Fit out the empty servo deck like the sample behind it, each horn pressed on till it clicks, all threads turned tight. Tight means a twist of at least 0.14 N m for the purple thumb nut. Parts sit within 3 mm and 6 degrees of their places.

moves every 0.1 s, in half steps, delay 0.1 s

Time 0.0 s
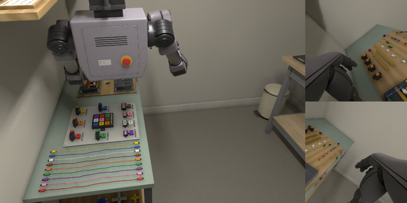C536 R495643608500600500487500599096t515488623i526605624m505606625r484606622l460602603e537656549 L369654612500600500513500401096t515512623i526395624m505394625r484394622l460398603e390661533

hold
R500494500 L500494500
R500480500e500482502 L500480500e500482500
R500464500e500464500 L500464500e500464500
R500454500e500454498 L500454500e500454498
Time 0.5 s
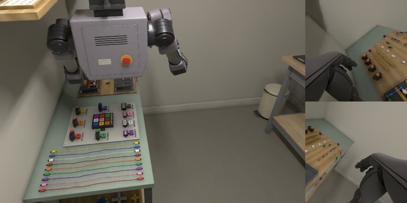C536 R495638608500600501487499599096t515488623i526605624m505606625r484606622l460602603e537652550 L369650612500600500513500401096t515512623i526395624m505394625r484394622l460398603e390657534

R500462500e500458496 L500462500e500458496
R500472500e500468496 L500470500e500468498
hold
R500498500
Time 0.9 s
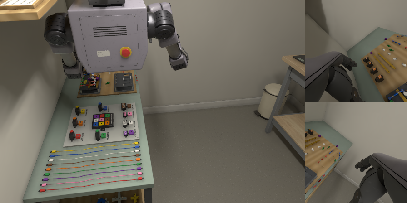C536 R495633608500600500487500599096t515488623i526605624m505606625r484606622l460602603e537646549 L369644612500600500513500401096t515512623i526395624m505394625r484394622l460398603e390651533

hold
hold
R500498500
hold
B500496504
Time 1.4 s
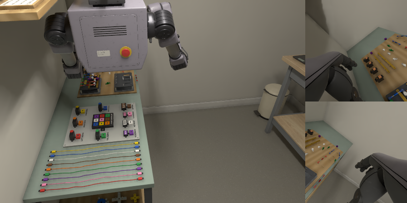C536 R495632608500600500487500599096t515488623i526605624m505606625r484606622l460602603e537646549 L369644612500600500513500401096t515512623i526395624m505394625r484394622l460398603e390651533

B500490511
B500484519
B500478525
B500472532
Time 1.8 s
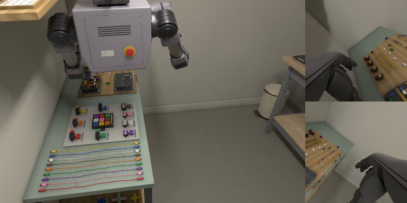C536 R495632610500600500482500598096t515488623i526605624m505606625r484606622l460602603e540646554 L368644608500600500518500402096t515512623i526395624m505394625r484394622l460398603e394651531

B501466538
B501461545
B501455551
B501450556
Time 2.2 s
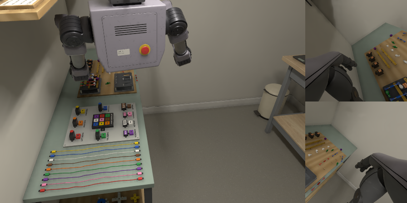C536 R494632617500600500470500595096t515488623i526605624m505606625r484606622l460602603e546646567 L369644599500600500530500405096t515512623i526395624m505394625r484394622l460398603e404651525

B502446561
B503442567
B503438572
B503434575
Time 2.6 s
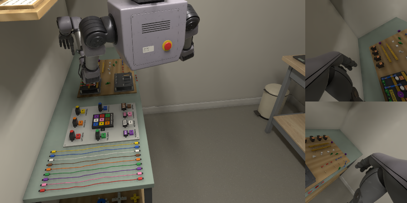C536 R492632626500600500452500588096t515488623i526605624m505606625r484606622l460602603e552646587 L372644585500600500548500412096t515512623i526395624m505394625r484394622l460398603e420651519

B504431579
B505428582
B505426584
B504425585
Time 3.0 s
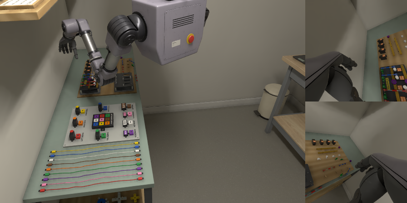C536 R487632636500600500435500576096t515488623i526605624m505606625r484606622l460602603e554646606 L379644571500600500565500424096t515512623i526395624m505394625r484394622l460398603e436651517

B504425586
B505422589
B505424586
B505423588
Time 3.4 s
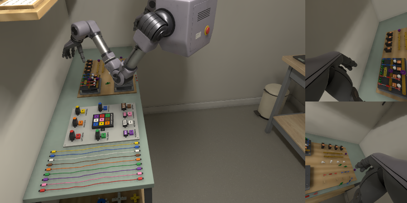C536 R478632647500600500417500555096t515488623i526605624m505606625r484606622l460602603e550646640 L392644555500600500583500444096t515512623i526395624m505394625r484394622l460398603e465651519

B505423588
B505425586
B504427584
B504430580
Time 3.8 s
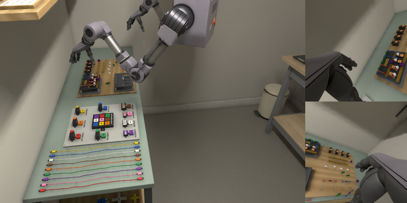C536 R467632655500600500406500533096t515488623i526605624m505606625r484606622l460602603e538646666 L407644544500600501594500467096t515512623i526395624m505394625r484394622l460398603e486651527

B504433577
B503437572
B502441568
B502445563
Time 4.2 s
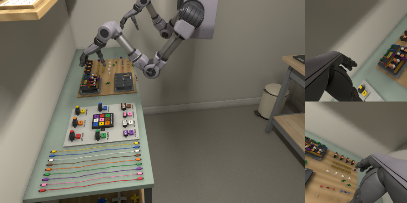C536 R458632659500600500401500514096t515488623i526605624m505606625r484606622l460602603e527646681 L420644538500600501599500485096t515512623i526395624m505394625r484394622l460398603e499651536

B502448560
B502452554
B501458548
B501464541
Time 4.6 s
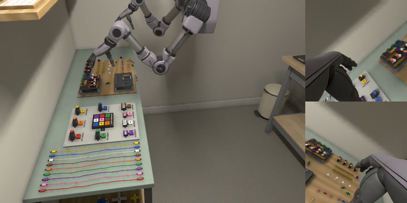C536 R448632661500600500400500496096t515488623i526605624m505606625r484606622l460602603e510646697 L433644535500600500600500504096t515512623i526395624m505394625r484394622l460398603e513651549

B500470534
B500475529
B500480522
B500487514
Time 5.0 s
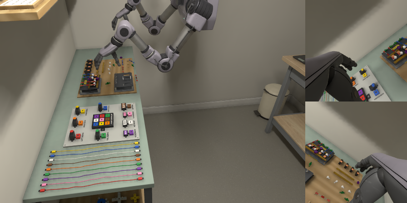C536 R444632661500600500401500487096t515488623i526605624m505606625r484606622l460602603e503646703 L439644535500600500599500512096t515512623i526395624m505394625r484394622l460398603e518651555

B500494507
B500498505
B499497510
B497493520
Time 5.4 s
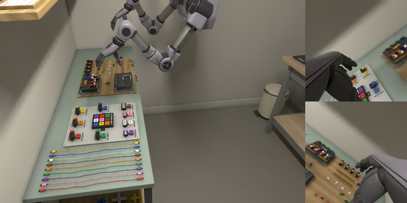C536 R443632660500600500401500486096t515488623i526605624m505606625r484606622l460602603e501646703 L441644534500600500599500514096t515512623i526395624m505394625r484394622l460398603e519651556

B495488532
B493485542
B492482551
B492479558
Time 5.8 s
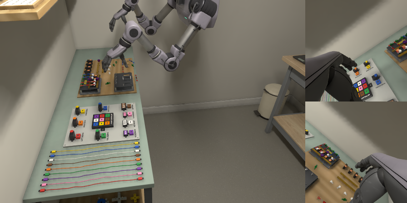C536 R441632653500600500403500476096t515488623i526605624m505606625r484606622l460602603e496646702 L451644527500600500597500524096t515512623i526395624m505394625r484394622l460398603e526651557

B491476566
B490474573
B489473578
B489471581
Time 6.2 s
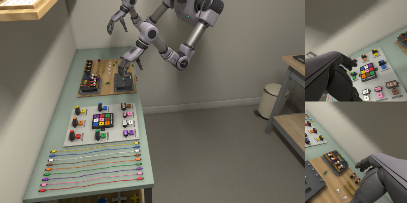C536 R440632636500600500411500455096t515488623i526605624m505606625r484606622l460602603e482646695 L478644516500600500589500545096t515512623i526395624m505394625r484394622l460398603e545651561

B489470582
B489470585
B489470584
B489472580
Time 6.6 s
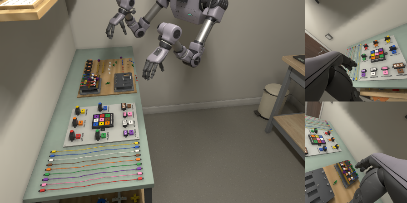C536 R443632620500600500422500437096t515488623i526605624m505606625r484606622l460602603e472646688 L505644511500600500578500563096t515512623i526395624m505394625r484394622l460398603e559651568

B489473577
B490474574
B491476568
B492478560
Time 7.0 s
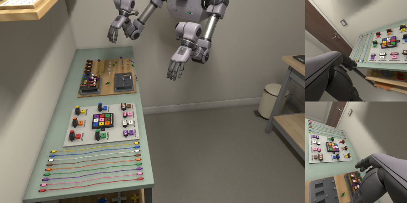C536 R449632604500600500440500420096t515488623i526605624m505606625r484606622l460602603e461646675 L536644512500600500560500580096t515512623i526395624m505394625r484394622l460398603e577651583

B492481552
B494485541
B495489532
B497493523
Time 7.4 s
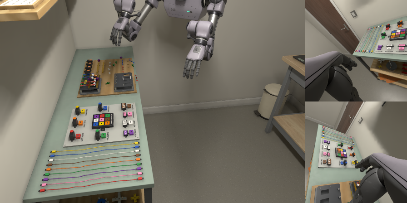C536 R455632595500600500451500413096t515488623i526605624m505606625r484606622l460602603e456646667 L553644516500600500549500587096t515512623i526395624m505394625r484394622l460398603e583651591

B498497511
hold
hold
hold
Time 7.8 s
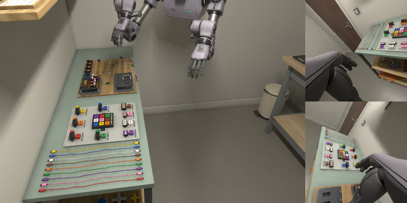C536 R456632594500600499452500412096t515488623i526605624m505606625r484606622l460602603e456646666 L555644517500600500548500588096t515512623i526395624m505394625r484394622l460398603e584651593

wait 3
R502500498498500498500
R504500496496502496500
R505500492494504494500
R509498487491506491500
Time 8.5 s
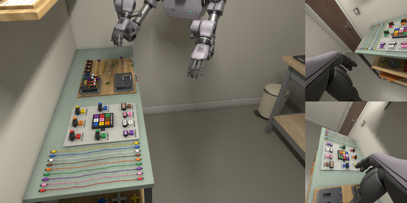C536 R456632593502600498451499413096t515488623i526605624m505606625r484606622l460602603e456646667 L555644517500600500548500588096t515512623i526395624m505394625r484394622l460398603e584651592

R511498485489508487500
R513498483487508483500
R515496481483510479500
R519494479480512475500
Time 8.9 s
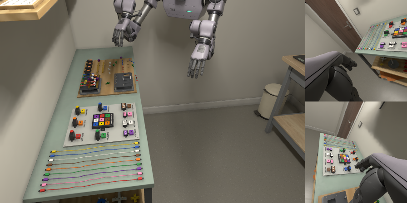C536 R459632590512599489447497416096t515488623i526605624m505606625r484606622l460602603e456647668 L555644517500600500548500588096t515512623i526395624m505394625r484394622l460398603e584651592

R522492476480514473500
R524490474478516467500
R526486472477516463500
R526482472475518458500
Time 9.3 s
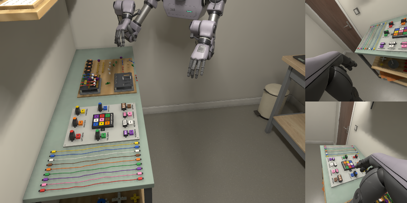C536 R464630584529591472437496422096t515488623i526605624m505606625r484606622l460602603e457648670 L555644517500600500548500588096t515512623i526395624m505394625r484394622l460398603e584651592

R528478472475518452500
R528474474474520446500
R526470474476520441500
R526464476475520434500
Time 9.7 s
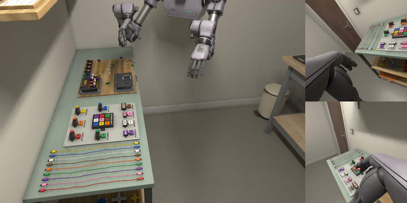C536 R471624577553569452428508431096t515488623i526605624m505606625r484606622l460602603e459650673 L555644517500600500548500588096t515512623i526395624m505394625r484394622l460398603e584651592

R523460480477520427500
R517456483479520421500
R509452485480520417500
R501448490482520411500
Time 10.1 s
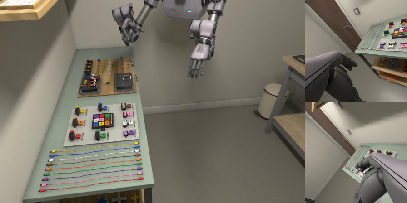C536 R476615573570533436428532438096t515488623i526605624m505606625r484606622l460602603e460651675 L555644517500600500548500588096t515512623i526395624m505394625r484394622l460398603e584651592

R494448494483518405500
R484448497485516399500
R472452500487514395500
R460454505487512391500
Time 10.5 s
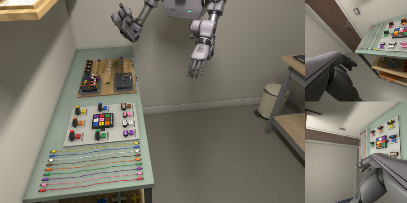C536 R473600571560470426460569440096t515488623i526605624m505606625r484606622l460602603e461653681 L555644517500600500548500588096t515512623i526395624m505394625r484394622l460398603e584651592

R450462507488510387500
R441470510490508382500
R433478513488504381500
R423488517487502375500
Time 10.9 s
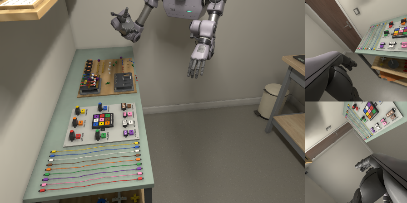C536 R463592572520435427509576435096t515488623i526605624m505606625r484606622l460602603e463654685 L555644517500600500548500588096t515512623i526395624m505394625r484394622l460398603e584651592

R417500520485500375500
R413512522483498375500
R413524522480498377500
R414534526476498377500
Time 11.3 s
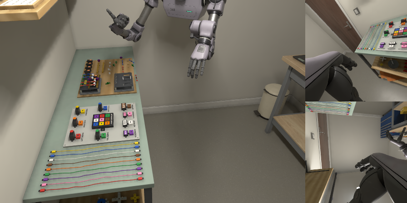C536 R443591577458437434562533429096t515488623i526605624m505606625r484606622l460602603e464655690 L555644517500600500548500588096t515512623i526395624m505394625r484394622l460398603e584651592

R414544528474498378500
R416552530470498380500
R418558534464502384500e513506521
R420568536462504386500e513506521
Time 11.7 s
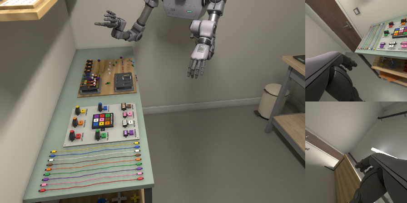C536 R421603584420488441557452433096t515488623i526605624m505606625r484606622l460602603e467656696 L555644517500600500548500588096t515512623i526395624m505394625r484394622l460398603e584651592

R421572539456508389500e511504521
R417578544452514391500e511502519
R415584548451522395500
R406592557449530397500
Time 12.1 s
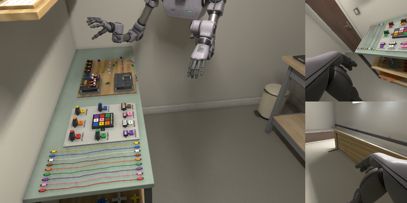C536 R404620593425533442494411456096t515488623i526605624m505606625r484606622l460602603e468656701 L555644517500600500548500588096t515512623i526395624m505394625r484394622l460398603e584651592

R392602567447542401500
R383606578452556411500
R381602584461564424500
R382598590474568436500
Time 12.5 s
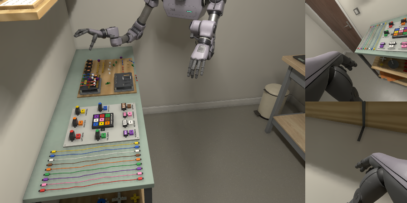C536 R385640605439557445435424494096t515488623i526605624m505606625r484606622l460602603e466655702 L555644517500600500548500588096t515512623i526395624m505394625r484394622l460398603e584651592

R388586594484570447500
R400576597495570452500
R418564598501564456500
R434554597505560458500
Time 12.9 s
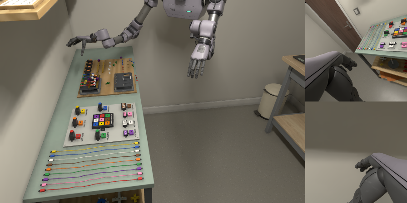C536 R361661628445576466419462545096t515488623i526605624m505606625r484606622l460602603e456650695 L555644517500600500548500588096t515512623i526395624m505394625r484394622l460398603e584651592

R450544594507556459500
R468534584507552461500
R479528580507550461500
R493522571506544464500
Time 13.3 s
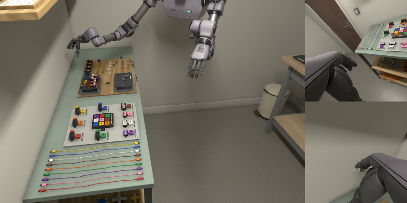C536 R352671648461591488435482574096t515488623i526605624m505606625r484606622l460602603e448644689 L555644517500600500548500588096t515512623i526395624m505394625r484394622l460398603e584651592

R502516560504538466500
R508510552504534468500
R511504543502530472500
R515504537502524476500
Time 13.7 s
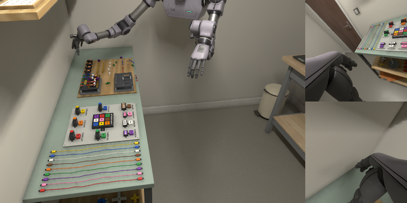C536 R354674660479598497452493588096t515488623i526605624m505606625r484606622l460602603e443639685 L555644517500600500548500588096t515512623i526395624m505394625r484394622l460398603e584651592

R514504531502520478500
R512500523501516482500
R511498515501514486500
R509500513501510490500
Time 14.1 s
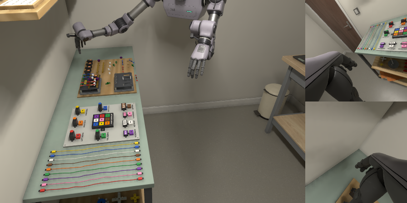C536 R357675667496600500467499594096t515488623i526605624m505606625r484606622l460602603e439634683 L555644517500600500548500588096t515512623i526395624m505394625r484394622l460398603e584651592

R506500506499506492500
hold
hold
hold
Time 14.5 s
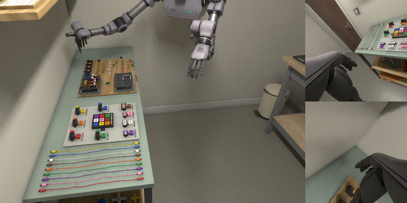C536 R359675668500600500470500596096t515488623i526605624m505606625r484606622l460602603e439633683 L555644517500600500548500588096t515512623i526395624m505394625r484394622l460398603e584651592

hold
Rr501494501l500499501
Rr503467498l504482506
Rr505439474l510452499
Rr504445453l512439473
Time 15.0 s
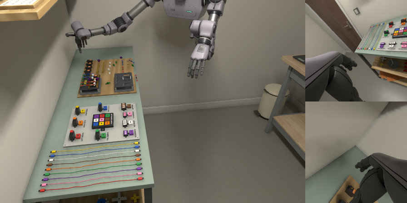C536 R359675668500600500470500595096t515488623i526605624m505606625r486584622l463590608e439633683 L555644517500600500548500588096t515512623i526395624m505394625r484394622l460398603e584651592

Rr502471450l508458454
Rr500493470l502484459
hold
Rr500500496
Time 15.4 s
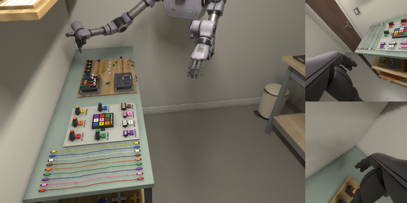C536 R359675668500600500470500595096t515488623i526605624m505606625r489540568l473537561e439633683 L555644517500600500548500588096t515512623i526395624m505394625r484394622l460398603e584651592

R500502500t500503501i500497501m500497500
R502506500t500506501i499494501m500493500
R506514502500502500500t500509501i499491501m500490500
R512524501500506500500t500510501i499490500m500490500l500501499
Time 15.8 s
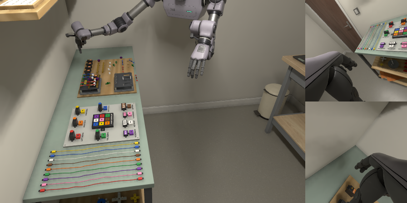C536 R359676668500600500471500596090t515494624i525599626m505600625r489540566l473537560e439634683 L555644517500600500548500588096t515512623i526395624m505394625r484394622l460398603e584651592

R516532501500506500500t500510500i499490500m500490500
R516536499500506500500t500511500i499490500m500489500
R516536501500508500500t500511500i499490500m500489500
R516536501500508500500t500511500i499490500m500489500
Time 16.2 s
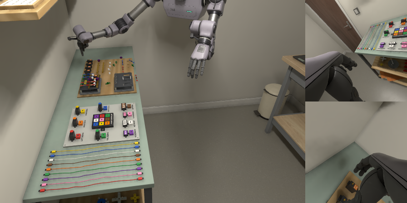C536 R362683668500600500476500597064t515507625i524586626m505586625r489540566l473538559e441636682 L555644517500600500548500588096t515512623i526395624m505394625r484394622l460398603e584651592

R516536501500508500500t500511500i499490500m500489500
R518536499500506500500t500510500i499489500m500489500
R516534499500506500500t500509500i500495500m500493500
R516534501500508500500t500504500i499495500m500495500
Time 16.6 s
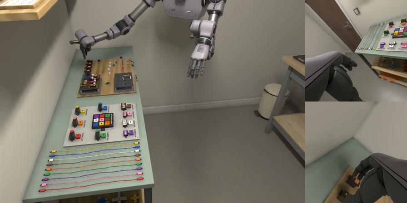C536 R366691668500600500480500598039t515519625i523573626m505573625r489540566l473538559e444639682 L555644517500600500548500588096t515512623i526395624m505394625r484394622l460398603e584651592

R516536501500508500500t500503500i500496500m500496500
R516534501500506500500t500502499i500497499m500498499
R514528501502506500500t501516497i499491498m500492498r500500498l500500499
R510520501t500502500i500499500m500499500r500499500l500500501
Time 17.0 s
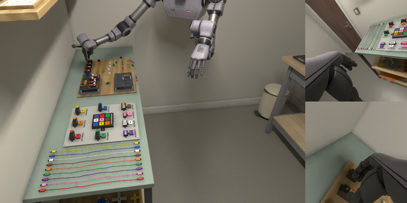C536 R369697668500600500485500599032t515523624i523570625m505570625r489540566l473538559e445640681 L555644517500600500548500588096t515512623i526395624m505394625r484394622l460398603e584651592

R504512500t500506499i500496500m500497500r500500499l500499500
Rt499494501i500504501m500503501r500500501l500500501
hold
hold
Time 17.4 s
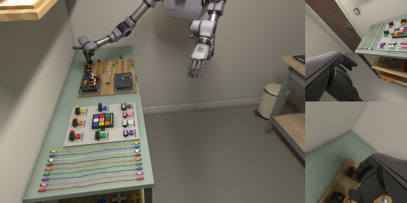C536 R370699669500600501486499599025t515527624i522568625m505567625r489540565l473538560e446641680 L555644517500600500548500588096t515512623i526395624m505394625r484394622l460398603e584651592

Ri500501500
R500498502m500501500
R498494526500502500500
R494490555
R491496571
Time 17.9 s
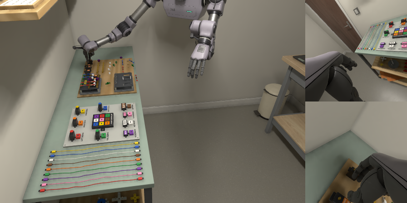C536 R369698672500600501487499599030t515525624i522569625m505569625r489540566l473538560e446641685 L555644517500600500548500588096t515512623i526395624m505394625r484394622l460398603e584651592

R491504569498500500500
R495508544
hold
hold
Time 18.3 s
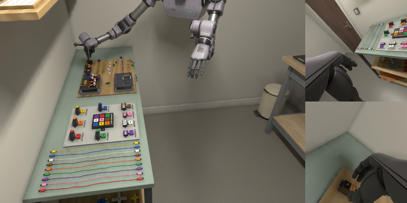C536 R368699684500600500487500599030t515525624i522569625m505570625r489540566l473538560e445640695 L555644517500600500548500588096t515512623i526395624m505394625r484394622l460398603e584651592

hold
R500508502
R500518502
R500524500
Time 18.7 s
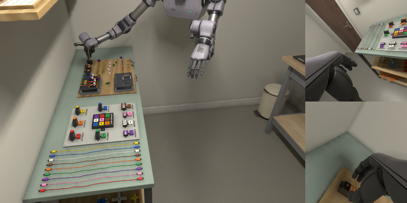C536 R368700684500600500487500599030t515525624i522569625m505570625r489540566l473538560e445641694 L555644517500600500548500588096t515512623i526395624m505394625r484394622l460398603e584651592

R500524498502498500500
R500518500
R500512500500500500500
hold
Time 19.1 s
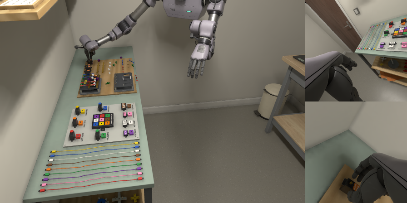C536 R368704684500600501486499599030t515525624i522569625m505570625r489540566l473538560e446641691 L555644517500600500548500588096t515512623i526395624m505394625r484394622l460398603e584651592

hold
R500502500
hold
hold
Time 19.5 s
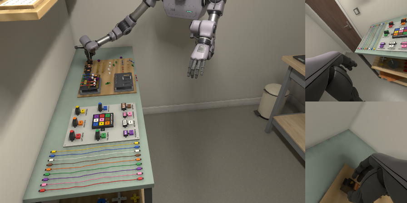C536 R368705684500600500487500599030t515525624i522569625m505570625r489540566l473538560e446641691 L555644517500600500548500588096t515512623i526395624m505394625r484394622l460398603e584651592

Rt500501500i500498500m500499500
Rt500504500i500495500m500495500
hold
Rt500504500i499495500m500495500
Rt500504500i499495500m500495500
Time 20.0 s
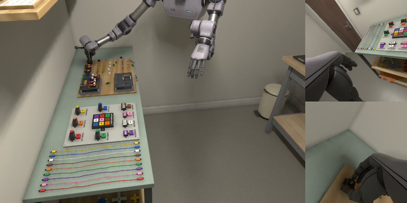C536 R368705684500600500487500599021t515528624i522564625m505565625r489540566l473538560e446641691 L555644517500600500548500588096t515512623i526395624m505394625r484394622l460398603e584651592

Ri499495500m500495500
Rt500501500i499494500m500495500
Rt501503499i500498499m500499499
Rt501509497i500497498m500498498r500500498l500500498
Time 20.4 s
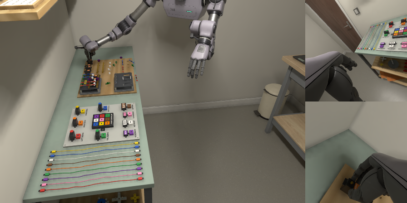C536 R368705684500600500487500599017t515528625i522560626m505561626r489540566l473538560e446641691 L555644517500600500548500588096t515512623i526395624m505394625r484394622l460398603e584651592

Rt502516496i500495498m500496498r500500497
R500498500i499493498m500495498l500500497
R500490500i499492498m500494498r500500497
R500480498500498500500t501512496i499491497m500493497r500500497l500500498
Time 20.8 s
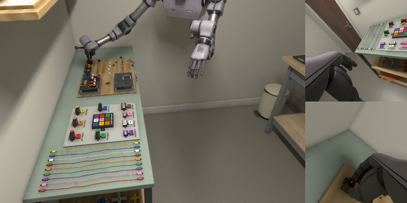C536 R368704684500600500487500599016t515531624i522562626m505562625r489540563l473538557e446641692 L555644517500600500548500588096t515512623i526395624m505394625r484394622l460398603e584651592

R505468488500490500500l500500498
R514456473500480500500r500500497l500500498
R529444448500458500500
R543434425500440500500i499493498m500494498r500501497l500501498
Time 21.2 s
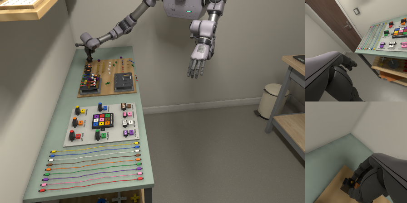C536 R371695678500600500471500596015t515531624i522561625m505561625r489540559l473538555e447643699 L555644517500600500548500588096t515512623i526395624m505394625r484394622l460398603e584651592

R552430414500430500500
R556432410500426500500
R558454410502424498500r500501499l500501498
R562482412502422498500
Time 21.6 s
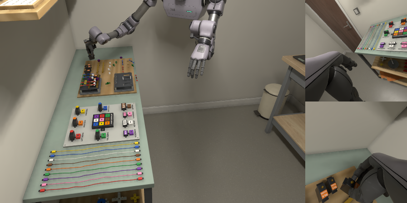C536 R380683662499600501433499574015t515531624i522561625m505561625r488541557l473539553e451645704 L555644517500600500548500588096t515512623i526395624m505394625r484394622l460398603e584651592

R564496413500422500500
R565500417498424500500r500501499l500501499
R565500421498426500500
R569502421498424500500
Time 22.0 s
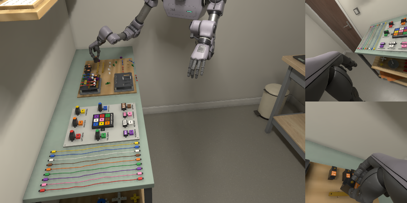C536 R395682642499600501402498521015t515531624i522561626m505561625r488542556l472540551e464654704 L555644517500600500548500588096t515512623i526395624m505394625r484394622l460398603e584651592

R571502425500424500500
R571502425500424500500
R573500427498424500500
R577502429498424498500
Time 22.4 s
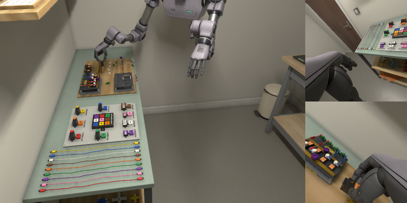C536 R410682627498600501406498467015t515531624i522561626m505561625r488543556l472540551e475659702 L555644517500600500548500588096t515512623i526395624m505394625r484394622l460398603e584651592

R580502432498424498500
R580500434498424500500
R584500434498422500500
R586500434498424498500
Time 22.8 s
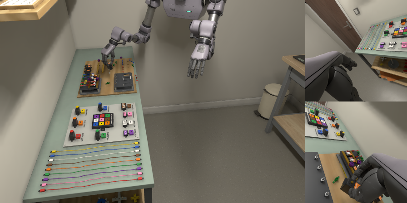C536 R425682615497600499431498427015t515531624i522561626m505561625r488543556l472540551e481662699 L555644517500600500548500588096t515512623i526395624m505394625r484394622l460398603e584651592

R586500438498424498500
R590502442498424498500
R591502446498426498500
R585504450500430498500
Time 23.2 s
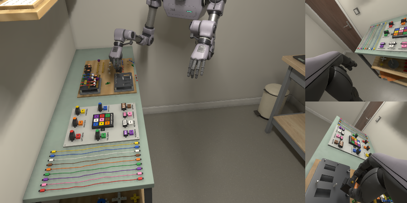C536 R445682601498600497485497401015t515531624i522561626m505561625r488543556l472540551e490664688 L555644517500600500548500588096t515512623i526395624m505394625r484394622l460398603e584651592

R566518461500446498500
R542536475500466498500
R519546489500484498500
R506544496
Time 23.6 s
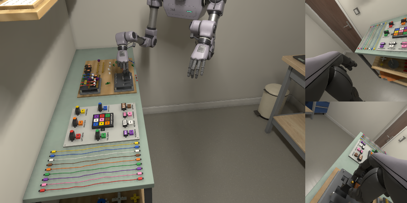C536 R454687596499600497512497401015t515531624i522561626m505561625r488543556l472540551e494665682 L555644517500600500548500588096t515512623i526395624m505394625r484394622l460398603e584651592

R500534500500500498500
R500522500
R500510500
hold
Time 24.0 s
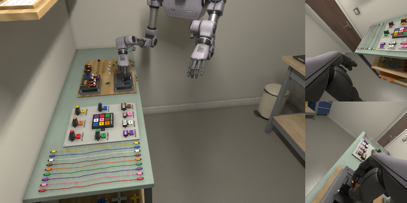C536 R455693596500600497513497401015t515531624i522561626m505561625r488543556l472540551e495665683 L555644517500600500548500588096t515512623i526395624m505394625r484394622l460398603e584651592

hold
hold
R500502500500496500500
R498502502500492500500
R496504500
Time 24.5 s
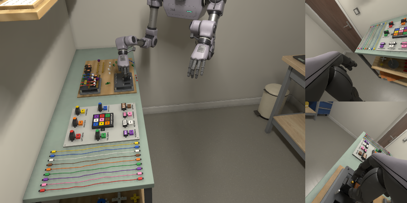C536 R455693596500600497514497401015t515531624i522561626m505561625r488543556l472540551e495665683 L555644517500600500548500588096t515512623i526395624m505394625r484394622l460398603e584651592

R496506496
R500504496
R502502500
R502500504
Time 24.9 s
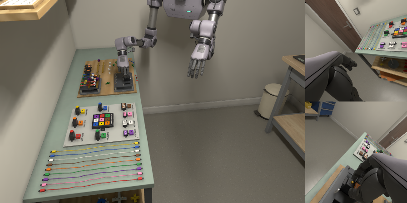C536 R454694595500600497516497401015t515531624i522561626m505561625r488543556l472540551e494665683 L555644517500600500548500588096t515512623i526395624m505394625r484394622l460398603e584651592

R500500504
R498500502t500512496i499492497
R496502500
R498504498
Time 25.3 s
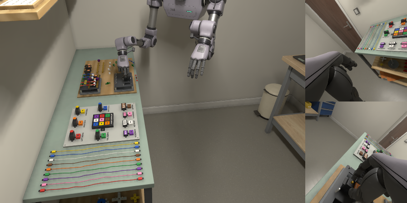C536 R454694596500600497516497401015t514531624i522561625m505561625r488543556l472540551e494665684 L555644517500600500548500588096t515512623i526395624m505394625r484394622l460398603e584651592

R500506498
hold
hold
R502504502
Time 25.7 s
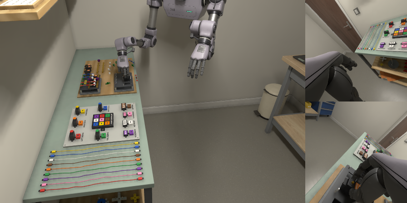C536 R454695595500600497516497401015t513531623i522560625m505561625r488543556l472540551e494665683 L555644517500600500548500588096t515512623i526395624m505394625r484394622l460398603e584651592

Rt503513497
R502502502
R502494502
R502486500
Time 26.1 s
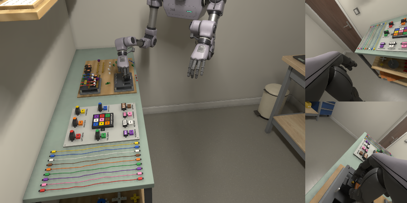C536 R454695596500600497516497401015t514531624i522560625m505561625r488543556l472540551e494665683 L555644517500600500548500588096t515512623i526395624m505394625r484394622l460398603e584651592

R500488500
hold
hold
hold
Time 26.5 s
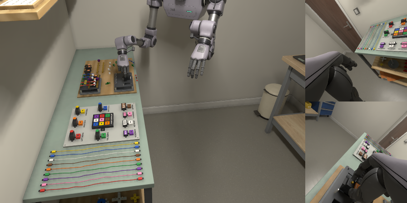C536 R454693596500600497516497401015t515530624i522561625m505561625r488543556l472540551e494665683 L555644517500600500548500588096t515512623i526395624m505394625r484394622l460398603e584651592

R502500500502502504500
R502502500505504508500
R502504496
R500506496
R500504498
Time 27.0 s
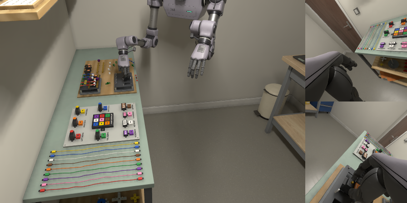C536 R455694595497600499514499401015t515530624i522561625m505561625r488543556l472540551e497665681 L555644517500600500548500588096t515512623i526395624m505394625r484394622l460398603e584651592

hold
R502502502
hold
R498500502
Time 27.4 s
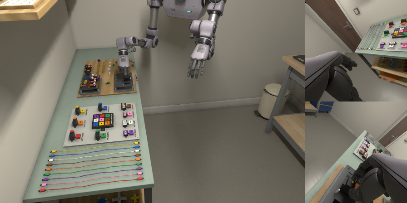C536 R455694595497600499514500401015t515530624i522561625m505561625r488543556l472540551e497665681 L555644517500600500548500588096t515512623i526395624m505394625r484394622l460398603e584651592

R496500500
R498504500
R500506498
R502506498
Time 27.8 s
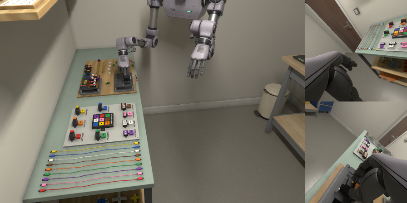C536 R454695596497600499514500401015t515530624i522561625m505561625r488543556l472540551e497665682 L555644517500600500548500588096t515512623i526395624m505394625r484394622l460398603e584651592

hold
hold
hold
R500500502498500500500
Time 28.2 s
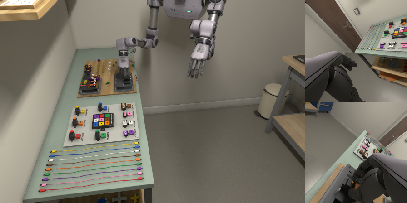C536 R455695595497600499514500401015t515530624i522561625m505561625r488543556l472540551e497665681 L555644517500600500548500588096t515512623i526395624m505394625r484394622l460398603e584651592

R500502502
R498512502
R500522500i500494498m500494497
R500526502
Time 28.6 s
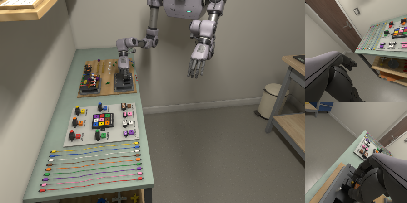C536 R454698596497600498515499401015t515530624i522561625m505561625r488543556l472540551e497665682 L555644517500600500548500588096t515512623i526395624m505394625r484394622l460398603e584651592

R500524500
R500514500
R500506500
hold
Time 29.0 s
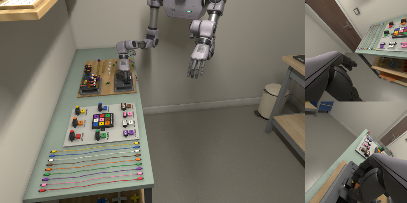C536 R454701596497600498514499401015t515531624i522561625m505561625r488543556l472540551e498665683 L555644517500600500548500588096t515512623i526395624m505394625r484394622l460398603e584651592

hold
Rt501510498i500495499m500495498
Rt500503499i500498499m500498499
Rt500499500i500501500m500501500
hold
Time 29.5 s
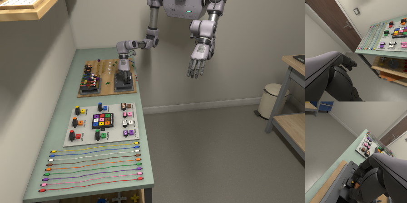C536 R454701596497600498514499401017t515530624i522561625m505561625r488543556l472540551e498665683 L555644517500600500548500588096t515512623i526395624m505394625r484394622l460398603e584651592

Ri500501500m500501500
Rt500499500i500501500m500501500
Rt500497500i500503500m500503500
Rt500496500i500503500
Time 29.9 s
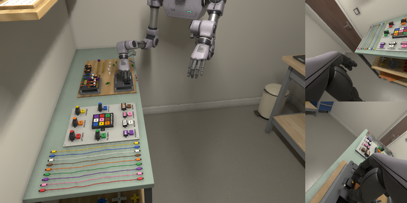C536 R454701596497600498514499401019t515529624i522563625m505563625r488543556l472540551e498665683 L555644517500600500548500588096t515512623i526395624m505394625r484394622l460398603e584651592

Rt500498500i500504500m500504500r500499502l500499502
Rr500499505l501498505
Rr500499505l501497506
Rr500499506l500499505
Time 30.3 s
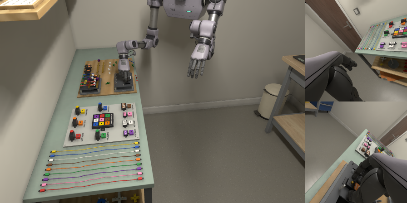C536 R454701596497600498514499401027t515526624i522567625m505567625r488541559l473539554e498665683 L555644517500600500548500588096t515512623i526395624m505394625r484394622l460398603e584651592

R500498500r500499505l500500504
R500490500r500499504l500500502
R500480500
R500468500r500500501l500500501
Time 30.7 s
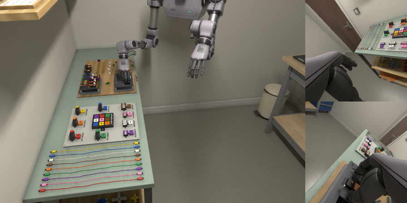C536 R454700596497600498514499401027t515526624i522568625m505567625r489540565l473538559e498665683 L555644517500600500548500588096t515512623i526395624m505394625r484394622l460398603e584651592

R498458500r500500501
R484454507
R465454516
R432470535500500498500
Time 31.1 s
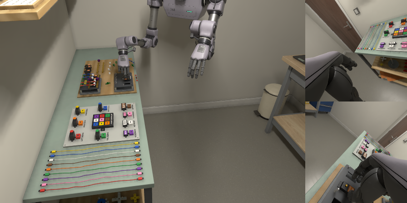C536 R452691597497600498514499401027t515526624i522568625m505567625r489540566l473538560e492665684 L555644517500600500548500588096t515512623i526395624m505394625r484394622l460398603e584651592

R405490547
R386500558502500498500
R382500558
R378500560502502498500
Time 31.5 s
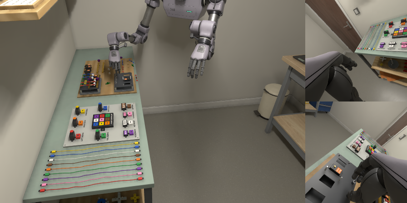C536 R433689607498600499515499401027t515526624i522568625m505568625r489540566l473538560e466655700 L555644517500600500548500588096t515512623i526395624m505394625r484394622l460398603e584651592

R382500560
R380500562
R380502560500500498500
R380514560
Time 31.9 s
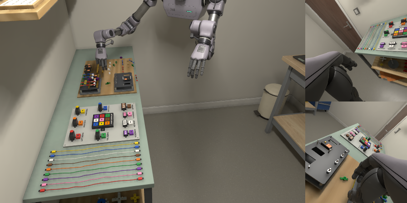C536 R408689620499600500514500401027t515526624i522568625m505568625r489540566l473538560e447640710 L555644517500600500548500588096t515512623i526395624m505394625r484394622l460398603e584651592

R384528558500502500500
R384540558502502500500
R389540554
R421532539
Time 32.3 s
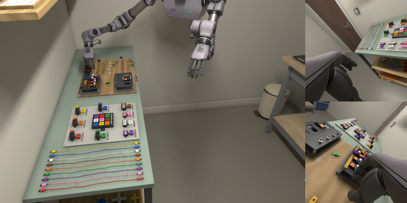C536 R386694631500600500513500401027t515526624i522568625m505568625r489540566l473538560e441635705 L555644517500600500548500588096t515512623i526395624m505394625r484394622l460398603e584651592

R452524525
R479512511
R494504502502500500500
hold
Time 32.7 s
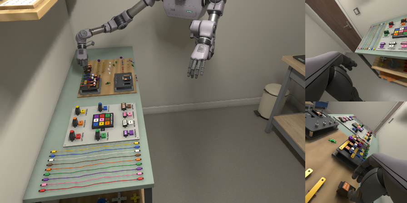C536 R374698637500600500513500401027t515526624i522568625m505568625r489540566l473538560e438632696 L555644517500600500548500588096t515512623i526395624m505394625r484394622l460398603e584651592

hold
hold
hold
R502510500t500498500i500502500m500502500
R504518500500502502500
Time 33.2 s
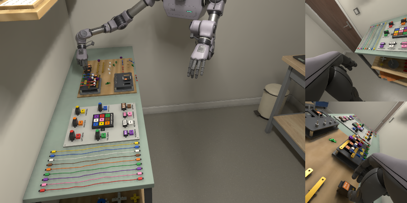C536 R374699637501600501513501401027t515526624i522568625m505568625r489540566l473538560e438632695 L555644517500600500548500588096t515512623i526395624m505394625r484394622l460398603e584651592

R504524500
R502524502
R500518500
R500512500
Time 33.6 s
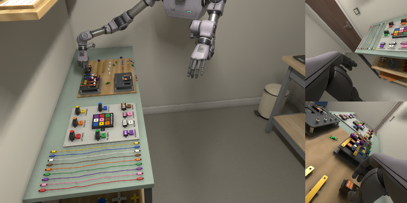C536 R375703637500600501512501401031t515524624i522569625m505569625r489540566l473538560e439634694 L555644517500600500548500588096t515512623i526395624m505394625r484394622l460398603e584651592

hold
hold
hold
Rt500504500i500497500m500497500
Rt500505500i500495500m500495500
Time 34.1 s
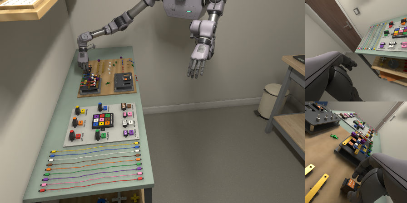C536 R375705637500600501512501401031t515524624i522569625m505569625r489540566l473538560e439634693 L555644517500600500548500588096t515512623i526395624m505394625r484394622l460398603e584651592

hold
Rt500504500i500495500m500495500
Rt500504500i500495500m500495500
Ri500495500m500495500
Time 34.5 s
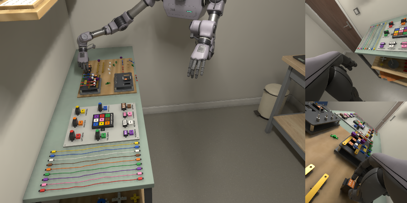C536 R374705637500600501512501401019t515529624i522563625m505563625r489540566l473538560e439634693 L555644517500600500548500588096t515512623i526395624m505394625r484394622l460398603e584651592

Rt501500500i500499500m500499500
Rt501506498i500498499m500498499r500500499l500500499
Rt501512497i500496498m500496498r500500497l500500497
Rt501515495i499493497m500494497
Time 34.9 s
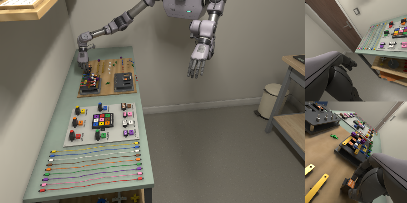C536 R374704637500600501512501401018t515529624i522562626m505562625r489540566l473538560e439634693 L555644517500600500548500588096t515512623i526395624m505394625r484394622l460398603e584651592

R500496500t501513496r500500497
R500488500t501513496m500493497r500500497l500500498
R506474498l500500498
R519462491498500500500r500500497l500500498
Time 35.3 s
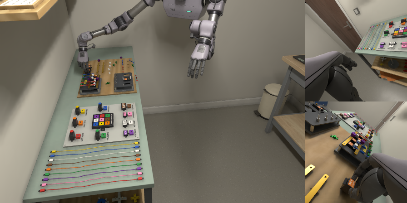C536 R375703637500600501512501401015t515531624i522562625m505561625r489540561l473538556e439634695 L555644517500600500548500588096t515512623i526395624m505394625r484394622l460398603e584651592

R547450481l500500498
R580438470r500501497l500501498
R606430461
R617428456498498498500r500501498l500501498
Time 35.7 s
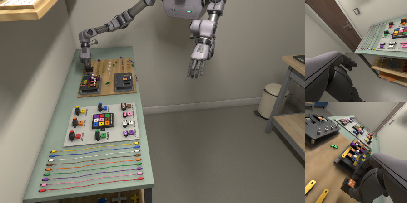C536 R386692632499600501512501401015t515531624i522562625m505561625r488541558l473538553e441633711 L555644517500600500548500588096t515512623i526395624m505394625r484394622l460398603e584651592

R621442454
R617470456r500501499l500501498
R619490454498500498500
R617498454
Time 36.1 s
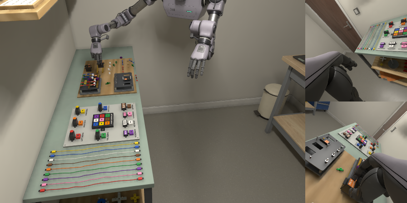C536 R411682623499600500513500401015t515531624i522562625m505561625r488542557l472540551e447637717 L555644517500600500548500588096t515512623i526395624m505394625r484394622l460398603e584651592

R615500454498498498500
R617500456
R615510456
R611528456498500500500
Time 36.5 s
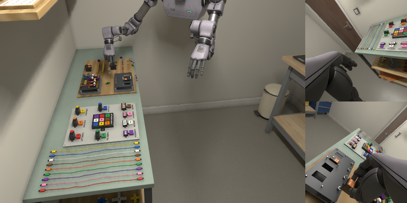C536 R433682614500600498513499401015t515531624i522562625m505561625r488542556l472540551e461650710 L555644517500600500548500588096t515512623i526395624m505394625r484394622l460398603e584651592

R598542461
R568546475
R533536488
R512526495
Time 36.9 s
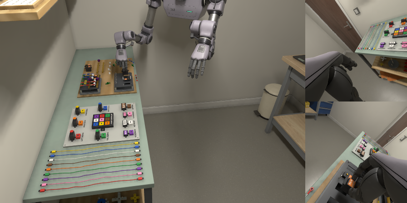C536 R452689607500600497513498401015t515531624i522562625m505561625r488542556l472540551e488664697 L556644517500600500548500588096t515512623i526395624m505394625r484394622l460398603e584651592

R502516498
hold
hold
hold
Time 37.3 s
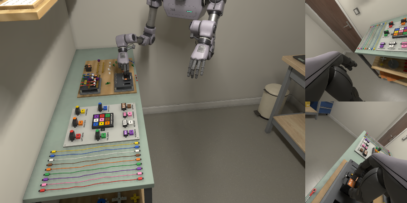C536 R453693606500600498513498401015t515531624i522562625m505561625r488542556l472540551e491664696 L555644517500600500548500588096t515512623i526395624m505394625r484394622l460398603e584651592

R500500500502496500500
R500502500504494502500
R498504498504494502500
R498506496
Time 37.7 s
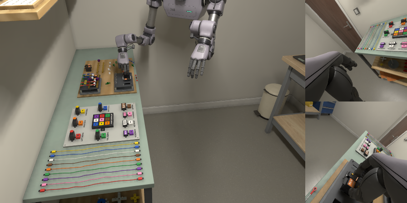C536 R453694606499600500516500401015t515531624i522562625m505561625r488542556l472540551e491665694 L555644517500600500548500588096t515512623i526395624m505394625r484394622l460398603e584651592

R500504498500500500500
hold
R502500502
R500500502
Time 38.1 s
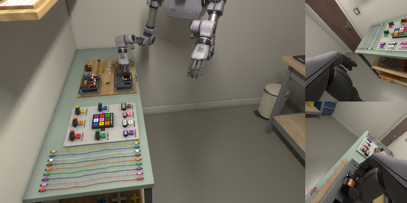C536 R453694606499600500517500401015t515531624i522562625m505561625r488542556l472540551e491665694 L555644517500600500548500588096t515512623i526395624m505394625r484394622l460398603e584651592

R498502502
R496502500
R498504500
R502506498
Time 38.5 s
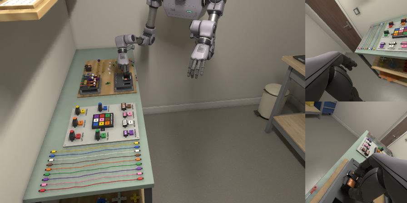C536 R453695606499600500516500401015t515531624i522562625m505561625r488542556l472540551e491664694 L555644517500600500548500588096t515512623i526395624m505394625r484394622l460398603e584651592

hold
hold
hold
R498500500
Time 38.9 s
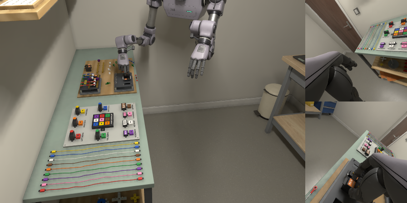C536 R453695606499600500516500401015t515531624i522562625m505561625r488542556l472540551e491665694 L555644517500600500548500588096t515512623i526395624m505394625r484394622l460398603e584651592

R498502500
R498512500
R500520502
R500524502
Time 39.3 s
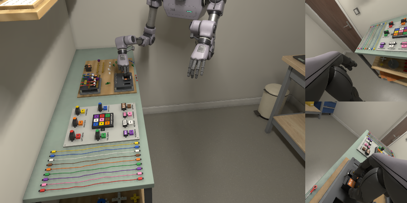C536 R453697606499600500516500401015t515531624i522562625m505561625r488542556l472540551e491665694 L555644517500600500548500588096t515512623i526395624m505394625r484394622l460398603e584651592

R500524500
hold
hold
R500500500
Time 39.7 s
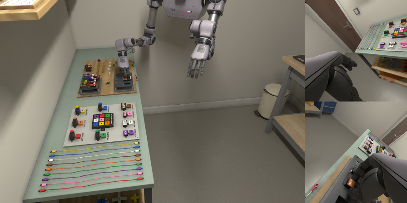C536 R453701606499600500516500401015t515531624i522562625m505561625r488542556l472540551e492665695 L555644517500600500548500588096t515512623i526395624m505394625r484394622l460398603e584651592

hold
Rt500510497i500495499m500495498r500501499
Rt500503499i500498499m500498499r500501500
Rt500499500i500501500m500501500r500499500
Rr500499501
R500498500i500501500m500501500
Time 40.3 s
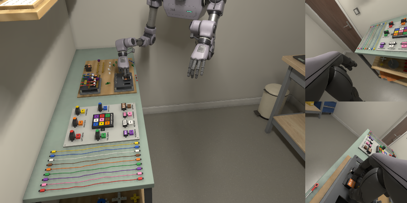C536 R453701606499600500516500401018t515529624i522563625m505562625r488542556l472540551e492665695 L555644517500600500548500588096t515512623i526395624m505394625r484394622l460398603e584651592

R500494500
R500484500
R500470500
R500458500r500500501l500500501
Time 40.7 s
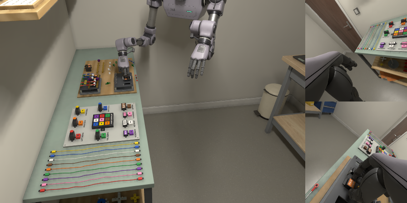C536 R453699606499600500516500401019t515529624i522563625m505563625r488542557l472540551e492665695 L555644517500600500548500588096t515512623i526395624m505394625r484394622l460398603e584651592

R500452500i500501500m500501500r500499504l500499504
R500452500t500499500m500502500r500498506l500499504
R500464500r500498506l500499505
R500478500r500499505l500499504
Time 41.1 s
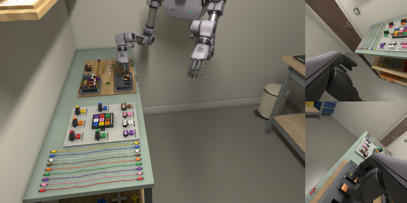C536 R453690606499600500516500401019t515530624i522564625m505564625r489541561l473539554e490664694 L555644517500600500548500588096t515512623i526395624m505394625r484394622l460398603e584651592

R500490500l500499504
hold
hold
Rr500500501
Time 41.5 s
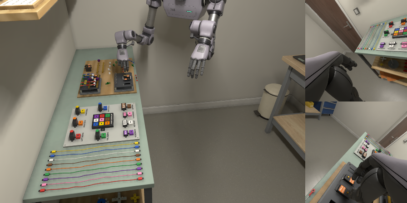C536 R453687606499600500516500401021t515529624i522564625m505565625r489540565l473538559e489664693 L555644517500600500548500588096t515512623i526395624m505394625r484394622l460398603e584651592

B499500501
B492495507
B479486518
B466477528
B461473533
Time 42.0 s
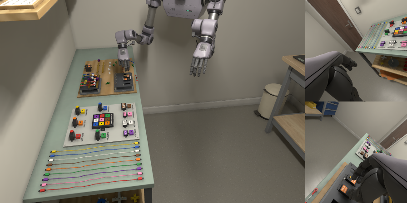C536 R455687610499600500521500402021t515529624i522564625m505565625r489540566l473538559e487664699 L562644526500600500544500590096t515512623i526395624m505394625r484394622l460398603e587651603

B464476531
B473482523
B487492511
hold
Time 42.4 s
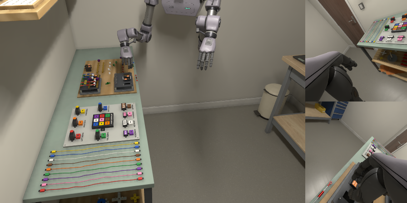C536 R458687618499600500528500404021t515529624i522564625m505565625r489540566l473538559e484664708 L570645541500600500538500593096t515512623i526395624m505394625r484394622l460398603e591651619

hold
hold
hold
hold
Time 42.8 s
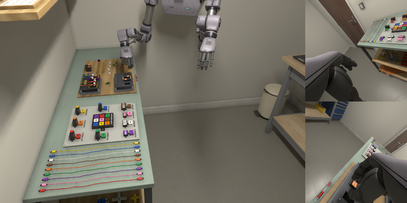C536 R458687617499600500527500404021t515529624i522564625m505565625r489540566l473538559e484664708 L570644539500600500538500593096t515512623i526395624m505394625r484394622l460398603e590651618

R486502507500508500500t500497500i500503500m500503500
R467504516500520500500t500494500i501507500m500506500
R434508531500536500500t500491500i501510500m500509500
R409512542500552500500t500489500i501511500m500510500
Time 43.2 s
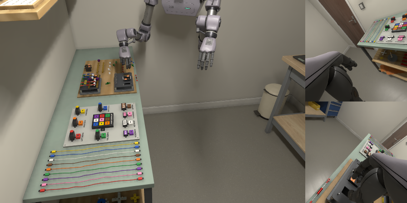C536 R452688620499600500514500401032t515524624i523571625m505571625r489540566l473538559e479662714 L570644539500600500538500593096t515512623i526395624m505394625r484394622l460398603e590651618

R389514554500562500500t500491500i501509500m500509500
R385516554500564500500
R385516554500566500500
R385514554500566500500
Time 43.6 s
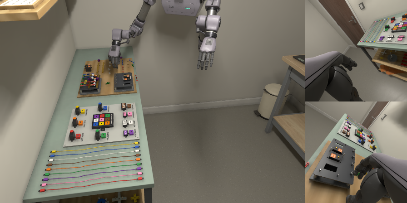C536 R429691631500600500469501405050t515515624i523579625m505579625r489540566l473538559e463653730 L570644539500600500538500593096t515512623i526395624m505394625r484394622l460398603e591651618

R385510554500566500500
R382504556500566502500
R384502556500568502500
R386502556500566500500
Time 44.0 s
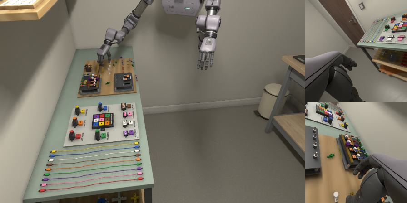C536 R405692643501600500429501429050t514515624i523580625m505580625r489540566l473538559e452643737 L570644539500600500538500593096t515512623i526395624m505394625r484394622l460398603e591651618

R385502554500566500500
R381504554502566502500
R389518552502564502500
R397532549500562500500
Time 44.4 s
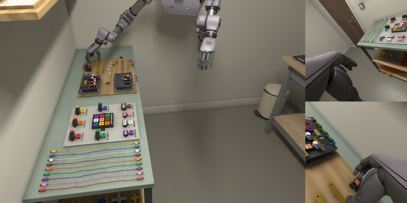C536 R381694654501600500405501469050t515515624i523580625m505580625r489540566l473538559e445639734 L570644539500600500538500593096t515512623i526395624m505394625r484394622l460398603e590651618

R424532537500546500500
R451524523502530502500
R479514511502514502500
hold
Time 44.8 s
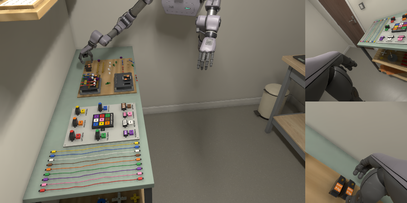C536 R370699659501600499400501492050t515515624i523580625m505580625r489540566l473538559e445642727 L570644539500600500538500593096t515512623i526395624m505394625r484394622l460398603e590651618

hold
hold
R500508500500496502500
R500518500502494502500
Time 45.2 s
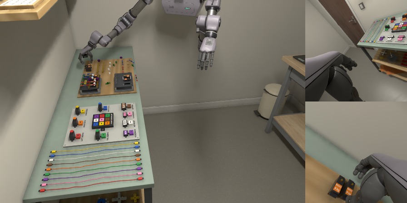C536 R369699659501600500400501492050t515515624i523580625m505580625r489540566l473538559e445642726 L570644539500600500538500593096t515512623i526395624m505394625r484394622l460398603e590651618

R502524500
R502522498500498500500
R500516500
R498512502
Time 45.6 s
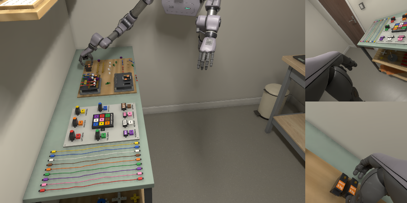C536 R370704660500600500401500489050t515515624i523580625m505580625r489540566l473538559e447644725 L570644539500600500538500593096t515512623i526395624m505394625r484394622l460398603e590651618

hold
hold
hold
Rt500504500i500497500m500497500
Rt500506500i500496500m500495500
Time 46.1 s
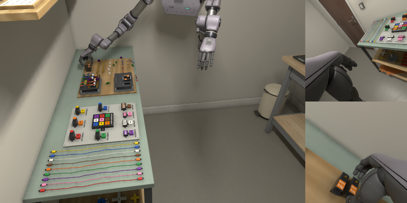C536 R369704660500600500401500489050t515515624i523580625m505580625r489540566l473538559e447644724 L570644539500600500538500593096t515512623i526395624m505394625r484394622l460398603e590651618

Ri500496500
Rt500504500i500496500m500495500
Rt500498500i500496500m500495500
Ri500496500m500501500
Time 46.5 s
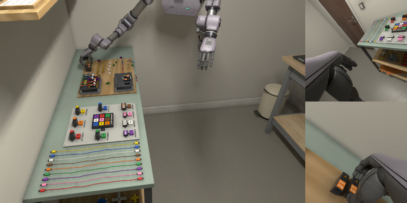C536 R369704660500600500401500489040t515519624i523574625m505575625r489540566l473538559e447644724 L570644539500600500538500593096t515512623i526395624m505394625r484394622l460398603e590651618

Ri500497501m500501500
Ri500497501
Ri500496500
Ri499494500
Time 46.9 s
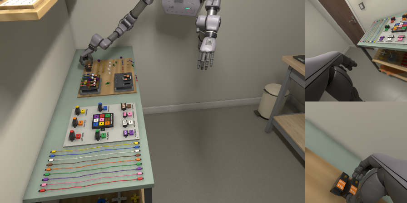C536 R369704660500600500401500489041t514517624i523571626m505575625r489540566l473538559e447644724 L570644539500600500538500593096t515512623i526395624m505394625r484394622l460398603e590651618

Rt501503500i500498499m500498499
Rt501510499i500496499m500496499r500500498l500500499
Rt502515498i500494498m500494498r500500497l500500497
Rt501515498i499492498m500494499r500500497
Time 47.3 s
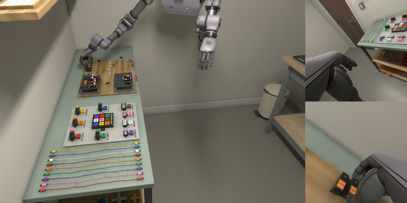C536 R369704660500600500401500489038t515518624i523570626m505572625r489540565l473538559e447644724 L570644539500600500538500593096t515512623i526395624m505394625r484394622l460398603e590651618

R500496500t501514498i499489498m500495499r500500497
R500488500r500500497l500500498
R500474500r500500497l500500498
R500460498r500500497l500500498
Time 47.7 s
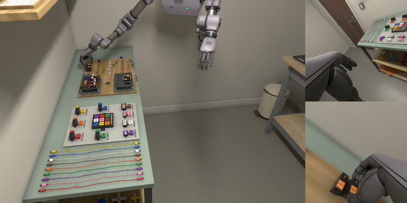C536 R370702660500600500401500489036t514520624i523570626m505571624r489540561l473538555e446643726 L570644539500600500538500593096t515512623i526395624m505394625r484394622l460398603e590651618

R504448496500496500500r500501497l500501498
R511436489500492500500
R527430478500484500500t502514497r500501498l500501498
R545430461500474500500
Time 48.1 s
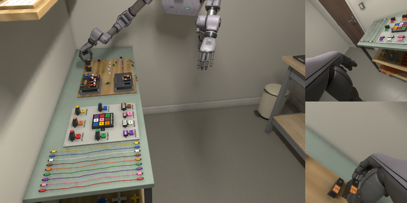C536 R372689657500600500401500483036t514520624i523570626m505571624r488541558l473539553e441636731 L570644539500600500538500593096t515512623i526395624m505394625r484394622l460398603e590651618

R561444450500464500500
R566470445500458500500r500501499l500501499
R566490445500456500500
R566498443500452500500
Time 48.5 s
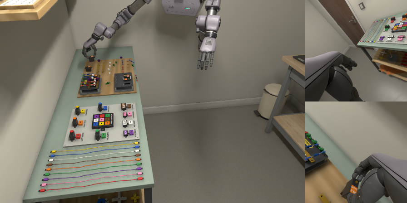C536 R383682648499600500408499460036t514520624i523570626m505571624r488542557l472540552e440634733 L570644539500600500538500593096t515512623i526395624m505394625r484394622l460398603e590651618

R566498441500448500500
R566500443498446498500
R568500443498444498500
R566500445500442500500
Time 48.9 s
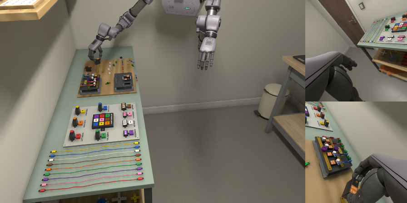C536 R399682635499600500433499426036t514520624i523570626m505571624r488542556l472540551e446642729 L570644539500600500538500593096t515512623i526395624m505394625r484394622l460398603e590651618

R566500443500438500500
R566500443498434500500
R566500443498430498500
R566500445500430498500t503514498i499489497r500501499
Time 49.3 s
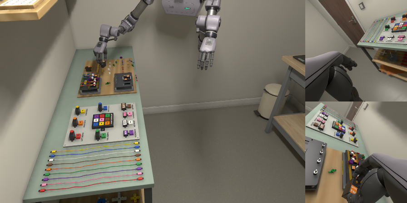C536 R413682623499600499473499404036t514520624i523570626m505571624r488542556l472540551e450647721 L570644539500600500538500593096t515512623i526395624m505394625r484394622l460398603e590651618

R566500443500426500500
R564500445500424500500
R564498445500422498500
R566498443500418498500
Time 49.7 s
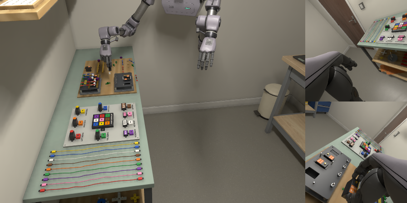C536 R427682611500600499527499404036t515519624i523570626m505570624r488543555l472540551e453651704 L570644539500600500538500593096t515512623i526395624m505394625r484394622l460398603e590651618

R566498443498416498500
R566500443498412500500
R566500443500408500500
R566500441500406500500
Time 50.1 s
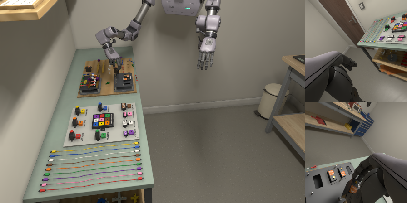C536 R441682599501600498578498438036t515519624i523570626m505570624r488543555l472540551e460650679 L570644539500600500538500593096t515512623i526395624m505394625r484394622l460398603e590651618

R564508442500406500500
R562528446500406500500
R557540454500416500500
R538542469500442500500
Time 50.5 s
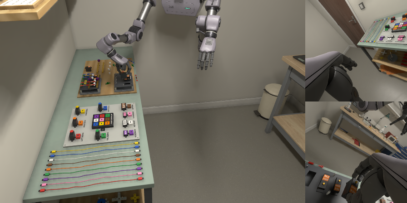C536 R454687588503600499600497499036t515519624i523570626m505570624r488543555l472540551e471639651 L570644539500600500538500593096t515512623i526395624m505394625r484394622l460398603e590651618

R519538487502468502500
R508528495
R502516500
R498506502498500500500
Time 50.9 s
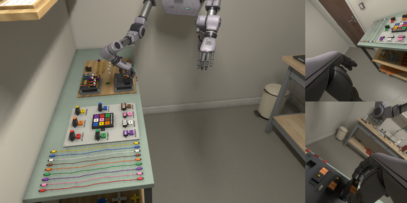C536 R456692586503600501599497513036t515519624i523570626m505570624r488543555l472540551e473633645 L570644539500600500538500593096t515512623i526395624m505394625r484394622l460398603e590651618

R498502500
hold
Rt501514497
R498500500500502502500
R496502500500504502500
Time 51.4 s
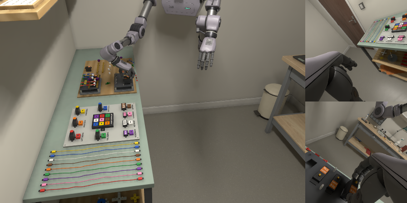C536 R456693586502600500599498513036t514520624i523570626m505571624r488543555l472540551e473634645 L570644539500600500538500593096t515512623i526395624m505394625r484394622l460398603e590651618

hold
R498502498
R500502498
R502504498
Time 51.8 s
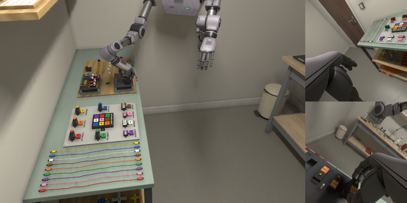C536 R456693586502600500599498512036t514520624i523570626m505571624r488543555l472540551e473634645 L570644539500600500538500593096t515512623i526395624m505394625r484394622l460398603e590651618

R502504500
R502502502
R500502502
R498502500
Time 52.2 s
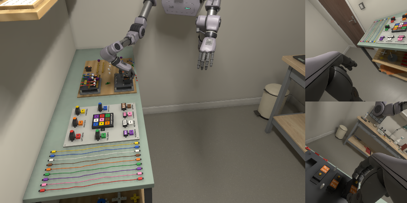C536 R456694586502600500599498512036t514520624i523570626m505571624r488543555l472540551e473634645 L570644539500600500538500593096t515512623i526395624m505394625r484394622l460398603e590651618

R496500498
R498498496
R500502498
R500506500
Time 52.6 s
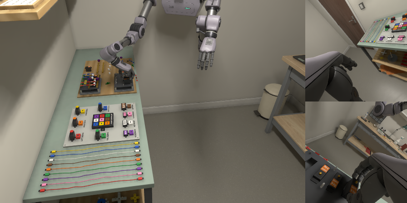C536 R456694586502600500599498512036t514520624i523570626m505571624r488543555l472540551e473633645 L570644539500600500538500593096t515512623i526395624m505394625r484394622l460398603e590651618

R500508502
hold
hold
hold
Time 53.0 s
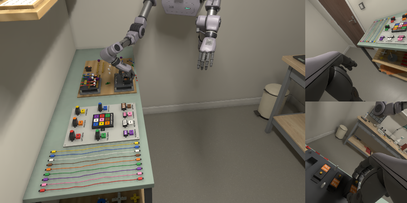C536 R456695586502600500599498512036t515520624i523571626m505571625r488543555l472540551e473633645 L570644539500600500538500593096t515512623i526395624m505394625r484394622l460398603e590651618

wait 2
R502500500
R502502500
R502510502
R500520500
R500524500
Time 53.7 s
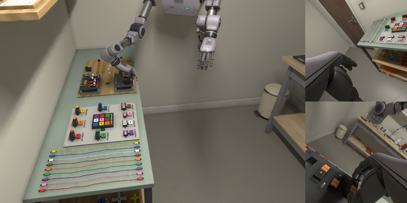C536 R456696586502600500599498512036t514520624i523571626m505571625r488543555l472540551e473633645 L570644539500600500538500593096t515512623i526395624m505394625r484394622l460398603e590651618

R500522500
R500514500
hold
hold
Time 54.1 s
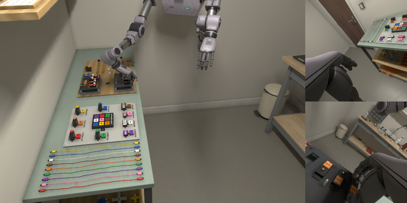C536 R456700586502600500599498512036t514520624i523571626m505571625r488543555l472540551e472631643 L570644539500600500538500593096t515512623i526395624m505394625r484394622l460398603e590651618

hold
Rt501510499i499491498m500497499
Rt500503500i500497500m500499500
Rt500499500i500501500m500501500
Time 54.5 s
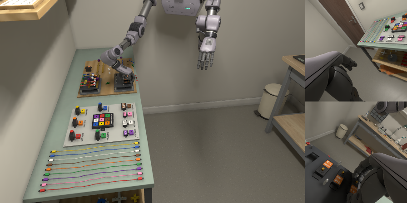C536 R456700586502600500599498512036t514520624i523571626m505571625r488543555l472540551e472631643 L570644539500600500538500593096t515512623i526395624m505394625r484394622l460398603e590651618

hold
Ri500502500m500501500
Rt500499500m500501500
Rt500498500i500503500m500503500
Rm500502500
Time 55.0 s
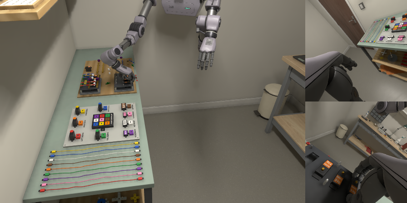C536 R456700586502600500599498512041t514517624i523573626m505573625r488543555l472540551e472631643 L570644539500600500538500593096t515512623i526395624m505394625r484394622l460398603e590651618

Ri500503500r500499502l500499502
Rt501500500i500503499m500501500r500498506l500499504
Rt501501500i500502499r500498508l500499504
Rr500498506l500499505
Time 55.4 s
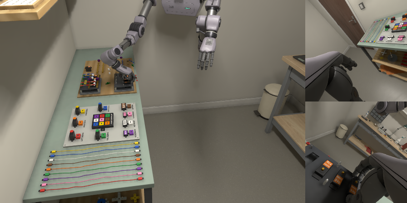C536 R456700586502600500599498512044t515517624i523577625m505575625r489541561l473539555e472631643 L570644539500600500538500593096t515512623i526395624m505394625r484394622l460398603e590651618

R500498500r500499505l500499504
R500490500i500499500m500501500
R500482500
R500468502l500500501
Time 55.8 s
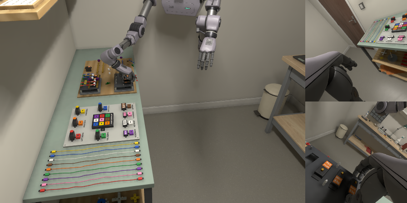C536 R456699586502600500599498512044t515517624i523576625m505576625r489540565l473538559e472632644 L570644539500600500538500593096t515512623i526395624m505394625r484394622l460398603e590651618

R498458502500502500500
R489456509500508500500
R473460520502514500500
R447476544502528500500
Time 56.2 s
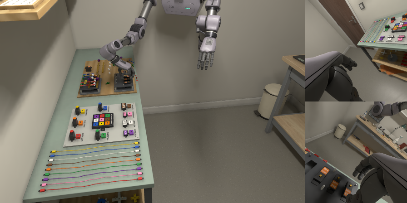C536 R454691587502600499600498508044t515517624i523576625m505576625r489540566l473538559e473635647 L570644539500600500538500593096t515512623i526395624m505394625r484394622l460398603e590651618

R422492559500540500500
R407500575500548500500
R403500575500552500500
R403500577500552500500
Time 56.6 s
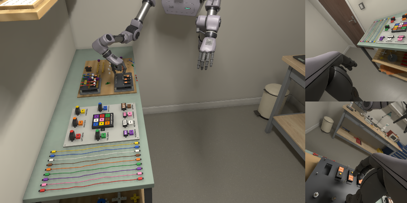C536 R439688600501600500598499479044t515517624i523576625m505576625r489540566l473538559e462643662 L570644539500600500538500593096t515512623i526395624m505394625r484394622l460398603e591651618

R405502575500550500500
R407502573500550500500
R405502575500550500500
R405500575500550502500
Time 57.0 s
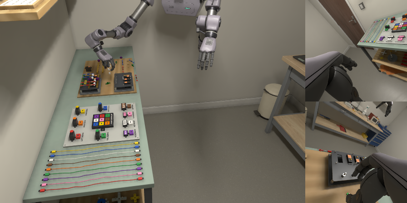C536 R416689617501600500581499442044t515517624i523576625m505576625r489540566l473538559e445643691 L570644539500600500538500593096t515512623i526395624m505394625r484394622l460398603e591651618

R405500573500550502500
R405500575500550500500
R405502575500550500500
R405516573500550502500
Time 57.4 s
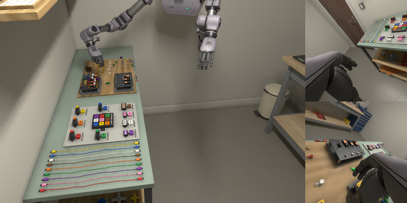C536 R396689633500600500555500417044t515517624i523576625m505576625r489540566l473538559e435634710 L570644539500600500538500593096t515512623i526395624m505394625r484394622l460398603e591651618

R405530573500550502500
R407540575500550500500
R413540570500548500500
R433534553500536502500
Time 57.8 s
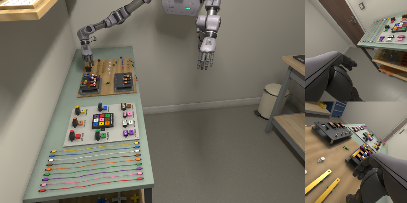C536 R379695646500600500526500403044t515517624i523576625m505576625r489540566l473538559e432629717 L570644539500600500538500593096t515512623i526395624m505394625r484394622l460398603e591651618

R460522531502520502500
R483512513502508502500
hold
R500502500500500500500
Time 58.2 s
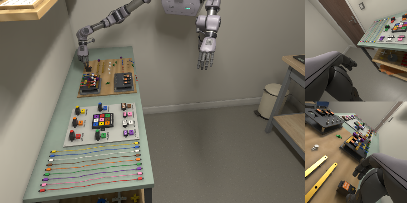C536 R372698652500600501513501401044t515517624i523576625m505576625r489540566l473538559e431628718 L570644539500600500538500593096t515512623i526395624m505394625r484394622l460398603e590651618

hold
hold
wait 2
Rt500503500i500497500m500497500
Rt500505500i500496500m500496500
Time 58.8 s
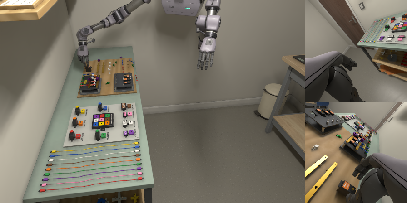C536 R372699652500600501513501401043t515518624i523575625m505576625r489540566l473538559e431628718 L570644539500600500538500593096t515512623i526395624m505394625r484394622l460398603e590651618

Ri500496500m500496500
Rt500504500i500496500m500496500
Rt500501500i500500501m500500501
Rt500505499i500498500m500498500r500500499l500500499
Rt500501500m500498500r500500501l500499500
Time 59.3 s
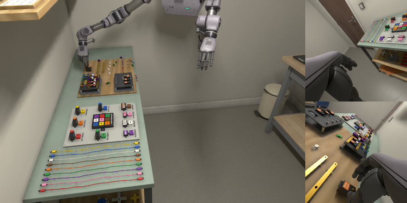C536 R372699652500600501513501401031t515524624i523570625m505571625r489540565l473538559e431628718 L570644539500600500538500593096t515512623i526395624m505394625r484394622l460398603e590651618

Rt500502500i500497499r500500501
Rt500507499i500495499m500496499r500500498l500500498
Rt500499500i500501500m500499500r500501500l500501500
R502502500t500498501i500502501m500501501r500500501l500500501
R504504500t500496501m500502501r500500501
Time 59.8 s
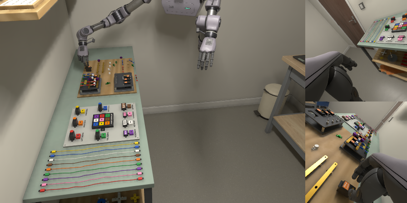C536 R372699652500600501513501401026t515527624i522568625m505568625r489540565l473538558e431628718 L570644539500600500538500593096t515512623i526395624m505394625r484394622l460398603e590651618

R504510500498500500500m500501500
R502514500
R502518500
R500522500
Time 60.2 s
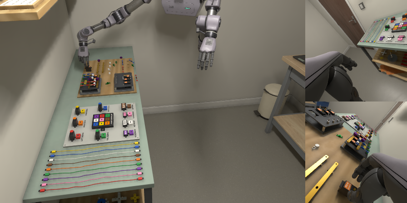C536 R372700652500600500513500401031t515524624i523570626m505569625r489540566l473537560e432629717 L570644539500600500538500593096t515512623i526395624m505394625r484394622l460398603e590651618

R500520500
R500514500
R500508500
hold
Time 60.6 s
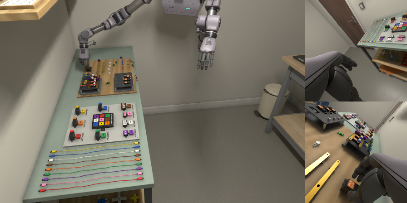C536 R373704652500600500513500401031t515524624i523570626m505569625r489540566l473537560e432631715 L570644539500600500538500593096t515512623i526395624m505394625r484394622l460398603e590651618

hold
hold
Rt500504500i500495500m500497500
Rt500505500i499494500m500495500
Rt500505500i499494500
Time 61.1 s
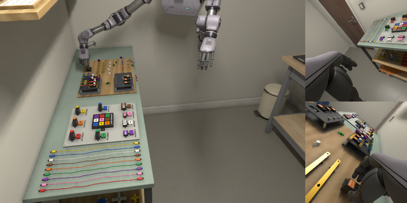C536 R373705652500600500513500401027t515526624i522568626m505568625r489540566l473537560e433631715 L570644539500600500538500593096t515512623i526395624m505394625r484394622l460398603e590651618

Rt500504500i499494500m500495500
Rt500504500i499494500m500495500
Rt500501500i499493499m500495500
Ri500497499m500499500
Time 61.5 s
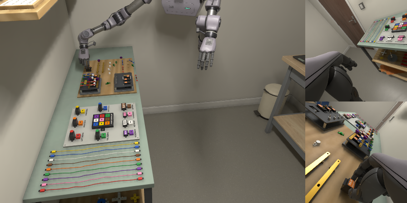C536 R372705652500600500513500401018t515529625i522561626m505562626r489540566l473537560e433631715 L570644539500600500538500593096t515512623i526395624m505394625r484394622l460398603e590651618

Rt501508498i500496499m500498499r500500499l500500499
Rt501515496i500495498m500497498r500500497l500500497
Rt502517495i499492497m500495497
R500496500m500494497r500500497l500500497
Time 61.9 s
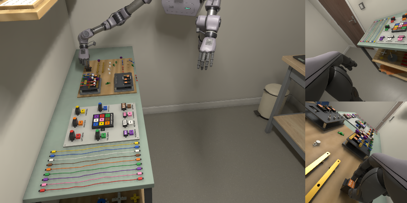C536 R372705652500600500513500401016t515530624i522561626m505562625r489540565l473537559e433631715 L570644539500600500538500593096t515512623i526395624m505394625r484394622l460398603e590651618

R500486500i499490497m500493497r500500497l500500498
R506474496l500500498
R521462491r500500497l500500498
R549450479
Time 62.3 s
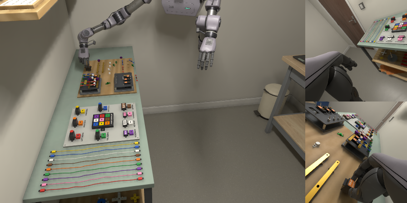C536 R373702652500600500513500401015t515531624i522561626m505561625r489540561l473537555e432630717 L570644539500600500538500593096t515512623i526395624m505394625r484394622l460398603e590651618

R580436466498500500500m500494498r500501497l500501498
R607436453
R619448450
R621466448r500501498l500501498
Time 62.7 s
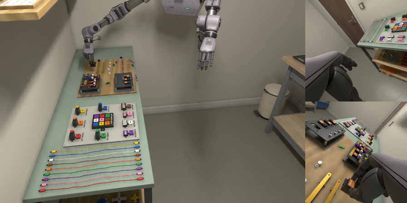C536 R391689644499600500513500401015t515531624i522561626m505561625r488541557l473538553e431622733 L570644539500600500538500593096t515512623i526395624m505394625r484394622l460398603e590651618

R621482446
R621496446498500498500
R619500448
R619500448498498498500r500501500l500501500
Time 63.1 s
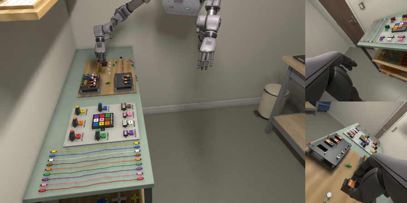C536 R415686633499600499513499401015t515531624i522561626m505561625r488542556l473539551e441636732 L570644539500600500538500593096t515512623i526395624m505394625r484394622l460398603e590651618

R621500446
R617502448498500500500
R611506450498500500500
R595518457
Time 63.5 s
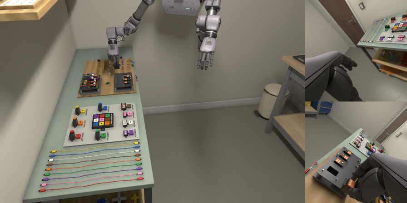C536 R437686623500600498513498401015t515531624i522561626m505561625r488543556l472540551e459653723 L570644539500600500538500593096t515512623i526395624m505394625r484394622l460398603e590651618

R568532469
R535534486
R514526495
R504516498
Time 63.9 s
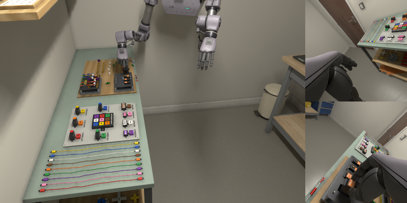C536 R452692617500600498513498401015t515531624i522561626m505561625r488543556l472540551e482664711 L570644539500600500538500593096t515512623i526395624m505394625r484394622l460398603e590651618

R500508500
hold
hold
hold
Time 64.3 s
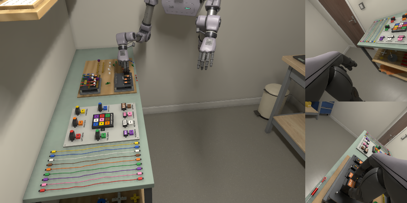C536 R452693616500600497513498401015t515531624i522561626m505561625r488543556l472540551e482664711 L570644539500600500538500593096t515512623i526395624m505394625r484394622l460398603e590651618

R496502500
R496504502502502498500
R496506500
R498506496
R500504496
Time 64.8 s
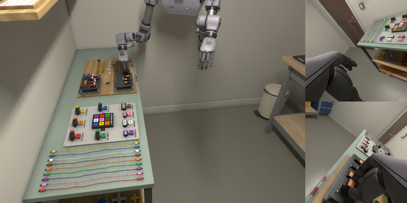C536 R452694617501600498512498401015t515531624i522561626m505561625r488543556l472540551e482663711 L570644539500600500538500593096t515512623i526395624m505394625r484394622l460398603e590651618

R502500500
R502500502
R500500504
R498500502
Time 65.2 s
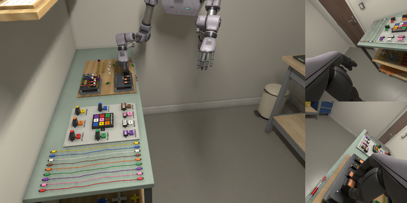C536 R452694616501600498512498401015t515531624i522561626m505561625r488543556l472540551e482664711 L570644539500600500538500593096t515512623i526395624m505394625r484394622l460398603e590651618

R496502500
R498504498
R500506500
R502504500
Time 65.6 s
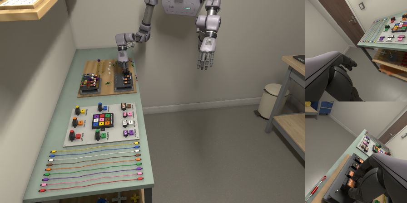C536 R451695616501600498512498401015t515531624i522561626m505561625r488543556l472540551e482663711 L570644539500600500538500593096t515512623i526395624m505394625r484394622l460398603e590651618

hold
hold
hold
R500504500
R500506498
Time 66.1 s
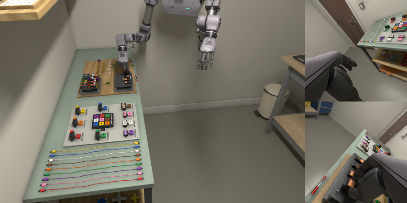C536 R452695616501600498512498401015t515531624i522561626m505561625r488543556l472540551e482664711 L570644539500600500538500593096t515512623i526395624m505394625r484394622l460398603e590651618

R500512500
R500516500
R502520500
R502520500
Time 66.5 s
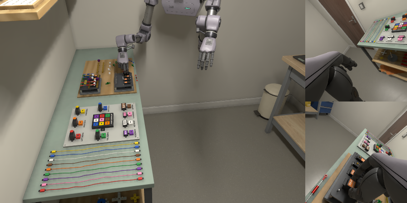C536 R452698616501600498512498401015t515531624i522561626m505561625r488543556l472540551e483664711 L570644539500600500538500593096t515512623i526395624m505394625r484394622l460398603e590651618

R500514500
R500508500
hold
R500502500
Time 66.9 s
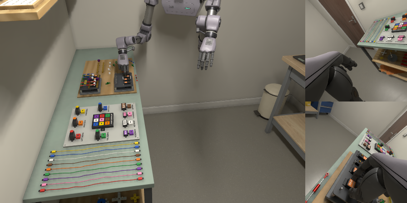C536 R452701616501600498512498401015t515531624i522561626m505561625r488543556l472540551e484664711 L570644539500600500538500593096t515512623i526395624m505394625r484394622l460398603e590651618

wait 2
Rt501508498i500495499m500497499
Rt500499500i500499500m500499500
Ri500501500m500501500
hold
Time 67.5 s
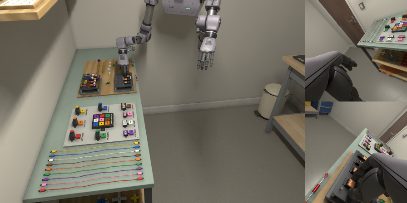C536 R452701616501600498512498401018t515529625i522562626m505562625r488543556l472540551e484664711 L570644539500600500538500593096t515512623i526395624m505394625r484394622l460398603e590651618

Rt500500499i500501500m500502500
Rt500499500i500501500m500502500
Rt500498500i500502500m500503500
hold
Rt501500500m500504501
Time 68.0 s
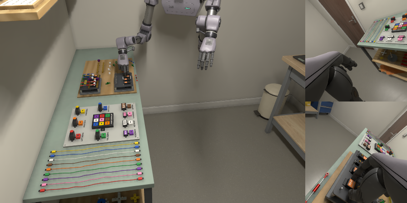C536 R452701616501600498512498401021t515527624i522563626m505563625r488543556l472540551e484664711 L570644539500600500538500593096t515512623i526395624m505394625r484394622l460398603e590651618

Rt500501500
R500498498
R500492500m500503501
R500482500t500501500
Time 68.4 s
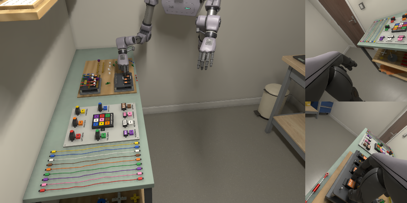C536 R452701616501600498512498401022t515528624i522564626m505565625r488543556l472540551e484664711 L570644539500600500538500593096t515512623i526395624m505394625r484394622l460398603e590651618

R500470500m500501500r500500501l500500501
R500462498i500502500m500499500r500499505l500499504
R500460498i500501499l500499504
R500468500r500499505l500499505
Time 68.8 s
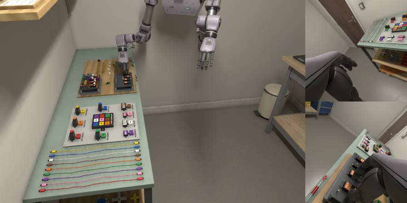C536 R452695616501600498512498401022t515529624i522564626m505566625r488543557l472540553e482664711 L570644539500600500538500593096t515512623i526395624m505394625r484394622l460398603e590651618

R500476500r500499505l500499504
R500488500l500499504
Rr500499503
Rr500499502
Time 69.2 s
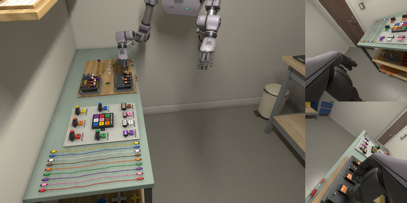C536 R452690616501600498512498401022t515529624i522565625m505565626r489541564l473538559e481663710 L570644539500600500538500593096t515512623i526395624m505394625r484394622l460398603e590651618

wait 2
Rt500499501i500502501m500499499
Rt500491502i501512503m500492494
Rt499476502i502526502m500479476
Rt500466499i503533499m500479459
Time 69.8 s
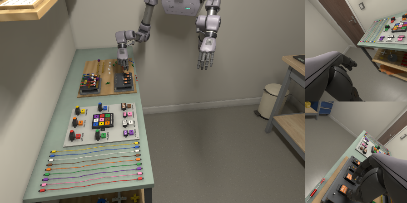C536 R452690616501600498512498401032t515519627i523578628m505554616r489540566l473538560e481663710 L570644539500600500538500593096t515512623i526395624m505394625r484394622l460398603e590651618

Rt500469497i502527497m500488462
Rm500500476
Rm500501489
hold
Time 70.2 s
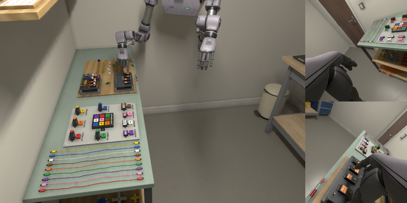C536 R452690616501600498512498401069t515489623i526603625m505544577r489540566l473538560e481663710 L570644539500600500538500593096t515512623i526395624m505394625r484394622l460398603e590651618

Rm500500498
R496500498500498500500t500505501i500499500
R477502492500494500500t500509501i499495500
R449506481500486500500t500511501i499493500
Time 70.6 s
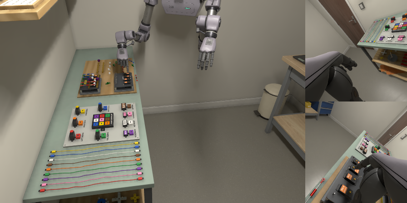C536 R451690616501600498513498401066t515491624i525600626m505544575r489540566l473538560e480663710 L570644539500600500538500593096t515512623i526395624m505394625r484394622l460398603e590651618

R406512468502470500500t500511499i499493499
R371516461502458500500t500511494
R355508468500452500500t500511489i499495497
R364502481500450500500t500510486i499493493
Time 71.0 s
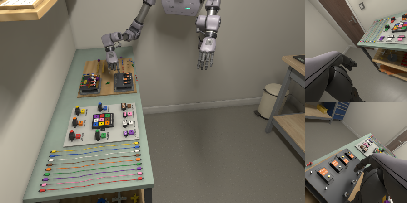C536 R427693609501600500540499408043t515508619i524590625m505544575r489540566l473538560e456653698 L570644539500600500538500593096t515512623i526395624m505394625r484394622l460398603e590651618

R378500500500448502500t500510490i499491489
R393500517500448502500t500510494i499491486
R415502540500450502500t500511498i499491491
R428502555500448502500t500507499i499491495
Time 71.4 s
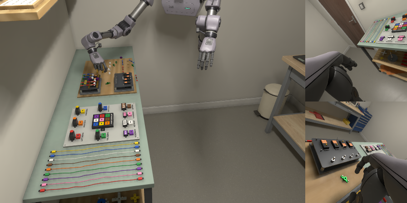C536 R404693612501600500570499429024t515521609i524577611m505544575r489540566l473538560e443638681 L570644539500600500538500593096t515512623i526395624m505394625r484394622l460398603e590651618

R443514574500448502500t500504500i499490499
R460528591502448502500
R478550612502448502500i499495500
R491564627502448502500i499496500
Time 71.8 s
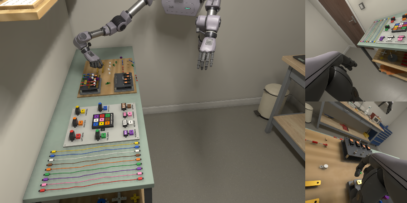C536 R395698630500600500591500459015t515525609i523567610m505544575r489540566l473538560e437628676 L570644539500600500538500593096t515512623i526395624m505394625r484394622l460398603e590651618

R506564644502448502500t500501500
R516550645502452502500t500502500
R520536621502462500500t500499500
R517522579500478500500t501502499i500496499m500500499r500500499l500500499
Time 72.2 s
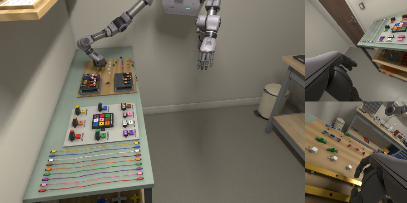C536 R397709658499600501600501491013t515526609i522564610m505544575r489540566l473538560e438637695 L570644540500600500538500593096t515512623i526395624m505394625r484394622l460398603e590651618

R508510534500490500500t500501500i500499500r500500501l500499500
R503504514t500501500i500499500r500500501
Rt500502500i500502500
Rm500500501
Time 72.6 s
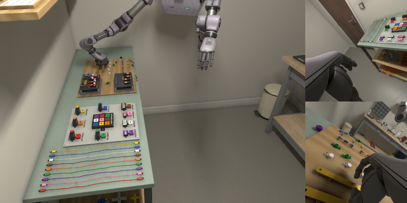C536 R399710663499600500600501496011t516528608i522563609m505544574r489540567l473537560e438638700 L570644539500600500538500593096t515512623i526395624m505394625r484394622l460398603e590651618

Ri500501500r500500499l500501500
R502506500
R502510500
R502514500
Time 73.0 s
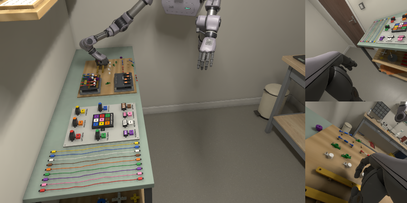C536 R399711663500600501600501496010t516529608i522564609m505544575r489540566l473538559e438638700 L570644539500600500538500593096t515512623i526395624m505394625r484394622l460398603e590651618

R500514500
R500512500
R500508500
R500504500500502500500
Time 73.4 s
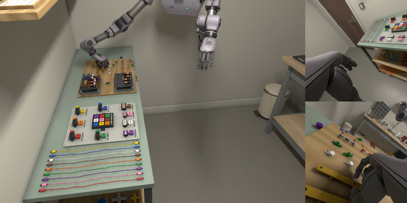C536 R399713663499600501600501496010t516529608i522564609m505544575r489540566l473538560e439639698 L570644539500600500538500593096t515512623i526395624m505394625r484394622l460398603e590651618

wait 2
Rt500501500i500499500
Rt500505500i500495500
hold
Ri500495500
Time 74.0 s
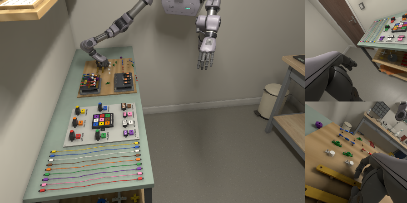C536 R399714663500600501600500495006t516532608i522561609m505544575r489540566l473538560e439639698 L570644539500600500538500593096t515512623i526395624m505394625r484394622l460398603e590651618

Rt500502500i500495500
Rt500502500i500495500
Rt500503500i500495500
Rt500500499i500499499
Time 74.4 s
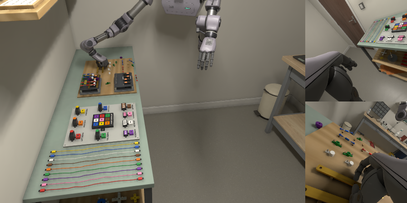C536 R399714663500600501600500495001t516534608i522556610m505544575r489540566l473538560e439639698 L570644539500600500538500593096t515512623i526395624m505394625r484394622l460398603e590651618

Rt500503498i500496497m500500498r500500499l500500499
Rm500500497r500500497l500500497
R500498500t501505498i500495498m500500497
R500490500t501506498m500500497r500500497
R500482500i500494497m500500497r500500497l500500498
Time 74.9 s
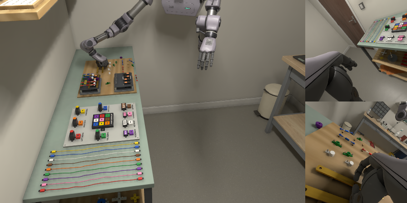C536 R399713663500600501600500495001t516534608i522555610m505544572r489540563l473538557e439639699 L570644539500600500538500593096t515512623i526395624m505394625r484394622l460398603e590651618

R500468500t501507497i500493496m500500497l500500498
R502456496t501508497i499492496m500500497r500500497l500500498
R512442475t501509496i499492495m500500497l500500498
R529434452498502498500
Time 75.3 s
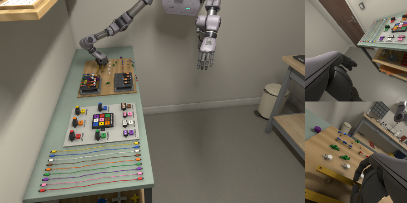C536 R399706662499600501600501495000t515534609i522555610m505544568r489540560l473538555e437638705 L570644539500600500538500593096t515512623i526395624m505394625r484394622l460398603e590651618

R536428437498504498500i499491495m500500497r500501498l500501498
R534430442
R521440462
R509454485m500501498r500501499l500501499
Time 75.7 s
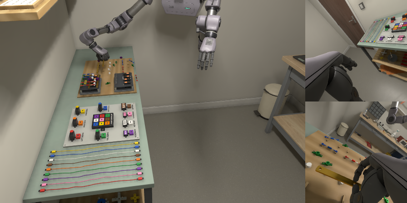C536 R405693652499600500600501493000t515534609i522555610m505544565r488541558l473539553e437637705 L570644539500600500538500593096t515512623i526395624m505394625r484394622l460398603e590651618

R500476500
hold
Rr500501499l500501499
hold
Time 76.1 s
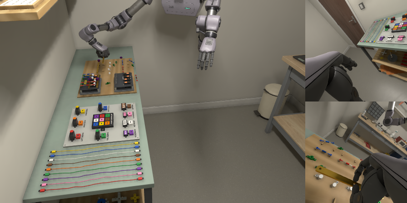C536 R406687650500600500600500493001t515534609i522555610m505545563r488542557l472540552e435635706 L570644539500600500538500593096t515512623i526395624m505394625r484394622l460398603e590651618

R500500500500502500500 B500501501
B496509506
B489522516
B481535526
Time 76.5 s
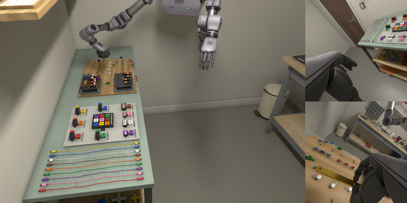C536 R409686648500600500600500493001t515534609i522555610m505545563r488543556l472540551e437635706 L573644540500600500537500593096t515512623i526395624m505394625r484394622l460398603e592651618

B477542532
B478539529
B484529522
B492514511
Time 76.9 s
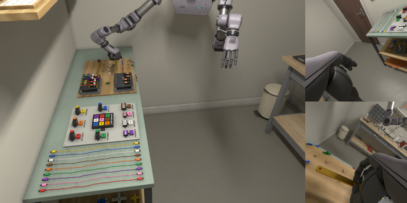C536 R434687638500600500600500502001t515534609i522555610m505545563r488543556l472540551e456635697 L607644544500600500528500596096t515512623i526395624m505394625r484394622l460398603e620651625

hold
hold
hold
hold
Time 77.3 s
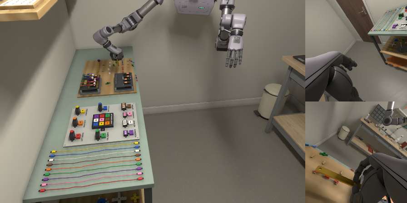C536 R434687637500600500600500503001t515534609i522555610m505545563r488543556l472540551e457635697 L608644545500600500528500596096t515512623i526395624m505394625r484394622l460398603e621651625

hold
R509504487
R522508470500502500500
R542516441502506500500
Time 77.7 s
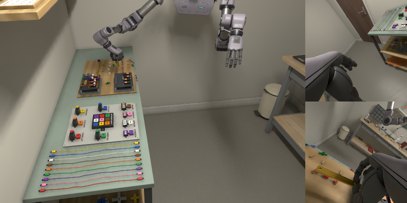C536 R436688635500600500600500502001t515534609i522555610m505545563r488543556l472540551e459637695 L608644545500600500528500596096t515512623i526395624m505394625r484394622l460398603e621651625

R557522420502508502500
R572528403502506502500
R572528403502506502500
R572524403502506502500
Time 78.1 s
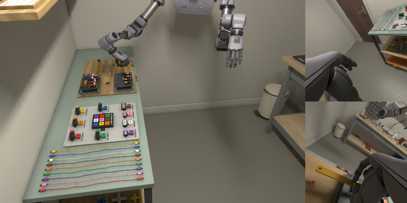C536 R448693619500600502600501498001t515534609i522555610m505545563r488543556l472540551e467642682 L609644545500600500528500596096t515512623i526395624m505394625r484394622l460398603e621651625

R566520411502504502500
R552518432
R531514456
R513510481
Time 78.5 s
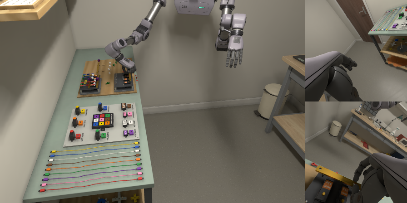C536 R460697602499600503600501495001t515534609i522555610m505545563r488543556l472540551e481643663 L609644545500600500528500596096t515512623i526395624m505394625r484394622l460398603e621651625

hold
hold
R498498500500502500500
hold
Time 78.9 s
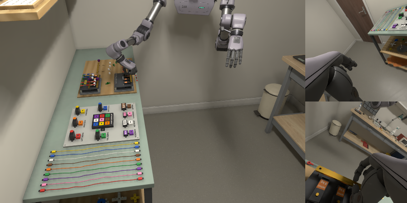C536 R461698601499600503600501495001t515534609i522555610m505545563r488543556l472540551e482643662 L609644545500600500528500596096t515512623i526395624m505394625r484394622l460398603e621651625

hold
R500500500
hold
R500502500500498500500
R500504502498498496500
R500504502498498496500
R498504502
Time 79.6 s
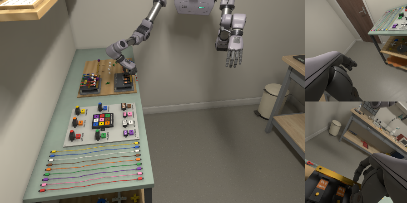C536 R461698601500600502600500496001t515534609i522555610m505545563r488543556l472540551e481643662 L609644545500600500528500596096t515512623i526395624m505394625r484394622l460398603e621651625

R500504498
R500506500
R500508500
R500510500
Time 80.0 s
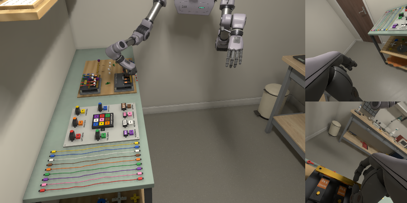C536 R461699601501600502600500496001t515534609i522555610m505545563r488543556l472540551e481643662 L609644545500600500528500596096t515512623i526395624m505394625r484394622l460398603e621651625

R500508500
R500506500
hold
R500500500
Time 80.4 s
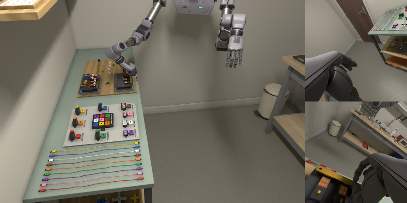C536 R461701601501600502600500496001t515534609i522555610m505545563r488543556l472540551e482643661 L609644545500600500528500596096t515512623i526395624m505394625r484394622l460398603e621651625

hold
hold
hold
R500506500502500498500
R500512500504500496500t503509496i499491494
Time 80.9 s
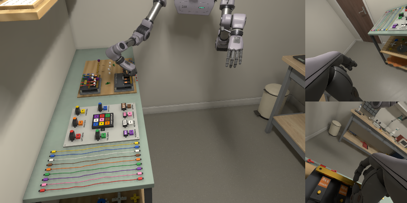C536 R461701601501600502600499496001t515534609i522555610m505545563r488543556l472540551e481642661 L609644545500600500528500596096t515512623i526395624m505394625r484394622l460398603e621651625

R500514498
R500512498
R500508500
hold
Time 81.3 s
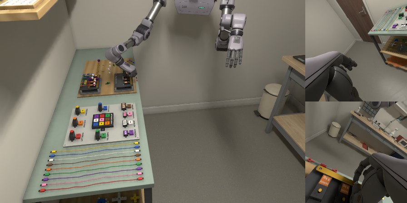C536 R461703601502600504600498496001t515534609i522555610m505545563r488543556l472540551e482641659 L609644545500600500528500596096t515512623i526395624m505394625r484394622l460398603e621651625

hold
Rt502507497i499493496
Rt501502499i500498499
Rt500499500i500501500
hold
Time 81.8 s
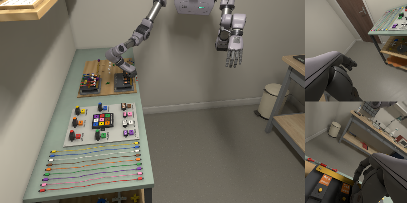C536 R461704601502600504600498496001t515534609i522555610m505545563r488543556l472540551e482641659 L609644545500600500528500596096t515512623i526395624m505394625r484394622l460398603e621651625

Rt500498500i500502500
Rt500497500i500505500m500499503r500499503l500499502
Rt500494500i501508500m500500506r500498506l500499504
Rm500500506r500497507l500499504
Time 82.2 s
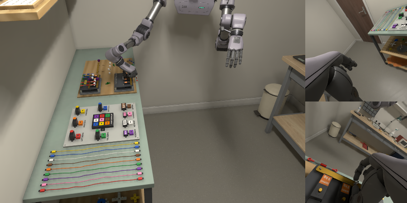C536 R461704601502600504600498496007t515531609i522560610m505544566r488541559l472540553e482641659 L609644545500600500528500596096t515512623i526395624m505394625r484394622l460398603e621651625

Rt500498500m500500506r500499506l500499505
Rm500499505r500500504l500499504
Rm500499504r500500503l500499504
Rl500499502
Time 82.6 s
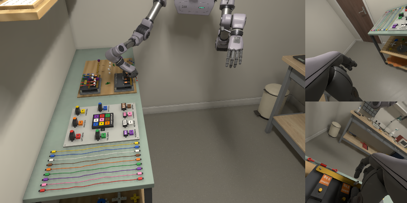C536 R461704601502600504600498496010t515528609i522564610m505543573r489540566l473538559e482641659 L609644545500600500528500596096t515512623i526395624m505394625r484394622l460398603e621651625

R500498500
R500492500m500500501
R500482500
R500468500
R498458500
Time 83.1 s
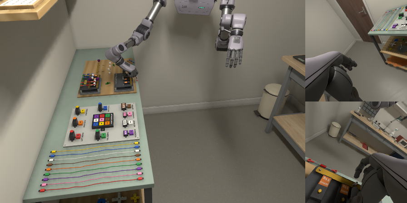C536 R461701601502600504600498496010t515529609i522564610m505543574r489540566l473538559e481642660 L609644545500600500528500596096t515512623i526395624m505394625r484394622l460398603e621651625

R488458503500508498500
R476466508500522498500
R455480517500542500500
R438494526500560500500
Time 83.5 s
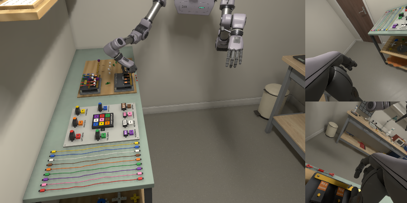C536 R458694602503600503599497489010t515529609i522564610m505543574r489540566l473538559e478642664 L609644545500600500528500596096t515512623i526395624m505394625r484394622l460398603e621651625

R426500531500570500500
R420500536498576500500
R422500537498578500500
R426502539498576500500
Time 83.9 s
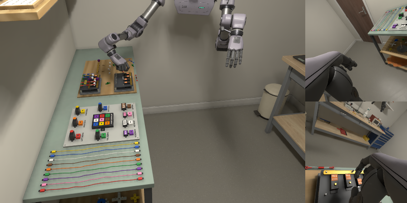C536 R442693609504600502580498440010t515529609i522564610m505543574r489540566l473538559e465641688 L609644545500600500528500596096t515512623i526395624m505394625r484394622l460398603e621651625

R429502541500578502500
R431500543500576502500
R431500547498578502500
R433502547498576502500
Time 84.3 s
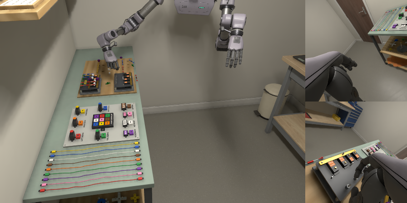C536 R429693616503600501542499409010t515529609i522564610m505543574r489540566l473538559e459638704 L609644545500600500528500596096t515512623i526395624m505394625r484394622l460398603e621651625

R437502548500576502500
R437502552500576502500
R440500554500576502500
R442500554500576502500
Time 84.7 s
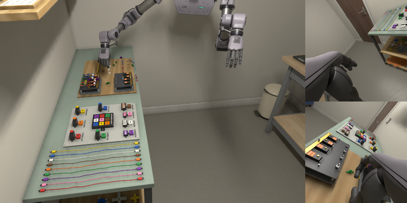C536 R415693628502600499482500402010t515529609i522564610m505543574r489540566l473538559e455629724 L609644545500600500528500596096t515512623i526395624m505394625r484394622l460398603e621651625

R444500556500576502500
R446504560500576502500
R448514564502576502500
R450530566502576502500
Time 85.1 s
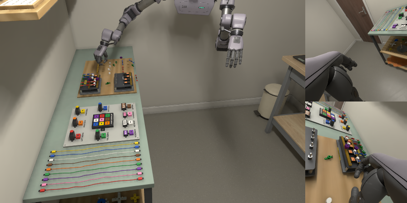C536 R404693638501600498439500421010t515529609i522564610m505543574r489540566l473538559e455625730 L609644545500600500528500596096t515512623i526395624m505394625r484394622l460398603e621651625

R451550570502578500500
R453564569502578500500
R455562571502576500500
R461552569502572502500
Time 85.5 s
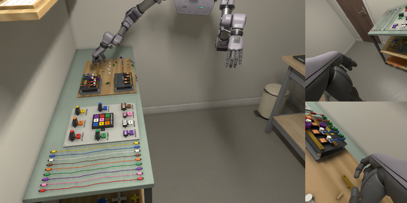C536 R394701652501600499407501463010t515529609i522564610m505543574r489540566l473538559e460632729 L609644545500600500528500596096t515512623i526395624m505394625r484394622l460398603e621651625

R472536554502554502500
R482524533502534500500
R491512517502516500500
hold
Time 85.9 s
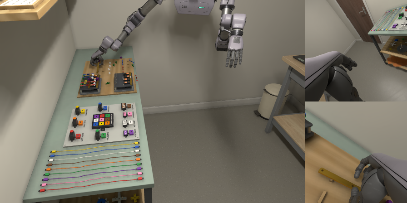C536 R388709663501600499400501503010t515529609i522564610m505543574r489540566l473538559e464639724 L609644545500600500528500596096t515512623i526395624m505394625r484394622l460398603e621651625

hold
hold
R504506500502502500500
R506512500
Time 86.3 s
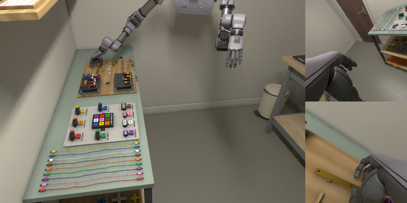C536 R388710663500600499400500504010t515529609i522564610m505543574r489540566l473538559e464639724 L609644545500600500528500596096t515512623i526395624m505394625r484394622l460398603e621651625

R504516498
R500514498
R500512500
R502508502
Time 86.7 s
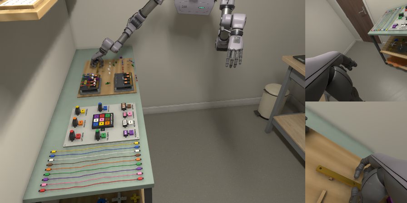C536 R388712663500600500400500505010t515529609i522564610m505543574r489540566l473538559e465641722 L609644545500600500528500596096t515512623i526395624m505394625r484394622l460398603e621651625

R500504500
hold
hold
hold
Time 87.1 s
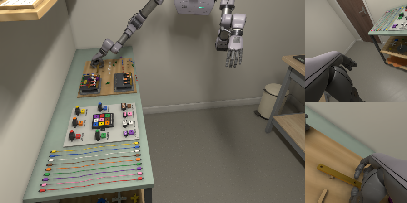C536 R389714663500600500400500505010t515529609i522564610m505543574r489540566l473538559e466642722 L609644545500600500528500596096t515512623i526395624m505394625r484394622l460398603e621651625

Rt500502500i500498500
Rt500505500i499494500
hold
Ri499494500
Rt500502500i499494500
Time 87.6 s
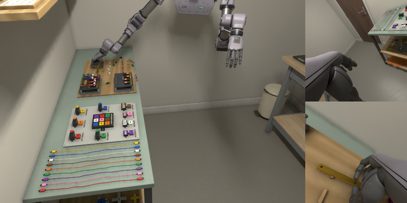C536 R389714663500600500400500505003t515533609i522559610m505543574r489540566l473538559e466642722 L609644545500600500528500596096t515512623i526395624m505394625r484394622l460398603e621651625

Rt500502499i499494499
Rt500499499i500499499
Rt501502498i500497497m500500499r500500499
R500500502t501503498i500497497m500500497r500500497l500500498
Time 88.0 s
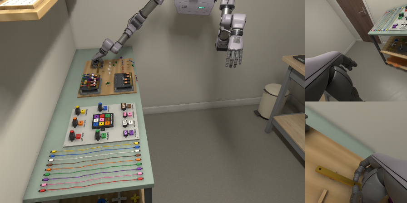C536 R388714663500600500400500505001t515533608i522555610m505543574r489540566l473538559e466642722 L609644545500600500528500596096t515512623i526395624m505394625r484394622l460398603e621651625

R500492500t501505499i500496498
R502482498t501506498i500495498m500500497r500500497l500500497
R511468489m500500497r500500497
R524456476t501507497i500493496m500500497l500500498
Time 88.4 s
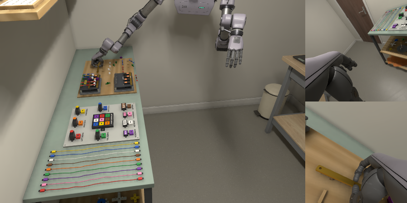C536 R389712663500600500400500505001t515533608i522555610m505543571r489540563l473538557e465641723 L609644545500600500528500596096t515512623i526395624m505394625r484394622l460398603e621651625

R547442449t501508497i499492496m500500497r500500497l500500498
R569432425
R582434412t501509496i499491495m500500497r500501498l500501498
R588436406
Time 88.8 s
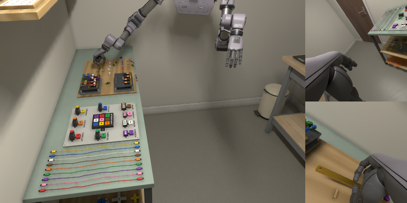C536 R400699652500600500400500505000t515533609i521554610m505543567r489540559l473538554e466642721 L609644545500600500528500596096t515512623i526395624m505394625r484394622l460398603e621651625

R586460406m500500497r500501498l500501498
R588484406498500498500
R590500406
R586502408m500501499r500501499l500501499
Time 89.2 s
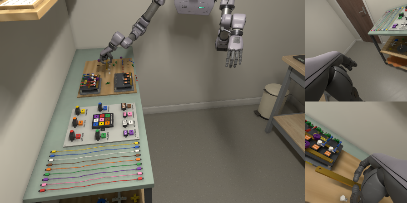C536 R415692635500600499400500505000t515534609i521554610m505544564r488541557l473539552e476652708 L609644545500600500528500596096t515512623i526395624m505394625r484394622l460398603e621651625

R588502406
R588504408
R584514410498500500500
R580526414
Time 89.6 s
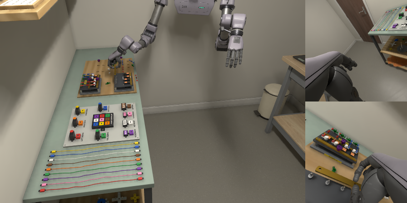C536 R435693613501600499400501505001t515534609i521554610m505544563r488542556l472540551e499660682 L609644545500600500528500596096t515512623i526395624m505394625r484394622l460398603e621651625

R560528438
R537520461
R515510485
hold
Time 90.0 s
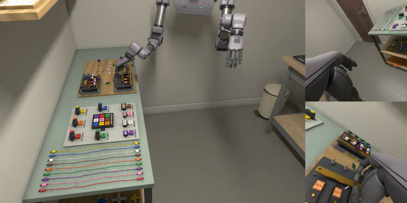C536 R446697601501600498400501505001t515534609i521554610m505544563r488542556l472540551e508659674 L609644545500600500528500596096t515512623i526395624m505394625r484394622l460398603e621651625

hold
hold
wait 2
R498502498
R496502496500502502500
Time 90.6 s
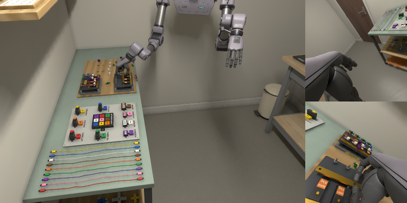C536 R447698601501600498400501505001t515534609i521554610m505544563r488542556l472540551e508659674 L609644545500600500528500596096t515512623i526395624m505394625r484394622l460398603e621651625

R496502496
hold
R500504502
R500504502
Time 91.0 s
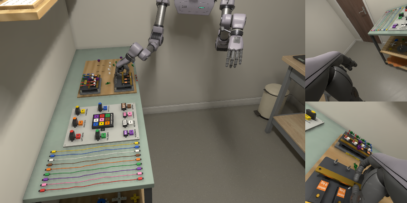C536 R446698601500600498400500506001t515534609i521554610m505544563r488542556l472540551e507659673 L609644545500600500528500596096t515512623i526395624m505394625r484394622l460398603e621651625

R500506500
R500506500
R500508500
R500510500
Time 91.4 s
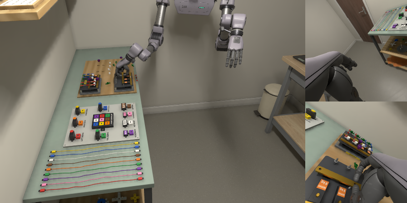C536 R446699601500600498400500506001t515534609i521554610m505544563r488542556l472540551e508659673 L609644545500600500528500596096t515512623i526395624m505394625r484394622l460398603e621651625

hold
R500504500
R500502500
hold
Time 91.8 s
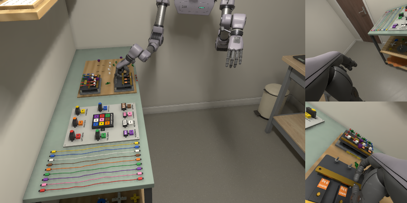C536 R446701601500600498400500506001t515534609i521554610m505544563r488542556l472540551e508659673 L609644545500600500528500596096t515512623i526395624m505394625r484394622l460398603e621651625

hold
R500506500500500502500
R500512500500500504500
R502516500
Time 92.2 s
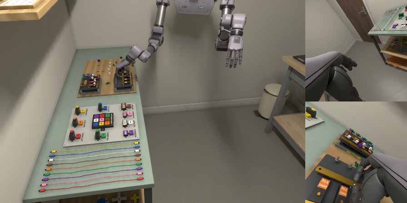C536 R446702601499600498400499506001t515533609i521554610m505544563r488542556l472540551e508659673 L609644545500600500528500596096t515512623i526395624m505394625r484394622l460398603e621651625

R500514500
R500510500
hold
hold
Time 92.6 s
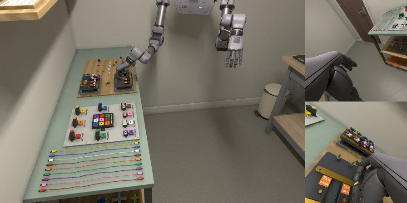C536 R446704601498600498400498506001t515534608i521554610m505544563r488542556l472540551e508659674 L609644545500600500528500596096t515512623i526395624m505394625r484394622l460398603e621651625

Rt501505498i500495497
Rt500499500i500499500
R500500500i500501500
Rt500499500
Rt500498500i500502500
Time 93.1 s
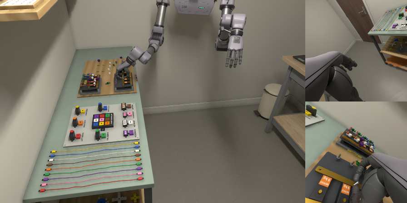C536 R446704601498600498400498506002t515533608i522555610m505544563r488542556l472540551e508659674 L609644545500600500528500596096t515512623i526395624m505394625r484394622l460398603e621651625

Rt500497500i500505500m500499503r500499502l500499502
Rt501496500i501507500m500500506r500499505l500499504
Rt500498500m500499507r500498506l500499505
Rt501500500i500503499m500500506r500499506l500499505
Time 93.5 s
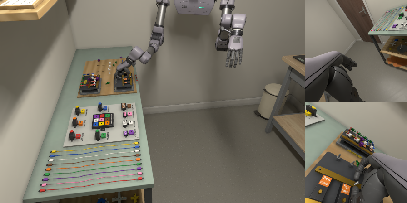C536 R446704601498600498400498506008t515529608i522561610m505544569r489541561l473539555e508659674 L609644545500600500528500596096t515512623i526395624m505394625r484394622l460398603e621651625

Rt500502500m500500505r500499505l500499504
Rr500500503
Rm500500502
R500494500
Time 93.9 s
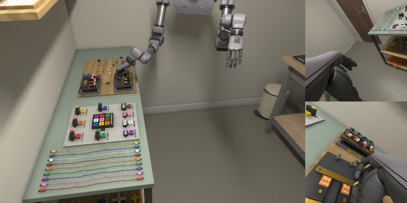C536 R446704601498600498400498506007t516531608i522562609m505544574r489540566l473538559e508659674 L609644545500600500528500596096t515512623i526395624m505394625r484394622l460398603e621651625

R500488500
R500474500
R500456500
R500442498
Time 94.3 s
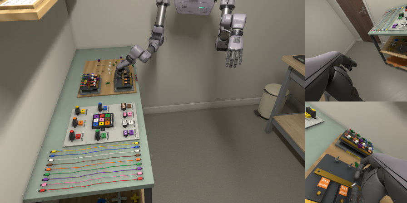C536 R446698601498600498400498506007t516531608i522562609m505544574r489540566l473538559e508659673 L609644545500600500528500596096t515512623i526395624m505394625r484394622l460398603e621651625

R500440500
R500450500
R500464500
R500480500
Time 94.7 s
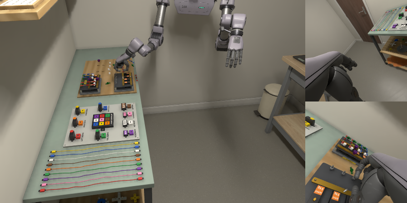C536 R446689601498600498400498506007t515531608i522562609m505544574r489540566l473538559e507659672 L609644545500600500528500596096t515512623i526395624m505394625r484394622l460398603e621651625

hold
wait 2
Rt500499501i500501502m500500501
Rt499492508i501510511m500501512
Rt499477515i502526516m500514534
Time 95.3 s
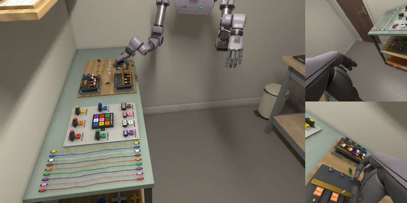C536 R446687601498600498400498506010t515529611i522565614m505543577r489540566l473538559e507658672 L609644545500600500528500596096t515512623i526395624m505394625r484394622l460398603e621651625

Rt500468514i503536512m500544547
Rt501466506i503530504m500557537
Ri501515499m500547516
Rt500489498i501506498m500525501
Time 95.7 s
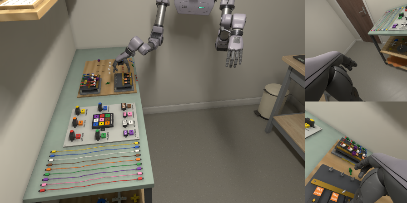C536 R446687601498600498400498506088t515494624i526603625m505591626r489540566l473538559e507658672 L609644545500600500528500596096t515512623i526395624m505394625r484394622l460398603e621651625

Rm500509499
hold
B501502498
B505507491
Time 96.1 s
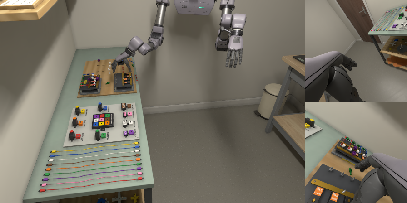C536 R446687601498600498400498506096t515488623i526602625m505606625r489540566l473538559e507658672 L608644545500600500528500596096t515512623i526395624m505394625r484394622l460398603e621651625

B512515480
B519523469
B524530460
B530537451
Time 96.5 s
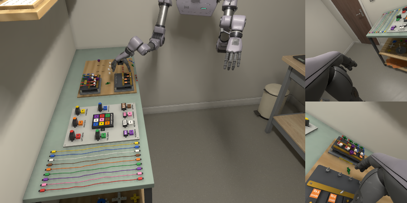C536 R445687603498600498401498514096t515488623i526602625m505606625r489540566l473538559e512658669 L602644534500600500536500593096t515512623i526395624m505394625r484394622l460398603e621651613

B535543444
B539547437
B543551431
B544552429
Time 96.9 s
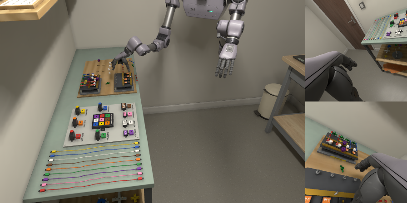C536 R444687607498600499405498531096t515488623i526602625m505606625r489540566l473538559e521658660 L586644511500600500551500586096t515512623i526395624m505394625r484394622l460398603e618651586

B546554425
B547555425
B545553428
B543551431
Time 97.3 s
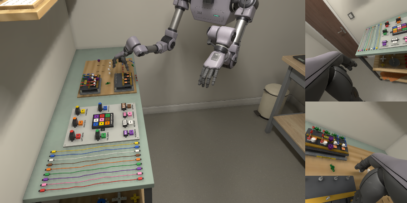C536 R443687613497600499414498551096t515488623i526602625m505606625r489540566l473538559e529658648 L562644489500600500569500573096t515512623i526395624m505394625r484394622l460398603e609651554

B540548434
B537545439
B532539448
B527532457
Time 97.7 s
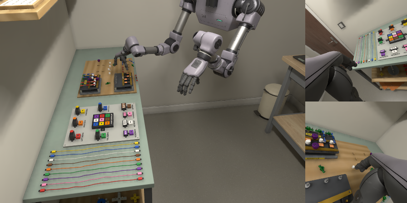C536 R443687617497600499424498565096t515488623i526602625m505606625r489540566l473538559e535658637 L538644474500600500580500559096t515512623i526395624m505394625r484394622l460398603e596651531

B521526465
B515519474
B508512485
hold
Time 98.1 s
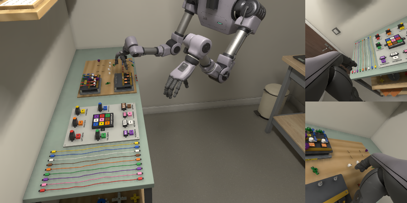C536 R443687620497600500430498571096t515488623i526602625m505606625r489540566l473538559e536658632 L527644469500600500585500553096t515512623i526395624m505394625r484394622l460398603e590651522

hold
hold
hold
hold
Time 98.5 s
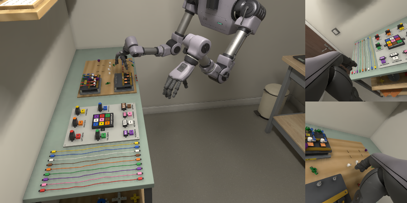C536 R443687620497600500430498571096t515488623i526602625m505606625r489540566l473538559e536658632 L527644469500600500585500553096t515512623i526395624m505394625r484394622l460398603e589651521

R491504515500496500500t500506502i500501500m500499500
R480508533500492500500t500510502i500497500m500496500
R464514567500484500500t500512501i499494500m500492500
R454518589500478498500t500512500i499491500m500490500
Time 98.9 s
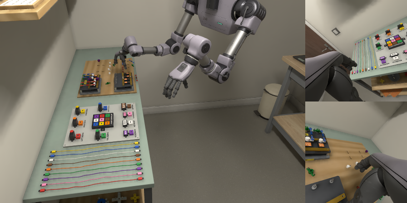C536 R439689626498600500426498567088t515497625i525598626m505602625r489540566l473538559e534658639 L527644469500600500585500553096t515512623i526395624m505394625r484394622l460398603e589651521

R449514610500474498500t500509500i499491500m500489500
R452504614500472500500t500509500i499490500m500489500
R460500615500472500500t500510500i499490500m500489500
R466498617500472500500t500511500i499490500m500489500
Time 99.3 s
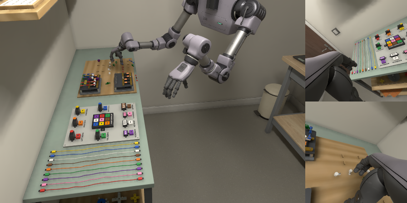C536 R430691650499600500414499551063t515509625i524586626m505588625r489540566l473538559e529654663 L527644469500600500585500553096t515512623i526395624m505394625r484394622l460398603e589651521

R474498618500474500500t500511500i499490500m500489500
R480502620500474500500t500509500i499490500m500489500
R486514621500472500500t500503500i500495500m500493500
R492530619500472500500t500502500i500495500m500495500
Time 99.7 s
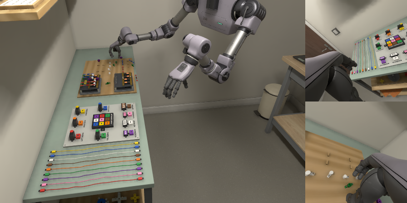C536 R426691671500600500407500536041t515520625i523575626m505576625r489540566l473538559e529646682 L527644469500600500585500553096t515512623i526395624m505394625r484394622l460398603e589651521

R500550622500472500500m500499500
R506562622500474500500t500506499i500495499m500497499r500500499
R514560623500474500500t500502500i500499500m500498500r500500501
R518550615502474500500t500504499i500497499m500497499r500500501
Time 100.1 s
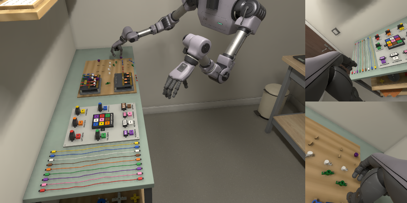C536 R426701696500600500401500516034t515523624i523570625m505572625r489540565l473538559e530636697 L527644469500600500585500553096t515512623i526395624m505394625r484394622l460398603e589651521

R516534587502480500500t500499500i500501500m500499500
R512522551500490500500
R506510526500496500500
hold
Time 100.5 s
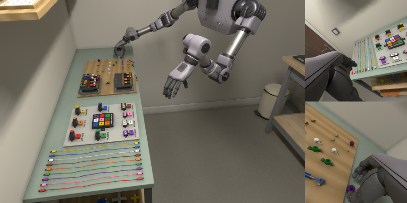C536 R429708713500600500400500504033t515523624i523571625m505571625r489540566l473538559e529631701 L527644469500600500585500553096t515512623i526395624m505394625r484394622l460398603e589651521

hold
hold
hold
hold
R502508498
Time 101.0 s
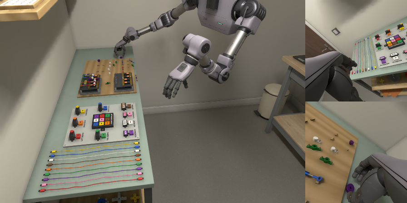C536 R429708713500600500400500504033t515523624i523571625m505571625r489540566l473538559e529631701 L527644469500600500585500553096t515512623i526395624m505394625r484394622l460398603e589651521

R502516498
R502522500
R500520500
R500516500
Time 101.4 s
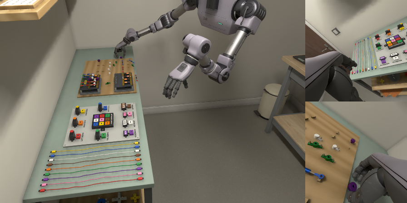C536 R429711713500600500400500504033t515523624i523571625m505571625r489540566l473538559e528632699 L527644469500600500585500553096t515512623i526395624m505394625r484394622l460398603e589651521

R500510500
hold
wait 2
Rt500503500i500497500m500497500
Rt500505500i500495500m500496500
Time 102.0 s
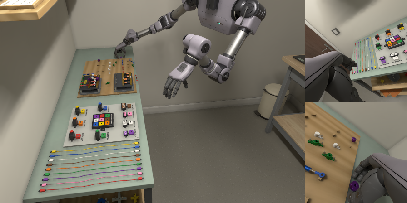C536 R429713713500600500400500504033t515523624i523571625m505571625r489540566l473538559e528634697 L527644469500600500585500553096t515512623i526395624m505394625r484394622l460398603e589651521

Rm500496500
Rt500504500i500495500m500496500
Rt500504500i500495500m500496500
Rt500504500i500495500m500496500
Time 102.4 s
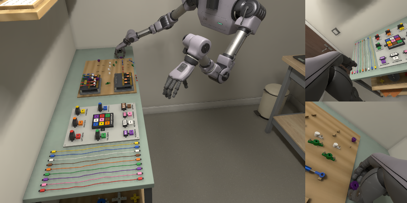C536 R429713713500600500400500504022t515528624i522565625m505566625r489540566l473538559e528634697 L527644469500600500585500553096t515512623i526395624m505394625r484394622l460398603e589651521

Rt500504500i500495500m500496500
Rt500504500i500495500m500496500
Rt500499500i500500499m500498500
Rt501508498i500496499m500498499r500500499
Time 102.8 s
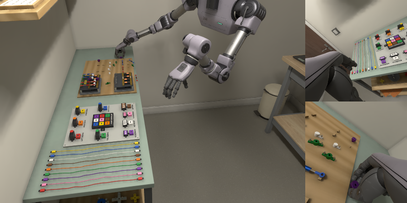C536 R429713713500600500400500504016t515530625i522561626m505562625r489540566l473538559e528634697 L527644469500600500585500553096t515512623i526395624m505394625r484394622l460398603e589651521

Rt502517494i499493497m500495497r500500497l500500498
Rt502523492i499490497m500492496
R500496500t502520493i499489496m500491496r500500497l500500497
R500488500i499488496m500490496r500500497
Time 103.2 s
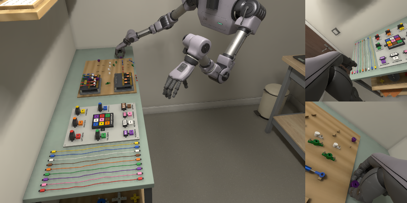C536 R429713713500600500400500504013t515533624i522561625m505562625r489540564l473538557e528634697 L527644469500600500585500553096t515512623i526395624m505394625r484394622l460398603e589651521

R500474502r500500497l500500498
R500460502i499489496r500500497l500500498
R495448492500494500500
R488438475500486500500t503520493r500501497l500501498
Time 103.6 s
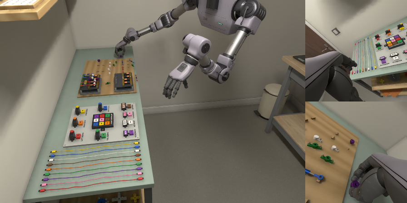C536 R429707713500600501400500504013t515533624i522560625m505561625r489540560l473538555e530629703 L527644469500600500585500553096t515512623i526395624m505394625r484394622l460398603e589651521

R478432447500472500500
R466428414500454500500r500501498l500501498
R460436388498440500500
R464454380498434500500r500501499l500501498
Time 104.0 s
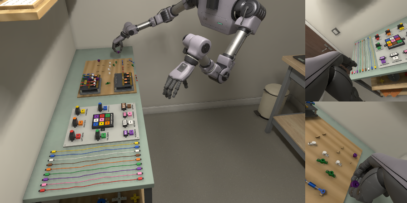C536 R425694702500600501401500484013t515533624i522560625m505561625r488541557l473539553e527623706 L527644469500600500585500553096t515512623i526395624m505394625r484394622l460398603e589651521

R472476380498432500500
R477490375498430500500
R488498379500430500500
R496500382500432500500
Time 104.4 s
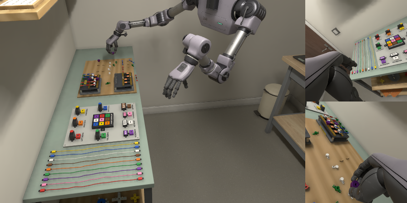C536 R418688674499600500424499435013t515533624i522560625m505561625r488542557l472540551e514629689 L527644469500600500585500553096t515512623i526395624m505394625r484394622l460398603e589651521

R504500385500432500500
R512498387498432500500
R522500384498430500500
R529500390500432500500
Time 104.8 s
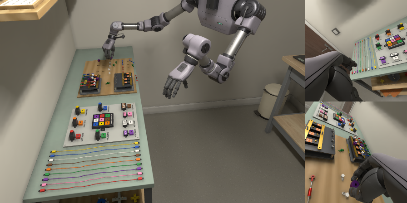C536 R420688650499600499464499407013t515533624i522560625m505561625r488542557l472540551e505631671 L527644469500600500585500553096t515512623i526395624m505394625r484394622l460398603e589651521

R537500391500432500500
R547500389500432500500
R557500390500432500500
R563502393500432498500
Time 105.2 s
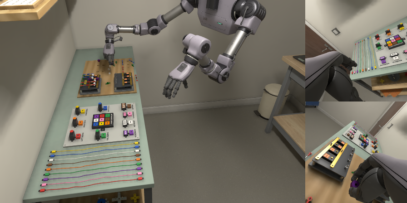C536 R426688630499600499506499400013t515533624i522560625m505561625r488542557l472540551e502631658 L527644469500600500585500553096t515512623i526395624m505394625r484394622l460398603e589651521

R569500397500432498500
R576500403500436498500
R569508419500446498500
R552522440500462498500
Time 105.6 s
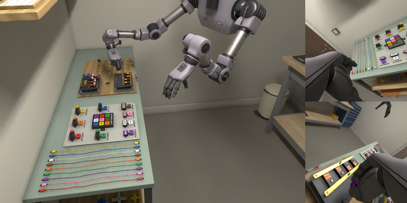C536 R440688608500600498551499414013t515533624i522560625m505561625r488542557l472540551e503635642 L527644469500600500585500553096t515512623i526395624m505394625r484394622l460398603e589651521

R528528470500480500500
R511524491500492500500
R502516500
hold
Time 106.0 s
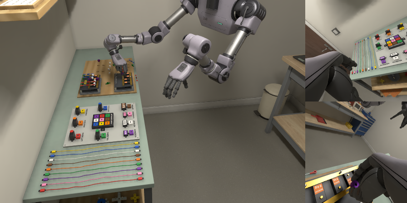C536 R448693600501600498567498426013t515533624i522560625m505561625r488542556l472540551e505636634 L527644469500600500585500553096t515512623i526395624m505394625r484394622l460398603e589651521

hold
R500500500
hold
R498500502
R496502504502500498500
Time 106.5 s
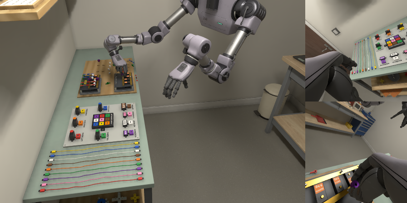C536 R448693600501600498567498426013t515533624i522560625m505561625r488542556l472540551e505636634 L527644469500600500585500553096t515512623i526395624m505394625r484394622l460398603e589651521

R496502504504500498500
R498502502
R500504500
R498506500
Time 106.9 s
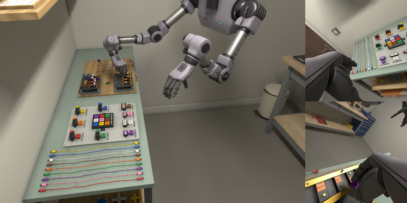C536 R447694601502600500567499426013t515533624i522560625m505561625r488542556l472540551e504635633 L527644469500600500585500553096t515512623i526395624m505394625r484394622l460398603e589651521

R498508500
R500508500
R502508500
hold
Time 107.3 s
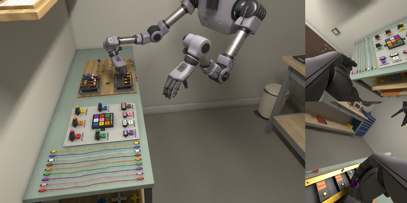C536 R447695601502600500567499426013t515533624i522560625m505561625r488542556l472540551e504634632 L527644469500600500585500553096t515512623i526395624m505394625r484394622l460398603e589651521

R500502500
hold
hold
R500506500t502518494i499490497m500492497r500501499l500501500
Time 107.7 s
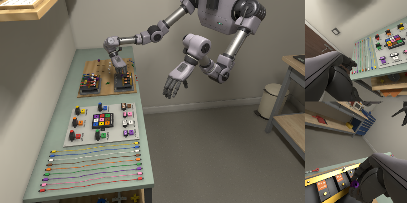C536 R447696601502600500567499426013t515533624i522560625m505561625r488542556l472540551e504634632 L527644469500600500585500553096t515512623i526395624m505394625r484394622l460398603e589651521

R500514500500502500500t502517495i499491497m500493497
R500512500500514500500t502515495
R500506500500534500500i499492497
R500502502500566500500t502514495m500494497
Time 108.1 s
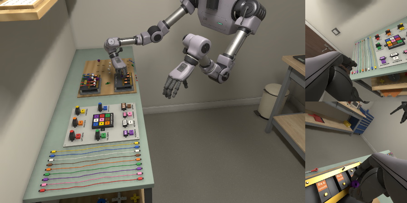C536 R447698601502600500558499419013t515532624i522560625m505561625r488543556l472541551e506637635 L527644469500600500585500553096t515512623i526395624m505394625r484394622l460398603e589651521

R500502502500594500500t502514496
R502502500500612500500t502513496
R502502500500616500500m500493498
R502502500498618502500
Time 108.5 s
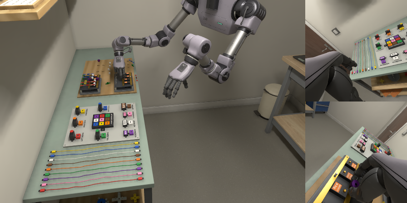C536 R447698600502600500499500400014t515533624i522561625m505562624r488543556l472541551e517648647 L527644469500600500585500553096t515512623i526395624m505394625r484394622l460398603e589651521

R500502498498618502500
R500502498500620502500
R500502498500622500500
R500502500500618502500
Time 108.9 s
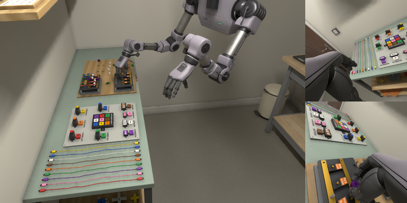C536 R447698600501600498425500434014t516532624i522561625m505561625r488543556l472541551e536659649 L527644469500600500585500553096t515512623i526395624m505394625r484394622l460398603e589651521

R498502500500618502500
R498502500502620502500
R498502500502620500500
R498502498502620500500
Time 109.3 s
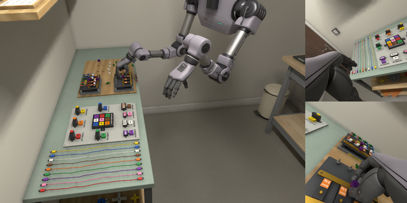C536 R447698600499600498401499512014t516532624i522560625m505561625r488543556l472541551e546662632 L527644469500600500585500553096t515512623i526395624m505394625r484394622l460398603e589651521

R498502500502620500500
R498502500504622500500
R498502500504620500500
R498502502502616500500t501514496i500493498m500495498
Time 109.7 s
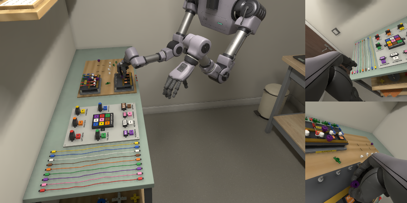C536 R446698600498600500452499588014t515532624i522560625m505561625r488543556l472541551e533651613 L527644469500600500585500553096t515512623i526395624m505394625r484394622l460398603e589651521

R498500502502608500500
R500500502502584498500
R500500502500556498500
R500502502500526500500
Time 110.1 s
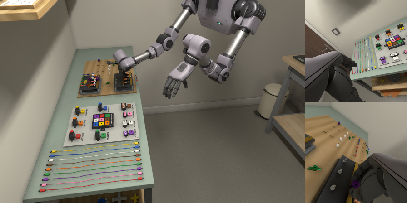C536 R446698600498600501507499600014t513532624i522560625m505562625r488543556l472541551e520639606 L527644469500600500585500553096t515512623i526395624m505394625r484394622l460398603e589651521

Rt504513496m500493497
R500502500500502500500
hold
hold
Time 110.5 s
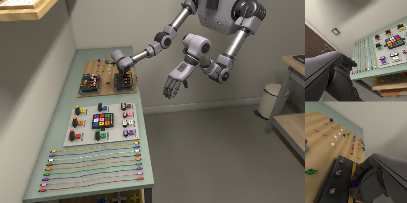C536 R446698600498600501514499599014t514532624i522560625m505561625r488543556l472541551e517636605 L527644469500600500585500553096t515512623i526395624m505394625r484394622l460398603e589651521

R502498502498498498500t503510497i500495498m500495498
R502496502498496496500t501503499i500498499m500498499
R502496500498494498500t499500500i500501500m500501500
R502496500500494500500t499500500
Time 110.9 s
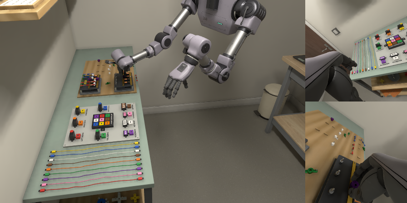C536 R446697600500600500512500599016t515530624i522561625m505562625r488543556l472541551e517637606 L527644469500600500585500553096t515512623i526395624m505394625r484394622l460398603e589651521

R502496500500486500500t499500500m500501500
R500496500500472500500t500500499i500501500m500502500
R500498500500440500500t500498500i500503500m500503500
R502500500500410500500t500497500i500504500m500503500
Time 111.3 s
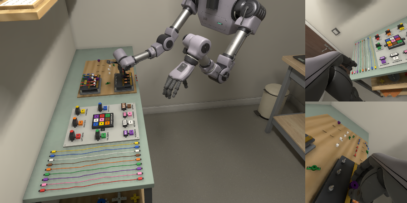C536 R446697600500600500490500599019t514529624i522563625m505564625r488543556l472541551e523643608 L527644469500600500585500553096t515512623i526395624m505394625r484394622l460398603e589651521

R504502500500390500500t500497500i500502500
R502500500500386500500i500502500r500498504l500499503
R500498500500384502500i500502500m500501500r500499505l501498505
R500500502500382502500t501500500r500499505l501498506
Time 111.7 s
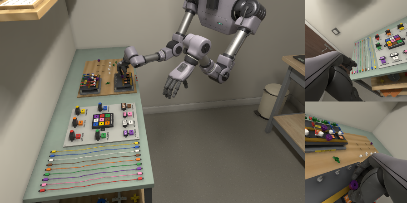C536 R447697600501600500421501561025t514526624i522566625m505566625r488541559l472539554e540657618 L527644469500600500585500553096t515512623i526395624m505394625r484394622l460398603e589651521

R500500502498382502500r500499506l500498505
R500498502498384502500
R500498502498382500500m500501500r500499504l500500502
R500500500498382500500l500500501
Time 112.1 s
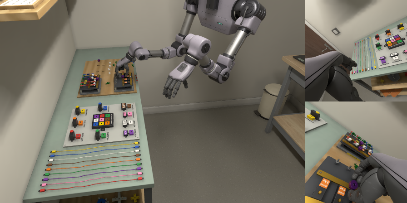C536 R447697600500600501400500492026t515526624i522567625m505567625r489540564l473537558e545661631 L527644469500600500585500553096t515512623i526395624m505394625r484394622l460398603e589651521

R498498500498384500500
R498498500498382500500
R498498500498380498500
R498498502498382498500
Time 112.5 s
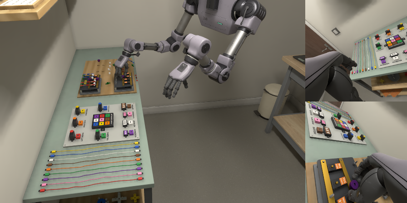C536 R447697600500600502448501414026t515526624i522567625m505567625r489540566l473538559e532657650 L527644469500600500585500553096t515512623i526395624m505394625r484394622l460398603e589651521

R498498502498382498500
R498498502498382498500
R498498500498386496500
R498498498498392496500
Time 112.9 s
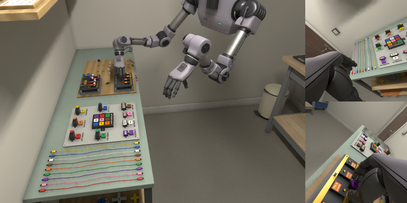C536 R447697601499600501519501402026t515527624i522567625m505567625r489540566l473538559e519649648 L527644469500600500585500553096t515512623i526395624m505394625r484394622l460398603e589651521

R500500496498416498500
R502502498500446498500
R502502500502474498500
R500500500
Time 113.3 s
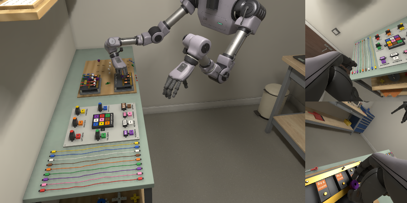C536 R447697600500600500567500425026t515527624i522567625m505567625r489540566l473538559e504635632 L527644469500600500585500553096t515512623i526395624m505394625r484394622l460398603e589651521

hold
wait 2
Rt500501500i500499500m500499500
Rt500504500i500495500m500496500
hold
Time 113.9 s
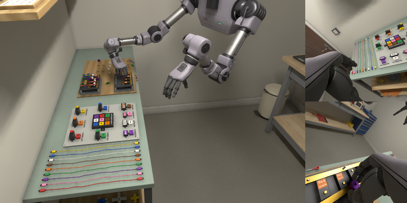C536 R447697601500600500567500426023t515528624i522566625m505566625r489540566l473538559e504635632 L527644469500600500585500553096t515512623i526395624m505394625r484394622l460398603e589651521

Rt500504500i500495500m500496500
Rt500503500i500495500m500496500
Ri500500499m500496501
Rt500499500i500498499m500501500
Rt500505499i500496499m500499499
Rt501510497i499493499m500497498r500500497l500500497
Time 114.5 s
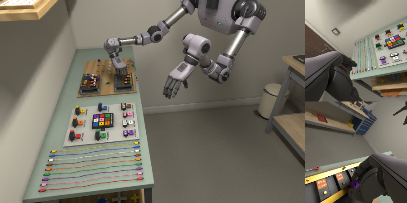C536 R447697600500600500567500426017t515530624i522562625m505563625r489540566l473538559e504635632 L527644469500600500585500553096t515512623i526395624m505394625r484394622l460398603e589651521

Rt501508498i500495499
R500500500500502500500t501508497i500495498m500496498r500500497
R500498500500516500500i500494498r500500497l500500498
R498498500500534500500t501508498l500500498
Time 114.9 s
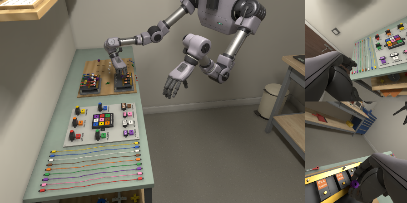C536 R447697600500600500564500423015t515531624i522561625m505562624r489540562l473538556e505636633 L527644469500600500585500553096t515512623i526395624m505394625r484394622l460398603e589651521

R498498500500566500500m500497499r500500497l500500498
R498498500500594500500i500495499r500501497l500501498
R500500500500610500500t501509498i499494498m500496499l500501498
R500500500498614502500t501510497i499493498r500501498l500501498
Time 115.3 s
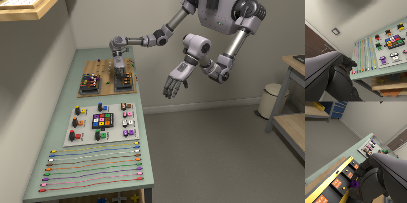C536 R447697600501600501509501400015t515532624i522562626m505562625r488541558l473538553e518649647 L527644469500600500585500553096t515512623i526395624m505394625r484394622l460398603e589651521

R500500500498618502500t501512497i499492498m500495498r500501498l500501498
R500500500498620502500
R500500498500618500500m500495498r500501499l500501499
R500500498500618500500t501512496i499492497r500501499l500501499
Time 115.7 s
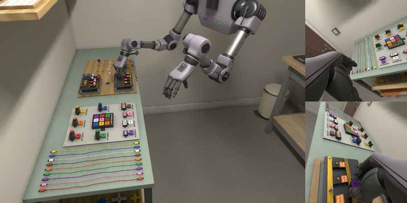C536 R447697600501600500432501427014t515532624i522562626m505561625r488542556l472539551e536659649 L527644469500600500585500553096t515512623i526395624m505394625r484394622l460398603e589651521

R498500500500618500500
R498500500502620502500
R498500500502618500500
R498500500502618500500
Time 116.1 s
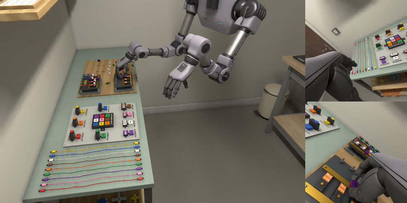C536 R447697600501600499400501492014t515532624i522561625m505561625r488543556l472540551e545662636 L527644469500600500585500553096t515512623i526395624m505394625r484394622l460398603e589651521

R498500500502620500500
R498500500504620500500
R498500500504620500500
R498500500502616500500
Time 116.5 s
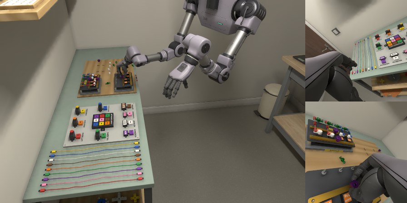C536 R447698600500600499435501576014t515532624i522561625m505561625r488543556l472540551e537654616 L527644469500600500585500553096t515512623i526395624m505394625r484394622l460398603e589651521

R498498500502616500500
R500498502500610498500
R500498502500582498500
R500498502500552498500
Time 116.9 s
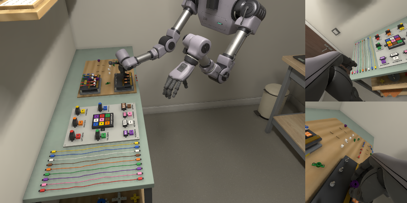C536 R446697600499600500503500600014t515532624i522561625m505562625r488543556l472540551e521640607 L527644469500600500585500553096t515512623i526395624m505394625r484394622l460398603e589651521

R500498502500526498500t502510497i500494498m500496498
R500498502500510498500t502508498i500495499m500497499
hold
hold
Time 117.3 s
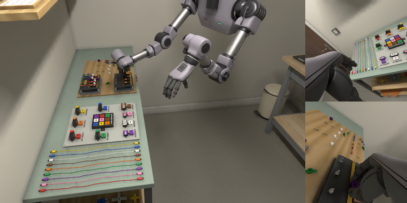C536 R447697600499600500515500599015t515531624i522561625m505561625r488543556l472540551e517636606 L527644469500600500585500553096t515512623i526395624m505394625r484394622l460398603e589651521

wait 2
R500498500500498500500t501504499i500498499m500499499
R500498500500494500500t500501500i500501500m500501500
R500496500500484500500t500499500
R500496500500470500500m500501500
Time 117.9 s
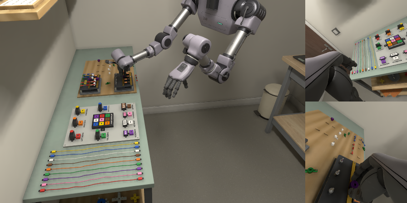C536 R446697600500600500509500600017t515530624i522562626m505562625r488543556l472540551e518638606 L527644469500600500585500553096t515512623i526395624m505394625r484394622l460398603e589651521

R500498500500438500500t500499500i500501500m500501500
R502500498500408500500t500499500i500502500m500502500
R504500500500390500500t500497500i500504500m500504500
R502500500500384502500m500503500
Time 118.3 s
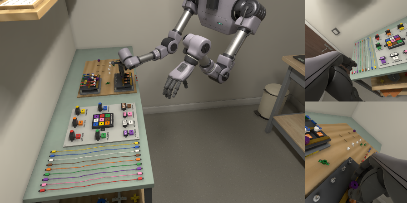C536 R447697600501600499453501588021t515529624i522564626m505565625r488543556l472540551e532651612 L527644469500600500585500553096t515512623i526395624m505394625r484394622l460398603e589651521

R500500502500382502500i500503500r500499503l500499502
R502500502500382502500m500501500r500499505l500499504
R500500502498382502500r500499505l500499505
R500500500498382500500r500499506l500499505
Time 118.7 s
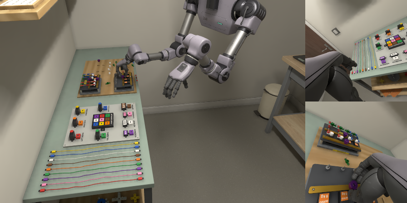C536 R447697600500600500406500534025t515527624i522567626m505567625r488542559l473539553e543659622 L527644469500600500585500553096t515512623i526395624m505394625r484394622l460398603e589651521

R500498500498382500500r500499505l500499504
R500498500498382500500r500499504l500499503
R500500502498380500500l500499502
R498498500498382500500
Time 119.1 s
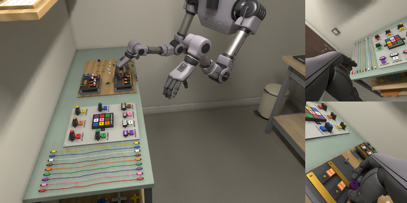C536 R447697600500600501417501444026t515527624i522567626m505567625r489540565l473538559e540661644 L527644469500600500585500553096t515512623i526395624m505394625r484394622l460398603e589651521

R498498500498380498500
R498498500498380498500
R496498502496380498500
R498498500498382496500
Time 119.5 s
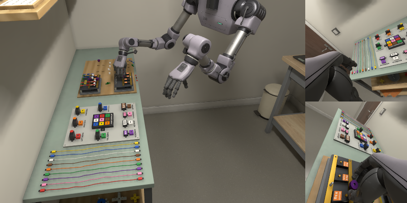C536 R447697601499600501488501401026t515527624i522567626m505567625r489540566l473537559e523652650 L527644469500600500585500553096t515512623i526395624m505394625r484394622l460398603e589651521

R498498500498386496500
R498498498498392496500
R500502498500416498500
R502502498500446498500
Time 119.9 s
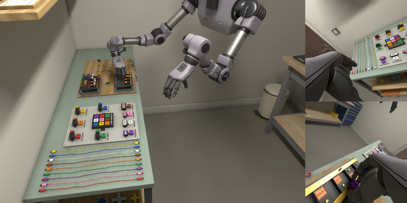C536 R446697600499600500557500418026t515527624i522567626m505567625r489540566l473537559e507638636 L527644469500600500585500553096t515512623i526395624m505394625r484394622l460398603e589651521

R504502500500474498500
hold
hold
hold
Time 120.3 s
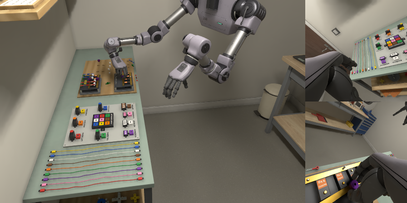C536 R447697600500600500566500425026t515527624i522567626m505567625r489540566l473537559e504635632 L527644469500600500585500553096t515512623i526395624m505394625r484394622l460398603e589651521

Rt500501500i500497500m500499500
Rt500505500i499494500m500496500
hold
Rt500504500i499494499m500496500
Rt500501500i500499499m500496500
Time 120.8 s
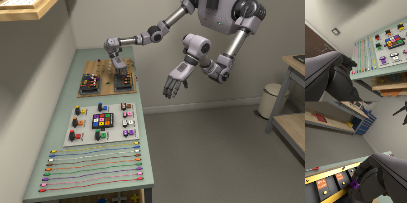C536 R447697600500600500566500425017t515530625i522563625m505562625r489540566l473537559e504635632 L527644469500600500585500553096t515512623i526395624m505394625r484394622l460398603e589651521

Rt500499500m500496501
Rt500501500i500499500m500501500
Rt500507498i500495499m500499499
Rt501512497i499493499m500497498r500500497l500500498
Rt500507498i500495499m500497499
R500500500500502500500t500507498r500500497l500500497
R500502500502514500500t500508498i500494498m500496498r500500497
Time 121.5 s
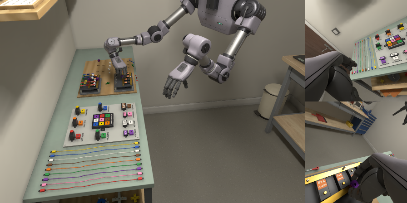C536 R447697600500600500566500425015t515532624i522562626m505562625r489540563l473537557e504635632 L527644469500600500585500553096t515512623i526395624m505394625r484394622l460398603e589651521

R500502500502532500500t501509498l500500498
R500502500502564500500r500500497l500500498
R500502500500594500500t502511497i500494498r500501497l500500498
R502502500498612500500t502512497i499492498m500496499l500501498
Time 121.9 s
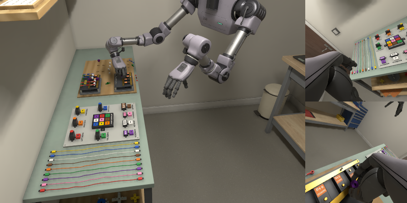C536 R447697600501600502539501408014t515532624i522562625m505561624r489541560l473537555e513645642 L527644469500600500585500553096t515512623i526395624m505394625r484394622l460398603e589651521

R502502500498618500500t502513496m500495498r500501498l500501498
R502502500498616500500r500501498l500501498
R502502498498620502500i499492497
R500502498500618502500r500501499l500501499
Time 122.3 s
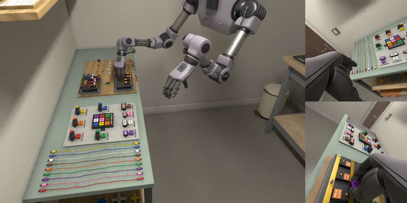C536 R447697600502600500459501409014t515533624i522562626m505561625r488542557l473538552e531657651 L527644469500600500585500553096t515512623i526395624m505394625r484394622l460398603e589651521

R500502498500620502500
R500500500500618502500
R500502500502620502500
R500502500502616500500
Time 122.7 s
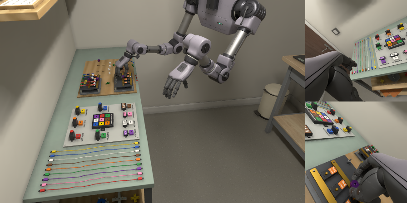C536 R447697600501600498408501462014t515533624i522562625m505561624r488543556l472539552e543662641 L527644469500600500585500553096t515512623i526395624m505394625r484394622l460398603e589651521

R500502498502620500500
R500502500504620500500
R500502500504618500500
R498502500502620500500
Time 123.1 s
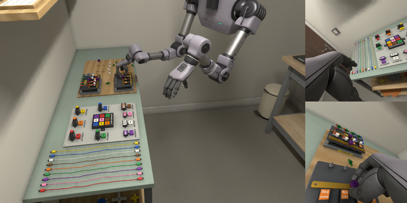C536 R447698600500600498415501552014t515533624i522562625m505561624r488543556l472539551e541657619 L527644469500600500585500553096t515512623i526395624m505394625r484394622l460398603e589651521

R498500500502620500500
R500500500502614498500
R500500500502604498500
R500500502502582498500
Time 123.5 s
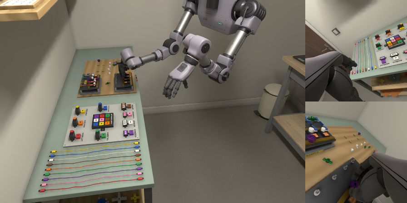C536 R447698600499600499481501598014t515532624i522561625m505561624r488543556l472539551e524643608 L527644469500600500585500553096t515512623i526395624m505394625r484394622l460398603e589651521

R502500502502554500500
R502500502500526500500
hold
hold
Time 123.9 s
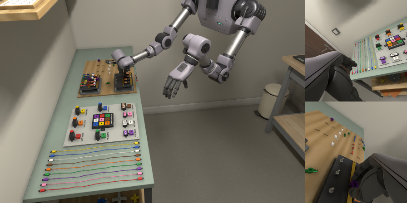C536 R447698600499600500514500599014t515532624i522561625m505561624r488543556l472539551e518637606 L527644469500600500585500553096t515512623i526395624m505394625r484394622l460398603e589651521

R500500500500496500500t502510497i499494498m500497499l500501499
R500500500500492500500t501503499i500498499m500499499l500501500
R500498500500484500500t500499500i500501500m500501500l500499500
R500494500500468500500l500499501
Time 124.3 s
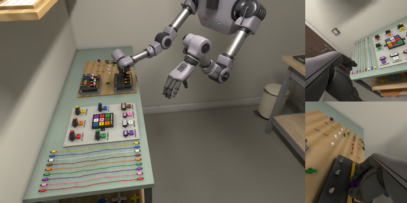C536 R447698600499600500512500599015t515531624i522562625m505561624r488543556l472540551e519638606 L527644469500600500585500553096t515512623i526395624m505394625r484394622l460398603e589651521

R500494500500438500500i500501500m500501500
R502498500498408500500t500499500i500501500m500501500
R502500500500390500500t500497500i500503500m500503500
R502500500500384502500m500504500
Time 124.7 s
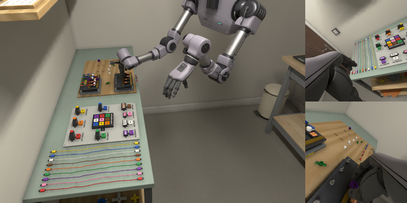C536 R447697600500600499472501596018t515530624i522563625m505563624r488543556l472539552e528647610 L527644469500600500585500553096t515512623i526395624m505394625r484394622l460398603e589651521

R500500500500382502500m500502500r500500501
R502500502500382502500t500499500i500502500m500501500r500498505l500499504
R500500502500380502500t500499500m500501501r500497506l500499505
R500500500498382500500r500498507l500499505
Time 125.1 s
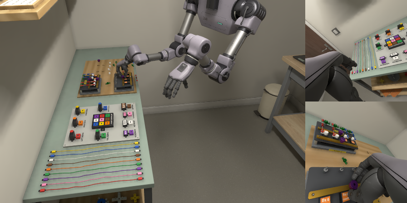C536 R447697600500600500406501534024t515527624i522567625m505566625r488541559l473538554e545660626 L527644469500600500585500553096t515512623i526395624m505394625r484394622l460398603e589651521

R498500500498382500500r500499505l500499504
R498498500498382500500
R500500500498384500500r500500502
R500498500498382498500
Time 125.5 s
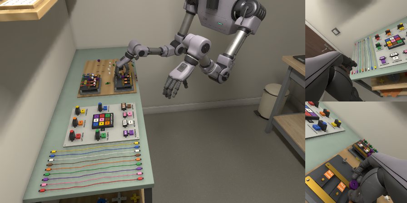C536 R447697600501600501412501452026t515527624i522567625m505567625r489540565l473537559e540661644 L527644469500600500585500553096t515512623i526395624m505394625r484394622l460398603e589651521

R498498500498380498500
R496498500496382498500
R498498500498382496500
R498498502498382496500
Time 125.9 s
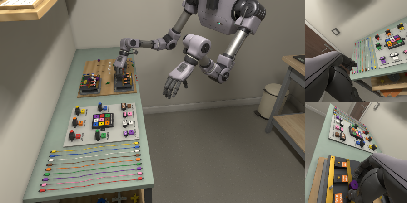C536 R447697600500600501477501403025t515527624i522567625m505567625r489540566l473537559e523652650 L527644469500600500585500553096t515512623i526395624m505394625r484394622l460398603e589651521

R498498500498384498500
R498500500498392498500
R500500498500416496500
R502500498500448496500
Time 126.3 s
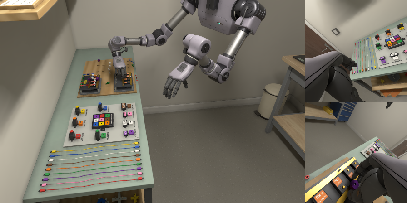C536 R447697601499600501547501412026t515527624i522567625m505567625r489540566l473537559e510642639 L527644469500600500585500553096t515512623i526395624m505394625r484394622l460398603e589651521

R504504500502476498500
hold
hold
R500498500500500500500
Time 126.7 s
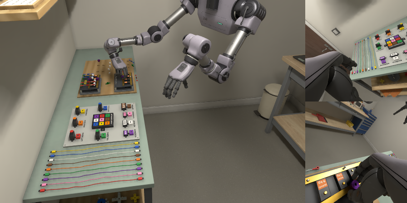C536 R447698600500600501566501425026t515527624i522567625m505567625r489540566l473537559e504635632 L527644469500600500585500553096t515512623i526395624m505394625r484394622l460398603e589651521

hold
R500500500
Rt500501500i500499500m500498500
Rt500505500i500496500m500495500
Rm500495500
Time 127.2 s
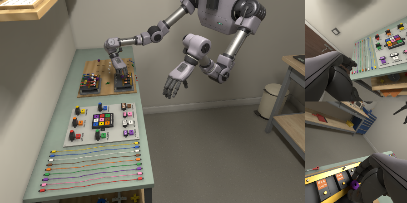C536 R447698600500600501566501425024t515527624i522567625m505566625r489540566l473537559e504635632 L527644469500600500585500553096t515512623i526395624m505394625r484394622l460398603e589651521

Rt500505500i500495500m500494500
Rt500499500i500495500m500494500
Ri500495500m500499500
Rt500504499i500499500m500498499
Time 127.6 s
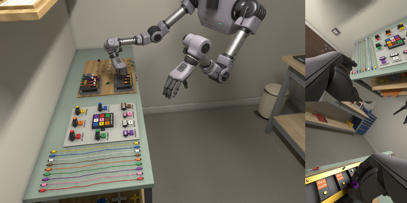C536 R447698600500600501566500425017t515529625i522562626m505561626r489540566l473537559e504635632 L527644469500600500585500553096t515512623i526395624m505394625r484394622l460398603e589651521

Rt501511498i500498499m500496498r500500498l500501499
Rt501513497i500497499m500494498r500500497l500500497
Rt501511497i500496498m500494497
R500500500500502500500t501511497i500495498m500493497r500500497l500500498
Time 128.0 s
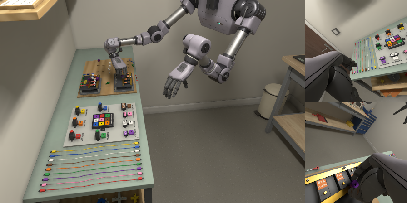C536 R447698600500600501566501425015t515532624i522561625m505561626r489540563l473537557e504635632 L527644469500600500585500553096t515512623i526395624m505394625r484394622l460398603e589651521

R500500500500514500500r500500497l500500498
R498500502498532500500l500500498
R498500502498564502500r500500497l500500498
R500500502500594502500
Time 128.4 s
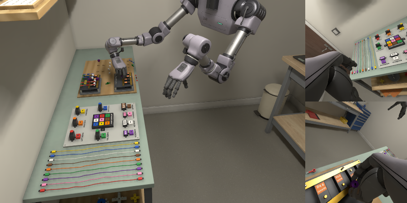C536 R447698600500600501546501411014t516532624i522562625m505561626r489540560l473537554e509641639 L527644469500600500585500553096t515512623i526395624m505394625r484394622l460398603e589651521

R502500500500610500500t500512496i499493498m500492497r500501497l500501498
R500500500498618500500t501513496
R500500500498618500500t501514496i499492498m500491496r500501498l500501498
R500500500498618502500r500501499
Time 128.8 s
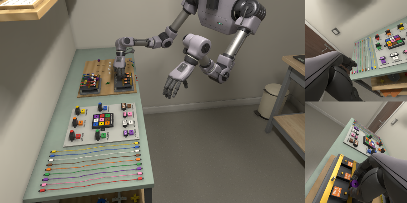C536 R447698600501600501469501405014t515532624i522562625m505561626r488541557l473538552e527655651 L527644469500600500585500553096t515512623i526395624m505394625r484394622l460398603e589651521

R500500500500620502500r500501499l500501499
R500500500500620502500r500502499l500501499
R500500500500618502500
R500500500502618502500
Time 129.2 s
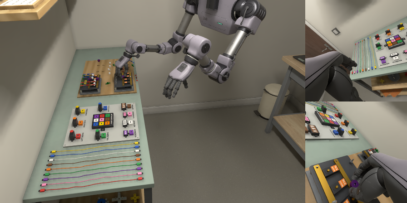C536 R447698600501600499408500461014t515532624i522562625m505561626r488543556l472540551e543662641 L527644469500600500585500553096t515512623i526395624m505394625r484394622l460398603e589651521

R498500500504620500500
R498500500504618500500
R500500500502616500500
R500500500502618500500
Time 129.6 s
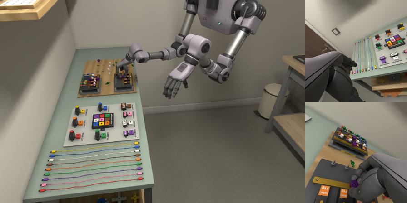C536 R447698600501600499406501533014t515532624i522561625m505560625r488543556l472540551e545660627 L527644469500600500585500553096t515512623i526395624m505394625r484394622l460398603e589651521

R498500500502618500500
R498500500502618500500
R500500500502614500500
R500500500502608500500
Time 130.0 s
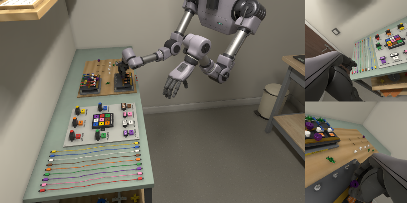C536 R447698600500600500472500596014t515532624i522561625m505560625r488543556l472540551e528647610 L527644469500600500585500553096t515512623i526395624m505394625r484394622l460398603e589651521

R500500502500582500500
R500498502500554498500
R500500502500524498500
Rt501513496i500495498m500494498l500501500
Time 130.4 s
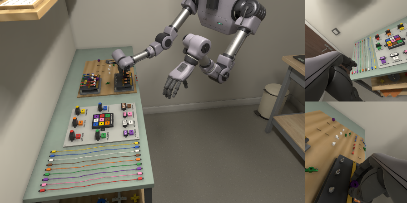C536 R447698600500600500514500599014t515532625i522561625m505560625r488543556l472540551e517636606 L527644469500600500585500553096t515512623i526395624m505394625r484394622l460398603e589651521

Rt501511497
Ri500496499m500495498
Rt501509497m500496498
R500498500500498500500t500503499i500499499m500498499
R500498500500494500500t500499500i500500499m500501500
R500496500500484500500i500501500
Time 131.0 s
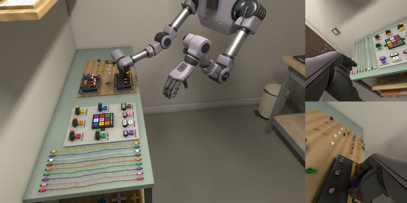C536 R447698600500600500513500599016t515530625i522561625m505560626r488543556l472540551e517637606 L527644469500600500585500553096t515512623i526395624m505394625r484394622l460398603e589651521

R500494500500470500500i500501500m500501500
R500496498500438500500t500499500i500501501m500501500
R502498498500408500500t500497500i500503500m500503500
R504500500500390500500t500495500i500505500m500506499r500499503l500499502
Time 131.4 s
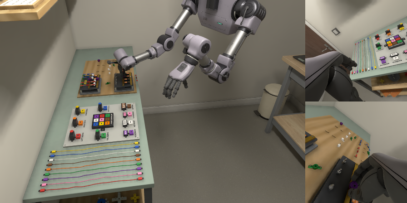C536 R446697600500600500481500598019t515529625i522563625m505563626r488543556l472540551e528647610 L527644469500600500585500553096t515512623i526395624m505394625r484394622l460398603e589651521

R502500502500382502500t500497500r500497506l500499504
R500500502498384502500r500497507l500499504
R500500502498380502500m500501500r500498506l500499505
R500500500500380502500m500499500r500500504l500499504
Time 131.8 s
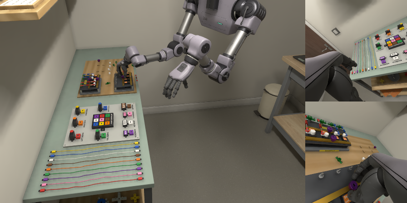C536 R447697600501600500415501553027t515525625i522567625m505568625r489540562l473539555e543659622 L527644469500600500585500553096t515512623i526395624m505394625r484394622l460398603e589651521

R500500500500382502500m500499500r500500503l500499504
R500500500498382500500l500499502
R500500502498384500500
R500500500498380500500
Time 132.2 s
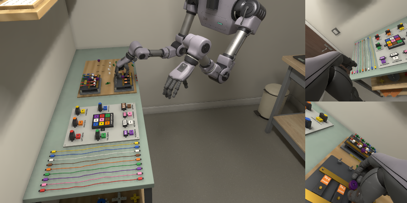C536 R447697600500600501404500472027t515525625i522568625m505567625r489540566l473538559e543662640 L527644469500600500585500553096t515512623i526395624m505394625r484394622l460398603e589651521

R498498500498380498500
R498498500498380498500t500501499
R498498502498382498500
R496498504498380498500t498500500
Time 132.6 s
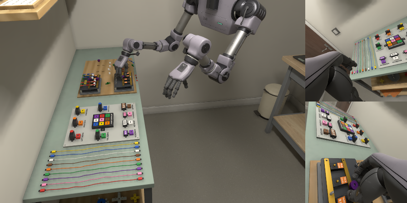C536 R447697600499600501458501409026t516527624i522568625m505567625r489540566l473538559e528655651 L527644469500600500585500553096t515512623i526395624m505394625r484394622l460398603e589651521

R496498502498382496500
R498498498498386496500
R500498498498390496500
R500500498500418498500
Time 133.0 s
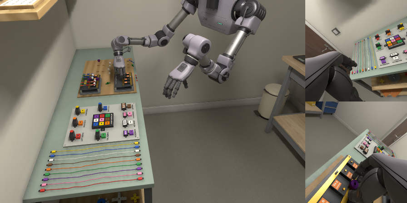C536 R447697601499600501529501404026t515526624i522568625m505567625r489540566l473538559e514646644 L527644469500600500585500553096t515512623i526395624m505394625r484394622l460398603e589651521

R502504500500448498500
R502504500502474498500
hold
hold
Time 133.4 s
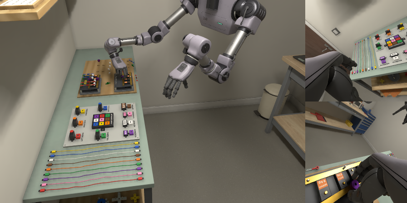C536 R447698601500600500567500426026t514526624i522568625m505567625r489540566l473538559e504635632 L527644469500600500585500553096t515512623i526395624m505394625r484394622l460398603e589651521

hold
Rt501502500i500499500m500499500
Rt501506500i500496500m500495500
hold
Rt500505500i500496500m500495500
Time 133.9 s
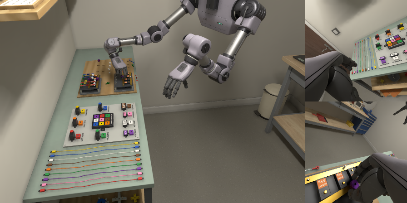C536 R447698601500600500567500425020t515530625i522565625m505564625r489540566l473538559e504635632 L527644469500600500585500553096t515512623i526395624m505394625r484394622l460398603e589651521

Rt500505500i500496500m500495500
Rt500501500i500499500m500499500
Rt500506498i500498499m500498499
Rt501511496i500496498m500496497r500500497l500500498
R500502500500502500500t501515495i499494498m500493497
R502500500498514500500r500500497l500500497
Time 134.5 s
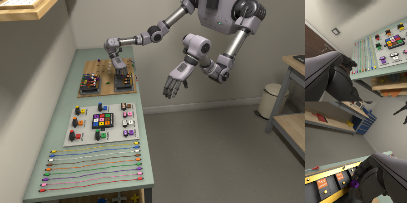C536 R447698601500600501566500425015t515533624i522563625m505562625r489540564l473538558e504635632 L527644469500600500585500553096t515512623i526395624m505394625r484394622l460398603e589651521

R504500500498534500500i499494499r500500497
R504502500500566500500l500500498
R502502500500592500500r500500497l500500498
R504502500500610500500
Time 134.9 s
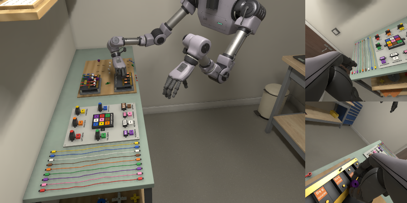C536 R447698601500600501530501405014t514533624i522562625m505562625r489540560l473538555e514645643 L527644469500600500585500553096t515512623i526395624m505394625r484394622l460398603e589651521

R502502498498618500500t503513496r500501497l500501498
R502502498498618500500
R502500498498618502500r500501498l500501498
R502502498500620502500
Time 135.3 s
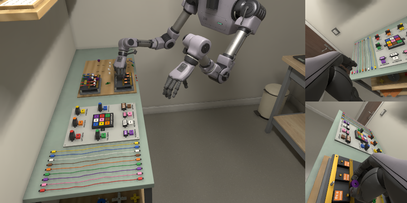C536 R447698600501600500449501414014t514533624i522562625m505562625r488541557l473539553e532657651 L527644469500600500585500553096t515512623i526395624m505394625r484394622l460398603e589651521

R500502498500620502500r500501499l500501498
R500502500500618502500
R500502500502620502500
R500502500502618500500t503513496i499494498r500501499
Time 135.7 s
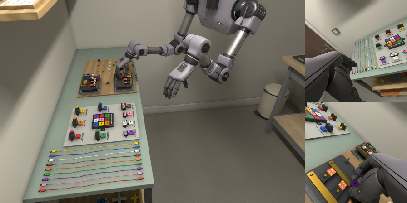C536 R447698600500600499402500482014t515533624i522563625m505562625r488542557l472540551e545662636 L527644469500600500585500553096t515512623i526395624m505394625r484394622l460398603e589651521

R500500498504618500500
R500502500504618500500
R498502500504618500500
R498500500502620500500
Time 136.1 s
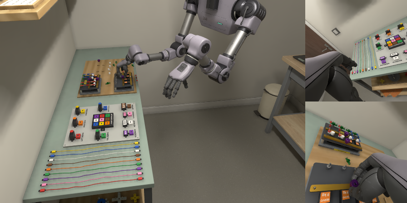C536 R447698600500600499415501552014t516533624i522563625m505561625r488543556l472540551e544659623 L527644469500600500585500553096t515512623i526395624m505394625r484394622l460398603e589651521

R498500500502618500500
R500500502502614498500
R500500502502608498500
R500500502502582498500
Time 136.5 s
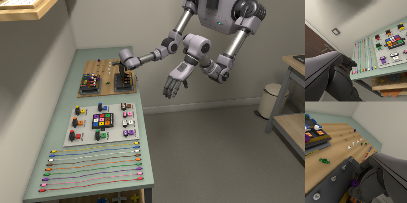C536 R447698600500600499482501598014t516533624i522563625m505561625r488543556l472540551e528647610 L527644469500600500585500553096t515512623i526395624m505394625r484394622l460398603e589651521

R500500504502550500500
R502500504500524500500
hold
R502500502500502498500
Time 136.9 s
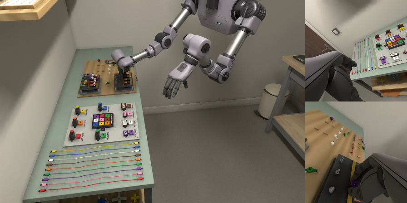C536 R447698600500600500514500599014t516532624i522562625m505560625r488543556l472540551e517637606 L527644469500600500585500553096t515512623i526395624m505394625r484394622l460398603e589651521

Rt500514496m500496498l500501500
hold
R500500502500498500500t500511497i500495499m500497499
R500500502500496500500t500504499i500499500m500499500l500499500
R500500502500494500500t501500500i500501500m500501500
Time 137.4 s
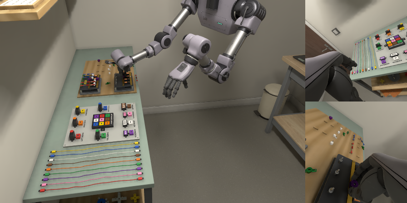C536 R447698600500600500515500599014t516532624i522562625m505560625r488543556l472541551e517636606 L527644469500600500585500553096t515512623i526395624m505394625r484394622l460398603e589651521

R502498502500484500500t501500500
R500494500500468500500t500500499i500501500m500501500
R500496498498436500500t500500499i500502500m500502500
R500498498498408500500t500498499i500503500m500504500
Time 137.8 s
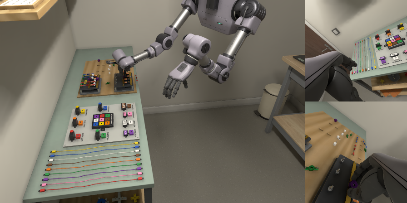C536 R447697600501600500503500600018t517529625i522563625m505561625r488543556l472540551e520639607 L527644469500600500585500553096t515512623i526395624m505394625r484394622l460398603e589651521

R504500502500388502500t500497500i500504500m500504500
R502500502500382502500i500502500r500499502l500500502
R502500500500380502500t499498500m500502500r500499505l500499504
R500498500500380502500r500499505l500499504
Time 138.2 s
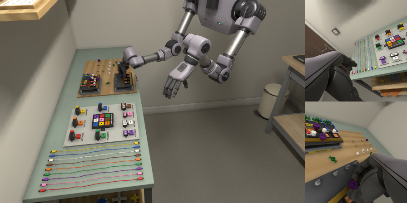C536 R447697600501600500436501577024t517527624i522567625m505566625r488543556l472539551e537654615 L527644469500600500585500553096t515512623i526395624m505394625r484394622l460398603e589651521

R500498500498380502500t499499500m500501500r500499505l500499505
R498498502498382502500r500499505l500499504
R498498502498380502500r500499505l500499504
R500498500498382500500
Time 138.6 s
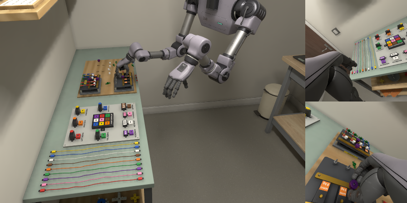C536 R447697600501600501400501502026t516526624i522567625m505567625r489541563l473538557e546661630 L527644469500600500585500553096t515512623i526395624m505394625r484394622l460398603e589651521

R500498500498382500500
R498498500498380500500
R498498500496380500500
R498496500496380498500
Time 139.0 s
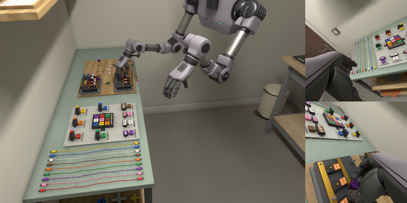C536 R448697600500600502431501428026t516526624i522567625m505567625r489540566l473537560e537660648 L527644469500600500585500553096t515512623i526395624m505394625r484394622l460398603e589651521

R496496502498380498500t497500500
R496498502498380498500t497498500
R498500500498384498500t498498501
R498498498498392498500t500499500
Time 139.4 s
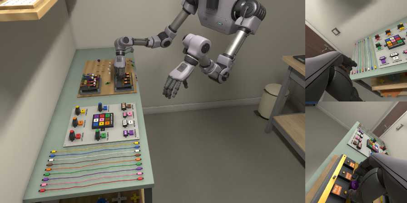C536 R447697601499600501519501402026t515526624i522567625m505567625r489540566l473537560e514646644 L527644469500600500585500553096t515512623i526395624m505394625r484394622l460398603e589651521

R500500496498418498500
R500502498500448498500
R502504500502474498500
hold
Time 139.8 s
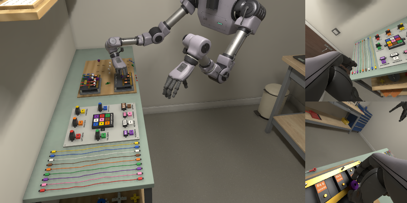C536 R447698601500600500565500424026t515526624i522567625m505567625r489540566l473537560e505635633 L527644469500600500585500553096t515512623i526395624m505394625r484394622l460398603e589651521

R500500500
hold
Rt500501500i500499500m500499500
Rt500504500i500495500m500496500
hold
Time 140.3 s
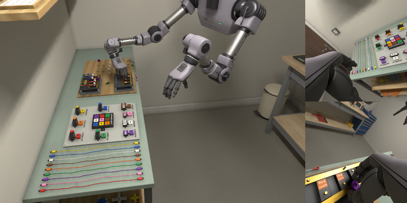C536 R447698601500600500567500426025t515526624i522566625m505566625r489540566l473537560e504635632 L527644469500600500585500553096t515512623i526395624m505394625r484394622l460398603e589651521

Rt500504500i500495500m500496500
Rt500503500i500495500m500496500
Rt500503500i500495500m500496500
Rt500499500i500499500m500500499
Rt500505499i500497499m500498499r500500499l500500499
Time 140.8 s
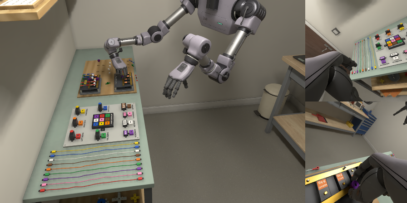C536 R447698600500600500567500425017t515530624i522561626m505562625r489540566l473537559e504635632 L527644469500600500585500553096t515512623i526395624m505394625r484394622l460398603e589651521

Rt501511497i500495498m500496498r500500497l500500497
Rt501512497
R500500500500502502500r500500497l500500497
R500500500500516502500t501511497i499493498m500494498r500500497l500500498
R498500500500534502500t501511497l500500498
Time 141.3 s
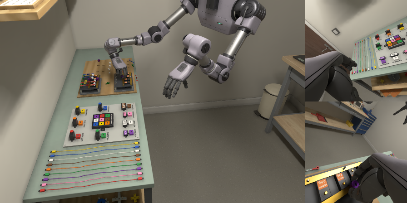C536 R447698601500600500564500423014t515532624i522560625m505561625r489540562l473537556e506637634 L527644469500600500585500553096t515512623i526395624m505394625r484394622l460398603e589651521

R498500500500566500500t501512497r500500497l500500498
R498500502500592500500t502513496l500501498
R500500502498610502500i499492497m500494498r500501497l500501498
R500500500498616502500r500501497l500501498
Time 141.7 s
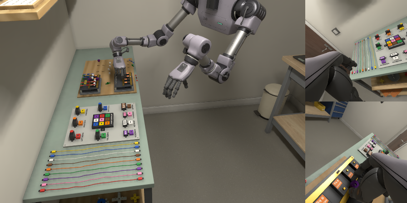C536 R447698600500600501510501400014t515532624i522561626m505561625r488541559l473538553e518649647 L527644469500600500585500553096t515512623i526395624m505394625r484394622l460398603e589651521

R500500500498620500500i499491497l500501498
R500500500500620500500
R500500500500616502500m500493497r500501499l500501499
R498500500500620502500
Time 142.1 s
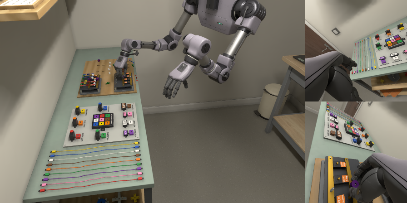C536 R447698600501600501440501420014t515532624i522561626m505561625r488541557l472539551e532657650 L527644469500600500585500553096t515512623i526395624m505394625r484394622l460398603e589651521

R498500502502620502500
R500500502502618500500
R500500502504618500500
R500502502504618500500
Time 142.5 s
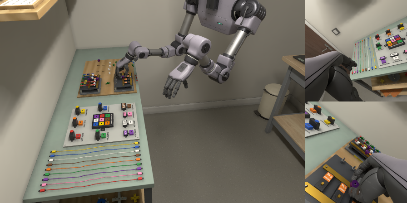C536 R447698600501600499400501502014t516532624i522561626m505561625r488542556l472540551e545661631 L527644469500600500585500553096t515512623i526395624m505394625r484394622l460398603e589651521

R500500500504620500500
R500500502504618500500
R500500502504618500500
R500500502502620500500
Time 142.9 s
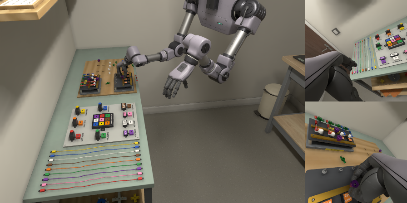C536 R447698600501600499436501577014t516532624i522561626m505560625r488542556l472540551e537654615 L527644469500600500585500553096t515512623i526395624m505394625r484394622l460398603e589651521

R500500502502614500500
R500500502502606498500
R502500502500582498500
R502500502500550500500
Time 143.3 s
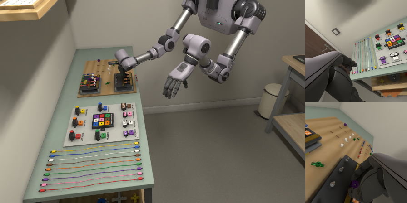C536 R446698600501600500498500600014t516532624i522560625m505560625r488542556l472540551e523642608 L527644469500600500585500553096t515512623i526395624m505394625r484394622l460398603e589651521

R502500502500526500500
hold
R502500500t500514496m500495498r500501500l500501500
hold
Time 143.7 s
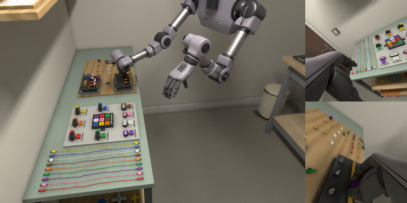C536 R446698600500600500515500599014t515531624i522560625m505560625r488543556l472540551e517636606 L527644469500600500585500553096t515512623i526395624m505394625r484394622l460398603e589651521

Rt500510497i500494498m500497499
R502500500500496500500t500504499i500498499m500499499r500499500l500499500
R502498500500494500500t501500500i500501500m500500499
R502496500500484500500t500499500m500501500
R500494498500468500500i500501500
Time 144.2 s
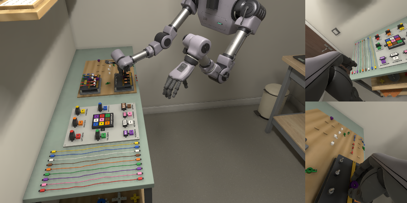C536 R447698600500600500511500599017t516529624i522561625m505561624r488542556l472540551e518637606 L527644469500600500585500553096t515512623i526395624m505394625r484394622l460398603e589651521

R500496498498436500500t500499500i500501500m500502501
R502498498498408500500t500498500i500503500m500503500
R504500500500390500500t500497500i500504500m500504500
R502500500500386502500t500498500
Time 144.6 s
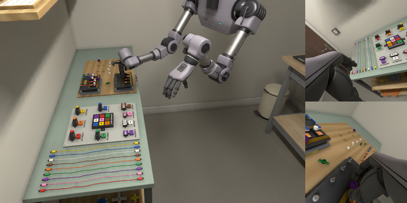C536 R447697600501600499454501589022t515527624i522565626m505564625r488542556l472540551e532651612 L527644469500600500585500553096t515512623i526395624m505394625r484394622l460398603e589651521

R500500500500384502500r500500501l500500501
R500500502500382502500i500502500m500501500r500499505l500499504
R500500502500382502500m500501500r500498506l500499504
R500500502498384502500m500501500r500498506l500499505
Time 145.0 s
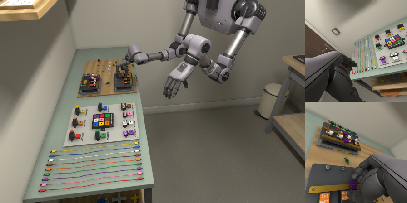C536 R447697600501600501407501536025t515526624i522567626m505566625r488541559l473539553e543658622 L527644469500600500585500553096t515512623i526395624m505394625r484394622l460398603e589651521

R500500500498382500500r500499505l500499504
R498498502498382500500r500500504l500499504
R498498500498384500500
R498498500498382500500
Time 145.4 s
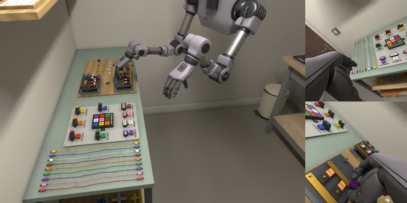C536 R447697600500600502416501446026t515526624i522568626m505567625r489540565l473538559e541661643 L527644469500600500585500553096t515512623i526395624m505394625r484394622l460398603e589651521

R498498500496384500500
R498498500496382498500
R498498502498388498500t499499500
R498500502498392498500
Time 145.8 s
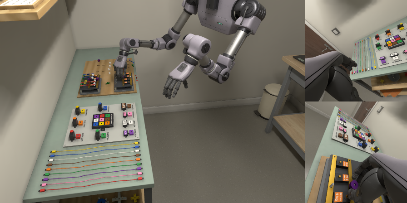C536 R447697600499600502483501401025t516528624i522568626m505567625r489540566l473538559e525653651 L527644469500600500585500553096t515512623i526395624m505394625r484394622l460398603e590651521

R500504502498420498500
R500504500498448498500
R502504500500474498500
hold
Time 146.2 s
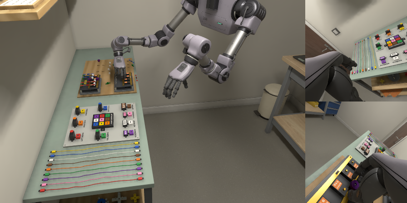C536 R447698601499600500525500403026t515526624i522568626m505567625r489540566l473538559e515647645 L527644469500600500585500553096t515512623i526395624m505394625r484394622l460398603e589651521

hold
Rt500501500i500497500m500498500
Rt500504500i499494500m500495500
Ri499494500
Rt500504500i499494500m500495500
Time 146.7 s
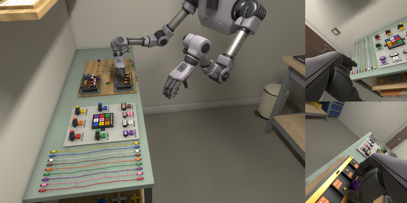C536 R447698601499600500526500403021t515528624i522564626m505564625r489540566l473538559e515647645 L527644469500600500585500553096t515512623i526395624m505394625r484394622l460398603e589651521

Rt500504500i499493499m500500499
Ri500499499m500501500
Rt500504499i500496499m500497499
Rt501513496i499491497m500492498r500500498l500500498
R498500500500502500500t502516495i499488497m500490497r500500497
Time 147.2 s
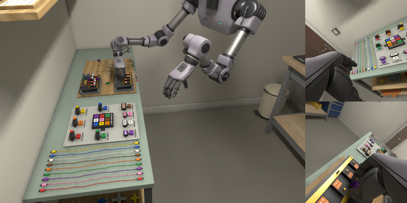C536 R447698601499600500525500403015t515532624i522561626m505562625r489540565l473538559e515647645 L527644469500600500585500553096t515512623i526395624m505394625r484394622l460398603e589651521

R498502500500510498500i499489496l500500497
R496500500500524498500t502517494i499488496m500491496r500500497
R498500500500548498500t502519493i499488496m500490496r500500497l500500498
R498500500500568500500t502521492i499487495m500489495l500500498
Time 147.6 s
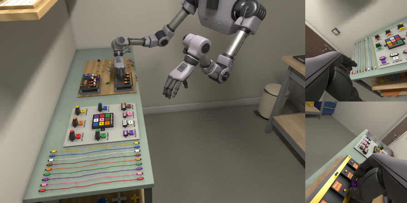C536 R447698600501600500514500401014t515532624i522560626m505561625r489540562l473538556e516648646 L527644469500600500585500553096t515512623i526395624m505394625r484394622l460398603e589651521

R498500500498580500500t502523491i499486495r500500497l500500498
R498500500498584500500m500488495l500501498
R498500500500586502500r500501497l500501498
R498500500500584502500l500501498
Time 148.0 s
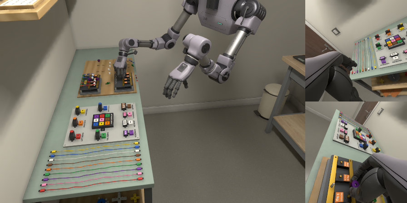C536 R447698600501600499452500412013t515533624i522559626m505561625r488541558l473538553e531657651 L527644469500600500585500553096t515512623i526395624m505394625r484394622l460398603e589651521

R498500500500586502500
R496500502502586500500r500501499l500501499
R496500502502586500500
R498500502502586500500
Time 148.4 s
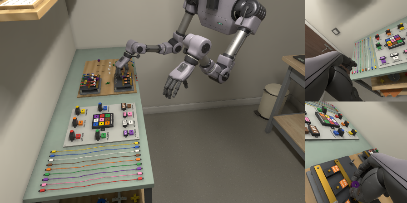C536 R447698599501600498410500456013t513532624i521559625m505561625r488542556l472539552e542661642 L527644469500600500585500553096t515512623i526395624m505394625r484394622l460398603e589651521

R498500504502586502500t505523492r500501499l500501499
R498500504502586500500
R498500504502584500500
R498500504502586500500
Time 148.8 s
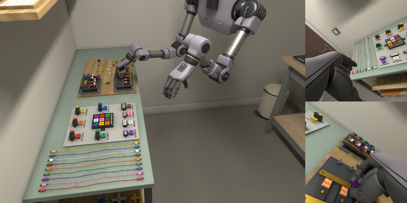C536 R447698599500600498400500507013t512532624i521559625m505561626r488543556l472540551e546662632 L527644469500600500585500553096t515512623i526395624m505394625r484394622l460398603e589651521

R500502504502586500500
R500502504502588498500t508524491i499488496m500488494
R502500504502586498500
R502500504502586498500
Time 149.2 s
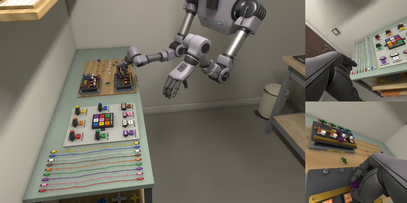C536 R446698599499600499427500569012t514533624i521557625m505562626r488543556l472540551e539656617 L527644469500600500585500553096t515512623i526395624m505394625r484394622l460398603e589651521

R504502506502586498500
R506502506502586498500t503521492m500483492
R508502505502584496500
R510502505502578496500t498516494m500481491
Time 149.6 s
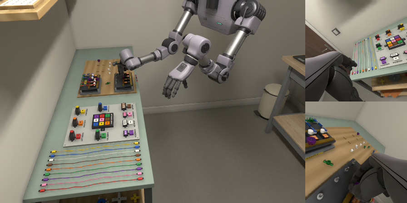C536 R445698600497600500479499598001t521542622i521552624m505562626r488543556l472540551e526645609 L526644469500600500585500553096t515512623i526395624m505394625r484394622l460398603e589651521

R514502503500560496500t497514494i499492497m500485494
R512504499498540496500
R512504495498520496500
Rt497511496i499490496m500487495
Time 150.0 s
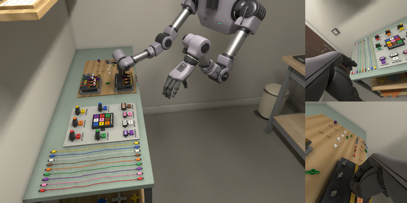C536 R445698601498600501511499599000t521546620i521554625m505559625r488543556l472540551e518637606 L526644470500600500585500553096t515512623i526395624m505394625r484394622l460398603e589651521

hold
Rt497512495i499488495m500487494
Rt497509497i499489496m500488495
R507502491t496504499i499491497m500491496
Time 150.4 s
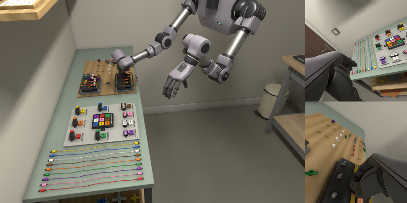C536 R445697601498600501511499599000t520546621i521555625m505557626r488543556l472540551e518637606 L527644470500600500585500553096t515512623i526395624m505394625r484394622l460398603e589651521

R507500491t496501500i499493498m500493497
R507494491t496498500i499494498m500494497
R507490491t496497501i500495498m500495498
R505486492t496496501m500496498r500500501l500500501
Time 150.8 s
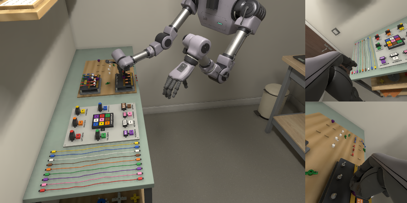C536 R446697601498600501511499599000t520544622i521555626m505557626r488543556l472540551e518638606 L527644469500600500585500553096t515512623i526395624m505394625r484394622l460398603e589651521

R504486494t496496501i500497499r500499502l500499502
R504490494t496497501r500499503
Rt498499501i500502500m500499500r500499506l500499505
Rm500502501
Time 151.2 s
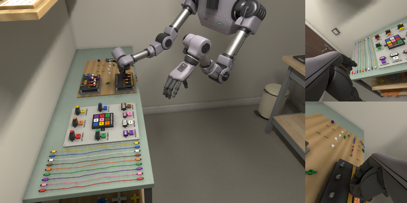C536 R447694600499600501511499599000t516540623i521553625m505554624r488542558l472539553e519638606 L527644469500600500585500553096t515512623i526395624m505394625r484394622l460398603e589651521

Rt499498501i500503500r500499506l500499505
Rt500496501i500504501m500503501r500499504l500499504
R500498500t500493500i501506500m500506500r500499503
R500496500t500491500i501509500m500509500
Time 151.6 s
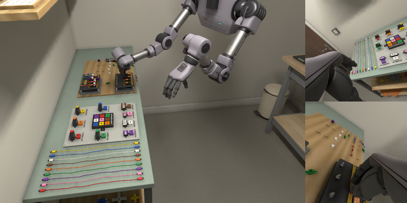C536 R446694600499600500511500599005t515537624i521557625m505557625r489541565l473538559e519638606 L527644469500600500585500553096t515512623i526395624m505394625r484394622l460398603e589651521

Rt500490500i501510500m500509500
R500498500
Ri500503500m500503500
hold
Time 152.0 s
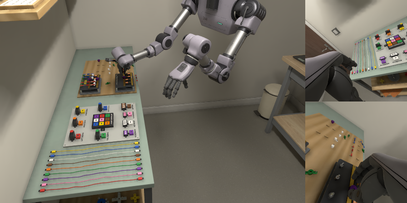C536 R446694600499600500511500599026t515526624i522567625m505567625r489540566l473538560e519638606 L527644469500600500585500553096t515512623i526395624m505394625r484394622l460398603e589651521

hold
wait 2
R506514496500498498500
R511528491498494498500
R512522493498484498500
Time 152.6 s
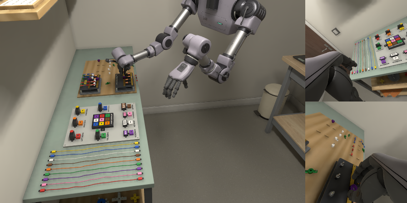C536 R447695599500600500510500599026t515526624i522567625m505567625r489540566l473538560e519638606 L527644469500600500585500553096t515512623i526395624m505394625r484394622l460398603e589651521

R506504498500470500500
R500496500500440500500
R502498498500410500500
R504500500500392500500
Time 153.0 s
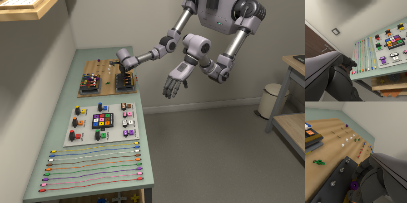C536 R448697599501600499469501595026t515526624i522567625m505567625r489540566l473538560e530648610 L527644469500600500585500553096t515512623i526395624m505394625r484394622l460398603e589651521

R504500500500390502500
R502500502500386502500
R502500502500384502500
R500498502498386502500
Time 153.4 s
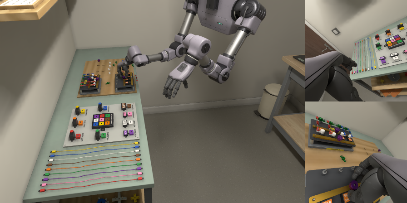C536 R449697599501600500410501543026t515526624i522567625m505567625r489540566l473538560e545659621 L527644469500600500585500553096t515512623i526395624m505394625r484394622l460398603e589651521

R500498502498386500500
R500500502498390500500
R500502502498394500500
R500504502498422500500
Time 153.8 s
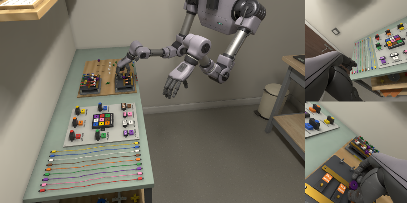C536 R449697599501600501403501475026t515526624i522567625m505567625r489540566l473538560e546662633 L527644469500600500585500553096t515512623i526395624m505394625r484394622l460398603e589651521

R500506500498448500500
R502506498498476500500
hold
hold
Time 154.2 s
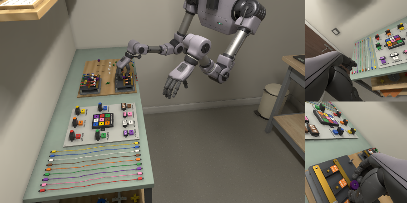C536 R449698599500600501416500446026t515526624i522567625m505567625r489540566l473538560e543662643 L527644469500600500585500553096t515512623i526395624m505394625r484394622l460398603e589651521

hold
Rt500501500i500499500m500499500
Rt500505500i500496500m500495500
hold
Rt500504500i500496500m500495500
Rt500504500i500496500m500499500
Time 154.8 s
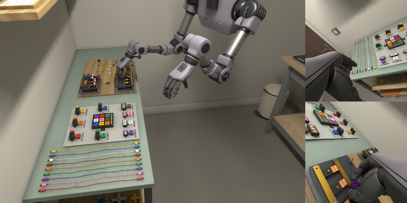C536 R449698599500600500416500446018t515530624i522564625m505563625r489540566l473538560e543662643 L527644469500600500585500553096t515512623i526395624m505394625r484394622l460398603e589651521

Ri500495500
Rt501509498i500496499m500494498l500500499
Rt503527489i499487495m500485493r500500498l500500498
Rt505536482i499482492m500480490r500500497l500500497
Rt504535482
R498500502t504535482i499482492m500480490r500500497l500500498
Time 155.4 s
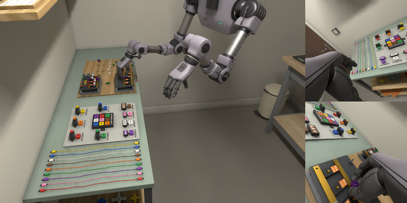C536 R449698599500600500416500446012t516534624i522560625m505562625r489540563l473538557e543662643 L527644469500600500585500553096t515512623i526395624m505394625r484394622l460398603e589651521

R498500502500502498500t503534483i499482493r500500497l500500498
R496502502500510498500t504538479i498480491m500477488l500500498
R496502502500524498500t505543475i498477490m500475487r500500497l500500498
R498502502500536500500t506547470i498475488m500474485l500501498
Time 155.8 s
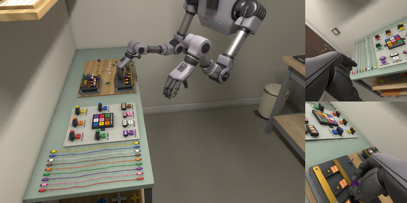C536 R449698599501600500414501448012t516534624i522560625m505561625r489540560l473538555e543662642 L527644469500600500585500553096t515512623i526395624m505394625r484394622l460398603e589651521

R498502502502538500500r500501497l500501498
R498502502502536500500t509547469i498477489m500473485l500501498
R496502504502532500500l500501498
R498502504500526500500r500501499
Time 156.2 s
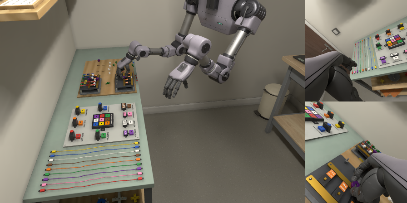C536 R449698598501600499403501474011t511534623i521558624m505562625r488541557l472539552e546662635 L527644469500600500585500553096t515512623i526395624m505394625r484394622l460398603e589651521

R496502504500520500500t512546471i498479490m500473485l500501499
R496502506502516500500
R498502506502510500500t514544473i498481491m500474485r500501499
hold
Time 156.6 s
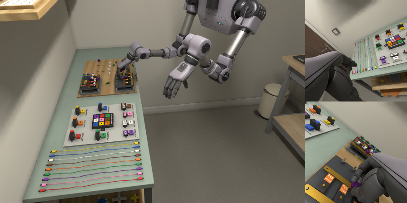C536 R449698598501600499401501487011t509534623i521557624m505562625r488542556l472540551e547662633 L527644469500600500585500553096t515512623i526395624m505394625r484394622l460398603e589651521

Rt514543475i499483492m500475486
hold
R498502506502506500500t514542476
R498502506502526500500
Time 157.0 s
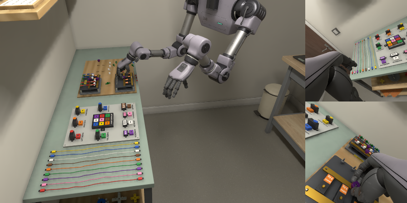C536 R449698598501600499401501487011t510534623i521557624m505562625r488543555l472540551e547662633 L527644469500600500585500553096t515512623i526395624m505394625r484394622l460398603e589651521

R498502504500542500500t514542476m500476487
R498502504500534500500
hold
hold
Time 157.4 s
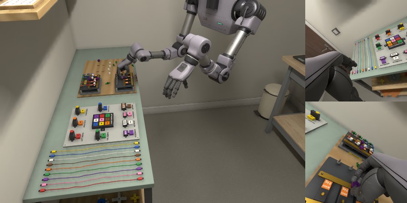C536 R449698598501600499400501508012t512534624i521558624m505562625r488543555l472540551e547661629 L527644469500600500585500553096t515512623i526395624m505394625r484394622l460398603e589651521

Rt514543475m500476487
Rt511534484i499485494m500482491
Rt504512496i500495498m500493497
Rt499500500i500501500m500501500
Rt499500500
Rt500500499m500501500
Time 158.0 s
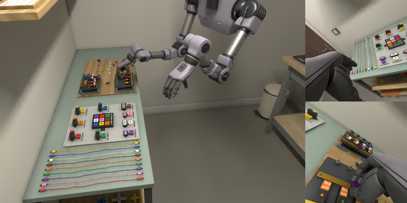C536 R449698598501600499400501508014t512532624i522560625m505562625r488543555l472540551e547661629 L527644469500600500585500553096t515512623i526395624m505394625r484394622l460398603e589651521

Ri500501500m500501500
Rt500498500i500502500m500503500
Rt500496500i500504500m500504500
Ri500504500m500503500
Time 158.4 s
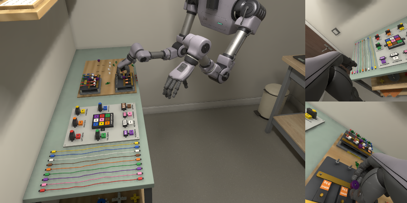C536 R449698599501600499400501509019t512530624i522563625m505565625r488543555l472540551e547661629 L527644469500600500585500553096t515512623i526395624m505394625r484394622l460398603e589651521

Rt501498500i500502500m500500499r500499501l500500501
R500498500t502499500m500499500r500499505l500499504
R500494500t502501500r500499505l500499504
R500488500r500499505l500499505
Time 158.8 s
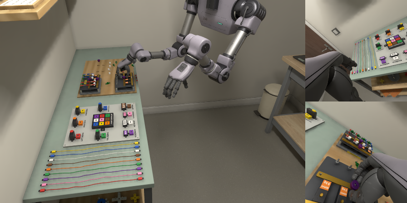C536 R449698599501600499400501509024t513527624i522565625m505566625r488542559l472539554e547661629 L527644469500600500585500553096t515512623i526395624m505394625r484394622l460398603e589651521

R500476498t501501501r500499505l500499504
R500466498r500499505l500499504
R500460500l500499502
R500462500l500499501
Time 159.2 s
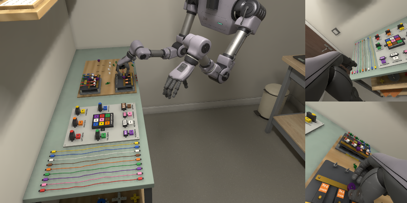C536 R449693598501600499400501509023t514528624i522565625m505566625r489541565l473538559e547661628 L527644469500600500585500553096t515512623i526395624m505394625r484394622l460398603e589651521

R500470500t501500500
R500482500
hold
R500498500
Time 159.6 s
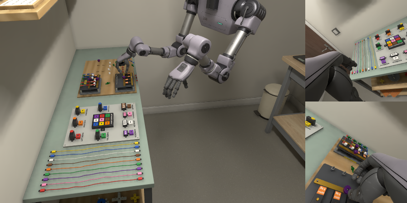C536 R449687599501600499400501509023t515528625i522565625m505566625r489541566l473538559e545661627 L527644469500600500585500553096t515512623i526395624m505394625r484394622l460398603e589651521

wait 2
B499499501
B497496505
B492489512
B485480522
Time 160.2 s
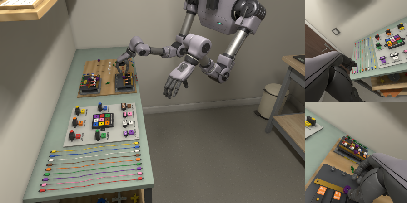C536 R449687598501600499400501508023t515528625i522565625m505566625r489541566l473538559e545661627 L527644470500600500585500553096t515512623i526395624m505394625r484394622l460398603e590651522

B479472531
B474464539
B470457547
B467452553
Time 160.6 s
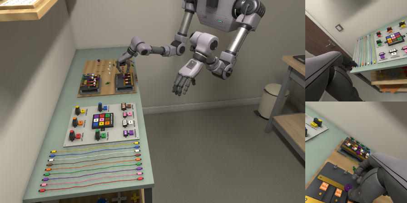C536 R451687598501600499400501498023t515528625i522565625m505566625r489541566l473538559e544661639 L542644478500600500579500561096t515512623i526395624m505394625r484394622l460398603e601651539

B464448558
B461444562
B460442563
B460441564
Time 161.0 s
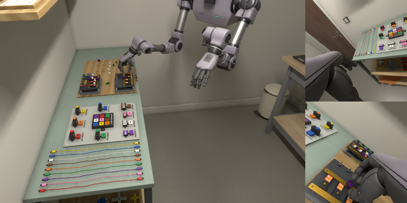C536 R455687599501600500402501481023t515528625i522565625m505566625r489541566l473538559e539661655 L565644496500600500567500574096t515512623i526395624m505394625r484394622l460398603e612651566

B460441565
B462444562
B464447558
B466451554
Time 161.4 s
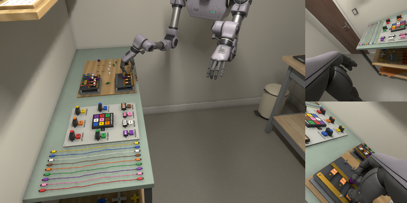C536 R458687600501600500407501464023t515528625i522565625m505566625r489541566l473538559e531661670 L585644519500600500553500585096t515512623i526395624m505394625r484394622l460398603e619651597

B469457548
B474464541
B480471532
B485479523
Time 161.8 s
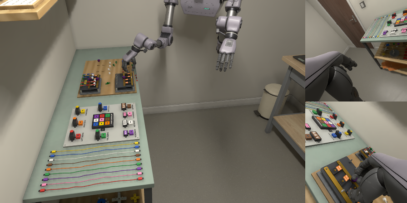C536 R460687602501600500412501452023t515528625i522565625m505566625r489541566l473538559e524661680 L597644538500600500541500591096t515512623i526395624m505394625r484394622l460398603e620651618

B491488514
B496496505
hold
hold
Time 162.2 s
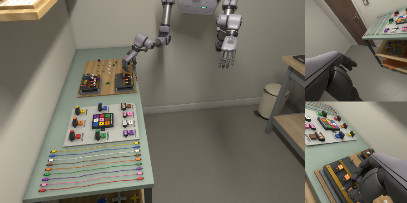C536 R461687602501600500414501449023t515528625i522565625m505566625r489541566l473538559e522661682 L600644543500600500538500593096t515512623i526395624m505394625r484394622l460398603e620651622

hold
hold
hold
R482502505500504500500t500497500i500503501m500502500
R461504513500510500500t500495500i501506501m500505500
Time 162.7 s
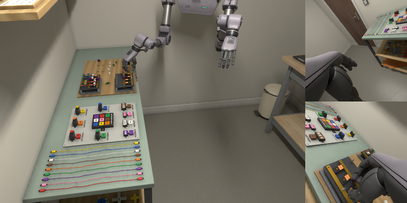C536 R461687602501600500414501449023t515528625i522565625m505566625r489541566l473538559e521661682 L600644543500600500538500593096t515512623i526395624m505394625r484394622l460398603e620651622

R424508527500522500500t500495500
R396508539500530500500
R381504552500534500500
R380502560500536500500
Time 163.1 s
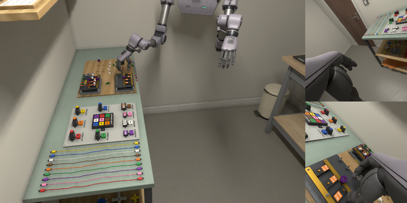C536 R447689607501600500408501461033t515523625i523571626m505570626r489541566l473538559e511659684 L600644543500600500538500593096t515512623i526395624m505394625r484394622l460398603e620651622

R386500566500538500500
R394500569500538502500
R399500577502538502500
R407500580502536500500
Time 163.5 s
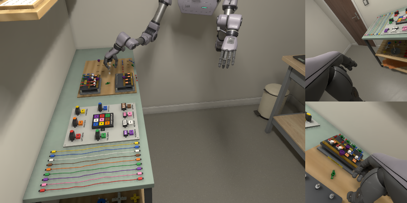C536 R420689623501600499400501490033t515523625i523571626m505571626r489541566l473538559e491654692 L600644543500600500538500593096t515512623i526395624m505394625r484394622l460398603e620651622

R414498586500536500500
R422500592500536502500
R429502599502538502500
R435502601502536500500
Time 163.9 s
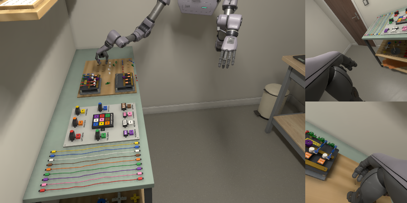C536 R403689642501600499401501517033t515523625i523571626m505571626r489541566l473538559e479648702 L600644543500600500538500593096t515512623i526395624m505394625r484394622l460398603e620651622

R441510606502536500500
R444524616500538500500
R452546620500538500500
R460562623502536500500
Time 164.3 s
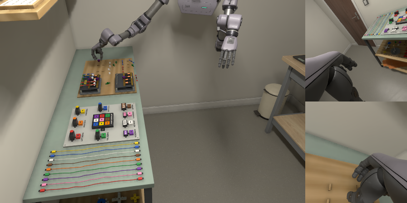C536 R391693665501600499410501543033t515523625i523571626m505571626r489541566l473538559e472643713 L600644543500600500538500593096t515512623i526395624m505394625r484394622l460398603e620651622

R468560624502536500500
R474548622500534502500
R480530596500526502500
R490520559502514500500
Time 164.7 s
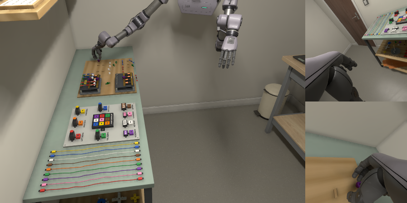C536 R385703687501600499422501562033t515523625i523571626m505571626r489541566l473538559e471640720 L600644543500600500538500593096t515512623i526395624m505394625r484394622l460398603e620651622

R498510526502506500500
R501504510
hold
R500500498500500500500
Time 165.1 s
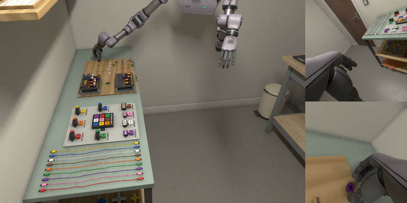C536 R384706696501600500426501567033t515523625i523571626m505571626r489541566l473538559e470639723 L600644543500600500538500593096t515512623i526395624m505394625r484394622l460398603e620651622

hold
R500500500
R500504500
R500510500
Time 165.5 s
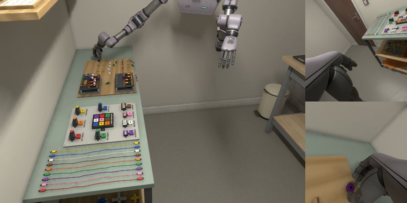C536 R384706695501600500426501567033t515523625i523571626m505571626r489541566l473538559e470639723 L600644543500600500538500593096t515512623i526395624m505394625r484394622l460398603e620651622

R502516498500500502500
R502518498
R502518500
R498512500
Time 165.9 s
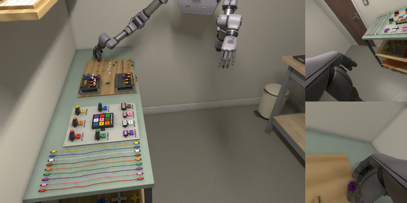C536 R384709695500600500426500567033t515523625i523571626m505571626r489541566l473538559e471641721 L600644543500600500538500593096t515512623i526395624m505394625r484394622l460398603e620651622

R500508500
hold
hold
hold
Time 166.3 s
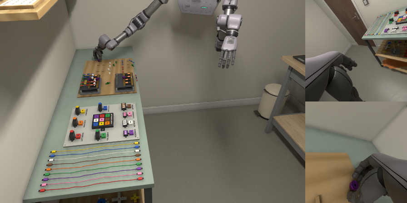C536 R384711695500600500426500567033t515523625i523571626m505571626r489541566l473538559e472641719 L600644543500600500538500593096t515512623i526395624m505394625r484394622l460398603e620651622

Rt500503500i500497500m500498500
Rt500506500i499493500m500494500
Rt500506500
Rt500505500i499493500m500494500
Rt500505500i499493500m500494500
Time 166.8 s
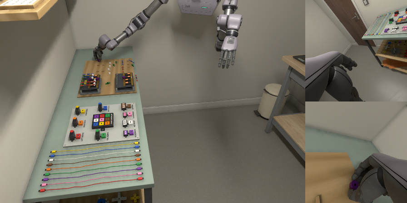C536 R384711695500600500426500567022t515528625i522565626m505565626r489541566l473538559e472641719 L600644543500600500538500593096t515512623i526395624m505394625r484394622l460398603e620651622

Rt500504500i499493500m500494500
Rt500499500i500497500m500494500
Rt500502499i500496498m500499499
R500500500t501512497i499493498m500497498r500500499l500500499
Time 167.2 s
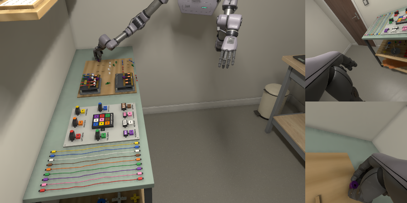C536 R384710695500600500426500567017t515528625i522560626m505559626r489541566l473538559e472641720 L600644543500600500538500593096t515512623i526395624m505394625r484394622l460398603e620651622

Rt502520494i499490497m500494497r500500497l500500498
R500498500t502525492i499487496m500491496l500500497
R500492500t502522492r500500497
R500482500t502522492i499486494m500490495r500500497l500500498
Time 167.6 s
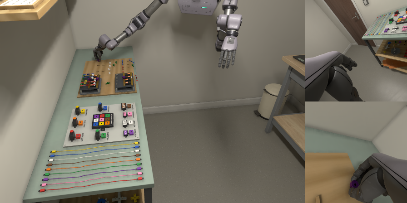C536 R384710695500600500426500567013t515532624i522560626m505560625r489541562l473538556e471641720 L600644543500600500538500593096t515512623i526395624m505394625r484394622l460398603e620651622

R500468500l500500498
R500456498i499486495r500500497l500500498
R499440488500490500500
R502432472500478500500t503522492m500490496r500501497l500501498
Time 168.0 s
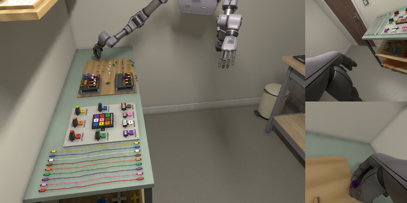C536 R384703695500600500426500567013t514532624i522560626m505559625r489541559l473538554e470639724 L600644543500600500538500593096t515512623i526395624m505394625r484394622l460398603e620651622

R508428445500458498500
R515432421500438498500
R520454408500426500500r500501499l500501498
R524482406500424500500
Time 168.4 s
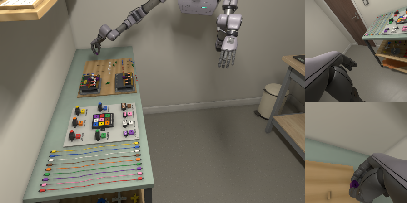C536 R386688680500600500405500532013t514532624i522560626m505560625r488542557l473539552e466632733 L600644543500600500538500593096t515512623i526395624m505394625r484394622l460398603e620651622

R528498406500422500500
R528500410498424500500
R532500412498422500500
R536500413498422500500
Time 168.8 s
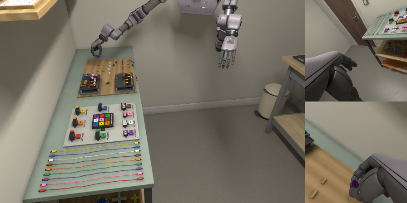C536 R392688661500600500403500477013t514532624i522560626m505560625r488542556l472539551e468634732 L600644543500600500538500593096t515512623i526395624m505394625r484394622l460398603e620651622

R538500417498422500500
R543502419498422500500
R545500425498424500500
R549500426498422500500
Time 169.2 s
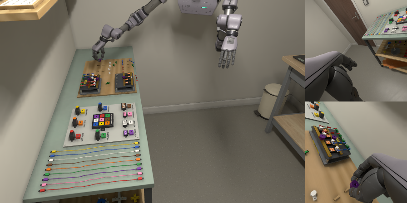C536 R401688644499600500430500429013t514532624i522560626m505560625r488542556l472539551e468636727 L600644543500600500538500593096t515512623i526395624m505394625r484394622l460398603e620651622

R549500428498422500500
R554500432498424498500
R558500434500422498500
R562500438500422500500
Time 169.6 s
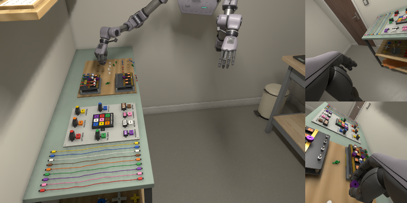C536 R412688631500600499477499403013t514532624i522560626m505560625r488542556l472539551e468638717 L600644543500600500538500593096t515512623i526395624m505394625r484394622l460398603e620651622

R566500437498422500500
R566500443498424498500
R571500447500424498500t504521493r500501499l500501500
R575498449500422500500
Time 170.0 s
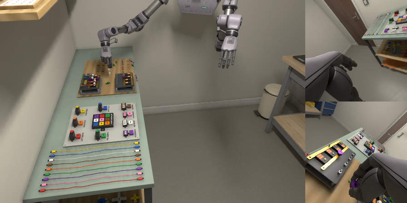C536 R424688620500600498526498403013t514532624i522560626m505560625r488542556l472539551e469639705 L600644543500600500538500593096t515512623i526395624m505394625r484394622l460398603e620651622

R579500451500422500500
R581500452500422500500
R583500458502424500500
R587502460502422500500
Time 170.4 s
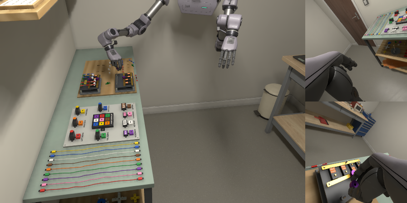C536 R441688609501600498573498432013t516532624i522560626m505559625r488543556l472540551e474639685 L600644543500600500538500593096t515512623i526395624m505394625r484394622l460398603e620651622

R588514464502426500500
R586526466500430500500
R567528477502446500500
R541520487502466500500
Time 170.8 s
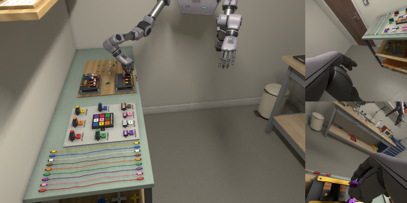C536 R459691602502600499597498477013t516532624i522560626m505559625r488543555l472540551e484636666 L600644543500600500538500593096t515512623i526395624m505394625r484394622l460398603e620651622

R518510495502484500500
Rt501522492m500491496
hold
hold
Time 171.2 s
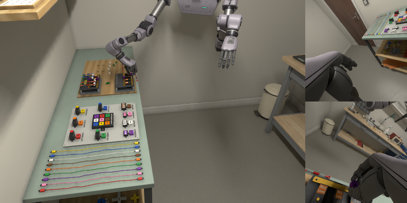C536 R462693601502600500599498487013t516532624i522560626m505559625r488543555l472540551e488634660 L600644543500600500538500593096t515512623i526395624m505394625r484394622l460398603e620651622

R500504502498500502500
R500508504496500502500
R500510504
R500510500498502500500
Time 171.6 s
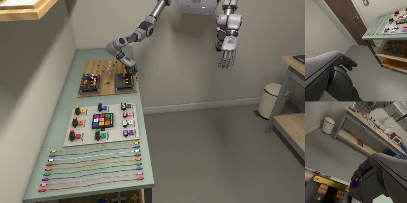C536 R462694601501600499599499487013t515532624i522560626m505559625r488543555l472540551e488636661 L600644543500600500538500593096t515512623i526395624m505394625r484394622l460398603e620651622

R500508498
R500510502
hold
hold
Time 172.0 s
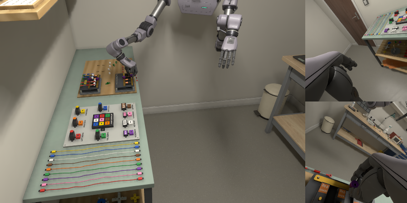C536 R462696601501600498599499487013t515532624i522560626m505559625r488543555l472540551e488636661 L600644543500600500538500593096t515512623i526395624m505394625r484394622l460398603e620651622

hold
R500500498t502520493m500492496
R500502498500498500500t502518494i499487495
R500508498i499488496m500493497
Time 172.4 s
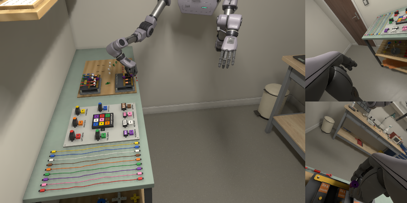C536 R462696601501600498599499487013t515531624i522560626m505559625r488543555l472540551e488636661 L600644543500600500538500593096t515512623i526395624m505394625r484394622l460398603e620651622

R500512500500502500500t502517495
R500510500500514500500t502516495i499489496
R500504500500532500500
R500504500500564500500
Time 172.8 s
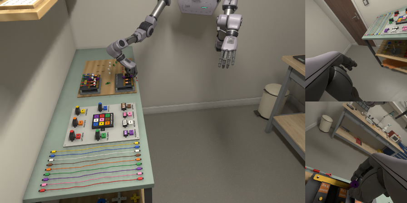C536 R462698601501600498597499477013t515531624i522560626m505559625r488543555l472540551e488638664 L600644543500600500538500593096t515512623i526395624m505394625r484394622l460398603e620651622

R500504500500594500500m500494497
R500504500500612500500
R500504500498616500500
R500502500498620500500t501515496
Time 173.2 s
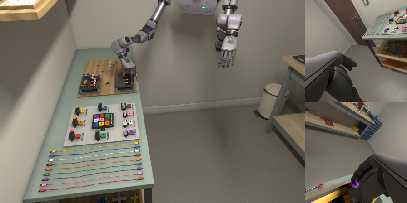C536 R462698601499600499557500418013t515531624i522560626m505559625r488543555l472540551e492652685 L600644543500600500538500593096t515512623i526395624m505394625r484394622l460398603e620651622

R500502500498618500500
R500504500498616500500
R500504500498616502500
R500502500500618502500
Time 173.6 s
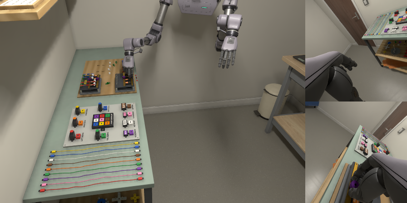C536 R462698601499600499478499402014t514531625i522559626m505559625r488543555l472540551e509661692 L600644543500600500538500593096t515512623i526395624m505394625r484394622l460398603e620651622

R500504502500618502500
R500504502500618502500
R500504502502618502500
R500504502502616502500
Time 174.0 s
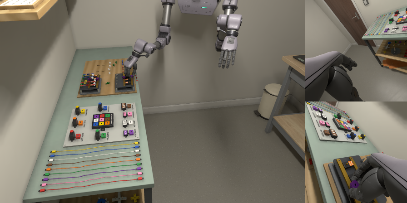C536 R462698600499600500418499442014t514531625i522559626m505559625r488543555l472540551e522662686 L600644543500600500538500593096t515512623i526395624m505394625r484394622l460398603e620651622

R500502502502608502500
R500502502502582502500
R500502502502554502500t503516495i499490497m500494498
R500502502500526502500
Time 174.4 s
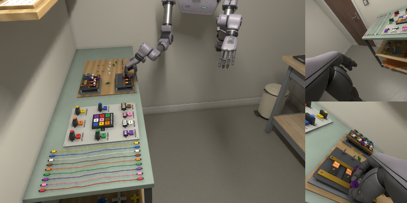C536 R462698600499600502400499505014t514531625i522559626m505559625r488543555l472540551e526656671 L600644543500600500538500593096t515512623i526395624m505394625r484394622l460398603e620651622

hold
hold
hold
R502500502500498496500t502512497i499492498m500496499
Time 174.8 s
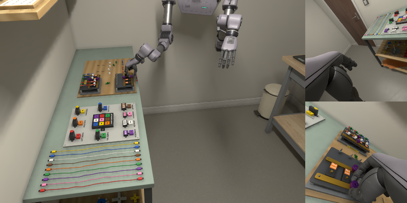C536 R462698601498600501401498513014t515531625i522560626m505559625r488543555l472540551e526655669 L600644543500600500538500593096t515512623i526395624m505394625r484394622l460398603e620651622

R502498502500494494500t501504499i500497499m500498499
R502496500500484496500t500499500i500500499m500500499
R502496500500470500500
R502496500500438500500t499499500i500500499m500501500
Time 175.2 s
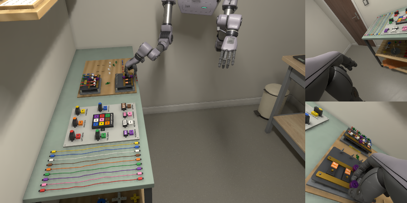C536 R462697601501600501400501505016t515530625i522562626m505561625r488543555l472540551e526656670 L600644543500600500538500593096t515512623i526395624m505394625r484394622l460398603e620651622

R500498502500408500500t500498500
R500498502500392500500t500496500i500501500m500503500
R502498502498384500500t500494500i501506500m500507500r500499503l500499502
R500498500498382500500t500497500i501507500m500506500r500497506l501498505
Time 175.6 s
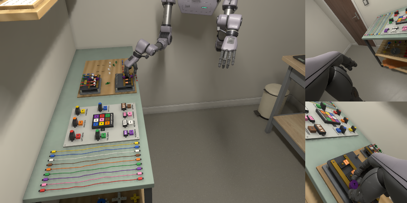C536 R462697601500600502424501435023t515526625i522565626m505565625r488543556l472540551e522661684 L600644543500600500538500593096t515512623i526395624m505394625r484394622l460398603e620651622

R498500502498382500500t500499500i500504500m500503500r500497506l501498506
R498498500500382498500t500501500i500500499r500498506l500499505
R500498500500382498500r500500505l500500503
R498498500500382498500t500501500i500499500l500500502
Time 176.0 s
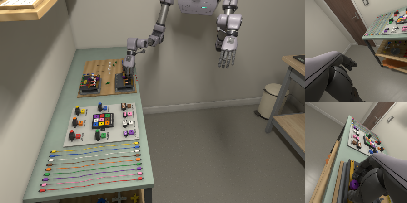C536 R462697601498600501497501400027t515525625i522568625m505568626r489540564l473538558e504660692 L600644543500600500538500593096t515512623i526395624m505394625r484394622l460398603e620651622

R498500502500382498500r500500502
R498498500500384496500
R498498500500382496500
R498498500500386498500
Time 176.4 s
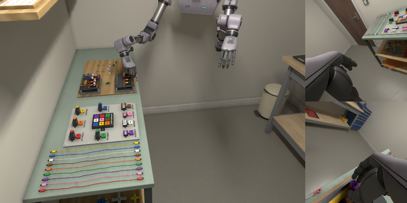C536 R462697601498600500565501424027t515526625i522568626m505568626r489540566l473538559e493653685 L600644543500600500538500593096t515512623i526395624m505394625r484394622l460398603e620651622

R500500500502394498500
R500500498502416498500
R500500500502448500500
R502502504502474500500
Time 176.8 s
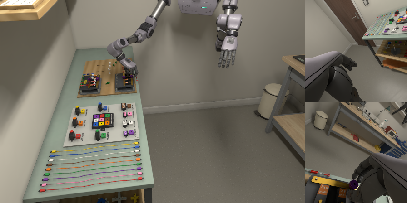C536 R462697601499600498598500481027t515526625i522568626m505568626r489540566l473538559e488639664 L600644543500600500538500593096t515512623i526395624m505394625r484394622l460398603e620651622

hold
R500500500
hold
hold
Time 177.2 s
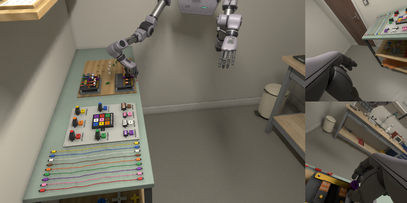C536 R462698601499600499599500488027t515526625i522568626m505568626r489540566l473538559e488635660 L600644543500600500538500593096t515512623i526395624m505394625r484394622l460398603e620651622

Rt500503500i500497500m500498500
Rt500506500i499494500m500495500
Ri499494500m500495500
Rt500505500i499494500m500494500
Rt500501500i499493500m500494500
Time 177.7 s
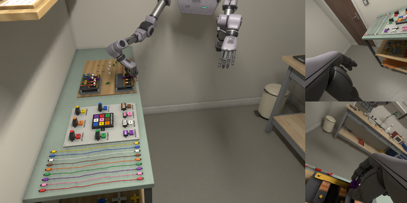C536 R462698601499600499599500487018t515530625i522563626m505563626r489540566l473538559e488635660 L600644543500600500538500593096t515512623i526395624m505394625r484394622l460398603e620651622

Ri500499499m500494499
Rt501506498i500496498m500498498
Rt501513497i500494498m500497498r500500498l500500499
Rt501516495i499492498m500496497r500500497l500500497
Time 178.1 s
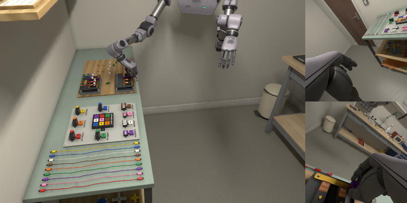C536 R462698601499600499599500487015t515530625i522561625m505561625r489540566l473538559e488635660 L600644543500600500538500593096t515512623i526395624m505394625r484394622l460398603e620651622

Rt501512496i499493498m500496498
R500500500500502500500t502511497r500500497
R500498500502514500500m500495498r500500497l500500498
R500498500502534500500l500500498
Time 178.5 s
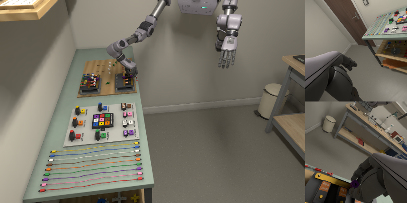C536 R462698601499600499599500486014t514532624i522561626m505561625r489540562l473538556e488636661 L600644543500600500538500593096t515512623i526395624m505394625r484394622l460398603e620651622

R500500500500566500500t502512497r500500497l500500498
R500500500500594500500l500501498
R500500502500608500500t502513496r500501497l500501498
R500500500500614500500t502514496i499491497m500494498l500501498
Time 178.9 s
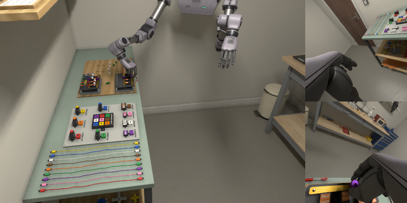C536 R462698601499600501585501447014t515532625i522561626m505561625r489540559l473538554e489645674 L600644543500600500538500593096t515512623i526395624m505394625r484394622l460398603e620651622

R500500500498616500500t502515495m500493497r500501498l500501498
R500500500498618500500r500501499
R500500500498616502500r500501499l500501499
R500500500500618502500
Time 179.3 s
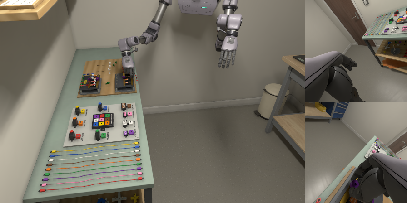C536 R462698601500600501519501402014t515533624i522561626m505561625r488541557l472539551e499657691 L600644543500600500538500593096t515512623i526395624m505394625r484394622l460398603e620651622

R500500500500616502500
R500500500500618502500
R500500500502620502500
R500500500502616502500
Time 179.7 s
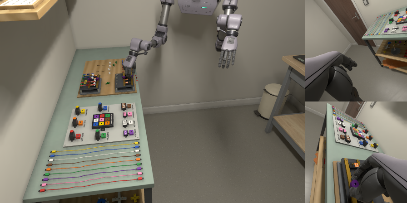C536 R462698601501600500439501421014t515533624i522561626m505561625r488542556l472540551e518662688 L600644543500600500538500593096t515512623i526395624m505394625r484394622l460398603e620651622

R500500500502614502500
R500500500504606502500
R500498500504580502500
R500498500502552502500
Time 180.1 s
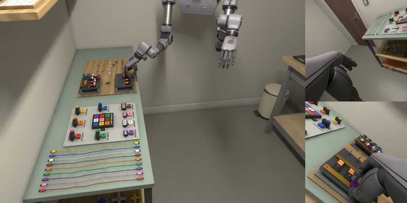C536 R462698601502600500401502489014t515532624i522561626m505561625r488542556l472540551e526658675 L600644543500600500538500593096t515512623i526395624m505394625r484394622l460398603e620651622

R500498500500524502500
hold
hold
R500498500502500500500
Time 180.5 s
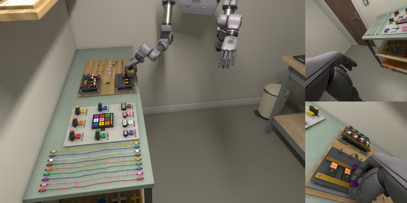C536 R462698601500600500401500513014t515532624i522561626m505561625r488542556l472540551e526655669 L600644543500600500538500593096t515512623i526395624m505394625r484394622l460398603e620651622

hold
hold
Rt501511497i499492498m500495498r500501500
R500498500500496500500t500504499i500497499m500498499
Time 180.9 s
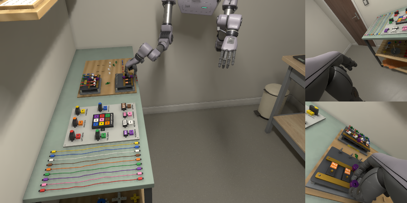C536 R462698601500600501401500513014t515532624i522561626m505561625r488542556l472540551e526655669 L600644543500600500538500593096t515512623i526395624m505394625r484394622l460398603e620651622

R500496502500484500500t500499500i500501500m500501500r500499500
R500494502500468500500r500499500
R500496500500438498500t500499500i500501500m500501500
R500498500500408498500m500501500
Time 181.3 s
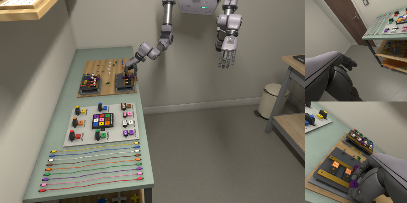C536 R462697601501600501401501489018t515531624i522564626m505562625r488542556l472540551e526658674 L600644543500600500538500593096t515512623i526395624m505394625r484394622l460398603e620651622

R500500502500392500500t500497500i500503500m500503500
R500500502498386500500t500495500i500505500m500505500r500499503l500499502
R500500502498384500500t500496500i500504499m500504500r500499505l501498505
R500498502498382498500t500498500r500500506l501498506
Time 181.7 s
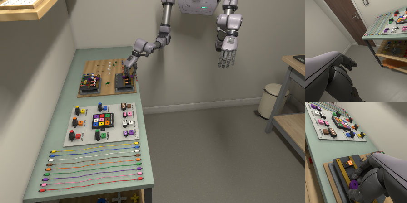C536 R462697601500600502438501421026t515526625i522568626m505567625r488541559l473539553e519662688 L600644543500600500538500593096t515512623i526395624m505394625r484394622l460398603e620651622

R500500500500382498500r500499506l500499505
R498498500500384498500r500499505l500500504
R498498500500382498500i500499500
R498500502500384496500
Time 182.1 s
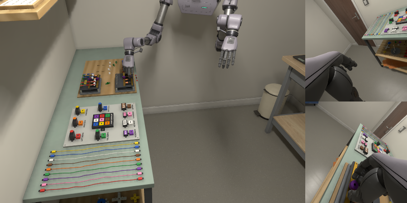C536 R462697601498600502507502400027t515526625i522568625m505567625r489540565l473538559e504659692 L600644543500600500538500593096t515512623i526395624m505394625r484394622l460398603e620651622

R498500500500382496500
R498498500500384498500
R500498500500386498500
R502500500502392498500
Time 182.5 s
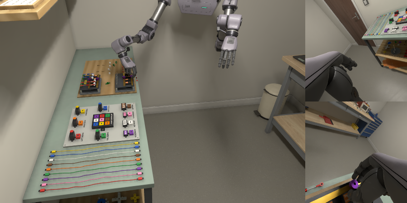C536 R461697601498600499585502447026t515526625i522567625m505567625r489540566l473538559e489646674 L600644543500600500538500593096t515512623i526395624m505394625r484394622l460398603e620651622

R502502500502420498500
R502502500502448498500
R500504502502474498500
R502500500502490500500
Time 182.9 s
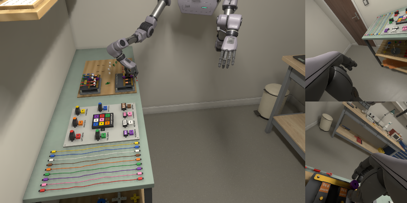C536 R462698601499600499599500487026t515526625i522567625m505567625r489540566l473538559e488635660 L600644543500600500538500593096t515512623i526395624m505394625r484394622l460398603e620651622

hold
hold
Rt500502500i500499500m500498500
Rt500506500i500496500m500495500
Rm500495500
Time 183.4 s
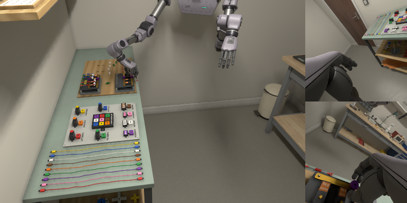C536 R462697601499600499599501487025t515527625i522567625m505566625r489540566l473538559e489635660 L600644543500600500538500593096t515512623i526395624m505394625r484394622l460398603e620651622

Rt500505500i500496500m500495500
Rt500500499i500495500m500495500
Rm500495500
Rt500502500i500500499m500499500
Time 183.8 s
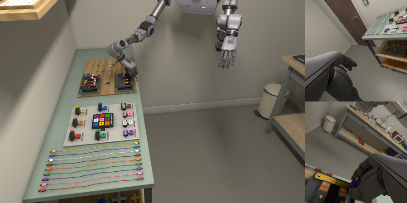C536 R462697601499600499599501487017t515530624i522562625m505561626r489540566l473538559e489635660 L600644543500600500538500593096t515512623i526395624m505394625r484394622l460398603e620651622

Rt501509498i500499499m500498498r500500499
Rt501515496i500497498m500496497r500500497l500500497
Rt501516495i499494498m500493496
R500500500500502500500r500500497
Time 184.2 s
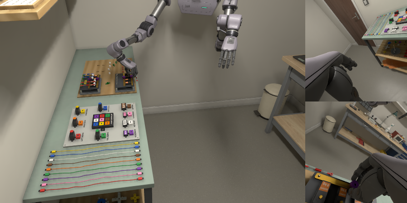C536 R462698601499600499599501487014t515532624i522562625m505561625r489540564l473538558e489635660 L600644543500600500538500593096t515512623i526395624m505394625r484394622l460398603e620651622

R500500500500516500500t502514496m500493497r500500497l500500498
R502502502500534500500l500500498
R502502502500564500500r500500497l500500498
R502502502500592498500
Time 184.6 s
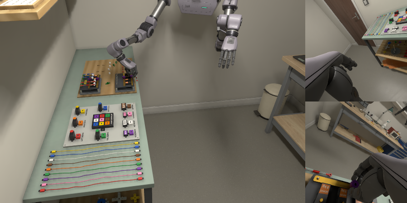C536 R462698601499600500596501471014t515532624i522561624m505561625r489540560l473538555e489642668 L600644543500600500538500593096t515512623i526395624m505394625r484394622l460398603e620651622

R502502502500610498500r500501497l500501498
R502502502500616500500
R502502502498618500500
R502502502498618500500m500492497r500501499l500501498
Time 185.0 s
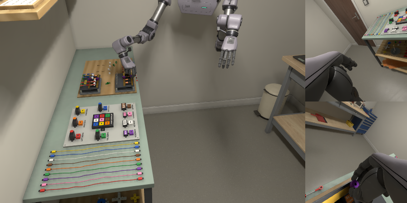C536 R462698601499600501548502412014t515533624i522561625m505561625r488541557l473539553e495655689 L600644543500600500538500593096t515512623i526395624m505394625r484394622l460398603e620651622

R502502500498616500500
R502502500500616500500
R500502500500618502500i499493498r500501499l500501499
R500502500500618502500
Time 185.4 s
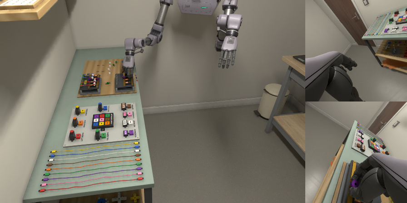C536 R462698601501600501467501406014t515533624i522562625m505561625r488542557l472540551e513662691 L600644543500600500538500593096t515512623i526395624m505394625r484394622l460398603e620651622

R500502500502618502500
R500502500502618502500
R500502500502614502500
R500502500502606502500
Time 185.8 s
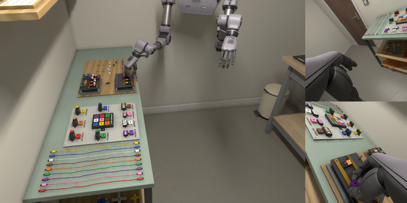C536 R462698601502600500408501461014t515533624i522562625m505561625r488543556l472541550e526660679 L600644543500600500538500593096t515512623i526395624m505394625r484394622l460398603e620651622

R500500500502582502500
R500500502502554502500
R500502502502524502500
R500502502502508500500
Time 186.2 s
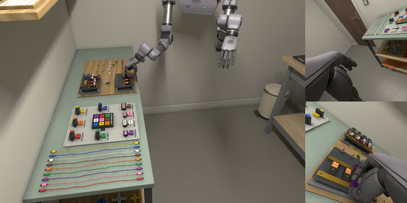C536 R462698601500600500401500512014t516533624i522562625m505560625r488543556l472541550e526656670 L600644543500600500538500593096t515512623i526395624m505394625r484394622l460398603e620651622

hold
hold
R500500502500498500500t500510497i500495499m500495498
R500500502500494500500t500503499i500498499m500498499
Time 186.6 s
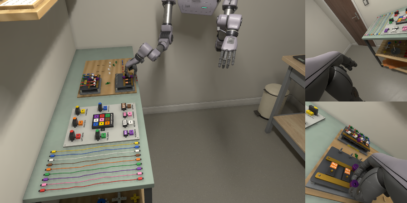C536 R462698601500600500401500513014t516533624i522562625m505561625r488543556l472541550e526655669 L600644543500600500538500593096t515512623i526395624m505394625r484394622l460398603e620651622

R500498502500484500500t500499500i500501500m500501500
R500496502500468500500
R500496502500438500500t500499500i500501500m500501500
R500496502500408500500m500501500
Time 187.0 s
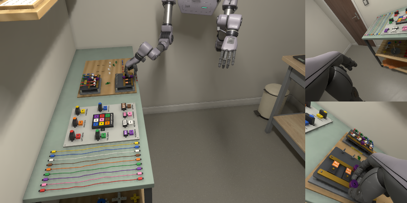C536 R462697601501600500400501497017t516531624i522564625m505562625r488543556l472541550e526657672 L600644543500600500538500593096t515512623i526395624m505394625r484394622l460398603e620651622

R500498502500390500500t500497500i500502500m500503500
R500498500498386500500t500496500i500503500m500504500
R500498500498382500500t500497500m500503500
R500498500498382500500m500502500r500499502l500499502
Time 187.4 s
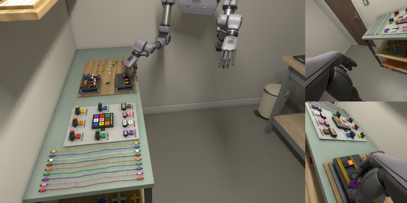C536 R462697601500600501439501421024t516527624i522567625m505566625r488543556l472541550e519662688 L600644543500600500538500593096t515512623i526395624m505394625r484394622l460398603e620651622

R500498500500382498500t499499500r500499505l501498505
R500498500500384498500m500501500r500497506l501497505
R498496500498382498500r500498506l500498505
R498498500498384496500r500499505l500499504
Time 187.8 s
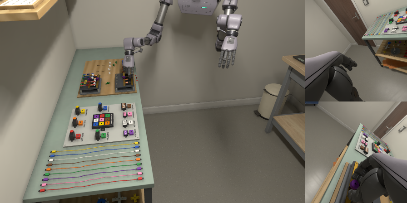C536 R462697602498600501517502402026t515527624i522568625m505567625r489540562l473537556e500658691 L600644543500600500538500593096t515512623i526395624m505394625r484394622l460398603e620651622

R498498498500382496500l500500503
R500498498500382498500r500500502
R500498498500384498500r500500501l500500501
R500498498500394498500
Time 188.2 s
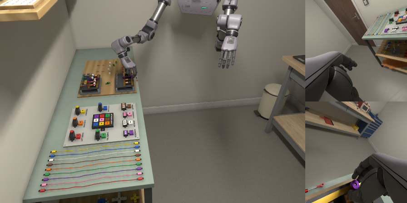C536 R462698602498600500585501447026t515526624i522568625m505567625r489540565l473537559e489646675 L600644543500600500538500593096t515512623i526395624m505394625r484394622l460398603e620651622

R500500498500418498500
R502502500502448498500
R502504502502474500500
hold
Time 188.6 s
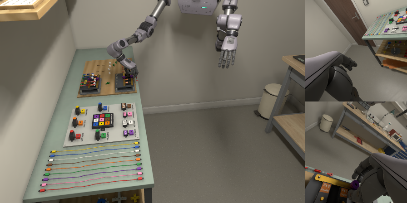C536 R462698601500600500599500485026t515526624i522568625m505567625r489540566l473537559e488636662 L600644543500600500538500593096t515512623i526395624m505394625r484394622l460398603e620651622

hold
hold
Rt500501500i500499500m500498500
Rt500505500i500496500m500495500
Rm500495500
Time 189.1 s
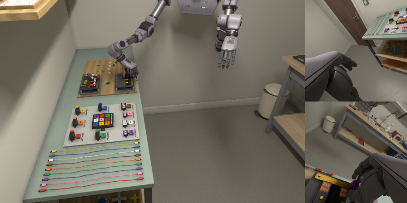C536 R462698601499600500599501487025t515527624i522567625m505566625r489540566l473537559e489636660 L600644543500600500538500593096t515512623i526395624m505394625r484394622l460398603e620651622

Rt500504500i500495500m500495500
Rt500499500i500495500m500495500
Ri500495500m500499500
Ri500495500
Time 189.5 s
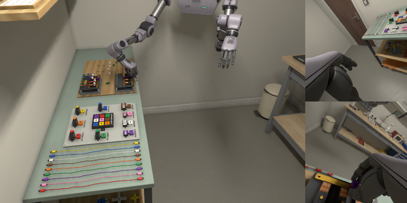C536 R462698601499600500599501487017t515529625i522561625m505561626r489540566l473537559e489635660 L600644543500600500538500593096t515512623i526395624m505394625r484394622l460398603e620651622

Rt500503500i500499500m500497499
Rt501509498i500497499m500494498r500500499l500500499
Rt501511497i500496498m500493497r500500497l500500497
R498500500500502500500i500495498
R498498498500514500500t501510497i500494498r500500497
R498496498500532500500m500493498r500500497l500500498
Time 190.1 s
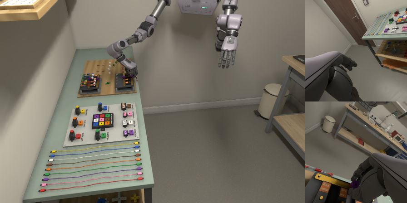C536 R462698601499600500599501485014t515531624i522560625m505560625r489540563l473537557e489636661 L600644543500600500538500593096t515512623i526395624m505394625r484394622l460398603e620651622

R498496498500564500500t501511497l500500498
R498498498498592500500t501512497i499493498m500492497r500500497l500500498
R500498500498608500500t501513496m500491496r500501497l500501498
R500498500498614500500t501514496i499492497l500501498
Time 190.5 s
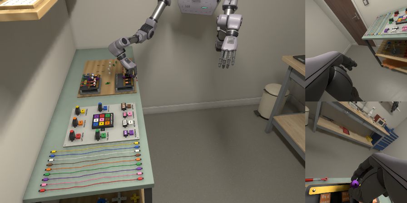C536 R462698601499600501585501447014t515531624i522560625m505560626r489540560l473537555e489645674 L600644543500600500538500593096t515512623i526395624m505394625r484394622l460398603e620651622

R500498500500616500500r500501498l500501498
R500498500498620500500r500501498l500501498
R498498500498618502500t501513496
R500498500500620502500
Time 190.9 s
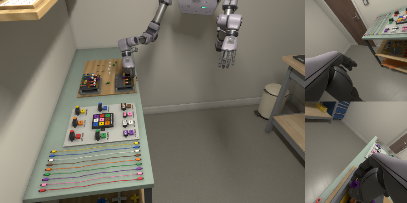C536 R462698601500600501509501400014t515532624i522560625m505560626r488541557l473539552e503659692 L600644543500600500538500593096t515512623i526395624m505394625r484394622l460398603e620651622

R498498500500618502500r500502499l500501499
R498498500500618502500
R500498500502618502500
R500498500502618502500
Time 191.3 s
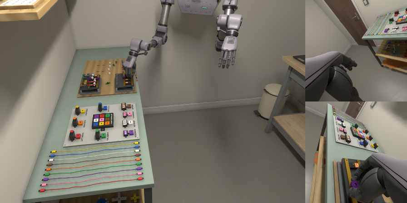C536 R462698601501600500440501420014t515532624i522560625m505560626r488543555l472540551e518662688 L600644543500600500538500593096t515512623i526395624m505394625r484394622l460398603e620651622

R500498500502616502500
R500498502502606502500
R500498500502584502500
R500498502502552502500
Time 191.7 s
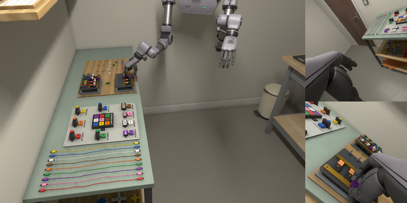C536 R462698600502600499401501489014t515532624i522560625m505560626r488543555l472540551e526658675 L600644543500600500538500593096t515512623i526395624m505394625r484394622l460398603e620651622

R500498502502526502500
hold
hold
R502496502502498500500t501510497i500494498m500493497
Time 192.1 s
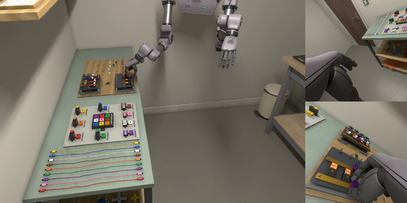C536 R462698600500600500401500513014t515532624i522560625m505560626r488543555l472540551e526655669 L600644543500600500538500593096t515512623i526395624m505394625r484394622l460398603e620651622

R502496502502494500500t500503499i500498499m500498499
R502494500502484500500t500499500i500501500m500501500
R500492500500468498500
R500494502500436498500t500499500
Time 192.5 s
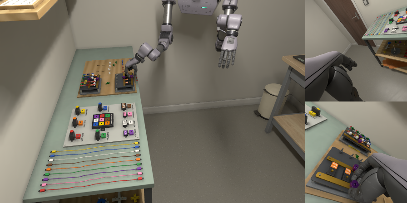C536 R462697601500600501400500506017t515531624i522562625m505562626r488543555l472540551e526656671 L600644543500600500538500593096t515512623i526395624m505394625r484394622l460398603e620651622

R500498502500408500500t500499500i500501500m500501500
R502500502500392500500t500497500i500502500m500503500
R502498500500386500500t499495500i500505500m500507500r500499503l500499502
R500498502498380500500t500497500m500505499r500499505l501498505
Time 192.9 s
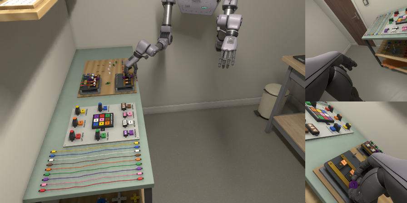C536 R462697601501600501417501444021t515528624i522564626m505564626r488543555l472540551e522661684 L600644543500600500538500593096t515512623i526395624m505394625r484394622l460398603e620651622

R500500502498382500500t500499500i500503500r500499505l501498507
R500500502500382498500r500499505l500499505
R498498500500382498500r500499505l500500504
R498498500498380498500r500499504
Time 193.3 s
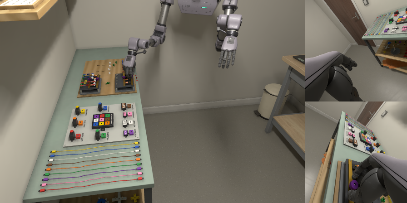C536 R462697601499600502486501401027t515526624i522568626m505568625r488542562l473538558e504659692 L600644543500600500538500593096t515512623i526395624m505394625r484394622l460398603e620651622

R498500500500380498500m500499500r500499503
R498498500500382498500r500499502
R498498498500384496500
R498500500500386496500
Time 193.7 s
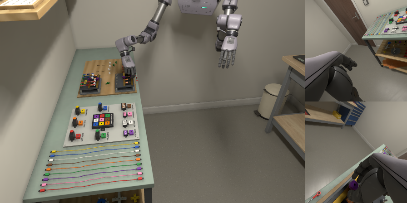C536 R462697601498600500565502424026t515526624i522568626m505567625r489540566l473538559e490649680 L600644543500600500538500593096t515512623i526395624m505394625r484394622l460398603e620651622

R500500498502394498500
R502502500502418500500
R504504500502446498500
R502504502502474500500
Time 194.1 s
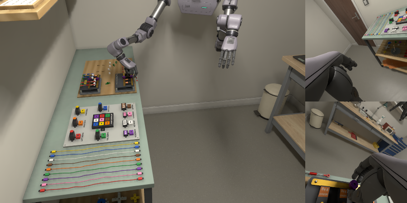C536 R462697601499600499597501476026t515526624i522568626m505567625r489540566l473538559e488639664 L600644543500600500538500593096t515512623i526395624m505394625r484394622l460398603e620651622

hold
hold
hold
Rt500501500i500498500m500498500
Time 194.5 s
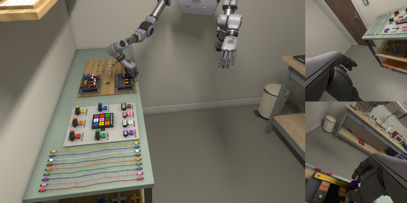C536 R462698601499600499599501487026t515526624i522568626m505567625r489540566l473538559e489635660 L600644543500600500538500593096t515512623i526395624m505394625r484394622l460398603e620651622

Rt500505500i499494500m500495500
Rm500495500
Rt500504500i499494500m500495500
Rt500501500i499494500m500495500
Rt500499500i500499500m500495500
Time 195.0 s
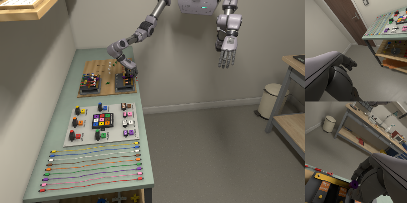C536 R462698601499600499599501487017t515530624i522562626m505561625r489540566l473538559e489635660 L600644543500600500538500593096t515512623i526395624m505394625r484394622l460398603e620651622

Rt500504499i500497499m500499499
Rt501510497i500495498m500498498r500500498l500500498
Rt501514496i499493497m500496497r500500497
Rt501510497i500494498m500496498l500500497
R498500500500502500500r500500497
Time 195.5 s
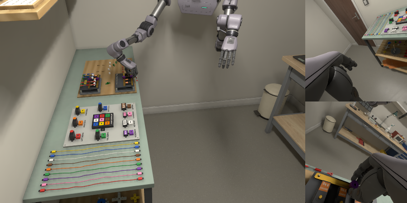C536 R462698601499600500599501487014t515531624i522561625m505560625r489540564l473538557e489635660 L600644543500600500538500593096t515512623i526395624m505394625r484394622l460398603e620651622

R498500502500516498500r500500497l500500498
R498500502500534498500i499493498l500500498
R500500502500564500500t501510498m500495498r500500497l500500498
R500500502500592500500t502511497i499492498m500494498l500501498
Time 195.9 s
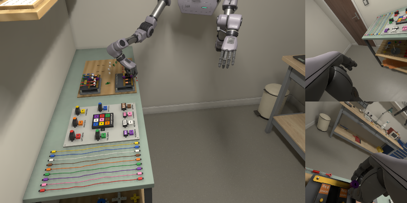C536 R462698601500600500596500471014t515532624i522561626m505561625r489540561l473538555e488641668 L600644543500600500538500593096t515512623i526395624m505394625r484394622l460398603e620651622

R500500502500610500500t502513496i499491497m500493497r500501497l500501498
R500500502500618500500l500501498
R500500502498620500500r500501498l500501498
R500500502498616500500t502512497r500501498
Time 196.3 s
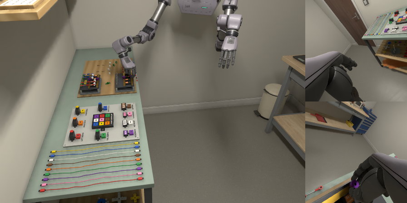C536 R462698601499600501548501412014t515532624i522561626m505561625r488541557l473539552e495655688 L600644543500600500538500593096t515512623i526395624m505394625r484394622l460398603e620651622

R500500502498618500500
R500500500498620502500
R500500502500620502500
R500500502500620502500
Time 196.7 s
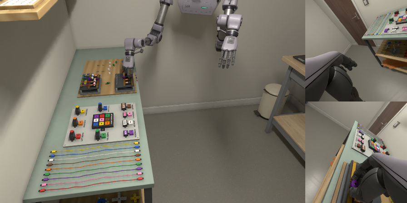C536 R462698601500600500467500406014t515533624i522562626m505561625r488542556l472540551e513662691 L600644543500600500538500593096t515512623i526395624m505394625r484394622l460398603e620651622

R500502500500618502500
R500500500502616502500
R500500500502614502500
R500500500502606502500
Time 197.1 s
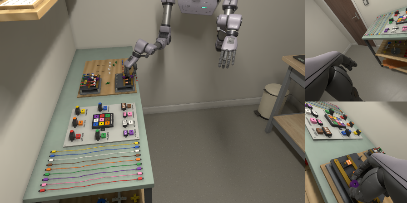C536 R462698601501600500412501452014t515532624i522561626m505560625r488542556l472540551e524661682 L600644543500600500538500593096t515512623i526395624m505394625r484394622l460398603e620651622

R500500500502582502500
R500500502502552502500
R500500502500526502500
R500500502500508500500
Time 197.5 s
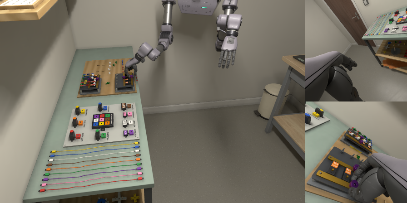C536 R462698601500600500401500512014t515532624i522561626m505560625r488542556l472540551e526656670 L600644543500600500538500593096t515512623i526395624m505394625r484394622l460398603e620651622

hold
hold
Rt500507498i500495499m500497499
R500498502500494500500t500501500i500500501m500499500
R500496502500484500500t500499500i500501500m500501500
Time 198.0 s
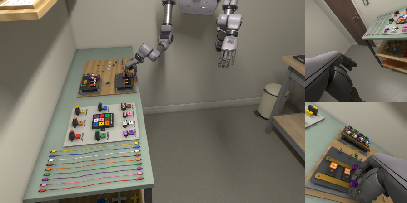C536 R462698601500600500401500513014t515532624i522562626m505560625r488542556l472540551e526656669 L600644543500600500538500593096t515512623i526395624m505394625r484394622l460398603e620651622

R500494502500468500500
R500496500500436500500t500499500i500501499m500501500
R500498500500406500500m500502500
R500498502500392500500t500495500i500505500m500505500r500500501
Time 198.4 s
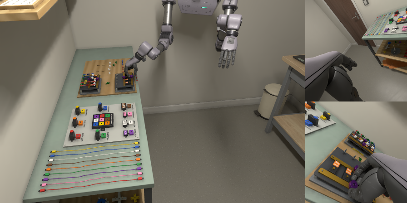C536 R462697601500600501402500481018t516530625i522564626m505561625r488542556l472540551e526659678 L600644543500600500538500593096t515512623i526395624m505394625r484394622l460398603e620651622

R500498502500384500500t500496500i500505500m500505500r500499505l500499504
R500498500498382498500i500503500l501498505
R500498500498382498500r500499505l501498505
R500498500498380498500m500501500r500499505l500499504
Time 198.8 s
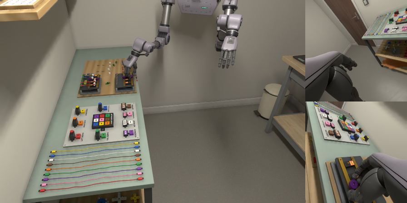C536 R462697601500600501447501415027t516526625i522568626m505567625r488541560l473538555e514662690 L600644543500600500538500593096t515512623i526395624m505394625r484394622l460398603e620651622

R500498500498382498500r500499505l500500503
R498496500498382498500i500499500
R498496500498384498500
R498498498500382498500l500500501
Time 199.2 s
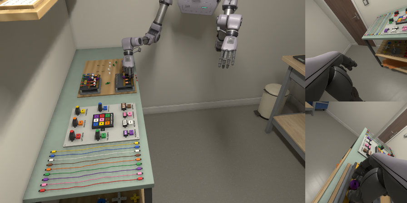C536 R462697602499600501518501402027t516526625i522568626m505567625r489540565l473537559e499658692 L600644543500600500538500593096t515512623i526395624m505394625r484394622l460398603e620651622

R498498498500382498500
R500498498500384496500
R502498498500394496500
R502500498500416498500
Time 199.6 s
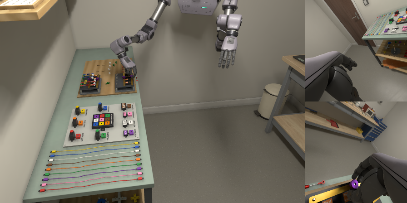C536 R462697602499600500589501455027t516526625i522567626m505567625r489540566l473537560e488642669 L600644543500600500538500593096t515512623i526395624m505394625r484394622l460398603e620651622

R502504500502446500500
R502504502502474500500
hold
R500500500
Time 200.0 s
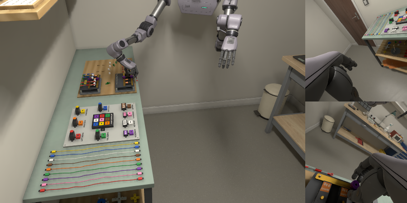C536 R462698601500600499599500486027t516526625i522567626m505567625r489540566l473537560e488635660 L600644543500600500538500593096t515512623i526395624m505394625r484394622l460398603e620651622

hold
Rt499502500i500497500m500499500
Rt499506500i499494500m500495500
Ri499493500
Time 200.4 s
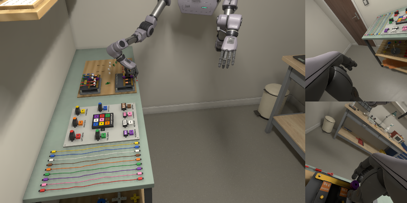C536 R462698601500600500599500486025t515527625i522566626m505567625r489540566l473537560e488635660 L600644543500600500538500593096t515512623i526395624m505394625r484394622l460398603e620651622

Rt500505500i499493500m500495500
Rt500505500i500498499m500495500
Rt500501500i500496499m500499500
Rt501506498i500494498m500498499l500500499
Rt501512496i499492498m500496498r500500497l500500497
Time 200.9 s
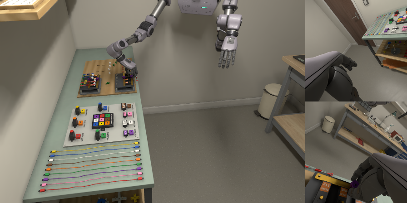C536 R462698601500600500599500486015t515531625i522561626m505562625r489540566l473537559e488635660 L600644543500600500538500593096t515512623i526395624m505394625r484394622l460398603e620651622

hold
R500500498500512500500t501510497m500496498r500500497l500500497
R502500498500532500500r500500497l500500498
R502500498500564502500l500500498
R500500500500592502500t502511497r500500497l500500498
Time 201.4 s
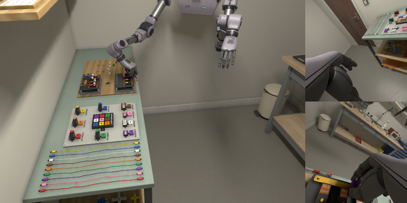C536 R462698601499600500596501471014t514532624i522560626m505561625r489540561l473537556e489641668 L600644543500600500538500593096t515512623i526395624m505394625r484394622l460398603e620651622

R500500500498608500500t502512497i499492498r500501497l500501498
R500500500498614500500t502513496i499491497m500495498l500501498
R500500500498618500500t502514496i499490497r500501498l500501498
R500502498498618500500m500494498r500501498l500501498
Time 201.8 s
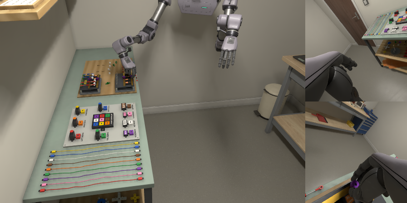C536 R462698601499600501548502412014t515532624i522560626m505562625r488541558l473538553e495655688 L600644543500600500538500593096t515512623i526395624m505394625r484394622l460398603e620651622

R500500498498616500500
R500500500500616500500r500501499l500501499
R500502500500618500500
R500502500502618502500
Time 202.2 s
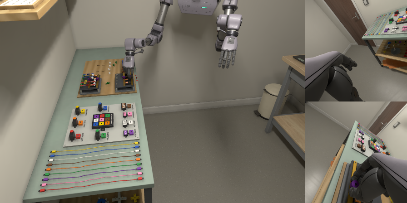C536 R462698601501600500468501405014t514532624i522561626m505562625r488542556l472539551e513662691 L600644543500600500538500593096t515512623i526395624m505394625r484394622l460398603e620651622

R500502500502618502500
R500502500502618502500
R500502500502614502500
R500502500504606500500
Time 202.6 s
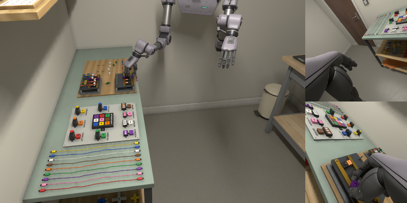C536 R462698601501600500412500452014t515532624i522561626m505561625r488542556l472540551e524661682 L600644543500600500538500593096t515512623i526395624m505394625r484394622l460398603e620651622

R500500502502582500500
R500500502502552502500
R500500502502526500500
hold
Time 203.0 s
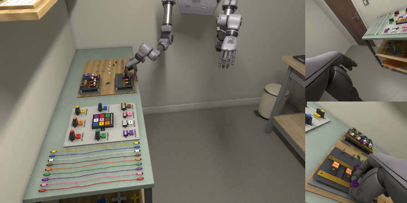C536 R462698600500600500400500509014t515532624i522561626m505561625r488542556l472540551e526656670 L600644543500600500538500593096t515512623i526395624m505394625r484394622l460398603e620651622

hold
Rt501510497i499492497m500496498
R500500502500494500500t500503499i500497499m500499499
R500496502500484500500t500499500i500501500m500501500
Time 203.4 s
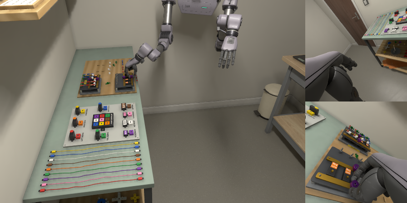C536 R462698600500600500401500512014t515532624i522561626m505561625r488542556l472540551e526655669 L600644543500600500538500593096t515512623i526395624m505394625r484394622l460398603e620651622

R502494502500468500500
R502494502500438498500t500499500m500501500
R500496502500408498500t500499500i500500499m500501500
R500498502500390500500t500497500i500502500m500503500
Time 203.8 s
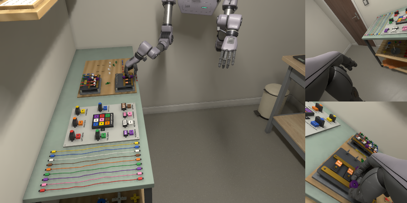C536 R462697601501600501402501480018t515530624i522564627m505563625r488542556l472540551e526658674 L600644543500600500538500593096t515512623i526395624m505394625r484394622l460398603e620651622

R500500500500384500500t500495500i501506499m500505500r500499503l500499502
R500500500498382500500t500496500i501506499m500504500r500499505l500499504
R498498500498380500500t500498500i500503499m500502500r500498506l501498505
R500498500498382498500i500499500r500499506l500499505
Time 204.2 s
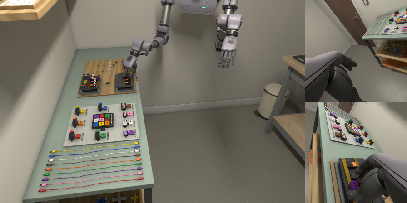C536 R462697601499600502457501410028t515526624i522569625m505568625r489541561l473538555e514662690 L600644543500600500538500593096t515512623i526395624m505394625r484394622l460398603e620651622

R500496500498384498500l500499504
R498496500498382498500r500500503l500500503
R498500500500382498500
R498498498500382498500
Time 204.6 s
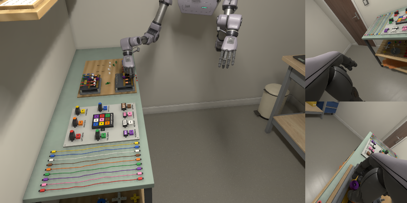C536 R462697601498600501538502408027t515526624i522567626m505568625r489540565l473538559e495655689 L600644543500600500538500593096t515512623i526395624m505394625r484394622l460398603e620651622

R500498500500384496500
R500498500500386496500
R500498498500392498500
R500500498502418498500
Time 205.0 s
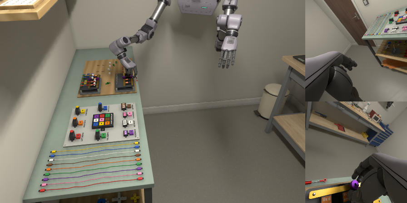C536 R462698601499600499593501464027t515526624i522567626m505568625r489540566l473538559e489642669 L600644543500600500538500593096t515512623i526395624m505394625r484394622l460398603e620651622

R502504500502448498500
R502504502502476500500
R502502500
hold
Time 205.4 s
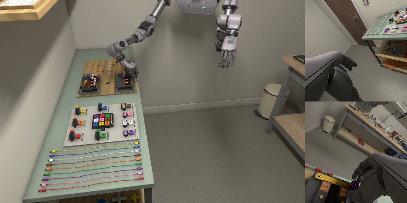C536 R462698601500600499599500487027t515526624i522567626m505568625r489540566l473538559e489635660 L600644543500600500538500593096t515512623i526395624m505394625r484394622l460398603e620651622

R500500500500500500500
R500500500t500502500i500497500m500499500
Rt500505500i499494500m500495500
Rt500505500i499494500
Rt500505500i499494500m500495500
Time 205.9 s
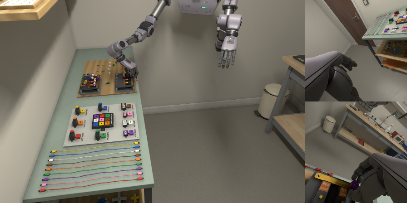C536 R462698601500600499599500487019t515529625i522562626m505564625r489540566l473538559e489635660 L600644543500600500538500593096t515512623i526395624m505394625r484394622l460398603e620651622

Rt500499500i499494500m500495500
Rt500499500i500498499m500495500
Ri500499499m500498500
Rt501508498i500495498m500499499
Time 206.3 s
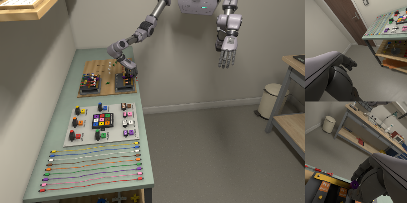C536 R462698601500600499599500487017t515529625i522561626m505560626r489540566l473538559e489635660 L600644543500600500538500593096t515512623i526395624m505394625r484394622l460398603e620651622

Rt501513497i499491498m500496498r500500497l500500498
hold
R500500500500502500500r500500497l500500497
R498498500500514500500m500496498r500500497
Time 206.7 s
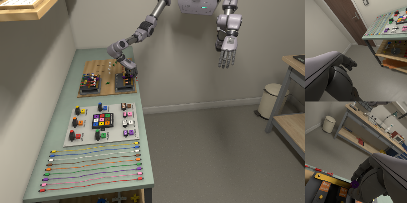C536 R462698601500600499599500487014t515531624i522560626m505560625r489540563l473538557e489635660 L600644543500600500538500593096t515512623i526395624m505394625r484394622l460398603e620651622

R498498500500532500500l500500498
R498500500500564502500r500500497l500500498
R498500500500592502500t502511497i499491497m500495498r500501497l500500498
R500500500498608500500t502513496i499490496m500494497l500501498
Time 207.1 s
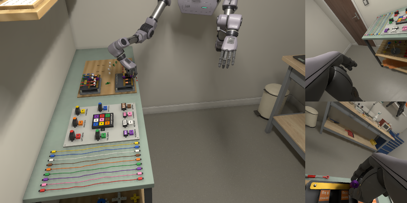C536 R462698601499600500590501457014t514531624i522560626m505561625r489540560l473538555e489642668 L600644543500600500538500593096t515512623i526395624m505394625r484394622l460398603e620651622

R500500500498618500500t502514496i499489496m500493497r500501498l500501498
R500500500498618500500r500501498l500501498
R500500500498618500500l500501498
R498498500498620500500r500501499
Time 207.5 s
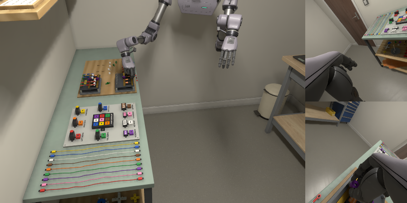C536 R462698601499600501519501402014t514532624i522560626m505560625r488542557l473539552e499657691 L600644543500600500538500593096t515512623i526395624m505394625r484394622l460398603e620651622

R498500500500616500500
R500500502500616502500
R500500502500616502500
R500500500502618502500
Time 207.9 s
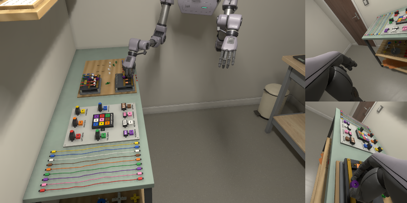C536 R462698601501600500441501420014t514532624i522560626m505561625r488543556l472539551e518662689 L600644543500600500538500593096t515512623i526395624m505394625r484394622l460398603e620651622

R498500500502618502500
R500500502502614504500
R500500502502608502500
R500500500502582502500
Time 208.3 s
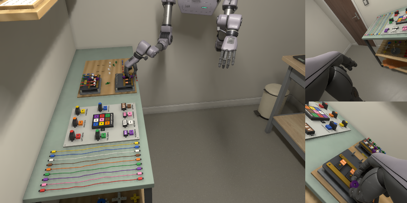C536 R462698601501600500402501479014t514532624i522560626m505560625r488543556l472539551e525660679 L600644543500600500538500593096t515512623i526395624m505394625r484394622l460398603e620651622

R502500502504552502500
R502498502502526500500t503512497i499490497m500495498l500501499
Rt503510497m500496498
Rt502512496m500495498
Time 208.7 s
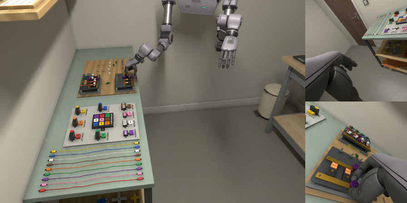C536 R462698601501600500401501513014t515531625i522561626m505560625r488543556l472540551e526655669 L600644543500600500538500593096t515512623i526395624m505394625r484394622l460398603e620651622

Rt501513496i499488496
Rt501510497i499491497m500496498
Rt500503499i500497499m500499499
R500498500502494500500t500499500i500501500m500501500
R500494500500484500500
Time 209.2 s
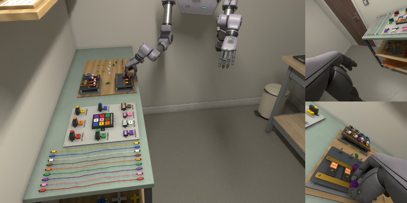C536 R462698601501600500401500513015t515531624i522561626m505561625r488543556l472540550e526655669 L600644543500600500538500593096t515512623i526395624m505394625r484394622l460398603e620651622

R500492500500468500500t500499500i500501500m500501500
R502496500500436500500t500499500m500501500
R502498502500408500500t500497500i500503500m500503500
R500498504500392500500t500495500i501506499m500506500r500499503l500499503
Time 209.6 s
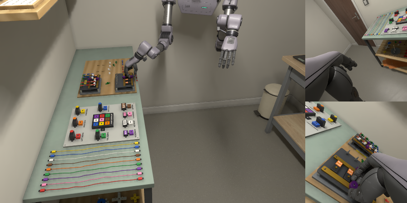C536 R462697601500600501404501471020t515529624i522564627m505563625r488543556l472540550e526659678 L600644543500600500538500593096t515512623i526395624m505394625r484394622l460398603e620651622

R500498502500384500500t500496500i501506499r500499505l501498505
R500498500498384498500t500499500i500503499m500502500r500499505l501498506
R500500500498382498500r500499505l500499505
R498500500498382498500i500499500r500499505l500499504
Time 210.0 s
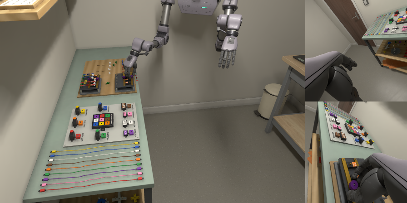C536 R462697601499600502458501409027t515526624i522569625m505567625r489541562l473538557e514662690 L600644543500600500538500593096t515512623i526395624m505394625r484394622l460398603e620651622

R498498500500384498500i500499500r500499504
R498496500500384498500
R500498500500382498500
R498498500500384498500
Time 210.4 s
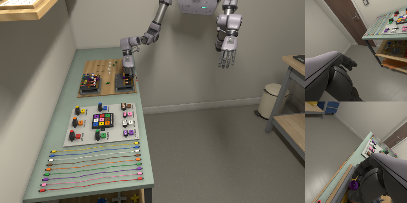C536 R462697601498600501529502404027t515526624i522568625m505567625r489540566l473537559e499657691 L600644543500600500538500593096t515512623i526395624m505394625r484394622l460398603e620651622

R498500500500382498500
R498500500500384496500
R500500498502392496500
R502502498502418498500
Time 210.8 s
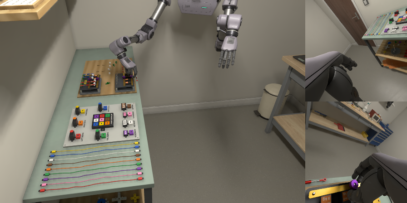C536 R462697601499600499590501456026t515526624i522568625m505567625r489540566l473537559e489646675 L600644543500600500538500593096t515512623i526395624m505394625r484394622l460398603e620651622

R504504500502448500500
R502506504502474500500
hold
hold
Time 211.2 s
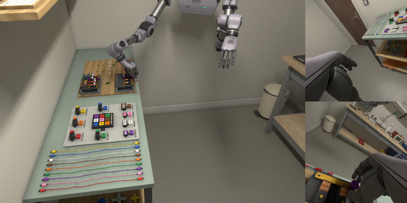C536 R462698601499600499599501488026t515526624i522568625m505567625r489540566l473537559e488635660 L600644543500600500538500593096t515512623i526395624m505394625r484394622l460398603e620651622

hold
Rt500502500i500498500m500498500
Rt500505500i500495500m500495500
Rm500495500
Rt500505500i500495500m500495500
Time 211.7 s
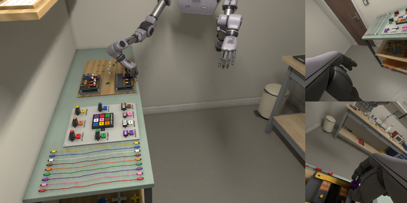C536 R462698601499600499599501487019t515530624i522564625m505563625r489540566l473537559e489635660 L600644543500600500538500593096t515512623i526395624m505394625r484394622l460398603e620651622

Rt500505500i499495500m500495500
Rt499500500i499495500m500499500
R500500500t500504499i500498499m500498499
Rt501510497i500496498m500496498r500500498l500501499
Rt501515495i500494497m500493497r500500497l500500497
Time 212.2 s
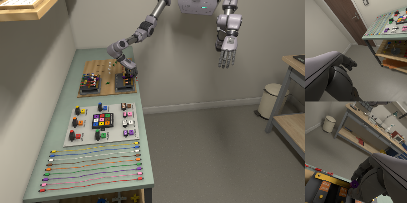C536 R462698601499600499599501487016t515531625i522562626m505561626r489540566l473537559e489635660 L600644543500600500538500593096t515512623i526395624m505394625r484394622l460398603e620651622

Rt501515495
R500498500500502500500i499493498m500493497r500500497l500500498
R502498500500514500500r500500497l500500498
R502498500500534500500t502514496l500500498
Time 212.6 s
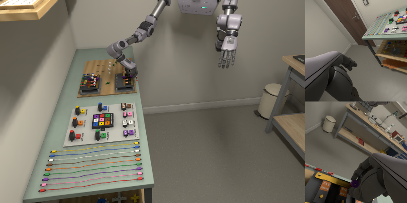C536 R462698601499600499599501487014t515532624i522561625m505561625r489540563l473537556e488635660 L600644543500600500538500593096t515512623i526395624m505394625r484394622l460398603e620651622

R500500500500568500500r500500497l500500498
R500500500500598500500
R502500500500616500500m500493497r500501497l500501498
R502500500498620498500
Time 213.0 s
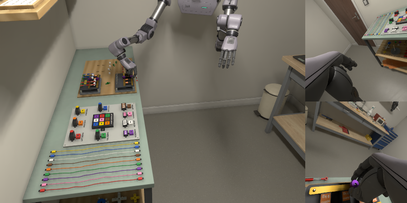C536 R462698601499600501578502437014t515532624i522561625m505561625r489540559l473538554e491649680 L600644543500600500538500593096t515512623i526395624m505394625r484394622l460398603e620651622

R502500500498624500500
R502500500498624500500r500501499l500501499
R502500500498624500500
R500500500498622502500
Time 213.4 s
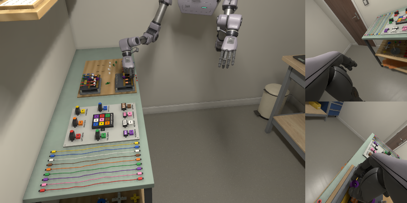C536 R462698601500600501511501401014t515533624i522561625m505561625r488541557l473539552e500658692 L600644543500600500538500593096t515512623i526395624m505394625r484394622l460398603e620651622

R500500500500620502500i499492498m500492497r500501499l500501499
R500500500502610502500
R500500500502586504500
R500500500502554504500
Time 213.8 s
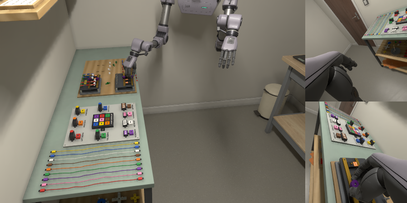C536 R462698601501600500428501431014t515533624i522562626m505561626r488543556l472540551e522662686 L600644543500600500538500593096t515512623i526395624m505394625r484394622l460398603e620651622

R500500500502528502500
hold
hold
hold
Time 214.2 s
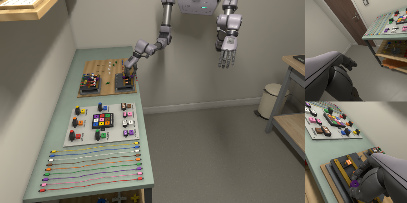C536 R462698601500600500417500445014t515533624i522561626m505561626r488543556l472540551e524661684 L600644543500600500538500593096t515512623i526395624m505394625r484394622l460398603e620651622

R500498502t501507498i500496499m500496498
R500498502500496500500t499500500i500499500m500499500
R500496502500484500500t500499500i500501500m500501500
R500494502500466500500t500499500
R500494502500434500500t500499500i500501500m500501500
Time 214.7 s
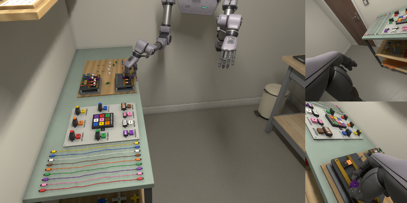C536 R462698601500600500421500438017t514531625i522563626m505563626r488543556l472540551e522662686 L600644543500600500538500593096t515512623i526395624m505394625r484394622l460398603e620651622

R498496500500404500500t500499500
R498496500500386500500t500495500i500504499m500505499r500500501
R500498500500376500500i500505499m500505499r500498505l500499504
R500498500500374498500i500503499m500503499r500497506
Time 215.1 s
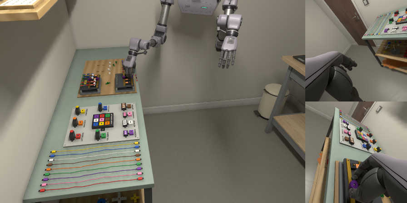C536 R462697601499600501478501402023t515528625i522566626m505566625r488543556l472540551e506660692 L600644543500600500538500593096t515512623i526395624m505394625r484394622l460398603e620651622

R498498500500376498500r500498507l500499504
R498496500500374498500r500499505l500499504
R498498500500374498500r500500504l500499504
R498498498500380496500
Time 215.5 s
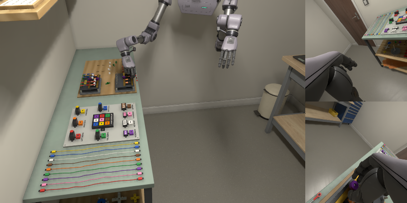C536 R462697601498600501562502421027t514526624i522568625m505568625r489540564l473538557e491650681 L600644543500600500538500593096t515512623i526395624m505394625r484394622l460398603e620651622

R498500498500386496500l500499502
R500502498500414498500
R504506500502446500500
R504506502502472500500
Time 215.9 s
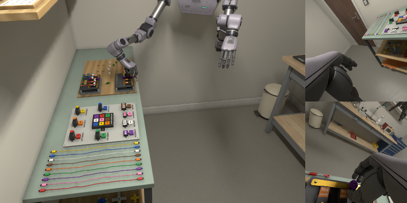C536 R462698601499600499598500480027t514526624i522568625m505568625r489540566l473537559e488637662 L600644543500600500538500593096t515512623i526395624m505394625r484394622l460398603e620651622

hold
hold
hold
Rt501502500i500499500m500499500
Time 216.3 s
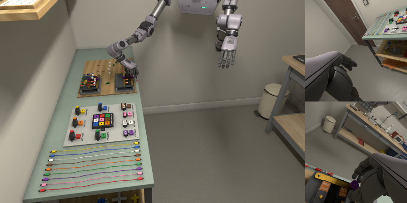C536 R462698601500600499599500487027t515526624i522568625m505568625r489540566l473537560e489635660 L600644543500600500538500593096t515512623i526395624m505394625r484394622l460398603e620651622

Rt501505500i500496500m500496500
Rt500505500
Rt500505500i500496500m500496500
Rt500499500i500496500m500496500
R500500500i500496500m500496500
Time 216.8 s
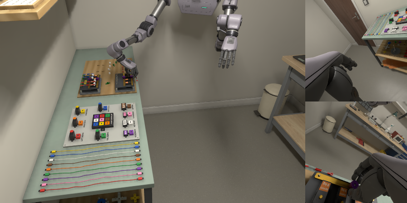C536 R462698601499600499599500487018t515530625i522563625m505563625r489540566l473537560e489635660 L600644543500600500538500593096t515512623i526395624m505394625r484394622l460398603e620651622

Ri500496500m500495500
Rt500506499i500499500m500499500
Rt501516496i500495498m500495497r500500498l500501498
Rt502524492i499491496m500491495r500500497l500500497
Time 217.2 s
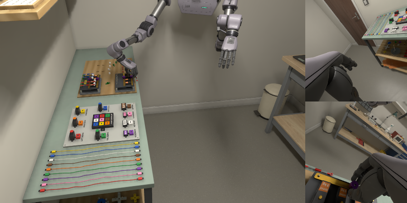C536 R462698601500600499599500487016t515530624i522561625m505561625r489540565l473538559e489635660 L600644543500600500538500593096t515512623i526395624m505394625r484394622l460398603e620651622

R500500500500502500500t502524491i499489495m500489494
R500498500500512500500t501516495i499492498m500493497r500500497l500500498
R500498500500526500500t501515495i499493498r500500497l500500498
R500498500500550500500l500500498
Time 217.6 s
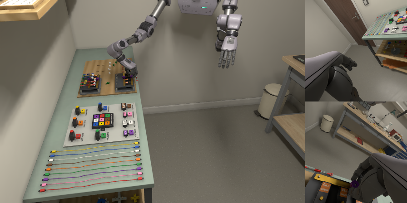C536 R462698601499600500598501479014t515532624i522561625m505561625r489540561l473538556e488638663 L600644543500600500538500593096t515512623i526395624m505394625r484394622l460398603e620651622

R500500500500574500500t502515495r500500497l500500498
R500500500500588500500
R500498500500592500500t504516495i499492497m500491496r500501497l500501498
R500500500498592500500t505518494i499491497m500490496l500501498
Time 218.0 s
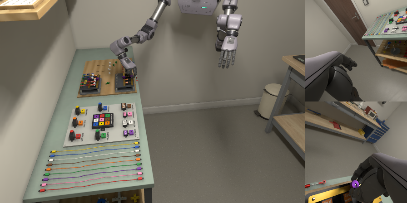C536 R462698601499600501576501435014t513532624i522561625m505561625r489540558l473538554e489647676 L600644543500600500538500593096t515512623i526395624m505394625r484394622l460398603e620651622

R500500500498592500500t505520493
R498500500500592500500t506522492i499490496m500489495r500501499l500501498
R498500500500590500500
R498500500500592500500m500488494r500501499l500501499
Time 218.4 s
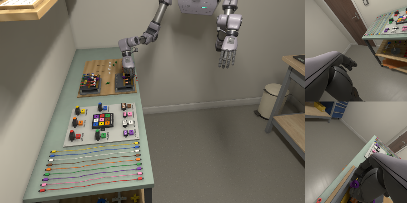C536 R462698601500600501513501401013t513533624i522560625m505561625r488542556l472539551e500658692 L600644543500600500538500593096t515512623i526395624m505394625r484394622l460398603e620651622

R498498500500594500500r500501499l500501500
R498498500500592502500
R498500500500592502500
R498500500500594502500t509521492i499488496m500489495
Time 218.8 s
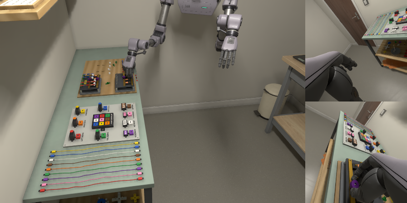C536 R462698601500600500449500414013t512533624i522561625m505560624r488543556l472540551e515662690 L600644543500600500538500593096t515512623i526395624m505394625r484394622l460398603e620651622

R502500500502594500500
R500500500502596500500
R502500498502594500500i499486495m500493497
R504500496502590500500
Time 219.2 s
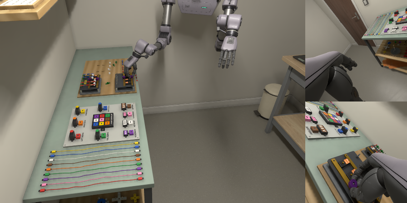C536 R461698602501600500410501457010t512534623i522562625m505555622r488543555l472540551e524661683 L600644544500600500538500593096t515512623i526395624m505394625r484394622l460398603e620651622

R503498492500584500500t509520492i499485494m500500501
R501498492500564502500
R501498492500542500500t511521492
R499498492500522500500
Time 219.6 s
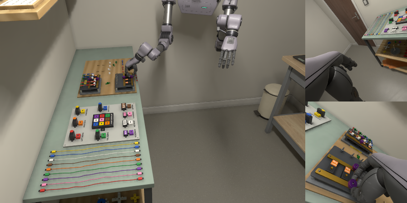C536 R462698602500600500400500507009t511535623i522562625m505555623r488543555l472540551e526657672 L600644544500600500538500593096t515512623i526395624m505394625r484394622l460398603e620651622

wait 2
Rt513520493i499485495m500498499
Rt510515495i499489496m500499499
R499496490t503505499i500496499m500499500
R501496490500492498500t500499500i500501500m500501500
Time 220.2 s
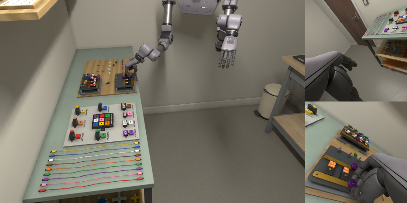C536 R462698602500600500401500513009t511534623i522562625m505555623r488543555l472540551e526656670 L600644544500600500538500593096t515512623i526395624m505394625r484394622l460398603e620651622

R501494490500454498500m500501500
R502494494500414498500t501499500m500501500
R502498496500392498500i500500499
R502500494498394500500t500497500i500501500m500503500
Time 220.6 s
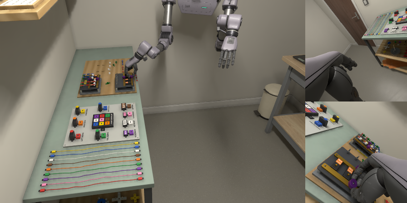C536 R462698602501600502406501465013t511533623i522566625m505556623r488543555l472540551e526660680 L600644544500600500538500593096t515512623i526395624m505394625r484394622l460398603e620651622

R502502494498430500500t501495500i500504499m500509500r500499503l500499502
Rt503495501i500505500m500511501r500499505l500498505
R504502498500494498500t503496501m500510501r500499506l501498506
Ri500505501m500505501r500499506l500499505
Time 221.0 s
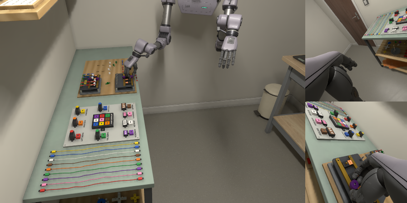C536 R462698601500600501421500438024t513528624i522567624m505566624r488542559l473538555e523662685 L600644543500600500538500593096t515512623i526395624m505394625r484394622l460398603e620651622

Rt501499500i500505501m500500501r500499505l500500503
Rt501502500i500503501m500499500r500499504l500500502
Rt501505500i500498501m500496500
Rt501504500m500495500
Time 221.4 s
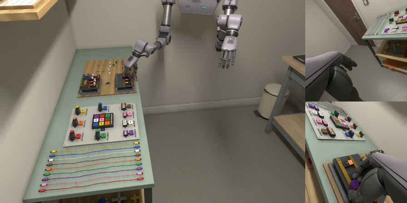C536 R463698601500600500422501438024t515529624i522567625m505568625r489540566l473538559e523662685 L600644543500600500538500593096t515512623i526395624m505394625r484394622l460398603e620651622

Rt500504500i500497500
Rt500503500i500495500m500496500
Rm500495500
Rt500499500i500501500m500495500
R500500500t502518494i499491497m500492496r500500499l500500499
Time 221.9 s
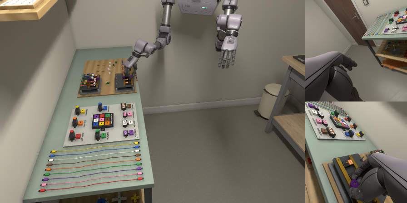C536 R462698601500600501422501438017t515532624i522564625m505562626r489540566l473538559e523662685 L600644543500600500538500593096t515512623i526395624m505394625r484394622l460398603e620651622

Rt505537482i499481493m500484491r500500497l500500497
Rt506540478i498479491m500482489
Rt505535482i499482493m500484492r500500497
Rt505536481i498480492m500483491r500500497l500500498
Rm500482491l500500498
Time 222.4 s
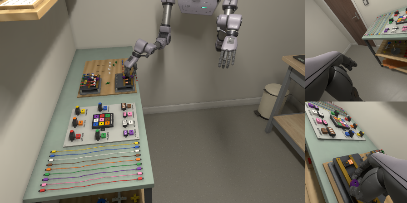C536 R462698601500600501422501438012t515535623i522563625m505561624r489540562l473538556e523662685 L600644543500600500538500593096t515512623i526395624m505394625r484394622l460398603e620651622

R498500498500502500500t505537480i498479492r500500497l500500498
R498500498500508500500t505538479l500501498
R498500498500522500500t506541476i498478490m500480489r500501497l500501498
R498502498500534500500t508545472i498475489m500478488l500501498
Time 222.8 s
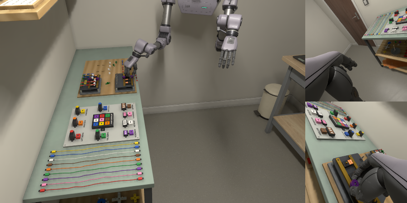C536 R462698601500600501420501440012t514535624i522562625m505561624r489540559l473538554e523662685 L600644543500600500538500593096t515512623i526395624m505394625r484394622l460398603e620651622

R498500498500538500500t509547470i498475488m500477487r500501498l500501498
R498500500500536500500r500501498
R498500500500532500500t512547469i498476489l500501499
R498500502500528500500
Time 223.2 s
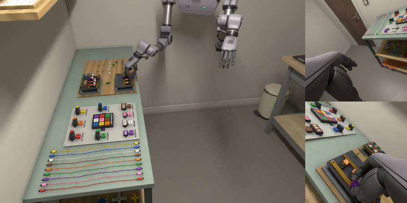C536 R462698601501600500407501463011t510535623i522560624m505561625r488542556l472540551e526660679 L600644543500600500538500593096t515512623i526395624m505394625r484394622l460398603e620651622

R498500502500522502500
R498500502500516502500
R498500502502510500500
Rt517546469m500475486r500501500
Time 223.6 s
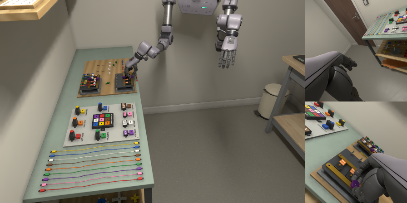C536 R463698600500600499403500476011t508535623i522560624m505562625r488542556l472540551e526659677 L600644543500600500538500593096t515512623i526395624m505394625r484394622l460398603e620651622

hold
R498500502500500500500
R498500502500504500500
R496500500500524500500
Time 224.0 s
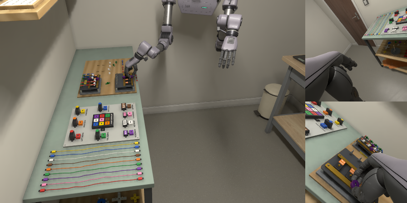C536 R462698601501600500403500477011t509535623i522561624m505561625r488543556l472540551e526659677 L600644543500600500538500593096t515512623i526395624m505394625r484394622l460398603e620651622

R496500500500542500500t517547469
R498500500500534500500
hold
Rt518547469i498477489m500476486
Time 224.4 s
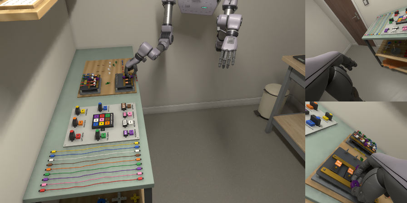C536 R462698600500600499400500497011t510535623i522560624m505561625r488543556l472540551e526657673 L600644543500600500538500593096t515512623i526395624m505394625r484394622l460398603e620651622

hold
Rt514538480i498482493m500482491
R498500500t504514496i499493498m500494498
Rt498500500i500499500m500501500
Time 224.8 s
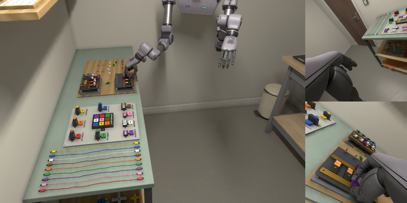C536 R462698601501600500400500497012t512534623i522561625m505561625r488543556l472540551e526657673 L600644543500600500538500593096t515512623i526395624m505394625r484394622l460398603e620651622

Ri500500499
Rt500500499i500501499
Ri500501500m500501500
Rt501499499i500503500m500503500
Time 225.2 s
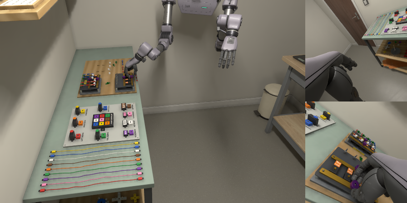C536 R462698601501600500400501498016t509532624i522563624m505563625r488543556l472540551e526657673 L600644543500600500538500593096t515512623i526395624m505394625r484394622l460398603e620651622

Rt501498499i500504500m500504500
Rt501497499
Rt500498500i500501500m500500499
Rt501498501i500499500m500498500r500499503l500499503
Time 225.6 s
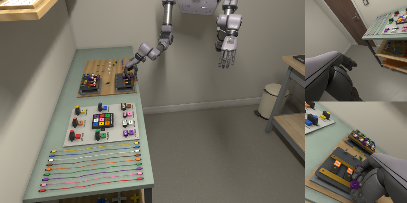C536 R462698601501600500400501498022t510529622i522567624m505567625r488543556l472540551e526657673 L600644543500600500538500593096t515512623i526395624m505394625r484394622l460398603e620651622

R500496500t503499502i500499501r500498506l500499504
R500490500t504500501i500499501m500499501r500497507l500499504
R500482500r500498506l500499505
R500474500t502500500r500499504
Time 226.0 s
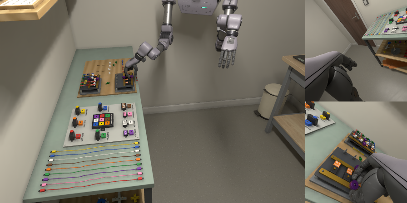C536 R462697601501600500400501498023t513528624i522566625m505565625r489541561l473539555e526657673 L600644543500600500538500593096t515512623i526395624m505394625r484394622l460398603e620651622

R500470500r500500503l500499503
R500472500l500499502
R500480500
R500486500
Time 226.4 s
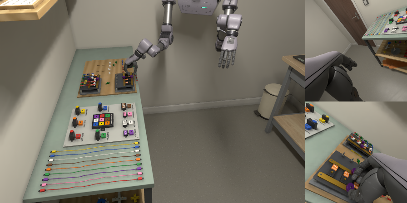C536 R462691601501600500400501498022t515528624i522565625m505565625r489540566l473537559e526657672 L600644543500600500538500593096t515512623i526395624m505394625r484394622l460398603e620651622

hold
hold
hold
Rt500499501i500502501
Rt500491502i501512502m500492494
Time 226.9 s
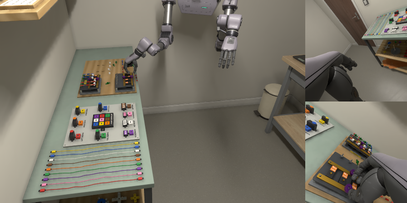C536 R462690601501600500400501498022t515528624i522565625m505565625r489540566l473537560e526657671 L600644543500600500538500593096t515512623i526395624m505394625r484394622l460398603e620651622

Rt500477502i502526502m500481477
Rt500467499i503533499m500480461
Rt501469497i503527497m500489463
Rm500499476
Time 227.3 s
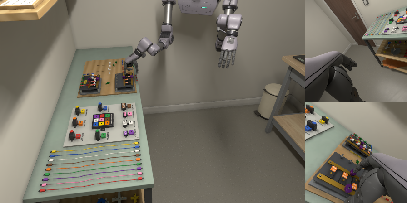C536 R462690601501600500400501498061t515496625i525600626m505543587r489540566l473537560e526657671 L600644543500600500538500593096t515512623i526395624m505394625r484394622l460398603e620651622

Rm500500488
Rm500499494
Rm500499497
R494498504500496500500t500503501i500496501
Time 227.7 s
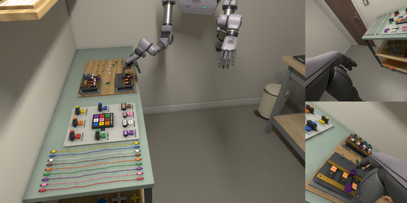C536 R462690601501600500400501498071t515488623i526603625m505543575r489540566l473537560e526657671 L600644543500600500538500593096t515512623i526395624m505394625r484394622l460398603e620651622

R487494513500490500500t499506501i499493500
R472492530500476500500t499509501i499491500
R453496551500460500500t500511500i500492499
R438500566500448500500t500511500i499492499
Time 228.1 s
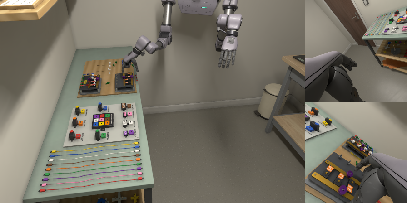C536 R457689606501600500402501481056t515498624i525593626m505543575r489540566l473537560e522660679 L600644543500600500538500593096t515512623i526395624m505394625r484394622l460398603e620651622

R433500573500442500500t500511500i499491500
R433500571500442500500t500510500i499490500
R435500571500442500500t500511500i499490500
R433500573500442500500t500511500i499490500
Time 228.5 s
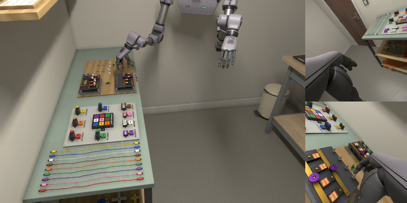C536 R445689619500600500415501448039t515509624i524582626m505543575r489540566l473537560e508662697 L600644543500600500538500593096t515512623i526395624m505394625r484394622l460398603e620651622

R433500575500442500500t500510500i499489500
R435508571500442498500t500508500i499489500
R433524571500442498500t500507500i500495500
R431544575500440498500t500508500i500495500
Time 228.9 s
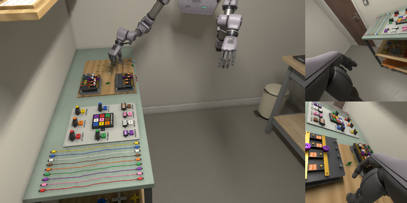C536 R429691636500600502449501414019t515522624i522568626m505543575r489540566l473537560e478645730 L600644543500600500538500593096t515512623i526395624m505394625r484394622l460398603e620651622

R433560573498442498500t500503499i499494499m500500499
R433562571498444498500t502520494i498477492m500500497r500500498l500501498
R431556571498446500500t500501500i500499500m500500499r500501500l500501500
R442540560498454500500t500504500i500498500r500501500
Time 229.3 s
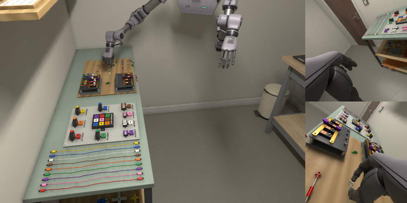C536 R417702650500600501483501401000t516534622i521554622m505543573r489540565l473538559e469634735 L600644543500600500538500593096t515512623i526395624m505394625r484394622l460398603e620651622

R465526539500468500500t499493503i501512504m500500502r500500501l500500501
R481514521500480500500m500500501
R495506508
hold
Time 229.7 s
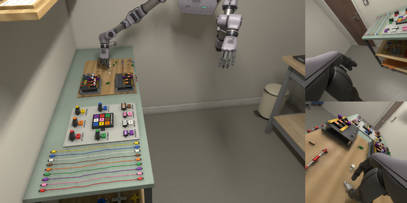C536 R410707657500600500504500400011t515529625i522565626m505543574r489540566l473538559e465631730 L600644543500600500538500593096t515512623i526395624m505394625r484394622l460398603e620651622

hold
hold
hold
R500508498
R500516496500502500500
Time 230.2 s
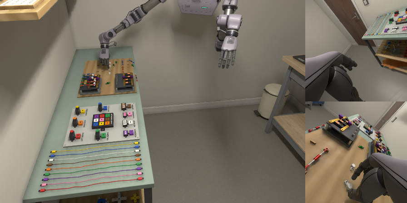C536 R410707657500600501504501400011t515528625i522565626m505543574r489540566l473538559e465631730 L600644543500600500538500593096t515512623i526395624m505394625r484394622l460398603e620651622

R500520496
R500518498500502500500
R500514500
R500510500
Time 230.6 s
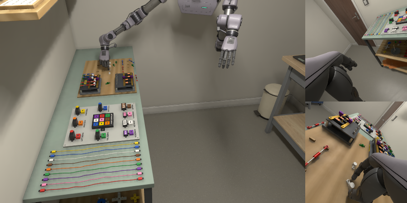C536 R410711657500600501503501400011t515528625i522565626m505543574r489540566l473538559e466634727 L600644543500600500538500593096t515512623i526395624m505394625r484394622l460398603e620651622

hold
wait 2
Rt500505500i500497500
Rt500507500i500495500
hold
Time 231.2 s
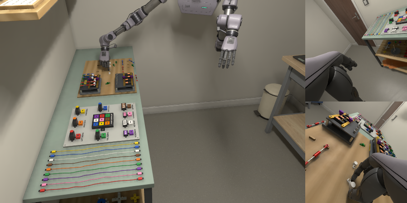C536 R410712657500600501502501400011t515529625i522565626m505543574r489540566l473538559e467634727 L600644543500600500538500593096t515512623i526395624m505394625r484394622l460398603e620651622

Rt500507500i499495500
Rt500507499i500495500
R500502498t500508499i500495500
Rt501505499i500497499
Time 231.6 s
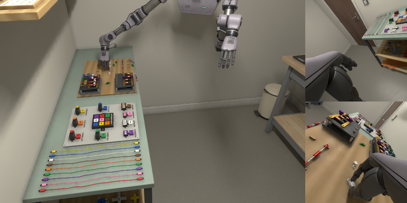C536 R410711657500600501502501400002t515534625i521559626m505543574r489540566l473538559e467634727 L600644543500600500538500593096t515512623i526395624m505394625r484394622l460398603e620651622

Rt501509497i499493497m500500498r500500499l500500499
Rt501512496i499491496m500500497r500500497l500500497
Rm500500497
R500496500i499491497m500500497r500500497
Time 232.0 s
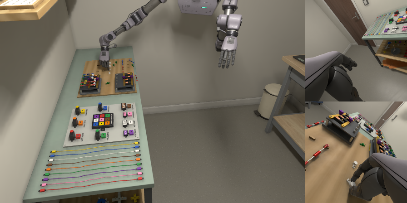C536 R410712657500600501502501400001t514535625i521558626m505543572r489540565l473538558e467634727 L600644543500600500538500593096t515512623i526395624m505394625r484394622l460398603e620651622

R500488500t502511497m500500497r500500497l500500498
R505476492498504500500t503511497m500500497l500500498
R515462479498510500500m500500497r500500497l500500498
R531450458500518500500t504510497m500500497l500501498
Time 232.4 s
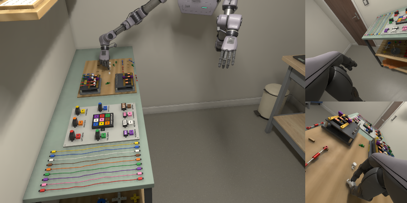C536 R411708655500600500500500400000t513536625i521559626m505543568r489540561l473538555e466633730 L600644543500600500538500593096t515512623i526395624m505394625r484394622l460398603e620651622

R549438428500530500500m500500497r500501497l500501498
R566432405498540498500
R575428395498546498500m500501497r500501498l500501498
R575442393498548500500
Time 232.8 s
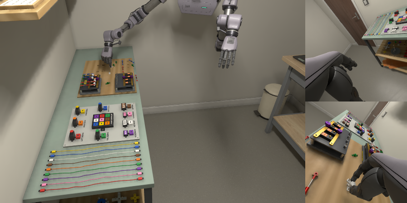C536 R422695640500600500478500402000t514536625i521559626m505544565r488541557l473539553e471639730 L600644543500600500538500593096t515512623i526395624m505394625r484394622l460398603e620651622

R573466393498548502500
R575488393498548500500m500501499r500501499l500501499
R575500393500548500500
R575504393500548500500
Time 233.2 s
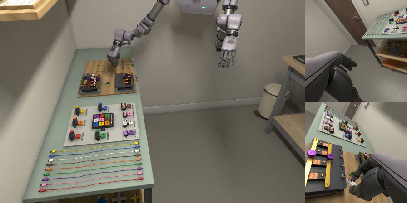C536 R436689618500600498447498415001t514536625i521559626m505545563r488542556l472540551e492656705 L600644543500600500538500593096t515512623i526395624m505394625r484394622l460398603e620651622

R577504393500546500500
R573504397500544502500
R573504397500544502500
R562514414502536502500
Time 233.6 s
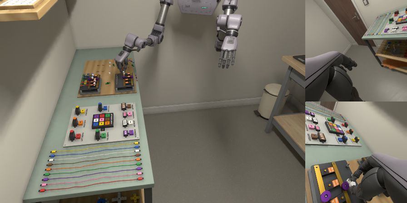C536 R450689599499600497424498435001t514536625i521559626m505545562r488542556l472541551e510659683 L600644543500600500538500593096t515512623i526395624m505394625r484394622l460398603e620651622

R542528441502526502500
R522534468500514502500
R509530489
R502518498
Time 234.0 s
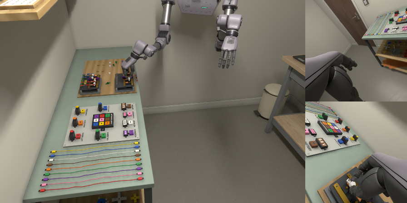C536 R459693585498600499413498451001t514536625i521559626m505545562r488542556l472541551e521655669 L600644543500600500538500593096t515512623i526395624m505394625r484394622l460398603e620651622

hold
hold
hold
R500500502500504498500
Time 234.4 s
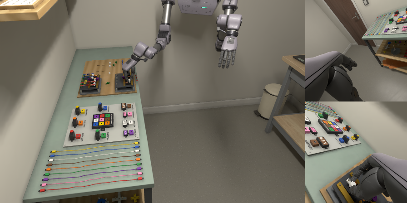C536 R459696585498600498413497451001t514536625i521559626m505545562r488542556l472541551e521655669 L600644543500600500538500593096t515512623i526395624m505394625r484394622l460398603e620651622

R502502504500508496500
R500504502
R498506500i499489496r500501500
hold
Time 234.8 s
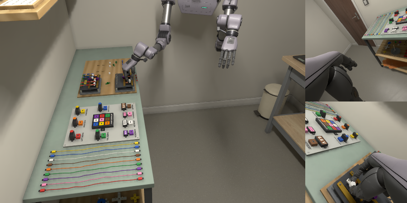C536 R459696585500600498411499454001t514536625i521559626m505545562r488543556l472541551e521655669 L600644543500600500538500593096t515512623i526395624m505394625r484394622l460398603e620651622

R500502498
hold
R504500500
R502500504
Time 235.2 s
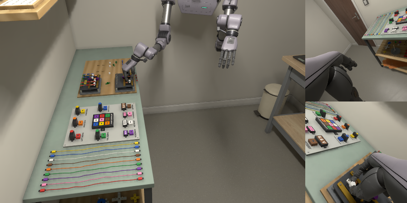C536 R460697585500600498411499454001t514536625i521559626m505545562r488543556l472541551e521655669 L600644543500600500538500593096t515512623i526395624m505394625r484394622l460398603e620651622

R500502504
R496504502
R498506498
hold
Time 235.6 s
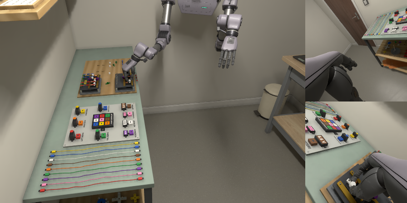C536 R459697586500600498411499454001t515536625i521558626m505545562r488543556l472541551e521655669 L600644543500600500538500593096t515512623i526395624m505394625r484394622l460398603e620651622

hold
hold
Rt502505499i500494498
Rt500501500i500499500
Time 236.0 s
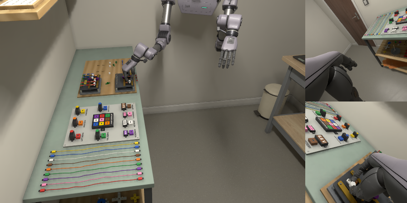C536 R459697585500600498411499454002t515535625i521559626m505545562r488543556l472541551e521655669 L600644543500600500538500593096t515512623i526395624m505394625r484394622l460398603e620651622

Rt500499500i500501500
hold
Rt500499500i500501500
Ri500501500
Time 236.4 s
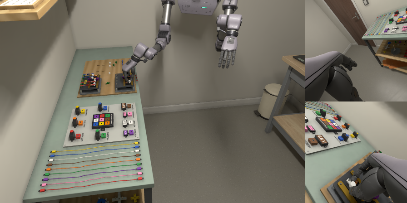C536 R459697585500600498411499454004t514534625i522560626m505545562r488543556l472541551e521655669 L600644543500600500538500593096t515512623i526395624m505394625r484394622l460398603e620651622

Rt500495500i500505500m500500501
Ri500504499m500499505r500498504l500498504
Rt500497499i500502499m500499506r500499505l500499504
Rt501499499i500499500m500500506r500499505l500499504
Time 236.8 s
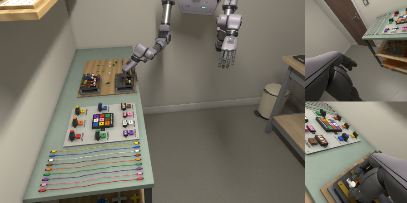C536 R460697585500600498411499454010t514529625i522564625m505544567r488542559l473539554e521655669 L600644543500600500538500593096t515512623i526395624m505394625r484394622l460398603e620651622

Rm500500506r500499505l500499504
Rm500499505r500499504l500499504
R500494500m500499504r500499504l500499503
R500482500l500499502
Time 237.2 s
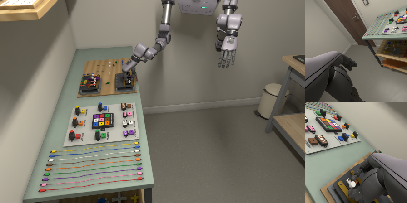C536 R459697586500600498411499454009t515529624i522563626m505544573r489541565l473538558e521655669 L600644543500600500538500593096t515512623i526395624m505394625r484394622l460398603e620651622

R504478504t500501500
R511484509
R515494515
R515500515
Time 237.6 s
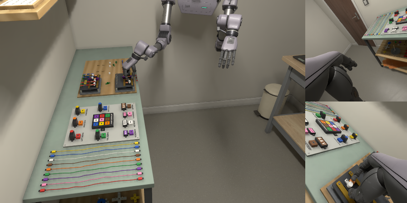C536 R461694587500600498411499454008t515530624i522563626m505543574r489541566l473537559e523656670 L600644543500600500538500593096t515512623i526395624m505394625r484394622l460398603e620651622

R511504511
R506502504
hold
hold
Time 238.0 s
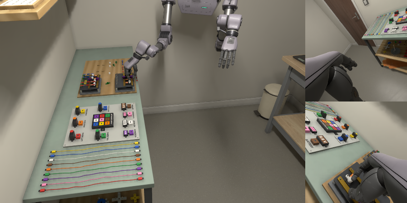C536 R463694588500600498411499454008t515530624i522563626m505543574r489541566l473537559e524656671 L600644543500600500538500593096t515512623i526395624m505394625r484394622l460398603e620651622

hold
R500508500
R500514500
R500520502
R500524502
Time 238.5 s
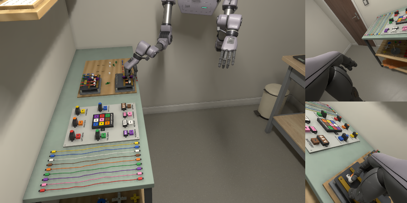C536 R463695588499600498411498454008t515530624i522562625m505543574r489541566l473537559e524656671 L600644543500600500538500593096t515512623i526395624m505394625r484394622l460398603e620651622

R504530504502500498500i500503501
R506534506
R509534507i501507502
Ri501510503
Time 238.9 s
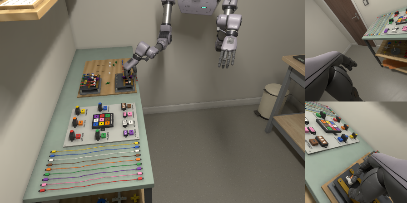C536 R461696587498600496411497455005t515530624i521557623m505543574r489541566l473537559e524656672 L599644543500600500538500593096t515512623i526395624m505394625r484394622l460398603e620651622

R511532509i501512504
Ri501513504
R511530509t500498500i502516505
R511514509i502518505
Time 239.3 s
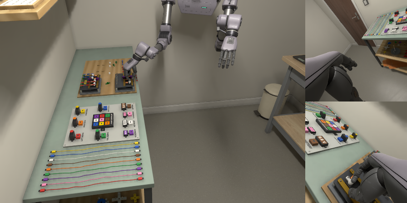C536 R461696587498600496411497455005t515530624i521557623m505543574r489541566l473537559e524656672 L599644543500600500538500593096t515512623i526395624m505394625r484394622l460398603e620651622

R511494509t500498500i502519505
R506484506i502519504
R500478502
R493472509502504500500i500496499
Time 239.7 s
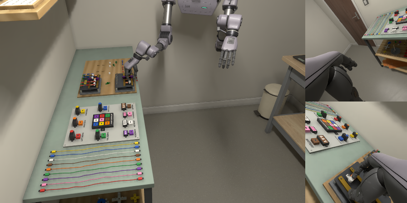C536 R463695589500600498411499454016t515528624i523574628m505543574r489541566l473537559e524657671 L600644543500600500538500593096t515512623i526395624m505394625r484394622l460398603e620651622

R486470525502510500500i499489498
R466478554500520500500i499489498
R449492582500530500500
R437500599502538500500
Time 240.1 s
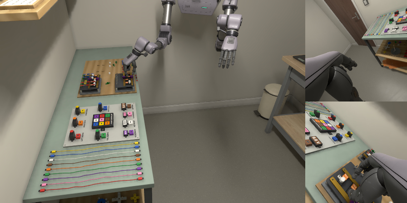C536 R458689596500600498407499464012t515528624i522566626m505543574r489541566l473537559e521658676 L600644543500600500538500593096t515512623i526395624m505394625r484394622l460398603e620651622

R433500605502540498500
R433500605502540498500
R433500609502542500500
R435500605502540500500
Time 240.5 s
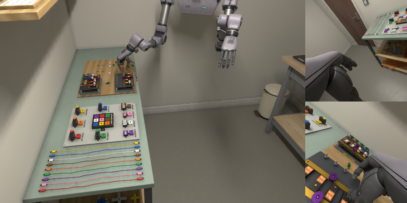C536 R444689618500600499400500491012t515528624i522565626m505543574r489541566l473537559e510661690 L600644543500600500538500593096t515512623i526395624m505394625r484394622l460398603e620651622

R433502607502540500500
R431514607502540500500
R433530607500542500500
R435550607500542498500
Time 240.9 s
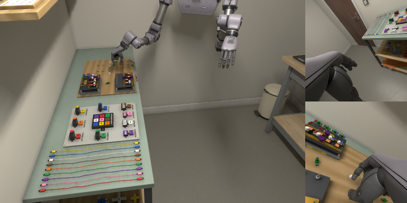C536 R431691640500600499402500520012t515528624i522565626m505543574r489541566l473537559e497659706 L600644543500600500538500593096t515512623i526395624m505394625r484394622l460398603e620651622

R433564609502542498500
R433562605502540500500
R439550598500536500500
R451534578500528500500
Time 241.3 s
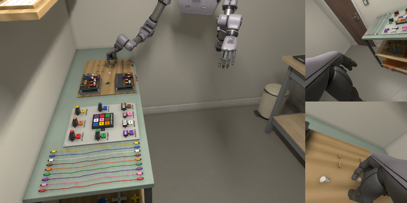C536 R417703662501600499412501548012t515528624i522565626m505543574r489541566l473537559e487653718 L600644543500600500538500593096t515512623i526395624m505394625r484394622l460398603e620651622

R467522552500520500500
R486512523500510500500
hold
R500502502
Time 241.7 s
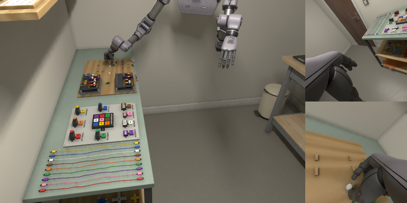C536 R411707672501600498419502558012t515528624i522565626m505544574r489541566l473537559e484651721 L600644543500600500538500593096t515512623i526395624m505394625r484394622l460398603e620651622

hold
hold
hold
R500506498502504500500
R500514498502506502500
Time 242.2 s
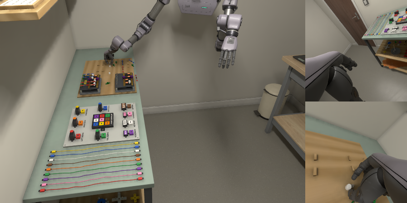C536 R412707672501600499419502558012t515528624i522565626m505544574r489541566l473537559e484651721 L600644543500600500538500593096t515512623i526395624m505394625r484394622l460398603e620651622

R502518496502504502500
R502518498
R500514498
R498510500
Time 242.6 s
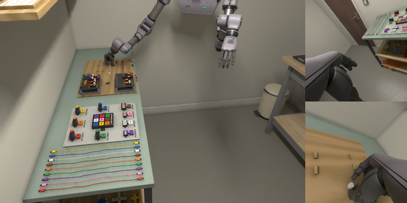C536 R412710671500600500420500561012t515528624i522565626m505544574r489541566l473537559e486653718 L600644543500600500538500593096t515512623i526395624m505394625r484394622l460398603e620651622

hold
hold
hold
Rt500502500i500496500
Rt500504500i500494500
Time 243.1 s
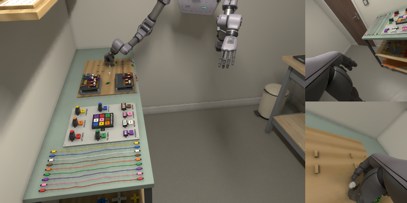C536 R411711671500600500420500560011t515528624i522565626m505544574r489541566l473537559e486653717 L600644543500600500538500593096t515512623i526395624m505394625r484394622l460398603e620651622

hold
Rt500504500i500494500
Rt500504500i500494500
Ri500494499
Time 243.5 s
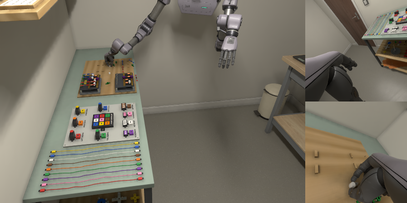C536 R411711671500600500420500560004t515532624i521559626m505544574r489541566l473537559e486653717 L600644543500600500538500593096t515512623i526395624m505394625r484394622l460398603e620651622

Rt500502499i500496498
R502502500t501507498i500493497m500500498r500500498l500500498
Rt501509497i499492497m500500497r500500497
Ri499492497m500500497l500500497
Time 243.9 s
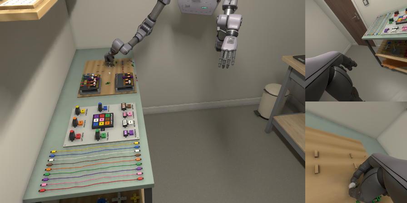C536 R412711671500600500420500560003t515532624i521556625m505544574r489541565l473537559e486653717 L600644543500600500538500593096t515512623i526395624m505394625r484394622l460398603e620651622

R500496500m500500497r500500497
R500488500t502508498i499491497m500500497r500500497l500500498
R502474496500496500500m500500497l500500498
R507460487500486500500m500500497r500500497l500500498
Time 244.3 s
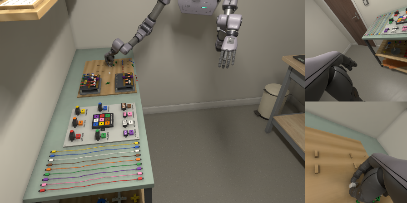C536 R412710671500600500420500560002t514533624i521556626m505544569r489541561l473537556e486652718 L600644543500600500538500593096t515512623i526395624m505394625r484394622l460398603e620651622

R518448471500466500500
R531438452500444500500m500500497r500501497l500501498
R538432437500428500500
R541428431500420502500t503508498m500500497r500501498l500501498
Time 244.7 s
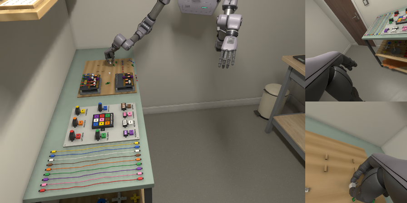C536 R416698664500600500406500535002t514533624i521556626m505544566r488541558l473538553e486651725 L600644543500600500538500593096t515512623i526395624m505394625r484394622l460398603e620651622

R543442431500420500500
R545468429500418500500
R543490429498418500500m500501499r500501499l500501499
R543500429498420500500
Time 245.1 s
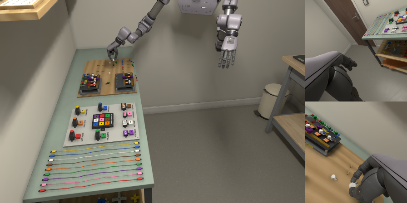C536 R425689649499600501403499477002t515533624i521556626m505544563r488542556l473539552e486651729 L600644543500600500538500593096t515512623i526395624m505394625r484394622l460398603e620651622

R541500429498420500500
R541500429498420498500
R541500431498418498500
R543500429498416498500
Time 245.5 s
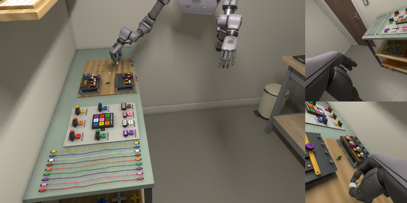C536 R433689637499600500425499433003t515533624i521556626m505545563r488543556l472540551e486651727 L600644543500600500538500593096t515512623i526395624m505394625r484394622l460398603e620651622

R543500429498420498500
R543500427498418498500
R543500429498418498500
R543500427498418498500
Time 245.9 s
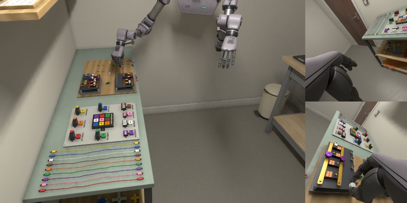C536 R443689621499600499482499402003t515533624i521556626m505545563r488543556l472540551e484652714 L600644543500600500538500593096t515512623i526395624m505394625r484394622l460398603e620651622

R543500427498418498500
R541500429498420498500
R541500429498420498500
R539502431500422500500
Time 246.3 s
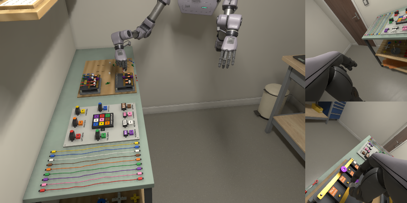C536 R452689606501600498539498408003t515533624i521556626m505545563r488543556l472540551e484649691 L600644543500600500538500593096t515512623i526395624m505394625r484394622l460398603e620651622

R536510441500432500500
R525524460500454500500
R515534481500476500500
R506528494500490500500
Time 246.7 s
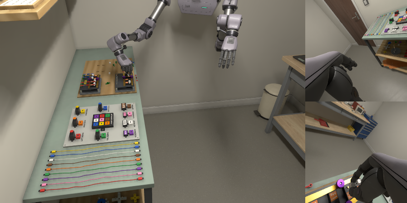C536 R458693595502600498574497432003t515533624i521556626m505545563r488543556l472540551e487643672 L600644543500600500538500593096t515512623i526395624m505394625r484394622l460398603e620651622

R500516498
hold
hold
hold
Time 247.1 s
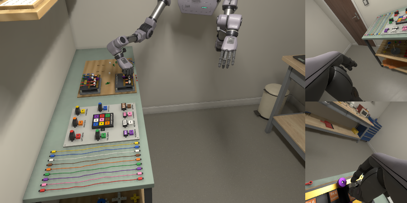C536 R458695595503600498575497434003t515533624i521556626m505545563r488543556l472540551e487642671 L600644543500600500538500593096t515512623i526395624m505394625r484394622l460398603e620651622

R500502502500498502500
R498502502500496502500
R500504500
R500506496500498500500
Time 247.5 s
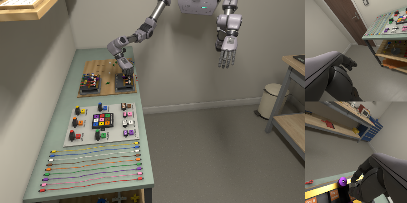C536 R458696595502600499576498435003t515533624i521556626m505545563r488543556l472540551e487642670 L600644543500600500538500593096t515512623i526395624m505394625r484394622l460398603e620651622

R502506498
R502502500
R500500504
R498500504
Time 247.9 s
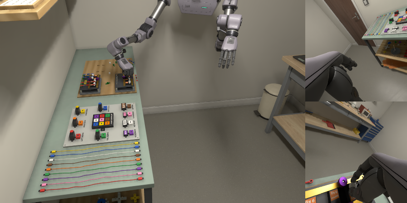C536 R459697595502600499577498436003t515533624i521556626m505545563r488543556l472540551e487642670 L600644543500600500538500593096t515512623i526395624m505394625r484394622l460398603e620651622

R496500500
R498502498
R500504498
R502506500
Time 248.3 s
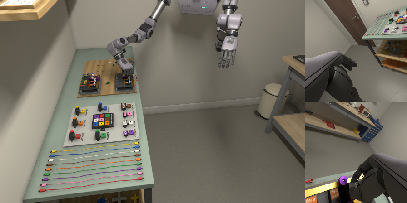C536 R458697595502600499577498436003t515533624i521556626m505545563r488543556l472540551e487642670 L600644543500600500538500593096t515512623i526395624m505394625r484394622l460398603e620651622

hold
hold
R502496502
R500486500
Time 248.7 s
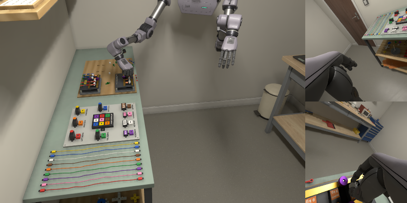C536 R458697595502600499577498436003t515533624i521556626m505545563r488543556l472540551e487642670 L600644543500600500538500593096t515512623i526395624m505394625r484394622l460398603e620651622

R498486500
R500494500
hold
hold
R500502500502498500500
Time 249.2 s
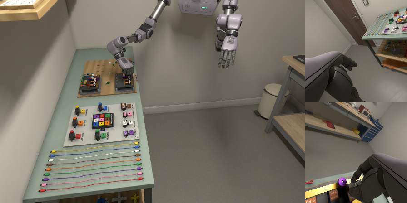C536 R458695595502600499577498436003t515533624i521556626m505545563r488543556l472540551e487642670 L600644543500600500538500593096t515512623i526395624m505394625r484394622l460398603e620651622

R500506500502496500500
R502506498
R502506498
R502504498
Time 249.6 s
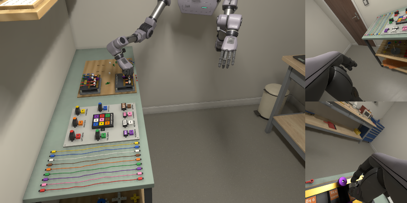C536 R459696595502600499578498437003t515533624i521556626m505545563r488543556l472540551e487641669 L600644543500600500538500593096t515512623i526395624m505394625r484394622l460398603e620651622

R502502500
R500502502
R498502504
R496502500
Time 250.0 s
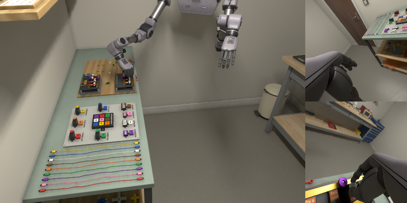C536 R459697595502600499578498437003t515533624i521556626m505545563r488543556l472540551e487641669 L600644543500600500538500593096t515512623i526395624m505394625r484394622l460398603e620651622

hold
R500502498
R500504500
hold
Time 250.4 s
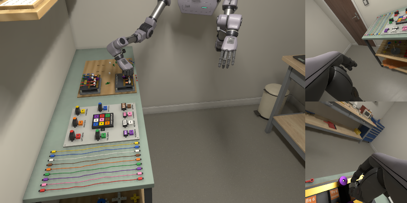C536 R458697595502600500578498437003t515533624i521556626m505545563r488543556l472540551e487641669 L600644543500600500538500593096t515512623i526395624m505394625r484394622l460398603e620651622

hold
hold
Rt501504499i500496499
Rt500501500i500499500
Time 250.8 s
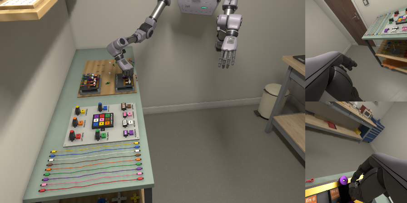C536 R458697595502600499578498437003t515533624i521556626m505545563r488543556l472540551e487641668 L600644543500600500538500593096t515512623i526395624m505394625r484394622l460398603e620651622

Rt500499500i500501500
Rt500499500
Rt500499500i500501500
Rt500499500
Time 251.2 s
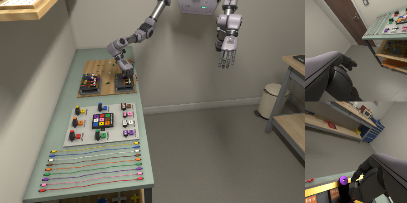C536 R458697595502600499578498437005t515531624i521558626m505545563r488543556l472540551e487641668 L600644543500600500538500593096t515512623i526395624m505394625r484394622l460398603e620651622

Rt500497500i500503500
hold
Ri500504500m500499503r500499503l500499502
Rt501500500m500499507r500499505l500499504
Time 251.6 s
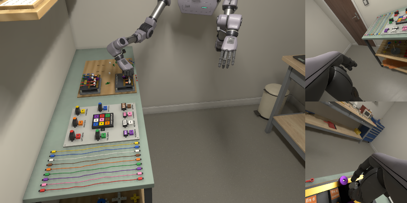C536 R458697595502600499578498437009t515529624i522561626m505545563r488543556l472539551e487641668 L600644543500600500538500593096t515512623i526395624m505394625r484394622l460398603e620651622

Rt500502500m500499509r500499505l500499505
Rr500499506l500499505
R502494500t500501500m500500504r500499505l500499504
R502484500i500500499m500500503r500499504
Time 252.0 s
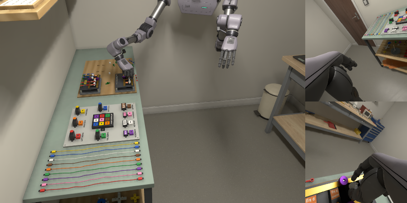C536 R458697595502600499578498437008t515530624i522563626m505543571r488541562l473538556e487641668 L600644543500600500538500593096t515512623i526395624m505394625r484394622l460398603e620651622

R504480498l500500502
R510484495
R516492493r500500501
R518500493
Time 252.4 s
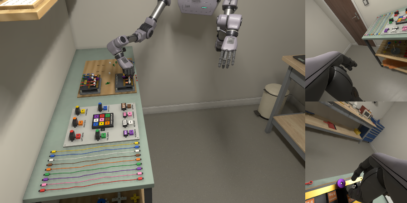C536 R460694594502600499578498437008t515530624i522563625m505543574r489540565l473538560e488642669 L600644543500600500538500593096t515512623i526395624m505394625r484394622l460398603e620651622

R514502493
R508502495
hold
hold
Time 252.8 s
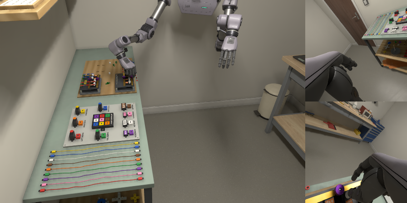C536 R462694593502600500578498437008t515530624i522563625m505543574r489540566l473538560e489643669 L600644543500600500538500593096t515512623i526395624m505394625r484394622l460398603e620651622

R498506500
R498512500
R500518500
R502526502
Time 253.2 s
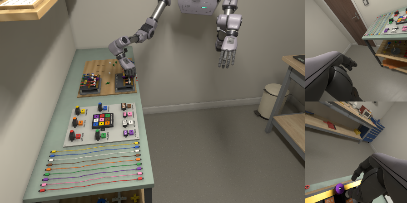C536 R462695593502600499578498437007t516531624i522563625m505543574r489540566l473538560e489642668 L600644543500600500538500593096t515512623i526395624m505394625r484394622l460398603e620651622

R502530504500500500500
R504534504t496498501
R508534505
R510534505t493496502
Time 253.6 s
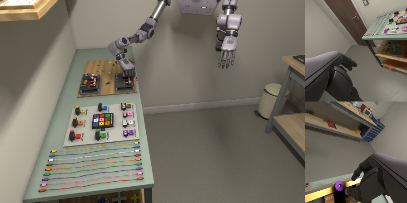C536 R460696592500600500577500437005t520533623i522563625m505543574r489540566l473538560e490642667 L599644543500600500538500593096t515512623i526395624m505394625r484394622l460398603e620651622

Rt492495502
Rt491494502
R510530505t489491502i500502500
R510514505t488490502
R508494505t488489502
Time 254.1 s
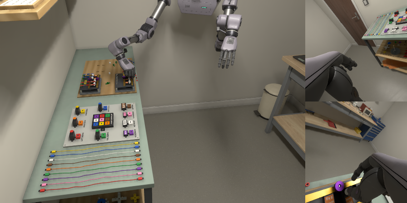C536 R461696592500600501577500437006t519533623i522563625m505543574r489540566l473538560e490642667 L599644543500600500538500593096t515512623i526395624m505394625r484394622l460398603e620651622

R504484504
R498478502498502498500
R494474504498510500500t505503499
R489472513498522500500t507505499
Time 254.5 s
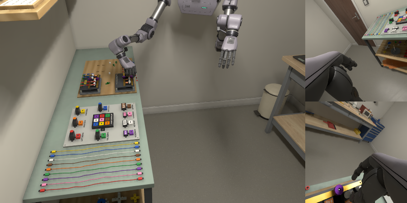C536 R462692593501600500577499436017t508522625i522565625m505543574r489540566l473538560e489643670 L600644543500600500538500593096t515512623i526395624m505394625r484394622l460398603e620651622

R476482526500544500500
R464494537500566500500t503502500
R461502543500578500500
R459502545500580500500
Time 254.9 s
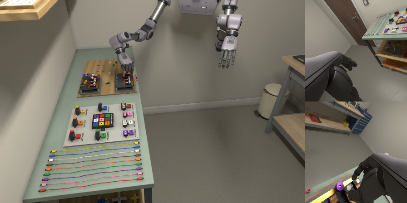C536 R456689599500600499549499413012t515527624i522565625m505543574r489540566l473538560e488650686 L600644543500600500538500593096t515512623i526395624m505394625r484394622l460398603e620651622

R457500543500582500500
R457500543500582500500
R459502545500582500500
R459502543500580500500
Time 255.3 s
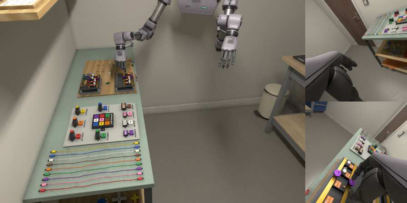C536 R448689607500600500500500400012t515528625i522565625m505543574r489540566l473538560e489654698 L600644543500600500538500593096t515512623i526395624m505394625r484394622l460398603e620651622

R457502543500582500500
R457502543502582500500
R459502543502582500500
R459502543502582502500
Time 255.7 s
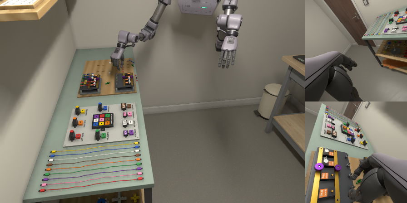C536 R439689617501600499440500420012t515528625i522565625m505543574r489540566l473538560e494657706 L600644543500600500538500593096t515512623i526395624m505394625r484394622l460398603e620651622

R457502545502584502500
R457504543502582500500
R457518543502582498500
R457534543502582500500
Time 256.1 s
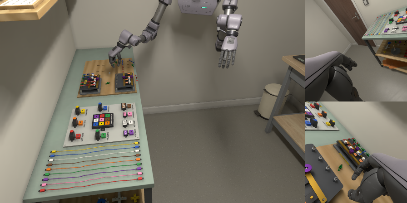C536 R430689626500600499406500467012t515528625i522565625m505543574r489540566l473538560e495658702 L600644543500600500538500593096t515512623i526395624m505394625r484394622l460398603e620651622

R457556545504584500500
R459566543504580500500
R461562543502580498500
R463550541502576498500
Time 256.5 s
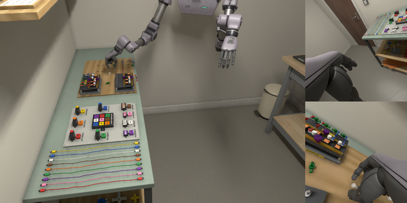C536 R421700635501600499403501525012t515528625i522565625m505543574r489540566l473538560e494656694 L600644543500600500538500593096t515512623i526395624m505394625r484394622l460398603e620651622

R470534530502558500500
R483522517502536500500
R495512508502518500500
hold
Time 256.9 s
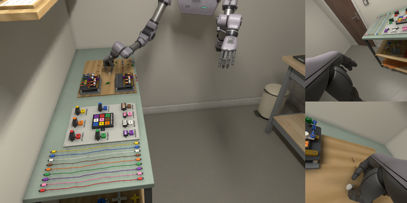C536 R416707641501600500418501558012t515528625i522565625m505543574r489540566l473538560e491652687 L600644543500600500538500593096t515512623i526395624m505394625r484394622l460398603e620651622

R500500500
hold
R500502500
R500508500500502500500
R502514500
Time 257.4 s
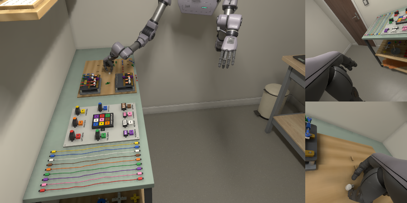C536 R416707641501600500419501559012t515528625i522565625m505543574r489540566l473538560e491652687 L600644543500600500538500593096t515512623i526395624m505394625r484394622l460398603e620651622

R502518500500504502500
R500518500
R500514500
R500510500
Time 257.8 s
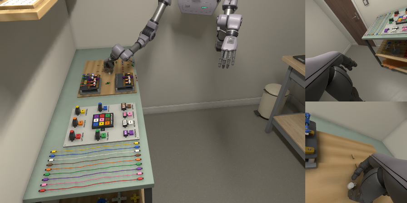C536 R416711641500600500421500561012t515528625i522565625m505543574r489540566l473538560e492652685 L600644543500600500538500593096t515512623i526395624m505394625r484394622l460398603e620651622

hold
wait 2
Rt500502500
Rt500506500i500496501
hold
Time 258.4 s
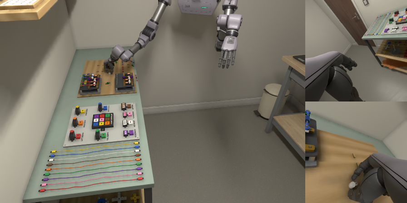C536 R416712641500600500421500561011t515528625i522565625m505543574r489540566l473538560e492652685 L600644543500600500538500593096t515512623i526395624m505394625r484394622l460398603e620651622

Rt500506500i499495500
Rt500505499i499493499
Rt500505500i499493500
Rt501502499i500497499
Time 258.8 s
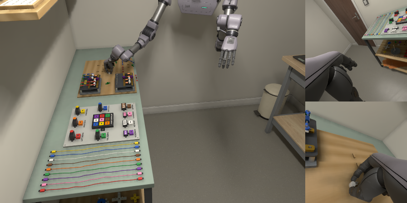C536 R416711641500600500421500561002t515534625i522560626m505543574r489540566l473538560e492652685 L600644543500600500538500593096t515512623i526395624m505394625r484394622l460398603e620651622

Rt501506498i499494497m500500498r500500499l500500499
Rt501509497i499491496m500500497r500500497l500500497
R500492500m500500497
R502480498m500500497r500500497
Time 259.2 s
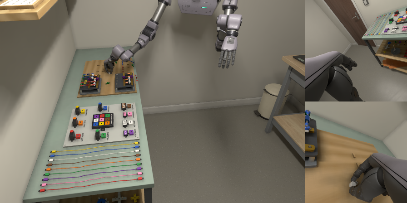C536 R416711641500600500421500561001t514535624i521558626m505543572r489540564l473538557e492652685 L600644543500600500538500593096t515512623i526395624m505394625r484394622l460398603e620651622

R509466491t502509497m500500497r500500497l500500498
R521456479m500500497l500500498
R543444457500502500500t503509498m500500497r500500497l500500498
R564436440500504500500t503508498m500500497l500500498
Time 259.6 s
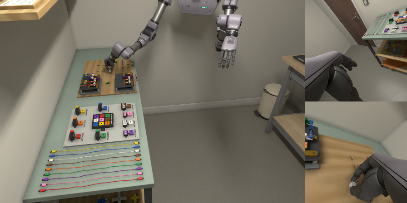C536 R420702636500600500421500561000t514536624i521559626m505543568r489540561l473538555e494653684 L600644543500600500538500593096t515512623i526395624m505394625r484394622l460398603e620651622

R575438429500504502500m500500497r500501497l500501498
R579446424502504502500
R581468424502504500500m500501497r500501498l500501498
R581488424502504500500
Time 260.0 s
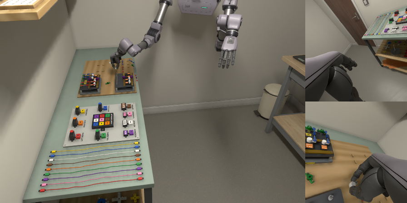C536 R434692623499600500422499563001t514535624i521558626m505543565r488541558l473539553e501652675 L600644543500600500538500593096t515512623i526395624m505394625r484394622l460398603e620651622

R577500429500504502500r500501498l500501498
R573502431500504502500
R555510448
R534518468
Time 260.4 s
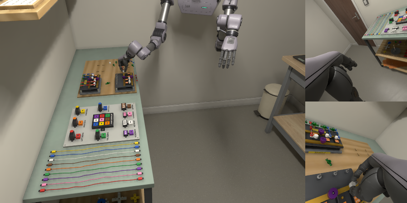C536 R451692608498600501424498565001t514535624i521558626m505544563r488542556l472540551e514648660 L600644543500600500538500593096t515512623i526395624m505394625r484394622l460398603e620651622

R515522485
R504518496
R500510500
hold
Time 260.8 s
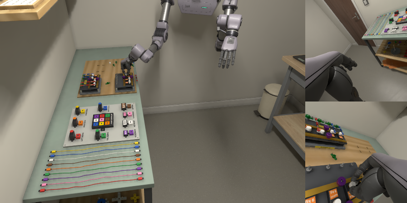C536 R453695606498600501424498565001t514535624i521558626m505544563r488542556l472540551e515647659 L600644543500600500538500593096t515512623i526395624m505394625r484394622l460398603e620651622

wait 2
R498502498500498500500
hold
R498504500500498502500
R498506502
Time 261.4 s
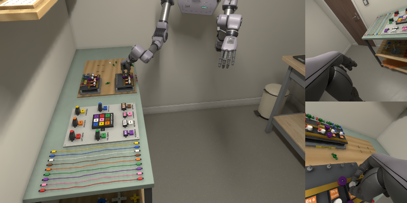C536 R453696605498600501424498565001t514535624i521558626m505544563r488542556l472540551e515647659 L600644543500600500538500593096t515512623i526395624m505394625r484394622l460398603e620651622

hold
R498502498
R500500496
R502500498
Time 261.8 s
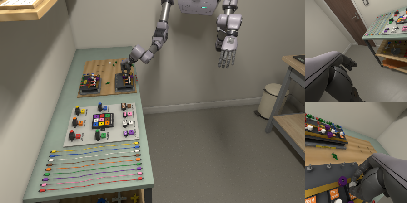C536 R452697605497600501423497564001t514535624i521558626m505544563r488542556l472540551e515647659 L600644543500600500538500593096t515512623i526395624m505394625r484394622l460398603e620651622

R504502500
R502502502
R500504502
R498504502
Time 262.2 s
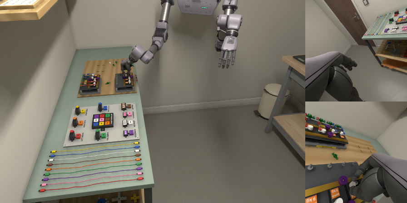C536 R453697605497600501423497564001t515535624i521559626m505544563r488542556l472540551e515647659 L600644543500600500538500593096t515512623i526395624m505394625r484394622l460398603e620651622

R500504500
hold
hold
hold
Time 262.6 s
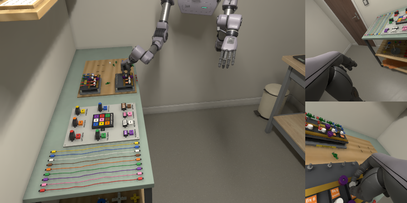C536 R453698605497600501423497564001t514535624i521559626m505544563r488542556l472540551e515647659 L600644543500600500538500593096t515512623i526395624m505394625r484394622l460398603e620651622

Rt502506498i499493497
Rt501502499i500498499
Rt500499500i500501500
hold
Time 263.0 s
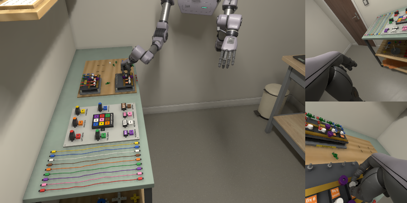C536 R453698605497600501423497564002t515535624i522559626m505544563r488542556l472540551e515647659 L600644543500600500538500593096t515512623i526395624m505394625r484394622l460398603e620651622

Rt500499500i500501500
Rt500499500i500501500
Rt500497500i500503500
Rt500497500i500503500
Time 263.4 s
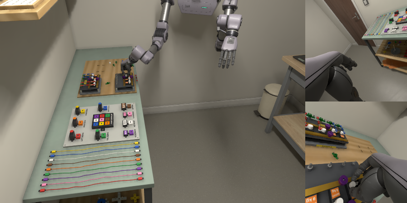C536 R453698605497600501423497564005t514533624i522561626m505544563r488542556l472540551e515647659 L600644543500600500538500593096t515512623i526395624m505394625r484394622l460398603e620651622

Rm500499504r500499503l500499503
Rm500499507r500498506l500498505
Rt501499500m500499507r500497507l501498505
Rm500500506r500499506l500499505
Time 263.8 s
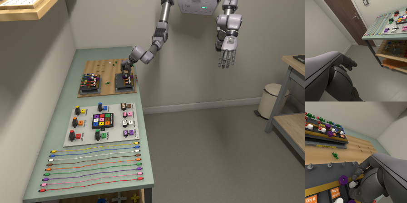C536 R453698605497600501423497564008t514530624i522564626m505543569r489540561l473538555e515647659 L600644543500600500538500593096t515512623i526395624m505394625r484394622l460398603e620651622

R500498500m500500504r500500504l500500504
R500488500i500499500m500500503r500501503
R498478502r500500502
R492480505
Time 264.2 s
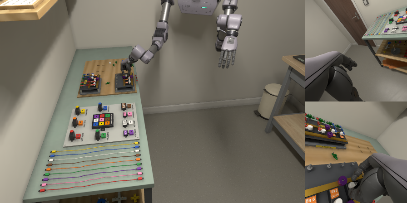C536 R453696605497600501423497564008t515530624i522563626m505543573r489540565l473538559e515647659 L600644543500600500538500593096t515512623i526395624m505394625r484394622l460398603e620651622

R485488511
R483496513
R485502511
R492504507
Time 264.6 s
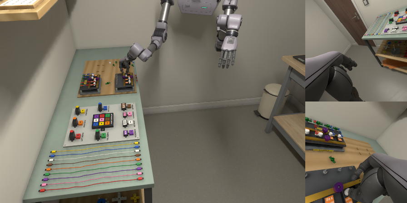C536 R449694608497600501423497564008t515530624i522563626m505543574r489540566l473538559e513648661 L600644543500600500538500593096t515512623i526395624m505394625r484394622l460398603e620651622

hold
hold
hold
R500506500
R500512500
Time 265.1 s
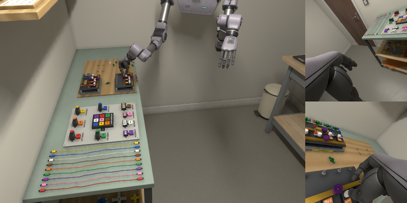C536 R449694608497600501423497564008t515530624i522563626m505543574r489540566l473538559e513648661 L600644543500600500538500593096t515512623i526395624m505394625r484394622l460398603e620651622

R500518500
R500524502
R502530504
R502534506
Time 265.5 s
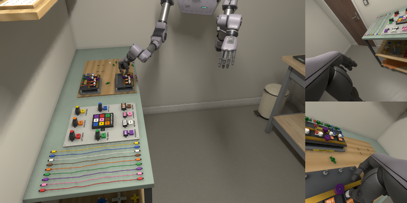C536 R449695607497600500423498564007t513531624i522563626m505543574r489540566l473538559e513648661 L600644543500600500538500593096t515512623i526395624m505394625r484394622l460398603e620651622

R505534508
R505534510t505498502
R505534510504500500500t506498502
Rt507497503
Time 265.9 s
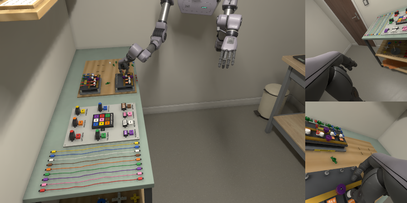C536 R448695607497600499423499564006t511532623i522563626m505543574r489540566l473538559e513648661 L600644543500600500538500593096t515512623i526395624m505394625r484394622l460398603e620651622

R505530510t508497503
R505514510t509497503
R505496510t509496502
R504492506t508496501
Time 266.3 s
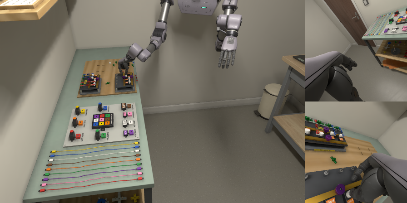C536 R449695608498600499423499564007t515531625i522563626m505543574r489540566l473538559e513648661 L600644543500600500538500593096t515512623i526395624m505394625r484394622l460398603e620651622

R500488500
R500482498t497501499
R500476500t494502499
R500474500t495502499
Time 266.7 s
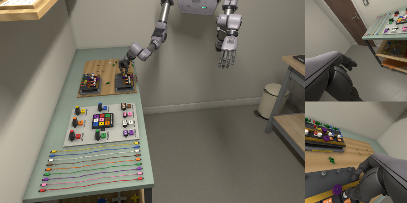C536 R449692608497600501423498564010t519528625i522563626m505543574r489540566l473538559e513648661 L600644543500600500538500593096t515512623i526395624m505394625r484394622l460398603e620651622

R500476500
R500482500
R500488500
R500494500
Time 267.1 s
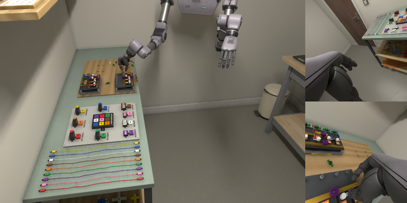C536 R449688608497600501423497564008t515530625i522563626m505543574r489540566l473538559e513648661 L600644543500600500538500593096t515512623i526395624m505394625r484394622l460398603e620651622

hold
hold
hold
B502502498
B506506493
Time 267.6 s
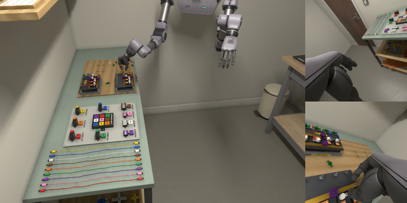C536 R449687608497600501423497564008t515530625i522563626m505543574r489540566l473538559e513648660 L600644543500600500538500593096t515512623i526395624m505394625r484394622l460398603e620651621

B512511486
B519517479
B525523472
B531528465
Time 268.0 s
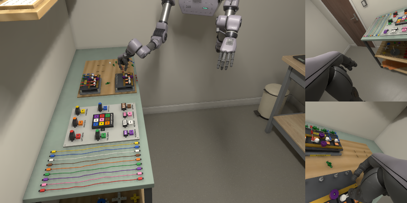C536 R448687607497600501426497568008t515530625i522563626m505543574r489540566l473538559e514648656 L595644536500600500542500591096t515512623i526395624m505394625r484394622l460398603e619651611

B537533458
B542537452
B545540448
B550543444
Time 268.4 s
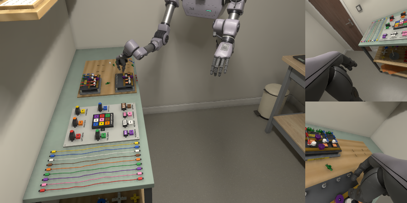C536 R445687605497600501434498575008t515530625i522563626m505543574r489540566l473538559e515648648 L584644519500600500551500586096t515512623i526395624m505394625r484394622l460398603e616651593

B553546441
B554547439
B556548437
B555547439
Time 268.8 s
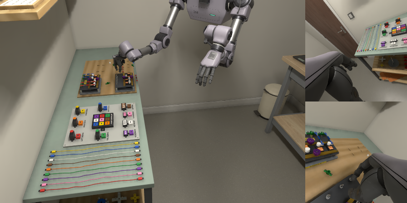C536 R439687603498600501449498586008t515530625i522563626m505543574r489540566l473538559e516648629 L559644491500600500567500574096t515512623i526395624m505394625r484394622l460398603e603651555

B556547438
B554546440
B551544442
B547541446
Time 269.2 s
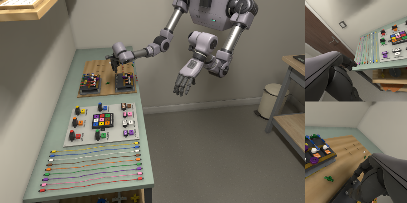C536 R432687602498600502465498594008t515530625i522563626m505543574r489540566l473538559e514648614 L531644471500600500579500561096t515512623i526395624m505394625r484394622l460398603e586651526

B543538451
B540535455
B534531461
B528526468
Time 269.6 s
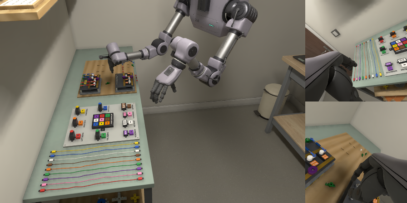C536 R428687602498600502477498597008t515530625i522563626m505543574r489540566l473538559e511648606 L510644459500600500586500551096t515512623i526395624m505394625r484394622l460398603e573651510

B522520474
B515514482
B509508490
hold
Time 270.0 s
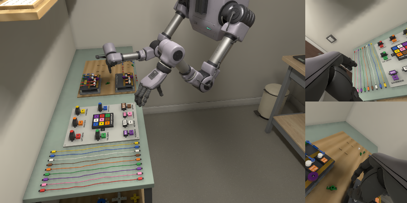C536 R425687603498600502486497599008t515530625i522563626m505543574r489540566l473538559e508648599 L495644454500600500590500544096t515512623i526395624m505394625r484394622l460398603e562651498

hold
hold
hold
hold
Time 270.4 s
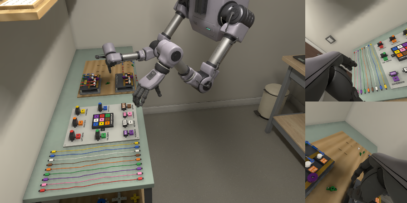C536 R425687602498600502486497599008t515530625i522563626m505543574r489540566l473538559e508648599 L494644454500600500590500544096t515512623i526395624m505394625r484394622l460398603e562651498

hold
R497504516500496500500t499498500i500502500
R492508537500490500500
R487518573500482500500i500502500
R481524600498474500500
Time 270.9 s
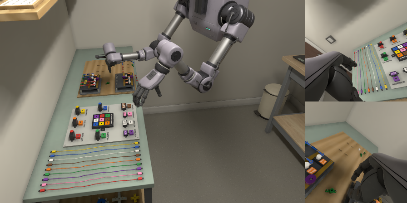C536 R425688606498600502483497598010t515528625i522564626m505543574r489540566l473538559e508649602 L494644453500600500590500544096t515512623i526395624m505394625r484394622l460398603e562651498

R478528620498470498500
R476526622500468498500
R475528626500466500500
R477528626500466500500
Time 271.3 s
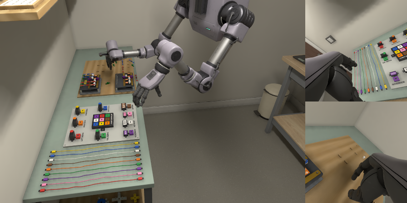C536 R420693628499600501463499593011t515528625i522565626m505543574r489540566l473538559e510653621 L494644453500600500590500544096t515512623i526395624m505394625r484394622l460398603e562651498

R477526628498468500500
R475522626498468500500
R474518624500468500500
R476518624500468500500
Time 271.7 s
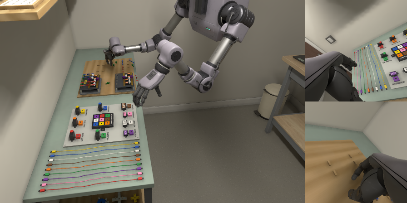C536 R415699658500600500440500580011t515528625i522565626m505543574r489540566l473538559e512650649 L494644453500600500590500544096t515512623i526395624m505394625r484394622l460398603e562651498

R476526622500468500500
R478534618500470500500
R484530587498478500500
R490522555498486500500
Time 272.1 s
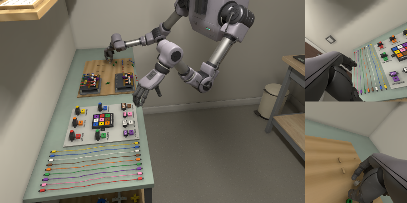C536 R410705682501600500424501565011t515528625i522565626m505543574r489540566l473538559e510643660 L494644453500600500590500544096t515512623i526395624m505394625r484394622l460398603e562651498

R496512522500494502500
R498506506
hold
R500500500
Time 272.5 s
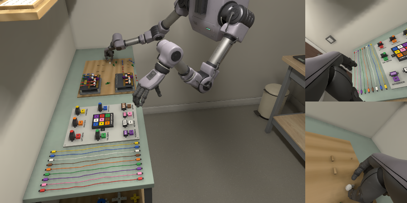C536 R409707687500600500421500561011t515528625i522565626m505543574r489540566l473538559e509642661 L494644453500600500590500544096t515512623i526395624m505394625r484394622l460398603e562651498

R500502500
R502508500
R502514498
R500518498
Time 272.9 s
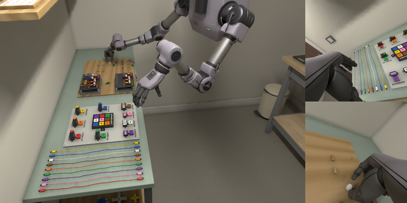C536 R410708687500600500421500561011t515528625i522565626m505543574r489540566l473538559e509643660 L494644453500600500590500544096t515512623i526395624m505394625r484394622l460398603e562651498

R500518498500498500500
R500516500
R500510502
R500504500
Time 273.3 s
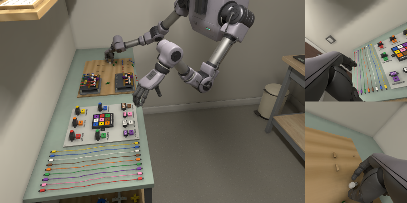C536 R410711687500600500420500561011t515528625i522565626m505543574r489540566l473538559e508643658 L494644453500600500590500544096t515512623i526395624m505394625r484394622l460398603e562651498

hold
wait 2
Rt501505500i500496500
Rt500507500i499494500
hold
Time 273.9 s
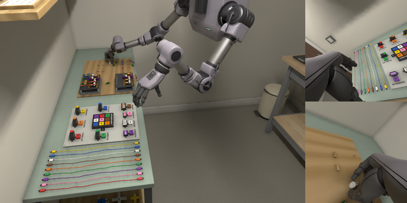C536 R410711687500600500420500561010t515529625i522565626m505543574r489540566l473538559e508643658 L494644453500600500590500544096t515512623i526395624m505394625r484394622l460398603e562651498

Rt500506500i499493500
Rt500506500i499493500
Rt501503499i500496499
Rt501507497i499493496m500500499r500500498l500500499
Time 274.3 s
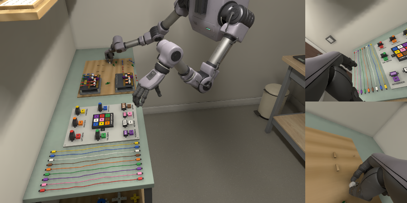C536 R409711687500600500420500561002t514535625i521559627m505543574r489540566l473538559e508643658 L494644453500600500590500544096t515512623i526395624m505394625r484394622l460398603e562651498

Rt501510496i499490495m500500497r500500497l500500497
R500496500i499491496
R500488500t502510497i499490497m500500497r500500497
R504474494m500500497r500500497l500500498
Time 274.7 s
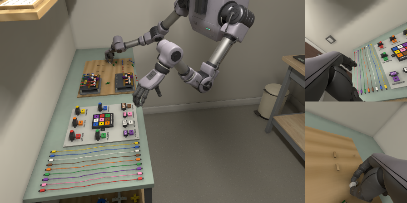C536 R410711687500600500420500561000t513536624i521558625m505543571r489540563l473538557e508643659 L494644453500600500590500544096t515512623i526395624m505394625r484394622l460398603e562651498

R511462481t503509498m500500497l500500498
R525450456500502500500m500500497r500500497l500500498
R543440429m500500497l500501498
R558434406500502500500t503510497m500500497r500501497l500501498
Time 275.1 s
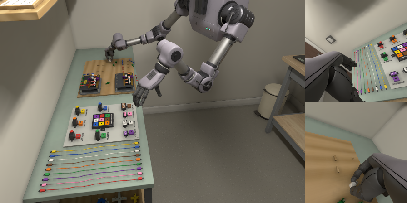C536 R412704683500600500421500561000t513535624i521558626m505543568r489540560l473538555e513644663 L494644453500600500590500544096t515512623i526395624m505394625r484394622l460398603e562651498

R563434395500504500500
R563452393m500501498r500501498l500501498
R561478396500502500500
R563496393500502500500
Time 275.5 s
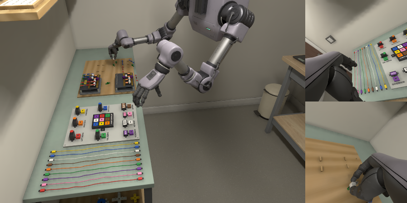C536 R424691662499600501422498563000t514536624i521558626m505543565r488541557l473539552e524648667 L494644453500600500590500544096t515512623i526395624m505394625r484394622l460398603e562651498

R563502393500504498500m500501499r500502499l500501499
R563502393
R563502391500504500500
R563502393
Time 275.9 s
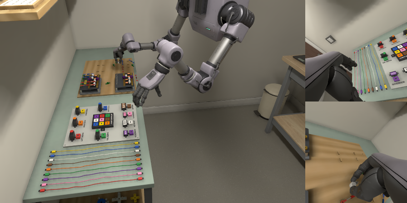C536 R438690638499600502424498564001t514536624i521558626m505545563r488543556l472540551e536661645 L494644453500600500590500544096t515512623i526395624m505394625r484394622l460398603e562651498

R561500396500502500500
R550506414500502500500
R534518442
R518526469
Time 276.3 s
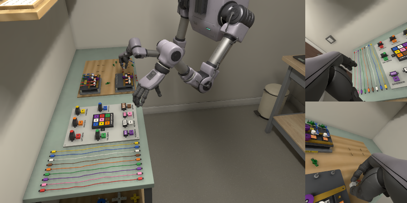C536 R449691620498600502425497566001t514536624i521558626m505545563r488543556l472540551e544665627 L494644453500600500590500544096t515512623i526395624m505394625r484394622l460398603e562651498

R507524487t504510497
R502516498
hold
hold
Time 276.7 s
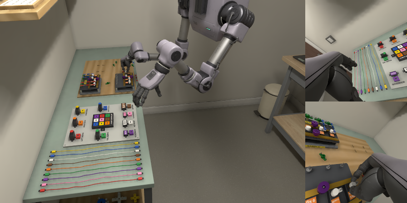C536 R451695616498600502425497566001t514535624i521558626m505545563r488543556l472540551e548666622 L494644453500600500590500544096t515512623i526395624m505394625r484394622l460398603e562651498

hold
R500502500498498500500
R500504498496496500500
R500506500
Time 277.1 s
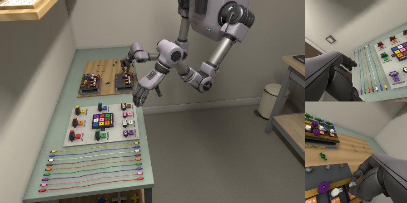C536 R451696616498600501425498566001t515535624i521558626m505545563r488543556l472540551e548666622 L494644453500600500590500544096t515512623i526395624m505394625r484394622l460398603e562651498

R498506502
hold
R498502498
hold
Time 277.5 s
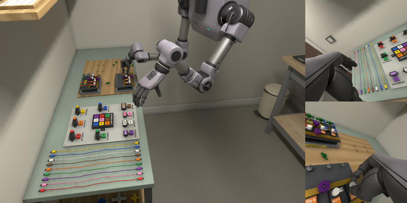C536 R451697616498600500424498565001t515535624i521558626m505545563r488543556l472540551e548666623 L494644453500600500590500544096t515512623i526395624m505394625r484394622l460398603e562651498

R502500498
hold
R502502502
R500504502
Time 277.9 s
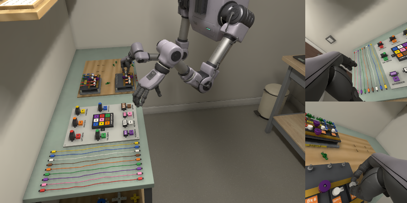C536 R451697616498600500424498565001t515536624i521558626m505545563r488543556l472540551e548666623 L494644453500600500590500544096t515512623i526395624m505394625r484394622l460398603e562651498

R500506500
hold
hold
hold
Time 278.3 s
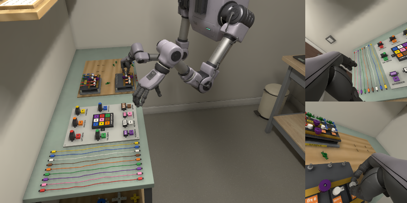C536 R451698616498600500424498565001t515535624i521558626m505545563r488543556l472540551e548666623 L494644453500600500590500544096t515512623i526395624m505394625r484394622l460398603e562651498

Rt501505499i499495498
Rt499500500i500499500
Rt500499500i500501500
hold
Rt501499500i500501500
Ri500501500
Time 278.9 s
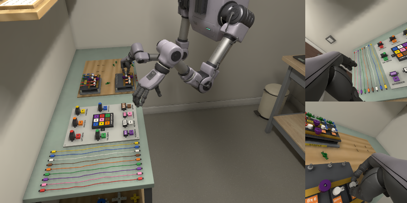C536 R451698616498600500424498565004t514534625i522560626m505545563r488543556l472540551e548666623 L494644453500600500590500544096t515512623i526395624m505394625r484394622l460398603e562651498

Rt501495500i501505500m500500501
Rt500496500i500504500m500499505r500498505l500499504
Ri500502500m500500506r500499505l501497505
Rm500500506r500499505l501498506
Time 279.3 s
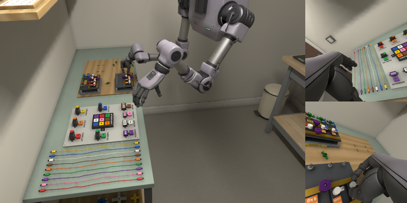C536 R451698616498600500424498565009t515530625i522564626m505544566r488542558l472539553e548666623 L494644453500600500590500544096t515512623i526395624m505394625r484394622l460398603e562651498

Ri500499499m500500505r500499505l500499505
Rm500499505r500499505
R498494500r500499504l500500502
R498484500
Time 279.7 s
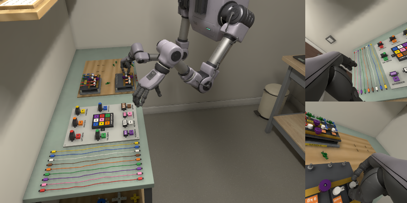C536 R451698616498600500424498565009t515530625i522563625m505544572r489541564l473538558e548666623 L494644453500600500590500544096t515512623i526395624m505394625r484394622l460398603e562651498

R504480500
R514484495
R520494493
R520500493
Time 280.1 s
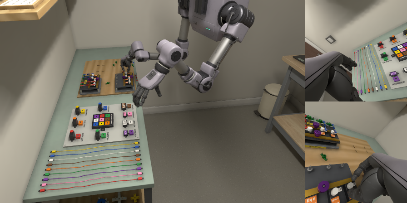C536 R452694615498600500424498565009t515529625i522563625m505544574r489540566l473538559e549666623 L494644453500600500590500544096t515512623i526395624m505394625r484394622l460398603e562651498

R514502497
R508502497
hold
hold
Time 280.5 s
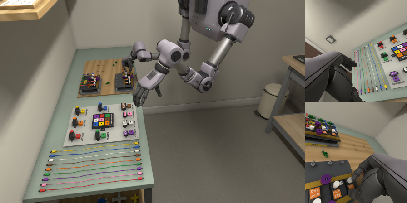C536 R455694614498600500424498565009t515529625i522563625m505544574r489540566l473538559e552666621 L494644453500600500590500544096t515512623i526395624m505394625r484394622l460398603e562651498

hold
R500506500
R500512500
R502518500
R502524498
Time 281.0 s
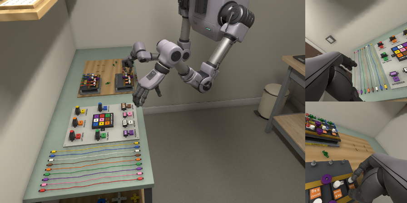C536 R455695614497600500424498565008t515529625i522562625m505544574r489540566l473538559e552666621 L494644453500600500590500544096t515512623i526395624m505394625r484394622l460398603e562651498

R504530498i500502501
R506534498i500503502
Ri500505503
R512532493i500508504
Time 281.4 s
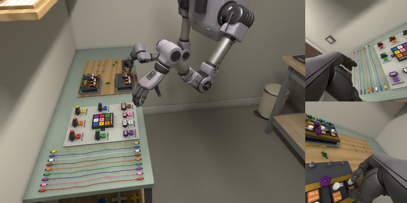C536 R454696615495600501424496565006t515529625i521557623m505544574r489540566l473538559e552666622 L494644454500600500590500544096t515512623i526395624m505394625r484394622l460398603e562651498

Ri501510504
Ri501511504
R512530493i501514504
R512512493t500499499i501516504
R512494493i501517504
R506484496t500499500i501516503
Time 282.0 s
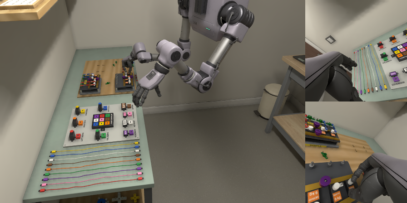C536 R455696615496600501424496565007t515529625i522560625m505544574r489540566l473538559e552666621 L494644454500600500590500544096t515512623i526395624m505394625r484394622l460398603e562651498

R496478500
R486476497500504500500i499495499
R471480490500510500500i499491498
R443488482500520498500i499491498
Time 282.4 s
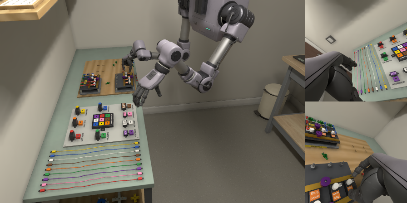C536 R454692614497600500424498565016t515528624i523574627m505544574r489540566l473538559e550666620 L494644453500600500590500544096t515512623i526395624m505394625r484394622l460398603e562651498

R416494476500530498500
R404498470500536498500
R404502470500536498500
R402510471500536498500
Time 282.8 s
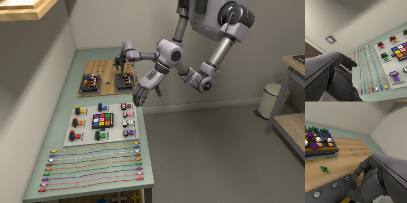C536 R437690609499600500441499581011t515528625i522565625m505544574r489540566l473538559e525660610 L494644453500600500590500544096t515512623i526395624m505394625r484394622l460398603e562651498

R408524472500534500500
R430546479500526500500
R457562487500516500500
R482562495
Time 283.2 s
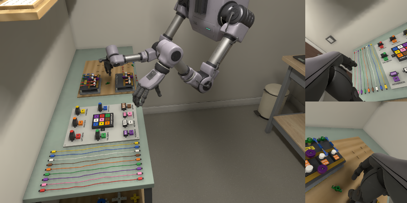C536 R421695604500600500459500591011t515528625i522565625m505544574r489540566l473538559e510651603 L494644453500600500590500544096t515512623i526395624m505394625r484394622l460398603e562651498

R496550500498502500500
R502536502
R502524500
R502512500
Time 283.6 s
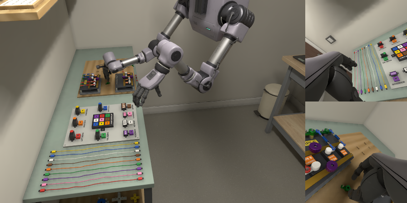C536 R418706604500600500462500592011t515528625i522565625m505544574r489540566l473538559e506648602 L494644453500600500590500544096t515512623i526395624m505394625r484394622l460398603e562651498

R500504500
hold
hold
R500508498
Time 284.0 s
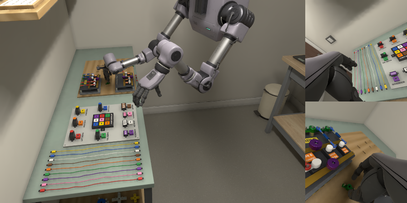C536 R418707603500600500462501592011t515528625i522565625m505544574r489540566l473538559e506648602 L494644453500600500590500544096t515512623i526395624m505394625r484394622l460398603e562651498

R502516498
R502520500
R500518500
R498514500
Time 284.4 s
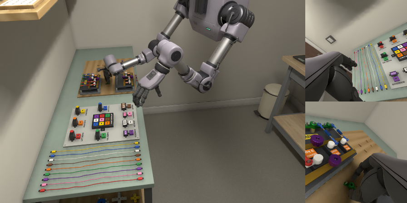C536 R419711603500600500462500592011t515528625i522565625m505544574r489540566l473538559e506647601 L494644453500600500590500544096t515512623i526395624m505394625r484394622l460398603e562651498

R500508500
R500504500
R500502500
hold
hold
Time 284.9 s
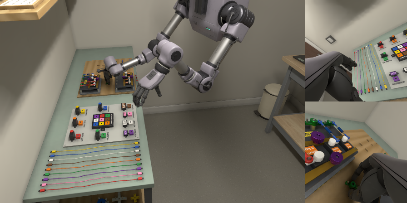C536 R419712603500600500462501592011t514528625i522565625m505544574r489540566l473538559e506647601 L494644453500600500590500544096t515512623i526395624m505394625r484394622l460398603e562651498

Rt501504500i500497500
Rt501505500i500496500
Rt501505500i500495500
Rt500506500i499495500
Rt500507499i499495500
Rt500508499i499495500
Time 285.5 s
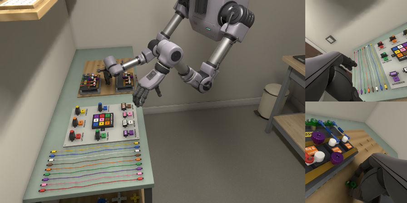C536 R419711603500600499462501592005t514532625i522559626m505544574r489540566l473538559e506647601 L494644453500600500590500544096t515512623i526395624m505394625r484394622l460398603e562651498

Rt501503499i500499500
Rt501507498i499495498m500500499r500500499
R500502502502500500500t502511496i499491496m500500497r500500497l500500497
hold
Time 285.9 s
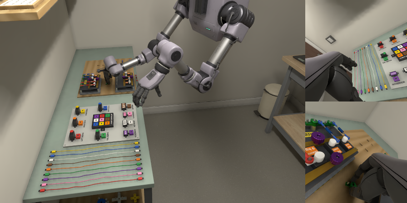C536 R418712603500600500462500592002t514534625i521558626m505544573r489540565l473538559e506647601 L494644453500600500590500544096t515512623i526395624m505394625r484394622l460398603e562651498

R500496500t502510497m500500497r500500497
R502488500t502507498i500494498m500500497r500500497l500500498
R504474496500496502500t502505499i500495498m500500497l500500498
R509462489500486502500m500500497r500501498l500501498
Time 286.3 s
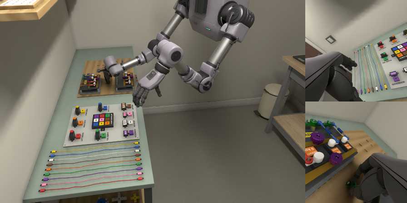C536 R419710603500600500461500592001t514535624i521558626m505544569r489540561l473538556e507648602 L494644453500600500590500544096t515512623i526395624m505394625r484394622l460398603e562651498

R522450476500466500500
R539440461502444500500
R553436450502428502500
R556438446502422502500
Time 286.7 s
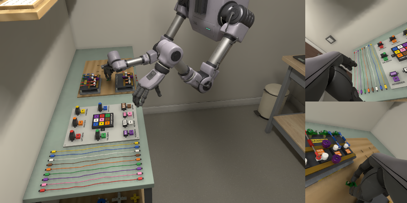C536 R424699597499600501436499577002t515534624i521558625m505544567r488541560l473539554e521656603 L494644453500600500590500544096t515512623i526395624m505394625r484394622l460398603e562651498

R554454446502420502500t501507498i499493498
R554482446502420502500t501508498i499492498m500500499r500500499
R547506455500432502500t501509498m500501498r500501498l500501499
R532516470498454502500t502510498i499491497r500501498l500501498
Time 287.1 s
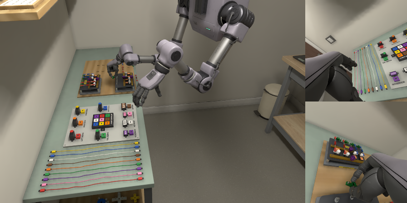C536 R434691587497600501407497537001t514534624i521558626m505544567r488541560l473539554e535661602 L494644453500600500590500544096t515512623i526395624m505394625r484394622l460398603e562651498

R515514483498474502500m500501498r500501498
R506508494t502508498m500500498l500501498
Rt502505499i499494498m500500499l500500499
Rm500499502r500499501l500499501
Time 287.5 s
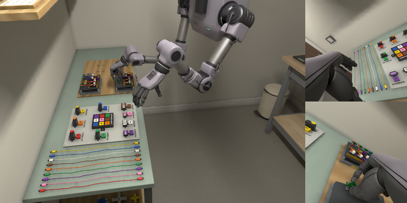C536 R439694583496600500401496515001t514535625i521558626m505545564r488542557l472540552e541662603 L494644453500600500590500544096t515512623i526395624m505394625r484394622l460398603e562651498

R500500500m500499503r500499502l500499502
R502500498500496498500i500495498r500499503l500499502
R502500496500488498500
R502502496500488498500
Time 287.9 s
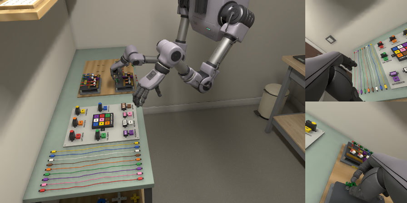C536 R439694583497600500401497513002t514534625i521558626m505544566r488541559l473539553e541662603 L494644453500600500590500544096t515512623i526395624m505394625r484394622l460398603e562651498

R500504498500494498500
hold
R498504500m500500501l500500501
R498506500
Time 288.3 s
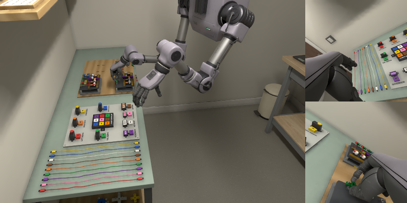C536 R439694582498600500400498508002t514534625i521558626m505544567r488541560l473539554e541662604 L494644453500600500590500544096t515512623i526395624m505394625r484394622l460398603e562651498

hold
R500500498
R502500498
R502500500
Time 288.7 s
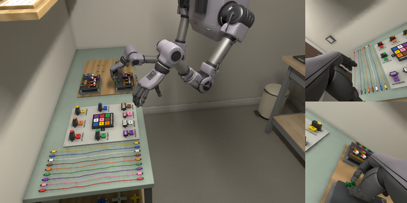C536 R439695582498600500400498508002t514534625i521558626m505544567r488541560l473539555e540662604 L494644453500600500590500544096t515512623i526395624m505394625r484394622l460398603e562651498

R502502504
R500504504
R500506500
R500506498
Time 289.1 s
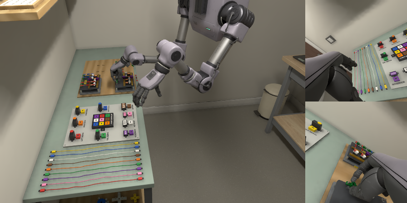C536 R439695583498600500400498508002t514534625i521558626m505544567r488541560l473539555e541663604 L494644453500600500590500544096t515512623i526395624m505394625r484394622l460398603e562651498

hold
hold
hold
R500508500502498500500
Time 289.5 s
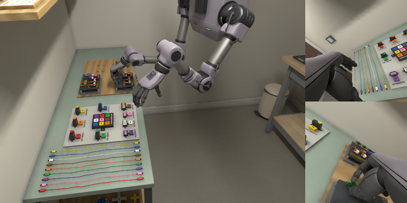C536 R439696582498600500400498508002t514534625i521558626m505544567r488541560l473539555e541663604 L494644453500600500590500544096t515512623i526395624m505394625r484394622l460398603e562651498

R500514500
R500512500
hold
hold
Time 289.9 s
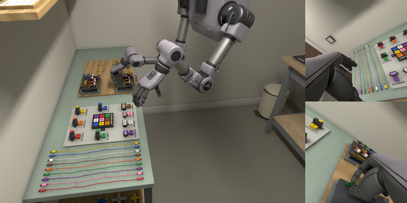C536 R439698582498600501400498507001t514534625i521558626m505544567r488541560l473539555e541663604 L494644453500600500590500544096t515512623i526395624m505394625r484394622l460398603e562651498

hold
Rt501503499i500497499
Rt500499500i500499500
Ri500501500
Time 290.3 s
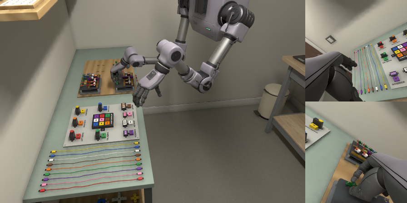C536 R439698582498600501400498507002t514534625i521559626m505544567r488541560l473539555e541663604 L494644453500600500590500544096t515512623i526395624m505394625r484394622l460398603e562651498

Rt500499500
Rt500499500i500501500
Rt500499500i500501500
Rt500495500i500505500
Rt501495500i501506500m500500503r500499503l500499502
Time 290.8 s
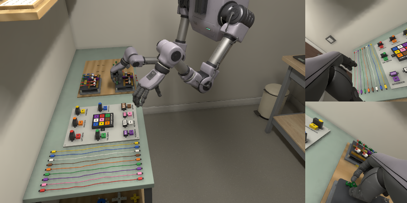C536 R439698582498600501400498507006t514531625i522561626m505544567r488541560l473539555e541663604 L494644453500600500590500544096t515512623i526395624m505394625r484394622l460398603e562651498

Ri501504500m500500505r500499504l500499504
Rt501499499i500501500m500500505r500499504
Rr500500503l500500503
Rm500500502r500500502
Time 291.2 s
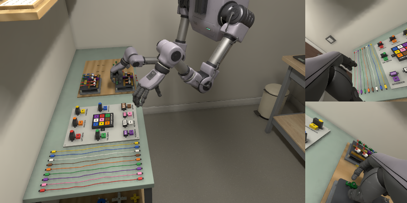C536 R439698582498600501400498507011t515528624i522565626m505543573r489540565l473538559e541663604 L494644453500600500590500544096t515512623i526395624m505394625r484394622l460398603e562651498

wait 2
R499494508
R496486522500502500500
R491480551500506500500
R486476585500510500500
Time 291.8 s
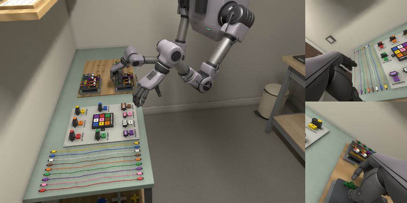C536 R438696585498600501400498508011t515528624i522565626m505543574r489540566l473538559e540663608 L494644453500600500590500544096t515512623i526395624m505394625r484394622l460398603e562651498

R482480612500512500500
R480490620500512498500
R480498620500512498500
R480498620500512500500
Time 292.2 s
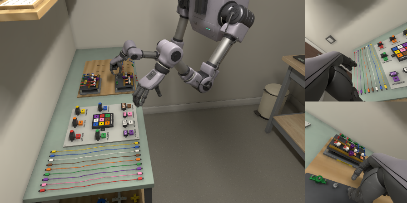C536 R435693608498600500401498517011t515528624i522565626m505543574r489540566l473538559e535663631 L494644453500600500590500544096t515512623i526395624m505394625r484394622l460398603e562651498

R480500624500514500500
R480500622500514498500
R480500622500514498500
R480500624500512500500
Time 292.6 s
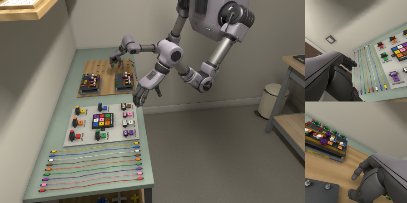C536 R431693630499600500403499525011t515528624i522565626m505543574r489540566l473538559e532658650 L494644453500600500590500544096t515512623i526395624m505394625r484394622l460398603e562651498

R480500622500512500500
R480502622500514500500
R480518620500514500500
R482546619500512498500
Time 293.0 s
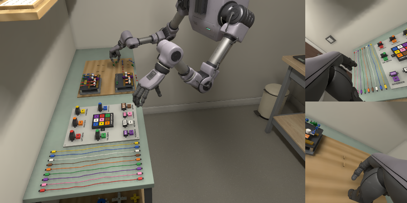C536 R427693659499600500406500535011t515528624i522565626m505543574r489540566l473538559e529643676 L494644453500600500590500544096t515512623i526395624m505394625r484394622l460398603e562651498

R482558617500512500500
R482554616500512500500
R484540595500510500500
R489526567502508500500
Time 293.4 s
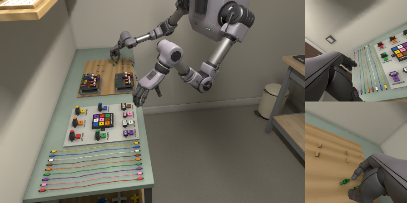C536 R423704683501600499410501543011t515528624i522565626m505543574r489540566l473538559e525639679 L494644453500600500590500544096t515512623i526395624m505394625r484394622l460398603e562651498

R494516534
R497510512
R500504502
hold
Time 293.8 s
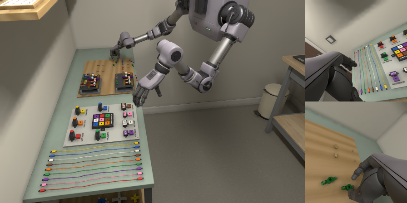C536 R422707690501600500411501545011t515528624i522565626m505543574r489540566l473538559e524639678 L494644453500600500590500544096t515512623i526395624m505394625r484394622l460398603e562651498

hold
R500506498
R500514498
R500518498500500502500
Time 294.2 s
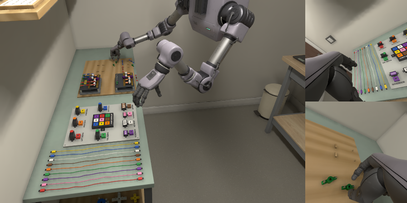C536 R422708690501600500411501545011t515528624i522565626m505543574r489540566l473538559e524640677 L494644453500600500590500544096t515512623i526395624m505394625r484394622l460398603e562651498

R500516500
R502514500
R500510498
hold
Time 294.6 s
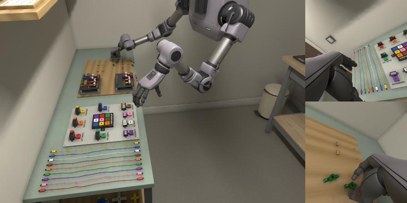C536 R422711690500600500411500545011t515528624i522565626m505543574r489540566l473538559e524642675 L494644453500600500590500544096t515512623i526395624m505394625r484394622l460398603e562651498

hold
R500500502
hold
Rt500501500i500498500
Rt500504500i500494500
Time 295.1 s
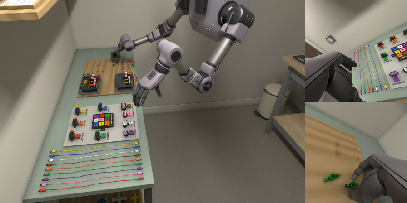C536 R422711690500600500411500545011t515528624i522564626m505543574r489540566l473538559e524642674 L494644453500600500590500544096t515512623i526395624m505394625r484394622l460398603e562651498

hold
Rt500504500i500494500
Rt500504500i500494500
Rt500504500i500494500
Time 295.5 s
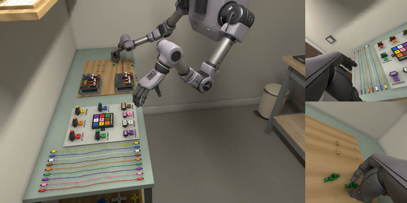C536 R422711690500600500411500545004t515532624i521558626m505543574r489540566l473538559e524642674 L494644453500600500590500544096t515512623i526395624m505394625r484394622l460398603e562651498

Rt500501500i500497499
Rt501506498i500493497m500500499r500500499l500500499
R502500500t501508497i499491496m500500497r500500497l500500497
R500492500t501509497
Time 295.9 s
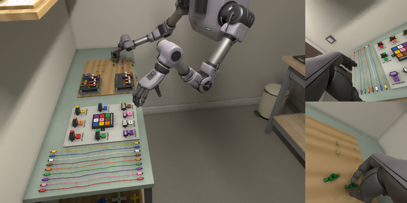C536 R422711690500600500411500545002t515533624i521556626m505544573r489540565l473538559e524642675 L494644453500600500590500544096t515512623i526395624m505394625r484394622l460398603e562651498

R500480496t501510498i499491497m500500497r500500497
R501466484m500500497r500500497l500500498
R506456466t502509498m500500497l500500498
R511444431500502500500m500500497r500500497l500500498
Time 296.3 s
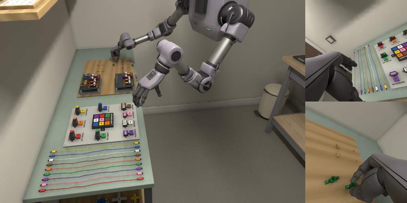C536 R422706688500600500411500545001t514534624i521556626m505544569r489540561l473538556e525640677 L494644453500600500590500544096t515512623i526395624m505394625r484394622l460398603e562651498

R517434401t503509497i499490496m500500497l500501498
R520428378500502500500m500500497r500501497l500501498
R522434378500504500500
R521454372m500500497r500501498l500501498
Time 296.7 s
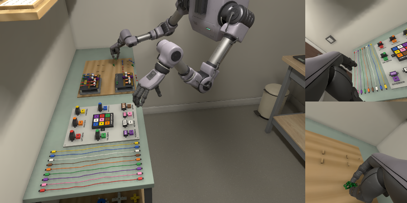C536 R426691664499600501412498547001t514534624i521556626m505544565r488541558l473539553e528642676 L494644453500600500590500544096t515512623i526395624m505394625r484394622l460398603e562651498

R521480372500502500500
R519498370500502500500
R520500374500504500500m500501499r500501499l500501499
R520500376
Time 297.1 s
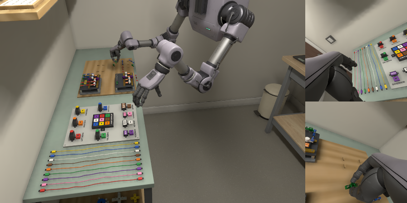C536 R430689641498600501413498549001t514534624i521556626m505544563r488542557l472539552e529654659 L494644453500600500590500544096t515512623i526395624m505394625r484394622l460398603e562651498

R521500372500502500500
R521502374500502502500
R521504374500504502500
R520512380
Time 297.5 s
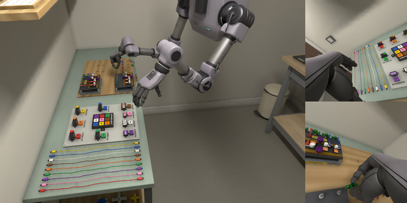C536 R435689612497600501414497551002t514534624i521556626m505545562r488542556l472540551e533663622 L494644453500600500590500544096t515512623i526395624m505394625r484394622l460398603e562651498

R518520386500502500500
R514522415
R508520447500502500500
R502512476
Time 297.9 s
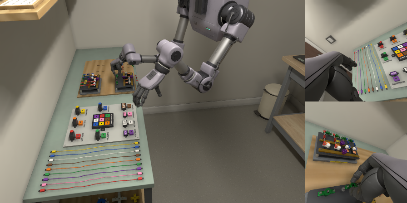C536 R438693594497600502415497552002t514534624i521556626m505545562r488542556l472540551e536662604 L494644453500600500590500544096t515512623i526395624m505394625r484394622l460398603e562651498

hold
R500500500
hold
hold
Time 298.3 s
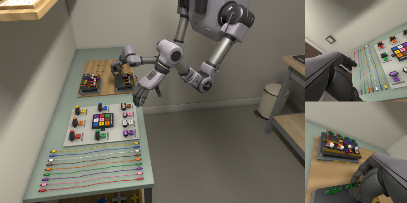C536 R438693593497600502415497553002t514534624i521556626m505545562r488542556l472540551e537661603 L494644453500600500590500544096t515512623i526395624m505394625r484394622l460398603e562651498

hold
R498502502498490502500
R498504502496484504500
R498506504498488502500
R498506502t504509498r500501500
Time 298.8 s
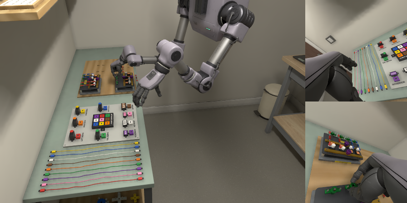C536 R437694593495600500412496547002t514534624i521556626m505545562r488542556l472540551e538662606 L494644453500600500590500544096t515512623i526395624m505394625r484394622l460398603e562651498

hold
R498502498
R500502498
R502500498
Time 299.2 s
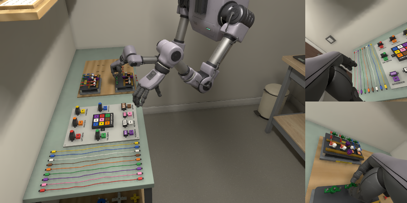C536 R437695593496600500411496546002t516533625i521555626m505545562r488543556l472540551e538662606 L494644453500600500590500544096t515512623i526395624m505394625r484394622l460398603e562651498

R504500500
R502502502
R500504502
R498506500
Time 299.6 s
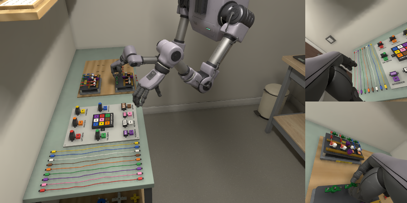C536 R437695593496600500411496546002t516533625i521556626m505545562r488543556l472540551e538662606 L494644453500600500590500544096t515512623i526395624m505394625r484394622l460398603e562651498

R498506498t501510497i499491497
hold
R500500500
hold
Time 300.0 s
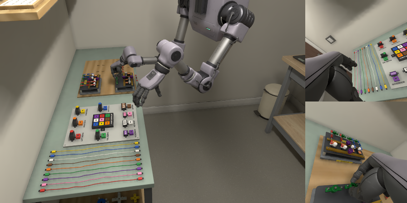C536 R437696593496600500411496546002t515534624i521556626m505545562r488543556l472540551e538662606 L494644453500600500590500544096t515512623i526395624m505394625r484394622l460398603e562651498

R500500500
R500506500
R500512498
R500510498500502500500
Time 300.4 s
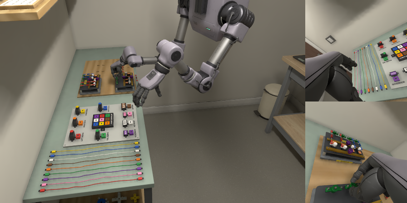C536 R437696593496600500411496546002t515534624i521556626m505545562r488543556l472540551e538662606 L494644453500600500590500544096t515512623i526395624m505394625r484394622l460398603e562651498

hold
R500500500
hold
hold
R500500500500504500500
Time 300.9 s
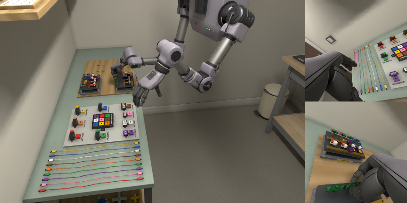C536 R437697593496600500412496547002t515534624i521556626m505545562r488543556l472540551e538662606 L494644453500600500590500544096t515512623i526395624m505394625r484394622l460398603e562651498

R500500500500508500500
hold
hold
Rt502507498i499493497
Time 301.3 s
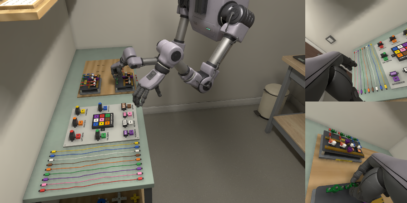C536 R437697593496600500413496550002t515534624i521556626m505545562r488543556l472540551e538662605 L494644453500600500590500544096t515512623i526395624m505394625r484394622l460398603e562651498

Rt501502499i500498499
Rt500499500i500501500
hold
Rt500499500i500501500
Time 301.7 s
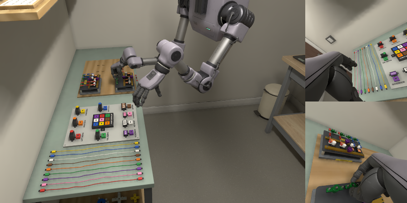C536 R437697593496600500413496550004t514532624i521557626m505545562r488543556l472540551e538662605 L494644453500600500590500544096t515512623i526395624m505394625r484394622l460398603e562651498

Rt500499500
Rt500497500i500503500
Rt501494500i501507500m500499503r500499503l500499502
Rt501495500m500499506r500497506l500499504
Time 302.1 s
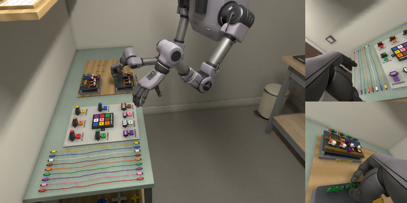C536 R437697593496600500413496550007t514530624i522559626m505545563r488543556l472540551e538662605 L494644453500600500590500544096t515512623i526395624m505394625r484394622l460398603e562651498

Rt500498500m500500507r500497507l500499504
Rt500501500m500500506r500498506l500499505
Rm500500506r500500504l500499504
Rr500500503l500499504
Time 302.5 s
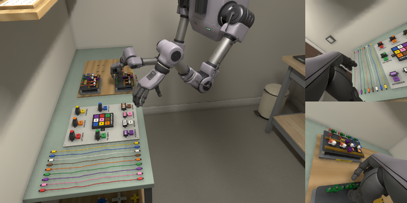C536 R437697593496600500413496550012t515527624i522565626m505544571r489540564l473539556e538662605 L494644453500600500590500544096t515512623i526395624m505394625r484394622l460398603e562651498

Ri500499499
R500498500
R500490500
R500480500
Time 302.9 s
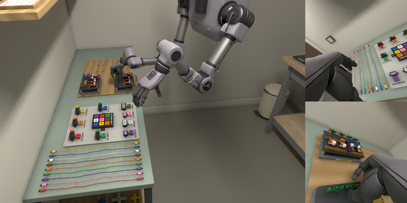C536 R437697593496600500413496550011t515528624i522564625m505544574r489540566l473538559e538662605 L494644453500600500590500544096t515512623i526395624m505394625r484394622l460398603e562651498

R500468500
R500460502
R497466514500498500500
R492480535500496500500
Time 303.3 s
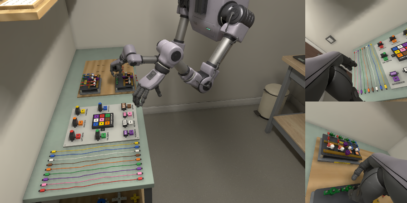C536 R437690593496600500413496550011t515528624i522564625m505544574r489540566l473538559e537662605 L494644453500600500590500544096t515512623i526395624m505394625r484394622l460398603e562651498

R485492571500492498500
R477496602500488498500
R470498622500484498500
R470500624500482498500
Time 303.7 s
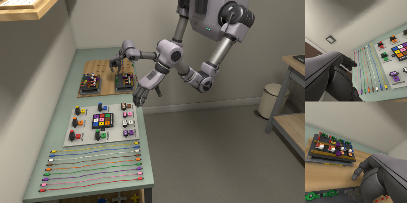C536 R434689606496600500411497545011t515528624i522564625m505544574r489540566l473538559e534663618 L494644453500600500590500544096t515512623i526395624m505394625r484394622l460398603e562651498

R471500626500482498500
R472502622500484498500
R472518624500484498500
R472536624500484498500
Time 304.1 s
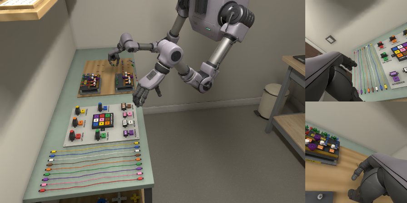C536 R428689635498600499405499532011t515528624i522564625m505544574r489540566l473538559e528654658 L494644453500600500590500544096t515512623i526395624m505394625r484394622l460398603e562651498

R472554624500484500500
R472562622500484500500
R474560620500484500500
R474550616502484500500
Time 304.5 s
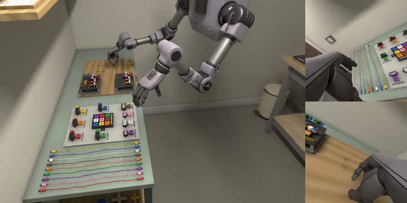C536 R422700661500600499402500520011t515528624i522564625m505544574r489540566l473538559e526643674 L494644453500600500590500544096t515512623i526395624m505394625r484394622l460398603e562651498

R480534588502488500500
R488522553500494500500
R496514522500498500500
hold
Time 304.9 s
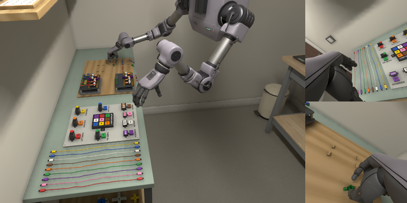C536 R419706677500600499401501513011t515528624i522564625m505544574r489540566l473538559e523640676 L494644453500600500590500544096t515512623i526395624m505394625r484394622l460398603e562651498

R500502500
hold
R500502500
R500508498
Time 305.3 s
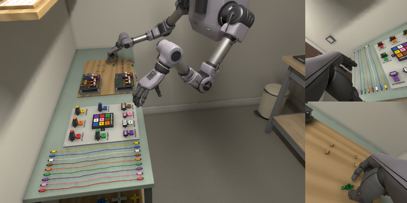C536 R419707677500600500401500513011t515528624i522564625m505544574r489540566l473538559e523640676 L494644453500600500590500544096t515512623i526395624m505394625r484394622l460398603e562651498

R500514496502498500500
R500518496
R498518500
R500516502
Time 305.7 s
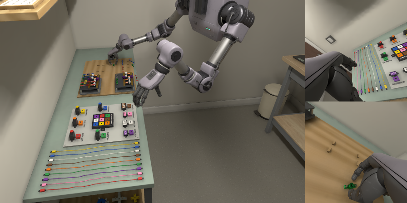C536 R419710677500600500401500512011t515528624i522564625m505544574r489540566l473538559e522642674 L494644453500600500590500544096t515512623i526395624m505394625r484394622l460398603e562651498

R500510500
hold
hold
R500500500
hold
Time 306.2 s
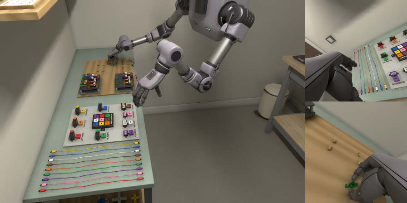C536 R418712677500600500401500512011t515528624i522564625m505544574r489540566l473538559e522643672 L494644453500600500590500544096t515512623i526395624m505394625r484394622l460398603e562651498

Rt500502500
Rt500505500i500497500
hold
Rt500505500i500497500
Rt500505500i500496500
Rt500505500
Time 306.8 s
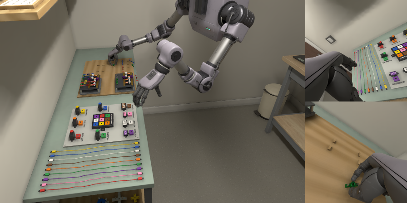C536 R419712677500600500401500512005t515532625i522561625m505544574r489540566l473538559e522643672 L494644453500600500590500544096t515512623i526395624m505394625r484394622l460398603e562651498

Rt500505500i500496501
Rt500503499i500499500
Rt501506498i500495498m500500499r500500499l500500499
R500502500t501509496i499492496m500500497r500500497l500500497
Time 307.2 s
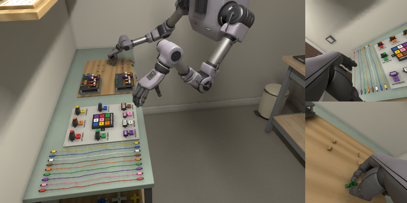C536 R418712677500600500401500512001t515535625i521559626m505544574r489540566l473538559e522643672 L494644453500600500590500544096t515512623i526395624m505394625r484394622l460398603e562651498

R500500500t501508497
R500492500t501509497i499491497m500500497r500500497
R500480498t502509498m500500497r500500497l500500498
R503468484500502500500m500500497l500500498
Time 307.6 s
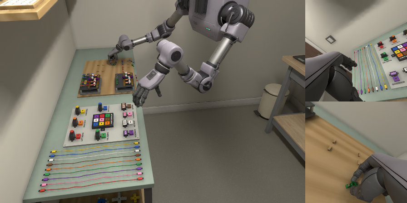C536 R418711677500600500401500512000t514536624i521558625m505544570r489540562l473538557e522642672 L494644453500600500590500544096t515512623i526395624m505394625r484394622l460398603e562651498

R510456463500506500500m500500497r500500497l500500498
R519444427500512502500t503508498m500500497l500501498
R525434396500518502500m500500497r500501497l500501498
R532430376500522502500
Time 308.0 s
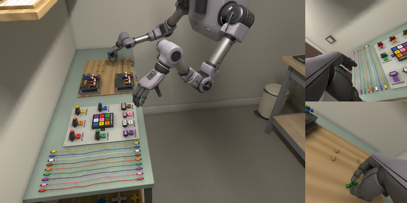C536 R422699663499600501402499520000t514536624i521558625m505544566r489540559l473539553e527643675 L494644454500600500590500544096t515512623i526395624m505394625r484394622l460398603e562651498

R531432372500522500500m500500497r500501498l500501498
R531454370498522500500
R531480368498522500500
R533498369500522500500m500501499r500501499l500501499
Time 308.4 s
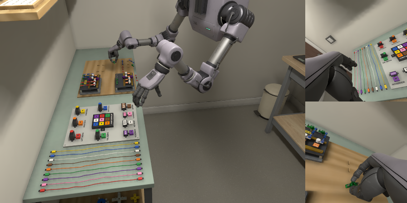C536 R427689640498600501406498534000t515536624i521558625m505544563r488541557l472540552e528652662 L494644453500600500590500544096t515512623i526395624m505394625r484394622l460398603e562651498

R533502367502522500500
R531512370502520500500
R528522382500518500500
R522522412500514500500
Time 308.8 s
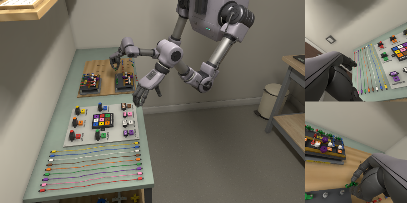C536 R434690613498600502412497548001t515536624i521558625m505545562r488542556l472540551e532663628 L494644453500600500590500544096t515512623i526395624m505394625r484394622l460398603e562651498

R514518443500510502500
R506512476
hold
R500500500
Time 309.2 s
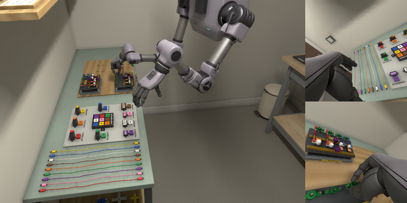C536 R436694603497600502415496553001t515536624i521558625m505545562r488542556l472540551e536663613 L494644453500600500590500544096t515512623i526395624m505394625r484394622l460398603e562651498

hold
hold
R500502500500496498500
R500502500500492496500
R500504502
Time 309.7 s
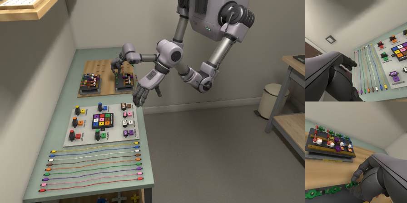C536 R436694603498600502414497551001t515536624i521558625m505545562r488542556l472540551e535663613 L494644453500600500590500544096t515512623i526395624m505394625r484394622l460398603e562651498

R500506502
R500506502
R498502498
R500500498
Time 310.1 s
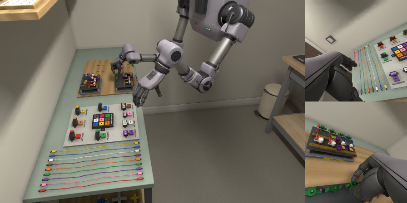C536 R436695603499600502413498550001t515536624i521558625m505545562r488542556l472540551e535663614 L494644453500600500590500544096t515512623i526395624m505394625r484394622l460398603e562651498

R502500498
hold
R502502502
R500504502
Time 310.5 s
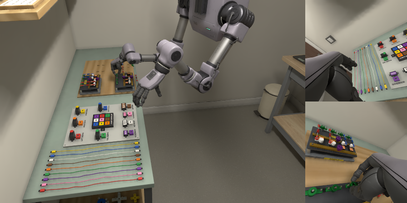C536 R437695603499600502413498550001t515536624i521558625m505545562r488542556l472540551e536663613 L494644453500600500590500544096t515512623i526395624m505394625r484394622l460398603e562651498

R500508500
hold
R500502500
hold
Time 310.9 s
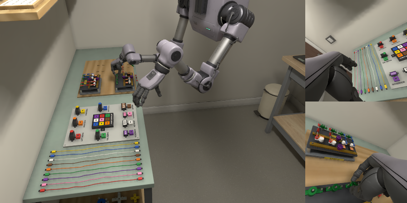C536 R437696603499600502413498550000t515536624i521558625m505545562r488542556l472540551e536663614 L494644453500600500590500544096t515512623i526395624m505394625r484394622l460398603e562651498

hold
R500508500498498502500
R500514498
R502512500
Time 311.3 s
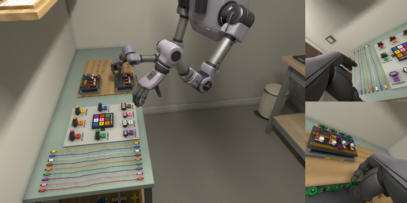C536 R437697603498600501413498549000t515536624i521558625m505545562r488542556l472540551e536663614 L494644453500600500590500544096t515512623i526395624m505394625r484394622l460398603e562651498

hold
R500502500
hold
hold
R500500500500506500500
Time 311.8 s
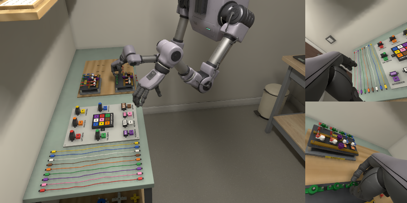C536 R437698603498600501413498549000t515536624i521558625m505545562r488542556l472540551e537663614 L494644453500600500590500544096t515512623i526395624m505394625r484394622l460398603e562651498

R500500500500510500500
R500498498500508500500
hold
R500500500
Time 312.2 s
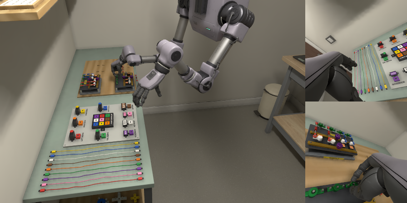C536 R437698603498600501416498554000t515536624i521558625m505545562r488542556l472540551e536663613 L494644453500600500590500544096t515512623i526395624m505394625r484394622l460398603e562651498

hold
Rt502506499i499493498r500501500
Rt501502499i500498499r500501500
Rt500499500i500501500r500499500
Rr500499500
Rt500499500i500501500
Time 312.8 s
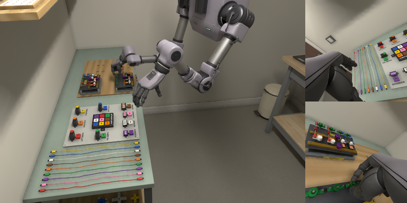C536 R437698603498600501416498554003t514535624i522560626m505545562r488542556l472540551e536663613 L494644453500600500590500544096t515512623i526395624m505394625r484394622l460398603e562651498

Rt500499500i500501500
Rt500497500i500503500
Rt500497500
Rt500496500m500499504r500499504l500499503
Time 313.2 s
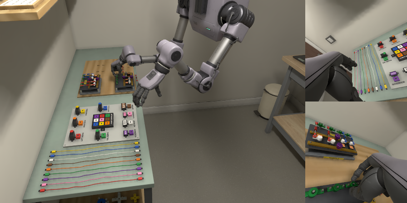C536 R437698603498600501416498553006t514533625i522562626m505545562r488542556l472540551e536663613 L494644453500600500590500544096t515512623i526395624m505394625r484394622l460398603e562651498

Rm500499506r500499505l501498505
Rt501499500m500500507r500499505l501498506
Rm500500506r500499506l500498505
R500498500m500500506
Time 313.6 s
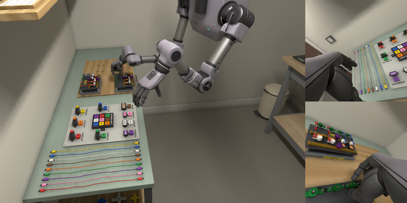C536 R437698603498600501416498553009t515530625i522563626m505544569r489541561l473538556e536663613 L494644453500600500590500544096t515512623i526395624m505394625r484394622l460398603e562651498

R500494500r500500504l500500502
R500488500
R500478500r500500501l500500501
R500468500
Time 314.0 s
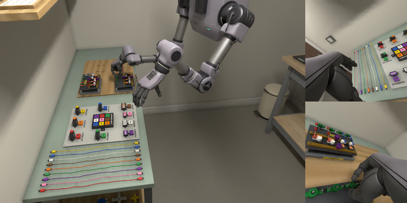C536 R437696603498600501416498554008t515530625i522563626m505544574r489540566l473538559e536663613 L494644453500600500590500544096t515512623i526395624m505394625r484394622l460398603e562651498

R500462500
R500462500
R500472500
R500484500
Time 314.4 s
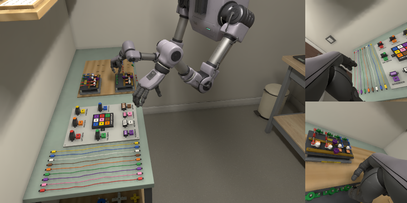C536 R437689603498600501416497554008t515530625i522563626m505544574r489540566l473538559e534663612 L494644453500600500590500544096t515512623i526395624m505394625r484394622l460398603e562651498

R500492500
hold
hold
hold
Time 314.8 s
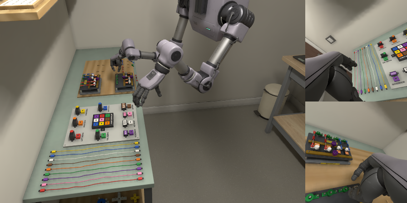C536 R437687603498600501416498554008t515530625i522563626m505544574r489540566l473538559e534663612 L494644453500600500590500544096t515512623i526395624m505394625r484394622l460398603e562651498

B499500495
B495500481
R500500500 B491501463
B487502449
B486503442
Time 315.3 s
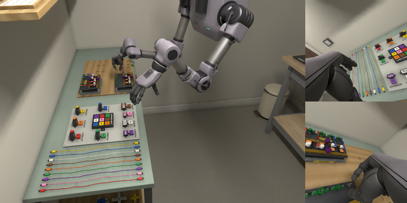C536 R441687614498600501420498559008t515530625i522563626m505544574r489540566l473538559e540663618 L488644461500600500593500537096t515512623i526395624m505394625r484394622l460398603e558651502

B487503447
B490502460
B495501480
hold
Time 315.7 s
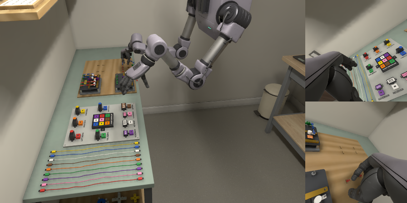C536 R453687636498600501428498570008t515530625i522563626m505544574r489540566l473538559e550663624 L478644477500600500597500524096t515512623i526395624m505394625r484394622l460398603e553651507

hold
hold
hold
hold
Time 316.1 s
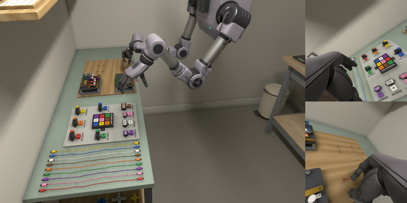C536 R452687635498600501428498570008t515530625i522563626m505544574r489540566l473538559e549663624 L478644477500600500597500524096t515512623i526395624m505394625r484394622l460398603e553651507

R501506510500492500500t500498500i500501500
R504512526500480500500
R508524552500460498500i500501500
R509534570500442498500
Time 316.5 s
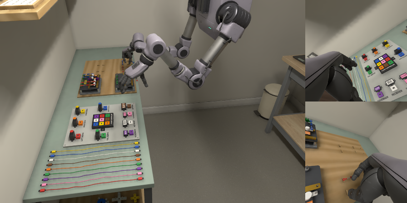C536 R453690640498600501419498559011t515528625i522564626m505544574r489540566l473538559e552664633 L478644477500600500597500524096t515512623i526395624m505394625r484394622l460398603e553651507

R510540582500432498500
R510542586498430500500
R510542586498428500500
R512542585500428498500
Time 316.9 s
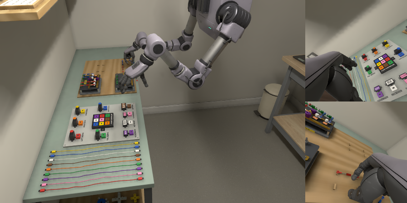C536 R455699657499600500401499513011t515528625i522564626m505544574r489540566l473538559e560658665 L478644477500600500597500524096t515512623i526395624m505394625r484394622l460398603e553651507

R512538583500430498500
R509536578498436500500
R506526562498452500500
R505518540500468500500
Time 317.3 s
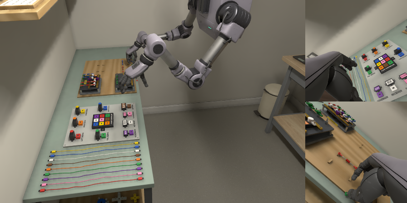C536 R457706673500600500405501469011t515528625i522564626m505544574r489540566l473538559e560645686 L478644477500600500597500524096t515512623i526395624m505394625r484394622l460398603e553651507

R501508518
hold
R500502500498500500500
hold
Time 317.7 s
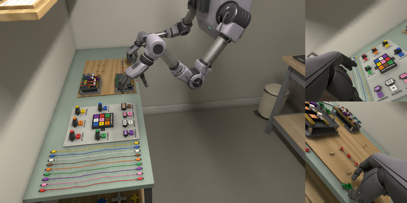C536 R458707675500600501407500463011t515528625i522564626m505544574r489540566l473538559e559643688 L478644477500600500597500524096t515512623i526395624m505394625r484394622l460398603e553651507

hold
R498506498
R498514498502498500500
R500518498
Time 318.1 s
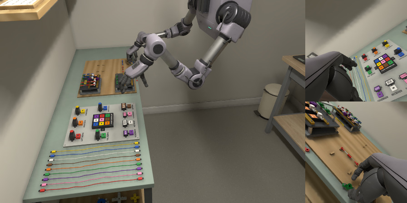C536 R457708675500600500407500463011t515528625i522564626m505544574r489540566l473538559e559644687 L478644477500600500597500524096t515512623i526395624m505394625r484394622l460398603e553651507

R500518500
R500514500
R500510500
hold
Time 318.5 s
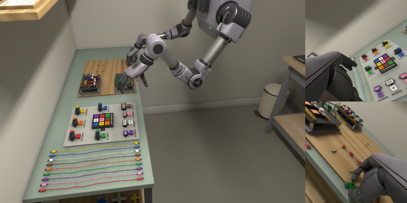C536 R457711675500600501407501463011t515528625i522564626m505544574r489540566l473538559e558645685 L478644477500600500597500524096t515512623i526395624m505394625r484394622l460398603e553651507

R500502500
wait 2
Rt500503500i500498500
Rt500506500i500495500
hold
Rt500505500i500494500
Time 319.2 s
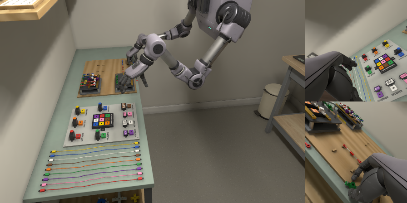C536 R457712675500600501407500463006t515532625i522562626m505544574r489540566l473538559e558646685 L478644477500600500597500524096t515512623i526395624m505394625r484394622l460398603e553651507

Rt500505500i500494500
Rt500503500i500495500
Rt501504499i500494498r500500499
Rt501509497i499491496m500500497r500500497l500500498
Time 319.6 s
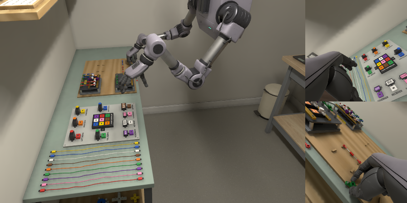C536 R457711675500600501407500463002t515534625i521559627m505544574r489540566l473538559e558646685 L478644477500600500597500524096t515512623i526395624m505394625r484394622l460398603e553651507

R502500502i499491496
R500492500t501511496i499489496m500500497r500500497l500500497
R500482498t502510497m500500497r500500497
R495468486500504500500m500500497l500500498
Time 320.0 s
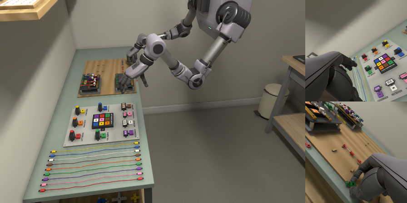C536 R457710675500600501407501463000t514536624i521558626m505544571r489540563l473538557e559645686 L478644477500600500597500524096t515512623i526395624m505394625r484394622l460398603e553651507

R490456471500508500500m500500497r500500497l500500498
R478442439500514500500
R468434414498520502500m500500497r500501497l500500498
R461428396498524502500
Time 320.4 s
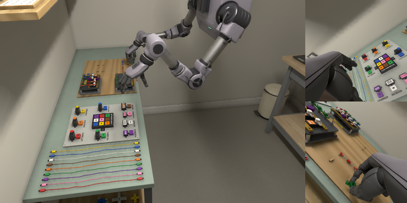C536 R455702669500600501405501468000t514536624i521558626m505544568r489540560l473538555e558646684 L478644477500600500597500524096t515512623i526395624m505394625r484394622l460398603e553651507

R461434394500526502500m500500497r500501498l500501498
R461456394500526502500
R462480390500526502500m500501498r500501498l500501498
R463496392500526500500
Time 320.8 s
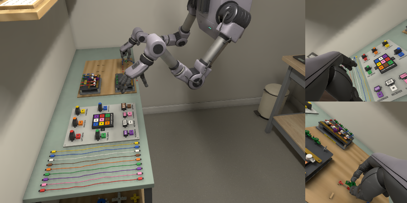C536 R447689647498600500401498486000t514536624i521558626m505544564r488541557l473538553e551657662 L478644477500600500597500524096t515512623i526395624m505394625r484394622l460398603e553651507

R461502392500526502500
R461512394500524502500r500501500l500501499
R467522402502522502500
R475522428502516502500
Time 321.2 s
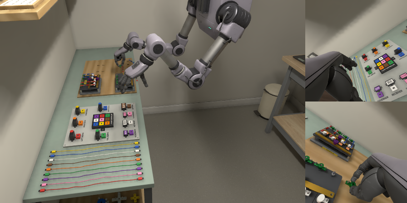C536 R439690625498600500400498504001t514536624i521558626m505545563r488542556l473539551e543661630 L478644477500600500597500524096t515512623i526395624m505394625r484394622l460398603e553651507

R483518453500510502500
R493510482500506500500
R497504492500502500500
hold
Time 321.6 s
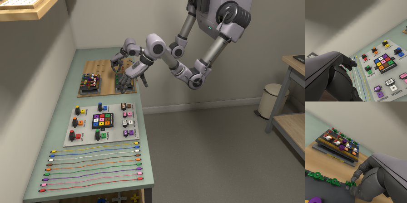C536 R435693614497600501401497513001t514536624i521558626m505545563r488543556l472540551e540659618 L478644477500600500597500524096t515512623i526395624m505394625r484394622l460398603e553651507

hold
R502502502500488500500
R502502504500478500500
R500502504502472500500
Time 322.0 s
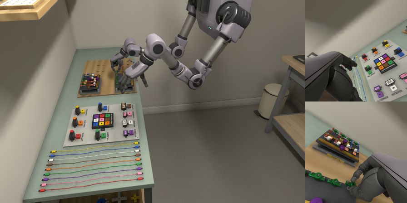C536 R435694614497600501400497508001t514536624i521558626m505545563r488543556l472540551e540659620 L478644477500600500597500524096t515512623i526395624m505394625r484394622l460398603e553651507

R500502502500474500500
R500502500500482500500
R500502502
R498504500t503510497l500501500
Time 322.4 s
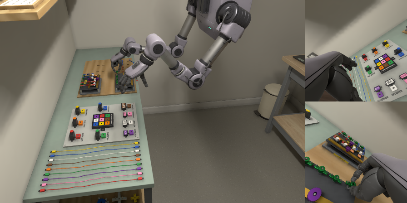C536 R435694614497600501400497493001t514536624i521558626m505545563r488543556l472540551e540659622 L478644477500600500597500524096t515512623i526395624m505394625r484394622l460398603e553651507

R498506500
hold
R500502498
hold
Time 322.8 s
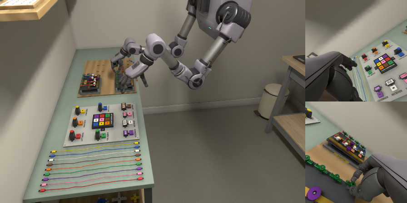C536 R435695614497600501400497492001t515536624i521558626m505545563r488543556l472540551e540659623 L478644477500600500597500524096t515512623i526395624m505394625r484394622l460398603e553651507

R502500500
R502500502
hold
R500504502
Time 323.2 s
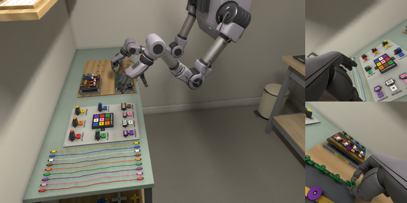C536 R435695614497600501400497492001t515536624i521558626m505545563r488543556l472540551e540659623 L478644477500600500597500524096t515512623i526395624m505394625r484394622l460398603e553651507

R500508500
hold
hold
R500500500
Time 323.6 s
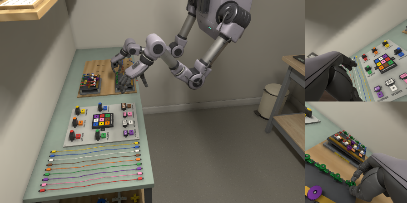C536 R435696614497600501400497492001t515536624i521558626m505545563r488543556l472540551e540659623 L478644477500600500597500524096t515512623i526395624m505394625r484394622l460398603e553651507

hold
hold
hold
R500502498
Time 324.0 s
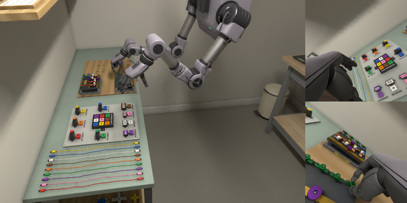C536 R435696614497600501400497492001t515536624i521558626m505545563r488543556l472540551e540659623 L478644477500600500597500524096t515512623i526395624m505394625r484394622l460398603e553651507

R500508498
R500512498
R500510500
hold
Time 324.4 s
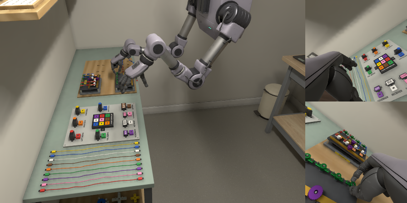C536 R435698614497600501400497493001t515536624i521558626m505545563r488543556l472540551e540659623 L478644477500600500597500524096t515512623i526395624m505394625r484394622l460398603e553651507

hold
hold
Rt501505499i500494498
Rt500499500i500499500
Ri500501500
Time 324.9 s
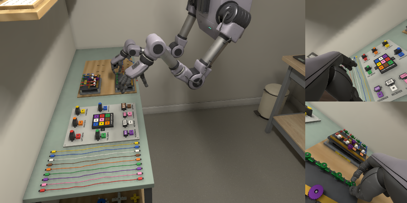C536 R435698614497600501400497492003t515534625i521559626m505545563r488543556l472540551e540659623 L478644477500600500597500524096t515512623i526395624m505394625r484394622l460398603e553651507

hold
Rt500499500i500501500
Ri500501500
Rt500496500i500504500
hold
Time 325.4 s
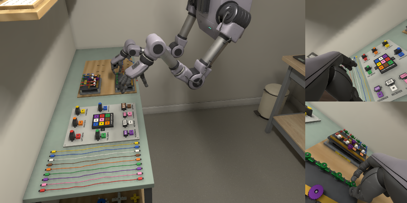C536 R435698614497600501400497492005t515533625i522561626m505545563r488543556l472540551e540659623 L478644477500600500597500524096t515512623i526395624m505394625r484394622l460398603e553651507

Rm500499504r500498504l500499503
Rm500498507r500499505l501497505
Ri500499500m500498507r500499505l501498506
Rm500500506r500499505l500499505
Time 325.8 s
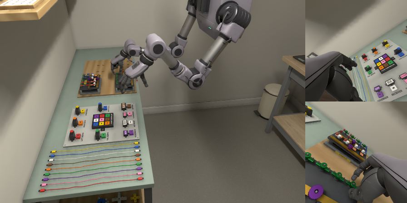C536 R435698614497600501400497492009t515530624i522564626m505543568r488542560l473538554e540659623 L478644477500600500597500524096t515512623i526395624m505394625r484394622l460398603e553651507

R500498500m500501504r500499505l500500504
R500494500m500501503r500499504
R500486500
R500478500
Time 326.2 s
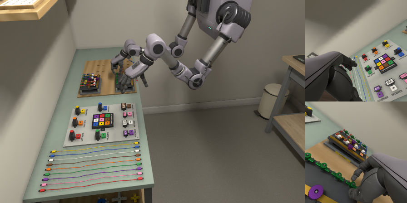C536 R435697614497600501400497492008t515530624i522563626m505544573r489540565l473538559e540659623 L478644477500600500597500524096t515512623i526395624m505394625r484394622l460398603e553651507

R500474500
R500472500
R500478500
R500482500
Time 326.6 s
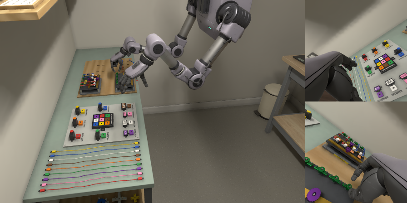C536 R435692614497600501400497493008t515530624i522563626m505544574r489540566l473538559e540659622 L478644477500600500597500524096t515512623i526395624m505394625r484394622l460398603e553651507

R500492500
hold
hold
hold
Rt500496501i500506501
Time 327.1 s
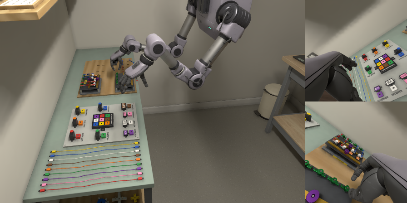C536 R435690614497600501400497492008t515530624i522563626m505544574r489540566l473538559e539659622 L478644477500600500597500524096t515512623i526395624m505394625r484394622l460398603e553651507

Rt500483502i502520502
Rt500469501i503533501
Rt500464498i503534498
Rt500474496i502522496
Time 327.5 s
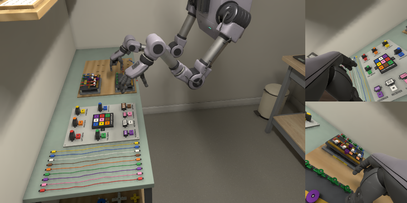C536 R435690614497600501400497492053t515501626i525595627m505544574r489540566l473538559e539659622 L478644477500600500597500524096t515512623i526395624m505394625r484394622l460398603e553651507

hold
hold
hold
R500500502t501502501i500498501
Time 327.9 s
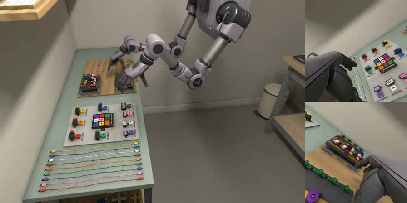C536 R435690614497600501400497492071t515488623i526605625m505544574r489540566l473538559e539659622 L478644477500600500597500524096t515512623i526395624m505394625r484394622l460398603e553651507

R503502514t500508501i499494501
R506506530500496498500t500511501i499491501
R512510559500492498500t500512500i499491500
R518512585500490500500t500511496i499494499
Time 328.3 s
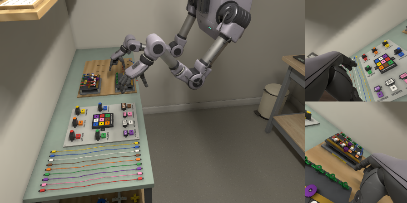C536 R436691620498600501401498490055t515499624i525594627m505544574r489540566l473538559e540660629 L478644477500600500597500524096t515512623i526395624m505394625r484394622l460398603e553651507

R523508601500488500500t500511491i499494497
R523504603500486498500t500511487i499492493
R521500603500486498500t500510488i499490489
R523500605500486498500t500510492i499490486
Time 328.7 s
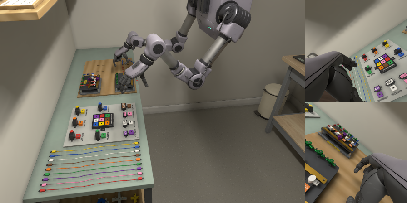C536 R441692641498600501402498480034t515514612i524583619m505544574r489540566l473538559e545658653 L478644477500600500597500524096t515512623i526395624m505394625r484394622l460398603e553651507

R523500605500488498500t500510497i499491491
R521498603500488498500t500510499i499491495
R521500603500486498500t500510500i499490499
R523504603498486500500t500508500i499489500
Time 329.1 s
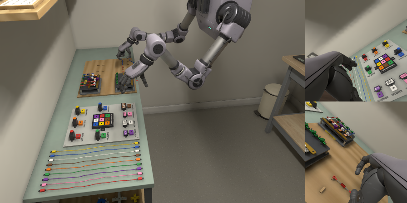C536 R446692663500600501404500471016t515526609i523571610m505544574r489540566l473538559e550648678 L478644477500600500597500524096t515512623i526395624m505394625r484394622l460398603e553651507

R523522603498488500500t500501500i500497500
R523544603500488498500t501497499i500499499m500500499r500500499l500500499
R521562601500488498500t500492500i500498500m500500501r500500501l500499500
R520566593500488498500t500497500i499495500
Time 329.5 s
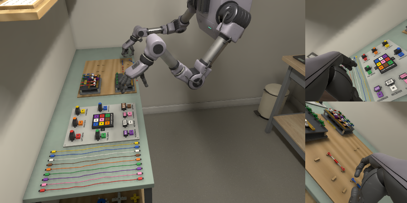C536 R451700684500600500407501462014t516526608i523566609m505544574r489540566l473538559e552638691 L478644477500600500597500524096t515512623i526395624m505394625r484394622l460398603e553651507

R517558569500492500500t500503500m500500501r500500501l500500501
R509546541500494500500
R505534518t500505500
R500520504t500504500
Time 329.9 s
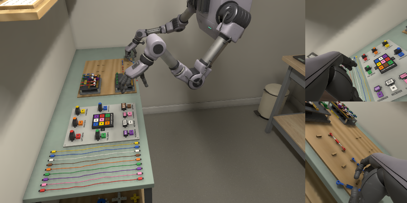C536 R453710695501600500409501458009t516529608i522561610m505544575r489540567l473538560e549637691 L478644477500600500597500524096t515512623i526395624m505394625r484394622l460398603e553651507

R500510500t500500499i500498499m500500499r500500499l500500499
R500504500t500499500i500500501l500500499
Rt500499500i500499500
Rt500502500i500501500
R500500498t500502500m500500501l500500501
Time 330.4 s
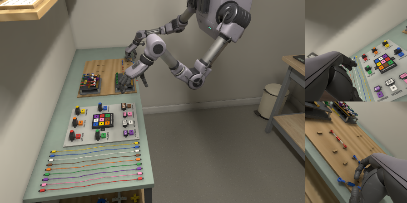C536 R453712695501600500409501458008t516530608i522561610m505544574r489540566l473538559e549638690 L478644477500600500597500524096t515512623i526395624m505394625r484394622l460398603e553651507

R500506498i500501500
R500512496
R500514498
R502514498
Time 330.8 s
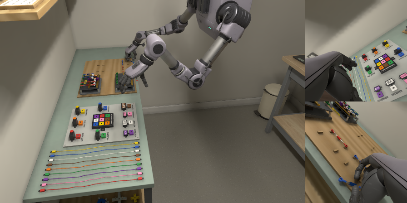C536 R453714694501600500409501458006t516531608i522561609m505544575r489540566l473538560e548639688 L478644477500600500597500524096t515512623i526395624m505394625r484394622l460398603e553651507

R502512500
R500508500
hold
hold
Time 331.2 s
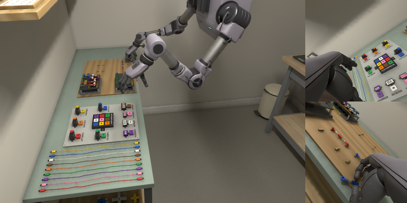C536 R453715694501600500409501458006t516531608i522561609m505544575r489540566l473538560e548640687 L478644477500600500597500524096t515512623i526395624m505394625r484394622l460398603e553651507

hold
Rt500503500i500497500
Rt500505500i500495500
hold
Rt500503500i500495500
Rt500502500i500495500
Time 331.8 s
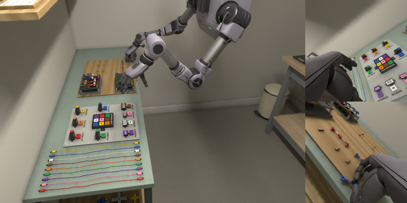C536 R453715694501600500409501458000t516536608i522556610m505544575r489540566l473538560e548640687 L478644477500600500597500524096t515512623i526395624m505394625r484394622l460398603e553651507

Rt500503500i500495500
Rt499500500i500499500
Rt500501499i500498498m500500499l500500499
Rt501503498i500496497m500500497r500500497l500500497
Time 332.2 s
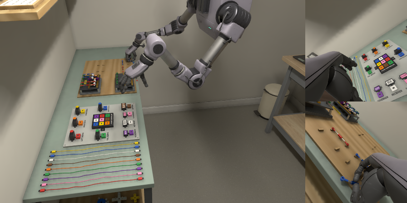C536 R453715694501600500409501458000t515536609i521554610m505544575r489540566l473538560e548640687 L478644477500600500597500524096t515512623i526395624m505394625r484394622l460398603e553651507

hold
R500496500t501504498m500500497r500500497l500500497
R500488500m500500497r500500497l500500498
R499476492500498502500m500500497l500500498
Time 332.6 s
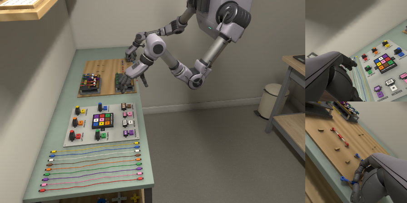C536 R453715694501600500409501458000t515537608i521554610m505544571r489540562l473538556e548640688 L478644477500600500597500524096t515512623i526395624m505394625r484394622l460398603e553651507

R498462476500492500500m500500497r500500497l500500498
R494448446500482500500
R488438411500468500500m500500497r500501498l500501498
R486432385498460498500
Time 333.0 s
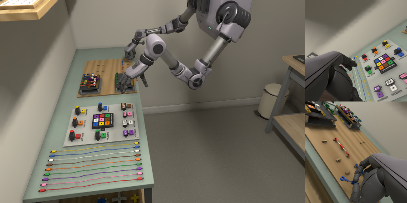C536 R452705684500600501416501447000t515537608i521554610m505544567r489541559l473538554e550638690 L478644477500600500597500524096t515512623i526395624m505394625r484394622l460398603e553651507

R485428375498456498500
R485440369498454498500m500501498r500501499l500501499
R485470369498454498500
R483492369498454498500
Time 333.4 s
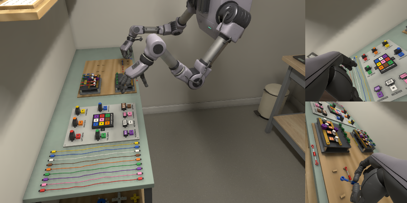C536 R449693658501600500436501423000t515537608i521554610m505545564r488542558l472539552e543644680 L478644477500600500597500524096t515512623i526395624m505394625r484394622l460398603e553651507

R483498367498454498500
R485500373500456498500
R485500369500454498500
R485500369500454498500
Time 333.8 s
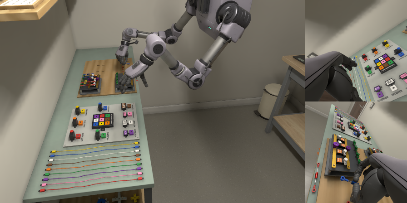C536 R446693630502600500465501406000t515537608i521554610m505545564r488542557l472539552e530651656 L478644477500600500597500524096t515512623i526395624m505394625r484394622l460398603e553651507

R485498375500456498500
R489506399500464500500
R493518428500476500500
R497524460500486500500
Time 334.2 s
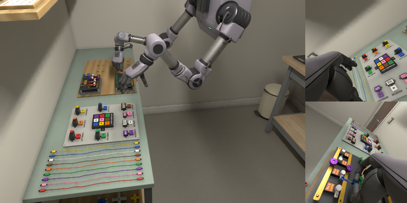C536 R443695609503600501491501400000t516537608i521554610m505545564r488542557l472539552e521649635 L478644477500600500597500524096t515512623i526395624m505394625r484394622l460398603e553651507

R499520486
R498514498
hold
hold
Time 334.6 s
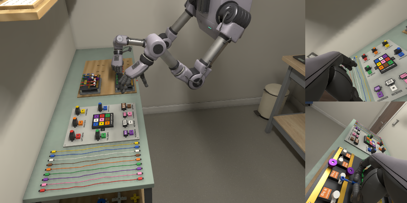C536 R443698607503600501493501400000t516537608i521554610m505545564r488542557l472539552e520648633 L478644477500600500597500524096t515512623i526395624m505394625r484394622l460398603e553651507

hold
hold
R500502504471502484500
R501504508446502472500
R497500512454502479500
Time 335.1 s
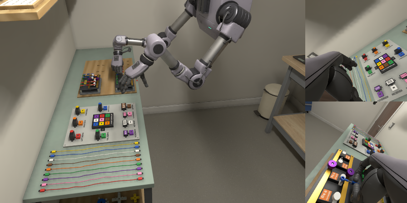C536 R443699606510599488492489401000t516537608i521554610m505545564r488542557l472539552e518647635 L478644477500600500597500524096t515512623i526395624m505394625r484394622l460398603e553651507

R498502504479502491500
R502506498
R500506500
R498504500
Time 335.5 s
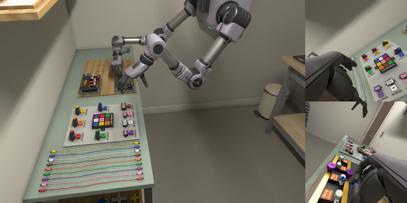C536 R443699607516595474490475404000t515537608i521554610m505545564r488542557l472539552e513641640 L478644477500600500597500524096t515512623i526395624m505394625r484394622l460398603e553651507

hold
R498500500
R498500500500500502500
R498502500499500508500
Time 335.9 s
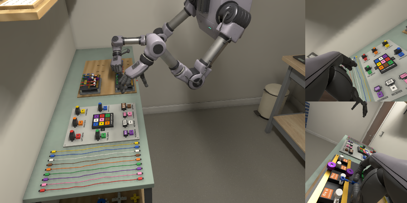C536 R443700607515595474490475404000t515537608i521554610m505545564r488542557l472539552e512641640 L478644477500600500597500524096t515512623i526395624m505394625r484394622l460398603e553651507

R500504500499500514500
R502506500499500512500
R502506500
hold
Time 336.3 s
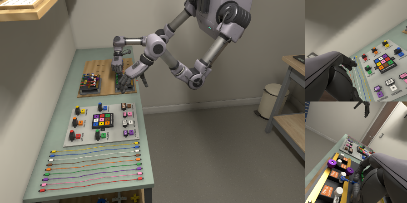C536 R443700607508596473492474404000t515537608i521554610m505545564r488542557l472539552e516644641 L478644477500600500597500524096t515512623i526395624m505394625r484394622l460398603e553651507

hold
R500502500
hold
hold
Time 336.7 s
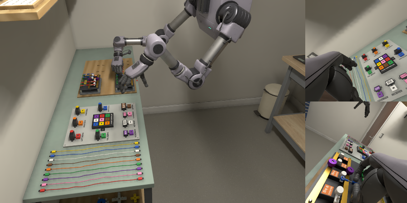C536 R443701607508596473492474404000t515537608i521554610m505545564r488542557l472539552e516644641 L478644477500600500597500524096t515512623i526395624m505394625r484394622l460398603e553651507

hold
Rt501502499i500497498
Rt500501500i500499500
Rt500499500i500501500
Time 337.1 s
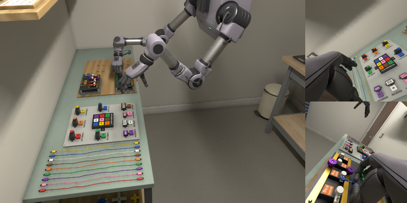C536 R443701607508596473492474404000t516537608i521554610m505545564r488542557l472539552e515644641 L478644477500600500597500524096t515512623i526395624m505394625r484394622l460398603e553651507

hold
Rt500498500i500502500
hold
Rt500497500i500504500m500500501
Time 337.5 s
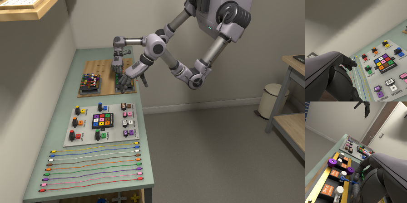C536 R443701607508596473492474404000t515535608i522555610m505545564r488542557l472539552e515644641 L478644477500600500597500524096t515512623i526395624m505394625r484394622l460398603e553651507

Ri500504500m500499505r500499504l500499503
Rt500499500m500500506r500499505l500499505
Ri500502500m500500506r500499506l500498505
Rm500499505r500499505l500499504
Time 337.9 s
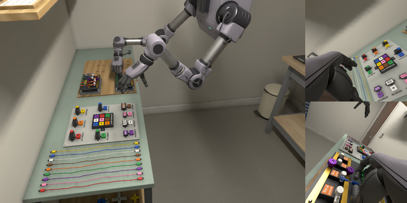C536 R443701607508596473492474404004t515533608i522559610m505544570r489541562l473538557e515644641 L478644477500600500597500524096t515512623i526395624m505394625r484394622l460398603e553651507

R500498500m500499504
R500496500
R500492500l500500501
R500486500
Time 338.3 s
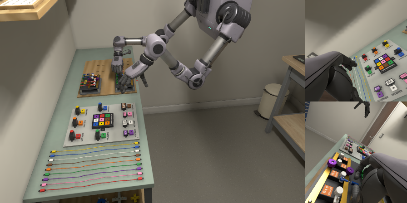C536 R443700607508596473492474404004t515533608i522560610m505543574r489540566l473538559e516644641 L478644477500600500597500524096t515512623i526395624m505394625r484394622l460398603e553651507

R500474500
R500466500
R500462500
R500466500
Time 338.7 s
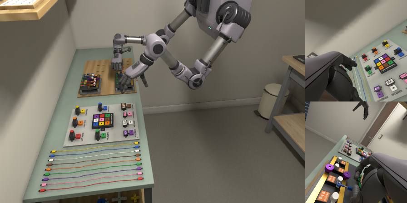C536 R443695607508596473492474404004t515533608i522560610m505543574r489540566l473537559e517645642 L478644477500600500597500524096t515512623i526395624m505394625r484394622l460398603e553651507

R500474500
R502486500
R502494500
R500498500
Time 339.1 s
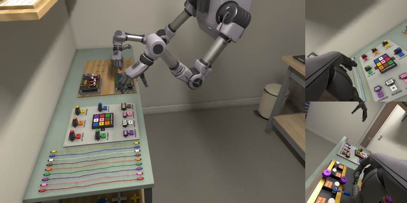C536 R443690607508596473492474404004t515533608i522560610m505543574r489540566l473537559e518645644 L478644477500600500597500524096t515512623i526395624m505394625r484394622l460398603e553651507

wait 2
Rt500499501i500501501
Rt500494507i501508509m500500508
Rt499480515i502524516m500507528
Rt500467515i503534514m500533546
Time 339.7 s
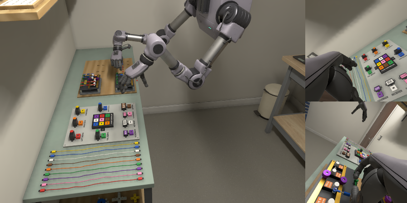C536 R443690607508596473492474404016t515526616i523570620m505543585r489540566l473537559e517645644 L478644477500600500597500524096t515512623i526395624m505394625r484394622l460398603e553651507

Rt500464507i503534504m500557540
Rt501475501
Rt500486498i501510498m500533504
hold
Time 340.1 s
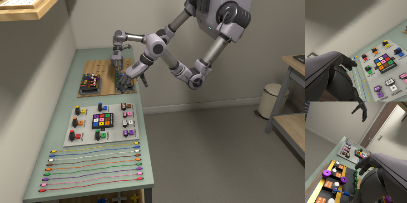C536 R443690607508596473492474404094t515491624i526603625m505597625r489540566l473537559e517645644 L478644477500600500597500524096t515512623i526395624m505394625r484394622l460398603e553651507

hold
R499494514500508502500t500505501i500496501m500498500
R498488534502518502500t500509501i499492501m500493500
R497490568508532501500t500511501i499490501m500490500
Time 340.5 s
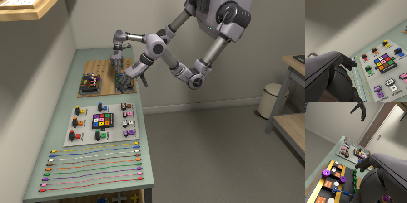C536 R443689610506596474487475404094t515493624i525601625m505602625r489540566l473537559e520646647 L478644477500600500597500524096t515512623i526395624m505394625r484394622l460398603e553651507

R492496595510546501500t500511500i499490500m500489500
R492500611512556501500t500511500i499490500m500489500
R492500615512558499500t500511500i499490500m500489500
R490500613510558499500t500511500i499490500m500489500
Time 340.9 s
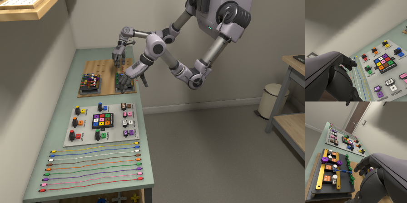C536 R441688631498598481453482414067t515507624i524588626m505588625r489540566l473537559e531648664 L478644477500600500597500524096t515512623i526395624m505394625r484394622l460398603e553651507

R488502617512560497500t500511500i499489500m500489500
R490518613512558495500t500511500i499489500m500489500
R488538613512558495500t500510500i499489500m500489500
R488558615512558495500t500509500i499489500m500489500
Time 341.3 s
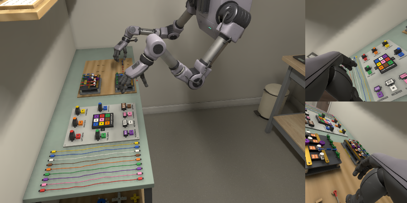C536 R438692655495599490421490440039t515520624i523574626m505574625r489540566l473537559e540645676 L478644477500600500597500524096t515512623i526395624m505394625r484394622l460398603e553651507

R488566615510560493500t500509500i499494500m500489500
R490562613509558491500t500508500i499494500m500495500
R489550603509554491500t500503500i500495500m500496500
R489536579508542493500i500498500m500499500
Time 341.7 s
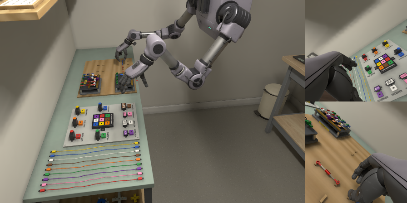C536 R437702677498600497404497471022t515528624i522566626m505565625r489540566l473537559e541645677 L478644477500600500597500524096t515512623i526395624m505394625r484394622l460398603e553651507

R495524548504526496500t500503499i500497499m500496499l500500499
R498514522504512498500t500501500i500499500m500499500l500500501
R499506508t500501500i500498500l500500501
R500502500t500505499i500497499m500498499r500500499l500500499
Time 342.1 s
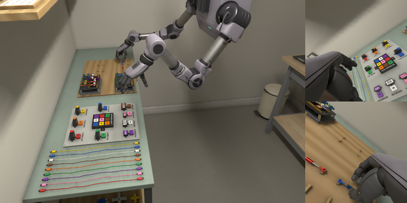C536 R435706686500600500401500488018t515530624i522563626m505563625r489540566l473537560e538645675 L478644477500600500597500524096t515512623i526395624m505394625r484394622l460398603e553651507

Rt500501500i500500499m500501500r500500501l500500499
Ri500501500m500501500
Rr500500501l500500501
R500504498
R500512496500498500500
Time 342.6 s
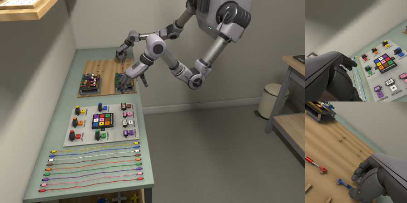C536 R435707686500600500401500488017t515531624i522563625m505563625r489540566l473537559e538645675 L478644477500600500597500524096t515512623i526395624m505394625r484394622l460398603e553651507

R500518496
R500518498498498500500
R500516498
R500512500
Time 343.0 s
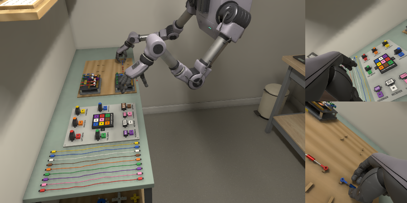C536 R436710685500600500401500486017t515531624i522563625m505563625r489540566l473537560e537646673 L478644477500600500597500524096t515512623i526395624m505394625r484394622l460398603e553651507

R500508500
hold
hold
hold
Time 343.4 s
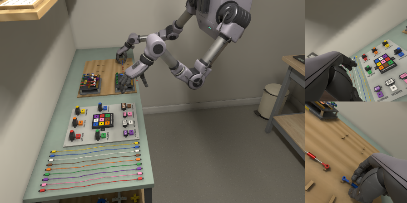C536 R435711685500600500401500486017t515531624i522563625m505563625r489540566l473537560e537646673 L478644477500600500597500524096t515512623i526395624m505394625r484394622l460398603e553651507

Rt500503500i500497500m500497500
Rt500504500i500495500m500496500
Rt500504500m500496500
Rt500504500i500495500m500496500
Rt500504500i500495500m500496500
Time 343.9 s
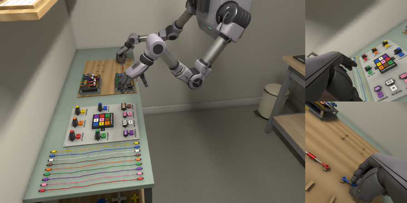C536 R435711685500600500401500486008t515535624i521558625m505559625r489540566l473537560e537646673 L478644477500600500597500524096t515512623i526395624m505394625r484394622l460398603e553651507

Rt500504500i500495500m500496500
Rt500499500i500499500m500495500
Rt500504499i500498499m500499499
Rt501509497i500496498m500498498r500500498l500500498
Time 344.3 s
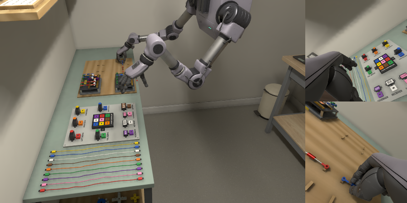C536 R435711685500600500401500486006t515535625i521556626m505555626r489540566l473537560e537646673 L478644477500600500597500524096t515512623i526395624m505394625r484394622l460398603e553651507

Rt501514496i500494498m500498498r500500497
R500496500t501512496m500496498r500500497l500500497
R500488500i499493498r500500497
R501474492500494500500m500495498r500500497l500500498
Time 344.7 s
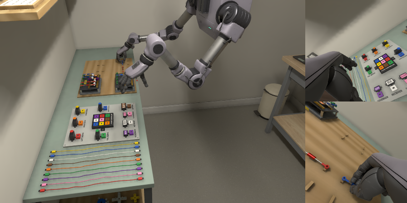C536 R436711685500600500401500486004t515538624i521556626m505556625r489540563l473538557e537646673 L478644477500600500597500524096t515512623i526395624m505394625r484394622l460398603e553651507

R502462478500484500500r500500497l500500498
R505450452500468500500
R508438417500446498500r500501497l500500498
R513432395500430498500
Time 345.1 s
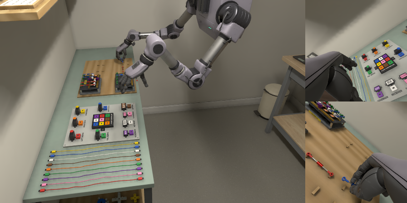C536 R437701676500600500406500465004t515537624i521555626m505556625r489540560l473538555e539645676 L478644477500600500597500524096t515512623i526395624m505394625r484394622l460398603e553651507

R512432383500422500500t502511496r500501497l500501498
R514452381498420500500
R514476379498420498500
R514494379498422498500r500501499l500501498
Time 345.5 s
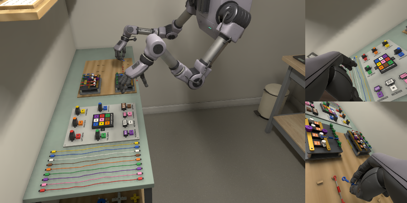C536 R439691651500600501439501420004t515537624i521555626m505556625r488541557l473538553e532646670 L478644477500600500597500524096t515512623i526395624m505394625r484394622l460398603e553651507

R514498379498420498500
R512500381500422498500
R512498383500424500500
R511506401498436500500
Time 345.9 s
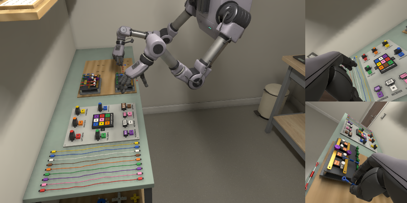C536 R442690627500600501491501400004t515537624i521555626m505556625r488542556l472539551e521646650 L478644477500600500597500524096t515512623i526395624m505394625r484394622l460398603e553651507

R507516433500456498500
R504522466500476498500
R503522486
R502516498500498500500
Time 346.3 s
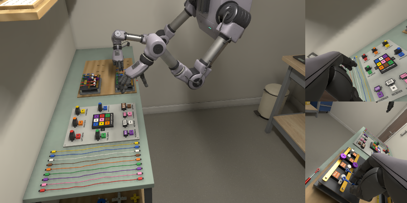C536 R443694617500600500513500401004t515537624i521555626m505556625r488542556l472539551e516645640 L478644477500600500597500524096t515512623i526395624m505394625r484394622l460398603e553651507

hold
hold
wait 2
R498502502500500498500
R496506504498500496500
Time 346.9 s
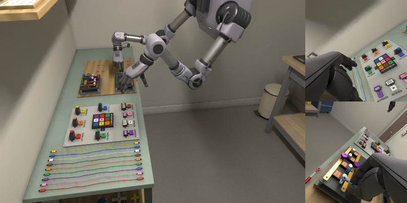C536 R443695617500600500513500401004t515537624i521555626m505556625r488542556l472539551e516644639 L478644477500600500597500524096t515512623i526395624m505394625r484394622l460398603e553651507

R496508502
R500510500
R502510498
R500510500
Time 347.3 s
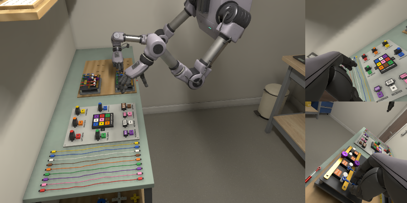C536 R443697618502600499513499401004t515537624i521555626m505556625r488542556l472539551e515643639 L478644477500600500597500524096t515512623i526395624m505394625r484394622l460398603e553651507

R500506500
hold
hold
hold
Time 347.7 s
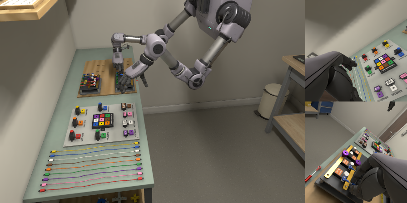C536 R443698618502600499513499401004t515537624i521555626m505556625r488542556l472539551e515643639 L478644477500600500597500524096t515512623i526395624m505394625r484394622l460398603e553651507

Rt501505498i500496498m500498499
Rt499500500i500499500m500499500
Rt500499500i500501500m500501500
Ri500501500
Ri500502500m500502500
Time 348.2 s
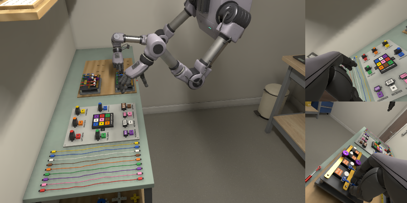C536 R443698618502600499513499401006t515535624i521556626m505557625r488542556l472539551e515643639 L478644477500600500597500524096t515512623i526395624m505394625r484394622l460398603e553651507

Rt500499500
Rt500495500i500505500m500505500
Ri501506500m500505500r500498505l500499504
Rr500498506
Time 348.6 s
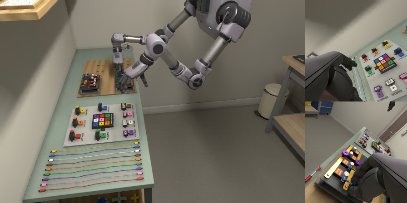C536 R443698618502600499513499401013t515533624i522560626m505560625r488542556l472539551e515643639 L478644477500600500597500524096t515512623i526395624m505394625r484394622l460398603e553651507

Rt500499500r500498506l500499505
Rr500500505l500499505
Rr500500504
R500496500i500500499
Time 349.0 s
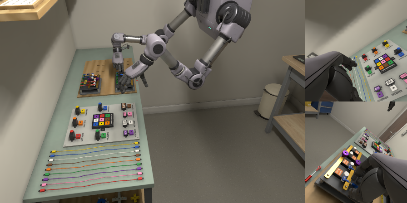C536 R443698618502600499513499401018t515530624i522564626m505563625r489540563l473538557e515643639 L478644477500600500597500524096t515512623i526395624m505394625r484394622l460398603e553651507

R500486500l500500501
R498474506500506500500
R497462514500516500500
R498466528500534500500
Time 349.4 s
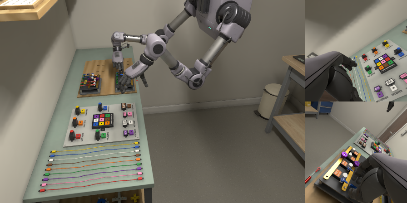C536 R443694618502600499510499401018t515530624i522563625m505563625r489540566l473537559e516644642 L478644477500600500597500524096t515512623i526395624m505394625r484394622l460398603e553651507

R497482544500554500500
R498496558500568500500
R494500565500576500500
R494506563500578500500
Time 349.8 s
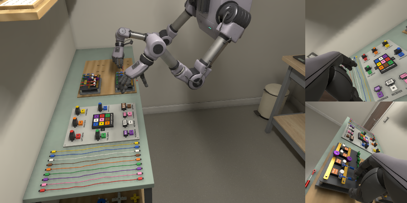C536 R442691628501600499470500404018t515530624i522564625m505563625r489540566l473537559e527649654 L478644477500600500597500524096t515512623i526395624m505394625r484394622l460398603e553651507

R494514565500580502500
R495532567502580502500
R494554565502578500500
R494562563500576500500
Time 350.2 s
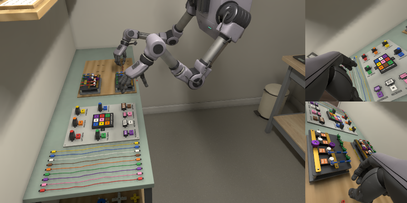C536 R441694640501600499428500431018t515530624i522564625m505563625r489540566l473537559e537652661 L478644477500600500597500524096t515512623i526395624m505394625r484394622l460398603e553651507

R496556560502574502500
R496544552502566502500
R496532536502546500500
R497518520502524500500
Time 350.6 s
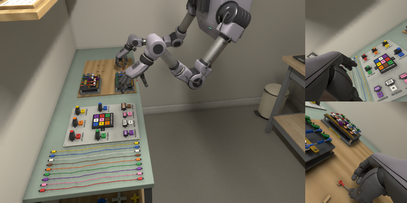C536 R440705652500600499403500476018t515530624i522564625m505563625r489540566l473537559e544656660 L478644477500600500597500524096t515512623i526395624m505394625r484394622l460398603e553651507

hold
R502504502502504500500
hold
R500500500
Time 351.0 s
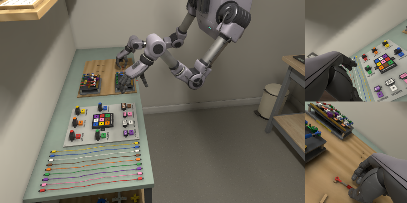C536 R440707655500600500401500487018t515530624i522564625m505563625r489540566l473537559e544656659 L478644477500600500597500524096t515512623i526395624m505394625r484394622l460398603e553651507

hold
R500504498
R500510496500498500500
R500516496
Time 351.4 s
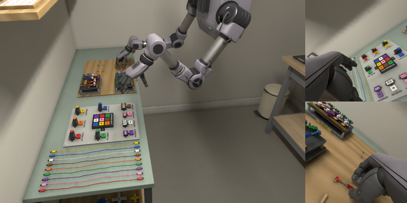C536 R440708655500600500401500487018t515530624i522564625m505563625r489540566l473537559e544656658 L478644477500600500597500524096t515512623i526395624m505394625r484394622l460398603e553651507

R500516498500498500500
R500516500
R500512500
hold
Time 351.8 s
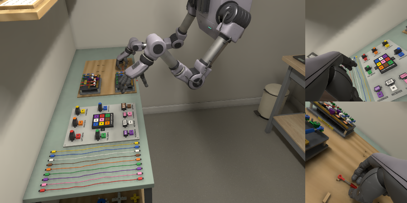C536 R440711654500600500401500486018t515530624i522564625m505563625r489540566l473537559e544657657 L478644477500600500597500524096t515512623i526395624m505394625r484394622l460398603e553651507

R500502500
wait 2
Rt500503500i500498500m500497500
Rt500505500i500496500m500495500
hold
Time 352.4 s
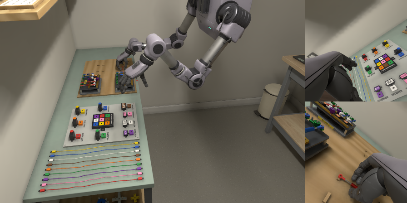C536 R440711654500600500401500486013t515533624i522562625m505560625r489540566l473537559e544657657 L478644477500600500597500524096t515512623i526395624m505394625r484394622l460398603e553651507

Rt500504500i500496500m500495500
Rt500504500i500496500m500495500
Rt500504500i500496500m500495500
Rt500499500i500496500m500500499
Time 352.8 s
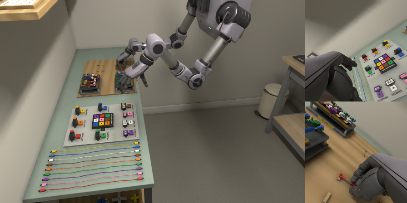C536 R440711654500600500401500486005t515536625i521557625m505555626r489540566l473537559e544657657 L478644477500600500597500524096t515512623i526395624m505394625r484394622l460398603e553651507

Rt500503499i500499500m500499499
Rt501508497i500499499m500497498r500500499l500500499
Rt502513496i500497498m500494498r500500497l500500497
R500496500i500496498
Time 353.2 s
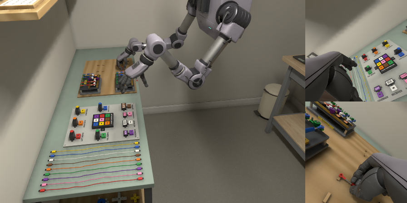C536 R440711654500600500401500486004t515538624i521557625m505555625r489540564l473537558e544657657 L478644477500600500597500524096t515512623i526395624m505394625r484394622l460398603e553651507

R500488500i500495498r500500497
R501474492500494500500t501510497r500500497l500500498
R502462476500486500500l500500498
R506450445500468500500r500500497l500500498
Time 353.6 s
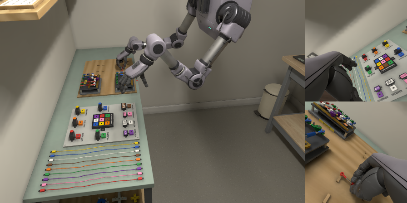C536 R440707653500600500401500483003t515538624i521557625m505555625r489540561l473537556e544657658 L478644477500600500597500524096t515512623i526395624m505394625r484394622l460398603e553651507

R514438409500446498500l500501498
R518430383500430498500r500501497l500501498
R517428373500424500500
R519442366498420500500t500510497r500501498l500501498
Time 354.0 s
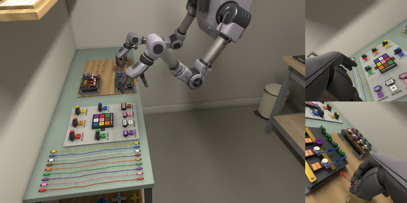C536 R443693630500600501419501441003t515538624i521557625m505555625r488541557l473538553e540657652 L478644477500600500597500524096t515512623i526395624m505394625r484394622l460398603e553651507

R519470368498420498500
R519492368498420498500
R519498368498422498500r500502499l500501499
R519498370500424500500
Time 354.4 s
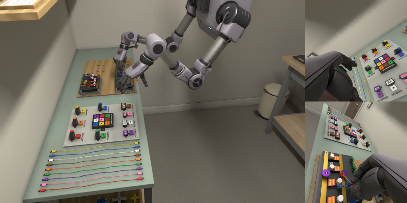C536 R446689607500600501458501409003t515538624i521557625m505555625r488541556l472539551e534656638 L478644477500600500597500524096t515512623i526395624m505394625r484394622l460398603e553651507

R519498372500424500500
R517508391500434498500
R511524425500454498500
R506532464500476500500
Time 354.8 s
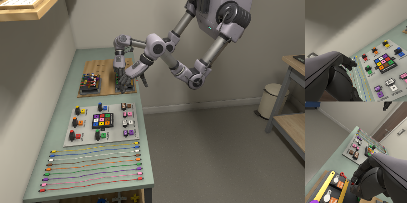C536 R450690583500600501506501400003t515538624i521557625m505555625r488543555l472540551e524650617 L478644477500600500597500524096t515512623i526395624m505394625r484394622l460398603e553651507

R503528486
R500516496
hold
hold
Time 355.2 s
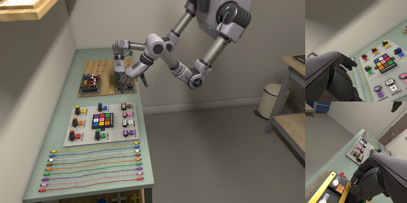C536 R450695580500600501513501401003t515538624i521557625m505555625r488543555l472540551e523648613 L478644477500600500597500524096t515512623i526395624m505394625r484394622l460398603e553651507

hold
R500502502498492500500
R500502502496484500500
R498502502496482500500
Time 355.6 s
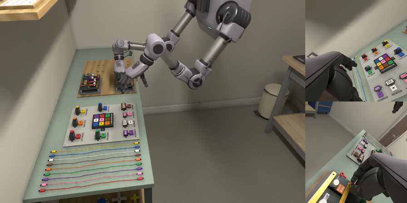C536 R450695580500600499518499402003t515538624i521557625m505555625r488543555l472540551e521647614 L478644477500600500597500524096t515512623i526395624m505394625r484394622l460398603e553651507

R498502502496484500500
R498502502498488500500
R500504502
R500506500
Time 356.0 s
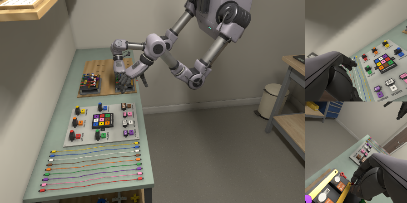C536 R450696580500600498526498404003t515538624i521557625m505555625r488543555l472540551e519646614 L478644477500600500597500524096t515512623i526395624m505394625r484394622l460398603e553651507

R500508500
R500510500
R500510500
hold
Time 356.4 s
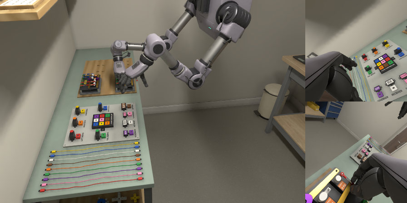C536 R450698580500600498526498404003t515538624i521557625m505555625r488543555l472540551e519645614 L478644477500600500597500524096t515512623i526395624m505394625r484394622l460398603e553651507

R500502500
hold
hold
Rt501505498i500497499m500497498
Rt501500500i500499500m500499500
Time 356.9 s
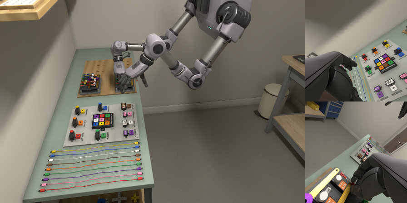C536 R450698580500600498526498404003t515538624i521557625m505555625r488543555l472540551e519645614 L478644477500600500597500524096t515512623i526395624m505394625r484394622l460398603e553651507

Rt500499500i500501500m500501500
Ri500501500
Rt500499500i500501500m500502500
Rt500499500i500502500
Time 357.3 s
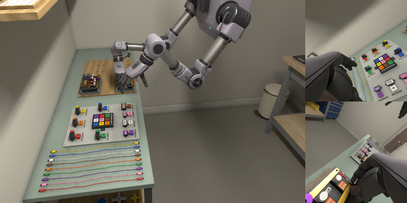C536 R450698580500600498526498404006t515536624i521558625m505556625r488543555l472540551e519645614 L478644477500600500597500524096t515512623i526395624m505394625r484394622l460398603e553651507

Rt500498500i500503500m500503500
Ri500502500m500502500
Rt500498500m500503500r500498504l500499504
Rr500497506l501498505
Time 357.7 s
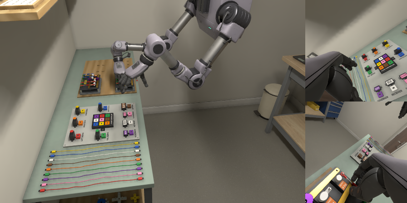C536 R450698580500600498526498404011t515534624i522561625m505559625r488543556l472540551e519645614 L478644477500600500597500524096t515512623i526395624m505394625r484394622l460398603e553651507

Rr500498507l501498506
Rr500499506l500499505
R500494500r500500504
R500486500r500500503l500500502
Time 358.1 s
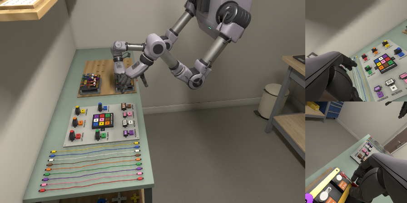C536 R450698580500600498526498404013t515533624i522561625m505561625r489540564l473538558e519645614 L478644477500600500597500524096t515512623i526395624m505394625r484394622l460398603e553651507

R500474500
R500462500
R503450522500516500500
R514440561502546500500
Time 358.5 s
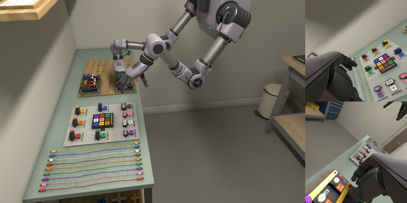C536 R450693580500600498526498404013t515533624i522561625m505561625r489540566l473538559e519646614 L478644477500600500597500524096t515512623i526395624m505394625r484394622l460398603e553651507

R526434594504566498500
R531428606504574498500
R522428583502560500500
R511428543500532500500
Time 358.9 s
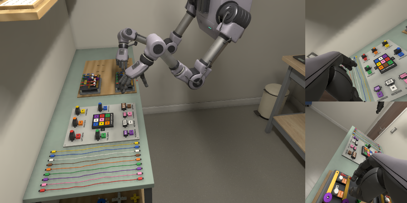C536 R454679596499600500487500401013t515533624i522561625m505561625r489540566l473538559e530655628 L478644477500600500597500524096t515512623i526395624m505394625r484394622l460398603e553651507

R503438510
R498450500
R500470500
hold
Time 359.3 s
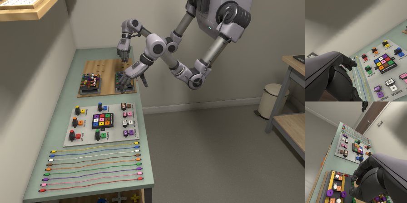C536 R456666601499600500473500404013t515533624i522561625m505561625r489540566l473538559e530655634 L478644477500600500597500524096t515512623i526395624m505394625r484394622l460398603e553651507

hold
hold
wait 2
Rt500495501i501506502m500497497
Rt500482503i502521504m500486485
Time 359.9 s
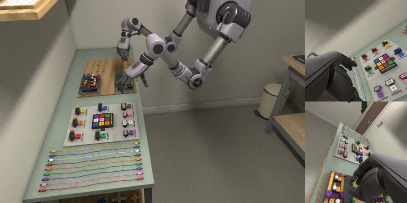C536 R456665601499600500473500404013t515533624i522561625m505561625r489540566l473538559e530655634 L478644477500600500597500524096t515512623i526395624m505394625r484394622l460398603e553651507

Rt500466501i503534501m500481466
Rt500462497i503535497m500487457
Rt500472496i502523496m500497467
hold
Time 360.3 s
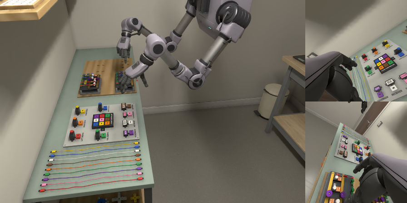C536 R456665601499600500473500404050t515503626i525594627m505541591r489540566l473538559e530655634 L478644477500600500597500524096t515512623i526395624m505394625r484394622l460398603e553651507

Rm500501495
Ri500501500
B500500501
B496499507
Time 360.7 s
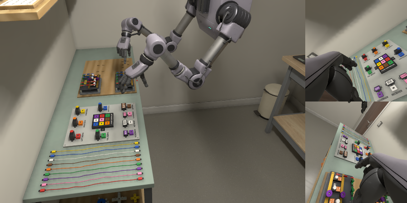C536 R456665601499600500473500404071t515488623i526605625m505543575r489540566l473538559e530655634 L478644477500600500597500524096t515512623i526395624m505394625r484394622l460398603e553651507

B490496518
B482492532
B475489546
B469486558
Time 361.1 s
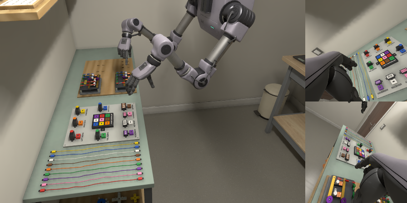C536 R459665596499600500479500402071t515488623i526604625m505543575r489540566l473538559e530655633 L489644473500600500595500530096t515512623i526395624m505394625r484394622l460398603e560651507

B464484566
B461482571
B458480577
B458480578
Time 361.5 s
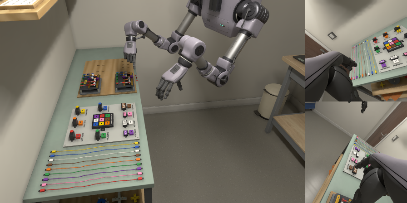C536 R473665578500600500501500400071t515488623i526604625m505543575r489540566l473538559e535654629 L529644465500600500586500550096t515512623i526395624m505394625r484394622l460398603e593651514

B458480579
B460482574
B464484567
B468485560
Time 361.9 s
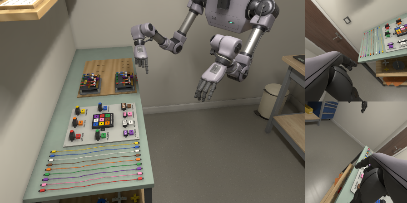C536 R490665563499600500523500403071t515488623i526604625m505543575r489540566l473538559e539654627 L570644465500600500573500568096t515512623i526395624m505394625r484394622l460398603e622651528

B473488550
B479491539
B486495525
B494498511
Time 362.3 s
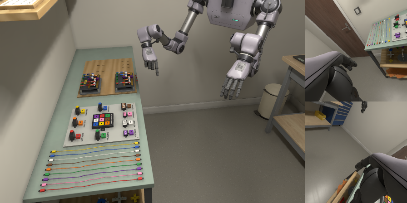C536 R501665557499600500534500406071t515488623i526604625m505543575r489540566l473538559e542655627 L591644469500600500565500576096t515512623i526395624m505394625r484394622l460398603e635651538

hold
hold
hold
hold
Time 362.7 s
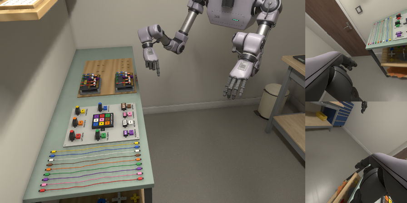C536 R501665557499600500535500406071t515488623i526604625m505543575r489540566l473538559e542655627 L592644469500600500564500576096t515512623i526395624m505394625r484394622l460398603e636651538

R495506514500510500500t501501500i500498500
R488514533500524500500t500504501i499495501
R476530564500546500500t500507501i499493500
R466542589500566500500t500510501i499493499
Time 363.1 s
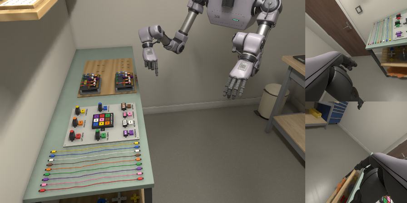C536 R498668564499600500517500402063t515492624i525597627m505543575r489540566l473538559e542657637 L592644469500600500564500576096t515512623i526395624m505394625r484394622l460398603e636651538

R461548603500574500500t500511501i499494499
R457550609500580500500t500511500i499493499
R457550609500580500500t500511500i499492500
R459550607500580500500t500511500i499490500
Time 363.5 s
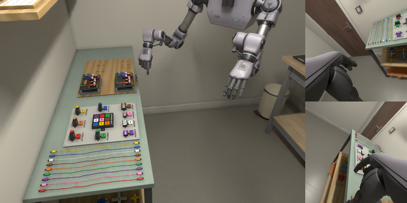C536 R490678586500600501463501407045t515506625i524588626m505543575r489540566l473538559e545657667 L592644469500600500564500576096t515512623i526395624m505394625r484394622l460398603e636651538

R457550611500582500500t500504500i500495500
R459548607500580502500t500503500i500495500
R457552607500582502500t500502500i500496500
R461552601500576500500
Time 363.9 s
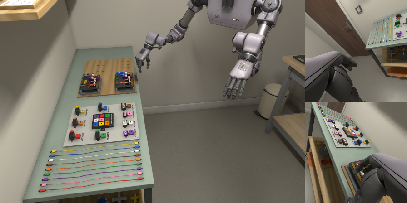C536 R482688608500600500418500442035t515512625i523580626m505543575r489540566l473538559e550652687 L592644469500600500564500576096t515512623i526395624m505394625r484394622l460398603e636651538

R469544578500558500500t500502500
R481538549502536500500i500497500m500500499
R491550521502518500500t500506499i499492499m500500498r500500498l500500499
R498562506t500501500i500501500m500501500r500499500l500500501
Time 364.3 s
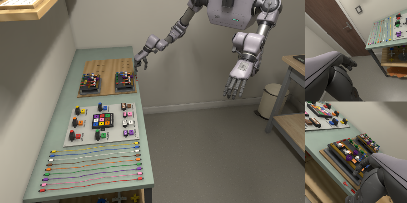C536 R477697620501600500405501469030t515514624i523576625m505543574r489540566l473538559e553651691 L592644469500600500564500576096t515512623i526395624m505394625r484394622l460398603e636651538

R500560500i500503500
R500550500m500500501r500500501l500500501
R500532500
R500520500
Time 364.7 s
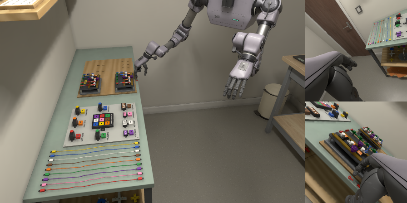C536 R477707620501600500405501469032t515514625i523578626m505544574r489540566l473538560e557654687 L592644469500600500564500576096t515512623i526395624m505394625r484394622l460398603e636651538

R500510500
R500504500
hold
hold
R498508500
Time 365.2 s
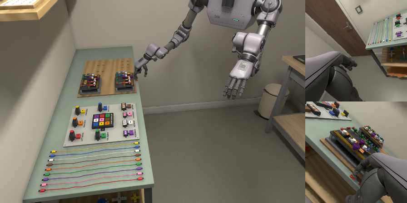C536 R477709620500600500405501469032t515514625i523578626m505543574r489540566l473538560e558655686 L592644469500600500564500576096t515512623i526395624m505394625r484394622l460398603e636651538

R496518500
R496518498
R498514498
R498510500
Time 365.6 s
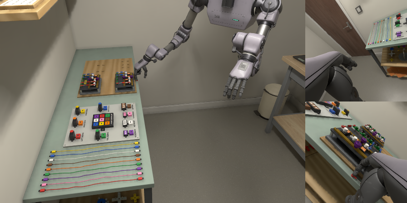C536 R477712620501600500405501469032t515514625i523578626m505543574r489540566l473538560e558656684 L592644469500600500564500576096t515512623i526395624m505394625r484394622l460398603e636651538

R500508500
R502506498
R504506496500500500500
R503506488
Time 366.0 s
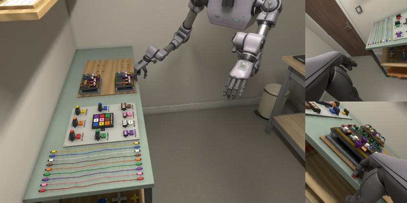C536 R476713619500600500405500469031t515514625i523578625m505543574r489540566l473538560e559657683 L592644469500600500564500576096t515512623i526395624m505394625r484394622l460398603e636651538

R505504482
R504504474
R502500472
R502500472
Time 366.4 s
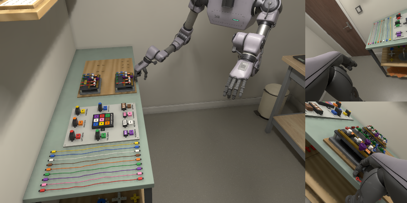C536 R477713614500600500405500469032t515514625i523579625m505543574r489540566l473538560e560659678 L592644469500600500564500576096t515512623i526395624m505394625r484394622l460398603e636651538

R502500476
R503500486
hold
hold
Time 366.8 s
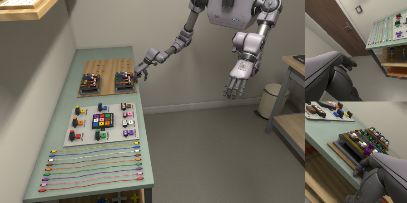C536 R477713611500600500405500469032t515514625i523579625m505543574r489540566l473538560e561661674 L592644469500600500564500576096t515512623i526395624m505394625r484394622l460398603e636651538

R500500500
R502498500t500498500i500501500
R510490501t500495500i501505500
R520482505500502500500t500492500i501508500
R517480507498510500500t500490500i501510500
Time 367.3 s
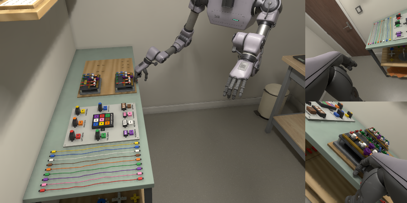C536 R479712611500600500405500469036t515511625i524582625m505543574r489540566l473538560e562660675 L592644469500600500564500576096t515512623i526395624m505394625r484394622l460398603e636651538

R509482507496522502500t500489500i501511500
R501488512496542502500t500489500i501511500
R499496518494562504500t500489499i501511500
R495500520492572505500t500489498i501510499
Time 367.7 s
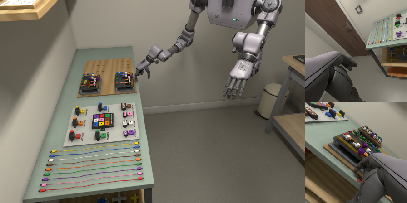C536 R480709613498600498400498491057t515498625i525596626m505543574r489540566l473538560e566662672 L592644469500600500564500576096t515512623i526395624m505394625r484394622l460398603e636651538

R496500522492576505500t500492498i501507499
R492500523492578505500t500495499
R489502521492578507500
R485500521492578507500
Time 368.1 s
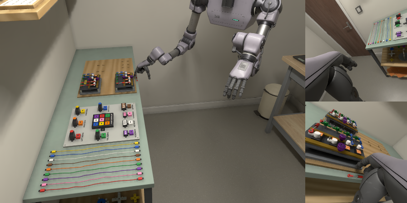C536 R479709617494600494407496538071t515489623i526605625m505543574r489540566l473538560e567664666 L592644469500600500564500576096t515512623i526395624m505394625r484394622l460398603e636651538

R483500519492578505500
R479500519492576505500
R477500518492576505500
R475500518492576505500
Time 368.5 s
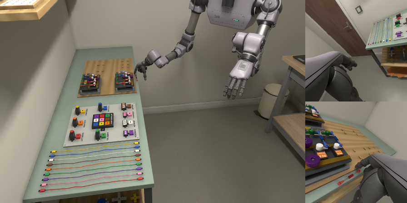C536 R476709622486599493442497581071t515488623i526605625m505543574r489540566l473538560e561664656 L592644469500600500564500576096t515512623i526395624m505394625r484394622l460398603e636651538

R475500516494572504500
R481506511496554504500
R488510507496532502500
R494510504498516500500
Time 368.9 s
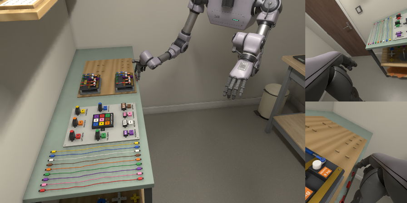C536 R471710625479598497489500599071t515488623i526605625m505543574r489540566l473538560e550661648 L592644469500600500564500576096t515512623i526395624m505394625r484394622l460398603e636651538

hold
hold
hold
R500504504502496500500
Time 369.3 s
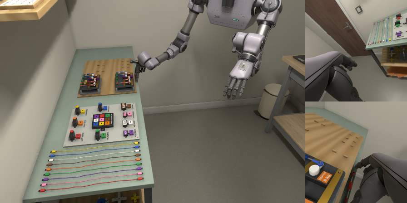C536 R470711625479598498493501600071t515488623i526605625m505543574r489540566l473538560e549661647 L592644469500600500564500576096t515512623i526395624m505394625r484394622l460398603e636651538

R498510506502494498500
R500514504
R498514502500498500500
R500512500
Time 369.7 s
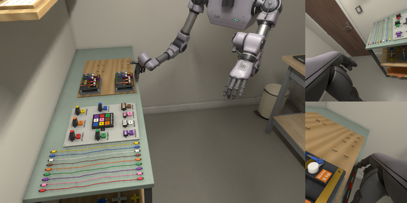C536 R470713626480598498491500600071t515488623i526605625m505543574r489540566l473538560e549661647 L592644469500600500564500576096t515512623i526395624m505394625r484394622l460398603e636651538

R500510500
R500506498
R500504498
R500502500
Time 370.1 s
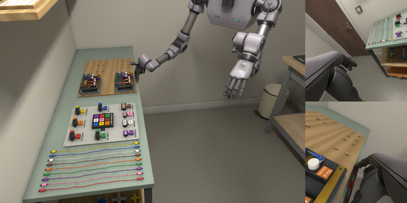C536 R470715626480598498491500600071t515488623i526605625m505543574r489540566l473538560e550661647 L592644469500600500564500576096t515512623i526395624m505394625r484394622l460398603e636651538

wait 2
Rt500508502i500497501
Rt500510501i499495501
Rt500509501
R500502502t500506500i499495500
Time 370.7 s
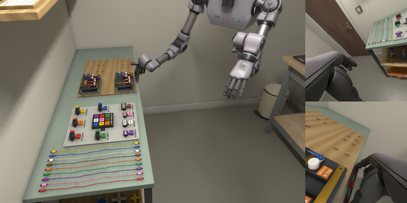C536 R470714626480598498491500600064t515494624i525601626m505543574r489540566l473538560e550661647 L592644469500600500564500576096t515512623i526395624m505394625r484394622l460398603e636651538

Rt500504501i500497501m500500499l500500499
Rt501506502i500495502m500500497r500500498l500500498
Rt501508501i500493501r500500497l500500497
Rm500500497r500500497
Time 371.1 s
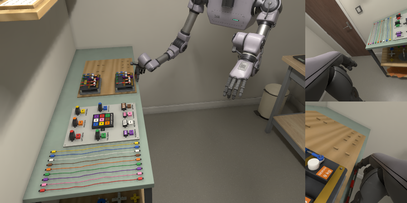C536 R470715626480598497490501600063t515494624i525600626m505543573r489540565l473538559e550661647 L592644469500600500564500576096t515512623i526395624m505394625r484394622l460398603e636651538

Ri500495500m500500497r500500497l500500498
Rr500501498l500501498
Rt500507501i500498500m500500498r500501498
Ri500497500
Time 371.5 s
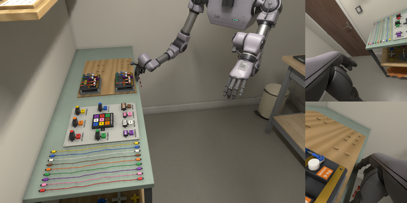C536 R470714626480598497490501600057t515498624i525595626m505543569r489541562l473538556e550661647 L592644469500600500564500576096t515512623i526395624m505394625r484394622l460398603e636651538

R500502502
hold
R500500502t500506500i500499500
Ri500499500
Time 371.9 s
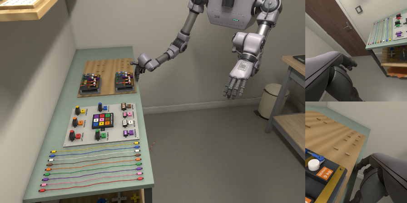C536 R470714626480598497490501600053t515500625i525592626m505543568r488541561l473539555e549661647 L592644469500600500564500576096t515512623i526395624m505394625r484394622l460398603e636651538

R498500500t500505500i500498500
Rt500505500i500497500
R500500500
Rt500504500i500497500
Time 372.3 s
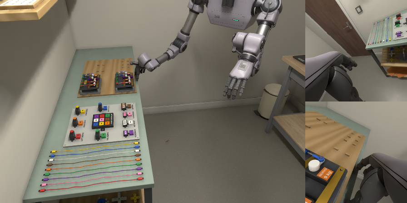C536 R469714626480598498491501600047t515505624i524590626m505543568r488541561l473539555e549661647 L592644469500600500564500576096t515512623i526395624m505394625r484394622l460398603e636651538

R500500500t500504500i500497500
Rt500504500
Rt500504500i500498500
Rt500504500i500498500
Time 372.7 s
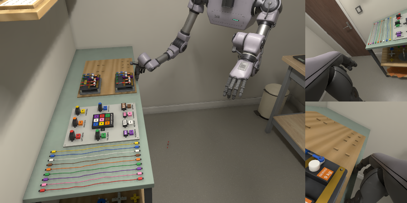C536 R470714626480598498491500600042t515508624i524587626m505543568r488541561l473539555e549661647 L592644469500600500564500576096t515512623i526395624m505394625r484394622l460398603e636651538

Ri500498500
Rt500503500i500497500
Rt500503500
Rt500503500i500498500
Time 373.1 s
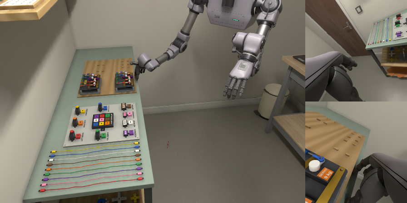C536 R469714626480598498491500600038t515511624i524584626m505543568r488541561l473539555e549661647 L592644469500600500564500576096t515512623i526395624m505394625r484394622l460398603e636651538

Rt500504500i500498500
Ri500498500
Rt500504500i500497500
Rt500504500i500497500
Rt500504499i500497499
Rt500505499i500496499
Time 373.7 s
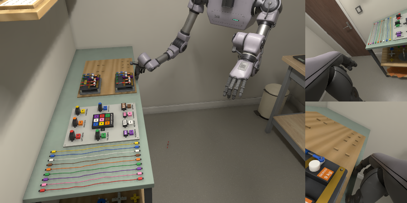C536 R469714626480598498491500600029t516517624i523579626m505543568r488541561l473539555e549661647 L592644469500600500564500576096t515512623i526395624m505394625r484394622l460398603e636651538

Rt500504500i500496500
Rt500503500i500497500
Rt500503500i500497500
Rt500504500i500497500
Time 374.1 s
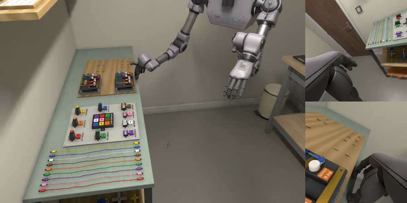C536 R469714626480598498491500600023t516521624i523575625m505543568r488541561l473539555e549661647 L592644469500600500564500576096t515512623i526395624m505394625r484394622l460398603e636651538

hold
Rt500503500i500498500
Rt500504500i500497500
hold
Rt500503500i500497500
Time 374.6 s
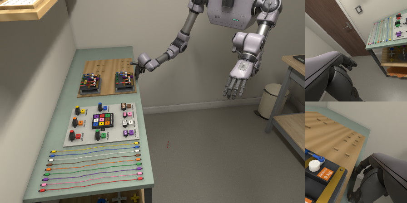C536 R469714626480598498491500600018t516525624i523572625m505543568r488541561l473539555e549661647 L592644469500600500564500576096t515512623i526395624m505394625r484394622l460398603e636651538

Rt500503499i500497499
Rt500503499i500497499
hold
Ri500499500
Rt499498501i500501501m500500506r500499506l500499504
Rt499500501i500499501
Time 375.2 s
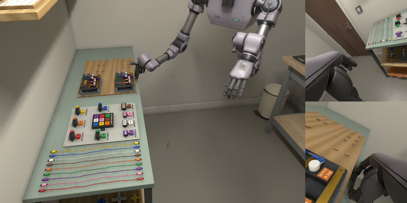C536 R469714626480598498491500600011t516529623i522567625m505543569r488541561l473538555e549661647 L592644469500600500564500576096t515512623i526395624m505394625r484394622l460398603e636651538

Rt499501501i500498501r500499504
Rt500503500i500496500
Rt500504500i500495500
Rt500504500i500495500
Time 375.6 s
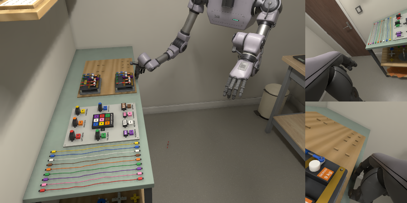C536 R469714626480598498491500600009t515530624i522565626m505543574r489540566l473538559e549661647 L592644469500600500564500576096t515512623i526395624m505394625r484394622l460398603e636651538

Ri500495500
Rt500503500i500495500
Rt500504500i500495500
Rt500504500i500495500
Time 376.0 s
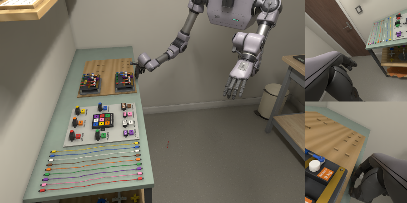C536 R469714626480598498491500600004t515533624i522559626m505543574r489540566l473538559e549661647 L592644469500600500564500576096t515512623i526395624m505394625r484394622l460398603e636651538

Rt500504500i500494500
Rt500505500i500494500
R504496502t499498500i500505500
R510484501t499492500i501510500
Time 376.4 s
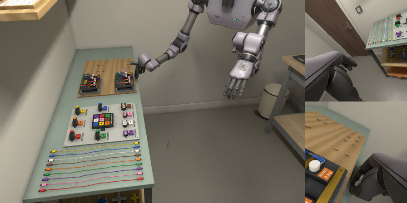C536 R470714626480598498491500600000t515538625i521552626m505543574r489540566l473538559e549661647 L592644469500600500564500576096t515512623i526395624m505394625r484394622l460398603e636651538

R516476505500498500500t499488500i501514500
R523482508500492498500t500488500i501513500
R538492521502484498500t500489500i501511500
R561496536504472496500t501489500i501511500
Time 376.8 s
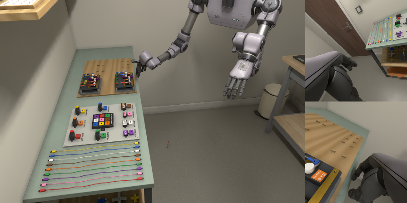C536 R473710627481598497488500599013t514527625i522566626m505543574r489540566l473538559e552662650 L592644469500600500564500576096t515512623i526395624m505394625r484394622l460398603e636651538

R579496547506462494500t500489500i501511500
R592498554505454492500t500489500i501511500
R592502554505454492500t500489500i501511500
R594508554506454494500t500489500i501510500
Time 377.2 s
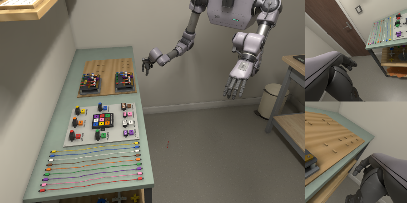C536 R490709637486599496460498591036t515512625i524581626m505543574r489540566l473538559e572663672 L592644469500600500564500576096t515512623i526395624m505394625r484394622l460398603e636651538

R592516552506454494500
R592524552505454492500
R592532554505454492500
R594542554506456494500
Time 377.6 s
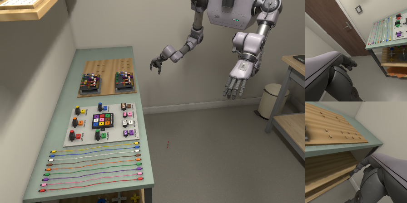C536 R507712647492600497435497576049t515503625i524589626m505543574r489540566l473538559e588658685 L592644469500600500564500576096t515512623i526395624m505394625r484394622l460398603e636651538

R594552554506454494500
R590560550506456494500
R579562547504460494500
R558550534502472494500
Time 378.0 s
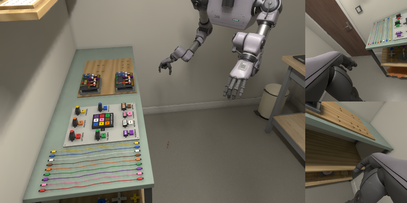C536 R527722658497600500414498551049t515502625i524589626m505543574r489540566l473538559e606646697 L592644469500600500564500576096t515512623i526395624m505394625r484394622l460398603e636651538

R533532520502484496500
R513514507
R504504502500498500500
hold
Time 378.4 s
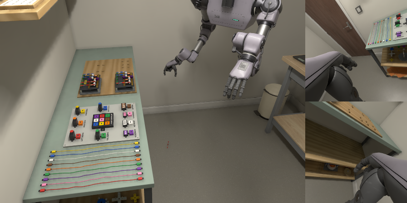C536 R536730662500600501407500538049t515502625i524589626m505543574r489540566l473538559e611641700 L592644469500600500564500576096t515512623i526395624m505394625r484394622l460398603e636651538

hold
Ri500501500
Rt500498500i500504500
Rt500493500i501509500
Rt500488499i501512499
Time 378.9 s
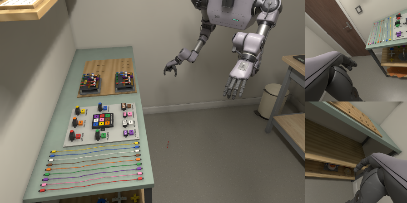C536 R535730663500600501407500538054t515500625i525594626m505543574r489540566l473538559e611641700 L592644469500600500564500576096t515512623i526395624m505394625r484394622l460398603e636651538

Rt501488498i501511498
hold
hold
hold
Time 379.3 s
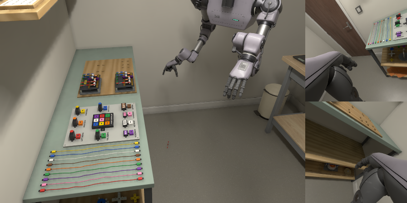C536 R535730663500600501407500538071t515488623i526605624m505543574r489540566l473538559e611641700 L592644469500600500564500576096t515512623i526395624m505394625r484394622l460398603e636651538

hold
R500502500
R500506500 L500504500
R500512500e500512500 L500512500e500512500
R500518500e502520502 L500520500e500522500
R500524500e502528502 L500526500e498528498
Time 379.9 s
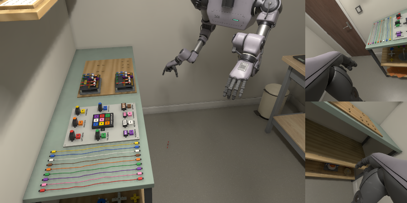C536 R535731663500600501407500538071t515488623i526605624m505543574r489540566l473538559e611642700 L592645469500600500564500576096t515512623i526395624m505394625r484394622l460398603e636652538

R500532500e500534500 L500532500e500534498
R500540500e500540500 L500540500e500540500
R500548500e500544498 L500546500e502544502
R500554500e498546496 L500552500e504546506
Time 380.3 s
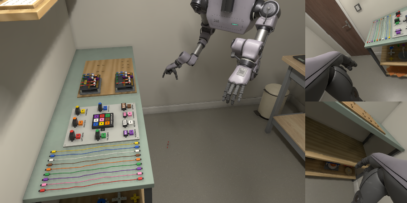C536 R535739663500600501407500538071t515488623i526605624m505543574r489540566l473538559e611651700 L592653469500600500564500576096t515512623i526395624m505394625r484394622l460398603e636661538

R500550500e500544498 L500550500e504544504
R500542500e500542500 L500544500e500544502
R500542500e500544500 L500544500e500544500
R500542500e500542500 L500542500e500544500
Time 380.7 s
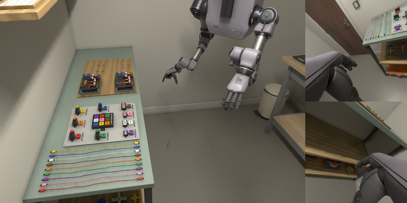C536 R535749662500600501407500538071t515488623i526605624m505543574r489540566l473538559e611660700 L592663469500600500564500576096t515512623i526395624m505394625r484394622l460398603e636670539

R500544500e500544500 L500544500e500544500
R500544500e500542500 L500542500e500544500
R500542500e500542500 L500542500e500542500
R500540500e500540502 L500540500e500542500
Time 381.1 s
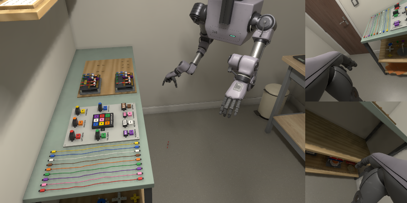C536 R535758662500600501407500538071t515488623i526605624m505543574r489540566l473538559e611670699 L592673469500600500564500576096t515512623i526395624m505394625r484394622l460398603e636680539

R500542500e500542500 L500542500e500542500
R500542500e500542500 L500542500e500542500
R500540500e500540500 L500542500e500542500
R502540500e502540502 L500540500e500542500
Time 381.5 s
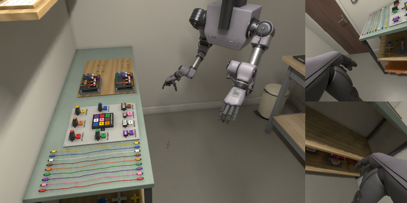C536 R535767662500600501407500538071t515488623i526605624m505543574r489540566l473538559e611678699 L592681469500600500564500576096t515512623i526395624m505394625r484394622l460398603e636688539

R500540500e502540502 L500540500e500542498
R500544500e500544500 L500544500e500544500
R500544500e500544500 L500544500e500544500
R500542500e500542500 L500540500e500542500
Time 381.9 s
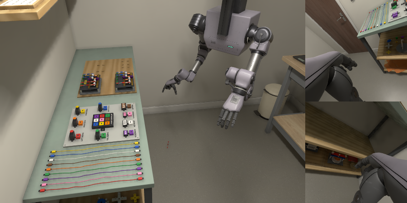C536 R535776662500600501407500538071t515488623i526605624m505543574r489540566l473538559e611687699 L592690469500600500564500576096t515512623i526395624m505394625r484394622l460398603e636697539

R500540500e500540502 L500538500e500540498
R500542500e500542500 L500542500e500542500
R500544500e500544500 L500544500e500544500
R500544500e500544500 L500544500e500544500
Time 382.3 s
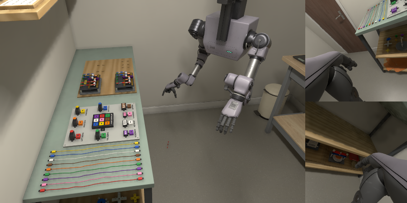C536 R535783662500600501407500538071t515488623i526605624m505543574r489540566l473538559e611694700 L592698469500600500564500576096t515512623i526395624m505394625r484394622l460398603e636704539

R500542500e500542502 L500542500e500542500
R500542500e500542500 L500544500e500544500
R500542500e500542500 L500544500e500542500
R500542500e500542500 L500542500e500542500
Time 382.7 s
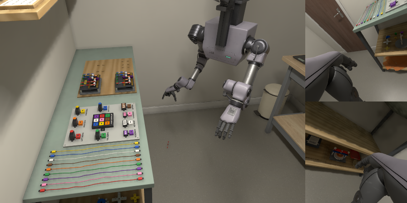C536 R536793662500600501407500538071t515488623i526605624m505543574r489540566l473538559e611703700 L592707469500600500564500576096t515512623i526395624m505394625r484394622l460398603e636713539

R500542500e500542500 L500542500e500542500
R500542500e500542502 L500540500e500542500
R500542500e500542500 L500542500e500542500
R500544500e500542500 L500542500e500544500
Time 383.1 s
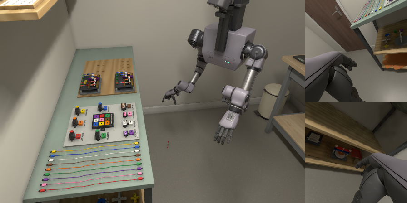C536 R536802663500600501407500538071t515488623i526605624m505543574r489540566l473538559e611714700 L592717469500600500564500576096t515512623i526395624m505394625r484394622l460398603e636724539

R500540500e500542502 L500540500e500542500
R500542500e500542500 L500542500e500542500
R500542500e500542500 L500542500e500542500
R500540500e500542500 L500542500e500542500
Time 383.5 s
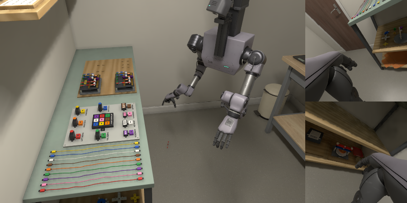C536 R536810663500600501407500538071t515488623i526605624m505543574r489540566l473538559e611721700 L592724469500600500564500576096t515512623i526395624m505394625r484394622l460398603e636731539

R500536500e502540502 L500536500e498540496
R500530500e502538506 L500530500e496538494
R500522500e502528504 L500522500e496528496
R500516500e500516502 L500514500e500516498
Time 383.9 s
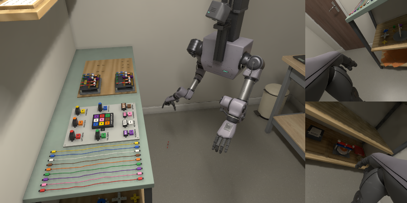C536 R536818662500600501407500538071t515488623i526605624m505543574r489540566l473538559e611730700 L592733469500600500564500576096t515512623i526395624m505394625r484394622l460398603e636740538

R500508500 L500506500e500506500
hold
hold
L500502500
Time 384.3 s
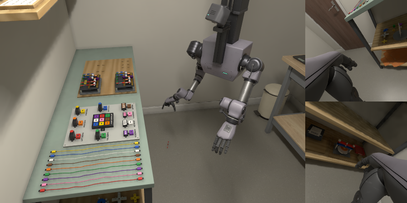C536 R536820662500600501407500538071t515488623i526605624m505543574r489540566l473538559e611731700 L592734469500600500564500576096t515512623i526395624m505394625r484394622l460398603e635741538

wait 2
R500504500 L500504500
R500510500e500508500 L500510500e500508500
R500516500e500516500 L500516500e500516500
R500524500e500524500 L500524500e500524500
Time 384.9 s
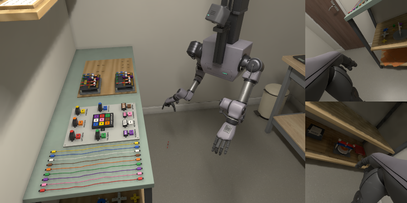C536 R535821662500600501407500538071t515488623i526605624m505543574r489540566l473538559e611732700 L592735469500600500564500576096t515512623i526395624m505394625r484394622l460398603e636742538

R500530500e500532500 L500530500e500532500
R500538500e500540500 L500538500e500540500
R500544500e500544500 L500544500e500544500
R500552500e498546498 L500550500e502546502
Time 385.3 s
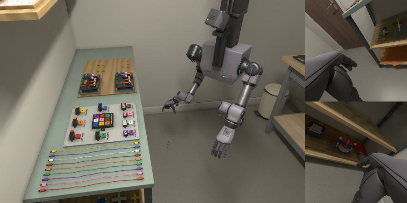C536 R536829663500600501407500538071t515488623i526605624m505543574r489540566l473538559e611740700 L592744469500600500564500576096t515512623i526395624m505394625r484394622l460398603e636750538

R500554500e498546496 L500554500e504546506
R500548500e498544498 L500550500e502546504
R500544500e500544500 L500546500e500544502
R500542500e500542500 L500542500e500542500
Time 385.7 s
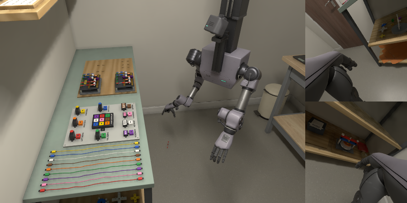C536 R535838662500600501407500538071t515488623i526605624m505543574r489540566l473538559e611748699 L592753469500600500564500576096t515512623i526395624m505394625r484394622l460398603e636758539

R500544500e500542500 L500544500e500542500
R500540500e500540502 L500540500e500540498
R500542500e500542500 L500542500e500542500
R500540500e500540502 L500540500e500542498
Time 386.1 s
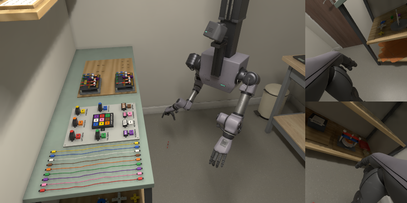C536 R535848662500600501407500538071t515488623i526605624m505543574r489540566l473538559e611758700 L592763469500600500564500576096t515512623i526395624m505394625r484394622l460398603e636768539

R500544500e500544500 L500544500e500544500
R500544500e500544502 L500542500e500544498
R500544500e500544500 L500542500e500544500
R500542500e500542500 L500542500e500542500
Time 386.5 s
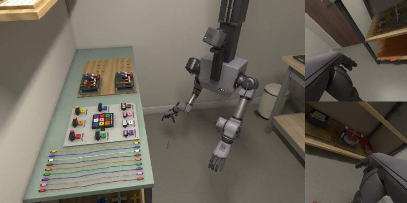C536 R535856662500600501407500538071t515488623i526605624m505543574r489540566l473538559e611765699 L592771469500600500564500576096t515512623i526395624m505394625r484394622l460398603e636775539

R500542500e500542500 L500544500e500542500
R500540500e500542502 L500542500e500542500
R500544500e500544500 L500544500e500544500
R500544500e500544500 L500542500e500544500
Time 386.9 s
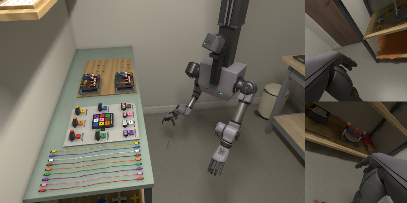C536 R535866663500600501407500538071t515488623i526605624m505543574r489540566l473538559e611776700 L592781469500600500564500576096t515512623i526395624m505394625r484394622l460398603e636786539

R500544500e500544500 L500544500e500544500
R500544500e500542500 L500542500e500542500
R500544500e500542500 L500544500e500544500
R500540500e500542502 L500540500e500542500
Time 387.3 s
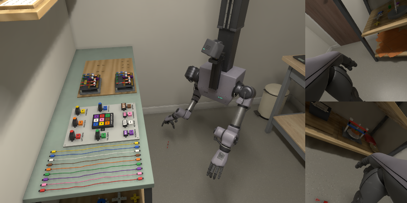C536 R535875662500600501407500538071t515488623i526605624m505543574r489540566l473538559e611786699 L592790469500600500564500576096t515512623i526395624m505394625r484394622l460398603e636796539

R500542500e500542502 L500542500e500542500
R500546500e500544500 L500544500e500544500
R500546500e500544500 L500546500e500544500
R500544500e500544500 L500544500e500544500
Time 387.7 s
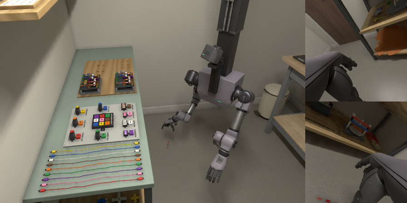C536 R535883662500600501407500538071t515488623i526605624m505543574r489540566l473538559e611792699 L592798469500600500564500576096t515512623i526395624m505394625r484394622l460398603e636802539

R500542500e500542500 L500542500e500544500
R500540500e500542502 L500540500e500542500
R500540500e500542502 L500542500e500542500
R500542500e500542500 L500544500e500544500
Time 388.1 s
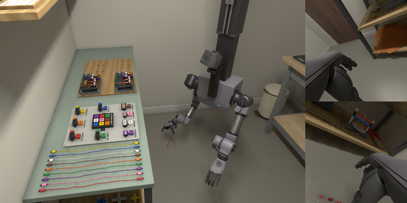C536 R535892662500600501407500538071t515488623i526605624m505543574r489540566l473538559e611801700 L592806469500600500564500576096t515512623i526395624m505394625r484394622l460398603e636811539

R500544500e500544500 L500544500e500544500
R500542500e500542500 L500542500e500542500
R500544500e500542500 L500542500e500544500
R500542500e500542500 L500542500e500542500
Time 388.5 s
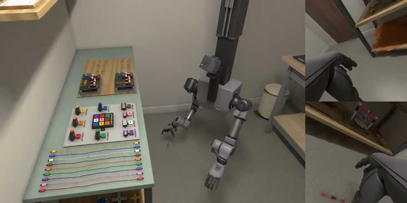C536 R535901662500600501407500538071t515488623i526605624m505543574r489540566l473538559e611810700 L592815469500600500564500576096t515512623i526395624m505394625r484394622l460398603e636820539

R500538500e502540502 L500536500e498540498
R500530500e502538504 L500530500e496538494
R500522500e502528504 L500522500e496528494
R500516500e500518502 L500516500e500520498
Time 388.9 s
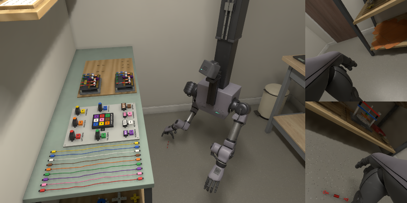C536 R536908663500600501407500538071t515488623i526605624m505543574r489540566l473538559e611819700 L592822470500600500564500576096t515512623i526395624m505394625r484394622l460398603e636829538

R500508500 L500508500
hold
hold
hold
hold
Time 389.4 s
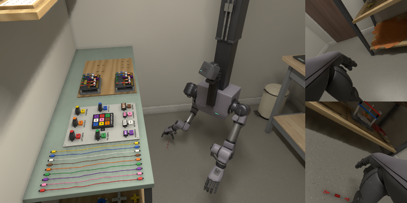C536 R535909663500600501407500538071t515488623i526605624m505543574r489540566l473538559e611821700 L592824470500600500564500576096t515512623i526395624m505394625r484394622l460398603e636831538

R500504500t499508502i499493502
R500508500t500512502i499490502
R500512500t500514501i499488501
R500516500t500512496i499489498
R502518500t500511491i499490494
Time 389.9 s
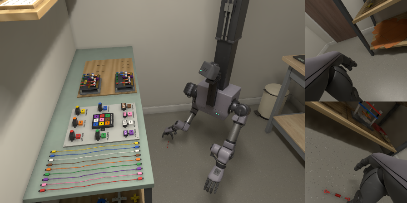C536 R535911663500600501407500538052t515501624i525593626m505543574r489540566l473538559e611822699 L592824470500600500564500576096t515512623i526395624m505394625r484394622l460398603e636831538

R502520500t500510487i499491490
R502520500t500510487i499491487
R502518500t500510492i499491489
R500518500498502500500t500510497i499491494
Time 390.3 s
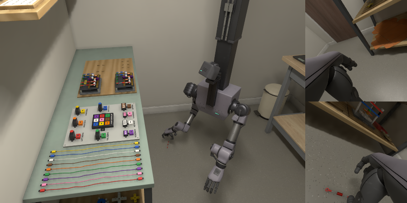C536 R536915662500600501407500538031t515515610i524579613m505543574r489540566l473538559e610823698 L592824470500600500564500576096t515512623i526395624m505394625r484394622l460398603e636831538

R500520500t500510499i499490498
R500520500t500511500i499490500
R502520500t500503500i500498500
R502518500t500498499i500500499m500500498r500500499l500500499
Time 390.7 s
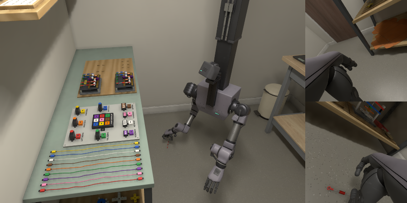C536 R536919662500600500408500539015t515526608i523568610m505543574r489540566l473538559e609824697 L592824470500600500564500576096t515512623i526395624m505394625r484394622l460398603e636831538

R502518500t500493500i500498500m500500499r500500501l500500501
R500520502t500498500i500495500m500500501
R500520502t500503500m500500501r500500501l500500501
R500520500i500497500
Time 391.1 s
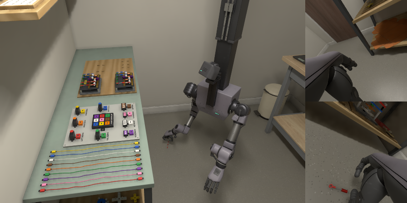C536 R536923662500600500408500539016t515523608i523566609m505543574r489540566l473538560e609826695 L592824470500600500564500576096t515512623i526395624m505394625r484394622l460398603e636831538

R502518500t500505500
R502518500500502498500
R502520500t500503500
R500520500t500500499i500498499m500500499r500500499l500500499
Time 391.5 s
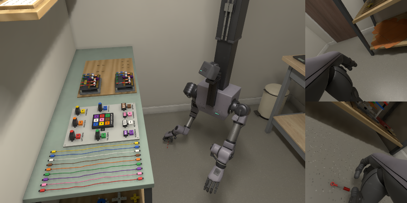C536 R537927663501600500408501539009t515529608i522563609m505543574r489540567l473538560e607828693 L592824470500600500564500576096t515512623i526395624m505394625r484394622l460398603e636831538

R500520500t500499500i500499500m500500501
R500518500t500499500m500500501
R502516500t500501501i500501501
R502512500
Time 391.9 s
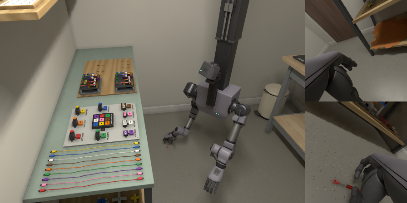C536 R537931663501600500408501540009t515529608i522562609m505543575r489540566l473538559e606829692 L592824470500600500564500576096t515512623i526395624m505394625r484394622l460398603e636831538

R502508500m500500499
R500504500
hold
hold
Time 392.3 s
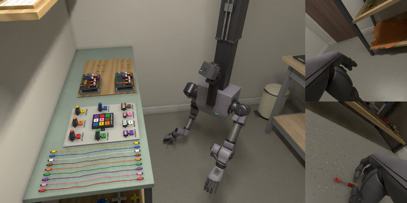C536 R537933663501600500408501540008t516530609i522562610m505544574r489540566l473538559e606830691 L592824470500600500564500576096t515512623i526395624m505394625r484394622l460398603e636831538

hold
R500508502
R498514504
R498518502l500500501
R500518500
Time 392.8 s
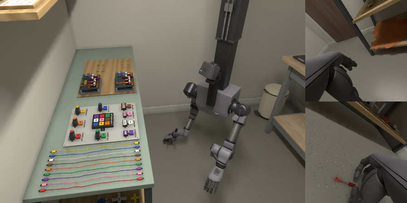C536 R537934663501600500408501539008t516530609i522562610m505543574r489540566l473538559e605830691 L592824470500600500564500576096t515512623i526395624m505394625r484394622l460398603e636831538

R500516500
R500510500
R500506500
R500504500
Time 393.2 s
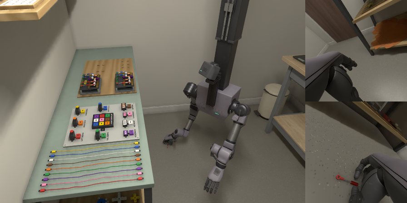C536 R537937663501600500408501540008t516530609i522562610m505543574r489540566l473538560e603832689 L592824469500600500564500576096t515512623i526395624m505394625r484394622l460398603e636831538

hold
hold
hold
Rt500504500i500496500
Rt500505500i500495500
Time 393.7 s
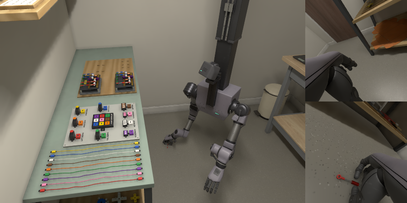C536 R537938663501600500408501540008t516530609i522562610m505543574r489540566l473538560e603832689 L592824470500600500564500576096t515512623i526395624m505394625r484394622l460398603e636831538

Ri500495500
R500502500t500503500i500495500
Rt500503500i500495500
R500500500i500494500
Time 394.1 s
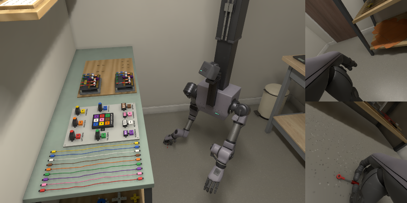C536 R537938663501600500408501540000t515536609i522555610m505543574r489540566l473538560e603832689 L592824470500600500564500576096t515512623i526395624m505394625r484394622l460398603e636831538

Rt500500499i500497499
Rt500501498i500498498l500500499
Rt501504497i500497497m500500497r500500497l500500497
hold
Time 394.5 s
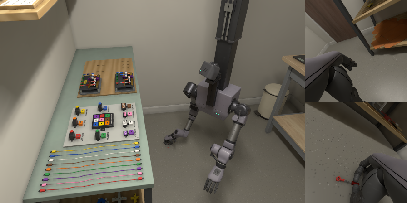C536 R537938663501600500408501540000t515536608i521553609m505544573r489540565l473538559e603832689 L592824470500600500564500576096t515512623i526395624m505394625r484394622l460398603e636831538

Rt501505498i500497498m500500497r500500497l500500497
Rt501504499m500500497r500500497l500500498
Ri500496498m500500497l500500498
Rm500500497r500500497l500500498
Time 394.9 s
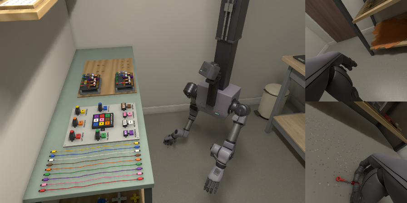C536 R537938663501600500408501540000t515537608i521553609m505544569r489540561l473538556e603832689 L592824470500600500564500576096t515512623i526395624m505394625r484394622l460398603e636831538

R500498500m500500497l500500498
R500494500
R500488500m500501497r500501499l500501498
R500484500
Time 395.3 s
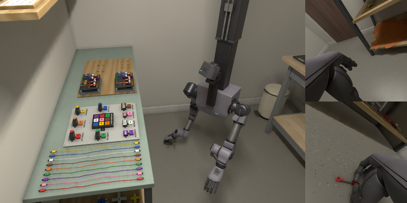C536 R537937663501600500408501539000t515537608i521553609m505544566r489540559l473538554e603832689 L592824469500600500564500576096t515512623i526395624m505394625r484394622l460398603e636831538

R500482500
R500482500r500501499l500501499
R500478500
R500472502
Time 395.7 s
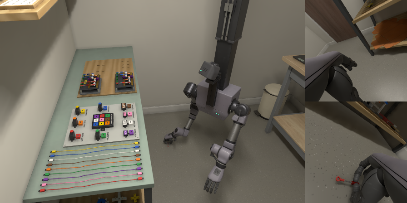C536 R537933663501600500408501540000t515537608i521553609m505545564r488541558l473539552e605830691 L592824470500600500564500576096t515512623i526395624m505394625r484394622l460398603e636831538

R500460500
R500448500
R500444500
R500448500
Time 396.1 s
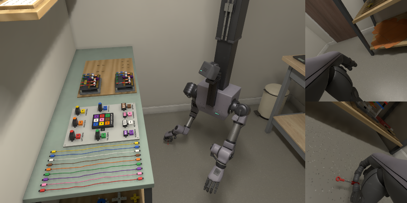C536 R537923663501600500408501540000t515537608i521553609m505545564r488542558l472539552e609826696 L592824470500600500564500576096t515512623i526395624m505394625r484394622l460398603e636831538

R500462500
R500482500
R500496500
hold
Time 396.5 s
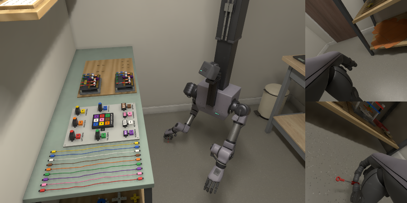C536 R537918663501600500408501540000t515537608i521553609m505545564r488542558l472539552e610824697 L592824470500600500564500576096t515512623i526395624m505394625r484394622l460398603e636831538

hold
R500498500 L500498500
R500494500 L500494500
R500486500e500486500 L500486500e500486500
R500480500e500478498 L500478500e502476502
R500472500e500470498 L500472500e502470502
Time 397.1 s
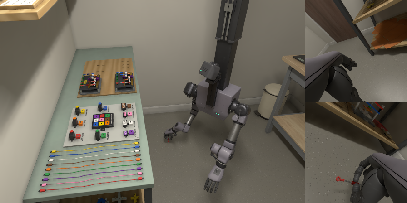C536 R537916663501600500408501539000t515537608i521553609m505545564r488542558l472539552e610823698 L592823470500600500564500576096t515512623i526395624m505394625r484394622l460398603e635830538

R500466500e500466498 L500468500e502466500
R500458500e500458500 L500458500e500458500
R500452500e502454500 L500452500e498454498
R500446500e502454504 L500446500e496452494
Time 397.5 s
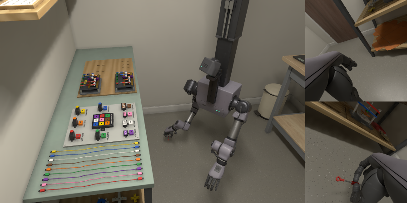C536 R537908663501600500408501539000t515537608i521553609m505545564r488542558l472539552e610813698 L592814470500600500564500576096t515512623i526395624m505394625r484394622l460398603e635820538

R500448500e502454504 L500448500e496454494
R500456500e500458500 L500456500e500458498
R500460500e500458498 L500460500e500458500
R500460500e500458498 L500460500e500458500
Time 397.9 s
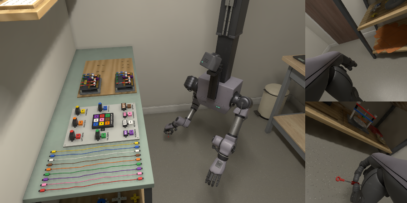C536 R537897663501600500408501539000t515537608i521553609m505545564r488542558l472539552e611803698 L592804470500600500564500576096t515512623i526395624m505394625r484394622l460398603e635811537

R500458500e500458500 L500458500e500458500
R500458500e500458498 L500458500e500458500
R500458500e500458500 L500458500e500458500
R500458500e500458498 L500458500e500458500
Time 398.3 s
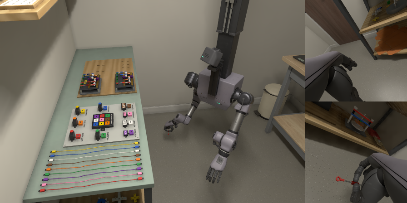C536 R537890663501600500408501540000t515537608i521553609m505545564r488542558l472539552e611797698 L592796469500600500564500576096t515512623i526395624m505394625r484394622l460398603e635804537

R500458500e500458500 L500458500e500458500
R500456500e500456498 L500456500e500456500
R500458500e500458498 L500458500e502456500
R500458500e500458500 L500458500e500458500
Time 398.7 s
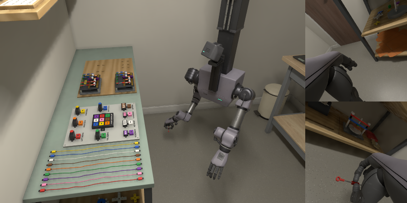C536 R537880663501600500408501540000t515537608i521553609m505545564r488542558l472539552e611786698 L592786469500600500564500576096t515512623i526395624m505394625r484394622l460398603e635793537

R500456500e500458500 L500456500e500456500
R500458500e500458500 L500458500e500458500
R498460500e500460498 L500460500e500460500
R500460500e500458498 L500460500e500458500
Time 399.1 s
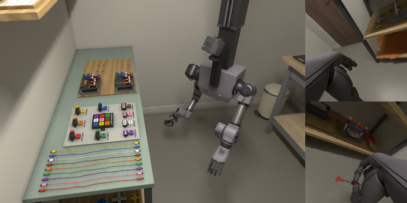C536 R537871663501600500408501540000t515537608i521553609m505545564r488542558l472539552e611777698 L592777470500600500564500576096t515512623i526395624m505394625r484394622l460398603e635784537

R500456500e500456500 L500456500e500456500
R500456500e500456500 L500456500e500456500
R500458500e500458500 L500458500e500458500
R500458500e500458500 L500458500e500458500
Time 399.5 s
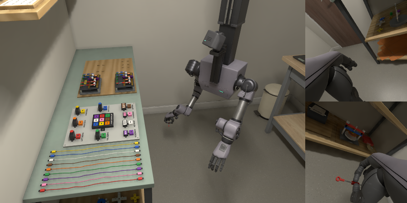C536 R537863663501600500408501539000t515537608i521553609m505545564r488542558l472539552e611770698 L592769469500600500564500576096t515512623i526395624m505394625r484394622l460398603e635777537

R500458500e500458498 L500460500e500458500
R500458500e500458500 L500458500e500458500
R500458500e500458500 L500456500e500458500
R500456500e500458500 L500456500e500456498
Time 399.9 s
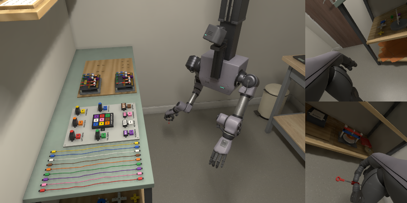C536 R537853663501600500408501540000t515537608i521553609m505545564r488542558l472539552e611759698 L592760470500600500564500576096t515512623i526395624m505394625r484394622l460398603e635767537

R500456500e500456500 L500456500e500456500
R500460500e500458498 L500462500e502458502
R500456500e500456498 L500456500e500456500
R500458500e500456498 L500456500e500456500
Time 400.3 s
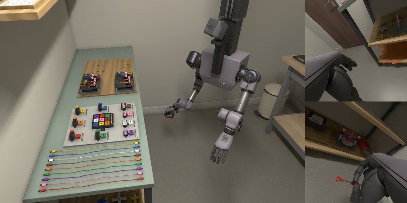C536 R537844663501600500408501539000t515537608i521553609m505545564r488542558l472539552e611750698 L592751469500600500564500576096t515512623i526395624m505394625r484394622l460398603e635757537

R500456500e500456500 L500454500e500456500
R500456500e500456500 L500456500e500456500
R500456500e500458500 L500458500e500458500
R500460500e500460498 L500462500e502460502
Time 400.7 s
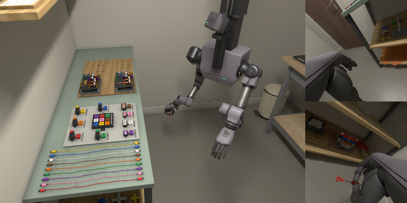C536 R537835663501600500408501540000t515537608i521553609m505545564r488542558l472539552e611741698 L592741470500600500564500576096t515512623i526395624m505394625r484394622l460398603e635748537

R500468500e498462496 L500468500e504462504
R500476500e498468494 L500474500e504468506
R500482500e498478496 L500482500e502478504
R500488500 L500490500
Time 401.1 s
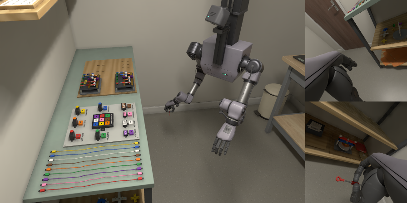C536 R537829663501600500408501540000t515537608i521553609m505545564r488542558l472539552e610734697 L592735469500600500564500576096t515512623i526395624m505394625r484394622l460398603e636741538

hold
hold
Rt501503500i500495497r500501500
hold
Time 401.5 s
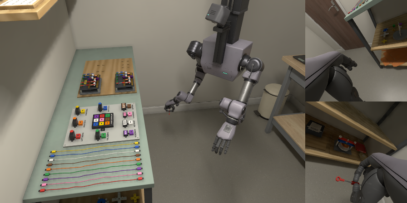C536 R537828663501600500408501540000t515537608i521553609m505545564r488542558l472539552e610734697 L592734470500600500564500576096t515512623i526395624m505394625r484394622l460398603e636741538

hold
L500498500
R500494500e500494500 L500494500e500494500
R500486500e500486500 L500486500e500486500
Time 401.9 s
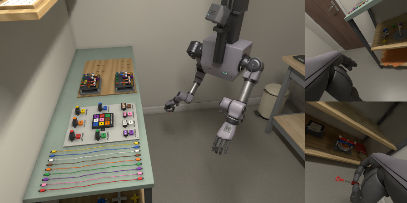C536 R537828663501600500408501539000t515536609i521553609m505545564r488543558l472539552e610734697 L592734470500600500564500576096t515512623i526395624m505394625r484394622l460398603e636741538

R500478500e500478500 L500478500e500478500
R500472500e500472500 L500472500e500472500
R500466500e500464500 L500464500e500464500
R500460500e500458500 L500458500e500458500
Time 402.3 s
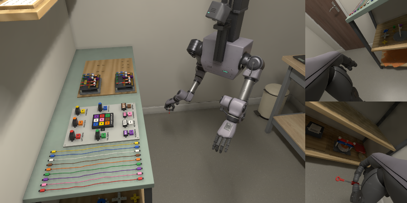C536 R537823663501600500408501539000t515536609i521553609m505545564r488543558l472539552e610728698 L592729470500600500564500576096t515512623i526395624m505394625r484394622l460398603e635735538

R500452500e502454500 L500452500e500454498
R500446500e502452504 L500446500e498452496
R500446500e502452504 L500446500e496452494
R500452500e502456502 L500454500e498456498
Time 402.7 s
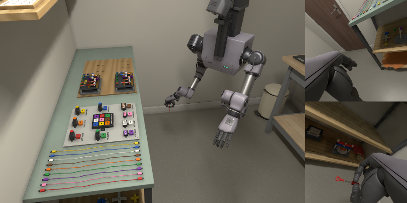C536 R537814663501600500408501539000t515536609i521553609m505545564r488543558l472539552e610721698 L592720470500600500564500576096t515512623i526395624m505394625r484394622l460398603e635728537

R500458500e500458500 L500458500e500458500
R500458500e500458498 L500458500e500458500
R500456500e500456500 L500456500e500456500
R500456500e500458500 L500458500e500458500
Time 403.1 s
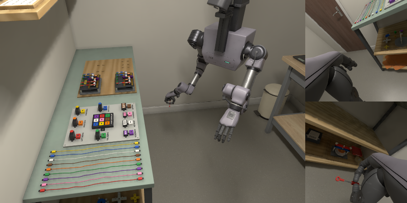C536 R537803663501600500408501539000t515536609i521553609m505545564r488543558l472539552e611709698 L592709470500600500564500576096t515512623i526395624m505394625r484394622l460398603e635716537

R500458500e500458500 L500460500e500458500
R500462500e500460498 L500460500e502460500
R500458500e500458498 L500456500e500456500
R500458500e500458500 L500458500e500458500
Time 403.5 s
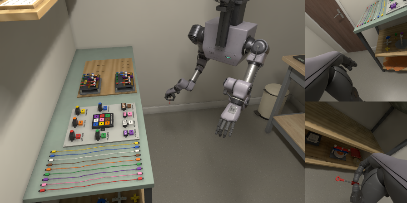C536 R537795663501600500408501539000t515536609i521553609m505545564r488543558l472539552e611700698 L592701469500600500564500576096t515512623i526395624m505394625r484394622l460398603e635708537

R500458500e500458500 L500458500e500458500
R500458500t500504498i500496497e500458498 L500460500e500458500
R500456500e500458500 L500456500e500456500
R500456500e500456500 L500456500e500456500
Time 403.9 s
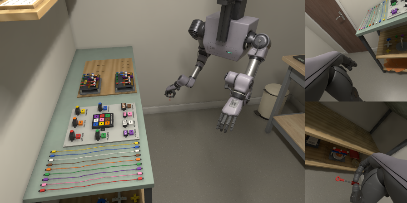C536 R537787663501600500408501539000t515536609i521553609m505545564r488543558l472539552e611694698 L592693469500600500564500576096t515512623i526395624m505394625r484394622l460398603e635701537

R500460500e500458498 L500458500e500458500
R498458500e500458498 L500460500e502458500
R500454500e500456500 L500456500e500456500
R500456500e500456500 L500456500e500456500
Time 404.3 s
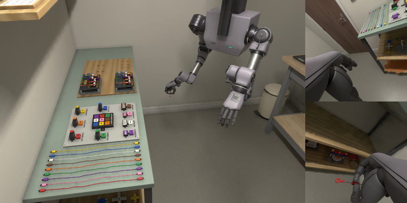C536 R537778663501600500408501540000t515537608i521553609m505545564r488543558l472539552e611685698 L592684469500600500564500576096t515512623i526395624m505394625r484394622l460398603e635692537

R500456500e502456500 L500454500e500456498
R500460500e500460500 L500458500e500458500
R500458500e500458498 L500458500e500458500
R500458500e500458498 L500458500e500458500
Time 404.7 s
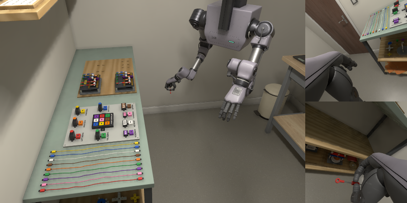C536 R537769663501600500408501540000t515537608i521553609m505545564r488543558l472539552e611676698 L592675469500600500564500576096t515512623i526395624m505394625r484394622l460398603e635683537

R500458500e500458500 L500460500e500458500
R500456500e500456500 L500456500e500456500
R500458500e500458498 L500458500e500458500
R500458500e500458500 L500458500e500458500
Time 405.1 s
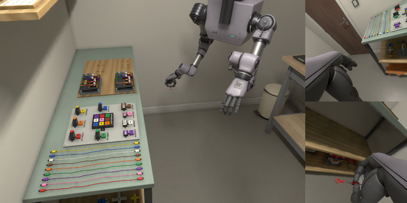C536 R537759663501600500408501539000t515537608i521553609m505545564r488543558l472539552e611665698 L592665469500600500564500576096t515512623i526395624m505394625r484394622l460398603e635672537

R500454500e500456500 L500456500e500456500
R500456500e500456500 L500456500e500456500
R500458500e500456500 L500456500e500456500
R500458500e500458498 L500458500e500458500
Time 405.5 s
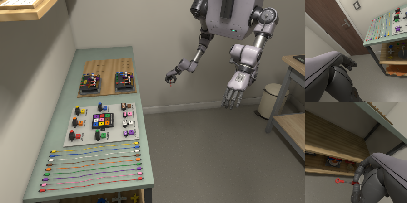C536 R537751663501600500408501540000t515537608i521553609m505545564r488543558l472539552e611658698 L592657469500600500564500576096t515512623i526395624m505394625r484394622l460398603e635665537

R500456500e500456500 L500456500e500456500
R500460500e500458498 L500460500e502458502
R500466500e498462496 L500466500e504460504
R500474500e498468496 L500474500e504468506
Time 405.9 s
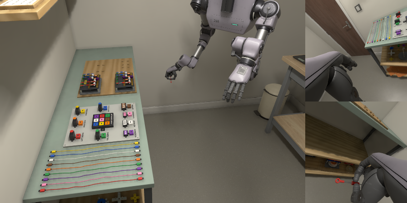C536 R537741663501600500408501539000t515537608i521553609m505545564r488543558l472539552e610647698 L592647469500600500564500576096t515512623i526395624m505394625r484394622l460398603e635654537

R500480500e498476498 L500480500e502476504
R500488500 L500490500e502488502
hold
hold
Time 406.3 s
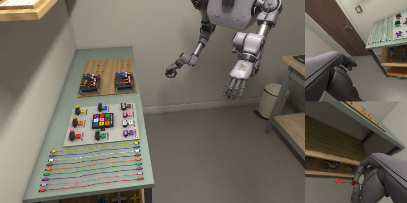C536 R537738663501600500408501540000t515537608i521553609m505545564r488543558l472539552e610644697 L592644469500600500564500576096t515512623i526395624m505394625r484394622l460398603e636651538

hold
hold
R496486498
R490468495500502500500
R473442484500506500500
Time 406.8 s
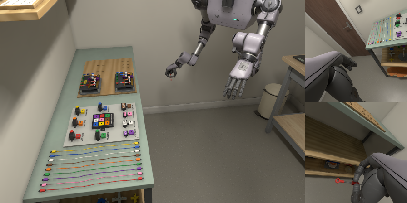C536 R537737663501600500408501539000t515537608i521553609m505545564r488543558l472539552e610643698 L592644469500600500564500576096t515512623i526395624m505394625r484394622l460398603e636651538

R456420475500508500500
R442412468500508500500t502503499
R436416466500508500500
R432428467502506500500
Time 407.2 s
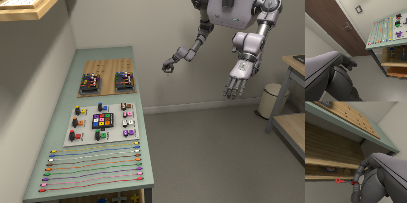C536 R527720658501600500410501544000t515537608i521553609m505545564r488543558l472539552e603645700 L592644469500600500564500576096t515512623i526395624m505394625r484394622l460398603e636651538

R426434467502506500500
R420442469500506500500
R418450474
R414460478
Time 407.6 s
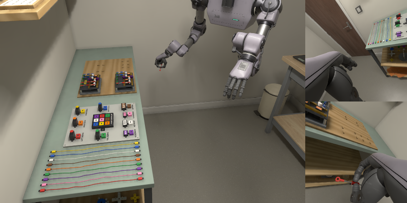C536 R511707651501600500412501548000t515537608i521553609m505545564r488543558l472539552e585649700 L592644469500600500564500576096t515512623i526395624m505394625r484394622l460398603e636651538

R408468478502502502500
R409480484502500502500
R407488488500498500500
R404494497500494500500
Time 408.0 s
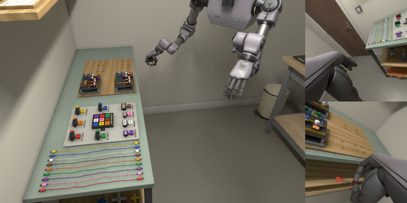C536 R495702647501600500413500549000t515537608i521553609m505545564r488543558l472539552e568649699 L592644469500600500564500576096t515512623i526395624m505394625r484394622l460398603e636651538

R402498499500492500500
R396502503500490500500
R396506509500488502500
R395516515500486502500
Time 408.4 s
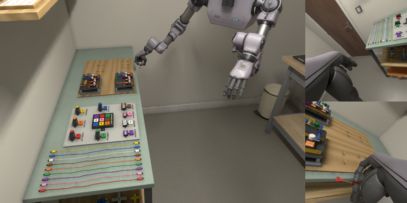C536 R471701647501600500410501543000t516537608i521553609m505545564r488543558l472539552e547644697 L592644469500600500564500576096t515512623i526395624m505394625r484394622l460398603e636651538

R393526521500484502500
R390536528500480502500
R398542531500480502500
R422536527500484502500
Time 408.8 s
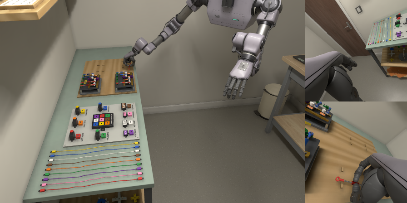C536 R449707653501600501405501532000t516537608i521553609m505545564r488543558l472539552e537643691 L592644469500600500564500576096t515512623i526395624m505394625r484394622l460398603e636651538

R451526517500488502500
R479516509
hold
hold
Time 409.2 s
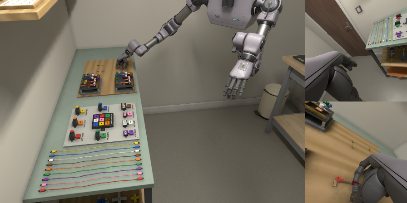C536 R439712656501600501403501525000t516537608i521553609m505545564r488543558l472539552e534643687 L592644469500600500564500576096t515512623i526395624m505394625r484394622l460398603e636651538

hold
hold
R502506498500490500500
R502510498500480500500
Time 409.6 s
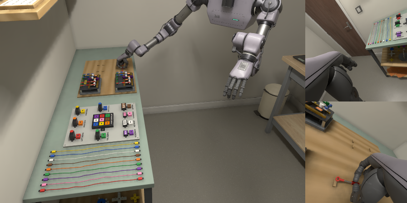C536 R439712656500600501403500525000t516537608i521553609m505545564r488543558l472539552e534644687 L592644469500600500564500576096t515512623i526395624m505394625r484394622l460398603e636651538

R500510500500484500500
R498508500
R500508500
R500506500
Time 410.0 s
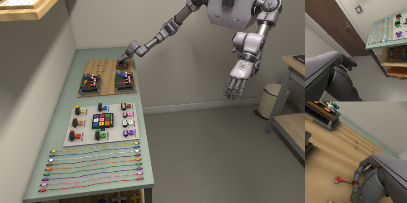C536 R439714656500600501401500516000t516537608i521553609m505545564r488543558l472539552e535643687 L592644469500600500564500576096t515512623i526395624m505394625r484394622l460398603e636651538

hold
hold
hold
Rt501502499i500498499
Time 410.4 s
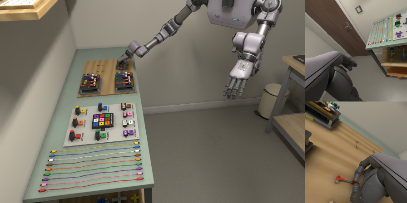C536 R439714656500600501401500516000t516537608i521553609m505545564r488543558l472539552e535644687 L592644469500600500564500576096t515512623i526395624m505394625r484394622l460398603e636651538

Rt500499500i500499500
Ri500501500
Rt500499500
Rt500499500i500501499
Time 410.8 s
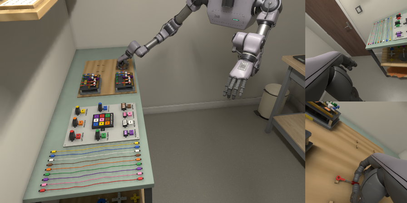C536 R439714656500600501401500516000t515535608i521554610m505545564r488543558l472539552e535644687 L592644469500600500564500576096t515512623i526395624m505394625r484394622l460398603e636651538

Rt500498500i500502500
Rt500496500i500504500
hold
Rt500499500i500504500m500499504r500499503l500499503
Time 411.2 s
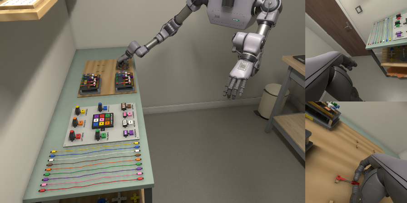C536 R439715656500600501401500516004t515532608i522558609m505545564r488543558l472539552e535644687 L592644469500600500564500576096t515512623i526395624m505394625r484394622l460398603e636651538

Rt500501500m500499507r500498506l500499505
Rm500499507r500498506l500498505
Rm500500505r500499505l500499504
R500496500m500500503l500500503
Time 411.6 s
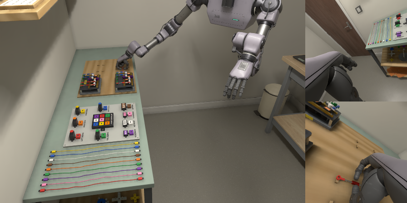C536 R439715656500600501401500516004t515533608i522560609m505543572r489540564l473537557e535644687 L592644469500600500564500576096t515512623i526395624m505394625r484394622l460398603e636651538

R500492500m500500502l500500502
R500482500r500500501
R500472500
R500464500
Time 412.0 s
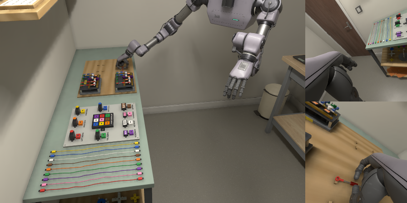C536 R439712656500600501401500516004t515533608i522560609m505543574r489540566l473537559e535643688 L592644469500600500564500576096t515512623i526395624m505394625r484394622l460398603e636651538

R500462500
R500466500
R500476502
R500486500
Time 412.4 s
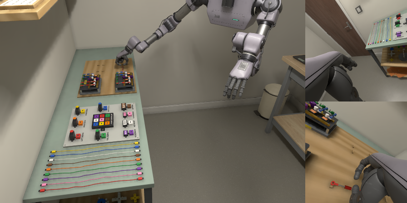C536 R439704656500600501401500516004t515533608i522560609m505543574r489540566l473537559e532637694 L592644469500600500564500576096t515512623i526395624m505394625r484394622l460398603e636651538

hold
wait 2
Rt500499501i500501502m500500501
Rt500493508i501511511m500501512
Rt499477516i502527517m500513534
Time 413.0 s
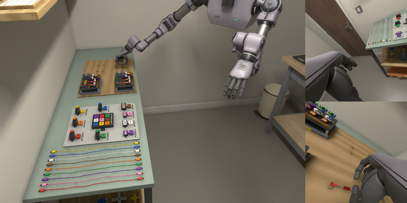C536 R439704656500600501401500516007t515531610i522563614m505543577r489540566l473537559e532637694 L592644469500600500564500576096t515512623i526395624m505394625r484394622l460398603e636651538

Rt500466515i503538512m500544547
Rt500464506i503532503m500558537
Rm500542516
Ri501507498m500525501
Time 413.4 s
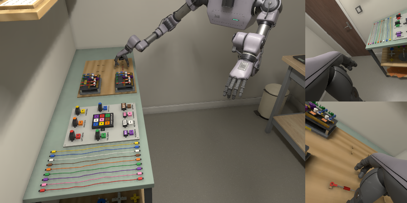C536 R439704656500600501401500516093t515492624i526604625m505596626r489540566l473537559e532637694 L592644469500600500564500576096t515512623i526395624m505394625r484394622l460398603e636651538

Rt500496499m500510499
hold
Rt500505501i500498500m500497500
R494500498500498500500t500509501i500495501m500493500
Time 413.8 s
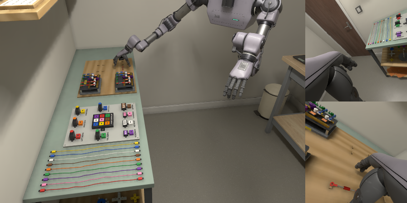C536 R439704656500600501401500516096t515489623i526604625m505605625r489540566l473537559e532637694 L592644469500600500564500576096t515512623i526395624m505394625r484394622l460398603e636651538

R486502497500496500500t500511501i499493500m500490500
R476502494500494500500t500511500i499493499m500489500
R465504490498490500500t500511500m500489500
R465504490498488500500t500511500i499494499m500489500
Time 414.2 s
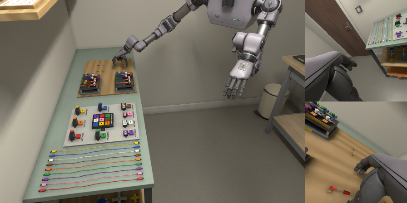C536 R436704655500600501401500513077t515502624i525593626m505593625r489540566l473537559e531638692 L592644469500600500564500576096t515512623i526395624m505394625r484394622l460398603e636651538

R471504492500488500500t500511500i499492500m500489500
R481504493500488500500t500511500i499490500m500489500
R488504495500488500500t500511500i499489500m500489500
R496504498500488500500t500510500i499489500m500489500
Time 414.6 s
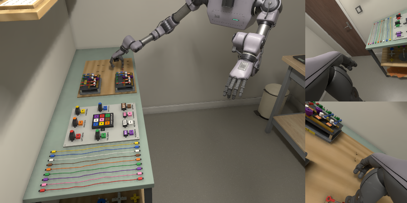C536 R430705653501600500400501502048t515517624i524582625m505577625r489540566l473537559e528639686 L592644469500600500564500576096t515512623i526395624m505394625r484394622l460398603e636651538

R506504500500488500500t500509500i499489500m500489500
R516504503500488500500t500509500i499489500m500489500
R524504504500488500500t500508500i499489500m500495500
R530504506500488500500t500503500i500495500m500496500
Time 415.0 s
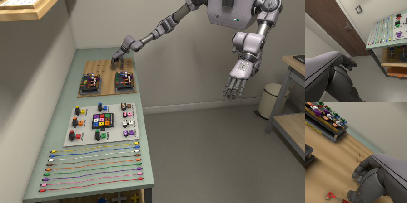C536 R432706653501600500400501495026t515527625i522570625m505565625r489540566l473537559e528638688 L592644469500600500564500576096t515512623i526395624m505394625r484394622l460398603e636651538

R536502506498488500500i500498500m500499500
R532502504498490500500t500504499i500498499m500497499r500500499
R524504504500494500500t500501500i500498500m500499500r500499500
R512504501t500501500i500499500
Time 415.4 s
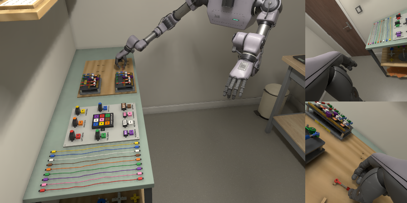C536 R439706654500600500401500487018t515530624i522565625m505563625r489540566l473537559e531635696 L592644470500600500564500576096t515512623i526395624m505394625r484394622l460398603e636651538

Rt500504499i500497500m500498500r500500499l500500499
Rt500501500i500499500m500501500r500501500l500500501
Rt500499500m500501500l500500501
Rr500500501
R498506500
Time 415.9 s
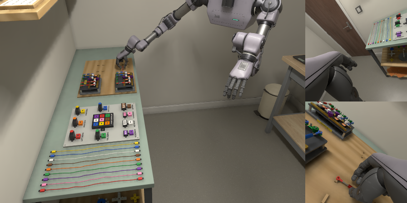C536 R440707654500600500401500487016t515532624i522563625m505563625r489540566l473537560e532634697 L592644469500600500564500576096t515512623i526395624m505394625r484394622l460398603e636651538

R498512500
R498516500
R498516500
R500514500
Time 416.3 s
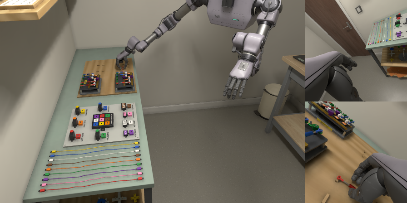C536 R439709655501600500401501487018t515530624i522563625m505563625r489540566l473537560e533637695 L592644469500600500564500576096t515512623i526395624m505394625r484394622l460398603e636651538

R500510500
hold
hold
hold
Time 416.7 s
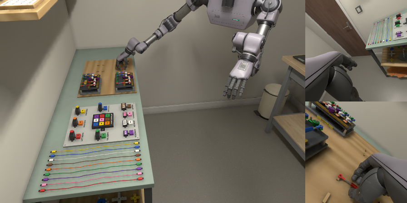C536 R439711654501600500401501487018t515530624i522563625m505563625r489540566l473537560e533638694 L592644469500600500564500576096t515512623i526395624m505394625r484394622l460398603e636651538

Rt500501500i500499500m500499500
Rt500504500i500496500m500495500
Ri500495500
Rt500504500i500495500m500495500
Rt500504500i500495500m500495500
Rt500504500i500495500m500495500
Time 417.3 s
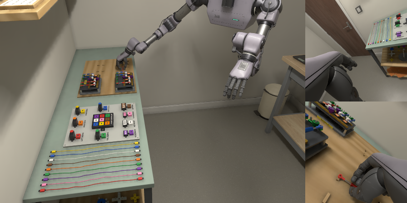C536 R439711654500600500401500487010t515534624i521558625m505558625r489540566l473537560e533638694 L592644469500600500564500576096t515512623i526395624m505394625r484394622l460398603e636651538

Rt500504500i500495500m500495500
Rt500502499i500499499m500499499
Rt501506497i500497498m500498498r500500499l500500498
Rt501511496i500496498m500496497r500500497
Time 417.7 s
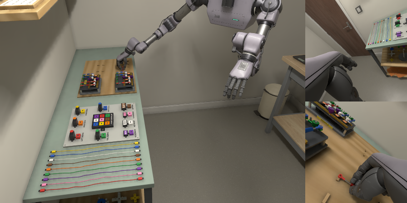C536 R439711654500600500401500487005t515535625i521555625m505555625r489540566l473537560e533638694 L592644469500600500564500576096t515512623i526395624m505394625r484394622l460398603e636651538

Rt501511496i500495498l500500497
R500492500t501510497r500500497
R500482498i500494498r500500497l500500498
R493468486498492500500l500500498
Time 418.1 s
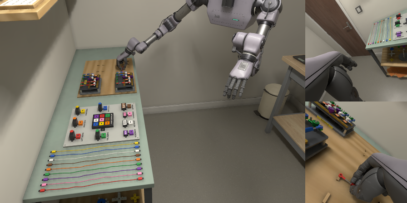C536 R439711654501600500401501487003t515537623i521555625m505555625r489540563l473537557e533637694 L592644469500600500564500576096t515512623i526395624m505394625r484394622l460398603e636651538

R488458467498480500500r500500497l500500498
R480444435500458500500
R474434406500438498500r500501497l500501498
R476426387500426500500
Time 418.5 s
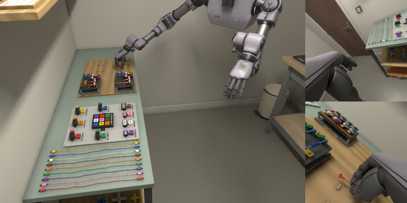C536 R437701645501600500406500467003t515537624i521555625m505555625r489540559l473537555e527633693 L592644470500600500564500576096t515512623i526395624m505394625r484394622l460398603e636651538

R486428383500422500500
R502454386500420500500r500501498l500501498
R512482387500418500500
R527498390500420500500
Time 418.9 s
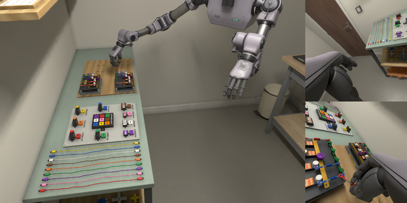C536 R434689621501600500438501422003t515537624i521555625m505555625r488542557l473539552e518635677 L592644469500600500564500576096t515512623i526395624m505394625r484394622l460398603e636651538

R537500389500418500500
R547500397500422500500r500501500l500501499
R555502402500426500500
R549514426500442500500
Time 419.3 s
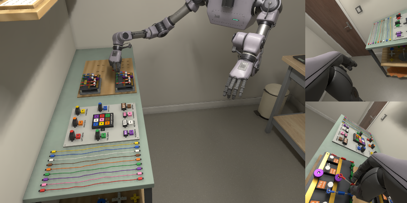C536 R443689599501600500490500401003t515537624i521555625m505555625r488542556l472540551e515637655 L592644469500600500564500576096t515512623i526395624m505394625r484394622l460398603e636651538

R535530452500462500500
R519532479500482500500
R506524494
hold
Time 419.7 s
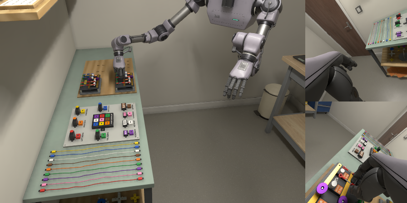C536 R449693590501600500514500401003t515537624i521555625m505555625r488543556l472540551e515638647 L592644469500600500564500576096t515512623i526395624m505394625r484394622l460398603e636651538

R500504502
hold
hold
R498502500498494500500
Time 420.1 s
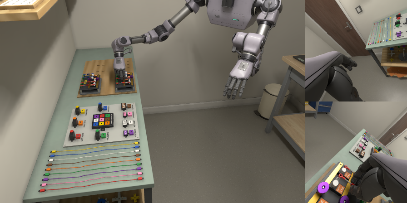C536 R449695590500600500514500401003t515537624i521555625m505555625r488543556l472540551e515638646 L592644469500600500564500576096t515512623i526395624m505394625r484394622l460398603e636651538

R496506500498488500500
R498508500
R500510500
R502512502
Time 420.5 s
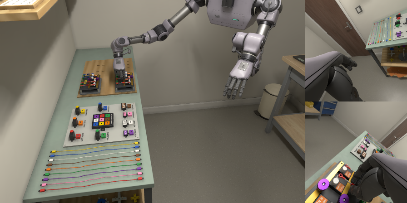C536 R449696590500600499519499402003t515537624i521555625m505555625r488543556l472540551e514637644 L592644469500600500564500576096t515512623i526395624m505394625r484394622l460398603e636651538

R500510500
hold
hold
hold
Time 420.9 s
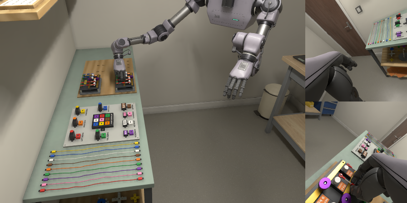C536 R449698590500600500519499402003t515537624i521555625m505555625r488543556l472540551e514637644 L592644469500600500564500576096t515512623i526395624m505394625r484394622l460398603e636651538

Rt500505499i500497499m500498499
Rt499500500i500499500m500499500
Rt500499500i500501500m500501500
Ri500501500m500501500
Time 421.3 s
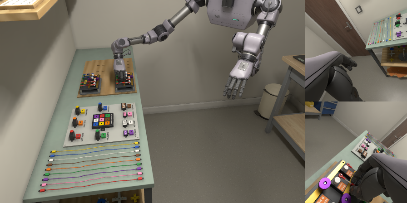C536 R449698590500600500519499402006t515535624i521556626m505555625r488543556l472540551e514637644 L592644469500600500564500576096t515512623i526395624m505394625r484394622l460398603e636651538

Rt500500499i500501500m500502500
Rt500499500i500502500
Rt500498500m500502500
hold
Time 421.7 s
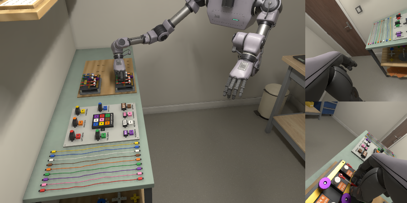C536 R449698590500600500519500402009t515534624i521558625m505557625r488543556l472540551e514637644 L592644469500600500564500576096t515512623i526395624m505394625r484394622l460398603e636651538

Ri500502500m500503500r500498504l500499504
Ri500502500r500497506l501497505
R500496500r500497507l501498506
R500488500r500499506l500499505
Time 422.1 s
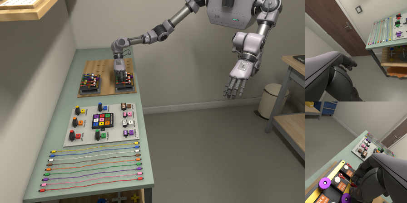C536 R449697590500600500519499402012t515533624i522560625m505560625r489540562l473537556e514637644 L592644469500600500564500576096t515512623i526395624m505394625r484394622l460398603e636651538

R500474500t500500501
R500462500l500500502
R477450516
R437438544r500500501
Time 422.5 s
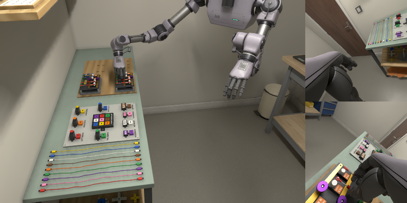C536 R447690591500600500519500402012t515533625i522560625m505560625r489540565l473538559e513636646 L592644469500600500564500576096t515512623i526395624m505394625r484394622l460398603e636651538

R425430551
R456434529
R492458507
R504482500
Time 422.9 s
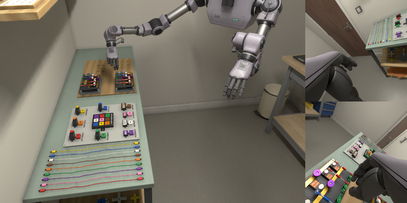C536 R438678598500600499519499402012t515533625i522560625m505560625r489540566l473538559e506627646 L592644469500600500564500576096t515512623i526395624m505394625r484394622l460398603e636651538

hold
hold
hold
hold
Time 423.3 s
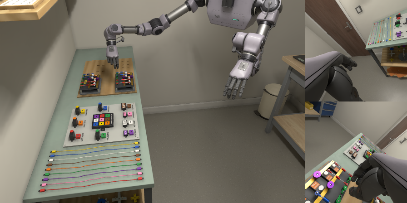C536 R438677598500600500519500402012t515533625i522560625m505560625r489540566l473538559e506627647 L592644469500600500564500576096t515512623i526395624m505394625r484394622l460398603e636651538

hold
hold
hold
hold
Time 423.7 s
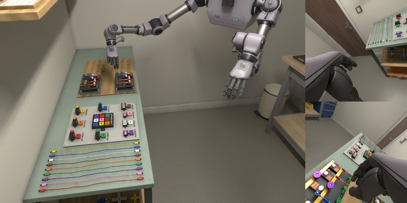C536 R438677598500600500519500402012t515533625i522560625m505560625r489540566l473538559e506627647 L592644469500600500564500576096t515512623i526395624m505394625r484394622l460398603e636651538

done
